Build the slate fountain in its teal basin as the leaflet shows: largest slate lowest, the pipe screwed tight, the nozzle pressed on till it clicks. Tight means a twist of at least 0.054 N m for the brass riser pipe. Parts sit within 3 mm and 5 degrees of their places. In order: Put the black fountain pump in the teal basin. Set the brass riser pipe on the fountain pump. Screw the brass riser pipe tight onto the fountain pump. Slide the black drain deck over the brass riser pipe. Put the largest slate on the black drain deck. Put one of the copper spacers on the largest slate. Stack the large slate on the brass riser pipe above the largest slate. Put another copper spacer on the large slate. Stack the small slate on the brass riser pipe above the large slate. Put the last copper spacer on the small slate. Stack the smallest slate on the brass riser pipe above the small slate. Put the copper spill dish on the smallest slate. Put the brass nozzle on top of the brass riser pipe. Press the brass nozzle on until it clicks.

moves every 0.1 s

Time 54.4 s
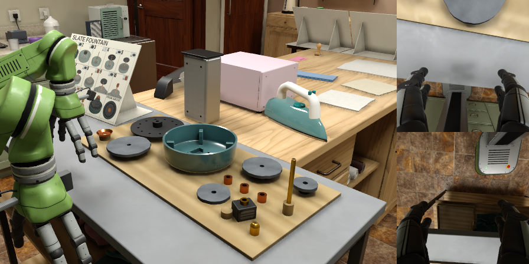C523 R440609371500600500424500565126t518426647i518574647m482574647r482426647e369574362 L418609472500600500576500435126t518574647i518426647m482426647r482574647e348566447

R499499500 L498499500
L494499495
L488499486
L482499479
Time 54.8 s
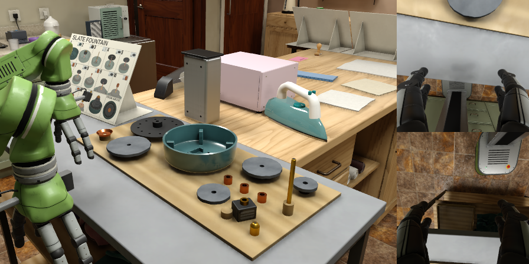C523 R441609371500600500424500565126t518426647i518574647m482574647r482426647e369574362 L416609470500600500576500435126t518574647i518426647m482426647r482574647e346568446

L479499476
L482499480
R498499500 L487500486
L492500492
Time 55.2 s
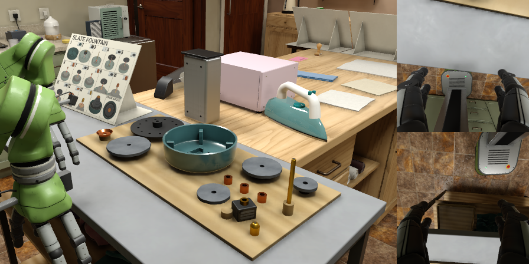C523 R440609371500600500424500565126t518426647i518574647m482574647r482426647e369574362 L409609462500600500576500435126t518574647i518426647m482426647r482574647e340573441

L495500496
L497500498
hold
hold
hold
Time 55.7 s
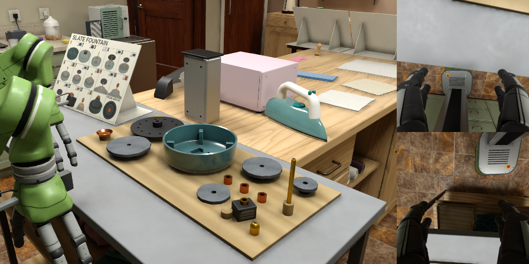C523 R440609371500600500424500565126t518426647i518574647m482574647r482426647e369574362 L408609461500600500576500435126t518574647i518426647m482426647r482574647e339574440

hold
hold
L497498500
hold
hold
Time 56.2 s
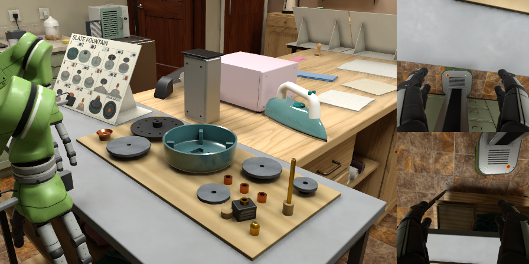C523 R440609371500600500424500565126t518426647i518574647m482574647r482426647e369574362 L408609461500600500576500435126t518574647i518426647m482426647r482574647e339574440

hold
B501499500
B507496497
B517491493
B528485489
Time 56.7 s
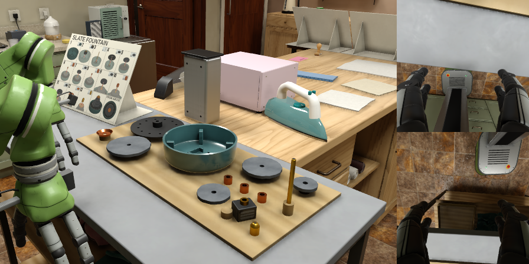C523 R441608371500600500424500565126t518426647i518574647m482574647r482426647e372574363 L409608461500600500576500435126t518574647i518426647m482426647r482574647e343574442

B537479485
B546474482
B551472479
B553470478
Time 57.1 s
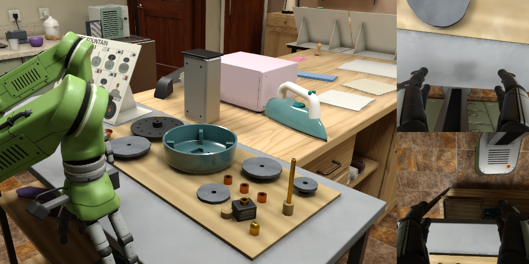C523 R462609372500600500428500569126t518426647i518574647m482574647r482426647e390574367 L434609464500600500572500431126t518574647i518426647m482426647r482574647e365574447

B552470478
B550472480
B544476483
B536480486
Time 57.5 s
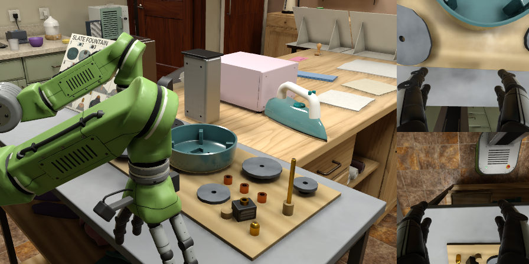C523 R484609371500600500432500573126t518426647i518574647m482574647r482426647e411574371 L462609464499600500568500427126t518574647i518426647m482426647r482574647e391574452

B526486489
B515492493
hold
hold
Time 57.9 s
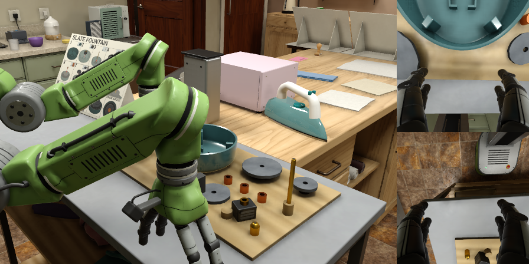C523 R492609371499600500433500575126t518426647i518574647m482574647r482426647e419573372 L472609464499600500567500425126t518574647i518426647m482426647r482574647e400574453

hold
hold
hold
hold
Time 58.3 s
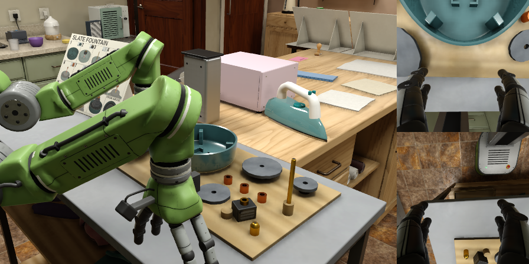C523 R490608371500600500433500574126t518426647i518574647m482574647r482426647e419574372 L470608464500600500567500426126t518574647i518426647m482426647r482574647e400574453

hold
hold
hold
hold
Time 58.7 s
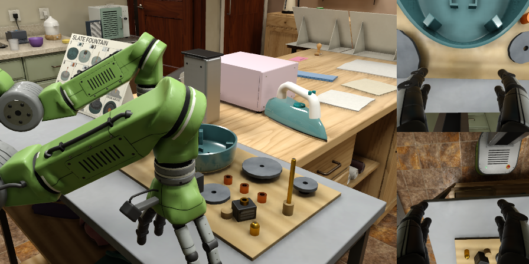C523 R491609371500600500433500574126t518426647i518574647m482574647r482426647e419574372 L471609464500600500567500426126t518574647i518426647m482426647r482574647e400574453

Lt500504498i500496498m500496498r500504498
Lt500513492i500487493m500487493r500513493
Lt500521486i500478487m500478487r500522487
Lt500523483i500476484m500476484r500524484
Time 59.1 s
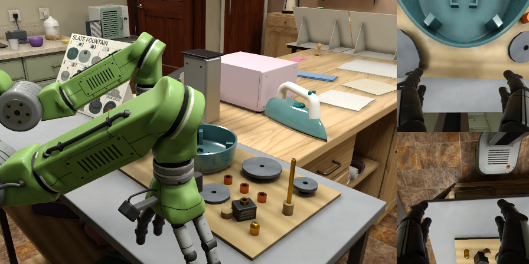C523 R491609371500600500433500574126t518426647i518574647m482574647r482426647e419574372 L471609464500600500567500426126t518586639i518415641m482415641r482585641e400574453

hold
Lt500507494i500491493m500491493r500509493
Lt500501498
hold
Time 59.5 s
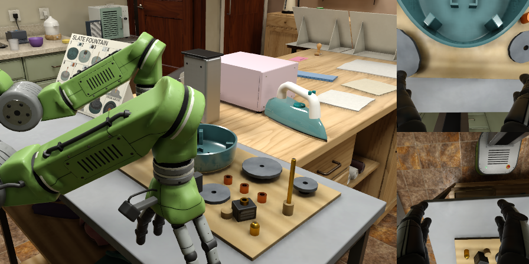C523 R491609371500600500433500574126t518426647i518574647m482574647r482426647e419574372 L471609464500600500567500426126t518601627i518398629m482398629r482602629e400574453

R500499501t500502500i500498500m500498500r500502500 L498499501t500498501i500502501m500502501r500498501
R505498508498495502500t500508500i500492500m500492500r500508500 L495496506504499496500t500492506i500509505m500509505r500491505
R510495516495489504500t500512500i500488500m500488500r500512500 L490493513508499492500t500488510i500513508m500513508r500487508
R516492526492483506500t500511500i500489500m500489500r500511500e526473507 L486491518511498488500t500488509i500513508m500513508r500487508
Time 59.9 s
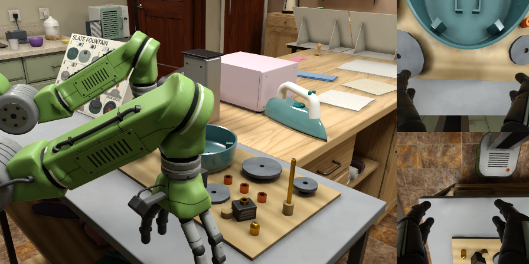C523 R493609373498600498430500571121t518432647i518568647m482568647r482432647e423571372 L470608466503600504567500426126t518596631i518404632m482404632r482596632e397576453

R521490534490478508500t500508499i500489499m500489499r500511499e534467512 L483489520512498487500t500489508i500512508m500512508r500488508e484512498
R524489539488475508500t500506500i500489500m500489500r500511500 L483489521513498487500t500490507i500512508m500512508r500488508e470518495
R524489540487475506500t500505500i500489500m500489500r500511500 L483490521513498486500t500491506i500511507m500511507r500489507
R524489540487475504500t500506500i500488500m500488500r500512500 L484491523514498486500t500491506i500511506m500511506r500489506
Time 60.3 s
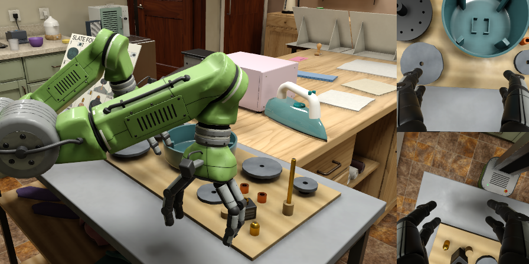C523 R503604388489597478409499542093t518444647i518552647m482552647r482448647e438558379 L464603476524594523569500428126t518581642i518420643m482420643r482580643e384584451

R524489540487475503500t500507500i500489500m500489500r500511500 L484490525514497487500t500492504i500511504m500511504r500489504
R524490541486475503500t500508500i500489500m500489500r500511500 L485491531514497488500t500493502i500511502m500511502r500489502
R523490542486475501500t500509500i500495500m500495500r500505500e525481536 L488493538513496489500t500493501i500511501m500511501r500489501
R522490542486475499500t500509500i500495500m500495500r500505500 L494495546510495491500t500494500i500512500m500512500r500488500
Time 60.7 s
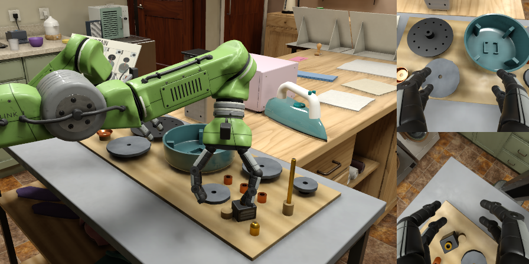C523 R514600404496590456400499508071t518453647i518540647m482540647r482460647e450550393 L459599489539583541572500431121t518571646i518434647m482434647r482566647e372589450

R522491541486475498500t500509500i500496500m500496500r500504500 L499498551507495494500t500494500i500511500m500511500r500488500
R520493538488477497500t500499500i500495500m500495500r500505500 L505500553504495497500t500492500i500511500m500511500r500489500
R516497532490480497500t500510498i500481496m500481496r500519496 L508503553501495499500t500490500i500511500m500511500r500488500
R510501520493487498500t500504500i500499500m500499500r500501500 L509503553500495500500t500490500i500512500m500512500r500488500
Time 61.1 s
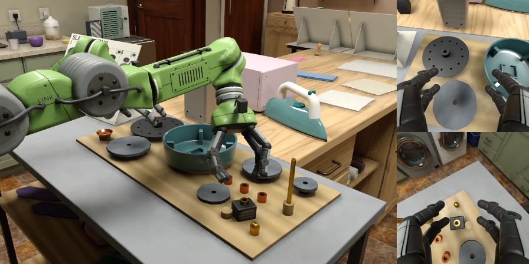C523 R523598419514580441403499476057t518460646i518533646m482533646r482467646e455547406 L462599511540578548577500437097t518560647i518447647m482447647r482552647e375589456

R505504510497493498500t500511499i500490498m500490498r500510498 L508502553501495500500t500491500i500511500m500511500r500489500
R502505503t500499501i500509502m500509502r500491502 L508502553501495500500t500491500i500512500m500512500r500488500
R499504500500499499500i500507501m500507501r500493501 L508503552501495499500t500491500i500512500m500512500r500488500
L508504546500496499500t500491500i500512500m500512500r500488500
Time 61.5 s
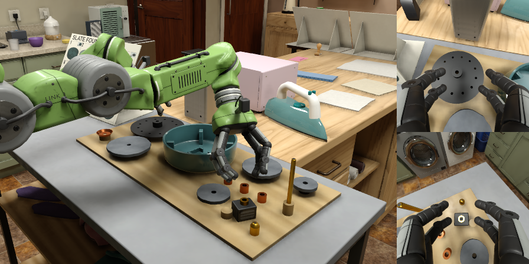C523 R525599422518578440404500470049t518466646i518530646m482530646r482469646e455548408 L465601531536578551581500442075t518550647i518459647m482459647r482540647e382584466

L506505537500497500500t500490500i500505500m500505500r500495500
R499500499 L503507524t500491500i500505500m500505500r500495500
L501507511t500488500i500503500m500503500
L500506503t500498500i500505499m500505499r500495499
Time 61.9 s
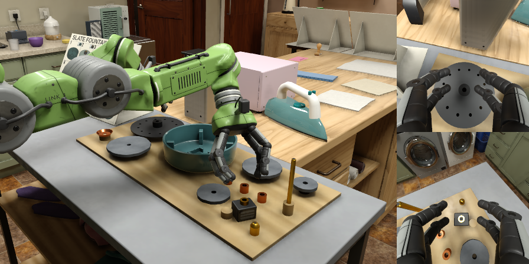C523 R525600422519578440405500470057t518464647i518536647m482536647r482464647e455548408 L468604545534578552583500445052t518537647i518469647m482469647r482531647e386581471

L499504500t500489498i500520495m500520495r500481495
Lt500496500i500501500m500501500r500499500
Lt500491499i500507499m500507499r500493499
R499499500 Lt500500501i500491502m500491502r500509502
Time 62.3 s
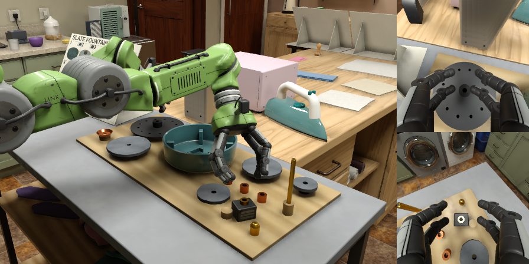C523 R525600422519578440405500470057t518464647i518536647m482536647r482464647e455548408 L468605545535578552583500445036t518529646i518478645m482478645r482522645e386581471

hold
Lr500507501
hold
L499499498
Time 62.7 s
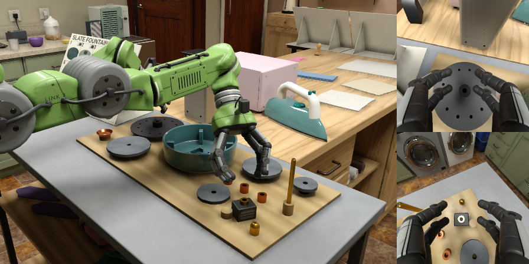C523 R525600422519578440405500470057t518464647i518536647m482536647r482464647e455548408 L468605545535578552583500445042t518529647i518471646m482471646r482529646e386581471

R498498498 L500499498
hold
R498499499
hold
hold
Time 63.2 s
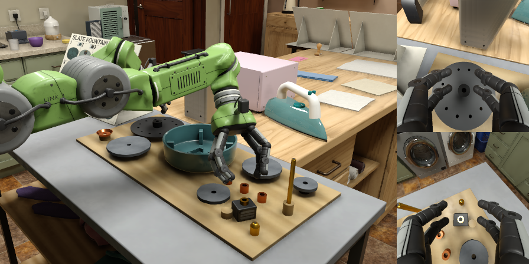C523 R525600422519578440405500470057t518464647i518536647m482536647r482464647e455548408 L468605545535578552583500445042t518529647i518471646m482471646r482529646e386581471

R501507498500499500500
R503516497
R504526497
R504529498
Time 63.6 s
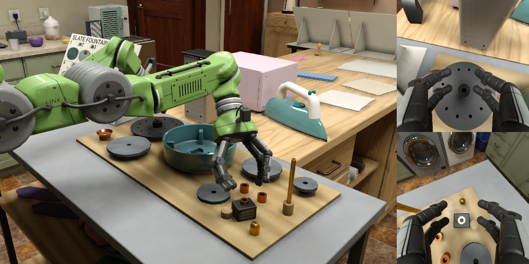C523 R526606421519578440405500470057t518464647i518536647m482536647r482464647e456552408 L468605545535578552583500445042t518529647i518471646m482471646r482529646e386581471

R502527498
R500521499
R498514499
R498509499
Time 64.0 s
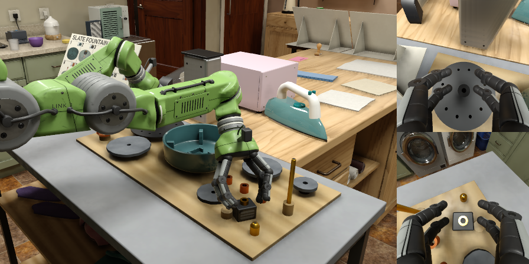C523 R527615421519577440405499470057t518464647i518536647m482536647r482464647e456556408 L468605545535578552583500445042t518529647i518471646m482471646r482529646e386581471

R498505500
hold
R500500499
hold
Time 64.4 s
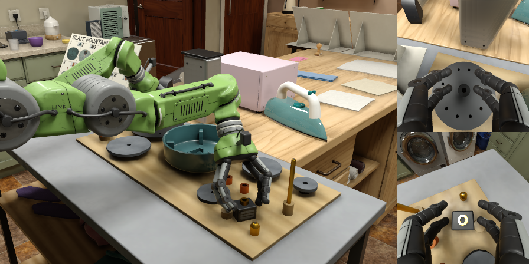C523 R527617421519578440405500469057t518464647i518536647m482536647r482464647e456557408 L468605545535578552583500445042t518529647i518471646m482471646r482529646e386581471

R499499499
hold
Rt500503500i500497500m500497500r500503500
Rt500509500i500491500m500491500r500509500
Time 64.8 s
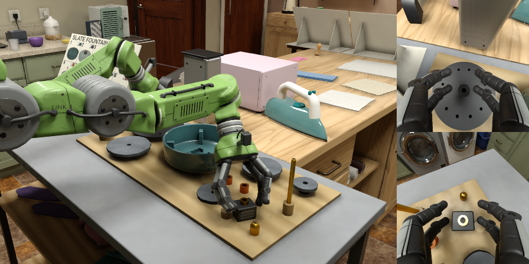C523 R527617421519578440405500469054t518465647i518535647m482535647r482465647e456557408 L468605545535578552583500445042t518529647i518471646m482471646r482529646e386581471

Rt500504499i500494499m500494499r500506499
Rt500514497i500479495m500479495r500521495
Rt500504500i500497500m500497500r500503500
Rt500505499i500493499m500491498r500509498
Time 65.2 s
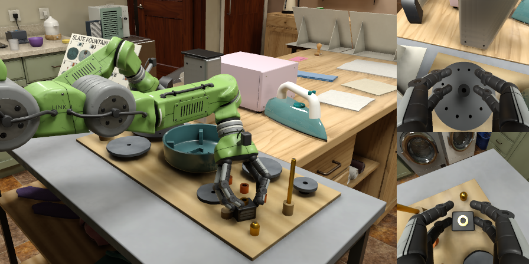C523 R527617421519578440405500469031t518476646i518522645m482529646r482471646e456557408 L468605545535578552583500445042t518529647i518471646m482471646r482529646e386581471

Rt500512496i500483494m500475492r500525492
Rt500519492i500472488m500466486r500534486
Rt500495502i500508502m500498500r500502500
Rm500498501r500502501
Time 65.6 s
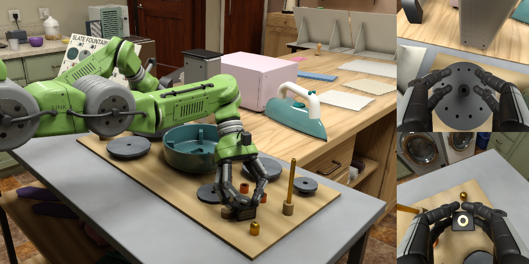C523 R527617421519578440405500469012t518483644i518511642m482528646r482472646e456557408 L468605545535578552583500445042t518529647i518471646m482471646r482529646e386581471

hold
Rm500496500r500504500
Ri500503501r500505500
Rm500495499r500506499 L499499499
Rm500494499
R499496499r500506499
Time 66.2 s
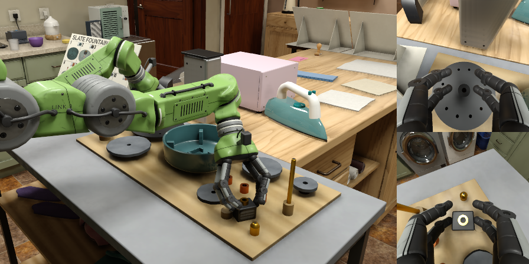C523 R527617421519578440405500469037t518474646i518526647m482529647r482471647e456557408 L468605545535578552583500445042t518529647i518471646m482471646r482529646e386581471

R499490499m500493499r500507499
R498479501500498500500
R497469504500496500500m500492498r500508498
R494464511500491500500
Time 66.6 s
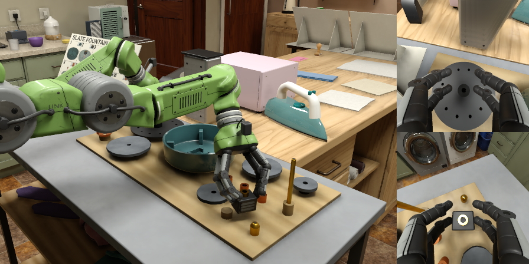C523 R527610422521578441406500467037t518474646i518526647m482529647r482471648e455554408 L468605545535578552583500445042t518529647i518471646m482471646r482529646e386581471

R492467519500484500500m500491498r500509498
R490474526500479500500
R489483528500477500500m500491498r500509497
R489490529500477500500m500490498r500510497
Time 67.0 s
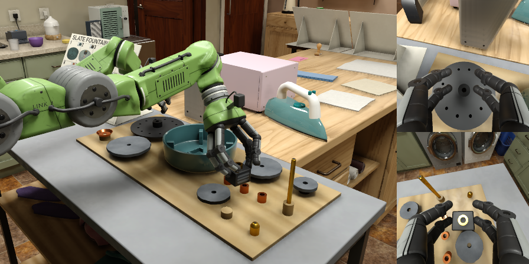C523 R524599432536578449418500442037t518474646i518526647m482528647r482472647e448553407 L468605545535578552583500445042t518529647i518471646m482471646r482529646e386581471

R490495529500476500500
R490497529500476500500m500489497r500511497
R490498528500476500500
R489498528500476500500m500488497
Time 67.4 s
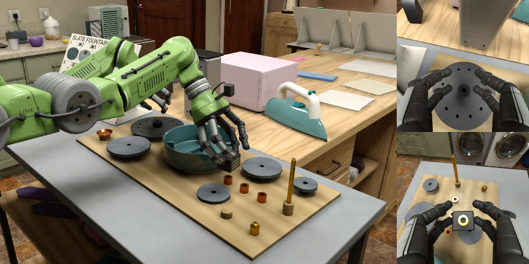C523 R521597445551578464443500418037t518474646i518526647m482528647r482472647e441556406 L468605545535578552583500445042t518529647i518471646m482471646r482529646e386581471

R489499528500476500500r500512497
R489500529501476500500m500488497
R489499529501476500500m500487497
R490499528501476500500m500487496r500513497
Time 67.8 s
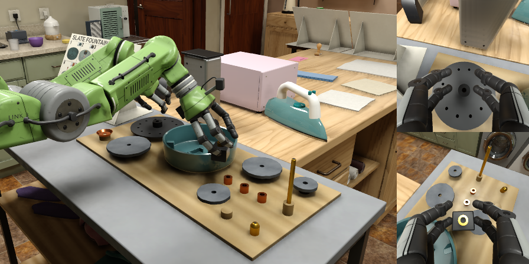C523 R517597458560578483474500403037t518474646i518526647m482528647r482472647e436559404 L468605545535578552583500445042t518529647i518471646m482471646r482529646e386581471

R490499528501476500500
R489499528500476500500m500486496
R489499529500476500500r500514496
R489499529501476500500m500486496
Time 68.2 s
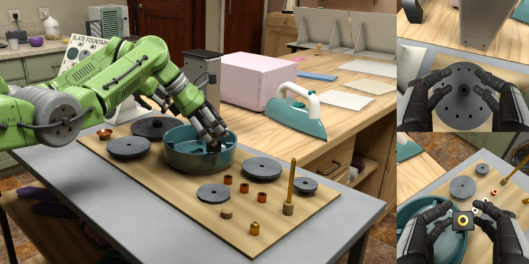C523 R513597469563578502504499400037t518474646i518526647m482528647r482472647e433561403 L468605545535578552583500445042t518529647i518471646m482471646r482529646e386581471

R489499528501476500500m500485496r500515496
R489499528501475500500
R489500529501475500500
R490503528501476500500m500484496r500516496
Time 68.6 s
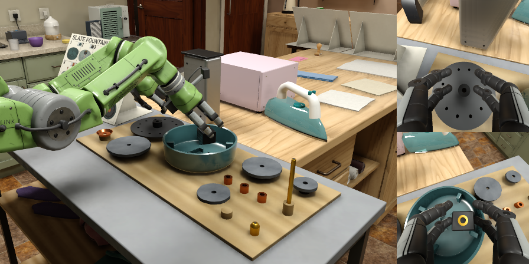C523 R509597482558578523538499407037t518474646i518526647m482528647r482472647e433562402 L468605545535578552583500445042t518529647i518471646m482471646r482529646e386581471

R490506528501477500500
R491513522500480501500
R494519514500487501500m500483496r500517496
R497521506501493500500
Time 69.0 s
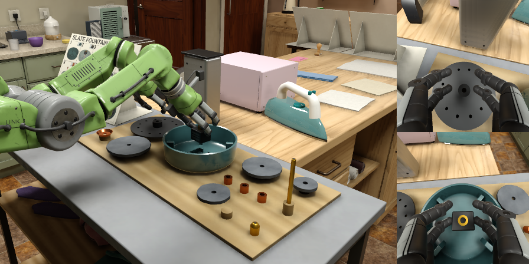C523 R505603494548578540565499424037t518474646i518526647m482528647r482472647e434563404 L468605545535578552583500445042t518529647i518471646m482471646r482529646e386581471

R499517501501497500500
R499511499m500482495r500518495
R499506499
hold
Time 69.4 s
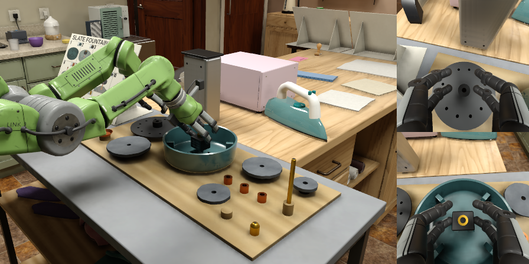C523 R505608495547578542567500425037t518474646i518526647m482528647r482472647e434565403 L468605545535578552583500445042t518529647i518471646m482471646r482529646e386581471

R499500499r500519495
Rm500481494r500519494
hold
Rr500520494
R499502498m500480494
R498507498
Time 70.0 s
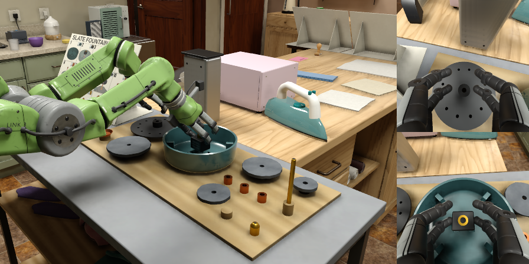C523 R505609495547578542567500425037t518474646i518526647m482528647r482472647e434565403 L468605545535578552583500445042t518529647i518471646m482471646r482529646e386581471

R498510498
R498510499m500479494r500521494
R499509499
R499507499r500521493
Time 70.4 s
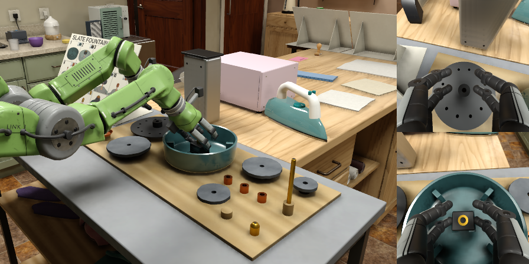C523 R504613495547578542567500425037t518474646i518526647m482528647r482472647e434567403 L468605545535578552583500445042t518529647i518471646m482471646r482529646e386581471

R499505499m500479493
Rm500478493r500522493
hold
hold
Rt500494500i500506500m500484494r500516494
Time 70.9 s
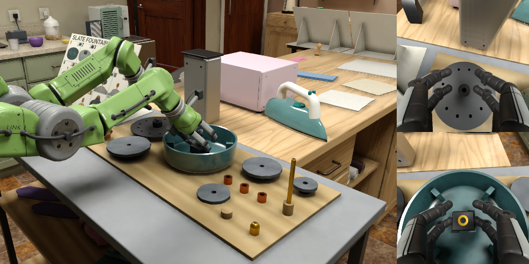C523 R504615494547578542567500425037t518474646i518526647m482528647r482472647e433567403 L468605545535578552583500445042t518529647i518471646m482471646r482529646e386581471

Rt500488500i500512500m500491496r500509496
Rt500487500i500513500m500495497r500505497
Rm500497498r500503498
Rm500499498r500501498
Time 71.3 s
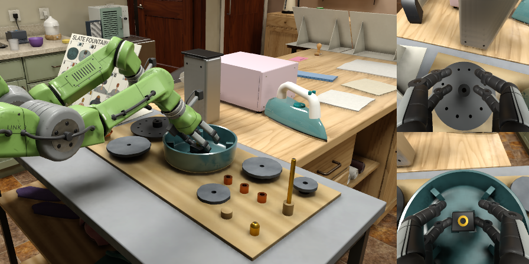C523 R504615494547578542567500425062t518461647i518538647m482529645r482471645e433567403 L468605545535578552583500445042t518529647i518471646m482471646r482529646e386581471

Rt500499500m500501499r500499499
Rm500503500r500497500
Rm500504501r500496501
Rm500507501r500493501
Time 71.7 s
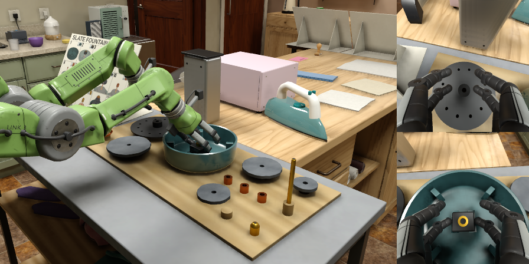C523 R504615494547578542567500425064t518460646i518540647m482531645r482469645e433567403 L468605545535578552583500445042t518529647i518471646m482471646r482529646e386581471

Rm500508502r500492502
hold
Rm500504501r500496501
R500499499
hold
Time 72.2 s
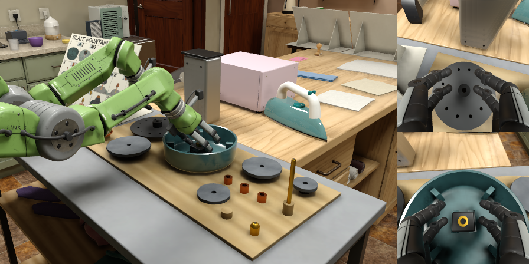C523 R504615494547578542567500425064t518460647i518540647m482540647r482461647e434567403 L468605545535578552583500445042t518529647i518471646m482471646r482529646e386581471

R499498499
hold
R499499499
hold
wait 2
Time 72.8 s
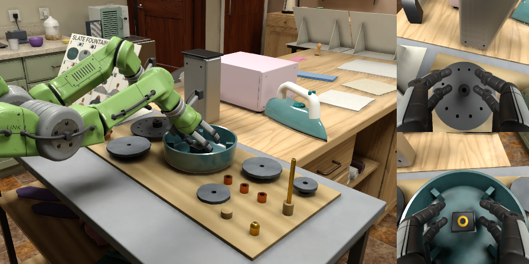C523 R504615494547578542567500425064t518460647i518540647m482540647r482460647e434567403 L468605545535578552583500445042t518529647i518471646m482471646r482529646e386581471

R499489499t500503500i500497500m500497500r500503500
R500478498t500508500i500492500m500492500r500508500
R504474491498500502500t500512500i500488500m500488500r500512500
R509477482497501504500t500512500i500488500m500488500r500512500
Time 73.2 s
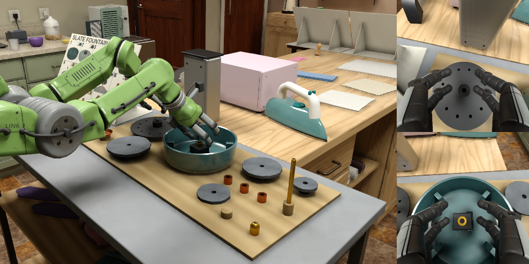C523 R505608493546579541567500425050t518467647i518533647m482533647r482467647e434565402 L468605545535578552583500445042t518529647i518471646m482471646r482529646e386581471

R515482471495503506500t500512500i500488500m500488500r500512500
R519487463493504507500t500505500i500495500m500495500r500505500
R522491458493505508500t500508497i500487496m500487496r500513496
R522494456493505509500t500502500i500498500m500498500r500503500
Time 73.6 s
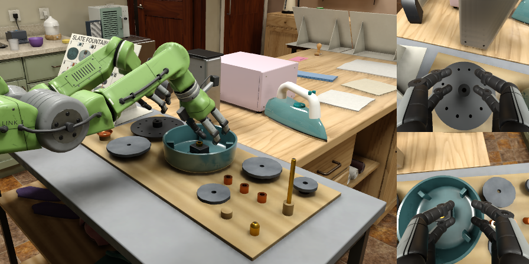C523 R512602479540586533563500422028t518478646i518522646m482522646r482478646e438561400 L468605545535578552583500445042t518529647i518471646m482471646r482529646e386581471

R522496456492505509500t500502500i500496499m500496499r500504499e516484496 Le501499502
R522497457492505509500t500512496i500483494m500483494r500517494
R522499456492505510500t500500501i500500501m500500501r500500501
R521500456493504510500t500505499i500493498m500493498r500507498
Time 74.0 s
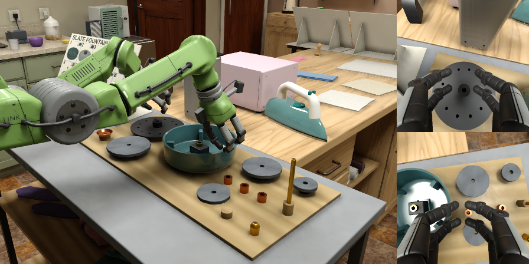C523 R521602461530593521558500418008t518487644i518510643m482510643r482490643e444555397 L468605545535578552583500445042t518529647i518471646m482471646r482529646e386581471

R521500456493504509500t500495503i500508504m500508504r500491504
R521500456493505509500
R521499457493505510500r500494502
R520499457493505510500
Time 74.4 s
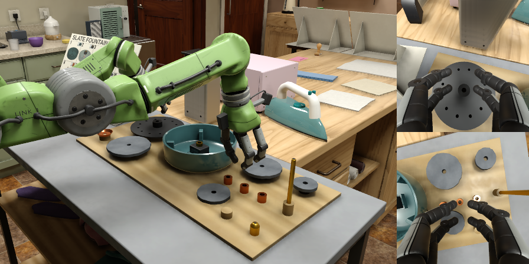C523 R528602445519597513553501415018t518482647i518517646m482517646r482483646e453550395 L468605545535578552583500445042t518529647i518471646m482471646r482529646e386581471

R520499457494505510500
R519499458494504509500i500501500m500501500e528488496
R517500463495504508500e527493496 Le502500501
R513502470496503507500e523498497 Le501498501
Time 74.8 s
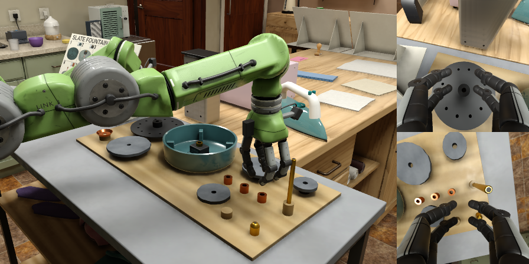C523 R537603425504600503547501412021t518482647i518518647m482518647r482482647e463546393 L468605545535578552583500445042t518529647i518471646m482471646r482529646e386581471

R508504480497502504500e516500499
R503506490498501502500
R500505497
R499502500
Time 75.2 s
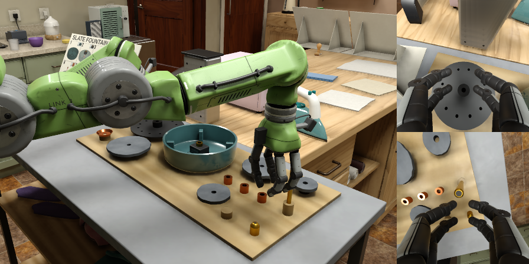C523 R540605420499600500545501411021t518482647i518519647m482519647r482482647e467546392 L468605545535578552583500445042t518529647i518471646m482471646r482529646e386581471

R498501500
hold
hold
hold
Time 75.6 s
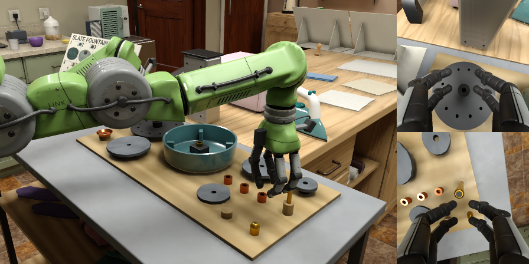C523 R540606420500600500545500411021t518482647i518519647m482519647r482482647e467546392 L468605545535578552583500445042t518529647i518471646m482471646r482529646e386581471

R507499505
R515499509
R516498510e519496509 Le501498501
R511499507e512499507
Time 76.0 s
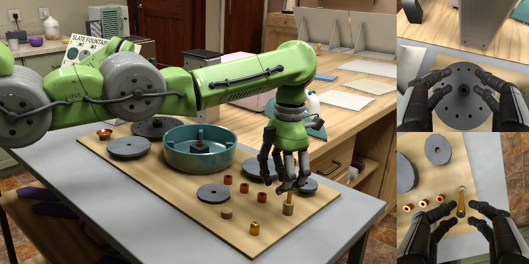C523 R545606423499600500545500411021t518482647i518519647m482519647r482482647e473544394 L468605545535578552583500445042t518529647i518471646m482471646r482529646e386581471

R507499504e508500504
R503498502
hold
hold
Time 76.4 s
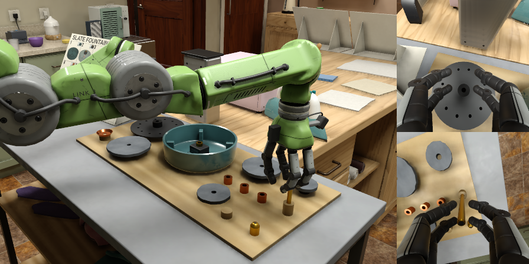C523 R547605424499600500545500411021t518482647i518519647m482519647r482482647e475544395 L468605545535578552583500445042t518529647i518471646m482471646r482529646e386582471

hold
hold
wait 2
Rt500505500i500495500m500494500r500505500
hold
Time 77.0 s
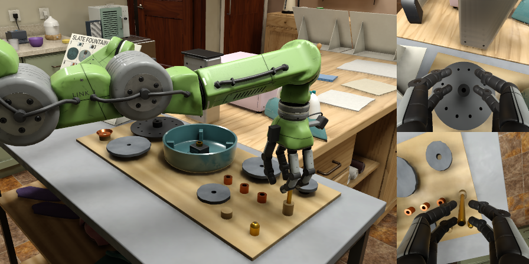C523 R547605424500600500545500411019t518483647i518518647m482518647r482482647e475544395 L468605545535578552583500445042t518529647i518471646m482471646r482529646e386582471

Rt500506500i500495500r500505500
Rt500506500i500495500m500494500r500505500
Rt500505500i500495500m500494500r500505500
Rt500506500i500495500m500494500r500505500
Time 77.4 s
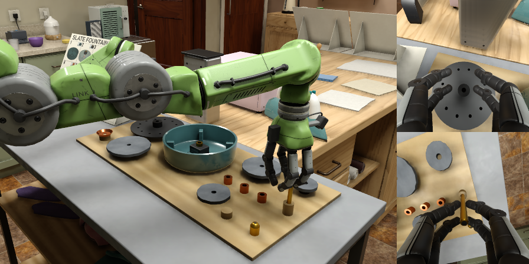C523 R547605424500600500545500411007t518490647i518513647m482510647r482489647e475544395 L468605545535578552583500445042t518529647i518471646m482471646r482529646e386582471

Rt500500499i500500499m500494500r500505500
Rr500505500
Rt500505498i500494498m500497498r500502499
Rt500510497i500488496m500492495r500507496
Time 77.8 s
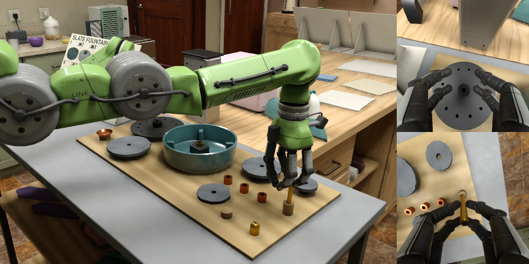C523 R547605424500600500545500411008t518490647i518513647m482506647r482492647e475544395 L468605545535578552583500445042t518529647i518471646m482471646r482529646e386582471

Rt500513496i500483494m500487493r500512493
Rt500513495i500482492m500486493r500514493
Rt500512495
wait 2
R499491499
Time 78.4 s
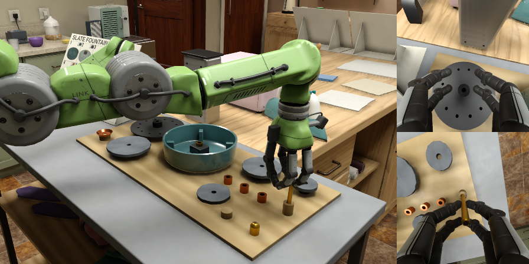C523 R547605424500600500545500411005t518492647i518512647m482505646r482494646e475544395 L468605545535578552583500445042t518529647i518471646m482471646r482529646e386582471

R498481499
R498474500
R498473500
R498471500
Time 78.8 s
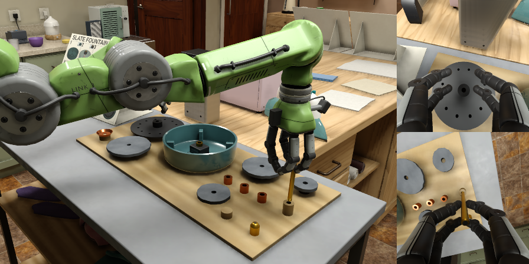C523 R547595424500600500545500411005t518492647i518512647m482505646r482494646e475540395 L468605545535578552583500445042t518529647i518471646m482471646r482529646e386582471

R497472501500499500500e503489503 Le501498501
R492477509500496500500e499494506
R485483517500493500500e496496509
R479489525499489500500e491497512
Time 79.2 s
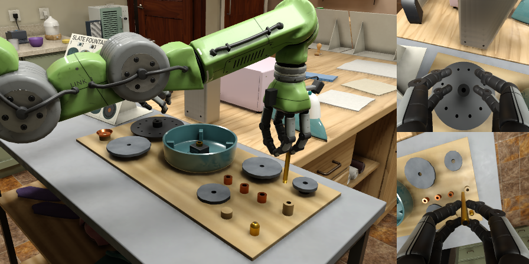C523 R544587428500600501551500414005t518492647i518512647m482505646r482494646e474537397 L468605545535578552583500445042t518529647i518471646m482471646r482529646e386581471

R475493530499487500500
R473497533500486500500
R473499532500486500500
R474499532500486500500
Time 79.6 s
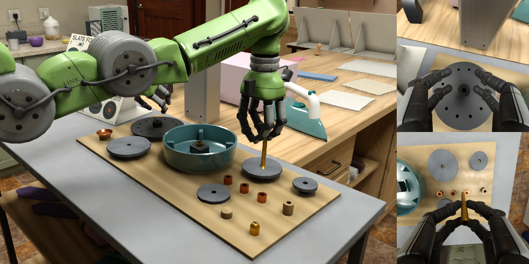C523 R534586442501600500567499426005t518492647i518512647m482505646r482494646e468537402 L468605545535578552583500445042t518529647i518471646m482471646r482529646e386581471

R475499532500486501500
R475499532501486501500
R475498532501486500500
R474499532500486500500
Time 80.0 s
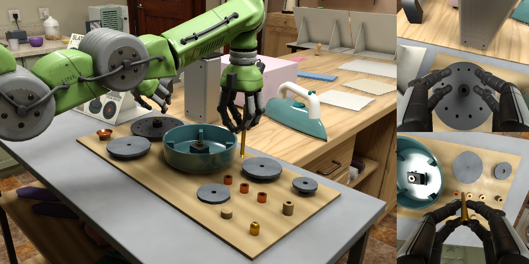C523 R524586456500600500581500441005t518492647i518512647m482505646r482494646e463537408 L468605545535578552583500445042t518529647i518471646m482471646r482529646e386581471

R474499532500486500500
R474499533500486500500
R475499533501486500500
R475499532501486500500
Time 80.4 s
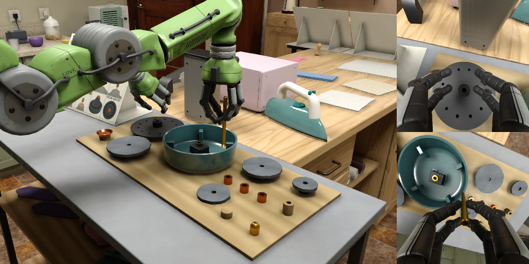C523 R514586470500600500591500459005t518492647i518512647m482505646r482494646e459535415 L468605545535578552583500445042t518529647i518471646m482471646r482529646e386581471

R475499532501486500500
R475499532500486500500
R476500532500487500500
R479502527501489500500e496503518 Le502499501
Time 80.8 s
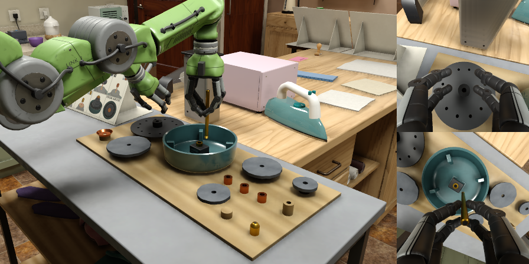C523 R504586484500600500597500477005t518492647i518512647m482505646r482494646e456533423 L468605545535578552583500445042t518529647i518471646m482471646r482529646e386581471

R484505520501491500500e497506513
R491508510501495500500e499506507
R496509503e500506504 Le502499502
R499507499
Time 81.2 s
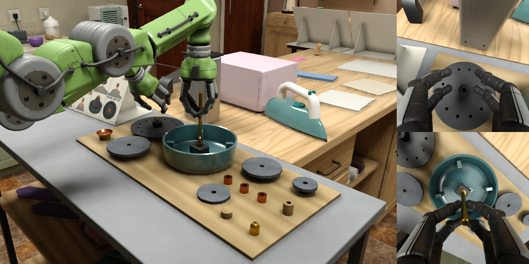C523 R501590488500600500599500484005t518492647i518512647m482505646r482494646e455536426 L468605545535578552583500445042t518529647i518471646m482471646r482529646e386581471

R499504498
hold
hold
hold
R498501499500500499500
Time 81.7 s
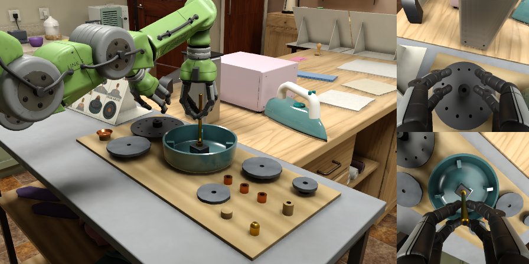C523 R501591488500600500599500483005t518492647i518512647m482505646r482494646e455537426 L468605545535578552583500445042t518529647i518471646m482471646r482529646e386581471

R497502498500500498500
R497502498
R498501498500500499500
R498500499
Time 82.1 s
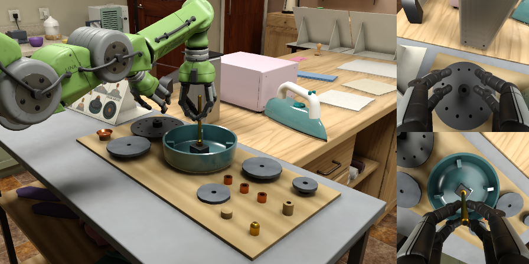C523 R501592488502600500599498483005t518492647i518512647m482505646r482494646e454538426 L468605545535578552583500445042t518529647i518471646m482471646r482529646e386581471

R498500499500500499500
hold
R499499499
hold
hold
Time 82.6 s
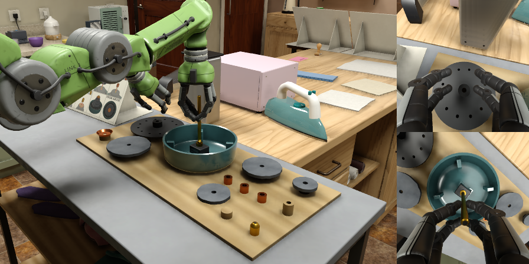C523 R500592488503600500599498483005t518492647i518512647m482505646r482494646e453539426 L468605545535578552583500445042t518529647i518471646m482471646r482529646e386581471

R499501499
R499502499
R499503499
R499503499
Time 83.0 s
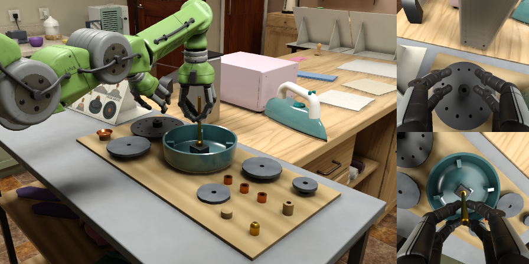C523 R500593488503600500599498483005t518492647i518512647m482505646r482494646e453539426 L468605545535578552583500445042t518529647i518471646m482471646r482529646e386581471

R499503498
R499502499500502500500
R497501500500513500500
R495500501500526500500
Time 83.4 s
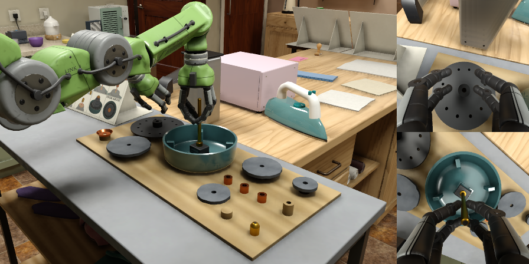C523 R500594488502600500597498477005t518492647i518512647m482505646r482494646e453540426 L468605545535578552583500445042t518529647i518471646m482471646r482529646e386581471

R494500502500537500500
R494500503500544500500
R494500505500546500500
R495500505500547500500
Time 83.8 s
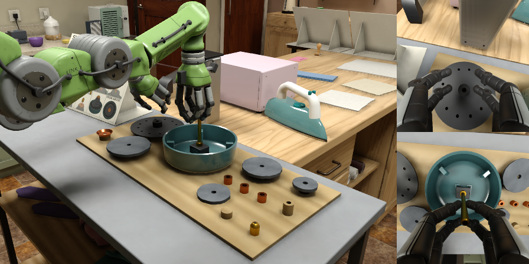C523 R498594490502600499568498427004t518492647i518512647m482505646r482494646e453542428 L468605545535578552583500445042t518529647i518471646m482471646r482529646e386581471

R496500506500547500500
R498500506500547500500
R499500506500547500500
R500500506500547500500
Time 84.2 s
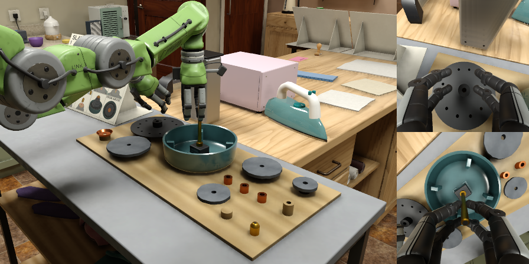C523 R497594493500600497507497400004t518492647i518512647m482505646r482494646e454543431 L468605545535578552583500445042t518529647i518471646m482471646r482529646e386581471

R501500506500546500500
R502500506500546500500
R503500505500547500500
R505500504500547500500
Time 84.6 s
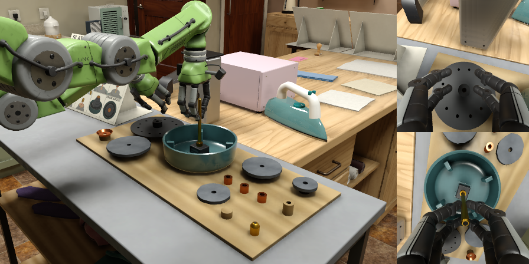C523 R499594496499600497443497418004t518492647i518512647m482505646r482494646e456542434 L468605545535578552583500445042t518529647i518471646m482471646r482529646e386581471

R506500502500547500500
R506500501501547500500
R506500500501547499500
R506500499500547499500
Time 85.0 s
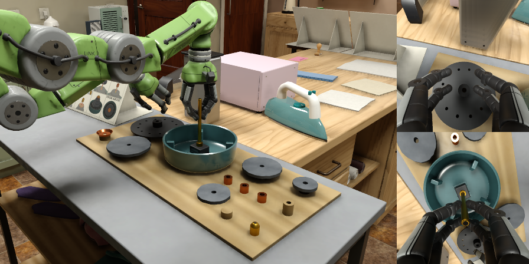C523 R501594497498600499404497471004t518492647i518512647m482505646r482494646e458541435 L468605545535578552583500445042t518529647i518471646m482471646r482529646e386581471

R506500498500547500500
R507500497500547500500
R506500495500546500500
R505500494501546500500
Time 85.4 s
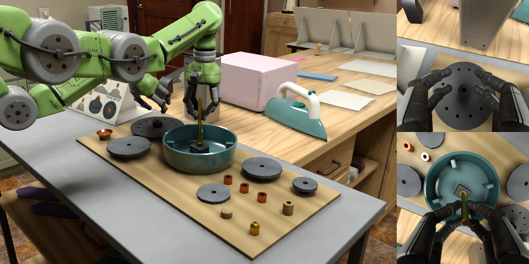C523 R504594497497600500407498537004t518492647i518512647m482505646r482494646e460541435 L468605545535578552583500445042t518529647i518471646m482471646r482529646e386581471

R504500493501547500500
R504500492500547500500
R503500492500547500500
R501500491500547500500
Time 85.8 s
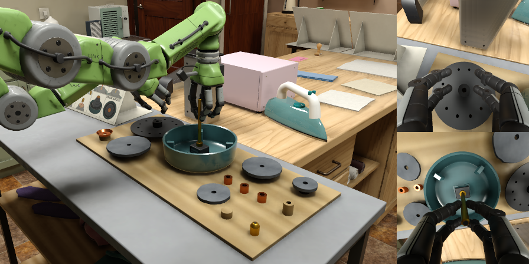C523 R506594494498600502451497587004t518492647i518512647m482505646r482494646e461545432 L468605545535578552583500445042t518529647i518471646m482471646r482529646e386581471

R500500491500547500500
R499500491500547500500
R497500491500547500500
R496500492500547500500
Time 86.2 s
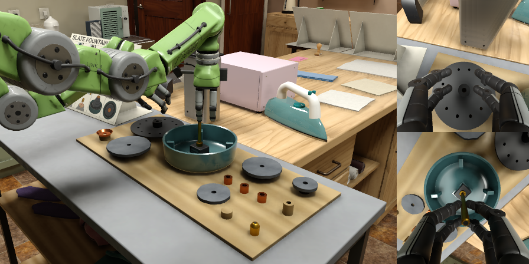C523 R506595491500600503516497599004t518492647i518512647m482505646r482494646e460550430 L468605545535578552583500445042t518529647i518471646m482471646r482529646e386581471

R495500492500546500500
R494500493500547500500
R493500494499547500500
R492500495499546500500
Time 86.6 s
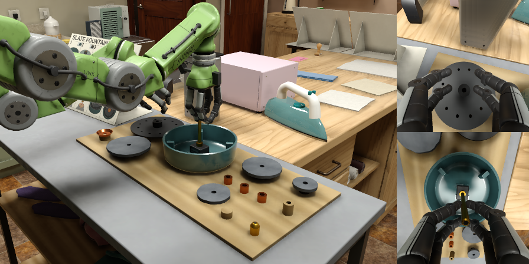C523 R505595489501600502574497567004t518492647i518512647m482505646r482494646e458554429 L468605545535578552583500445042t518529647i518471646m482471646r482529646e386581471

R492500496500544500500
R492500497500541500500
R493500498500531500500
R495500499499521500500
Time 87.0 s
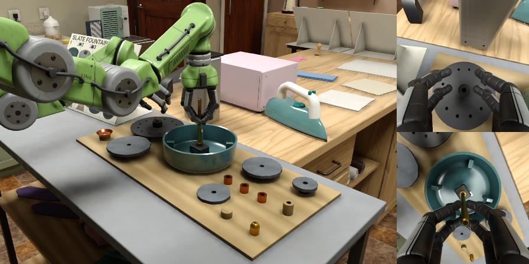C523 R502595488502600501598497517004t518492647i518512647m482505646r482494646e456556428 L468605545535578552583500445042t518529647i518471646m482471646r482529646e386581471

R497500499499512500500
R498500499500506500500
R498500498500502500500
hold
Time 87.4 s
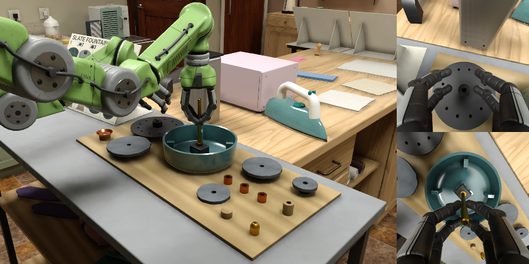C523 R502595488502600501600498505004t518492647i518512647m482505646r482494646e456556428 L468605545535578552583500445042t518529647i518471646m482471646r482529646e386581471

hold
R499500499
hold
Rt500509496i500487495m500490495r500510496
Rt500503499i500495499m500497499r500503499
Rt500499500i500501500m500501500r500499500
Rt500498500i500501500m500501500r500499500
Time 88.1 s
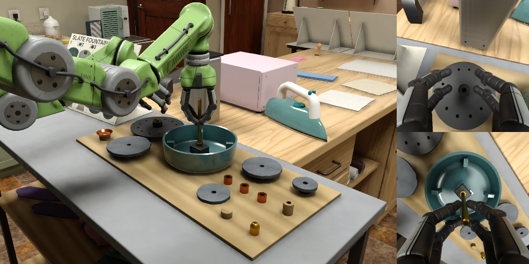C523 R502595488502600501600498505007t518491647i518514648m482506646r482492646e456556428 L468605545535578552583500445042t518529647i518471646m482471646r482529646e386581471

Rt500498500i500501500m500502500r500498500
Rt500498500i500502500m500502500r500498500
Rt500494500i500505499m500507500r500495500
Rt500493499i500507499m500509500r500493500
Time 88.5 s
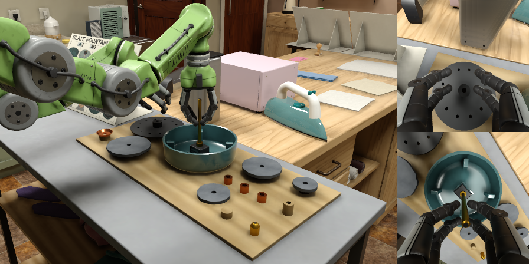C523 R502595488502600500600498505015t518486647i518517647m482510646r482489646e456556428 L468605545535578552583500445042t518529647i518471646m482471646r482529646e386581471

Ri500504499m500508500r500493500
Ri500500499
R499498498500498500500t500499500i500498500m500503500
R501498499500487500500i500498500
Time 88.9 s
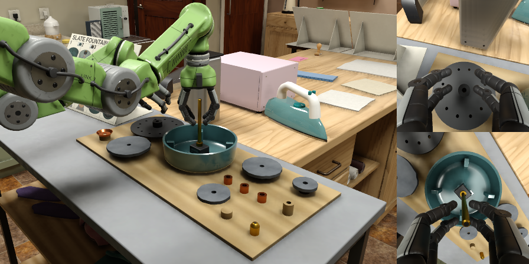C523 R502595488502600500600498508021t518482646i518519646m482517646r482483646e456556429 L468605545535578552583500445042t518529647i518471646m482471646r482529646e386581471

R504499499500474500500
R506499500500461500500
R506499502500453500500
R506498503500449500500
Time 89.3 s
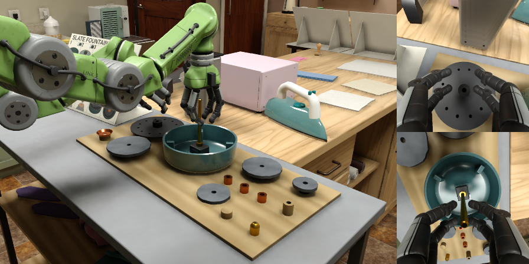C523 R504595489502600501579498561020t518482646i518518646m482517646r482483646e458554429 L468605545535578552583500445042t518529647i518471646m482471646r482529646e386581471

R505499504500449500500
R504499505500449500500
R503499506500449500500
R501499506500449500500
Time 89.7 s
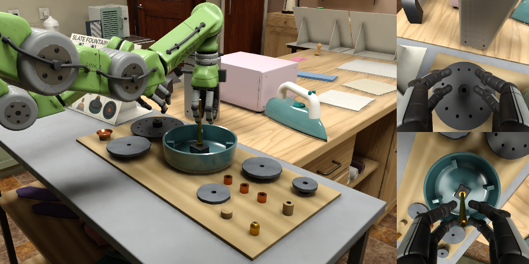C523 R506595491500600501526499596020t518482646i518518646m482517646r482483646e460549431 L468605545535578552583500445042t518529647i518471646m482471646r482529646e386581471

R499498507500449500500
R498499507500449500500
R497498506501449500500
R495499505500449500500
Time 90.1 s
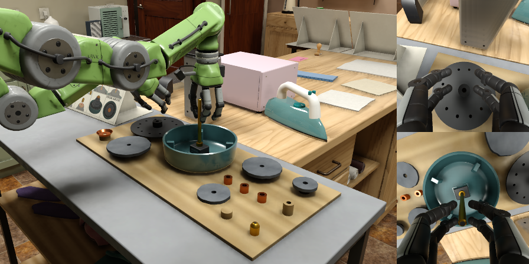C523 R506595495499600501447498585020t518482646i518518646m482517646r482483646e460544433 L468605545535578552583500445042t518529647i518471646m482471646r482529646e386581471

R493499504500449500500
R492498503500449500500
R492499502501448500500
R491499501501448499500
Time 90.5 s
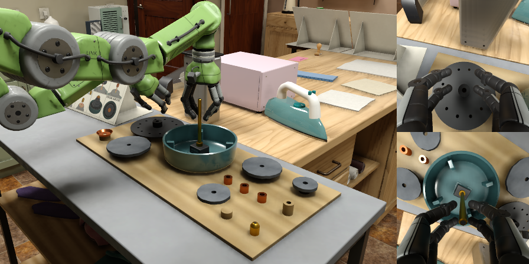C523 R504595497498600500406498535020t518482646i518518646m482517646r482483646e459542434 L468605545535578552583500445042t518529647i518471646m482471646r482529646e386581471

R491499499500449499500
R491498498500449499500
R491499496500449500500
R491500494500449500500
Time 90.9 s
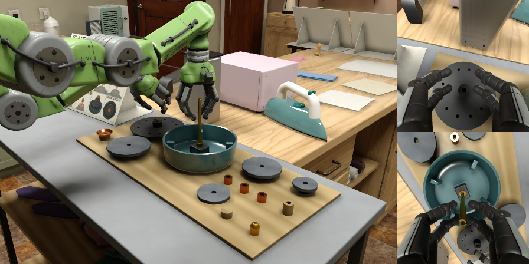C523 R500595497499600500411499455020t518482646i518518646m482517646r482483646e457543434 L468605545535578552583500445042t518529647i518471646m482471646r482529646e386581471

R492499494500449500500e496504496
R493499493500449500500e497505497
R495499492500448500500e497503496 Le502498501
R496499491500448500500
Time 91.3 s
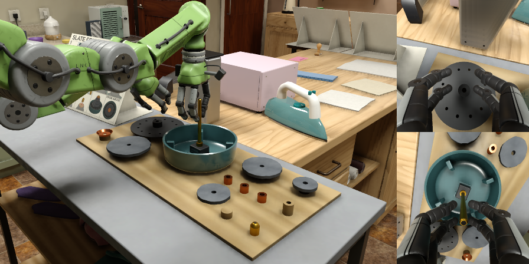C523 R498594494500600500465500406020t518482646i518518646m482517646r482483646e455545432 L468605545535578552583500445042t518529647i518471646m482471646r482529646e386581471

R497500490500449500500
R499499490500449500500
R500499490500449500500
R502499491500449501500
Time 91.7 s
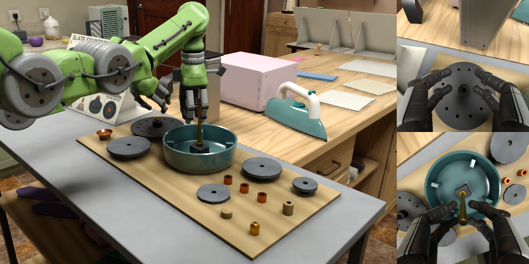C523 R498595491500600500536500407020t518482646i518518646m482517646r482483646e453545429 L468605545535578552583500445042t518529647i518471646m482471646r482529646e386581471

R503499492500449501500
R504499493500453500500
R504500494500458500500
R503499496500469500500
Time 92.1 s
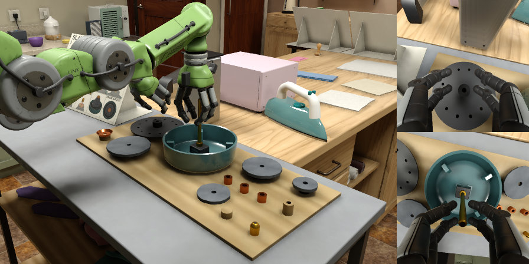C523 R500595489500600500585500447020t518482646i518518646m482517646r482483646e454543427 L468605545535578552583500445042t518529647i518471646m482471646r482529646e386581471

R502499497500480500500
R500499498501489500500
R500499498501494500500
R500499498500497500500
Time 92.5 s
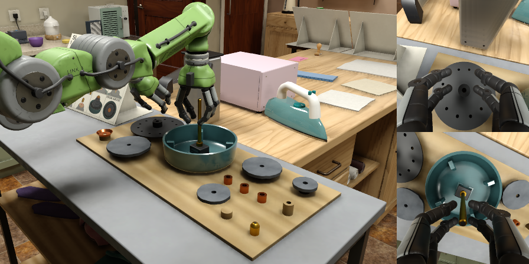C523 R500595488500600500592500461020t518482646i518518646m482517646r482483646e454542426 L468605545535578552583500445042t518529647i518471646m482471646r482529646e386581471

hold
R499499499
hold
Rt500503500i500498500m500498500r500502500
R499498499t500505500i500496500m500496500r500504500
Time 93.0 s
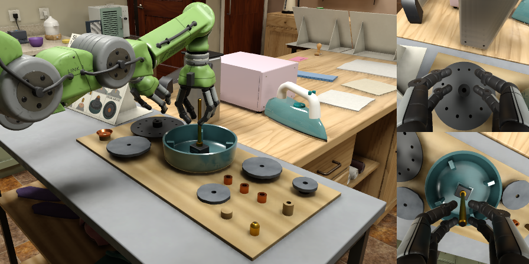C523 R500595488500600500592500461018t518484647i518517646m482517646r482484646e454541426 L468605545535578552583500445042t518529647i518471646m482471646r482529646e386581471

Ri500496500
Rt500505500i500496500m500496500r500504500
Rt500505500i500496500m500496500r500504500
R499500498t500505500i500496500m500496500r500504500
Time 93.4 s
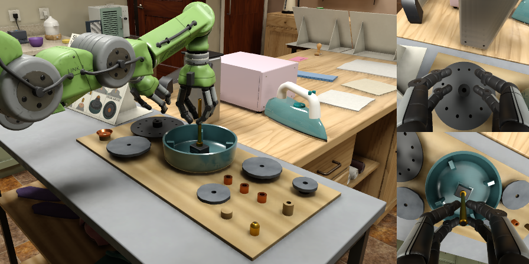C523 R500594488500600500592500461008t518489647i518513647m482512646r482488646e454541427 L468605545535578552583500445042t518529647i518471646m482471646r482529646e386581471

Rt501500500i500495500m500496500r500504500
Rt500499500i500501500m500496501r500504501
Rm500496500r500504500
Ri500501499m500495500r500505500
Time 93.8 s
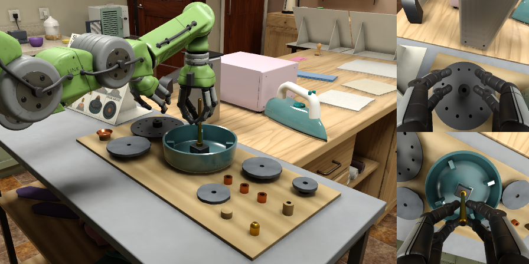C523 R500595488500600500592500461009t518488647i518513647m482507647r482493647e454541426 L468605545535578552583500445042t518529647i518471646m482471646r482529646e386581471

Rt500504498i500494498m500497498r500503498
Rt500508497i500488496m500492496r500508496
R499499499500502500500t500511495i500484494m500487493r500513493
R498499500500513500500t500511495m500487493r500513493
R496499501500526500500i500485494
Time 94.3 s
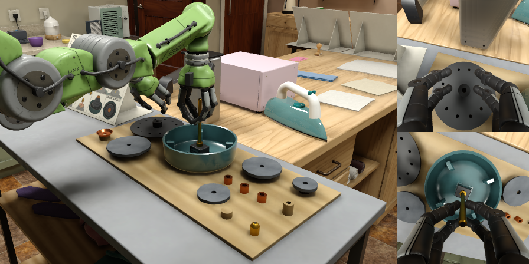C523 R500595489500600500587500450005t518490646i518511646m482506645r482495645e454542427 L468605545535578552583500445042t518529647i518471646m482471646r482529646e386581471

R494499502500536500500
R494499503500542500500
R495499504500544500500
R495499505500545500500
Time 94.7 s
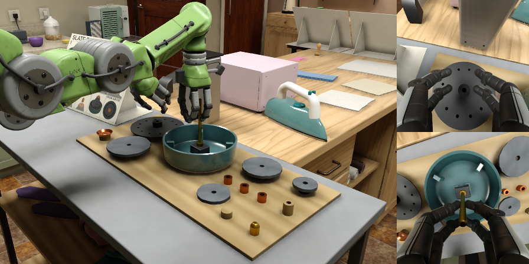C523 R498595491499600500544500410005t518490646i518511646m482506645r482495645e454544428 L468605545535578552583500445042t518529647i518471646m482471646r482529646e386581471

R496499506500545500500
R497499506500545499500
R499499505500546499500
R500499505500546500500
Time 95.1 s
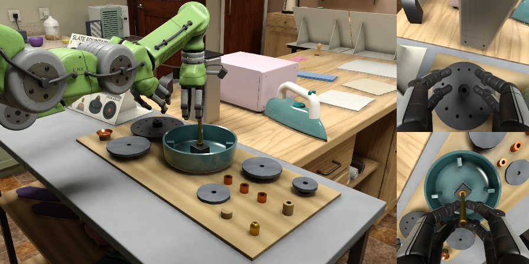C523 R498595493500600500480500402005t518490646i518511646m482506645r482495645e454546430 L468605545535578552583500445042t518529647i518471646m482471646r482529646e386581471

R501499505501545500500
R502499505501545500500
R503499504500545500500
R504499504500545500500
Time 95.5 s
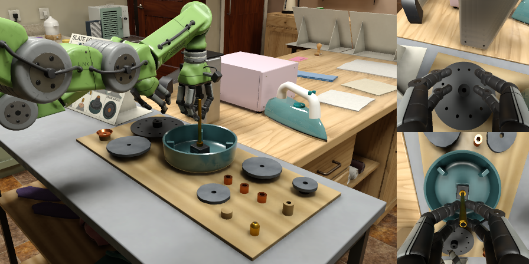C523 R499595496500600500425500434005t518490646i518511646m482506645r482495645e456545432 L468605545535578552583500445042t518529647i518471646m482471646r482529646e386581471

R505499503500545499500
R505499502500545499500
R506499500500546500500
R506499499500545500500
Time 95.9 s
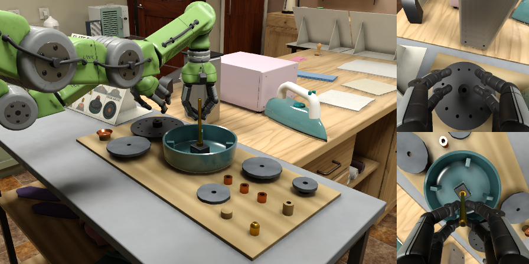C523 R502595497500600500400500493005t518490646i518511646m482506645r482495645e457544434 L468605545535578552583500445042t518529647i518471646m482471646r482529646e386581471

R506499498500545500500
R506499497500545500500
R505499495501546500500
R505499494500545499500
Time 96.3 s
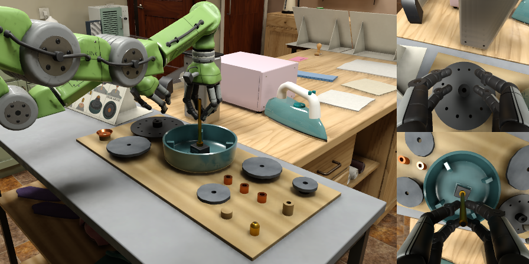C523 R505595496500600500417500555005t518490646i518511646m482506645r482495645e459543434 L468605545535578552583500445042t518529647i518471646m482471646r482529646e386581471

R504499494500545499500
R503499493500545500500
R502499492500545500500
R502499492500545500500
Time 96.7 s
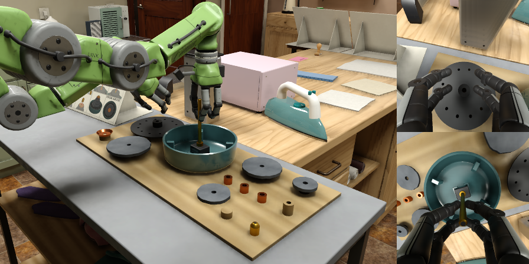C523 R506595495500600500459500591005t518490646i518511646m482506645r482495645e460544433 L468605545535578552583500445042t518529647i518471646m482471646r482529646e386581471

R501499491500546500500
R499499491500545500500
R498499491500545500500
R497499492500545500500
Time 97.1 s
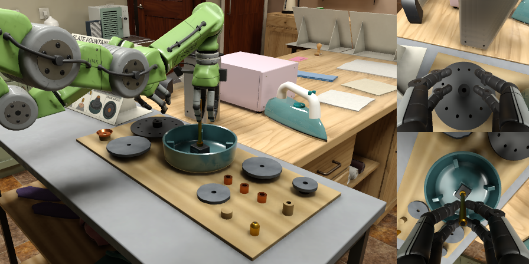C523 R507595491500600500531500595005t518490646i518511646m482506645r482495645e460548432 L468605545535578552583500445042t518529647i518471646m482471646r482529646e386581471

R496499492500545500500
R495499492500545500500
R494499493500545500500
R493499494500545500500
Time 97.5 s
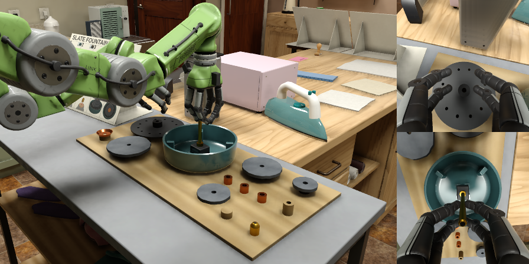C523 R505595489500600500582500557005t518490646i518511646m482506645r482495645e459552430 L468605545535578552583500445042t518529647i518471646m482471646r482529646e386581471

R492499496500543500500
R493499497500538500500
R495499497499528500500
R496499498500519500500
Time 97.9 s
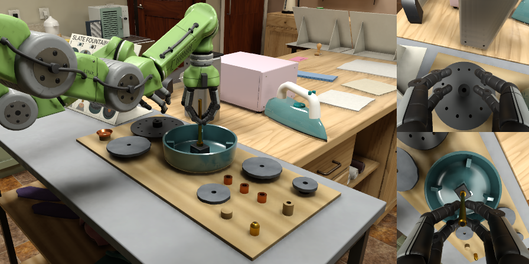C523 R503595488500600500599500512005t518490646i518511646m482506645r482495645e458554429 L468605545535578552583500445042t518529647i518471646m482471646r482529646e386581471

R497499498500511500500
R498499498500506500500
hold
hold
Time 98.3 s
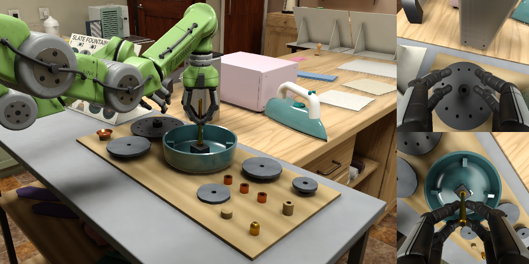C523 R502595488500600500600500504005t518490646i518511646m482506645r482494645e457554429 L468605545535578552583500445042t518529647i518471646m482471646r482529646e386581471

Rt500507497i500488495m500491496r500509496
Rt500503499i500496499m500497499r500503499
Rt500499500i500501500m500501500r500499500
Rt500499500m500501500r500499500
Rt500498500i500502500m500502500r500498500
Rt500498500i500502500m500502500r500498500
Rt500495500i500506500m500507500r500493500
Ri500505500m500508501r500492501
Ri500503500r500493501
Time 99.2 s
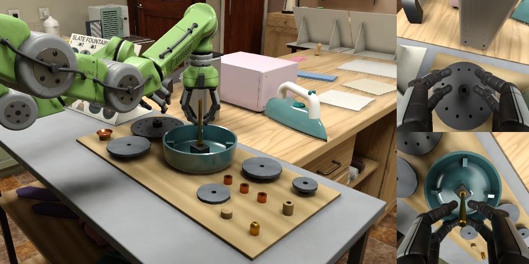C523 R502595488500600500600500504018t518483647i518517647m482514646r482486646e457554429 L468605545535578552583500445042t518529647i518471646m482471646r482529646e386581471

Rm500504501r500495501
R499499498500498500500r500497500
R501499499500487500500m500502500
R503499499500473500500
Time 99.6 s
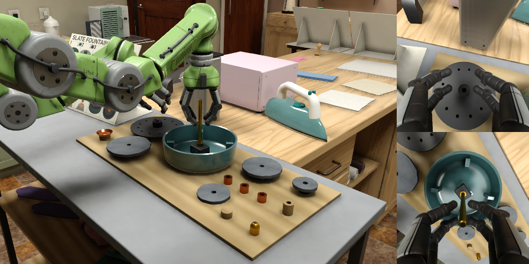C523 R503595488500600500599500517019t518483647i518517647m482517647r482483647e458554429 L468605545535578552583500445042t518529647i518471646m482471646r482529646e386581471

R505498501500460500500
R505498502500453500500
R505498503500450500500
R504499504501449500500
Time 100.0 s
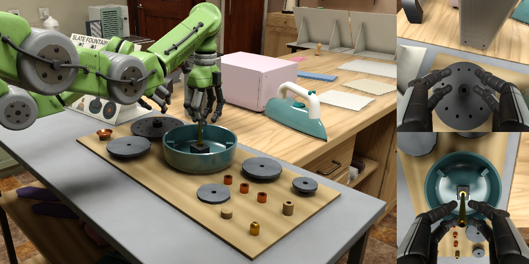C523 R506595490500600499567501574019t518483647i518517647m482518647r482483646e459551430 L468605545535578552583500445042t518529647i518471646m482471646r482529646e386581471

R503499505501448500500
R502499505500449500500
R500499506500449500500
R499498507500448500500
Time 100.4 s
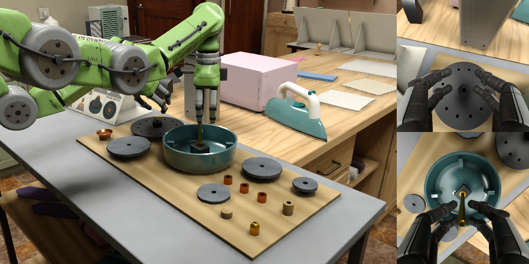C523 R507595493500600499499501600019t518483647i518517647m482518647r482483646e460546432 L468605545535578552583500445042t518529647i518471646m482471646r482529646e386581471

R497499506500448500500
R496498506501449500500
R494499505501449500500
R493499504500449500500
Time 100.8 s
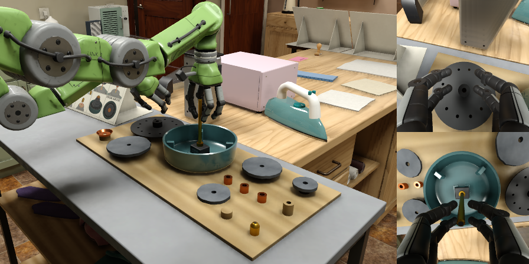C523 R505595496500600500432500573019t518483647i518517647m482518647r482483646e460543434 L468605545535578552583500445042t518529647i518471646m482471646r482529646e386581471

R493499503500449500500
R492499502500448500500
R491499500501448500500
R490499499501448500500
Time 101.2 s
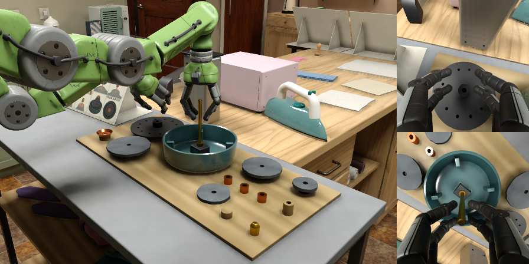C523 R502595497500600500400500508019t518483647i518517647m482518647r482483646e458542434 L468605545535578552583500445042t518529647i518471646m482471646r482529646e386581471

R491499497500449500500
R491499496500449500500e496504498
R492499495500449500500e496506498
R493499494500448500500e497505497
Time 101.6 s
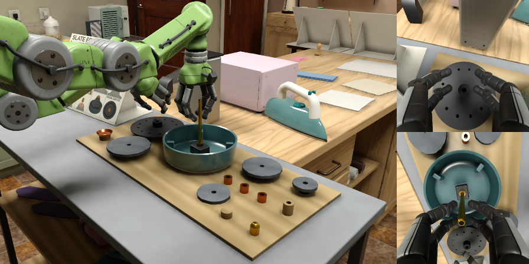C523 R499595496500600500421500439019t518483647i518517647m482518647r482483646e456545433 L468605545535578552583500445042t518529647i518471646m482471646r482529646e386581471

R494499492500448500500e497501496 Le501498501
R494499491500448500500
R496500491500448500500
R498499491500449500500
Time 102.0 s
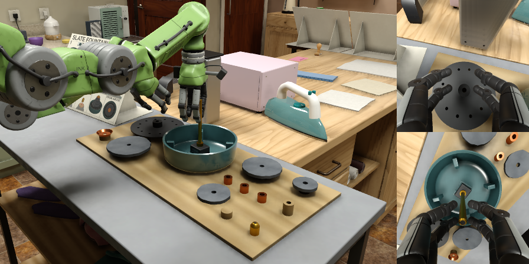C523 R498595493500600500484500401019t518483647i518517647m482518647r482483646e454546431 L468605545535578552583500445042t518529647i518471646m482471646r482529646e386581471

R499499490500449500500
R500499490500449500500
R502499491500448500500
R504499492500449500500
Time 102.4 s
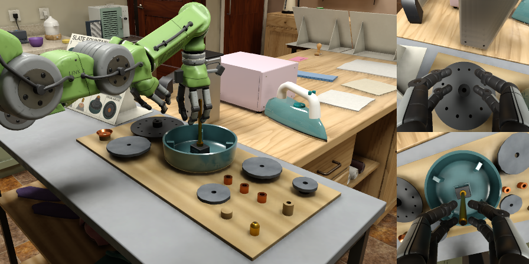C523 R498595490500600500555500416019t518483647i518517647m482518647r482483646e454545428 L468605545535578552583500445042t518529647i518471646m482471646r482529646e386581471

R504499493500452500500
R504499494500458500500
R503499496500469500500
R502499497500480500500
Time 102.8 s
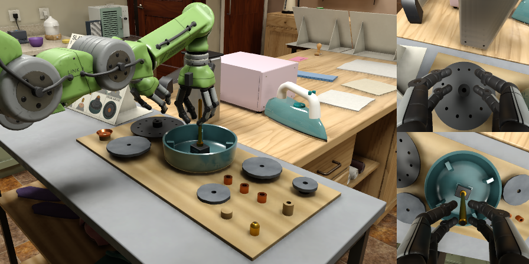C523 R500595488500600500590500456019t518483647i518517647m482518647r482483646e454542426 L468605545535578552583500445042t518529647i518471646m482471646r482529646e386581471

R501499498500488500500
R500499499500493500500
hold
hold
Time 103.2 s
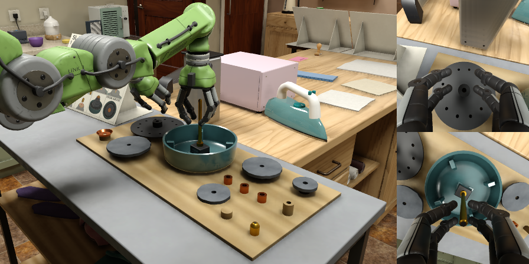C523 R500595488500600500593500464019t518483647i518517647m482518647r482483646e455542427 L468605545535578552583500445042t518529647i518471646m482471646r482529646e386581471

hold
R500498498t500505500i500495500m500495500r500505500
hold
Rt500505500i500495500m500495500r500505500
Rt500505500i500495500m500495500r500505500
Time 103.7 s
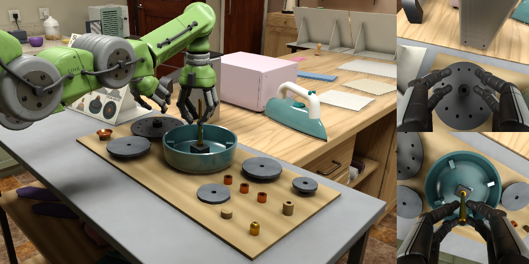C523 R501595488500600500593500464009t518488647i518513647m482513647r482487647e455541426 L468605545535578552583500445042t518529647i518471646m482471646r482529646e386581471

Rt500505500i500495500m500495500r500505500
R499500499t500501500i500499500m500495500r500505500
Rt500500499m500494500r500505500
Rt500502499i500497499m500497500r500503500
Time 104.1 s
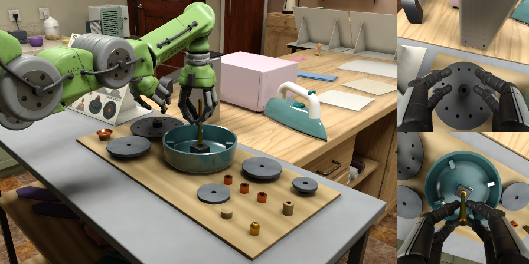C523 R501595488500600500593500464008t518489647i518512647m482507647r482493647e455542426 L468605545535578552583500445042t518529647i518471646m482471646r482529646e386581471

Rt500507497i500491496m500495497r500505497
Rt500511496i500486494m500490494r500510494
Rt500513495i500482493m500486493r500513493
R499499499500502500500i500483493m500487494
R497499499500513500500
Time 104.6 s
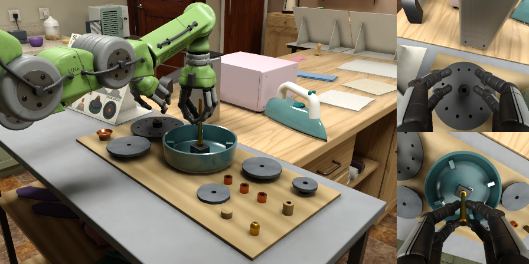C523 R501595488500600500593500463005t518491647i518511647m482505646r482494645e455542427 L468605545535578552583500445042t518529647i518471646m482471646r482529646e386581471

R496499500500525500500m500488494
R495499502500536500500
R494499503500542500500
R494500504500545499500
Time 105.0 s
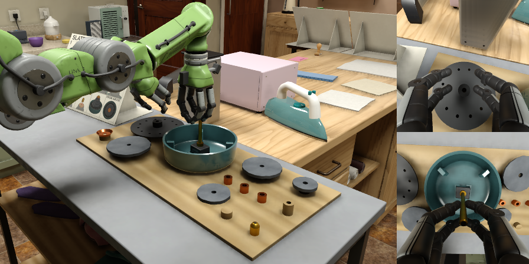C523 R499595489499600500566500425005t518491647i518511647m482505646r482494645e454544427 L468605545535578552583500445042t518529647i518471646m482471646r482529646e386581471

R495500505500546499500
R496499506500545500500
R498499505500545500500
R499499505500546500500
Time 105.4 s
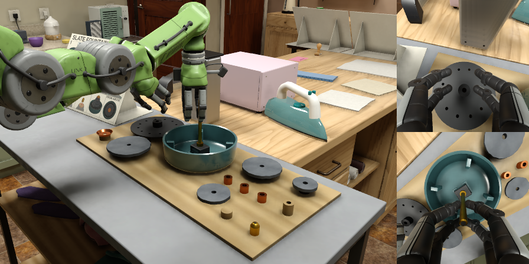C523 R498595492500600500507500400005t518491647i518511647m482505646r482494645e454545430 L468605545535578552583500445042t518529647i518471646m482471646r482529646e386581471

R500499505500546500500
R501499505501545500500
R502499505501545500500
R503500504500546500500
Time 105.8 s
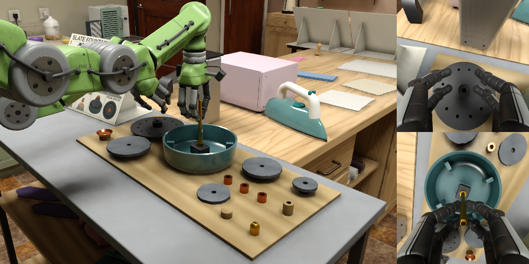C523 R499595495500600500445500417005t518491647i518511647m482505646r482494645e455546432 L468605545535578552583500445042t518529647i518471646m482471646r482529646e386581471

R504499504500546500500
R504499503500545499500
R505499502500545499500
R506499500500545500500
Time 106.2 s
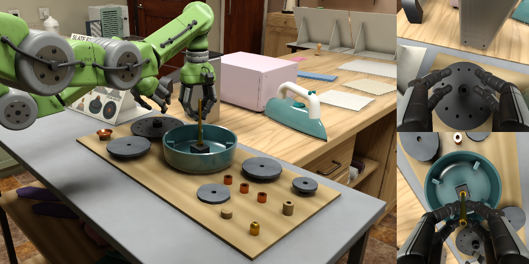C523 R501595497501600500405500468005t518491647i518511647m482505646r482494645e457544434 L468605545535578552583500445042t518529647i518471646m482471646r482529646e386581471

R506499499500545500500
R506499498500546500500
R506499497501546500500
R505499496501546500500
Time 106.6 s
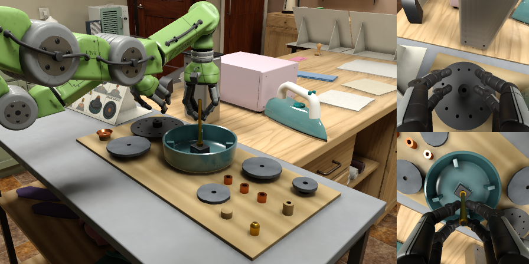C523 R504595497500600500405500532005t518491647i518511647m482505646r482494645e459543435 L468605545535578552583500445042t518529647i518471646m482471646r482529646e386581471

R505499495500545500500
R504500494500545500500
R504499493500545500500
R502500492500546500500
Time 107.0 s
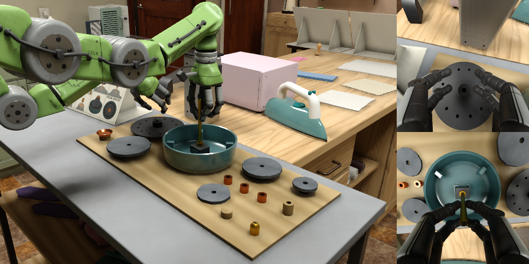C523 R506595495500600500444500583005t518491647i518511647m482505646r482494645e460543434 L468605545535578552583500445042t518529647i518471646m482471646r482529646e386581471

R502500492500546499500
R501499491500545500500
R500500491500545500500
R498500491500545500500
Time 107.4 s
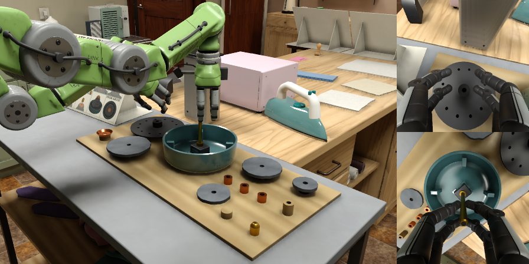C523 R507595492500600500506500600005t518491647i518511647m482505646r482494645e460547432 L468605545535578552583500445042t518529647i518471646m482471646r482529646e386581471

R496499492500545500500
R496499492500545500500
R495500493500546500500
R494500494500546500500
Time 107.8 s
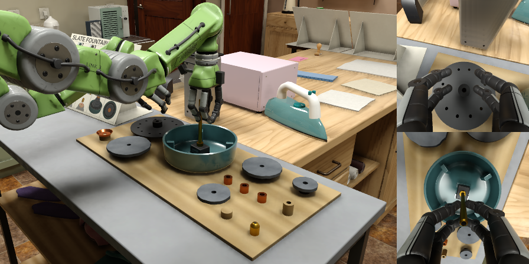C523 R506595490500600500565500576005t518491647i518511647m482505646r482494645e459551430 L468605545535578552583500445042t518529647i518471646m482471646r482529646e386581471

R493499494499545500500
R493499495499542500500
R493500496500538500500
R495500497500529500500
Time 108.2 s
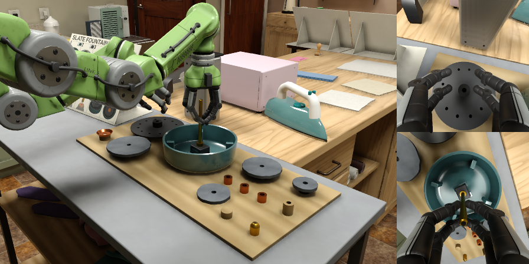C523 R503595488500600500597500525005t518491647i518511647m482505646r482494645e458553429 L468605545535578552583500445042t518529647i518471646m482471646r482529646e386581471

R496499498500519500500
R497499498500511500500
R498500498500506500500
hold
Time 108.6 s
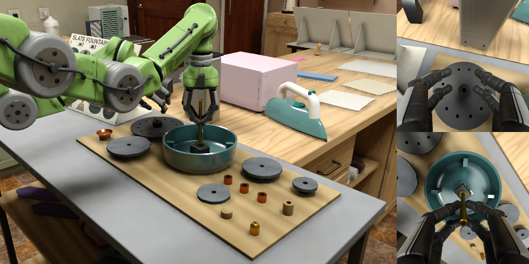C523 R503595488500600500600500505005t518491647i518511647m482505646r482494645e457554429 L468605545535578552583500445042t518529647i518471646m482471646r482529646e386581471

hold
Rt500508497i499487495m500491496r500509496
Rt500503499i500495499m500497499r500503499
Rt500499500i500501500m500501500r500499500
Rt500499500i500501500m500501500r500499500
Rt500498500i500502500m500502500r500498500
Ri500502500m500502500r500498500
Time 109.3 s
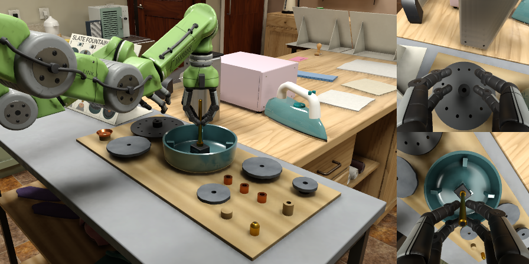C523 R503595488500600500600500504008t518489647i518513647m482507646r482492646e457554429 L468605545535578552583500445042t518529647i518471646m482471646r482529646e386581471

Rt500495499i500505499m500507500r500494500
Rt500494499m500508500r500492500
Rt500496499m500508500
Rr500495501
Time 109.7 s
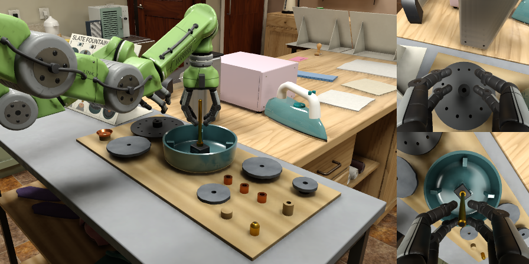C523 R503595488500600500600500504019t518483647i518517646m482515646r482485646e457554429 L468605545535578552583500445042t518529647i518471646m482471646r482529646e386581471

R499498499500498500500
R501498499500486500500
R503499499500473500500
R505499500500460500500
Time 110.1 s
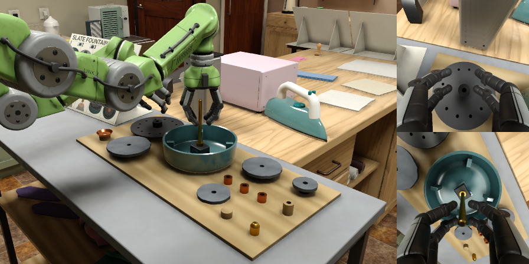C523 R503595488500600500597500523019t518483646i518518646m482517646r482483647e458553429 L468605545535578552583500445042t518529647i518471646m482471646r482529646e386581471

R506499502500452500500
R505499503501449500500
R504499504501448500500
R503498506500448500500
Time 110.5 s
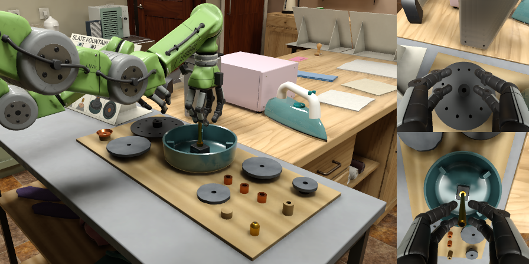C523 R506595490500600500558500581019t518483646i518518646m482517646r482483647e460550430 L468605545535578552583500445042t518529647i518471646m482471646r482529646e386581471

R502498506500448500500
R500499506500448500500
R499499506500448500500
R497499506501451500500
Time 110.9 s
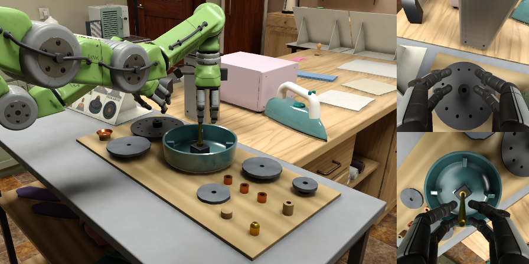C523 R507595493499600499487501599019t518483646i518518646m482517646r482483647e460545433 L468605545535578552583500445042t518529647i518471646m482471646r482529646e386581471

R497499505501456500500
R496499503500468500500
R498498501500479500500
R498499499500488500500
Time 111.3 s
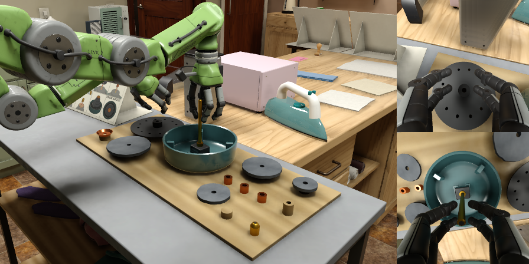C523 R506595495499600499442500582019t518483646i518518646m482517646r482483647e460542434 L468605545535578552583500445042t518529647i518471646m482471646r482529646e386581471

R498499499500494500500
hold
hold
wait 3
R499499497
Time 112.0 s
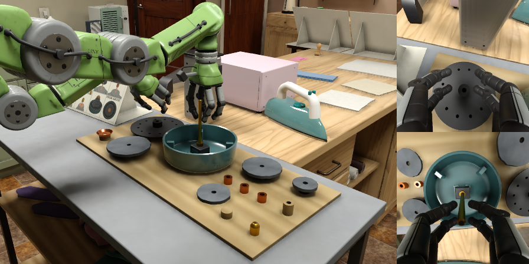C523 R506595496499600499438500578019t518483646i518518646m482517646r482483647e460542434 L468605545535578552583500445042t518529647i518471646m482471646r482529646e386581471

hold
hold
hold
R499506498501499499500
R499514497
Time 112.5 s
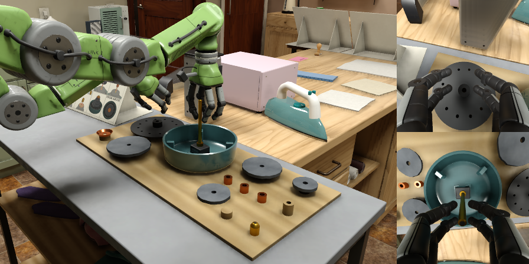C523 R506596495500600500438500578019t518483646i518518646m482517646r482483647e460543434 L468605545535578552583500445042t518529647i518471646m482471646r482529646e386581471

R499520497
R499520498
R499516498
R499510498
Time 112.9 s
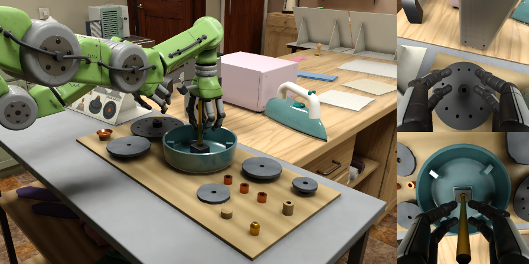C523 R506604495500600500437500578019t518483646i518518646m482517646r482483647e460546433 L468605545535578552583500445042t518529647i518471646m482471646r482529646e386581471

R499505498
R498504498
hold
hold
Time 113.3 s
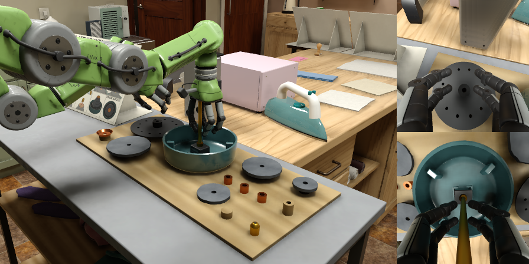C523 R506606495500600500437500578019t518483646i518518646m482517646r482483647e459546433 L468605545535578552583500445042t518529647i518471646m482471646r482529646e386581471

hold
hold
Rt501504500i500495500m500496500r500505500
hold
Rt500504500r500505500
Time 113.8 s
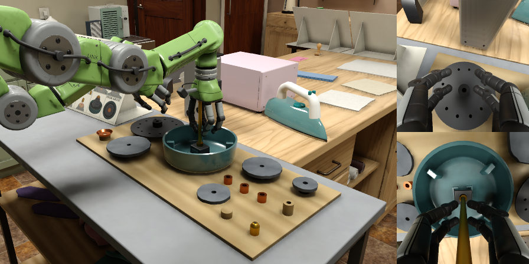C523 R506606495500600500437500578013t519486646i518515647m482515646r482486647e460546433 L468605545535578552583500445042t518529647i518471646m482471646r482529646e386581471

Rt500504500i500495500m500496500r500505500
Rt500504500i500495500r500505500
Rt500504501i500499500m500496501r500505500
Rt500499500i500500499m500496500r500505500
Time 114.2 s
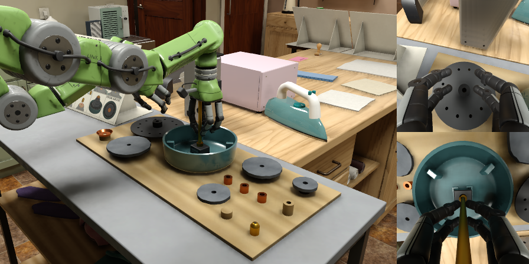C523 R506606495500600500437500578007t519489647i518512647m482511646r482491647e460546433 L468605545535578552583500445042t518529647i518471646m482471646r482529646e386581471

Rt500499500m500496500r500505500
Rm500495500
Rm500495500
Rt500510496i500487495m500488494r500513493
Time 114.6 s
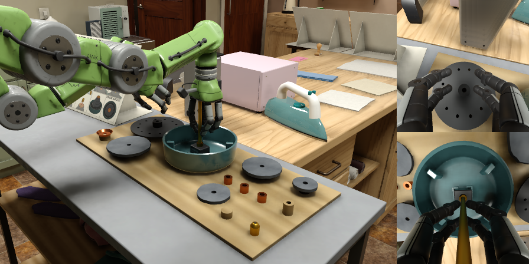C523 R506606495500600500437500578009t519488647i518513647m482508647r482494648e460546433 L468605545535578552583500445042t518529647i518471646m482471646r482529646e386581471

Rt500518491i500474487m500476485r500526484
Rt500524486i500466479m500468477r500534475
Ri500467480m500469479r500533477
R499501497500506499500
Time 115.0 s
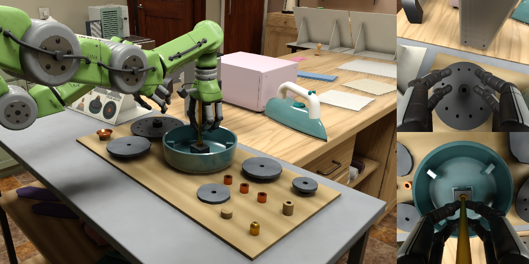C523 R506606495500600500437500578004t519491646i518511646m482506645r482496646e460546433 L468605545535578552583500445042t518529647i518471646m482471646r482529646e386581471

R500501495500517499500t500522488
R501501494500526500500
R501501494500530500500
R501501493500532500500
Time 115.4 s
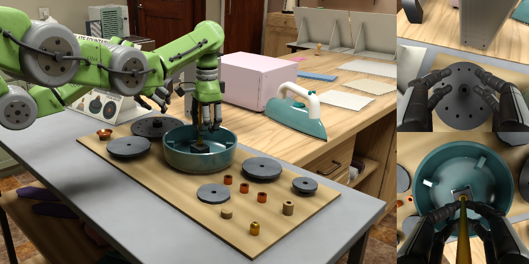C523 R507606494500600500464500593004t519491646i518511646m482506645r482496646e460547432 L468605545535578552583500445042t518529647i518471646m482471646r482529646e386581471

R500501493500533499500
R499501493500532499500
R499501493500531500500
R499501494500528500500
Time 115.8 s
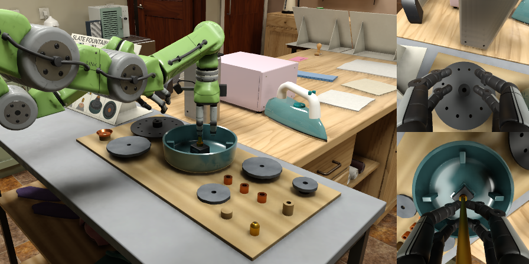C523 R507606492500600500509500600004t519491646i518511646m482506645r482496646e459550431 L468605545535578552583500445042t518529647i518471646m482471646r482529646e386581471

R498501494499524500500
R498501495499521499500
R498501495500521499500
R498501495500521500500
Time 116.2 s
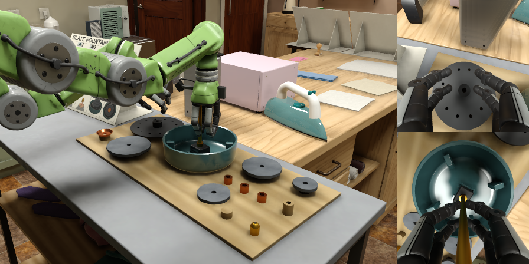C523 R507606491500600500537500593003t519491646i518511646m482506645r482496646e459552430 L468605545535578552583500445042t518529647i518471646m482471646r482529646e386581471

R498501495500520500500
R498501495499520499500 L500504498500499500500
R498501495499521499500 L501513497
R497501495499521500500 L501520496
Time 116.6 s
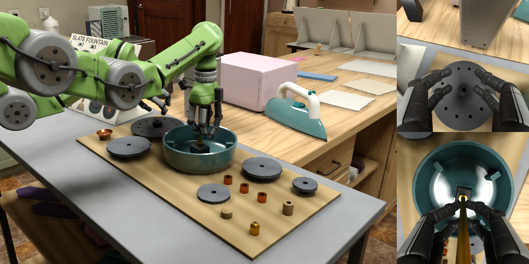C523 R506606489500600500564500577003t518491646i518511646m482506645r482496646e458553429 L468607545534578552584500445042t518529647i518471646m482471646r482529646e385581470

R497501495500521500500 L501522496
R497501496500521500500 L500519497
R497501496499521499500 L500513498
R497501496499519499500 L500507499
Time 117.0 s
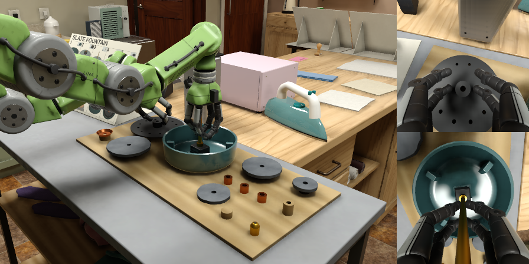C523 R505606489500600500584500555004t518491646i518511646m482506645r482496646e458555428 L469615544534578553584500445042t518529647i518471646m482471646r482529646e384583469

R497501496499517500500 L500504499
R497501497500513500500 L499502499
R498501498500507500500 L499501499
hold
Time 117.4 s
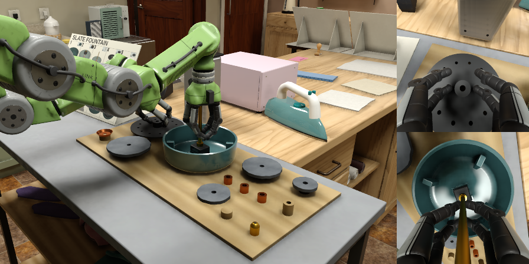C523 R504606488500600500592500539003t518491646i518510646m482506645r482496646e457556428 L469617544534578552584500445042t518529647i518471646m482471646r482529646e384583469

hold
Rt501517491i499475486m500476485r500526484 Lt500497500i500502500m500502500r500498500
Rt500506497i500491496m500491496r500509496 Lt500495500i500505500m500505500r500495500
Rt500499500i500501500m500501500r500499500 Lt500495500
Rt500499500i500501500 Lt500495500i500505500m500505500r500495500
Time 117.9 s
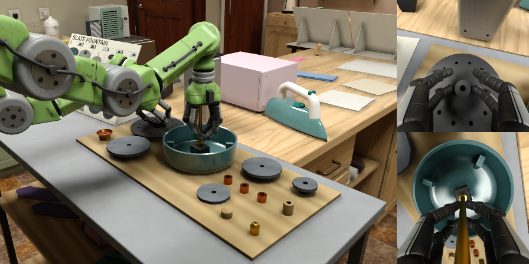C523 R504606488500600500592500539006t517490646i518511646m482507646r482495646e457556428 L469617544534578553584500445034t518525647i518475646m482475646r482525646e384583469

Rt500499500i500502500m500501500r500499500 Lt500495500i500505500m500505500r500496500
Rt500498500i500502500m500501500r500498500 Li500505500m500505500r500496500
Rt501495500i500505500m500507500r500493500 Lt500496499i500505499m500505499r500495499
Rt501493500i500506500m500508500r500490500 Lt500490496i500514495m500515495r500485495
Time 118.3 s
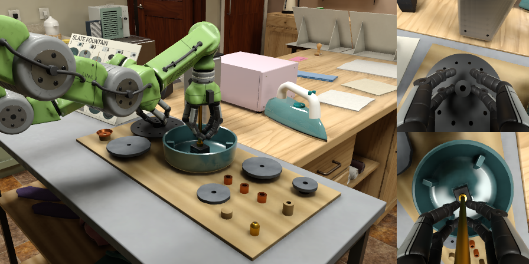C523 R504606488500600500592500539012t517487646i518514646m482510646r482492646e457556428 L468617544534578553584500445024t518520647i518480646m482479647r482522647e384583469

Rt501496500i500504500r500491500 Lt500484493i500522490m500523490r500476490
Ri500501500m500504500 Lt500503501i500497501m500501500r500498500
R499500498r500497500
R499495498 Lt500510504m500501501r500498501
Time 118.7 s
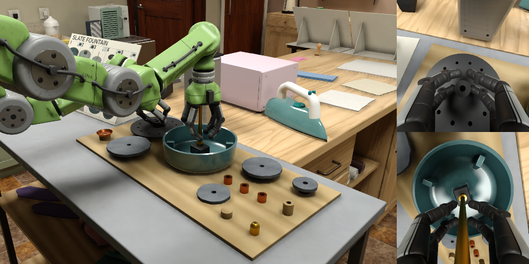C523 R504606488500600500592500539019t518483646i518518646m482516646r482483646e457556428 L469616544534578553584500445014t518516645i518486644m482479647r482521647e384583469

R499487498 Li500494502
R499480499 Lm500503500
R499476500 Lm500504500r500496500
R498480499 Lm500504499
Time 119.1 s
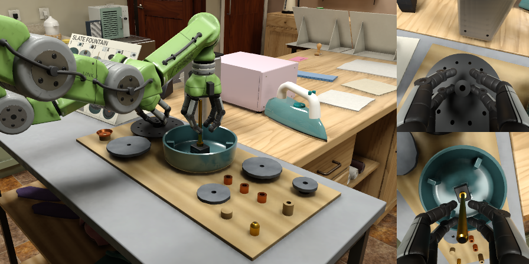C523 R504599488500600500592500539019t518483646i518517646m482517646r482483646e458554428 L469616544534578553584500445023t518519646i518481646m482478647r482521647e384583469

R498486499 Lm500505499r500496499
R499492499
R500494499 Lr500495498
Lm500505498
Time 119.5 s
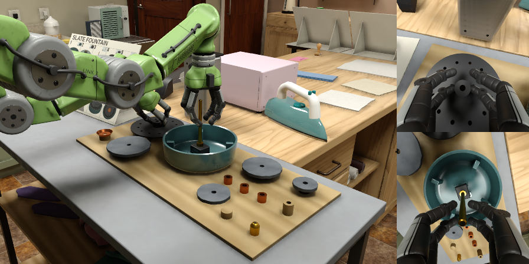C523 R504595488500600500592500539019t518483646i518517646m482517646r482483646e458552429 L469616544534578553584500445023t518519646i518481646m482479647r482521647e384583469

Lm500506498r500495498
hold
Lm500506498r500494498
R498498498500498500500t500497500i500504500m500504500r500497500
R500493499500489500500t500491500i500509500m500510500r500491500 Lm500507498
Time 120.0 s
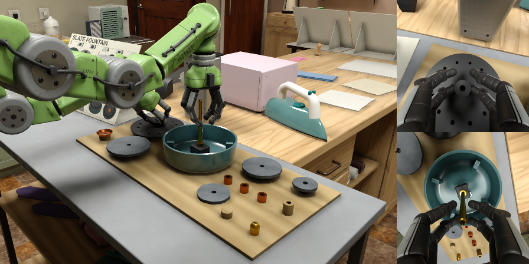C523 R504595488500600499591500541022t518481646i518519646m482518646r482481646e458552429 L469617544534578553584500445023t518519646i518481646m482479647r482521647e384583469

R502487500500477500500t500490500i500510500m500511500r500490500 Lr500493498
R504482502500466500500
R504479503500459500500
R503477504500456500500 Lm500508498
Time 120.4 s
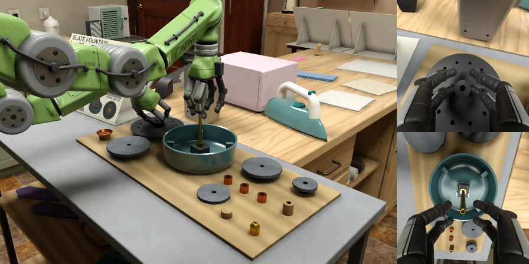C523 R506588489500600499560500580040t518472646i518528646m482528646r482473647e460547431 L469617544534578553584500445023t518519646i518481646m482479647r482521647e384583469

R502476504500455500500e505481506 Lr500492498
R500478505500455500500e504482507
R500478504500455500500
R500481500500455501500 Lm500509497
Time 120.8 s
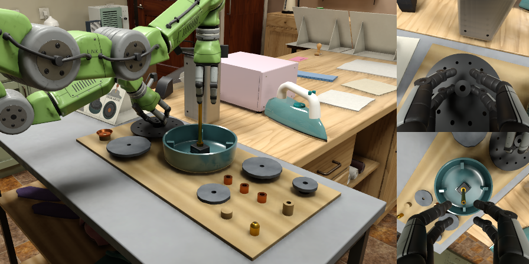C523 R507579492500600500499500600040t518472646i518528646m482528646r482472647e461539433 L469617544534578553584500445023t518519646i518481646m482479647r482521647e384583469

R501485495500455503500
R504491487498455505500 Lr500491497
R506495481497455507500
R507499475495456507500e508472494 Lm500509497e502500501
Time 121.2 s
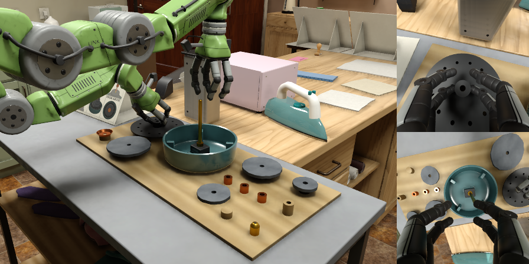C523 R509576488495600496446500584040t518472646i518528646m482528646r482472647e464531432 L469617544534578552584500445023t518519646i518481646m482479647r482521647e384583469

R506501472494456506500 Lr500490497
R506502470492456505500 Lm500510497
R506502470491456504500e501489498 L499498499
R507501469491456503500e498500496 L500492499e502498501
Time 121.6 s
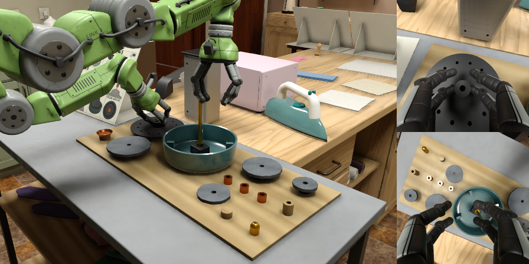C523 R512577474495598480404500528040t518472646i518528646m482528646r482472647e464523429 L469616544534578552584500445023t518519646i518481646m482479647r482521647e384583469

R508502468490456502500e494510493 L501484497m500511497e504497502
R509502468490456500500e489516490 L505472492r500490497e503497502
R509502468490456498500e485521485 L510463485e513492501
R510502467491455496500e481525480 L515456479r500489497e518489501
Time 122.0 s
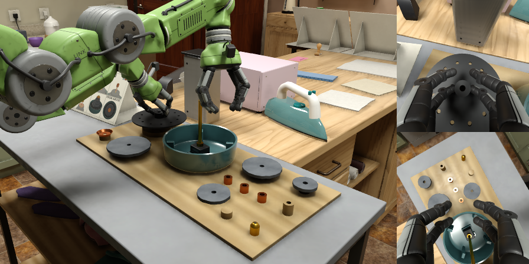C523 R517578461512594469406500465040t518472646i518528646m482528646r482472647e460529424 L471605540534578553584500445023t518519646i518481646m482479647r482521647e386582469

R512501467491455495500 L518452474e523486499
R513501467492456494500 L520451471m500512496e525484498
R513501468493456493500 L521451470500500500500e528481497
R514501469494456492500 L522452469e529479496
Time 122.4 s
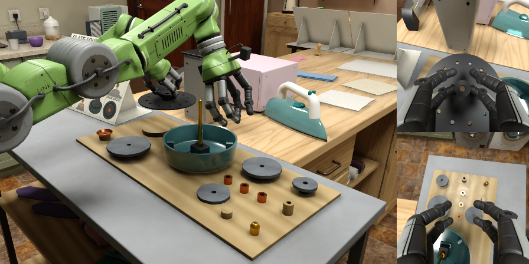C523 R523578448539589476446501416040t518472646i518528646m482528646r482472647e449541410 L480585528535578553584500445023t518519646i518481646m482479647r482521647e395576467

R514501470495457491500 L523455468r500488497e529477493
R514501471497457491500e478537459 L526463464500500500500e529477489
R514500472498457491500e481539460 L530472459m500513496e527477485
R512500474500461491500e485534465 L532483455e515486490
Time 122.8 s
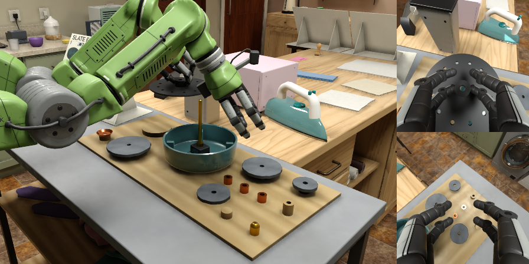C523 R530578437556582503505500400040t518472646i518528646m482528646r482472647e440555393 L491572512535577553584500445023t518519646i518481646m482479647r482521647e407567463

R510499479501467492500 L532492455r500488496e521482480
R507500485501477494500 L528498460
R504498492501486496500 L522501468m500513496
R501499496500492498500 L514504479r500487495
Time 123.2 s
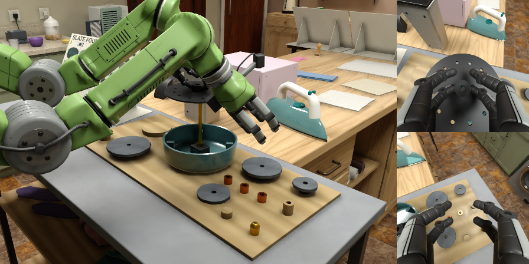C523 R533578432558578522535500406040t518472646i518528646m482528646r482472647e435562384 L503571497534577553584501445023t518519646i518481646m482480647r482521647e414561455

R499498499500495499500 L507505488
R498499499 L501505495m500514496
L499503499
L498501500
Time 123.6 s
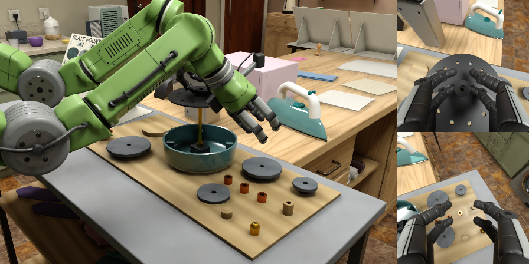C523 R533578432558578524538500407040t518472646i518528646m482528646r482472647e435562383 L504574495535578553584500445023t518519646i518481646m482479647r482520647e414561453

hold
Lm500515495r500487495
hold
hold
Lr500486495
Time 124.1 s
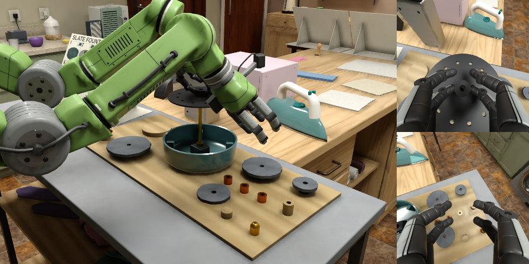C523 R533578432558578524538500407040t518472646i518528646m482528646r482472647e435562383 L504574495535578553584500445023t518519646i518481646m482479647r482520646e414561453

R498499501
R497499502 L497498501m500515494
hold
R498499501 Lm500516494
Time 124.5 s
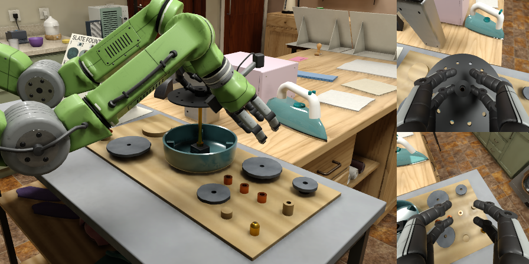C523 R533578433558578524538500407040t518472646i518528646m482528646r482472647e435562384 L504573495535578553584500445023t518519646i518481646m482480647r482520646e414561453

hold
hold
L498503499
L497506499r500485495
L497509499
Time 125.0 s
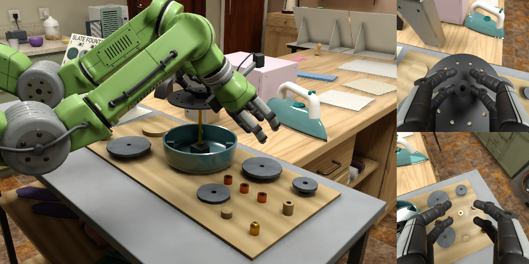C523 R533578433558578524538500407040t518472646i518528646m482528646r482472647e435562384 L504575495534578553584500445023t518519646i518481646m482480647r482520646e414562453

L498511500m500516494
L498519500
L498528500
L497534500
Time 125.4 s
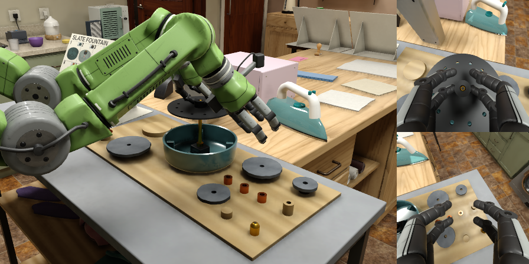C523 R533578433558578524538500407040t518472646i518528646m482528646r482472647e435562384 L504583495534578553584500445023t518519646i518481646m482480647r482520647e411565453

L498536499r500484495
L498537499m500517494
L498536500
L498532500
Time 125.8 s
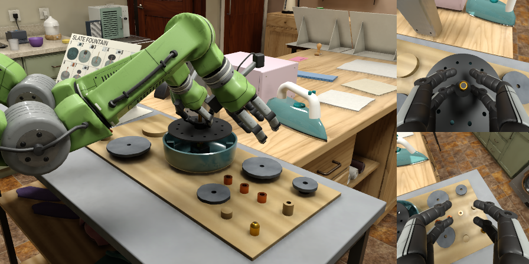C523 R533578433558578524538500407040t518472646i518528646m482528646r482472647e435562384 L504599495534578553584500445023t518519646i518481646m482480647r482520647e408569452

L498525500
L498517500
L498509500
hold
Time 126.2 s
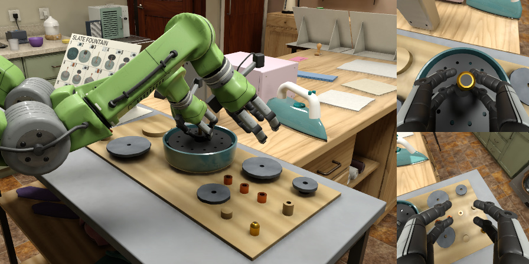C523 R533578433558578524538500407040t518472646i518528646m482528646r482472647e435562384 L504607495534578553584500445023t518519646i518481646m482480647r482520647e406571452

hold
Lr500483494
hold
Lt500503500i500497500m500514494r500486495
Lt500509500i500491500m500508495r500492496
Lt500514500i500486500m500500496r500500497
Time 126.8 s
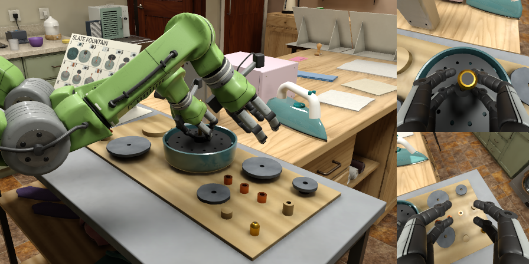C523 R533578433558578524538500407040t518472646i518528646m482528646r482472647e435562384 L503607495535578553584500445026t518521646i518479646m482480646r482520647e406571452

Lt500513500i500486500m500496497r500505498
Lm500493499r500507499
Lm500491500r500509500
Lm500489502r500510501
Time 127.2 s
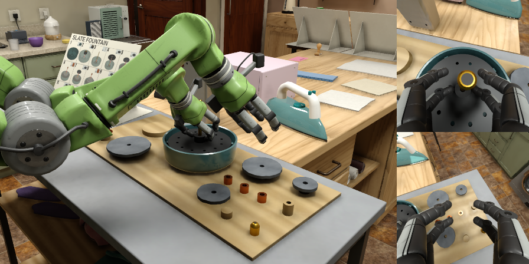C523 R533578433558578524538500407040t518472646i518528646m482528646r482472647e435562384 L503607495535577553584500445055t518535646i518465646m482473644r482527645e406571452

Lm500491503r500508502
hold
Lm500497501r500503501
hold
hold
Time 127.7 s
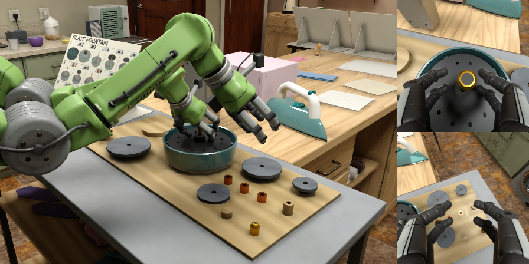C523 R533578433558578524538500407040t518472646i518528646m482528646r482472647e435562384 L503607495535578553584500445055t518535646i518464646m482464646r482536647e406571452

L498487499t500506500i500495500m500494500r500506500
L498475500t500511500i500489500m500489500r500511500
L499460500t500516500i500484500m500484500r500516500
L499452500t500517500i500482500m500482500r500518500
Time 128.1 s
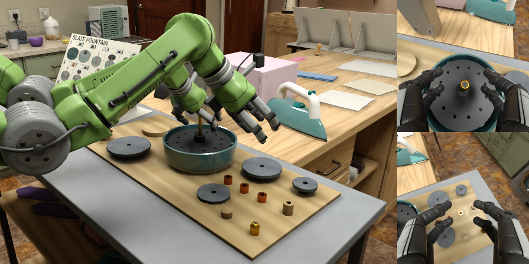C523 R533578433558578524538500407040t518472646i518528646m482528646r482472647e435562384 L503596495535577553584500445081t518549647i518452647m482452647r482548647e407570452

L499445500t500517500i500482500m500482500r500518500
L498448500t500519500i500482500m500482500r500518500
L495456501t500517499i500482499m500482499r500518499
L488468502t500516497i500483496m500483496r500517496
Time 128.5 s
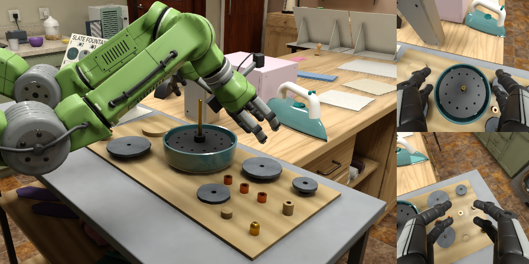C523 R533578433558578524538500407040t518472646i518528646m482528646r482472647e435562384 L502577495535577553583500445126t518572646i518429646m482428646r482571647e412563453

L475482505t500510497i500489497
L462493507
L453507509r500503499
L450518509m500499500
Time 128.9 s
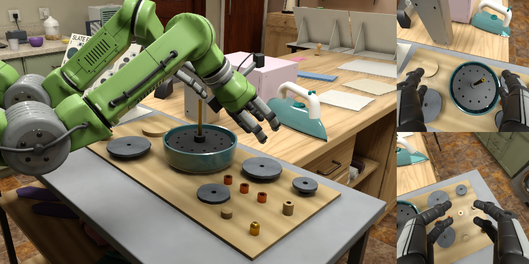C523 R533578433558578524538500407040t518472646i518528646m482528646r482472647e435562384 L487575498535577553583499445126t518580644i518420644m482421643r482580643e405570454

L452528509
L455533509
L457537508
L457537508500500501500
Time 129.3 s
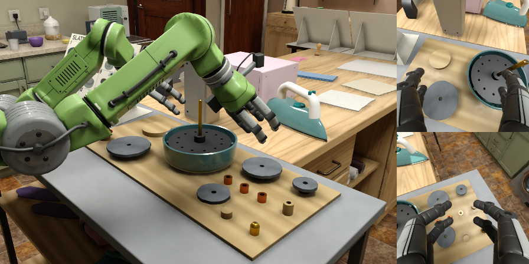C523 R533578433558578524538500407040t518472646i518528646m482528646r482472647e435562384 L471587501535577553583500445126t518580644i518420644m482420643r482580643e387582454

L457537507
L459535507
L465532506
L473527505
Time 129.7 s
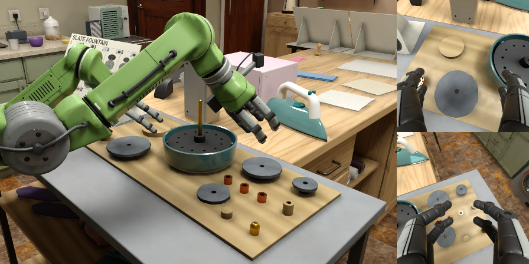C523 R533578433558578524538500407040t518472646i518528646m482528646r482472647e435562384 L454603504535578552583500445126t518580644i518420644m482420643r482580643e368590451

L484519503
L492513501
L497507500
L499504500
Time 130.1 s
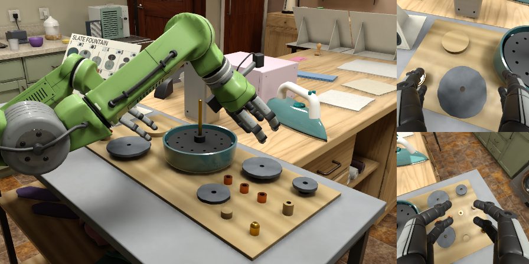C523 R533578433558578524538500407040t518472646i518528646m482528646r482472647e436562384 L451608505535578553583500445126t518580644i518420644m482420643r482580643e362592450

hold
L499500499
hold
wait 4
L500500499
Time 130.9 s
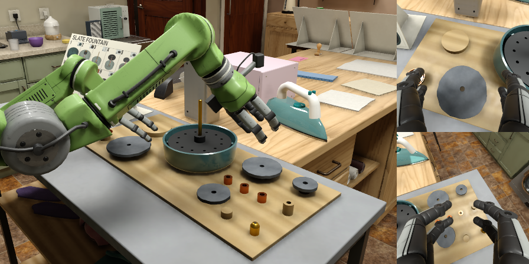C523 R533578433558578524538500407040t518472646i518528646m482528646r482472647e435562384 L451609505535578553583500445126t518580644i518420644m482420643r482580643e362592450

hold
hold
hold
L499508501
L499517501
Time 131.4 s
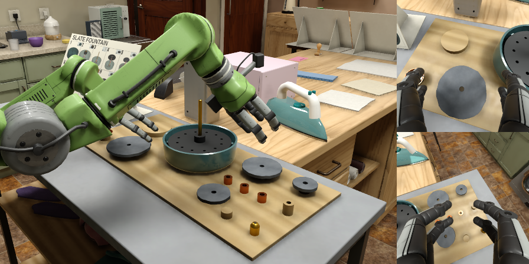C523 R533578433558578524538500407040t518472646i518528646m482528646r482472647e435562384 L451610505535578553583500445126t518580644i518420644m482420643r482580643e362592450

L498521500
L498518500
L499514500
L499509500
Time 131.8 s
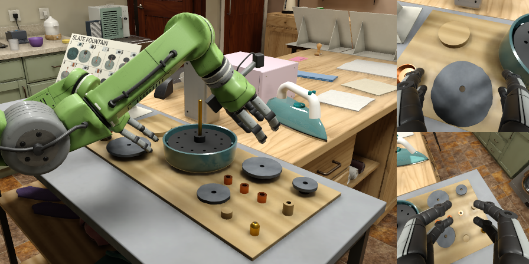C523 R533578433558578524538500407040t518472646i518528646m482528646r482472647e435562384 L451618505534578553583500445126t518580644i518420644m482420643r482580643e360593449

L499505499
L499503499
hold
hold
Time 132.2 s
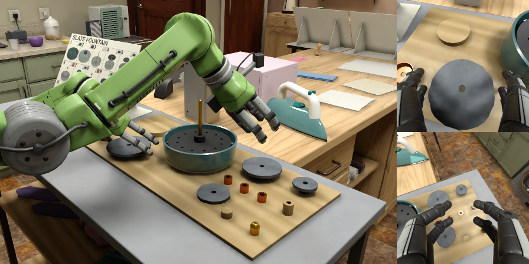C523 R533578433558578524538500407040t518472646i518528646m482528646r482472647e435562384 L451620505535578553583500445126t518580644i518420644m482420643r482580643e359593449

hold
Lt500493503i500506503m500506503r500493503
Lt500487503i500512503m500511503r500488503
Li500512503m500512503r500488503
Li500507501
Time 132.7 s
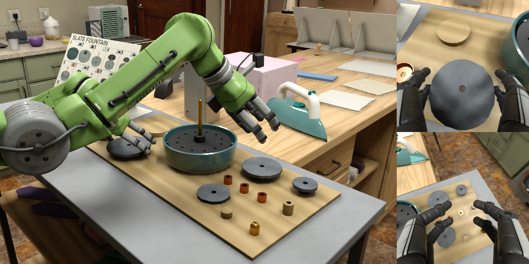C523 R533578433558578524538500407040t518472646i518528646m482528646r482472647e435562384 L451620505535578553583500445120t518567647i518432647m482429646r482569646e359593449

Lt500499500i500505500m500501500r500494500
Lt500499500i500505500r500499500
Lm500500501
Lt500498500m500501501r500500501
Lt500498500m500503501r500497501
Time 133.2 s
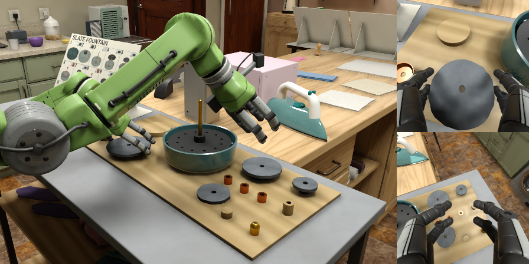C523 R533578433558578524538500407040t518472646i518528646m482528646r482472647e435562384 L451620505535578553583500445112t518565647i518437647m482428646r482569646e359593449

Lt500493502i500513502m500516504r500484503
Lt500481503i500531502m500535505r500465504
Lt500469501i500548496m500554501r500447499
Lt500472500i500542494m500556500r500445498
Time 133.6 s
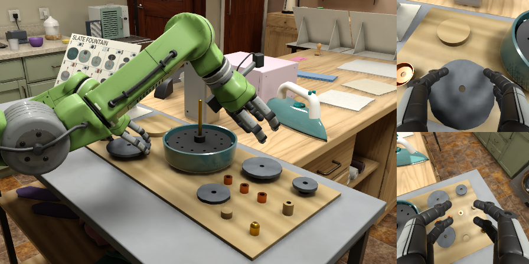C523 R533578433558578524538500407040t518472646i518528646m482528646r482472647e435562384 L451619505535578553583500445051t518540649i518474647m482431647r482566647e359593449

Lt500517497i500472498m500506500r500496500
Lm500507500
Lm500509499r500495500
Lm500510500r500493500
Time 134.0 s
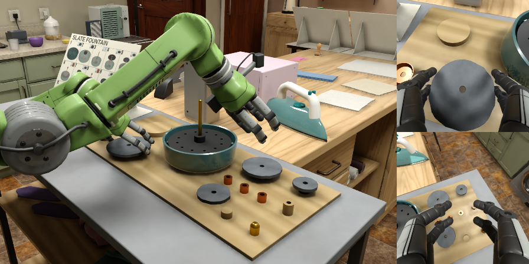C523 R533578433558578524538500407040t518472646i518528646m482528646r482472647e436562384 L451620505535578552583500445107t518562647i518440647m482431645r482569645e359593449

Lm500511501r500491501
Lm500512502r500489502
Lm500512503r500488503
Lm500513503r500487503
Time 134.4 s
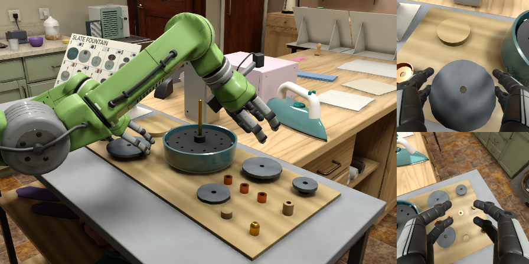C523 R533578433558578524538500407040t518472646i518528646m482528646r482472647e435562384 L451620505535578553583500445110t518564646i518437647m482432644r482569644e359593449

Lm500514503r500486503
Lm500515503r500485503
Lm500516504r500483504
Lm500517504r500482504
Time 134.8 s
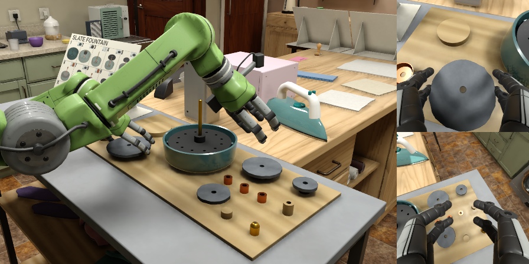C523 R533578433558578524538500407040t518472646i518528646m482528646r482472647e435562384 L451620505535578553583500445110t518564646i518437647m482432645r482569645e359593449

Lm500518504r500481504
Lm500519504r500480504
L499495500m500520504r500479504
L500489499m500521504r500478504
L504479498m500523504r500478504
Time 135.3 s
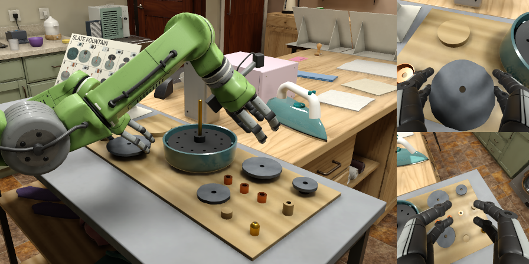C523 R533578433558578524538500407040t518472646i518528646m482528646r482472647e435562384 L451619505535578553583500445110t518564646i518437647m482432645r482568645e360593449

L511470497m500524504r500477504
L520462496m500525504r500476504
L529458494m500526504r500475504
L534456493r500474503e546486509
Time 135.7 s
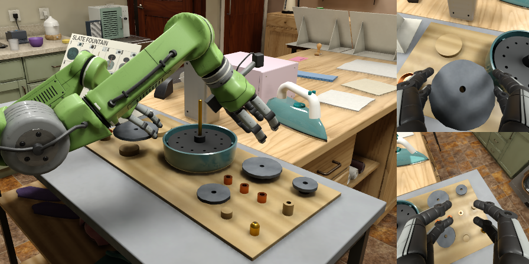C523 R533578433558578524538500407040t518472646i518528646m482528646r482472647e435562384 L459604503535578553583500445110t518564646i518437647m482432646r482568646e371589452

L535455493m500527503r500473503e548482508
L535455493m500528503r500472503e547478507
L534454493m500529503r500471503e546473506
L535456492m500530503e545471504
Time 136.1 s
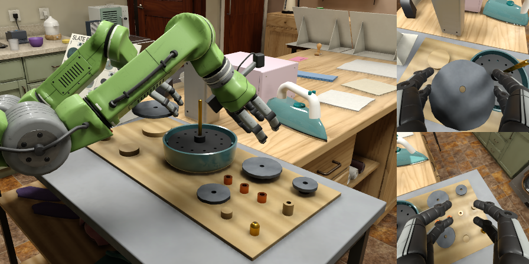C523 R533578433558578524538500407040t518472646i518528646m482528646r482472647e435562384 L475586501534578553583501445111t518564646i518437647m482432646r482568646e390581454

L537457492m500531503r500470503e544468503
L539466492m500532503r500469503e541468501
L541477492m500533502r500468503e535469500
L539490492m500534502r500467503e528474498
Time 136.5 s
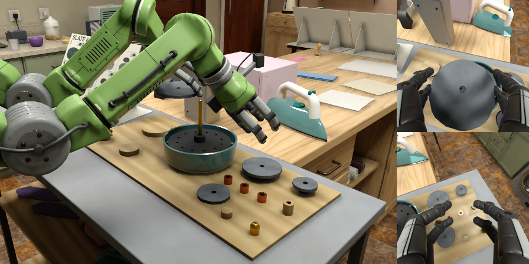C523 R533578433558578524538500407040t518472646i518528646m482528646r482472647e435562384 L491573497534578553584501445111t518564646i518437647m482432646r482568646e407568454

L534501493500500499500m500535502r500466503e521480498
L525508494m500535502r500465502e513488498
L514509496m500536502r500464502e506495499
L505507498m500537502e501500500
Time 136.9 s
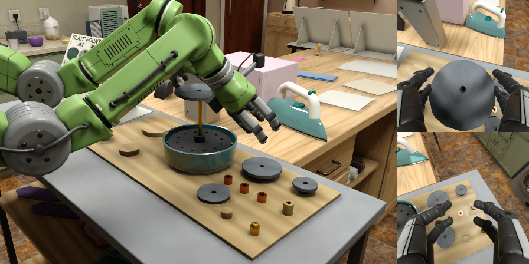C523 R533578433558578524538500407040t518472646i518528646m482528646r482472647e435562384 L503575495534578553584501446111t518564646i518437647m482432645r482568646e414561453

L500505500m500538502r500463502e499502501
L498502500m500539502r500462502e499502501
L497501500m500540501r500461501e499501501
Lr500460501e500500501
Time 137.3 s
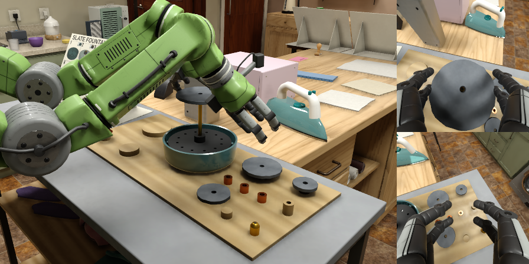C523 R533578433558578524538500407040t518472646i518528646m482528646r482472647e435562384 L504577495534578553584500445110t518564646i518437647m482433646r482568646e413562453

Lm500541501
Lr500459501
L498500500m500542501
L498503500r500458501
L498508500m500543501r500457501
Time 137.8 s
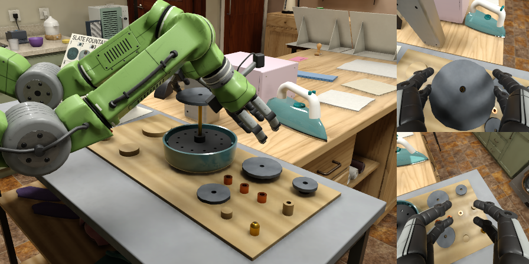C523 R533578433558578524538500407040t518472646i518528646m482528646r482472647e435562384 L504578495535578553584500445110t518564646i518437647m482433645r482568645e413563453

L498511500
L497518500m500544501r500456501
L497527500
L498534499m500545501r500455501
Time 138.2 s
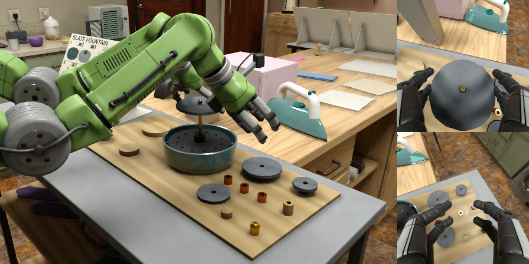C523 R533578433558578524538500407040t518472646i518528646m482528646r482472647e435562384 L504586495534578553584500445110t518564646i518437647m482433646r482567646e411566453

L498536499
L498534499m500546501r500454501
L497530499
L498521500m500547501r500453501
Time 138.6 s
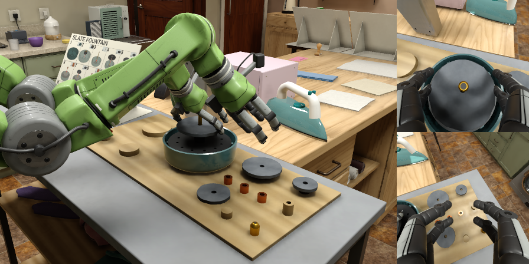C523 R533578433558578524538500407040t518472646i518528646m482528646r482472647e435562384 L504600495534578553584500445110t518564646i518437647m482433646r482567646e407570452

L498513500
L498505500
hold
hold
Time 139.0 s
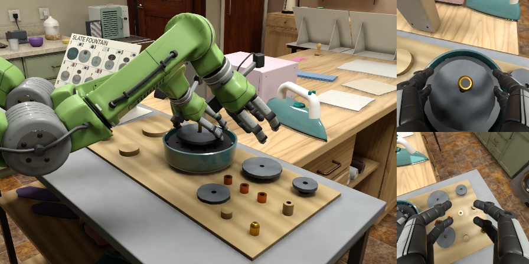C523 R533578433558578524538500407040t518472646i518528646m482528646r482472647e435562384 L504605495534578553584500445110t518564646i518437647m482433646r482567646e406571452

hold
Lt500506500i500493500m500541505r500459505
Lt500510500i500488499m500534508r500466508
Lt500514497i500484496m500525507r500475507
Lt500517493i500484493m500516504r500484504
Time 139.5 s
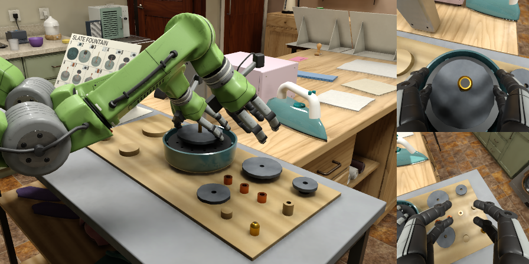C523 R533578433558578524538500407040t518472646i518528646m482528646r482472647e435562384 L504604495535577553584500445126t518572646i518428646m482432648r482568648e406571452

Lm500513503r500487503
Lm500509502r500491502
Lm500506501r500494501
Lm500503500r500497500
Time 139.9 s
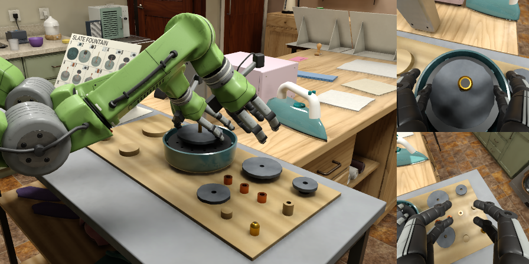C523 R533578433558578524538500407040t518472646i518528646m482528646r482472647e435562384 L504604495535578553584500445126t518586640i518415640m482431647r482569647e406571452

Lt500499500m500499499r500501499
Lt500499500m500496498r500504498
Lm500493497r500506497
Lm500490495r500509495
Lm500488495r500511495
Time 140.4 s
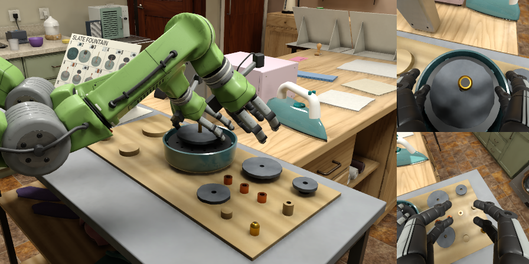C523 R533578433558578524538500407040t518472646i518528646m482528646r482472647e435562384 L504604495535578553584500445126t518585639i518415640m482424644r482575644e406571452

L499500500m500490495r500510495
Lr500507497
hold
hold
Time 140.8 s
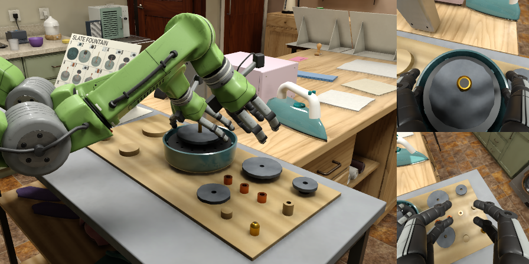C523 R533578433558578524538500407040t518472646i518528646m482528646r482472647e436562384 L504605495535578553584500445126t518586639i518415640m482415640r482585640e407571452

L498498500
hold
hold
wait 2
Rt500502500i500499500m500499500r500502500 L498487500
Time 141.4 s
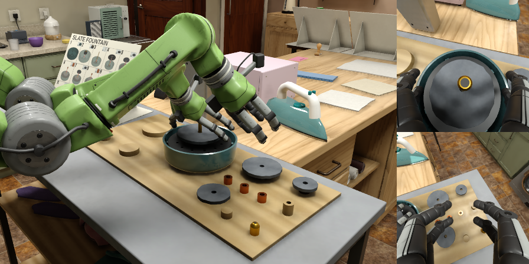C523 R533578433558578524538500407040t518472646i518528646m482528646r482472647e435562384 L504604495535578553584500445126t518586639i518415640m482414639r482586639e407571452

Rt500504500i500496500m500496500r500504500 L498473500
L499457500
R498501501500501500500t500503500i500496500m500496500r500505499 L499448500
R498508505500504500500t500511497i500484496m500484496r500517495 L498449500
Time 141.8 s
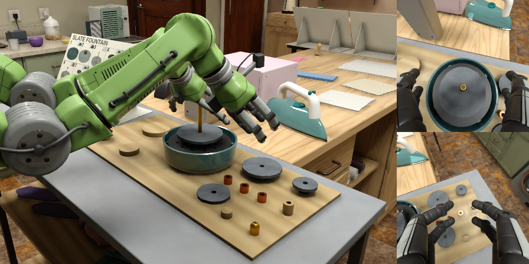C523 R533578433558578523537500407032t518476646i518524646m482525646r482476646e435562384 L504589495535577553583500445126t518585639i518415640m482414639r482586639e410567453

R497518511500508500500t500502500i500498500m500498500r500503500 L495457502
R497530517500513500500t500497501i500503501m500503501r500496501 L486470508
R496538522500517499500m500507502 L475481516500498500500
R495542525500519499500m500504501 L461492523
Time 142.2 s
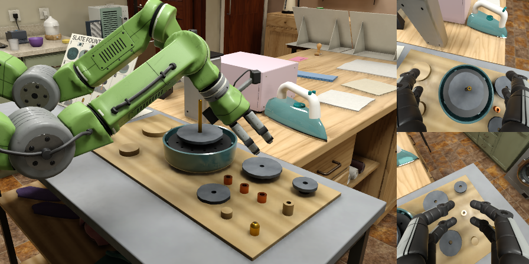C523 R533590439561578513521500402030t518477647i518522646m482523646r482478646e435566387 L499576498535577553584500445126t518585639i518415640m482414639r482586639e410565455

R495542525500519499500t500499500 L452498528500497500500
R495538521500516499500 L448502530500497501500
R496531516500512499500 L448503531500497501500
R497522509501508500500 L448503530500497501500
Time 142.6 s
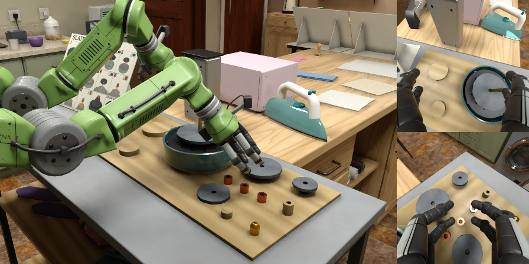C523 R532606447563578498498500400032t518476647i518524646m482524646r482476646e437569395 L479576510533577554585499448126t518585639i518415640m482414639r482586639e398573459

R498514504 L448503530500497501500
R499508501500501500500 L448503529500497501500
R499504499 L449504529500497501500
L454504527
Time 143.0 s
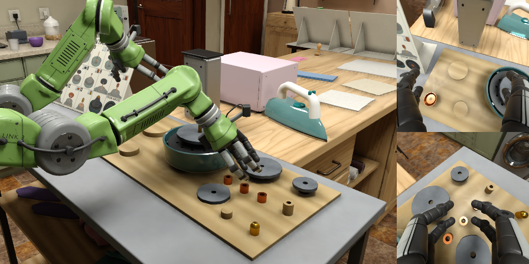C523 R532611448563578496494500400032t518476647i518524646m482524646r482476646e438570396 L458577522531578555587500451126t518585639i518415640m482414639r482586639e386579463

R499500500 L461503523500498501500
R499500500 L472502516500498500500
L482501509
L491500504
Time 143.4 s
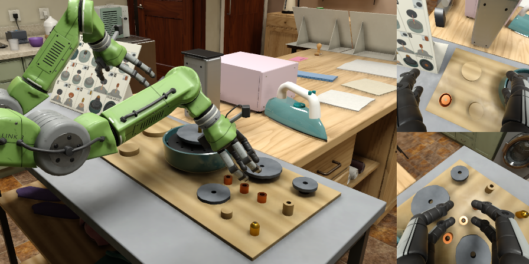C523 R532611448563578496494500400032t518476647i518524646m482524646r482476646e438570396 L446578530531578555588499452126t518585639i518415640m482414639r482586639e379581465

L495499502501499501500
L497499501
hold
hold
hold
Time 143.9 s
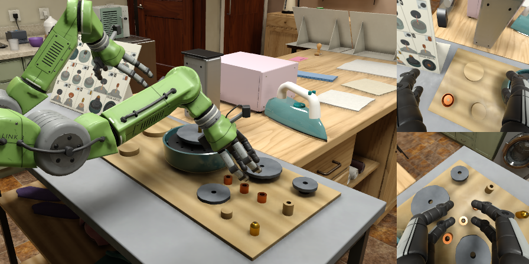C523 R532611448563578496494500400032t518476647i518524646m482524646r482476646e438570396 L445578531529578556588500453126t518585639i518415640m482414639r482586639e379581465

hold
hold
R500499499
hold
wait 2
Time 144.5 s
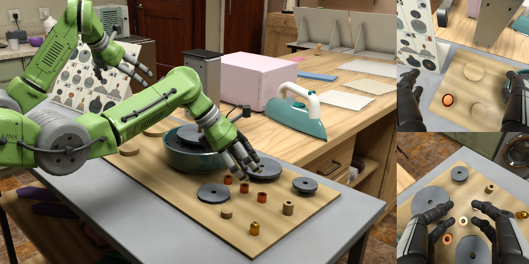C523 R532611448563578496494500400032t518476647i518524646m482524646r482476646e438570396 L445578531529578556588500453126t518585639i518415640m482414639r482586639e379581465

R500508499
R500516498
R500520498
R500518499
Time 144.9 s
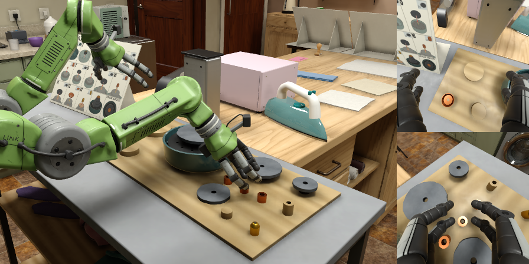C523 R532617448563578496494500400032t518476647i518524646m482524646r482476646e438571396 L445578531529578556588500453126t518585639i518415640m482414639r482586639e379581465

R499513500
R499509500
R499505499
R499503499
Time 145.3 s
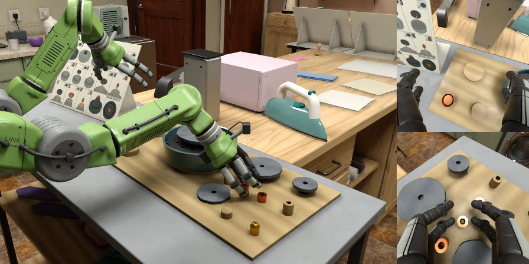C523 R532621448563578496494500400032t518476647i518524646m482524646r482476646e438573396 L445578531529578556588500453126t518585639i518415640m482414639r482586639e379581465

hold
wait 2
Rt500505500i500495500m500495500r500504500
hold
Rt500505500r500504500
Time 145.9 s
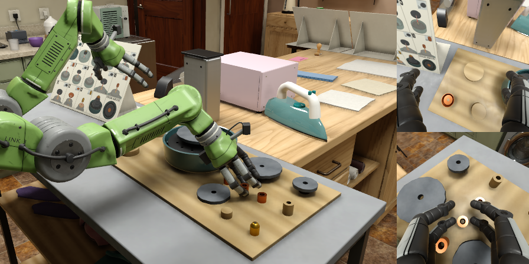C523 R532621448563578496494500400025t518480647i518521646m482521646r482479646e438573396 L445578531529578556588500453126t518585639i518415640m482414639r482586639e379581465

Rt500505500i500495500m500495500r500504500
Rt500504500i500495500m500496500r500504500
Rr500504500
Rt500502499i500497499m500497499r500503499
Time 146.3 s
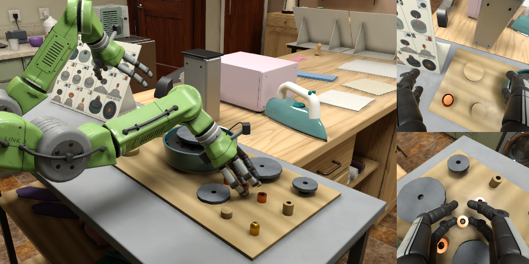C523 R532621448563578496494500400015t518485646i518515646m482517647r482482647e438573396 L445578531529578556588500453126t518585639i518415640m482414639r482586639e379581465

Rt500504498i500494497m500492497r500508497
Rt500507497i500490495m500487495r500512495
hold
Ri500495498
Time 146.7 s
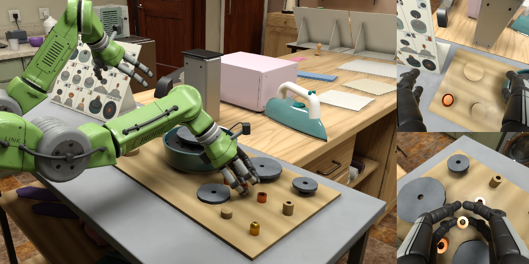C523 R532621448563578496494500400000t518491644i518506642m482516646r482483646e438573396 L445578531529578556588500453126t518585639i518415640m482414639r482586639e379581465

hold
hold
R499493499
R498487500
R497480503
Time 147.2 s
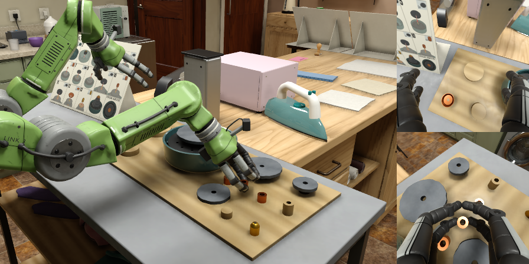C523 R532619448563578496494500400000t518491644i518506642m482516646r482483646e438572396 L445578531529578556588500453126t518585639i518415640m482414639r482586639e379581465

R494476507
R489467516500500499500
R484462524
R480459531
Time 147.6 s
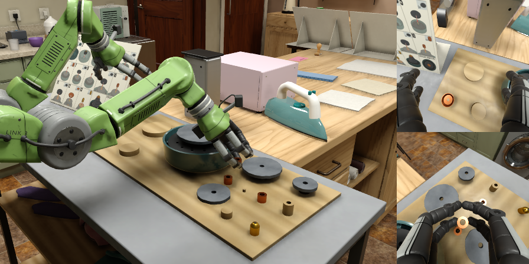C523 R527605456563577497494500400000t518491644i518506642m482516646r482483646e438568399 L445578531529578556588500453126t518585639i518415640m482414639r482586639e379581465

R478459534
R477459535
R476459535
R476460534
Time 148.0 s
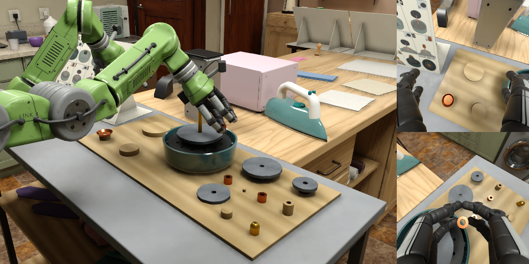C523 R518588471563577496494500400000t518491644i518506642m482516646r482483646e438560408 L445578531529578556588500453126t518585639i518415640m482414639r482586639e379581465

R477459534
R477462535
R477466535
R479477531
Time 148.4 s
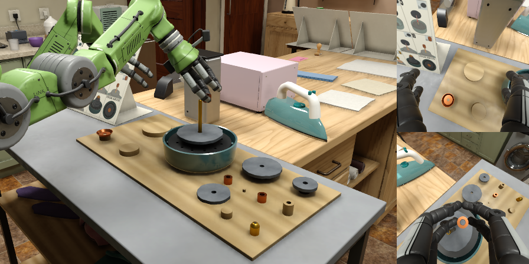C523 R509573486563577496494500400000t518491644i518506642m482516646r482483646e438549420 L445578531529578556588500453126t518585639i518415640m482414639r482586639e379581465

R482487526
R488499517
R493505508
R497507502
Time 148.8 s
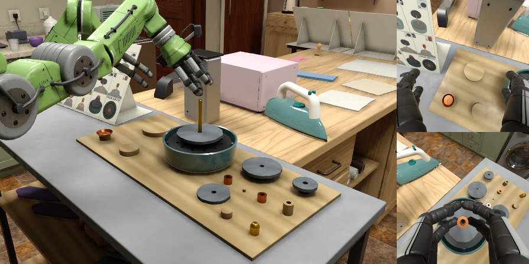C523 R505573493563577496494500400000t518491644i518506642m482516646r482483646e436546426 L445578531529578556588500453126t518585639i518415640m482414639r482586639e379581465

R499504499 L500499498
hold
hold
hold
R501502498
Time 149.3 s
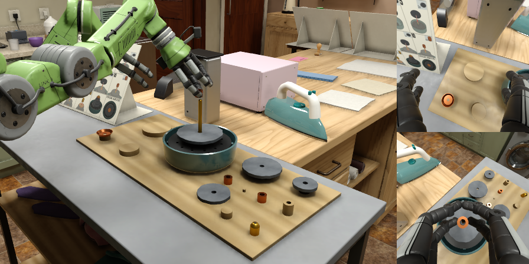C523 R505574492563577496494500400000t518491644i518506642m482516646r482483646e436546426 L445578531529578556588500453126t518585639i518415640m482414639r482586639e379581465

R503506497
R503509497
R501510498
R499517498
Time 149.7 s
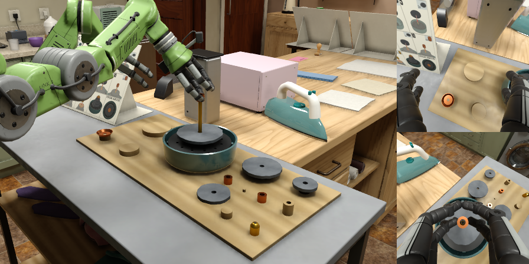C523 R506578492563577496494500400000t518491644i518506642m482516646r482483646e437548425 L445578531529578556588500453126t518585639i518415640m482414639r482586639e379581465

R499526499
R499534499
R499537499
R499535499
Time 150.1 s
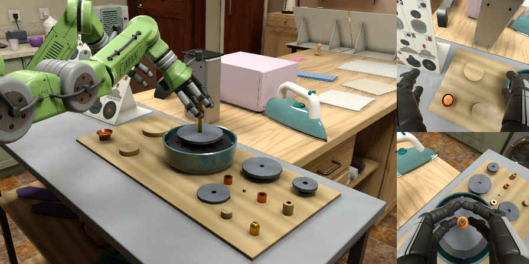C523 R506591492563577496494500400000t518491644i518506642m482516646r482483646e436554424 L445578531529578556588500453126t518585639i518415640m482414639r482586639e379581465

R499529499
R499519499
R499511499
hold
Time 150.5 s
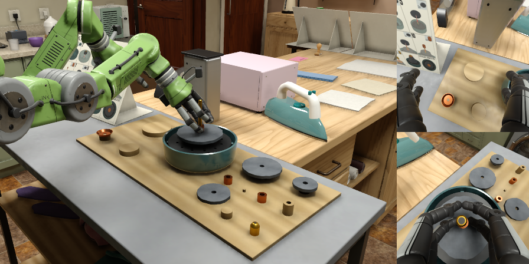C523 R506600492563577496494500400000t518491644i518506642m482516646r482483646e436558423 L445578531529578556588500453126t518585639i518415640m482414639r482586639e379581465

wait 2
R500500498
Rm500489496
Rt500496501i500505502m500495498r500506498
Rt500487502i500514504m500505500r500496500
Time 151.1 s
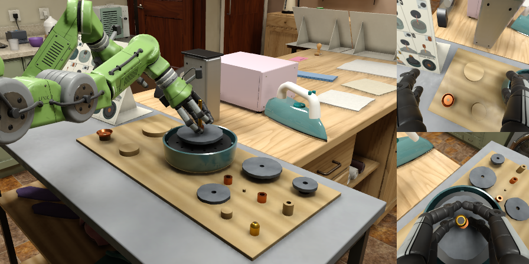C523 R506601492563577496494500400000t518491644i518507642m482516646r482483645e436558423 L445578531529578556588500453126t518585639i518415640m482414639r482586639e379581465

Rt500482503i500521504m500512501r500490501
Rt500485502m500512501r500489501
Rt500492501m500510501r500491501
Rm500507500
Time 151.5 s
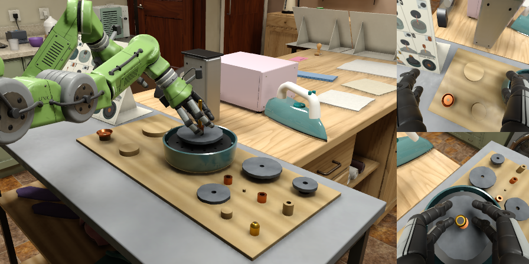C523 R506601492563577496494500400038t518473647i518526646m482526646r482474646e436558423 L445578531529578556588500453126t518585639i518415640m482414639r482586639e379581465

Rm500506500r500497500
hold
Rm500501500r500498500
R499499499m500499501r500498501
Rm500498501
hold
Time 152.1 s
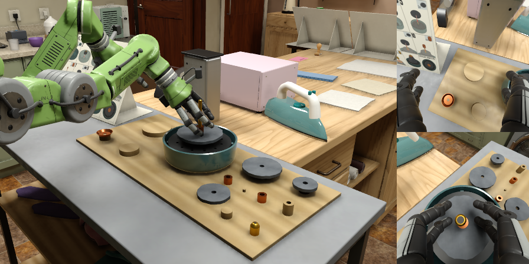C523 R506600492563577496494500400040t518472647i518527646m482530647r482470647e436558423 L445578531529578556588500453126t518585639i518415640m482414639r482586639e379581465

R500499499m500497500r500501500
Rr500501500
hold
Rr500501500
R499493499t500495500i500506500m500505499r500495499
R499483499t500489500i500512500m500511499r500489499
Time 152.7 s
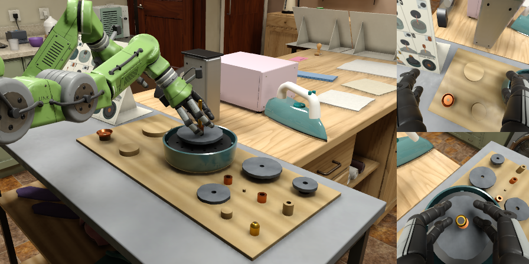C523 R506600492563577496494500400041t518471647i518528646m482528647r482470647e436558423 L445578531529578556588500453126t518585639i518415640m482414639r482586639e379581465

R499469499t500484500i500517500m500516500r500485500
R500456498t500483500i500518500m500518500r500483500
R500453498t500482500i500519500m500519500r500482500
R500457499t500482500i500519500m500519500r500481500
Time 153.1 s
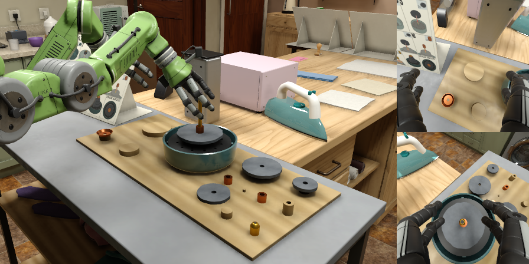C523 R506584492563577497494500400082t518451647i518549647m482548647r482452647e436552424 L445578531529578556588500453126t518585639i518415640m482414639r482586639e379581465

R504471497500500500500t500484500i500517500m500517500r500483500
R511485493500499500500
R520501488500498500500
R529515483500496500500t500498500
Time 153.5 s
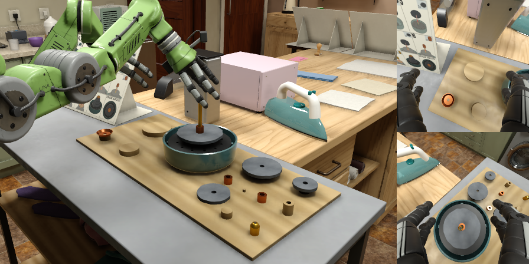C523 R510577490563577498496500400114t518435647i518565647m482565647r482435647e438549424 L445578531529578556588500453126t518585639i518415640m482414639r482586639e379581465

R535525479500496500500t500499500
R538529477500495500500
R538529477500495500500t500501500
R538530478501495500500
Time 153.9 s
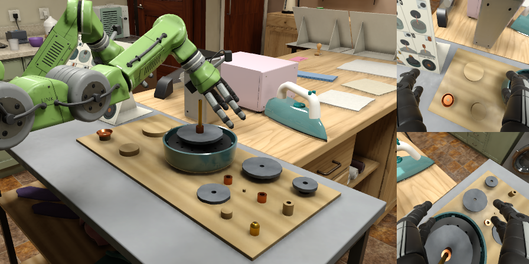C523 R525588481563578501503500400115t518434647i518565647m482565647r482435647e444556417 L445578531529578556588500453126t518585639i518415640m482414639r482586639e379581465

R538531478501495500500
R537531479500495500500
R533528481500496499500
R527525484501496499500
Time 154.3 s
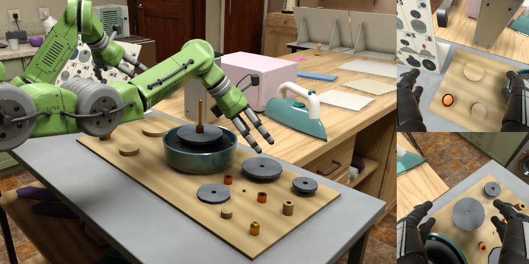C523 R541601473562578505509499400115t518435647i518565647m482565647r482435647e450560412 L445578531529578556588500453126t518585639i518415640m482414639r482586639e379581465

R518519489
R509514493
R502508497500499500500
R499505499
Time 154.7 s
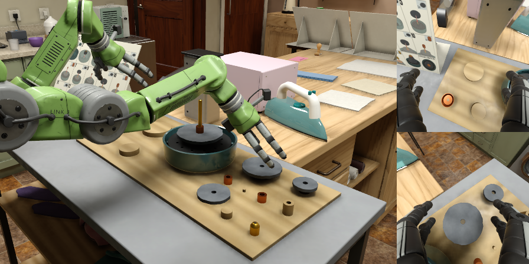C523 R546608470562578507511500401115t518435647i518565647m482565647r482435647e452562410 L445578531529578556588500453126t518585639i518415640m482414639r482586639e379581465

R499502500
hold
hold
hold
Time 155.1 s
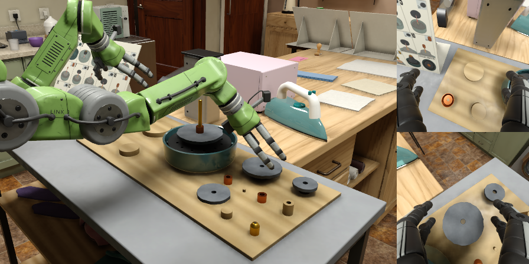C523 R546609470562578507512500401115t518435647i518565647m482565647r482435647e453562410 L445578531529578556588500453126t518585639i518415640m482414639r482586639e379581465

R498507499500500499500
R498515500
R497520500
R498517500
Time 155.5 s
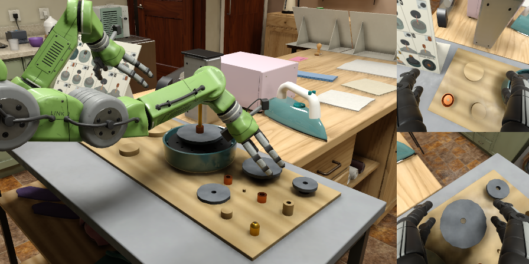C523 R546615470563578507512500401115t518435647i518565647m482565647r482435647e452564410 L445578531529578556588500453126t518585639i518415640m482414639r482586639e379581465

R499514499
R500508499
R499504499
R499502499
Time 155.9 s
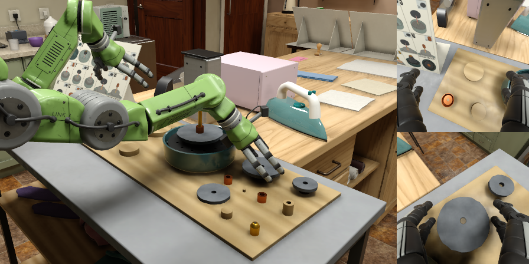C523 R546619470563578507512500401115t518435647i518565647m482565647r482435647e452565410 L445578531529578556588500453126t518585639i518415640m482414639r482586639e379581465

hold
R499500499
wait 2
Rt500502500i500497500m500498500r500502500
Rt500508500i500492500m500493500r500508500
Rt500511500i500488500m500489500r500511500
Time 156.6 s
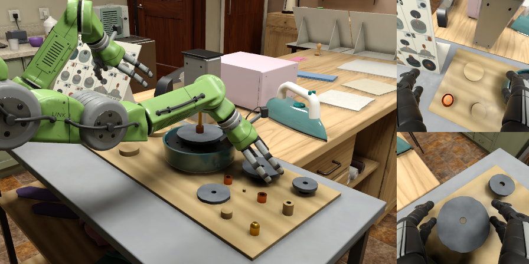C523 R546619470563578507512500401105t518440647i518560647m482561647r482440647e452565410 L445578531529578556588500453126t518585639i518415640m482414639r482586639e379581465

Rt500510500i500489500m500489500r500511500
Rt500506500i500495500m500501500r500499500
Rt500499501i500497501m500496501r500505501
Rt500505501i500482500m500479501r500521501
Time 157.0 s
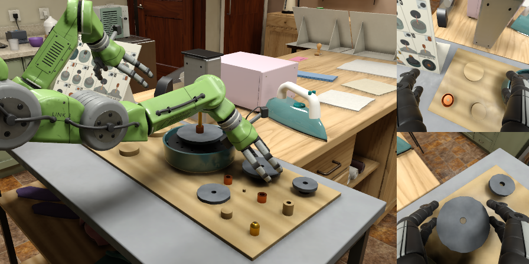C523 R546619470563578507512500401090t518446648i518552647m482559647r482441647e452565410 L445578531529578556588500453126t518585639i518415640m482414639r482586639e379581465

Rt500518500i500464496m500460497r500541497
Rt500530497i500453489m500446491r500554491
Rt500522497i500468491m500449492r500551492
Rt500485499i500530503m500494500r500506500
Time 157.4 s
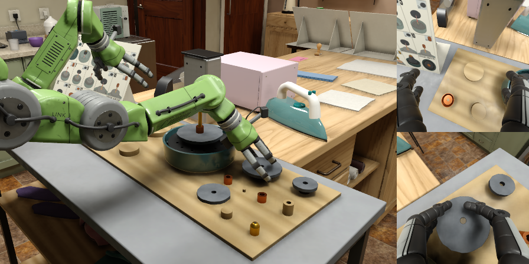C523 R546619470563578507512500401019t518473646i518508639m482557647r482443647e452565410 L445578531529578556588500453126t518585639i518415640m482414639r482586639e379581465

Ri500542507m500493500r500507500
Rm500491500r500508500
Rm500489500r500511500
Rm500488500r500512500
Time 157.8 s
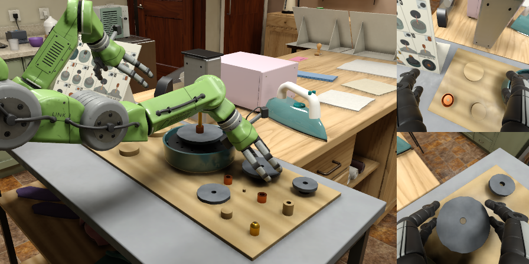C523 R546619470563578507512500401086t518449646i518551647m482558646r482442646e452565410 L445578531529578556588500453126t518585639i518415640m482414639r482586639e379581465

Rm500487500r500513500
Rm500486500r500514500
R499495500m500484500r500515501
R498489500m500483500r500517501
R497480500m500482501r500518501
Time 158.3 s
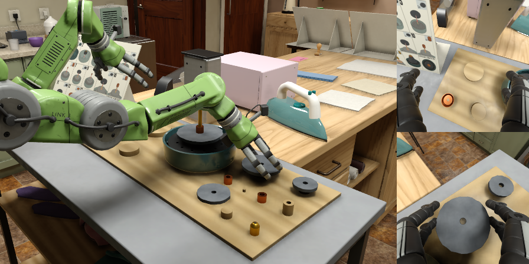C523 R546617470563578507512500401086t518449646i518551647m482557645r482442645e452565410 L445578531529578556588500453126t518585639i518415640m482414639r482586639e379581465

R494470501m500481501r500519501
R489461505m500480501r500520501e497486503 Le501501501
R482456509500501500500m500479501r500521501
R476453512m500478501r500522501
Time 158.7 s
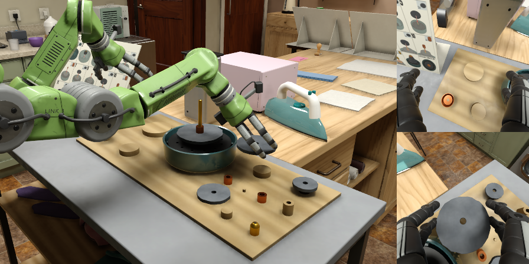C523 R541601473563577508511500401086t518449646i518551647m482557645r482443645e450561411 L445578531529578556588500453126t518585639i518415640m482414639r482586639e379582465

R470454515m500477501r500524501
R468455516m500476501r500525501
R467456517m500474500r500526500
R467458517m500473500r500526500
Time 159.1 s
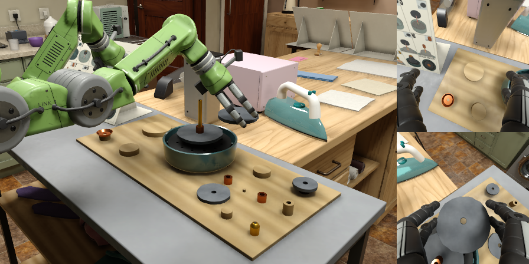C523 R528583480563577508511501401086t518449646i518551647m482558646r482443646e445556414 L445578531529578556588500453126t518585639i518415640m482414639r482586639e379582465

R465459518m500472500r500527500
R463465519m500471500r500528500
R463476519m500470500r500529500
R465490518m500468499r500530499
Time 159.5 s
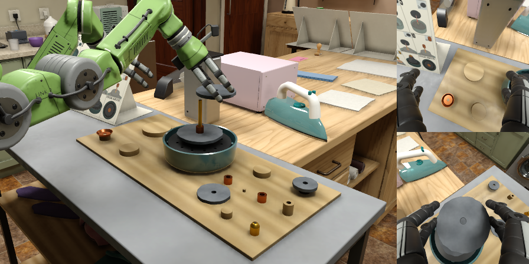C523 R514572488563577507511500401086t518449646i518551647m482557646r482443646e440550419 L445578531529578556588500453126t518585639i518415640m482414639r482586639e379582465

R469501515m500468499r500531499
R476507511m500467499r500532499
R485509506m500466498r500533499
R493508502m500465498r500534498
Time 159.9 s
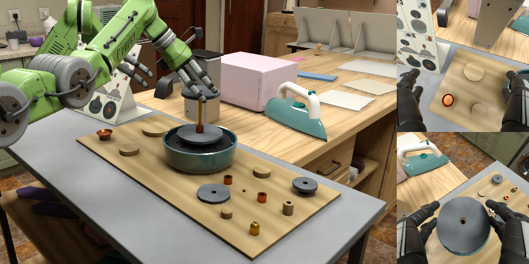C523 R505575493563577507511500401086t518449646i518551647m482557646r482443646e436550421 L445578531529578556588500453126t518585639i518415640m482414639r482586639e379582465

R498504500m500464498r500535498
R499502499m500463497r500536498
Rm500462497r500537498
Rm500461497r500538497
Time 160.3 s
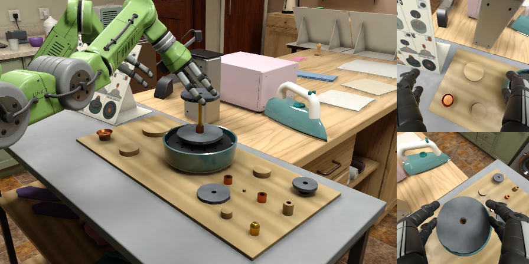C523 R505576493563577507511500401086t518449646i518551647m482557646r482443646e436551421 L445578531529578556588500453126t518585639i518415640m482414639r482586639e379582465

Rm500460496r500539497
Rm500459496r500540497
R499500498m500458496r500541496
R499504498r500542496
R500508498m500456495r500543496
R500513498r500544495
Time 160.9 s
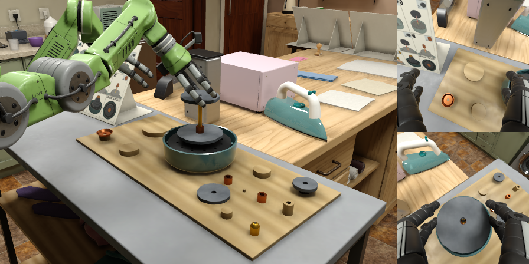C523 R505578493563577507511500401086t518449646i518551647m482557646r482443646e435552421 L445578531529578556588500453126t518585639i518415640m482414639r482586639e379582465

R499519498m500455495r500545495
R499528499
R498533499
R499532498
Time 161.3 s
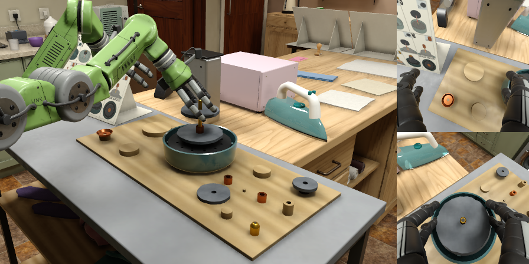C523 R505589493563578507511500401086t518449646i518551647m482557646r482443646e435557419 L445578531529578556588500453126t518585639i518415640m482414639r482586639e379582465

R499525498
R499516498
R498507499
hold
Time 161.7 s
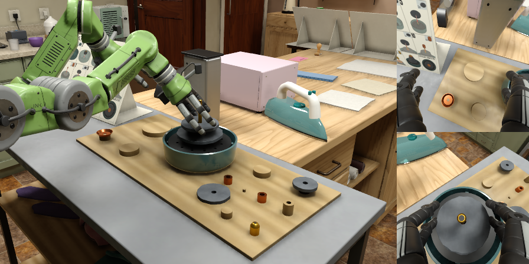C523 R505597493563578507511500401086t518449646i518551647m482557646r482443646e434560418 L445578531529578556588500453126t518585639i518415640m482414639r482586639e379582465

R499499499
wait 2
Rt500493500i500507500m500460498r500540498
Rt500487500i500513500m500466501r500534501
Rt500486501i500517500m500472505r500528505
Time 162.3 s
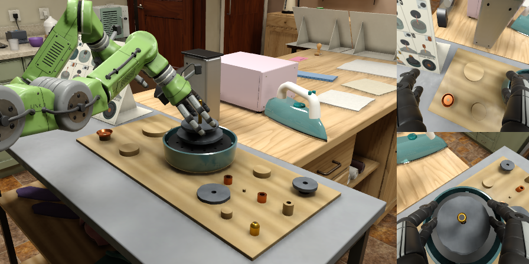C523 R505598493563577507511500401099t518442647i518557647m482557647r482443647e434560418 L445578531529578556588500453126t518585639i518415640m482414639r482586639e379582465

Rt500486500i500515500m500478507r500522507
Rt500490500m500480507r500519507
Rt500495500m500483505r500516505
Rm500486503r500513503
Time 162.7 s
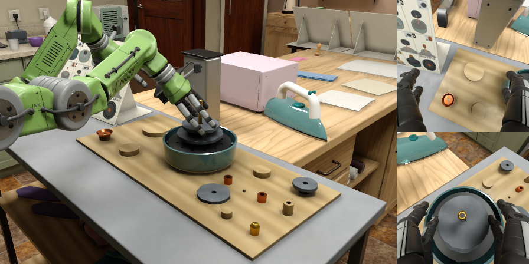C523 R504597493563577507511500401126t518428647i518572647m482558652r482443652e434560418 L445578531529578556588500453126t518585639i518415640m482414639r482586639e379582465

Rm500488502r500510502
Rm500491501r500507501
Rm500494500r500504500
R500501499m500497499r500501499
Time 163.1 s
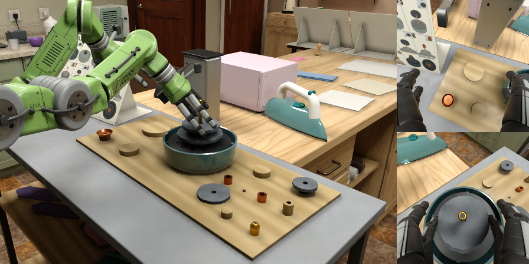C523 R505597493563577507511500401126t518428647i518572647m482559652r482442652e434560418 L445578531529578556588500453126t518585639i518415640m482414639r482586639e379582465

Rm500499499r500499499
Rm500502499r500496498
Rm500504499r500494498
Rm500506498r500491497
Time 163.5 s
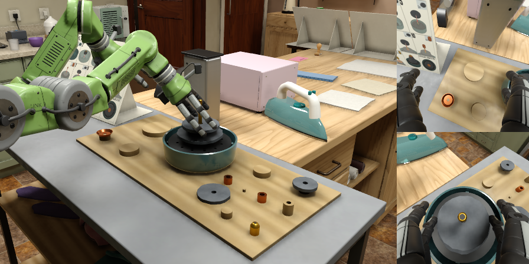C523 R505597493563578507511500401126t518428647i518572647m482561650r482437650e434560418 L445578531529578556588500453126t518585639i518415640m482414639r482586639e379582465

Rm500509497r500490497
Rm500509497
Rm500507498r500495498
hold
hold
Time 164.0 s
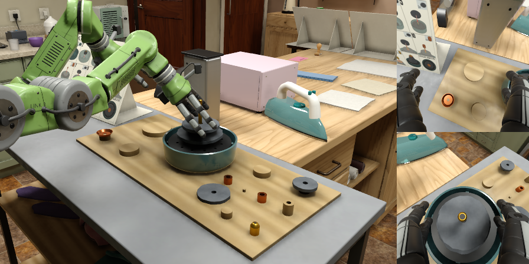C523 R505597493563578507511500401126t518428647i518572647m482571647r482428647e434560418 L445578531529578556588500453126t518585639i518415640m482414639r482586639e379582465

R500487498t500505500i500496500m500496500r500504500
R500474498t500511500i500490500m500491500r500510500
R499459499t500511500i500489500m500489500r500512500
R499452499t500509499i500489499m500490499r500511499
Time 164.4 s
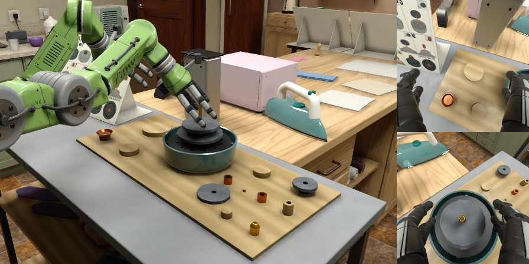C523 R505588493563577507511500401110t518438647i518563647m482563647r482437647e435557419 L445578531529578556588500453126t518585639i518415640m482414639r482586639e379582465

R501455497t500506499i500490499m500490499r500511499
R504466492t500505500i500489500m500490500r500512500
R511480483500499500500t500505500i500488500m500488500r500513500
R517493474500497500500t500506500i500487500m500488500r500513500
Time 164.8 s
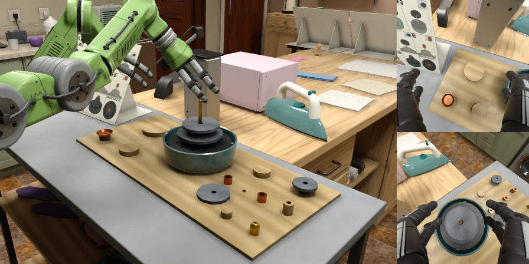C523 R507573490563577508512501401089t518445647i518550647m482550647r482451646e436551419 L445578531529578556588500453126t518585639i518415640m482414639r482586639e379582465

R523509465500497500500t500508500i500488500m500489500r500512500
R526519460500497500500t500509500i500488500m500488500r500512500
R527526458500496500500t500509500i500488500m500488500r500512500
R526528459500496500500t500509500i500488500m500488500r500512500
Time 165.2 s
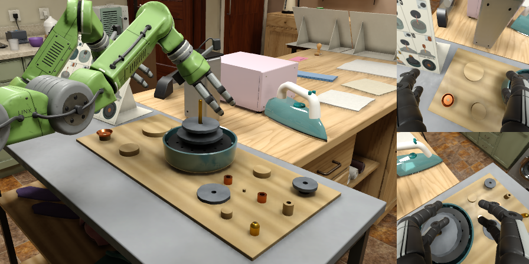C523 R517580475562578511517501402064t518455647i518535647m482536647r482466646e438558407 L445578531529578556588500453126t518585639i518415640m482414639r482586639e379582465

R526529460500497500500t500509500i500489500m500488500r500510500
R526529461500497500500t500512500i500495500m500495500r500505500
R526529461500496500500t500512500i500495500m500495500r500503500
R526529460499496500500t500512500m500497500e500512478
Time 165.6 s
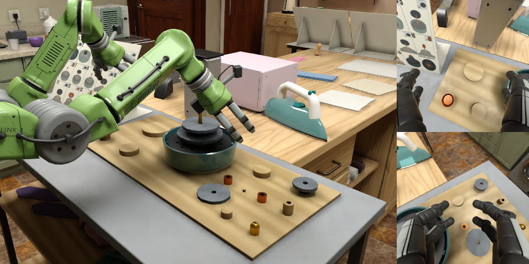C523 R528592458561578515523501403041t518469647i518526647m482527647r482475646e438566396 L445578531529578556588500453126t518585639i518415640m482414639r482586639e379582465

R526528460500497499500t500506498i500487497m500486497r500513497e500510480
R525528461500497499500t500501500i500499500m500499500r500501500
R520526467500497500500t500501500
R516522474500497500500
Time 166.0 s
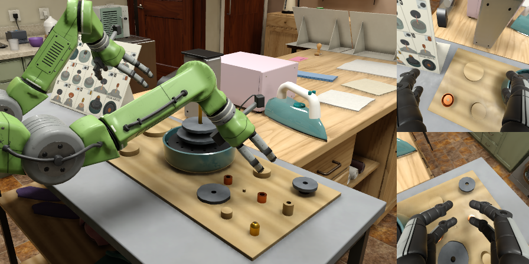C523 R537603444560578517527500404030t518474646i518520646m482520646r482480645e438570389 L445578530529578556588500453126t518585639i518415640m482414639r482586639e379582465

R509517484
R504512492
R500507497
R499504499
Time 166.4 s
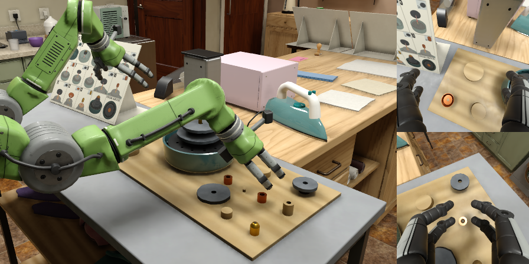C523 R541610439560578518529500404032t518476646i518523647m482524647r482477646e438572387 L445578531529578556588500453126t518585639i518415640m482414639r482586639e379582465

hold
hold
hold
R499508500
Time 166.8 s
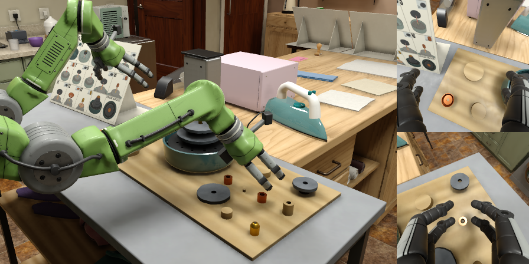C523 R541611439560578518529500404032t518476646i518523647m482524647r482477646e438572387 L445578531529578556588500453126t518585639i518415640m482414639r482586639e379582465

R499516501500500499500
R498520501
R499518500
R499514499
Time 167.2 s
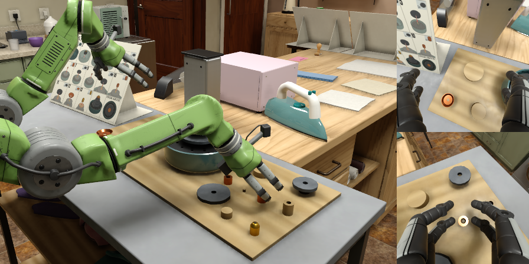C523 R541619439560578518529500404032t518476646i518523647m482524647r482477646e438574387 L445578531529578556588500453126t518585639i518415640m482414639r482586639e379582465

R499509499
R499504500
R499502500
hold
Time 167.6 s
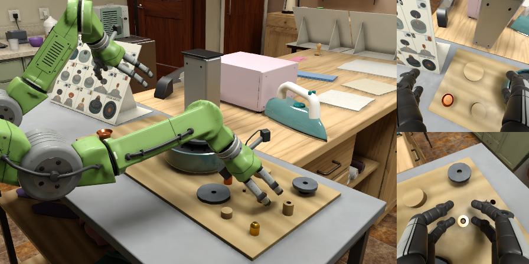C523 R541621439561577518529500404032t518476646i518523647m482524647r482477646e438575387 L445578531529578556588500453126t518585639i518415640m482414639r482586639e379582465

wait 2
Rt500504500i500495500m500495500r500504500
hold
Rt500504500i500495500m500495500r500504500
Rt500504500i500495500m500495500r500504500
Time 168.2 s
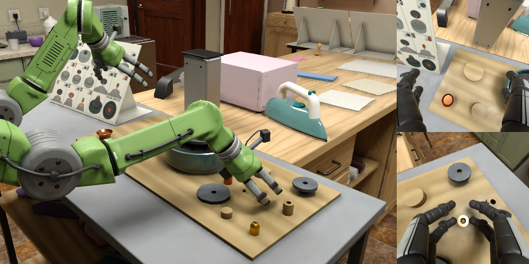C523 R541621439561577518529500404024t518480646i518519647m482520647r482480646e438575387 L445578531529578556588500453126t518585639i518415640m482414639r482586639e379582465

Rt500504500i500496500m500495500r500504500
Rt500504500r500504500
Rt500502499i500495498m500495498r500504499
Rt500504498i500491497m500490496r500509497
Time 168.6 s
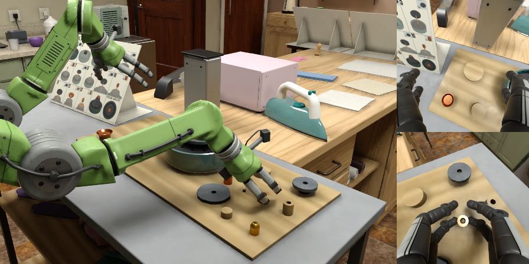C523 R541621439561577518529500404015t518484646i518515646m482517647r482483647e438575387 L445578531529578556588500453126t518585639i518415640m482414639r482586639e379582465

Rt500506497i500488495m500487494r500512495
Rr500512495
Ri500495498
Rt500501500i500499500
hold
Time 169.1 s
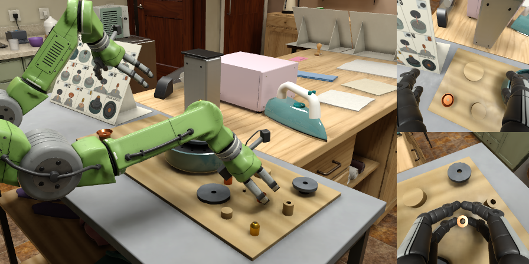C523 R541621439561577518529500404000t518490643i518504642m482515646r482483646e438575387 L445578531529578556588500453126t518585639i518415640m482414639r482586639e379582465

R499496499
R499491499
R498484501
R496479505
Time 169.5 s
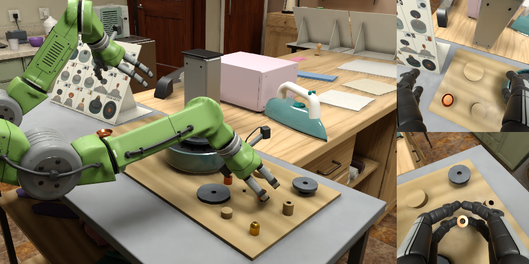C523 R541618439561577518529500404000t518490644i518505642m482515646r482483646e437574386 L445578531529578556588500453126t518585639i518415640m482414639r482586639e379582465

R491473512
R484468522
R479465529
R475465534
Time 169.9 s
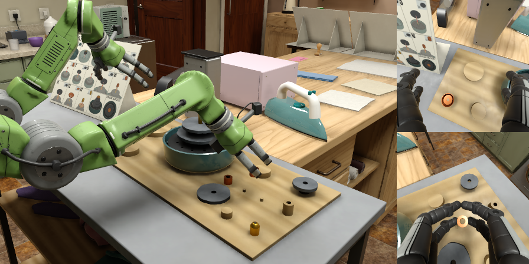C523 R536606447561577518529500404000t518490644i518505642m482515646r482483646e437571389 L445578530529578556588500453126t518585639i518415640m482414639r482586639e379582465

R474464536
R474464537
R474465537
R473466537
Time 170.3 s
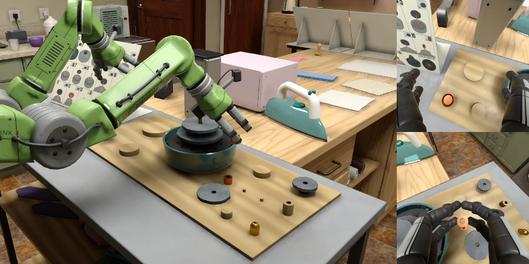C523 R525592463561577518529500404000t518490644i518505642m482515646r482483646e437566397 L445578531529578556588500453126t518585639i518415640m482414639r482586639e379582465

R474464537
R474465537
R473466537
R473470537
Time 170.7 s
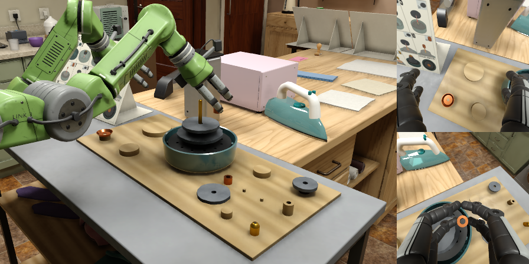C523 R515578478561577518528500404000t518490644i518505642m482515646r482483646e437558407 L445578531529578556588500453126t518585639i518415640m482414639r482586639e379582465

R474477535
R477488531
R483498522
R490504512
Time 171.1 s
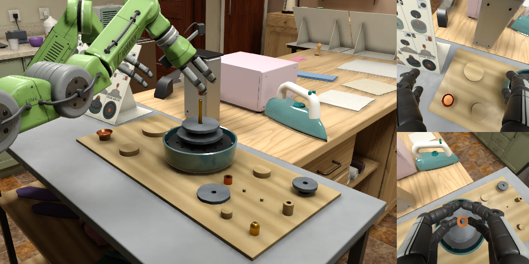C523 R506572492561577518528500404000t518490644i518505642m482515646r482483646e436552416 L445578531529578556588500453126t518585639i518415640m482414639r482586639e379582465

R495506505
R499504500
R500502499
hold
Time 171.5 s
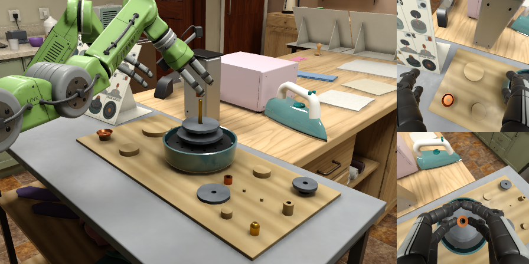C523 R505574493561577518528500404000t518490644i518505642m482515646r482483646e436553417 L445578531529578556588500453126t518585639i518415640m482414639r482586639e379582465

hold
hold
R500502498
R501505497
R501507497
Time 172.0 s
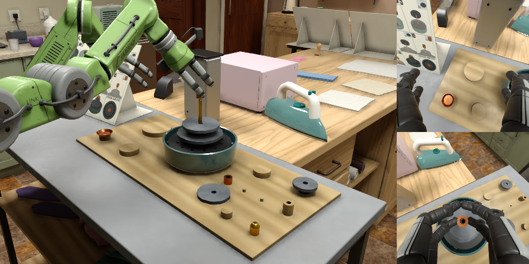C523 R505575493561577518529500404000t518490644i518505642m482515646r482483646e436554416 L445578531529578556588500453126t518585639i518415640m482414639r482586639e379582465

R500508498
R499513499
R499518499
R499524499
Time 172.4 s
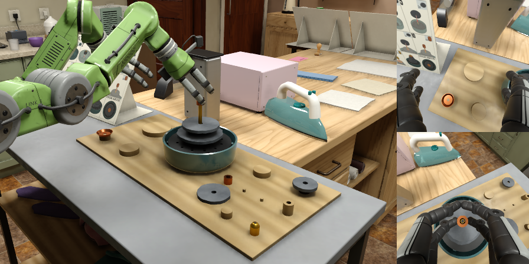C523 R505580493561578518529500404000t518490644i518505642m482515646r482483646e435556416 L445578531529578556588500453126t518585639i518415640m482414639r482586639e379582465

R499528499
R499526499
R499521498
R499513498
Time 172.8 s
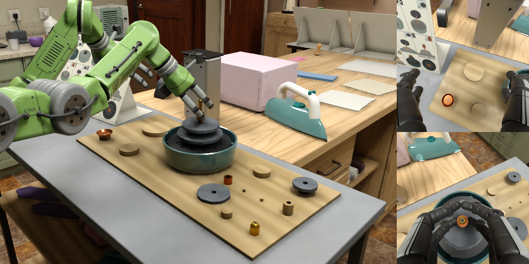C523 R505591493561578518529500404000t518490644i518505642m482515646r482483646e434561414 L445578531529578556588500453126t518585639i518415640m482414639r482586639e379582465

R499507499
R499502499
hold
hold
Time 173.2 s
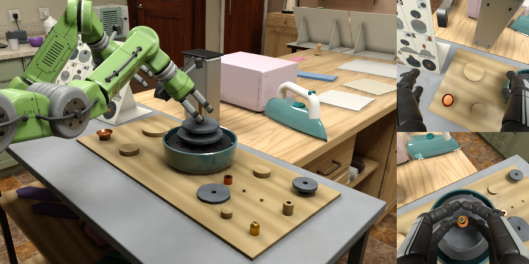C523 R505593493561577518529500404000t518490644i518505642m482515646r482483646e434562414 L445578531529578556588500453126t518585639i518415640m482414639r482586639e379582465

Rt500499500i500501500m500490496r500510496
Rt500493501i500509502m500498498r500502498
Rt500486503i500519504m500509501r500493501
Rt500484503i500522504m500513501r500489501
Rm500513501r500488501
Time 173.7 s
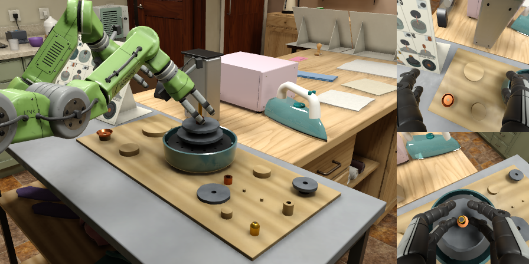C523 R505594493561577518529500404027t518477646i518520646m482521646r482478646e434562414 L445578531529578556588500453126t518585639i518415640m482414639r482586639e379582465

Rm500507500r500493500
Ri500503500r500498500
hold
hold
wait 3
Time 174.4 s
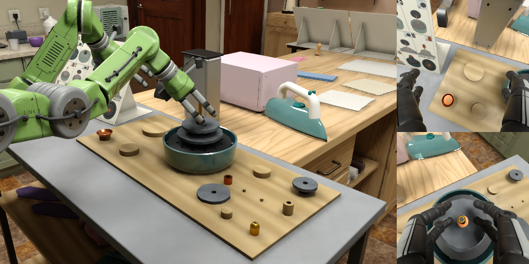C523 R505593493561577518529500404040t518472647i518528647m482528646r482472646e434562414 L445578531529578556588500453126t518585639i518415640m482414639r482586639e379582465

R499487499t500495500i500505500m500505501r500495500
R499474499t500490500i500511500m500510501r500489500
R500460499t500485500i500515500m500515500r500485500
R500455497500500501500t500483500i500518500m500517500r500482500e505476507 Le501501501
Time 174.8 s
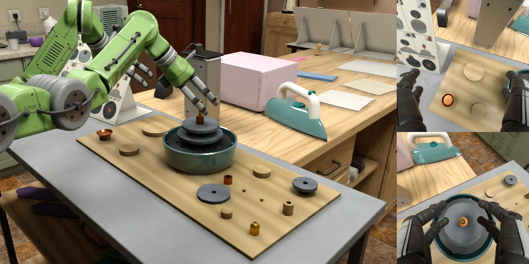C523 R505582493561577519529500404064t518460647i518539647m482539647r482461647e435558415 L445578531529578556588500453126t518585639i518415640m482414639r482586639e379582465

R501460490499500504500t500485500i500515500m500516500r500485500
R503472481497500508500m500510500r500490500
R505485470496500512500
R506496461495500515500
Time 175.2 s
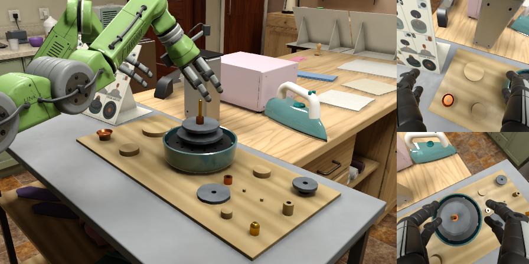C523 R506572486553583516529500404087t518448647i518551647m482551647r482449647e438550414 L445578531529578556588500453126t518585639i518415640m482414639r482586639e379582465

R506513457495500516500i500501500
R506525458495501516500
R505536460494501516500
R505538463495500515500
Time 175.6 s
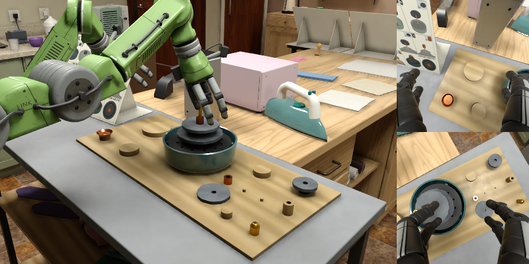C523 R508583467530595510529500404088t518448647i518552647m482552647r482448647e442550406 L445578531529578556588500453126t518585639i518415640m482414639r482586639e379582465

R504540465495500514500
R504540465496500513500
R504539465496500513500
R503539466496500513500
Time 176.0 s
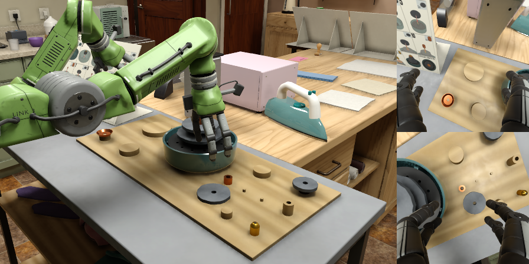C523 R509600453511599504529501404088t518448647i518552647m482552647r482448647e445554400 L445578531529578556588500453126t518585639i518415640m482414639r482586639e379582465

R503536470496500511500
R502531476497500509500
R501522485498500506500
R500514492
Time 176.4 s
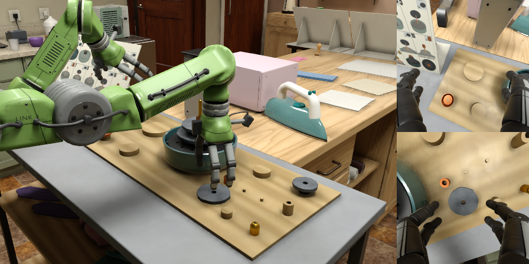C523 R510612444499600501529501404088t518448647i518552647m482552647r482448647e449556398 L445578531529578556588500453126t518585639i518415640m482414639r482586639e379582465

R500507497
R499504499
hold
hold
hold
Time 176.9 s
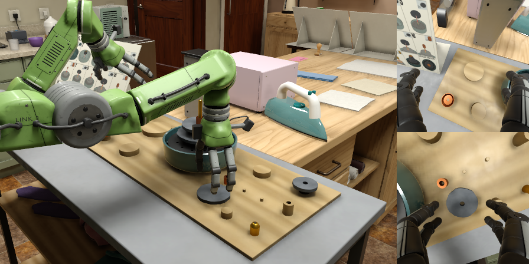C523 R510614444499600500529501404088t518448647i518552647m482552647r482448647e449557397 L445578531529578556588500453126t518585639i518415640m482414639r482586639e379582465

R499508501
R499516502500501500500
R499520501
R500518500
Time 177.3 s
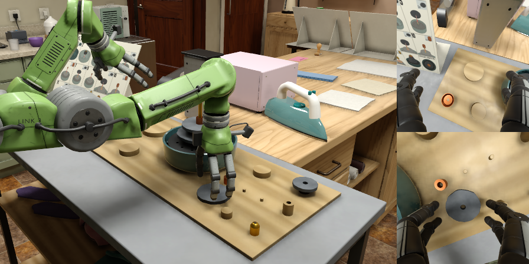C523 R510619445499600500528500404088t518448647i518552647m482552647r482448647e449560398 L445578531529578556588500453126t518585639i518415640m482414639r482586639e379582465

R499514499500500499500
R499509499
R498505499
R499503500
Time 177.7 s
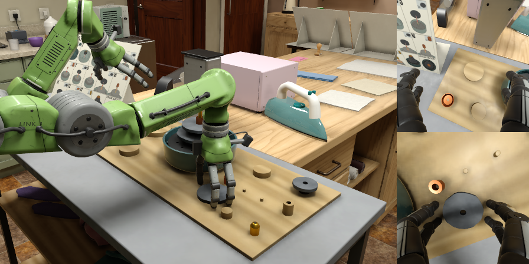C523 R510624445500600500528500404088t518448647i518552647m482552647r482448647e448562398 L445578531529578556588500453126t518585639i518415640m482414639r482586639e379582465

R499501500
hold
hold
Rt500506500i500495500m500495500r500505500
Rt500512500i500489500m500489500r500511500
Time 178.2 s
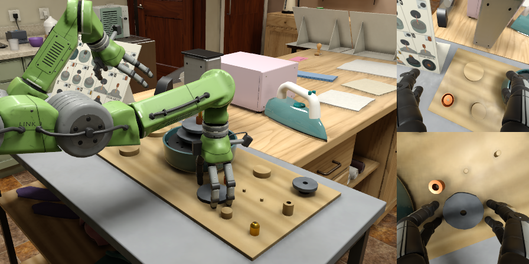C523 R510624445500600500528500404087t518449647i518552647m482552647r482449647e449562398 L445578531529578556588500453126t518585639i518415640m482414639r482586639e379582465

Ri500488500m500488500r500512500
Rt500507499i500489500m500489500r500510500
Rt500492499i500495500m500501500r500505500
Rt500499499i500491499m500491499r500509499
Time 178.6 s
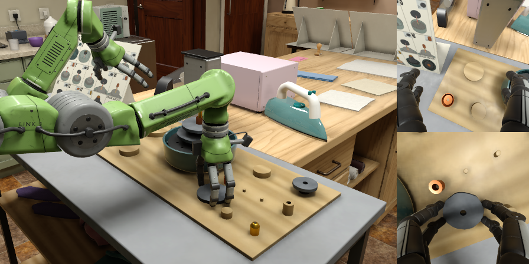C523 R510624445500600500528500404072t518456647i518543647m482544647r482457647e449562398 L445578531529578556588500453126t518585639i518415640m482414639r482586639e379582465

Rt500514499i500472495m500472495r500528495
Rt500530495i500456487m500455487r500544486
Rt500530494i500454484m500453485r500549483
Rr500549483
Ri500456485m500455485
Rt500528494i500457486m500457486r500546485
Rt500527495i500458487m500458487
R499500499t499526495i500459487r500545486
Rm500459488r500544487
R499497499t499525495i500460488r500545486
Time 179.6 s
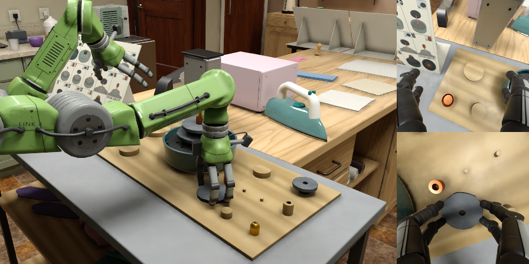C523 R510624445500600500528500404067t519457646i518540646m482541646r482458646e448562398 L445578531529578556588500453126t518585639i518415640m482414639r482586639e379582465

R499490499m500460488
R499480502
R498469506
R497461512
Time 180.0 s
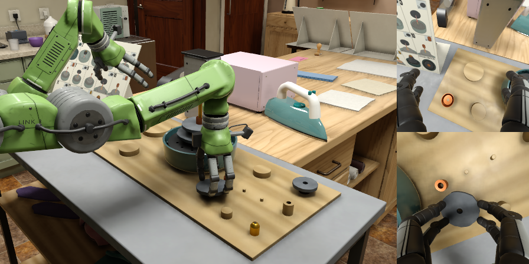C523 R510617446500600500528500404029t518473644i518518642m482519642r482483641e449559398 L445578531529578556588500453126t518585639i518415640m482414639r482586639e379582465

R495456520t500492503i500517505m500516505r500482506
R494455527t500481505i500533510m500531509r500466511
R494463526r500469508
R496481515
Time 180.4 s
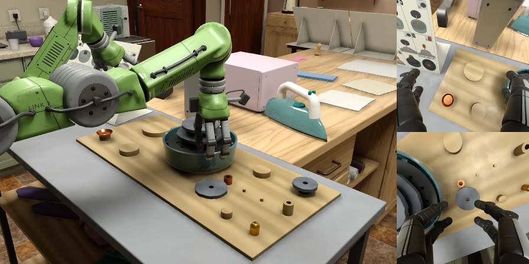C523 R509600455500600500528500404054t518463647i518533647m482534646r482467647e451550404 L445578531529578556588500453126t518585639i518415640m482414639r482586639e379582465

Rt500499499
Rt500500499
hold
Ri500501500r500499500
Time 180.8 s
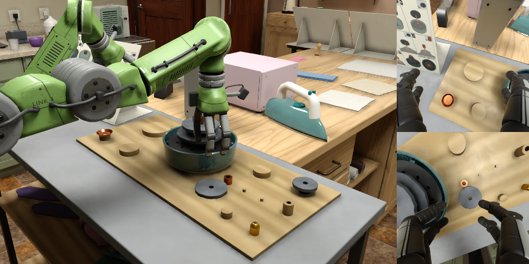C523 R508599456500600500528500404060t518462646i518538647m482538646r482462646e451549405 L445578531529578556588500453126t518585639i518415640m482414639r482586639e379582465

R499499498500495500500t500494500i500507500m500506500r500494500
R499499497500488500500t500488500i500512500m500512500r500488500
R500501495500483500500t500487500i500513500m500513500r500487500
R500503494500481500500
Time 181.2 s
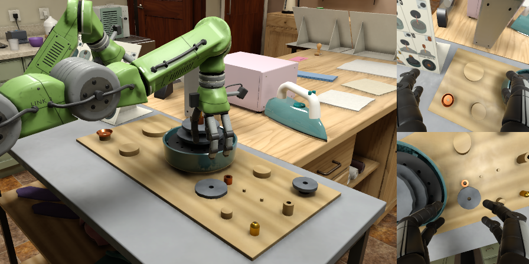C523 R508599455500600500542500409080t518452646i518548647m482548647r482452647e451548404 L445578531529578556588500453126t518585639i518415640m482414639r482586639e379582465

R500504494500481500500
R500505494500481500500
R500506494500481500500
R500507494500481500500
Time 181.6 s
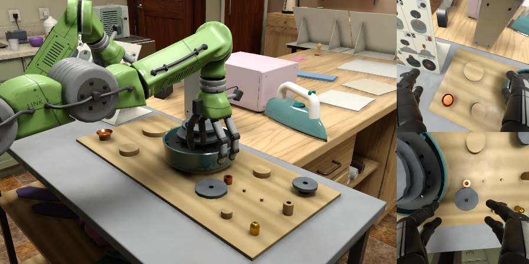C523 R509601453500600500562500422088t518448646i518552647m482552646r482448647e450548403 L445578531529578556588500453126t518585639i518415640m482414639r482586639e379582465

R499509494500481500500
R499511494500481499500
R500515494500483499500
R500519495500485500500
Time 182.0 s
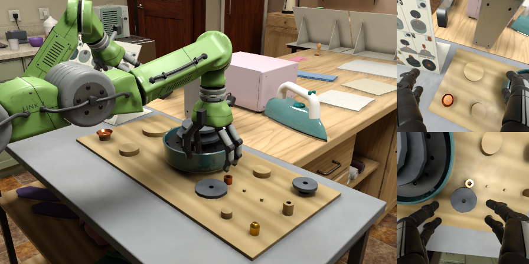C523 R509607451500600500583500444088t518448646i518552647m482552646r482448647e449550401 L445578531529578556588500453126t518585639i518415640m482414639r482586639e379582465

R499519497500489500500
R499516498500494500500
R499510499
R499505499
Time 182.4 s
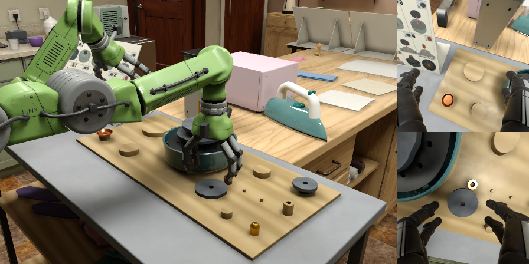C523 R509614450500600500588500453088t518448646i518552647m482552646r482448647e449553401 L445578531529578556588500453126t518585639i518415640m482414639r482586639e379582465

R499502499
hold
hold
R499500499
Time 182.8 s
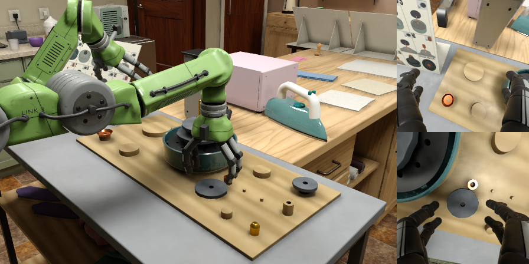C523 R509614450500600500588500453088t518448646i518552647m482552646r482448647e449553401 L445578531529578556588500453126t518585639i518415640m482414639r482586639e379582465

R499508500
R499516500
R498519500
R499518499
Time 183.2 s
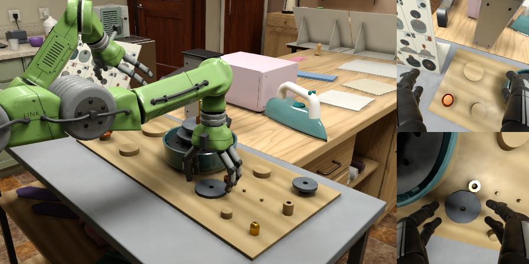C523 R509620450500600500588500453088t518448646i518552647m482552646r482448647e449556401 L445578531529578556588500453126t518585639i518415640m482414639r482586639e379582465

R499513499
R499509499
R499504500
R499503499
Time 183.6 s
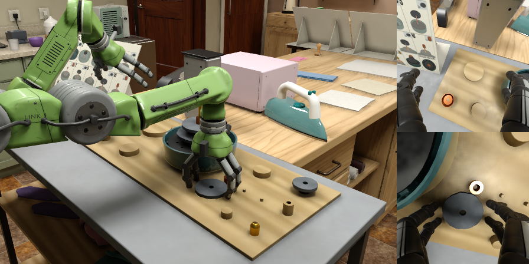C523 R509624450500600500588500453088t518448646i518552647m482552646r482448647e449558401 L445578531529578556588500453126t518585639i518415640m482414639r482586639e379582465

hold
hold
Rt500509500i500495500m500494500r500506500
Rt500514500i500489500m500488500r500512500
Ri500488500m500488500r500512500
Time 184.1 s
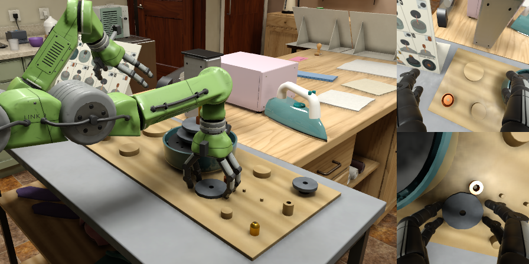C523 R509624450500600500588500453073t518458646i518547646m482545646r482454646e449558401 L445578531529578556588500453126t518585639i518415640m482414639r482586639e379582465

Rt500496500i500499500m500499500r500502500
Rt500498500i500498500m500495500r500502500
Rt500504500i500493500m500489499r500507500
Rt500508500i500487500m500485499r500513500
hold
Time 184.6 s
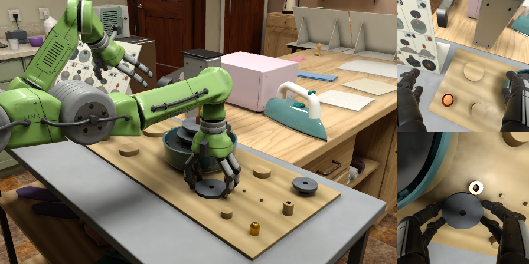C523 R509624450500600500588500453069t518457647i518542647m482542646r482457646e449558401 L445578531529578556588500453126t518585639i518415640m482414639r482586639e379582465

Rt500512499i500484498m500482498r500518498
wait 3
R499497500
R499493500
R499489500
R499488499
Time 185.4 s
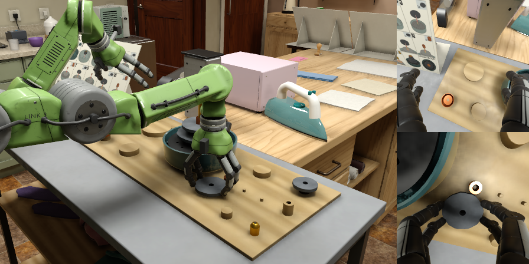C523 R509622450500600500588500453068t518458647i518541647m482541646r482458646e449557401 L445578531529578556588500453126t518585639i518415640m482414639r482586639e379582465

R498489499
R499491499
hold
hold
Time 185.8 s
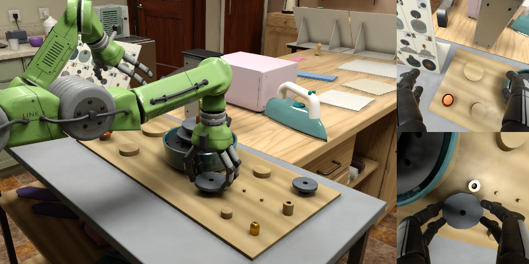C523 R509619450500600500588500453068t518458647i518541647m482541646r482458646e449556401 L445578531529578556588500453126t518585639i518415640m482414639r482586639e379582465

hold
hold
R498491499
R498483500
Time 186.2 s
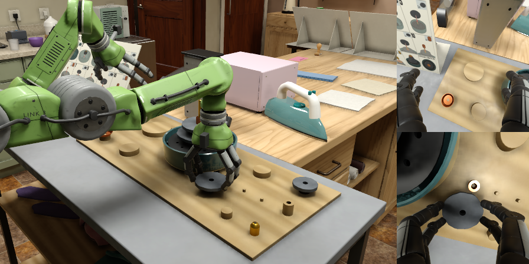C523 R509618450500600500588500453068t518458647i518541647m482541646r482458646e449555401 L445578531529578556588500453126t518585639i518415640m482414639r482586639e379582465

R498471503
R497463508
R497454515
R496449521
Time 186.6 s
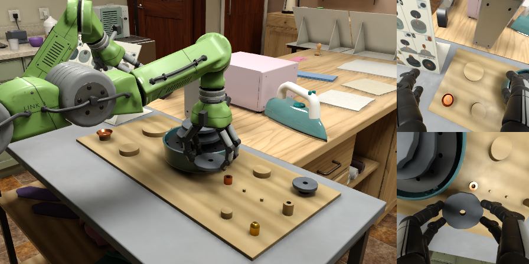C523 R509604454500600500588500453068t518458647i518541647m482541646r482458646e450549403 L445578530529578556588500453126t518585639i518415640m482414639r482586639e379582465

R495448527
R493449530
R492453534e509471526
R492457538e509473529
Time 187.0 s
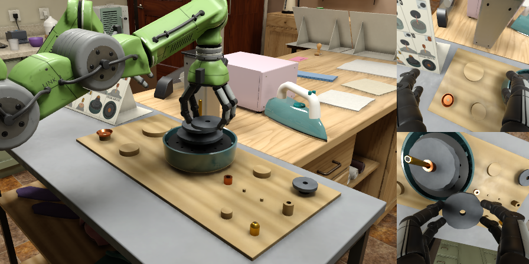C523 R507584466500600500588500453068t518458647i518541647m482541646r482458646e453536412 L445578531529578556588500453126t518585639i518415640m482414639r482586639e379582465

R491468544
R491479548501500500500e509484536 Le501498501
R491491544
R493499537
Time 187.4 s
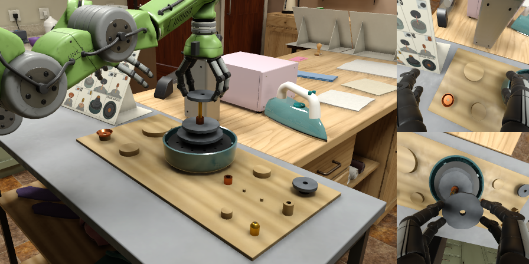C523 R504574485500600499588500453068t518458647i518541647m482541646r482458646e457528426 L445578531529578556588500453126t518585639i518415640m482414639r482586639e379582465

R495504524
R496506513
R498506503
R499504499
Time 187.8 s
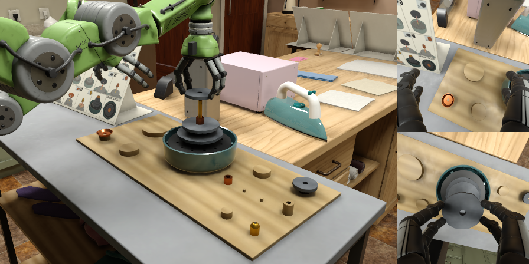C523 R502577493500600500588500453068t518458647i518541647m482541646r482458646e457527431 L445578531529578556588500453126t518585639i518415640m482414639r482586639e379582465

hold
hold
hold
R500503498
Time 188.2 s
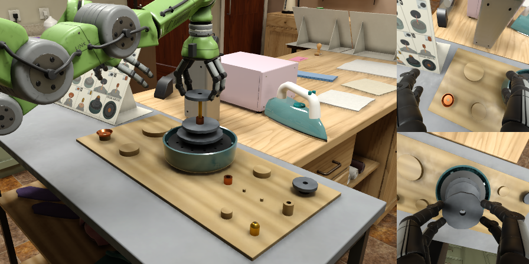C523 R502577493500600500588500453068t518458647i518541647m482541646r482458646e457528431 L445578531529578556588500453126t518585639i518415640m482414639r482586639e379582465

R500506498
R499508498
R499509498
R499516498
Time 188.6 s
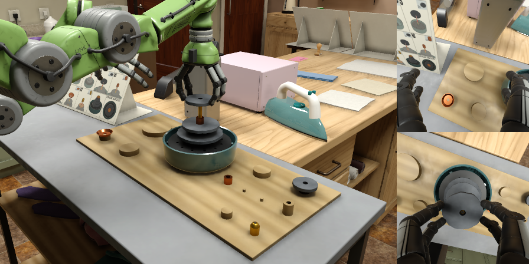C523 R503582492500600500588500453068t518458647i518541647m482541646r482458646e457530430 L445578531529578556588500453126t518585639i518415640m482414639r482586639e379582465

R499522498
R499522499
R498519499
R498514498
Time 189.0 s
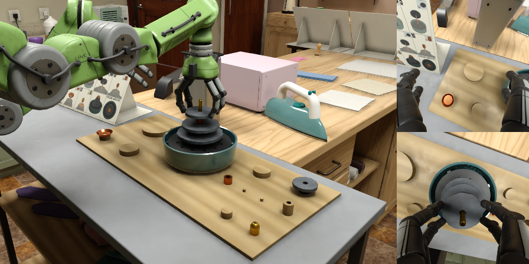C523 R502591492500600500588500453068t518458647i518541647m482541646r482458646e457536430 L445578531529578556588500453126t518585639i518415640m482414639r482586639e379582465

R499508498
R499502499
hold
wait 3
R499500498
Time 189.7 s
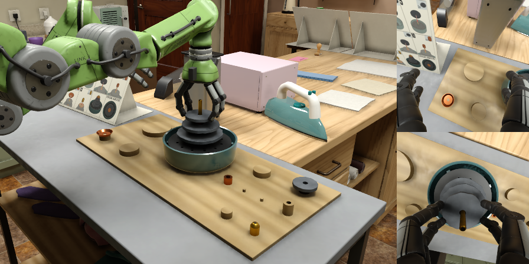C523 R502592492500600500588500453068t518458647i518541647m482541646r482458646e457537430 L445578531529578556588500453126t518585639i518415640m482414639r482586639e379582465

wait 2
Rt500506499i500493499m500491499r500509499
Rt499500500i500500501m500500501r500500501
Rt500499500i500501500m500501500r500499500
Rt500498500i500501500m500501500r500498500
Rt500498500i500502500m500502500r500498500
Rt500497500i500502500m500502500r500498500
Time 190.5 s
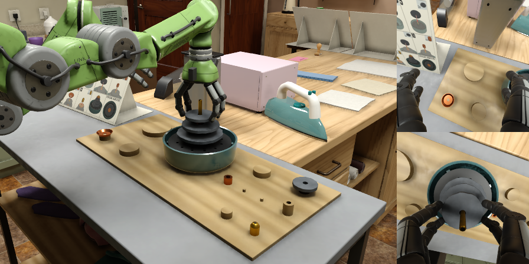C523 R502592492500600500588500453073t518455647i518544647m482544647r482455647e457538430 L445578531529578556588500453126t518585639i518415640m482414639r482586639e379582465

Rt500492500i500509500m500509500r500492500
Rt500490500i500512500m500511500r500490500
Rr500491500
hold
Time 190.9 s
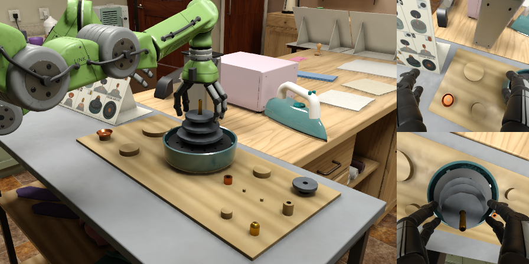C523 R502592492500600500588500453094t518445647i518555647m482554647r482445647e457538430 L445578531529578556588500453126t518585639i518415640m482414639r482586639e379582465

hold
hold
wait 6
R499490498500508500500t500509500i500495500m500495500r500505500
R499480498500518500500t500515500i500489500m500489500r500511500
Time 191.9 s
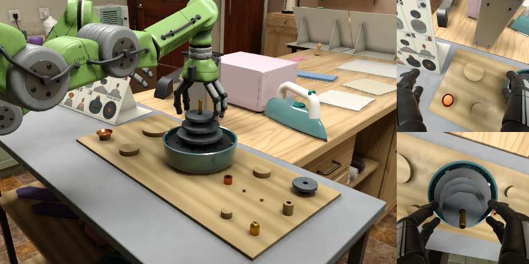C523 R502590492500600500584500446089t518449647i518554647m482553647r482447647e457537430 L445578531529578556588500453126t518585639i518415640m482414639r482586639e379582465

R499470499500529500500i500489500m500488500r500511500
R499466498500536499500t500506500i500489500m500488500r500511500
R503468493501539498500i500488500m500488500r500512500
R506476486502540496500t500501500i500488500m500488500r500512500
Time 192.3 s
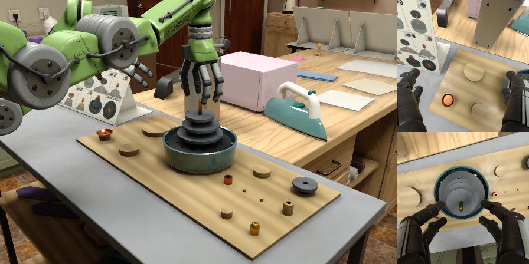C523 R503578491502600501547500412065t518458647i518539647m482538647r482461647e457533430 L445578531529578556588500453126t518585639i518415640m482414639r482586639e379582465

R512486477502541493500t500504500i500488500m500488500r500512500
R517493471502542490500t500509500i500488500m500488500r500512500
R519503466501542489500t500512500i500495500m500495500r500505500
R519512464499542488500t500512500i500494500m500495500r500506500
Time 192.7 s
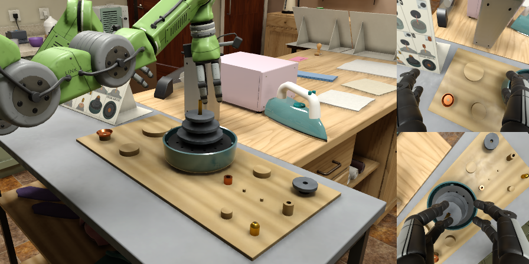C523 R511576479517599499488501401044t518469647i518528647m482527647r482472647e455540424 L445578531529578556588500453126t518585639i518415640m482414639r482586639e379582465

R518523466497539489500t500502499i500495499m500495499r500505499
R516531470495534490500t500504498i500488497m500489497r500512497
R513538473494530492500t500501500i500499500m500499500r500501500
R511541475495528493500t500506499i500496499m500497499r500504499
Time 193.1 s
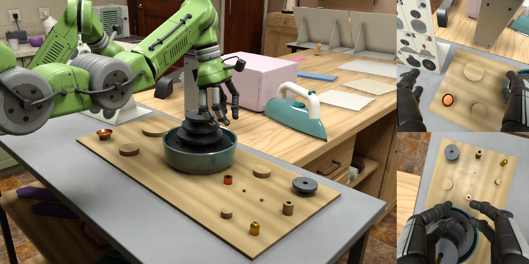C523 R517589466525595482443499418032t518473646i518521646m482521646r482479646e454550420 L445578531529578556588500453126t518585639i518415640m482414639r482586639e379582465

R510541476495526493500t500500501i500504501m500504501r500496501
R509540477495525494500i500501500m500501500r500499500
R508535480495521495500t500501501i500503501m500503501r500497501
R506529484496516496500
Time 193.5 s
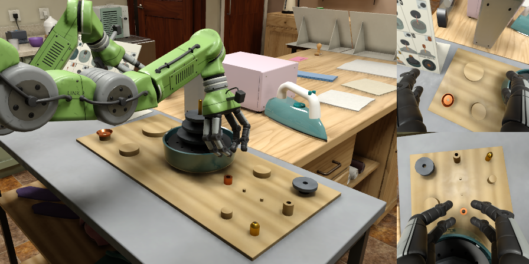C523 R521605457523591467419499441033t518475647i518523646m482523646r482477646e456557420 L445578531529578556588500453126t518585639i518415640m482414639r482586639e379582465

R503521490497510498500
R500514495499505499500
R499507498
R498504499
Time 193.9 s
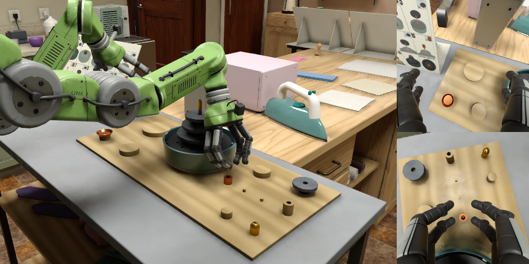C523 R522611456522591464415499447032t518476647i518524647m482523646r482476647e457558420 L445578531529578556588500453126t518585639i518415640m482414639r482586639e379582465

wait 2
R499499499
hold
R499500499
R499507499
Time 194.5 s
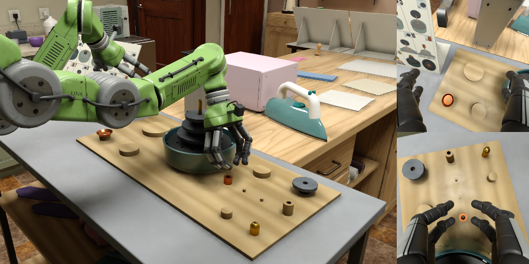C523 R522612456522591464416500446032t518476647i518524647m482523646r482476647e457559420 L445578531529578556588500453126t518585639i518415640m482414639r482586639e379582465

R499515499500501500500
R499519499
R499518499
R499515499
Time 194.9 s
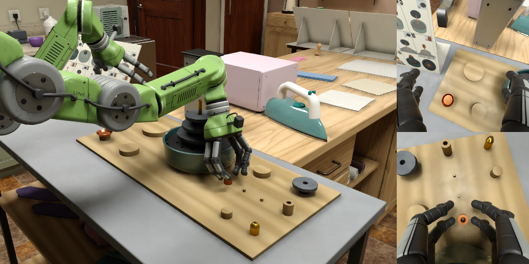C523 R522620456522591463415499447032t518476647i518524647m482523646r482476647e457560420 L445578531529578556588500453126t518585639i518415640m482414639r482586639e379582465

R499509499
R499504499
R499502499
hold
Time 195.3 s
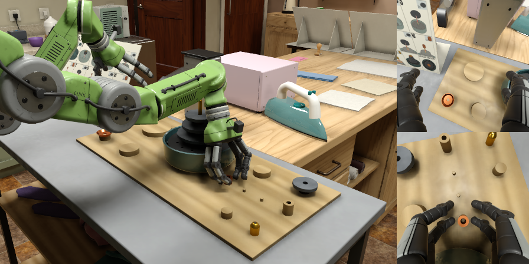C523 R522622456522591464415499447032t518476647i518524647m482523646r482476647e457561420 L445578531529578556588500453126t518585639i518415640m482414639r482586639e379582465

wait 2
Rt500505500i500495500m500495500r500505500
hold
Rt500505500i500495500r500505500
Rt500505500i500495500m500495500r500505500
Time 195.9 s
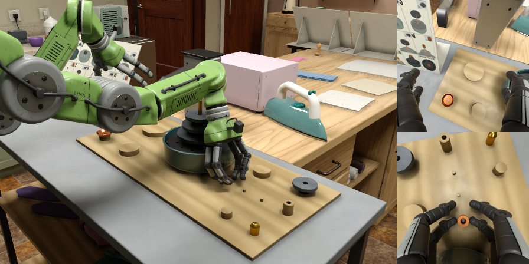C523 R522622456522591464415499447023t518481647i518520647m482519646r482481647e457561420 L445578531529578556588500453126t518585639i518415640m482414639r482586639e379582465

Rt500502500i500498500m500498500r500502500
Rt500505498i500493498m500493498r500507498
Rt500507497i500489496m500488496r500512496
Rt500508497i500488495m500487495r500513495
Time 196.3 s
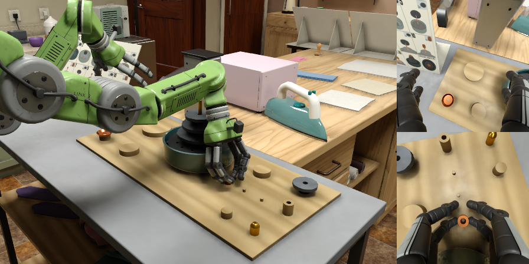C523 R522622456522591464415499447010t518487645i518513645m482517646r482484646e457561420 L445578531529578556588500453126t518585639i518415640m482414639r482586639e379582465

Rt500505498i500492497
hold
Rt500494503i500509504m500499500r500501500
hold
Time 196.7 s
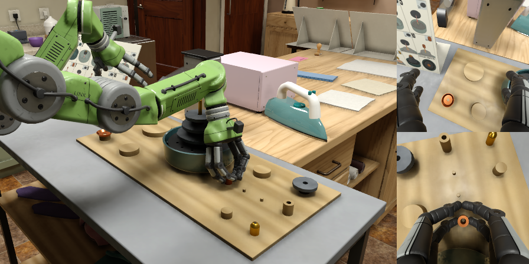C523 R522622456522591464415499447001t518490644i518507643m482516646r482484646e457561420 L445578531529578556588500453126t518585639i518415640m482414639r482586639e379582465

Rm500498501r500501501
Rr500502500
Rm500496500r500503500
R499494498
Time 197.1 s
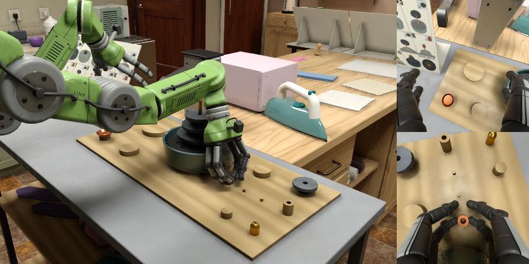C523 R522622456522591464415499447013t518486647i518515646m482517648r482483647e457561420 L445578531529578556588500453126t518585639i518415640m482414639r482586639e379582465

R499488499m500496499r500504500
R499482501r500505499
R496477504500499500500m500495498
R493469510500497500500r500505498
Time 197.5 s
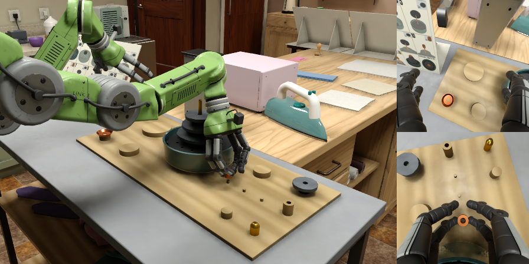C523 R522615457522591464415500447014t518485647i518515646m482517648r482483648e456560421 L445578531529578556588500453126t518585639i518415640m482414639r482586639e379582465

R489463517500496500500
R487458523500495500500m500495498r500506498
R485457527500494500500r500506497
R484457528500494500500m500494497
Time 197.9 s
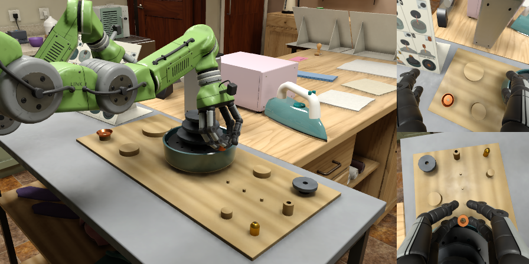C523 R518602464525591466419500442014t518485647i518515646m482517647r482483648e455552426 L445578531529578556588500453126t518585639i518415640m482414639r482586639e379582465

R484457528499494500500
R484457527499493500500m500493497r500506498
R484457527500493500500
R484461527500494500500m500493498r500507498
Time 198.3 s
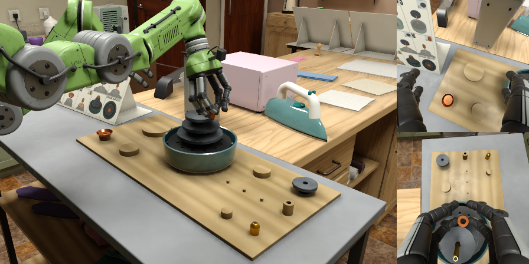C523 R511582478528590468426500433014t518485647i518515646m482516647r482484647e452539433 L445578531529578556588500453126t518585639i518415640m482414639r482586639e379582465

R485466526500494500500
R486478523500495500500m500492498
R488490519501496500500r500508498
R492500511501497501500
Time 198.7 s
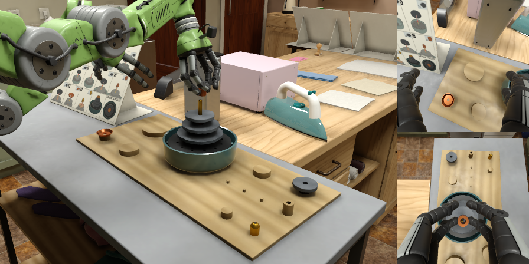C523 R506573487530590470430499428014t518485647i518515646m482516647r482484647e450530440 L445578531529578556588500453126t518585639i518415640m482414639r482586639e379582465

R496505505
R499506500500499500500m500491497r500508497
R499503498
R499501498r500509497
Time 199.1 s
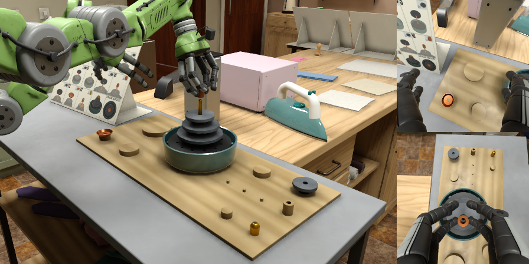C523 R505575490531591471432499427014t518485647i518515646m482516647r482484647e450530441 L445578531529578556588500453126t518585639i518415640m482414639r482586639e379582465

R499500498
hold
Rm500490497r500509497
hold
Rm500490496
R499498497
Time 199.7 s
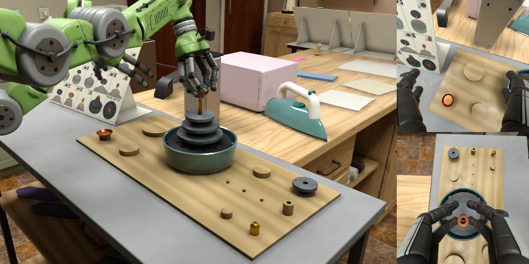C523 R505575490531591471432499427014t518485647i518515646m482516647r482484647e450531441 L445578531529578556588500453126t518585639i518415640m482414639r482586639e379582465

Rm500489496
Rr500510496
hold
hold
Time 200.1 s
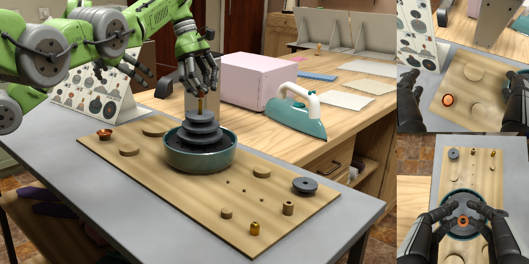C523 R505575490531591471432499427014t518485647i518515646m482516647r482484647e450531441 L445578531529578556588500453126t518585639i518415640m482414639r482586639e379582465

R499502498
R499506497m500489496r500511496
R499508497
R499508498
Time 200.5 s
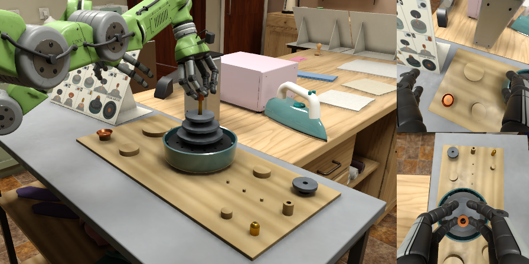C523 R505577490531591471432499427014t518485647i518515646m482516647r482484647e450532440 L445578531529578556588500453126t518585639i518415640m482414639r482586639e379582465

R499511498m500488496
R499517498
R499519498
R499517499r500512496
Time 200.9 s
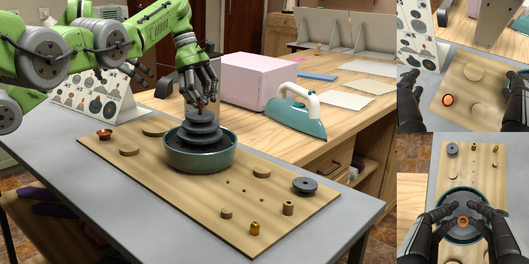C523 R505583490531591471432499427014t518485647i518515646m482516647r482484647e450536440 L445578531529578556588500453126t518585639i518415640m482414639r482586639e379582465

R499513499m500488495
R499507498
hold
R499500498m500488495
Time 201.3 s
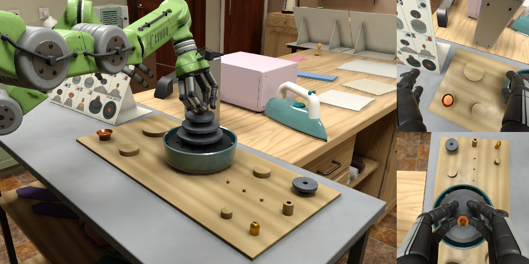C523 R505587490531591471432499427014t518485647i518515646m482516647r482484647e450538440 L445578531529578556588500453126t518585639i518415640m482414639r482586639e379582465

Rr500513496
hold
Rt500497500i500503501m500490496r500510496
Rt500491500i500509501m500497497r500503497
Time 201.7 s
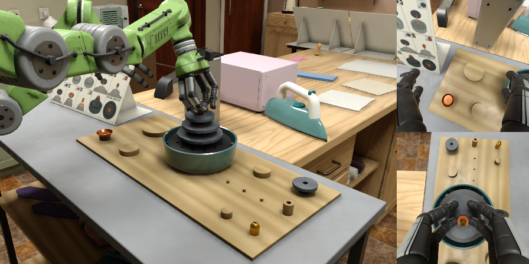C523 R505587490531591471432500427017t518484647i518516647m482516646r482484647e450538440 L445578531529578556588500453126t518585639i518415640m482414639r482586639e379582465

Rt500487500i500513500m500503497r500497497
Rm500505498r500495498
Rm500507499r500493499
Rm500508501r500492501
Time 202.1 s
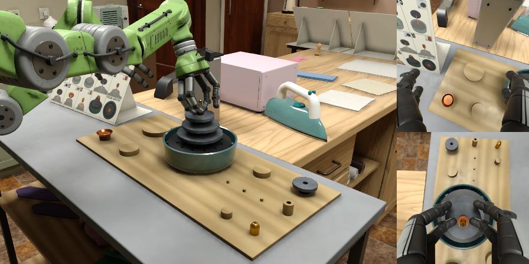C523 R505588490531591471432499427039t518472647i518527646m482520644r482480644e450538440 L445578531529578556588500453126t518585639i518415640m482414639r482586639e379582465

Rm500507502r500493502
Rm500505502r500495502
R499498498
hold
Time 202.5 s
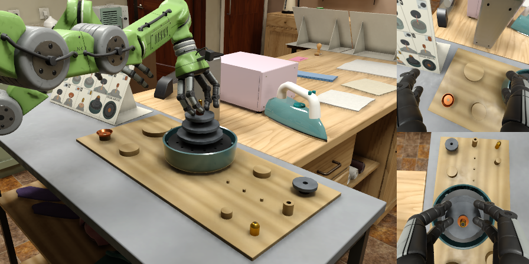C523 R505587490531591471432499427041t518472647i518528646m482527646r482473646e450538440 L445578531529578556588500453126t518585639i518415640m482414639r482586639e379582465

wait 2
Lr500499500
Lt500497502i500503502m500503502r500497502
Lt500493505i500507505m500507505r500493505
Lt500490506i500510506m500510506r500490506
Lt500491505i500509505m500509505r500491505
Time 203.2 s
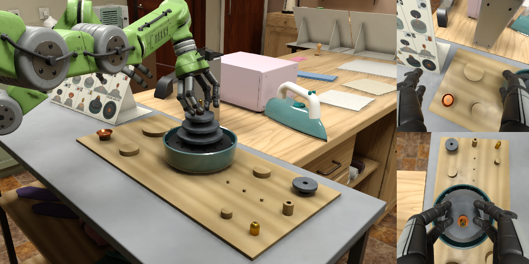C523 R505587490531591471432499427041t518472647i518528646m482528646r482473646e450538440 L445578531529578556588500453126t518579644i518420643m482420643r482580643e379582465

Lr500494503
Lt500498501m500503502
hold
hold
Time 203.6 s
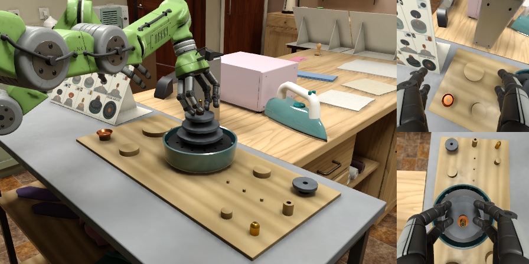C523 R505587490531591471432499427041t518472647i518528646m482528646r482473646e450538440 L445578531529578556588500453126t518574647i518425646m482425646r482574646e379582465

R499488498t500494500i500506500m500506500r500494500 L497499489496501502500t500495500i500507500m500507500r500493500
R500476498t500489500i500511500m500512500r500488500 L495499480492501504500t500489500i500513500m500512500r500488500
R501471497t500486500i500514500m500515500r500485500 L492502475489501506500t500489500i500513500m500511500r500488500
R504475494500498499500m500511500r500489500 L490506476487502508500t500491500i500512500m500511500r500488500
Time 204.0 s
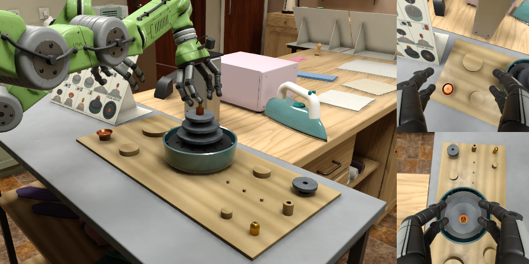C523 R505579490531591471432500426064t518460647i518539647m482539646r482461647e450534440 L443579523525585546588500452108t518563647i518439646m482438647r482562647e379580465

R514486488499493499500t500495500 L487515484485502508500t500493500i500512500m500511500r500488500
R525498482498489498500 L484525495484502509500t500494500i500513500m500511500r500488500
R534509476498486497500 L481534504483502510500t500494500i500512500m500511500r500488500
R538516474498484496500 L480539510483503510500t500493500i500512494m500511498r500488495
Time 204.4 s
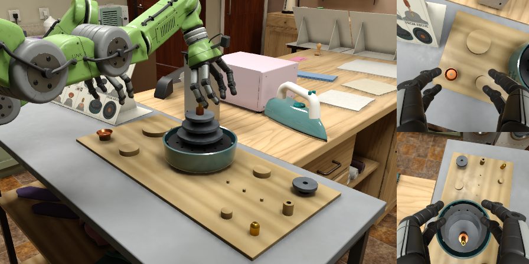C523 R517579482538589475446500416070t518457647i518543646m482543646r482457646e452538435 L435591522514596525586501449085t518555647i518453646m482451647r482547646e377576467

R540519472498483496500 L479541513484502509500t500492500i500512490m500511494r500488491
R540520472498482496500 L479540513485502509500t500491500i500512486m500512488r500488486
R540520472498482495500 L482536510487502508500t500491496i500504493m500511486r500496493
R539519472499483495500 L486529507490502506500t500491493i500503494m500504493r500496493
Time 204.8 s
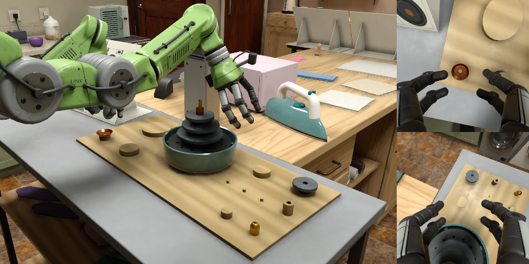C523 R534588472549586483469499405070t518457647i518543646m482543646r482457646e456551425 L428607526502600504584500446061t518543645i518466634m482467634r482534634e376575473

R539519472499483495500 L491520504494501503500t500491490m500502496
R539520472499483495500 L496513502t500493491
R539520472500482495500 L498507500500500501500m500501498r500500499
R539520472500482495500 L499503499t500497495
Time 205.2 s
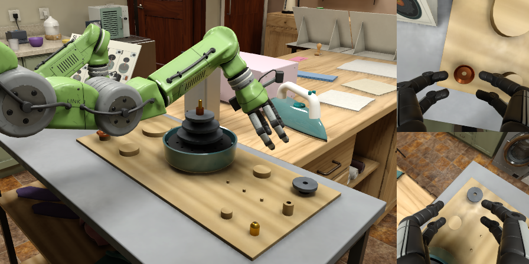C523 R551596461556583495493499400070t518457647i518543646m482543646r482457646e459560414 L426613527499600500584500445051t518534635i518468631m482468632r482532631e376576475

R539520471501482495500 Lt500497499i500503499m500503499r500498499
R538520472501483495500 L500500499t500496501i500508498m500508498r500492498
R533519476501485495500 Lt500500499i500499500m500499500r500501500
R526517481501488496500 Li500497501
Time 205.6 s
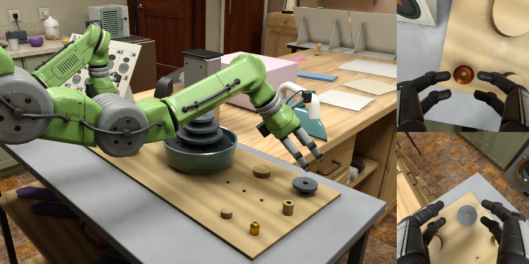C523 R565603451560579508513499401070t518457647i518543646m482543646r482457646e463565404 L426613527499600500584501445043t518531634i518472630m482472630r482528630e376576474

R516514488501492498500 Lt500501497m500496501
R507510494 Lr500502501
R501506499501499499500
R499504500
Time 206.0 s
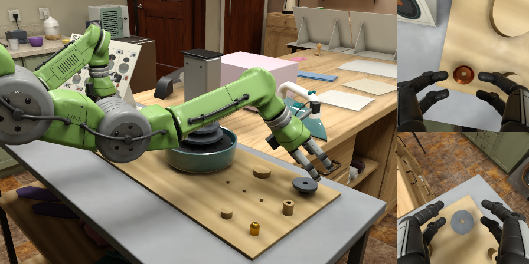C523 R569608448561578513521500402070t518457647i518543646m482543646r482457646e464566401 L426613527499600500584501445049t518532631i518468631m482468631r482533631e376576474

hold
hold
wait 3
R498499501
hold
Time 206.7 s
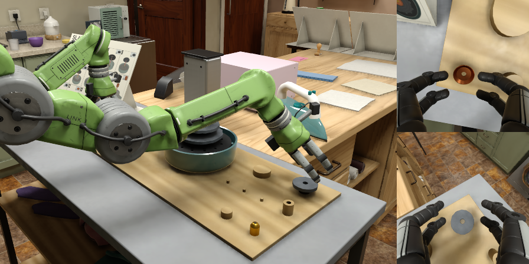C523 R569609448561578513520500402070t518457647i518543646m482543646r482457646e464566401 L426613527499600500584501445049t518532631i518468631m482468631r482533631e376576474

hold
hold
R499507500
R498515501500499500500
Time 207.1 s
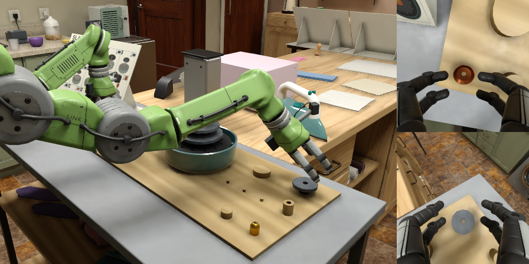C523 R569609449562578513520500402070t518457647i518543646m482543646r482457646e464566401 L426613527499600500584501445049t518532631i518468631m482468631r482533631e376576474

R498520501
R498518500
R499513499
R498509499
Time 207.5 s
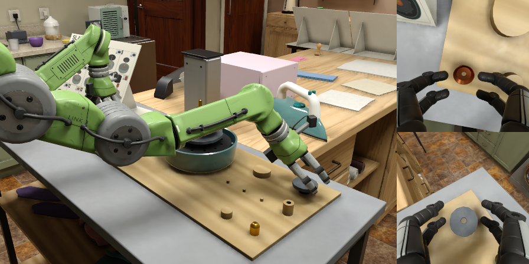C523 R569617449561578513521500402070t518457647i518543646m482543646r482457646e464568401 L426613527499600500584501445049t518532631i518468631m482468631r482533631e376576474

R499505499
R498503499
hold
hold
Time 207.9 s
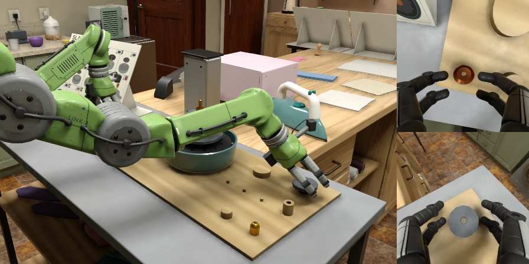C523 R569619449561578513521500402070t518457647i518543646m482543646r482457646e464568401 L426613527499600500584501445049t518532631i518468631m482468631r482533631e376576474

hold
Rt500506500i500494500m500494500r500506500
Rt500511500i500489500m500489500r500511500
Rt500512500i500488500m500488500r500512500
Rt500503500i500495500m500495500r500505500
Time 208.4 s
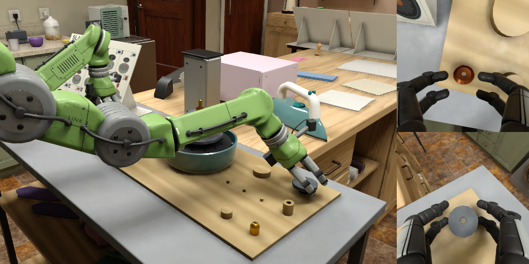C523 R569619449561578513521500402049t518468647i518533646m482537647r482463647e464568401 L426613527499600500584501445049t518532631i518468631m482468631r482533631e376576474

Rt500509497i500484496m500481496r500519496
Rt500520494i500470490m500465489r500535489
Rt500527490i500462484m500455482r500545482
Rt500517494i500476490m500458484r500541484
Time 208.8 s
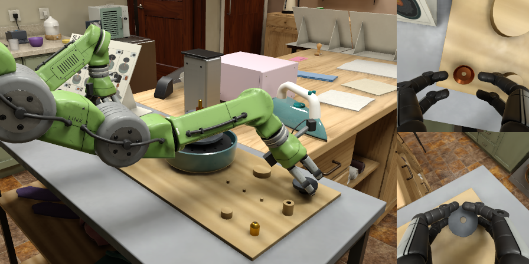C523 R569619449561578513521500402000t518490639i518502636m482535646r482465646e464568401 L426613527499600500584501445049t518532631i518468631m482468631r482533631e376576474

Rt500484505i500523508m500493500r500506500
Rt500481507m500492500r500507500
Rm500491500r500509500
Rm500489500r500511500
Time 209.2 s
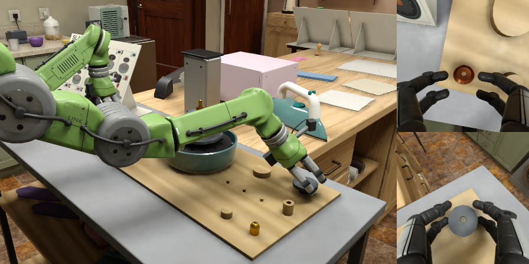C523 R569619449561578513521500402040t518471646i518528646m482536647r482464647e464568401 L426613527499600500584501445049t518532631i518468631m482468631r482533631e376576474

Rm500488499r500512499
R499496500m500486498r500513498
R498490501m500485498r500514498
R492481504m500484497r500516497
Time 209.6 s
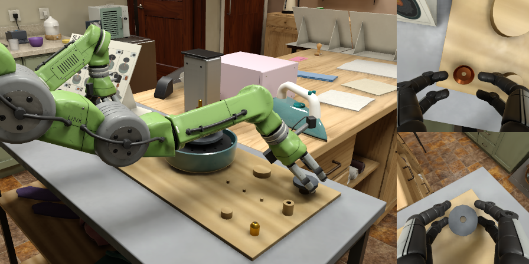C523 R569617450561578513521500402043t518471646i518529646m482536648r482464648e464568401 L426613527499600500584501445049t518532631i518468631m482468631r482533631e376576474

R483474510m500483497r500517497
R473469517m500482496r500518496
R465467522m500481496r500519495
R460467526m500480495r500520495 L498499499
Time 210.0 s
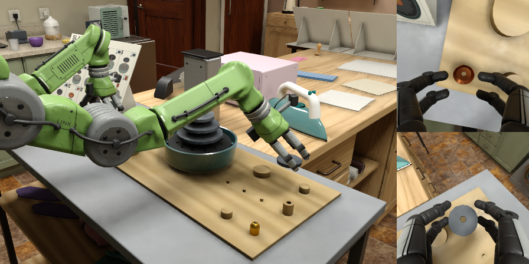C523 R557604457562578514522500402043t518471646i518529646m482536648r482465647e458569403 L426613527499600500584501445049t518532631i518468631m482468631r482533631e376576474

R458468527m500479495r500521495
R458469527m500478495r500522495
R459469527m500477494r500523494
R459468528m500476494r500524494
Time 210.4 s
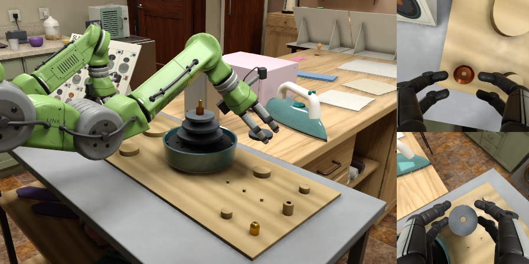C523 R540592469562578514522500402043t518471646i518530646m482535647r482465647e451568407 L426613527499600500584501445049t518532631i518468631m482468631r482533631e376576474

R458468528m500475493
R458469527m500474493r500526493
R458469527m500473493r500527493
R457470528500501500500m500472492r500528492
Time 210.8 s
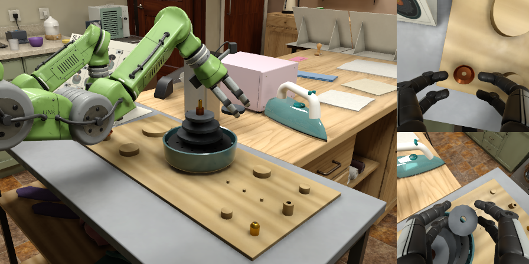C523 R525581479562578514521500402043t518471646i518530646m482535647r482465647e445564414 L426613527499600500584501445049t518532631i518468631m482468631r482533631e376576474

R456473528m500471492r500529492
R459481526m500471491r500530491
R464490523m500470491
R474499516m500469490r500531490
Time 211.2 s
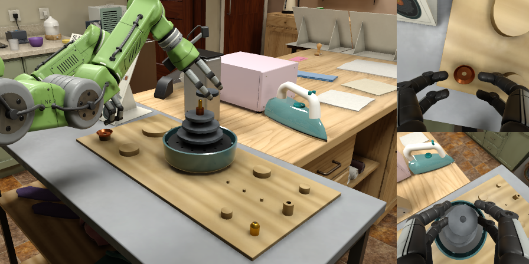C523 R508573491562577513521500402043t518471646i518530646m482535647r482465647e439560421 L426613527499600500584501445049t518532631i518468631m482468631r482533631e376576474

R484504509m500468490r500532490
R493506503m500467489r500533489
R498505500m500466489r500534489
Rr500535488
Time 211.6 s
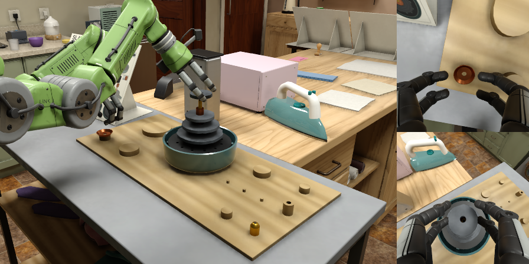C523 R505576493562578513521500402043t518471646i518530646m482535647r482465647e437560422 L426613527499600500584501445049t518532631i518468631m482468631r482533631e376576474

Rm500465488r500536488
R499499499m500464487
Rm500463487r500537487
Rm500462486r500538486
Rr500539486 L499500499
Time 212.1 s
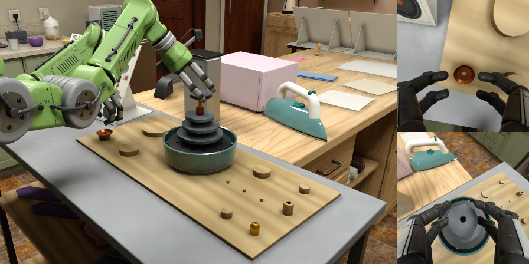C523 R505576493562578513521500402043t518471646i518530646m482535647r482465647e437560422 L426613527500600500584501445049t518532631i518468631m482468631r482533631e376576474

R499502497m500461485r500540485 L500507498
R498505497m500460485 L501514496
R498507497r500541485 L501518496
R498508498m500459485r500542485 L500518497
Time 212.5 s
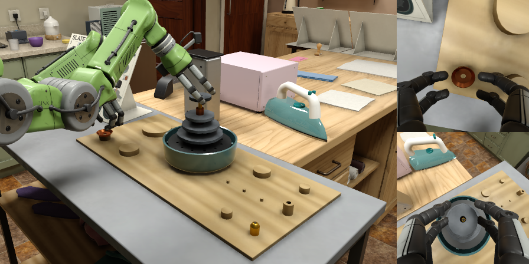C523 R504578493562578513521500402043t518471646i518530646m482535647r482465647e436562421 L426618527499600500584501445049t518532631i518468631m482468631r482533631e375579473

R499511499r500542484 L499514498
R499513499 L499509498
R500511498 L500505499
R500507498 L500503499
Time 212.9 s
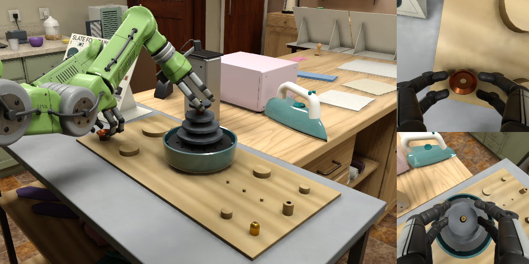C523 R504583493562578513521500402043t518471646i518530646m482535647r482465647e436564420 L426623526499600500584501445049t518532631i518468631m482468631r482533631e375581473

R500504498
hold
hold
R499499499
hold
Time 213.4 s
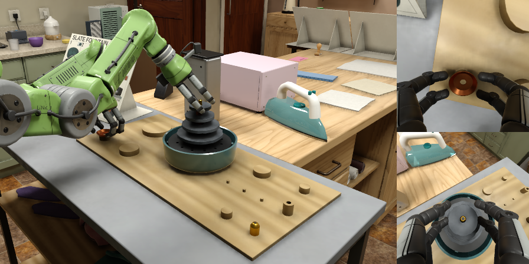C523 R504584493562578513521500402043t518471646i518530646m482535647r482465647e436564419 L426623527500600500584501445049t518532631i518468631m482468631r482533631e375581473

hold
L500499498
hold
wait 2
Rt500493500i500507500m500464487r500536487
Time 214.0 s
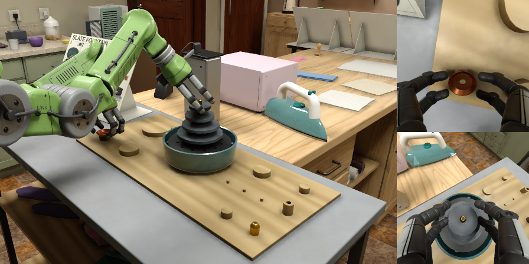C523 R504584493562578513521500402043t518471646i518530646m482535647r482465647e436564419 L426623526499600500584501445049t518532631i518468631m482468631r482533631e375581473

Rt500487501i500512501m500470490r500531490
Rt500483500i500517500m500476492r500524492
Rt500486500i500515500m500481494r500520494
Rm500483495r500517495
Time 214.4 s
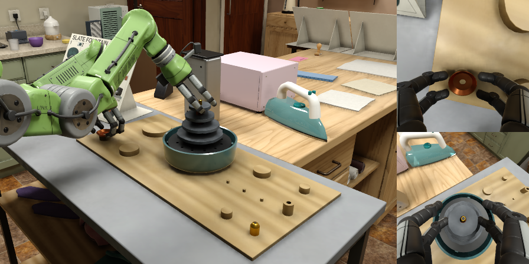C523 R504584493562578513521500402078t518453647i518547647m482535646r482465646e436564419 L426623526499600500584501445049t518532631i518468631m482468631r482533631e375581473

Rm500485497r500515497
Rm500488497r500512497
Rm500490498r500510498
Rm500493499r500507499
Rm500495499r500505499
Rm500498500r500502500
Rm500500501r500499500
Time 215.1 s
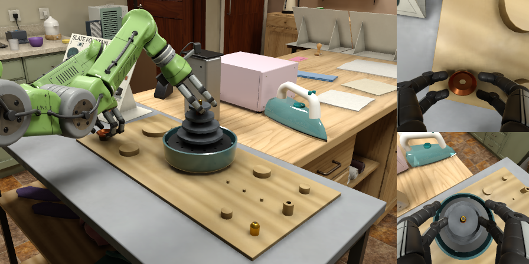C523 R504584493562578513521500402083t518451647i518549646m482536646r482464646e436564419 L426623526499600500584501445049t518532631i518468631m482468631r482533631e375581473

Rm500502501r500497501
Rm500504500r500495500
Rm500507500r500492500
Rm500510500r500491500
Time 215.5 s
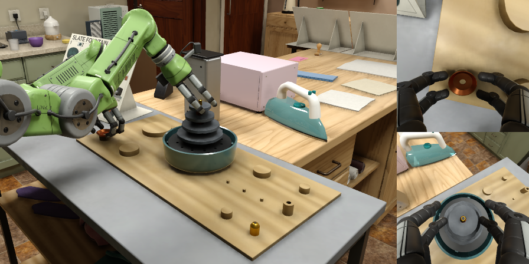C523 R504584493562578513521500402083t518451647i518549646m482541647r482459646e436564420 L426623526500600500584501445049t518532631i518468631m482468631r482533631e375581473

Rr500492500
Rm500506500
Rr500497500
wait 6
R500498498
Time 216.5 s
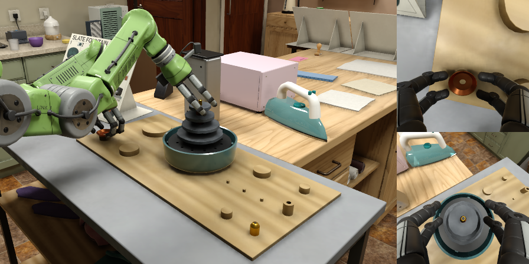C523 R504584493562578513521500402083t518451647i518549646m482549647r482451647e436564420 L426623526500600500584501445049t518532631i518468631m482468631r482533631e375581473

R500499498
hold
R500500498
hold
hold
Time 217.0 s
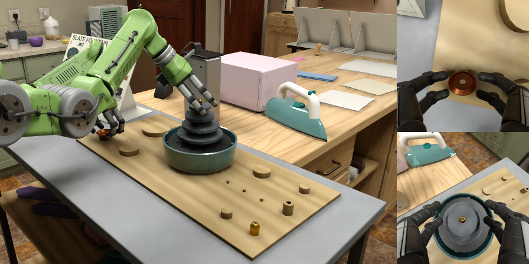C523 R504584493562578513521500402083t518451647i518549646m482549647r482451647e436564419 L426623526500600500584501445049t518532631i518468631m482468631r482533631e375581473

Lt500498499i500502499m500502499r500498499
Lt500493499i500505499m500505499r500492499
Lt500491500r500493500
Lt500494500i500505500m500505500r500495500
Lt500496500i500505500m500505500r500495500
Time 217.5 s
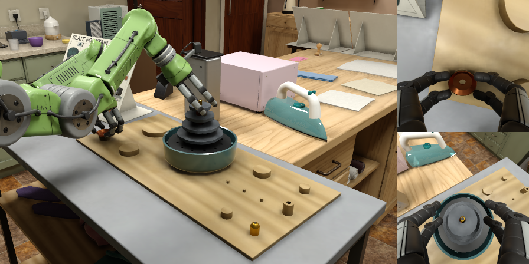C523 R504584493562578513521500402083t518451647i518549646m482549647r482451647e436564419 L426623526500600500584501445036t518524631i518472630m482473630r482526631e375581473

Li500505500m500505500
Lt500502500i500501500m500501500r500498499
Lt500500499i500503498m500504498r500496498
Li500504498m500504498r500495498
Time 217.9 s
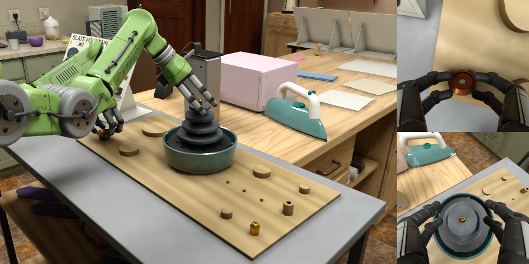C523 R504584493562578513521500402083t518451647i518549646m482549647r482451647e436564419 L426623526500600500584501445034t518524630i518475630m482475630r482524630e375581473

hold
Li500503499m500503499r500496499
Lm500504499
hold
R499498499t500503500i500497500m500498500r500502500 L499499498
R499488499t500508500i500492500m500492500r500508500 L500493498
R500477498t500512500i500488500m500488500r500512500 L502486498r500496498
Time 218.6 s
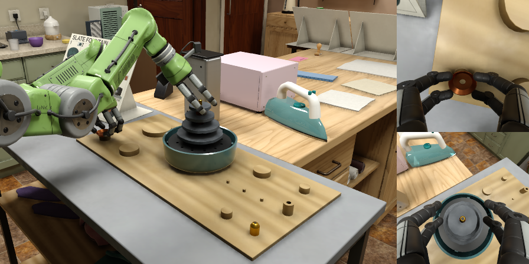C523 R504582493562578513521500402077t518454647i518547646m482547647r482453647e436564420 L426623526499600500584501445033t518524630i518475630m482475630r482524630e375581473

R502473493500501500500i500488500m500488500r500512500 L511478495
R505476485500502500500t500508500i500488500m500488500r500512500 L519474490500501499500
R509486471500505500500t500510500i500488500m500488500r500512500 L528472486501503499500t500501500i500501500m500502499r500497499
R514497458500508500500t500512500i500488500m500488500r500512500 L534473483501503500500
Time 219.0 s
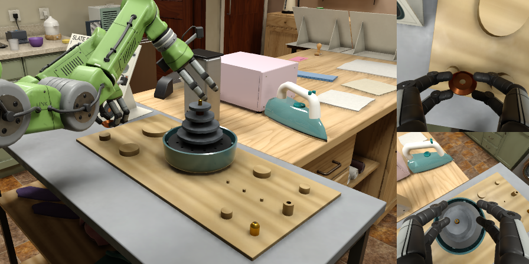C523 R506573487562578511518500402050t518466647i518532647m482533647r482467647e437561419 L433613523500600501583500444033t518524630i518475630m482475630r482524630e379576473

R517508450500509500500t500505500i500497500m500498500r500503500 L537475482500503500500
R518516448500509500500t500508498i500488497m500487497r500512497 L537476483500503499500t500499500i500502499
R518521448499509500500t500502500i500499500m500498500r500502500 L537476483501503499500
R517523449499510500500t500506498i500492498m500492498r500508498 L536476483501503499500i500503499m500503499r500496499
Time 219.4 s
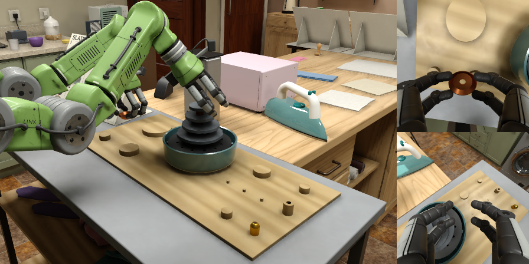C523 R513579466563578504505500400030t518476646i518522645m482522646r482478645e437568407 L449603516500600502580501440033t518524630i518475630m482475630r482524630e390569474

R516523450499510500500t500516494i500479492m500479492r500521492 L536476483500503499500i500501500m500502499r500497499
R516524450499510500500t500501500i500499500m500498500r500501500 L536476483500503499500
R517523450500509500500i500506503m500506503r500494503 L536476483501503499500
R517523450500509500500t500491504 L536477483501503499500i500502499
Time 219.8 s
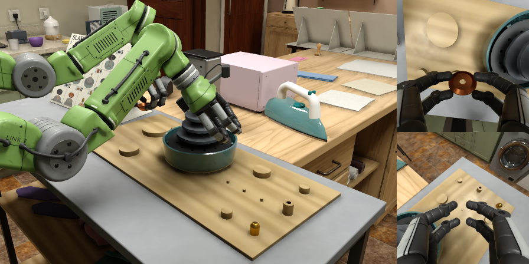C523 R520589445563578495492500400021t518480645i518517644m482516645r482483645e435574396 L465594509501600502578501437033t518524630i518475630m482475630r482524630e401560474

R516523450499509500500m500507502 L536476483501503499500t500499499i500503499m500503499r500496498
R516523450499509500500 L536476484501503499500
R516523450500509499500r500499500 L536477483500503498500
R515523451500509499500 L535478483500503498500
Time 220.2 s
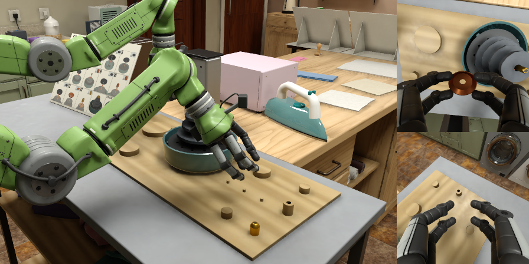C523 R528599424561578487480500402030t518477647i518522647m482523647r482478647e433579387 L480585502501600503575501434033t518524630i518475630m482475630r482524630e413550472

R513522456499508500500 L536479483501504498500
R511519464499507500500 L537482483501504499500
R507517476500505500500 L535489484501503499500
R503512488500503499500 L531497486501502498500
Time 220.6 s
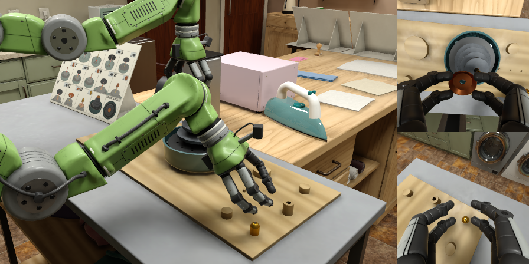C523 R533608409559578481470500405030t518477647i518522647m482523647r482477647e432582382 L496578495501600504571502430033t518524630i518475630m482475630r482524630e424536470

R499507496 L521503491500502498500
R498504500 L511505495
L502505499
L499504500
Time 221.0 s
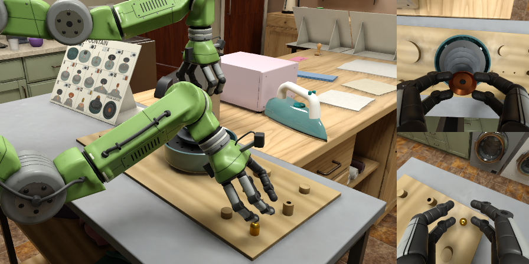C523 R533610408560578480469500405030t518477647i518522647m482523647r482477647e431583382 L503580492502600504570501429033t518524630i518475630m482475630r482524630e427529468

Le497495499
Re502501501 L498501500e498494500
Re502502501 L497500500500500499500e498495500
Le500499500
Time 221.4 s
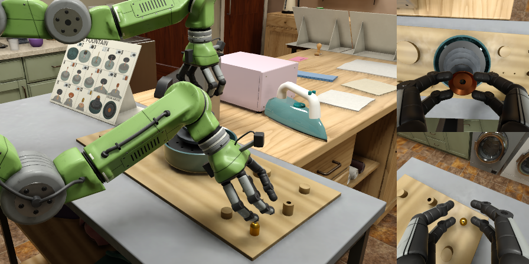C523 R533610408560578480469500405030t518477647i518522647m482523647r482477647e431583382 L503581492503600504570500429033t518524630i518475630m482475630r482524630e427528468

L497499500
hold
Lr500496499
hold
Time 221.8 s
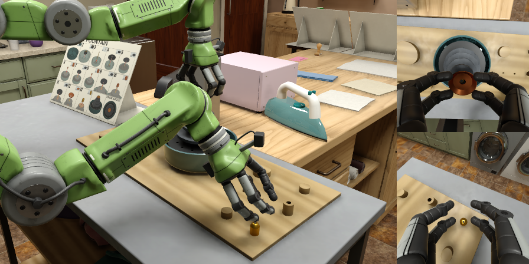C523 R533610408560578480469500405030t518477647i518522647m482523647r482477647e431584382 L503581492504600504570500429033t518524630i518475630m482475630r482524630e427529468

L496499500
R497499501 L495499500
hold
Lm500504498
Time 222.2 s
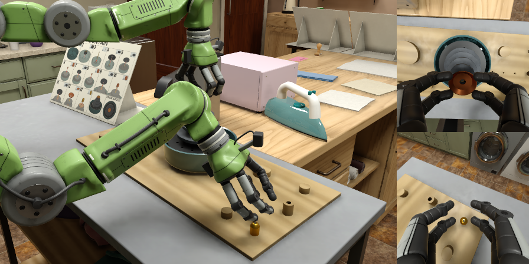C523 R532610408560578480469500405030t518477647i518522647m482523647r482477647e431584382 L502581492504600504570500429033t518524630i518475630m482475630r482524630e426530468

L497499500
hold
R499501500 L497500500
R498509499 L497503500
R498516499 L497505501
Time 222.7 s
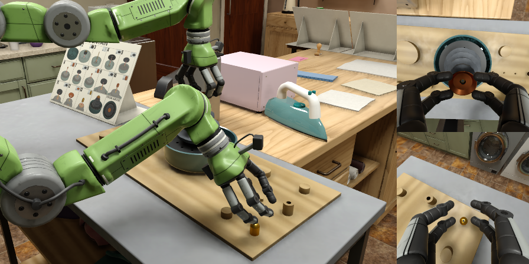C523 R532613408560578480469500405030t518477647i518522647m482523647r482477647e431584382 L502582493504600504570500429033t518524630i518475630m482476630r482524630e426530468

R498519499 L497507501
R499517499 L497508500
R499513500 L497508499
R498508500 L498505500
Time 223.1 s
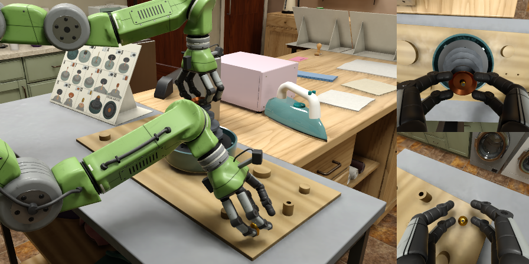C523 R532620408560578480469500405030t518477647i518522647m482523647r482477647e430586381 L502585493504600504570500429033t518524630i518475630m482476630r482524630e426532468

R498504500 L498502500
R498502500
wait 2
R499499500t500501500i500499500m500499500r500501500
Rt500505500i500495500m500494500r500505500 Li500501500m500502500r500498500
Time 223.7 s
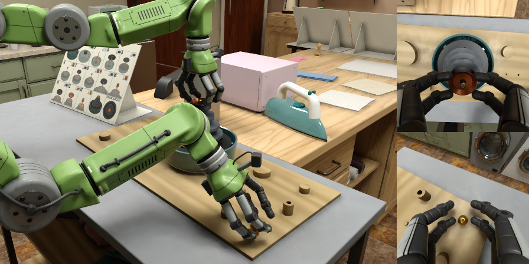C523 R532621408560578480469500405030t518477647i518522647m482523647r482477647e429586381 L502586493504600504570500429033t518524630i518475630m482476630r482524630e426532468

Rt500505500 Lt500501500i500499500m500499500r500500501
Rt500505500i500495500m500494500r500505500 Lr500501500
Rt500505500i500495500m500495500r500505500 Lt500502500i500498500m500498500r500502500
Rt500504499i500495498m500494498r500505498 Lt500503500i500497500m500497500r500503500
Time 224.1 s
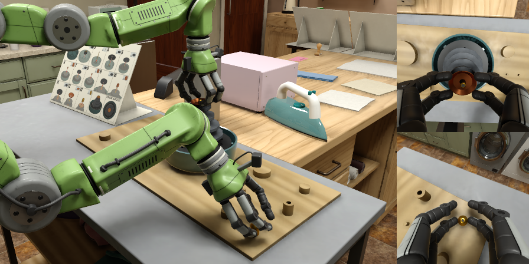C523 R532621408560578480469500405018t518483647i518517647m482517647r482483647e429586381 L502586493504600504570500429035t518526630i518474630m482475630r482525630e426532468

Rt500506497i500491496m500490496r500510496 Lt500504500i500496500m500496500r500504500
Rt500507496i500489495m500487494r500513494 Lt500506502i500494502m500494502r500507502
Rt500506498r500513495 Lt500505502m500495502
Rt500503499 Lm500496501r500504501
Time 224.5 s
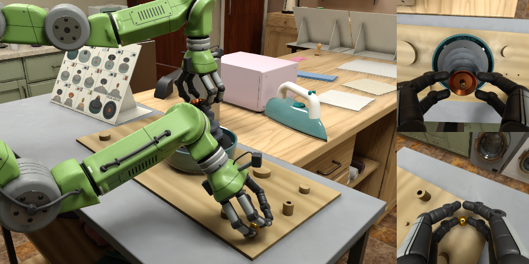C523 R532621408560578480469500405000t518491643i518506642m482515646r482484646e429586381 L502586493504600504570500429047t518532631i518469631m482469632r482531632e426532468

Ri500498500 Lr500502500
Li500499500m500499500
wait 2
R498492501 L496490501
R497484505 L493483503501499499500
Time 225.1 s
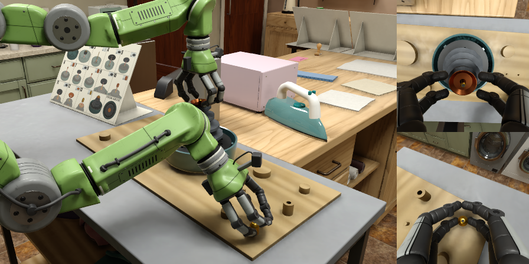C523 R532620408560578480469500405000t518491643i518505642m482515646r482484646e429586381 L502585493504600504570500429050t518533632i518467632m482467632r482533632e426532468

R493476514 L483482509504498497500
R488472524 L471488515506496495500
R484469535 L462492521508495493500
R481468544 L457496525509494492500
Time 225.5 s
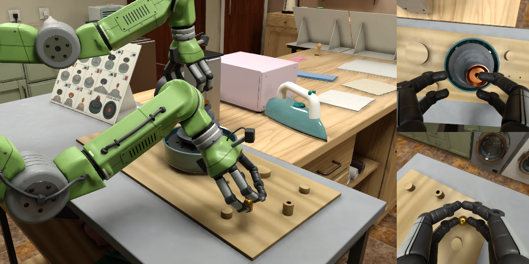C523 R529609417560578481469500405000t518491643i518505642m482515646r482484646e431583385 L493579499511599512574500432050t518533632i518467632m482467632r482533632e417544468

R480469548 L456499526510493492500
R480470548 L457500526510493493500
R481471547 L457500525510494494500
R481470547 L457500525511494494500
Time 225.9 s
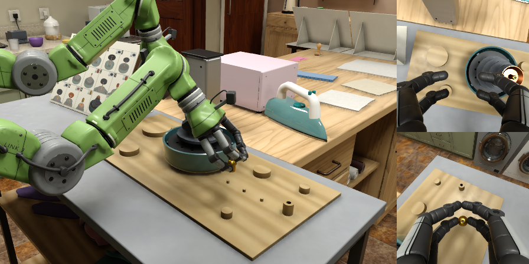C523 R521597437560577480469500405000t518491643i518505642m482515646r482484646e435577396 L476578510521594527579499439050t518533632i518467632m482467632r482533632e402559468

R480471546 L457500525511493494500
R480470547 L457500526511493494500
R480470547 L456500525511493494500
R480470547 L458499524511493494500
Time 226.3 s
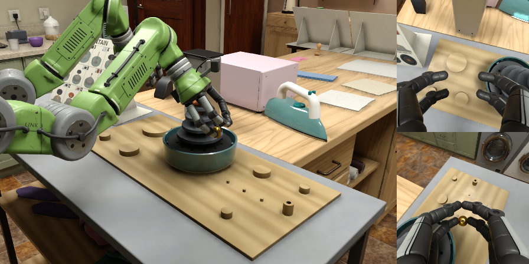C523 R513585457560577480469500405000t518491643i518505642m482515646r482484646e438568410 L459578521527586543585500447050t518533632i518467632m482467632r482533632e387571466

R480471547 L463499521510494495500
R480471547 L470499517508495496500
R480475548 L480499511506497498500
R480479547 L487499507504498499500
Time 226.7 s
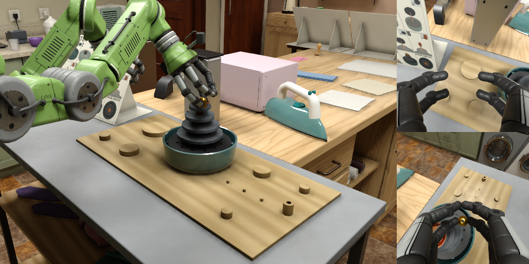C523 R506574477560577480469499405000t518491643i518505642m482515646r482484646e438555425 L447577529529579554588499453050t518533632i518467632m482467632r482533632e378577464

R482488542 L493500503
R485496535 L496500501501499500500
R490503523
R495506511
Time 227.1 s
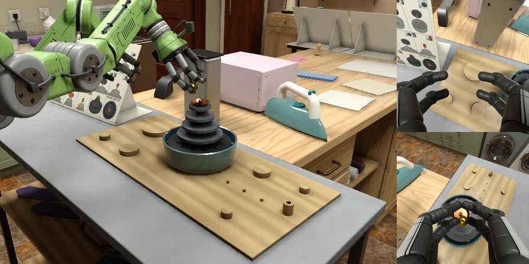C523 R500571493560577479468499405000t518491643i518505642m482515646r482484646e437546436 L445578531529578556589500454050t518533632i518467632m482467632r482533632e376578463

R498507503
R499504499
hold
hold
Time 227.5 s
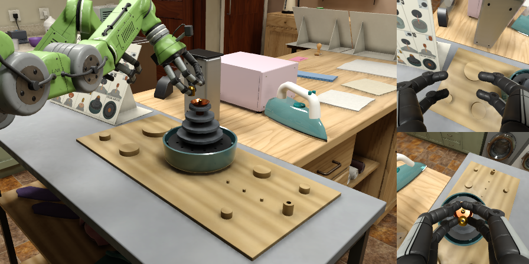C523 R499574494560578480469500405000t518491643i518505642m482515646r482484646e437547436 L445578530529578556589500454050t518533632i518467632m482467632r482533632e376578463

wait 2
R500499498
R501499497 L501499498
L502499498
hold
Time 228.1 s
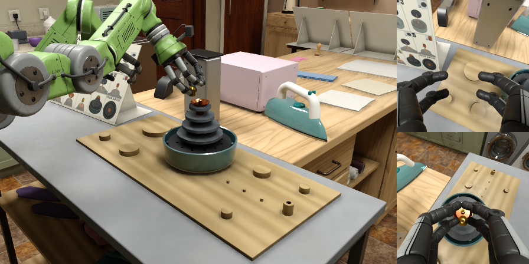C523 R499574493560578480469500405000t518491643i518505642m482515646r482484646e437548436 L445578530529578556589500454050t518533632i518467632m482467632r482533632e377578463

R500499498
hold
hold
R500499498
R505500497
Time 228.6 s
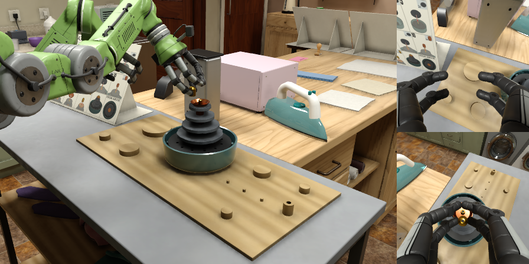C523 R500574493560578480469500405000t518491643i518505642m482515646r482484646e437548436 L445578530529578556589500454050t518533632i518467632m482467632r482533632e377578463

R510502495
R511502494
R509501495
R506500496
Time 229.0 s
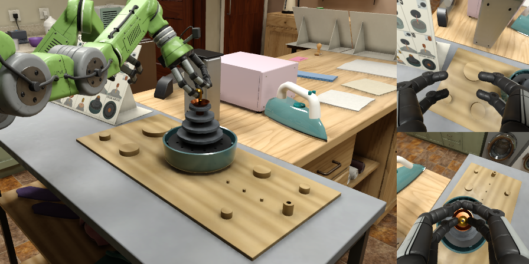C523 R504575492560578480469500405000t518491643i518505642m482515646r482484646e439548435 L445578530529578556589500454050t518533632i518467632m482467632r482533632e377578463

R503500497
R501500498
hold
R500499498
hold
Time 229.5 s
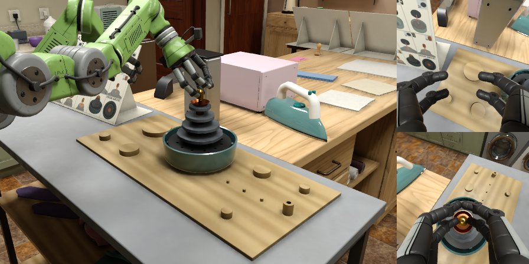C523 R505575491560578480469500405000t518491643i518505642m482515646r482484646e439548435 L445578530529578556589500454050t518533632i518467632m482467632r482533632e377578463

hold
hold
R500500498
R500501498
R500502498
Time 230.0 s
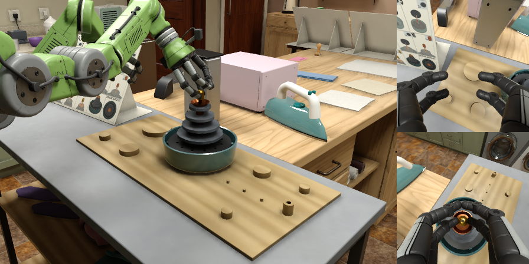C523 R505576491560578480469500405000t518491643i518505642m482515646r482484646e440549435 L445578530529578556589500454050t518533632i518467632m482467632r482533632e377578463

R500503499
R500503499
R500502498
hold
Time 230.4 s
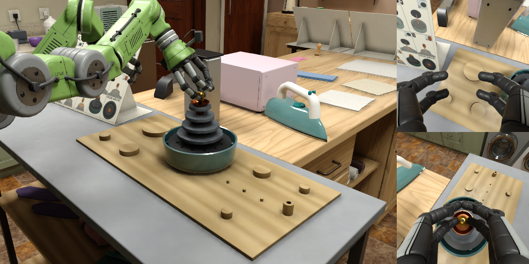C523 R505577491560578480469500405000t518491643i518505642m482515646r482484646e440549435 L445578530529578556589500454050t518533632i518467632m482467632r482533632e377578463

R500501498
hold
hold
R499500499
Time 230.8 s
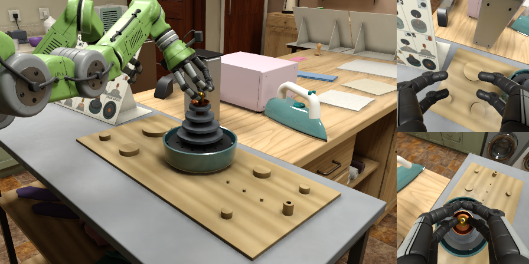C523 R505577491560578480469500405000t518491643i518505642m482515646r482484646e440550435 L445578530529578556589500454050t518533632i518467632m482467632r482533632e377578463

hold
R499501498
R500502498
R500503498m500488496
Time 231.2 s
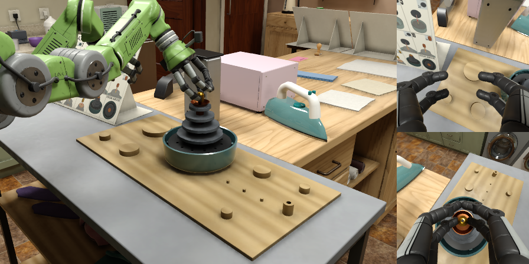C523 R505577491560578481469500405000t518491643i518505642m482515646r482484646e439550435 L445578530529578556589500454050t518533632i518467632m482467632r482533632e377578463

R500504498
R500505498
hold
R500503498r500512496
R500503498
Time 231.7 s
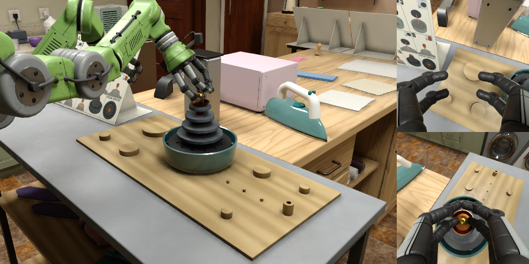C523 R505578491560578481469500405000t518491643i518505642m482515646r482484646e439550434 L445578530529578556589500454050t518533632i518467632m482467632r482533632e377578463

hold
hold
Rt500499500i500501500m500490496r500510496
Rt500495502i500507502m500496499r500504499
Rt500489503i500514504m500504501r500496501
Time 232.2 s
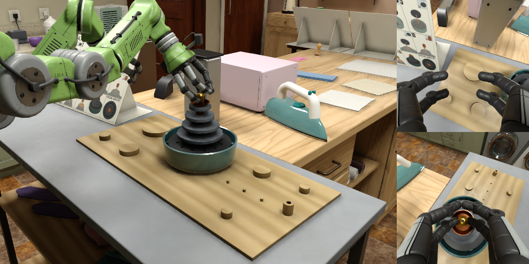C523 R505579491560578481469500405002t518489644i518507643m482515646r482484645e439550434 L445578530529578556589500454050t518533632i518467632m482467632r482533632e377578463

Rt500489503i500515504m500507501r500494501
Rm500508501r500493501
hold
Rm500506501
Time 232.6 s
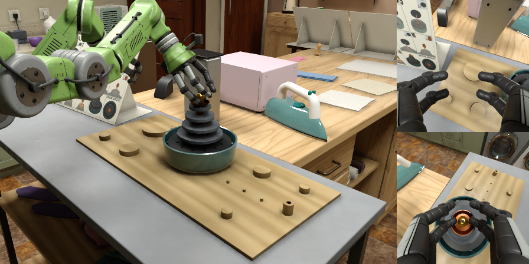C523 R505579491560578480469500405027t518479647i518521647m482520646r482479646e439550434 L445578530529578556589500454050t518533632i518467632m482467632r482533632e377578463

Rt500499500
R500497499m500505501r500497501
R500490499m500505501
R500484498
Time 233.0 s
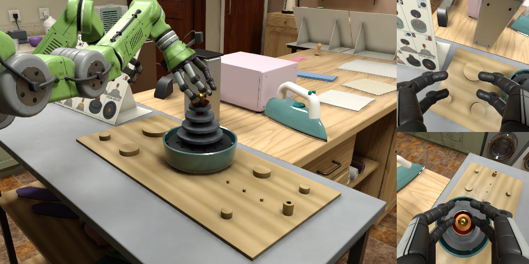C523 R505576491560578480469500405028t518478647i518521647m482524647r482477647e440550435 L445578530529578556589500454050t518533632i518467632m482467632r482533632e377578463

R499481498m500499500r500501500
R499484499
R499488499m500497500
R499493499
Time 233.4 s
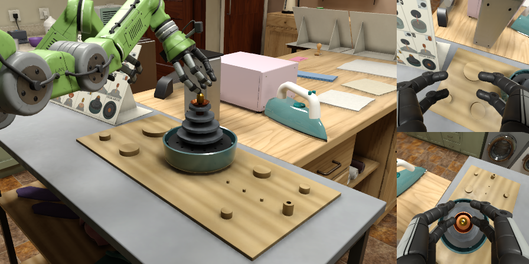C523 R505571491560578481469500405028t518478647i518521647m482523647r482477647e440546435 L445578530529578556589500454050t518533632i518467632m482467632r482533632e377578463

R499495499
hold
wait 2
Rt500505500i500495500m500494500r500506500
hold
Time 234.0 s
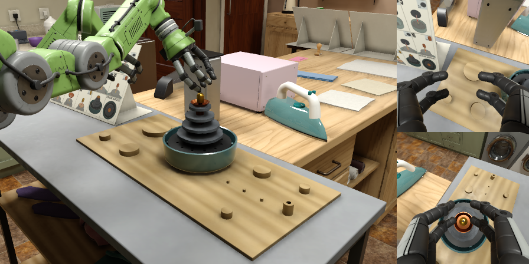C523 R505570492560578480469500405026t518479647i518521647m482521647r482479647e440546436 L445578530529578556589500454050t518533632i518467632m482467632r482533632e377578463

Rt500505500i500495500m500494500r500506500
Rt500505500i500494500m500494500r500506500
Rt500505500i500495500m500494500r500506500
Rt500505500i500494500m500494500r500506500
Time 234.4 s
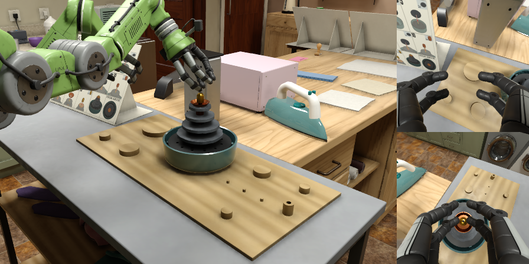C523 R505570492560578480469500405012t518486647i518514647m482513647r482486647e440546436 L445578530529578556589500454050t518533632i518467632m482467632r482533632e377578463

Rt500505500i500494500m500494500r500507500
Rt500505500i500494500m500494500r500507500
Rt500505500i500494500m500494500r500506500
Rt500505500i500495500m500496499r500504499
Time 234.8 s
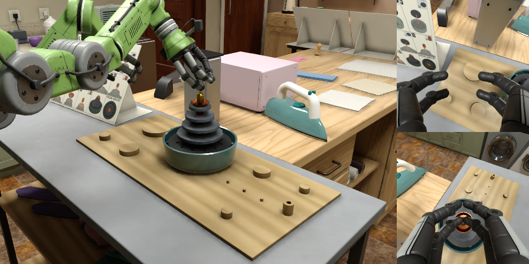C523 R505570492560578480469500405000t518492647i518507647m482507648r482493648e440546436 L445578530529578556589500454050t518533632i518467632m482467632r482533632e377578463

R499500498t500508497i500489495m500488494r500513494
R499502498t500518490i500474485m500473484r500527484
R499504498t500512493i500481490m500480490r500520490
R499505498t500504498i500492497m500491497r500508497
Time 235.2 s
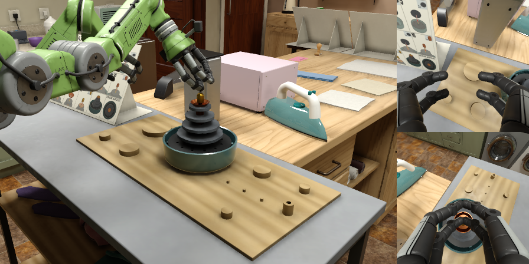C523 R505571492560578480469500405000t518495646i518505647m482505646r482495647e440546435 L445578530529578556589500454050t518533632i518467632m482467632r482533632e377578463

R499505498t500502499i500495498m500495498r500505498
R500505499t500502499r500505497
R500507498i500495497
R500509498r500506497
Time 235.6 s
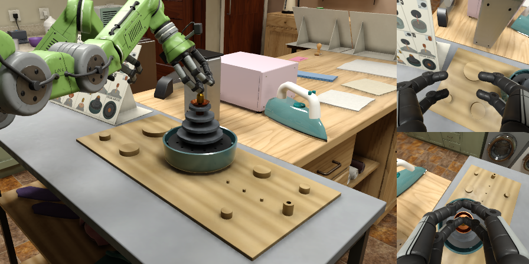C523 R505572492560577481469500405000t518493647i518506647m482506647r482494646e440547435 L445578530529578556589500454050t518533632i518467632m482467632r482533632e377578463

R500510498t500503498i500496498
R500511498r500506498
R500511498m500495497
R500508498
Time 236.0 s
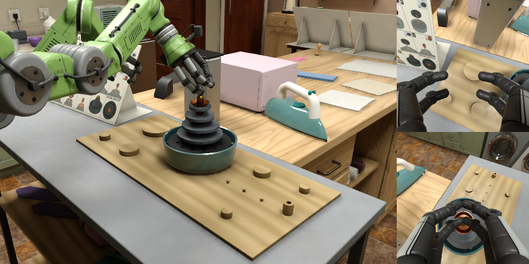C523 R505573492560577481469501405000t518493646i518506646m482507647r482494646e440548435 L445578530529578556589500454050t518533632i518467632m482467632r482533632e377578463

Rt500502499
Rm500494498
hold
R499504498t500500499i500499499m500497499r500501499
R499498498t500488501i500511501m500510501r500488502
R499489498t500476501i500525501m500524501r500474502
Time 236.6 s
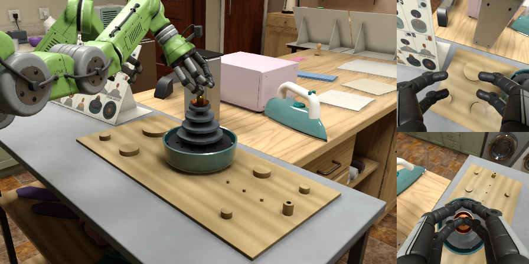C523 R505573491560578481469500405001t518490646i518507646m482508646r482493646e440548435 L445578530529578556589500454050t518533632i518467632m482467632r482533632e377578463

R499479498500499500500t500475500i500528500m500527500r500472501
R501476493500496500500i500520499
R506483483500492500500i500509499m500509499r500491499
R512490474500487500500t500499500i500503500
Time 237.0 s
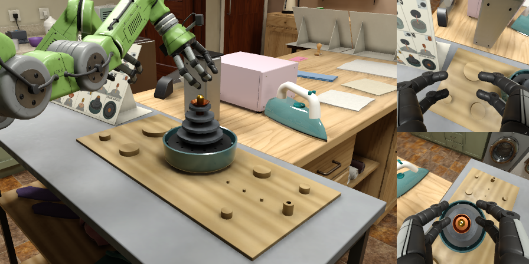C523 R506566489561578484475500403052t518466646i518533646m482534647r482466647e440547433 L445578531529578556589500454050t518533632i518467632m482467632r482533632e377578463

R516496467500483500500
R517499464500481500500
R517501463499481500500i500499500m500499500r500501500
R517500464499481500500
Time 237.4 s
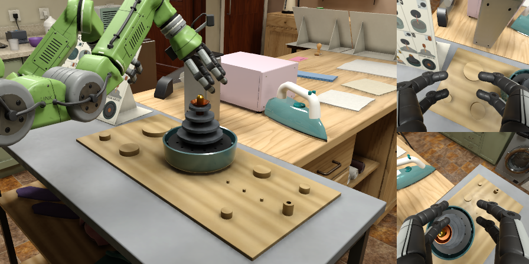C523 R513565476563578501501500400052t518466646i518534647m482534646r482466647e441557418 L445578530529578556589500454050t518533632i518467632m482467632r482533632e377578463

R517500464500481500500t500501500
R516500466500482500500r500501500
R515500468500483500500
R512499473500486500500
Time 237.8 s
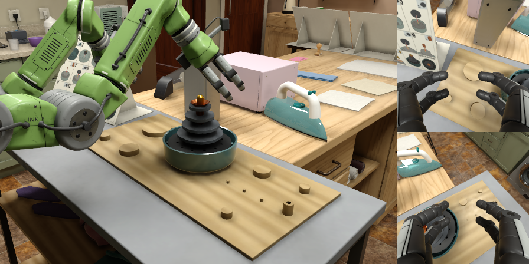C523 R520565462560578517527500404051t518467646i518533647m482534647r482467647e442564405 L445578530529578556589500454050t518533632i518467632m482467632r482533632e377578463

R508499481500490500500
R504500489499494500500
R502500494500497500500
R500500497500499500500
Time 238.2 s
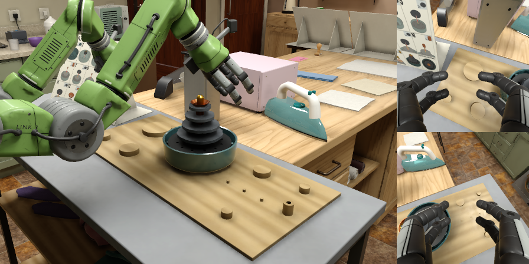C523 R522565457558578524538500407051t518467646i518533647m482534647r482467647e443565400 L445578530529578556589500454050t518533632i518467632m482467632r482533632e377578463

hold
hold
hold
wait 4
R498499500
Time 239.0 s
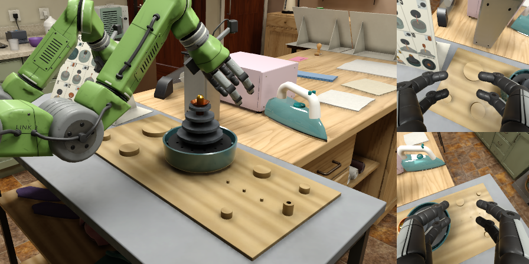C523 R522565457558578523538500407051t518467646i518533647m482534647r482467647e443566400 L445578530529578556589500454050t518533632i518467632m482467632r482533632e377578463

hold
hold
hold
hold
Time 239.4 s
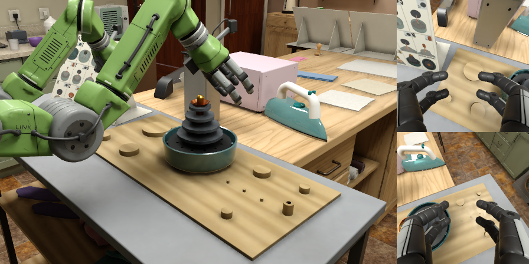C523 R522565457558578523538500407051t518467646i518533647m482534647r482467647e443565400 L445578530529578556589500454050t518533632i518467632m482467632r482533632e377578463

hold
hold
hold
hold
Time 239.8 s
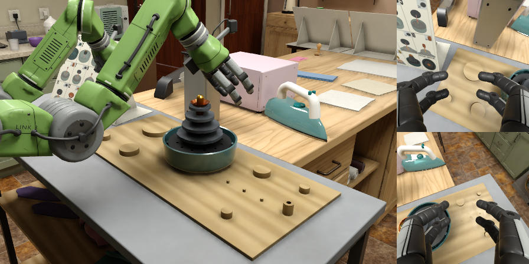C523 R522565457558578523538500407051t518467646i518533647m482534647r482467647e443565400 L445578530529578556589500454050t518533632i518467632m482467632r482533632e377578463

done
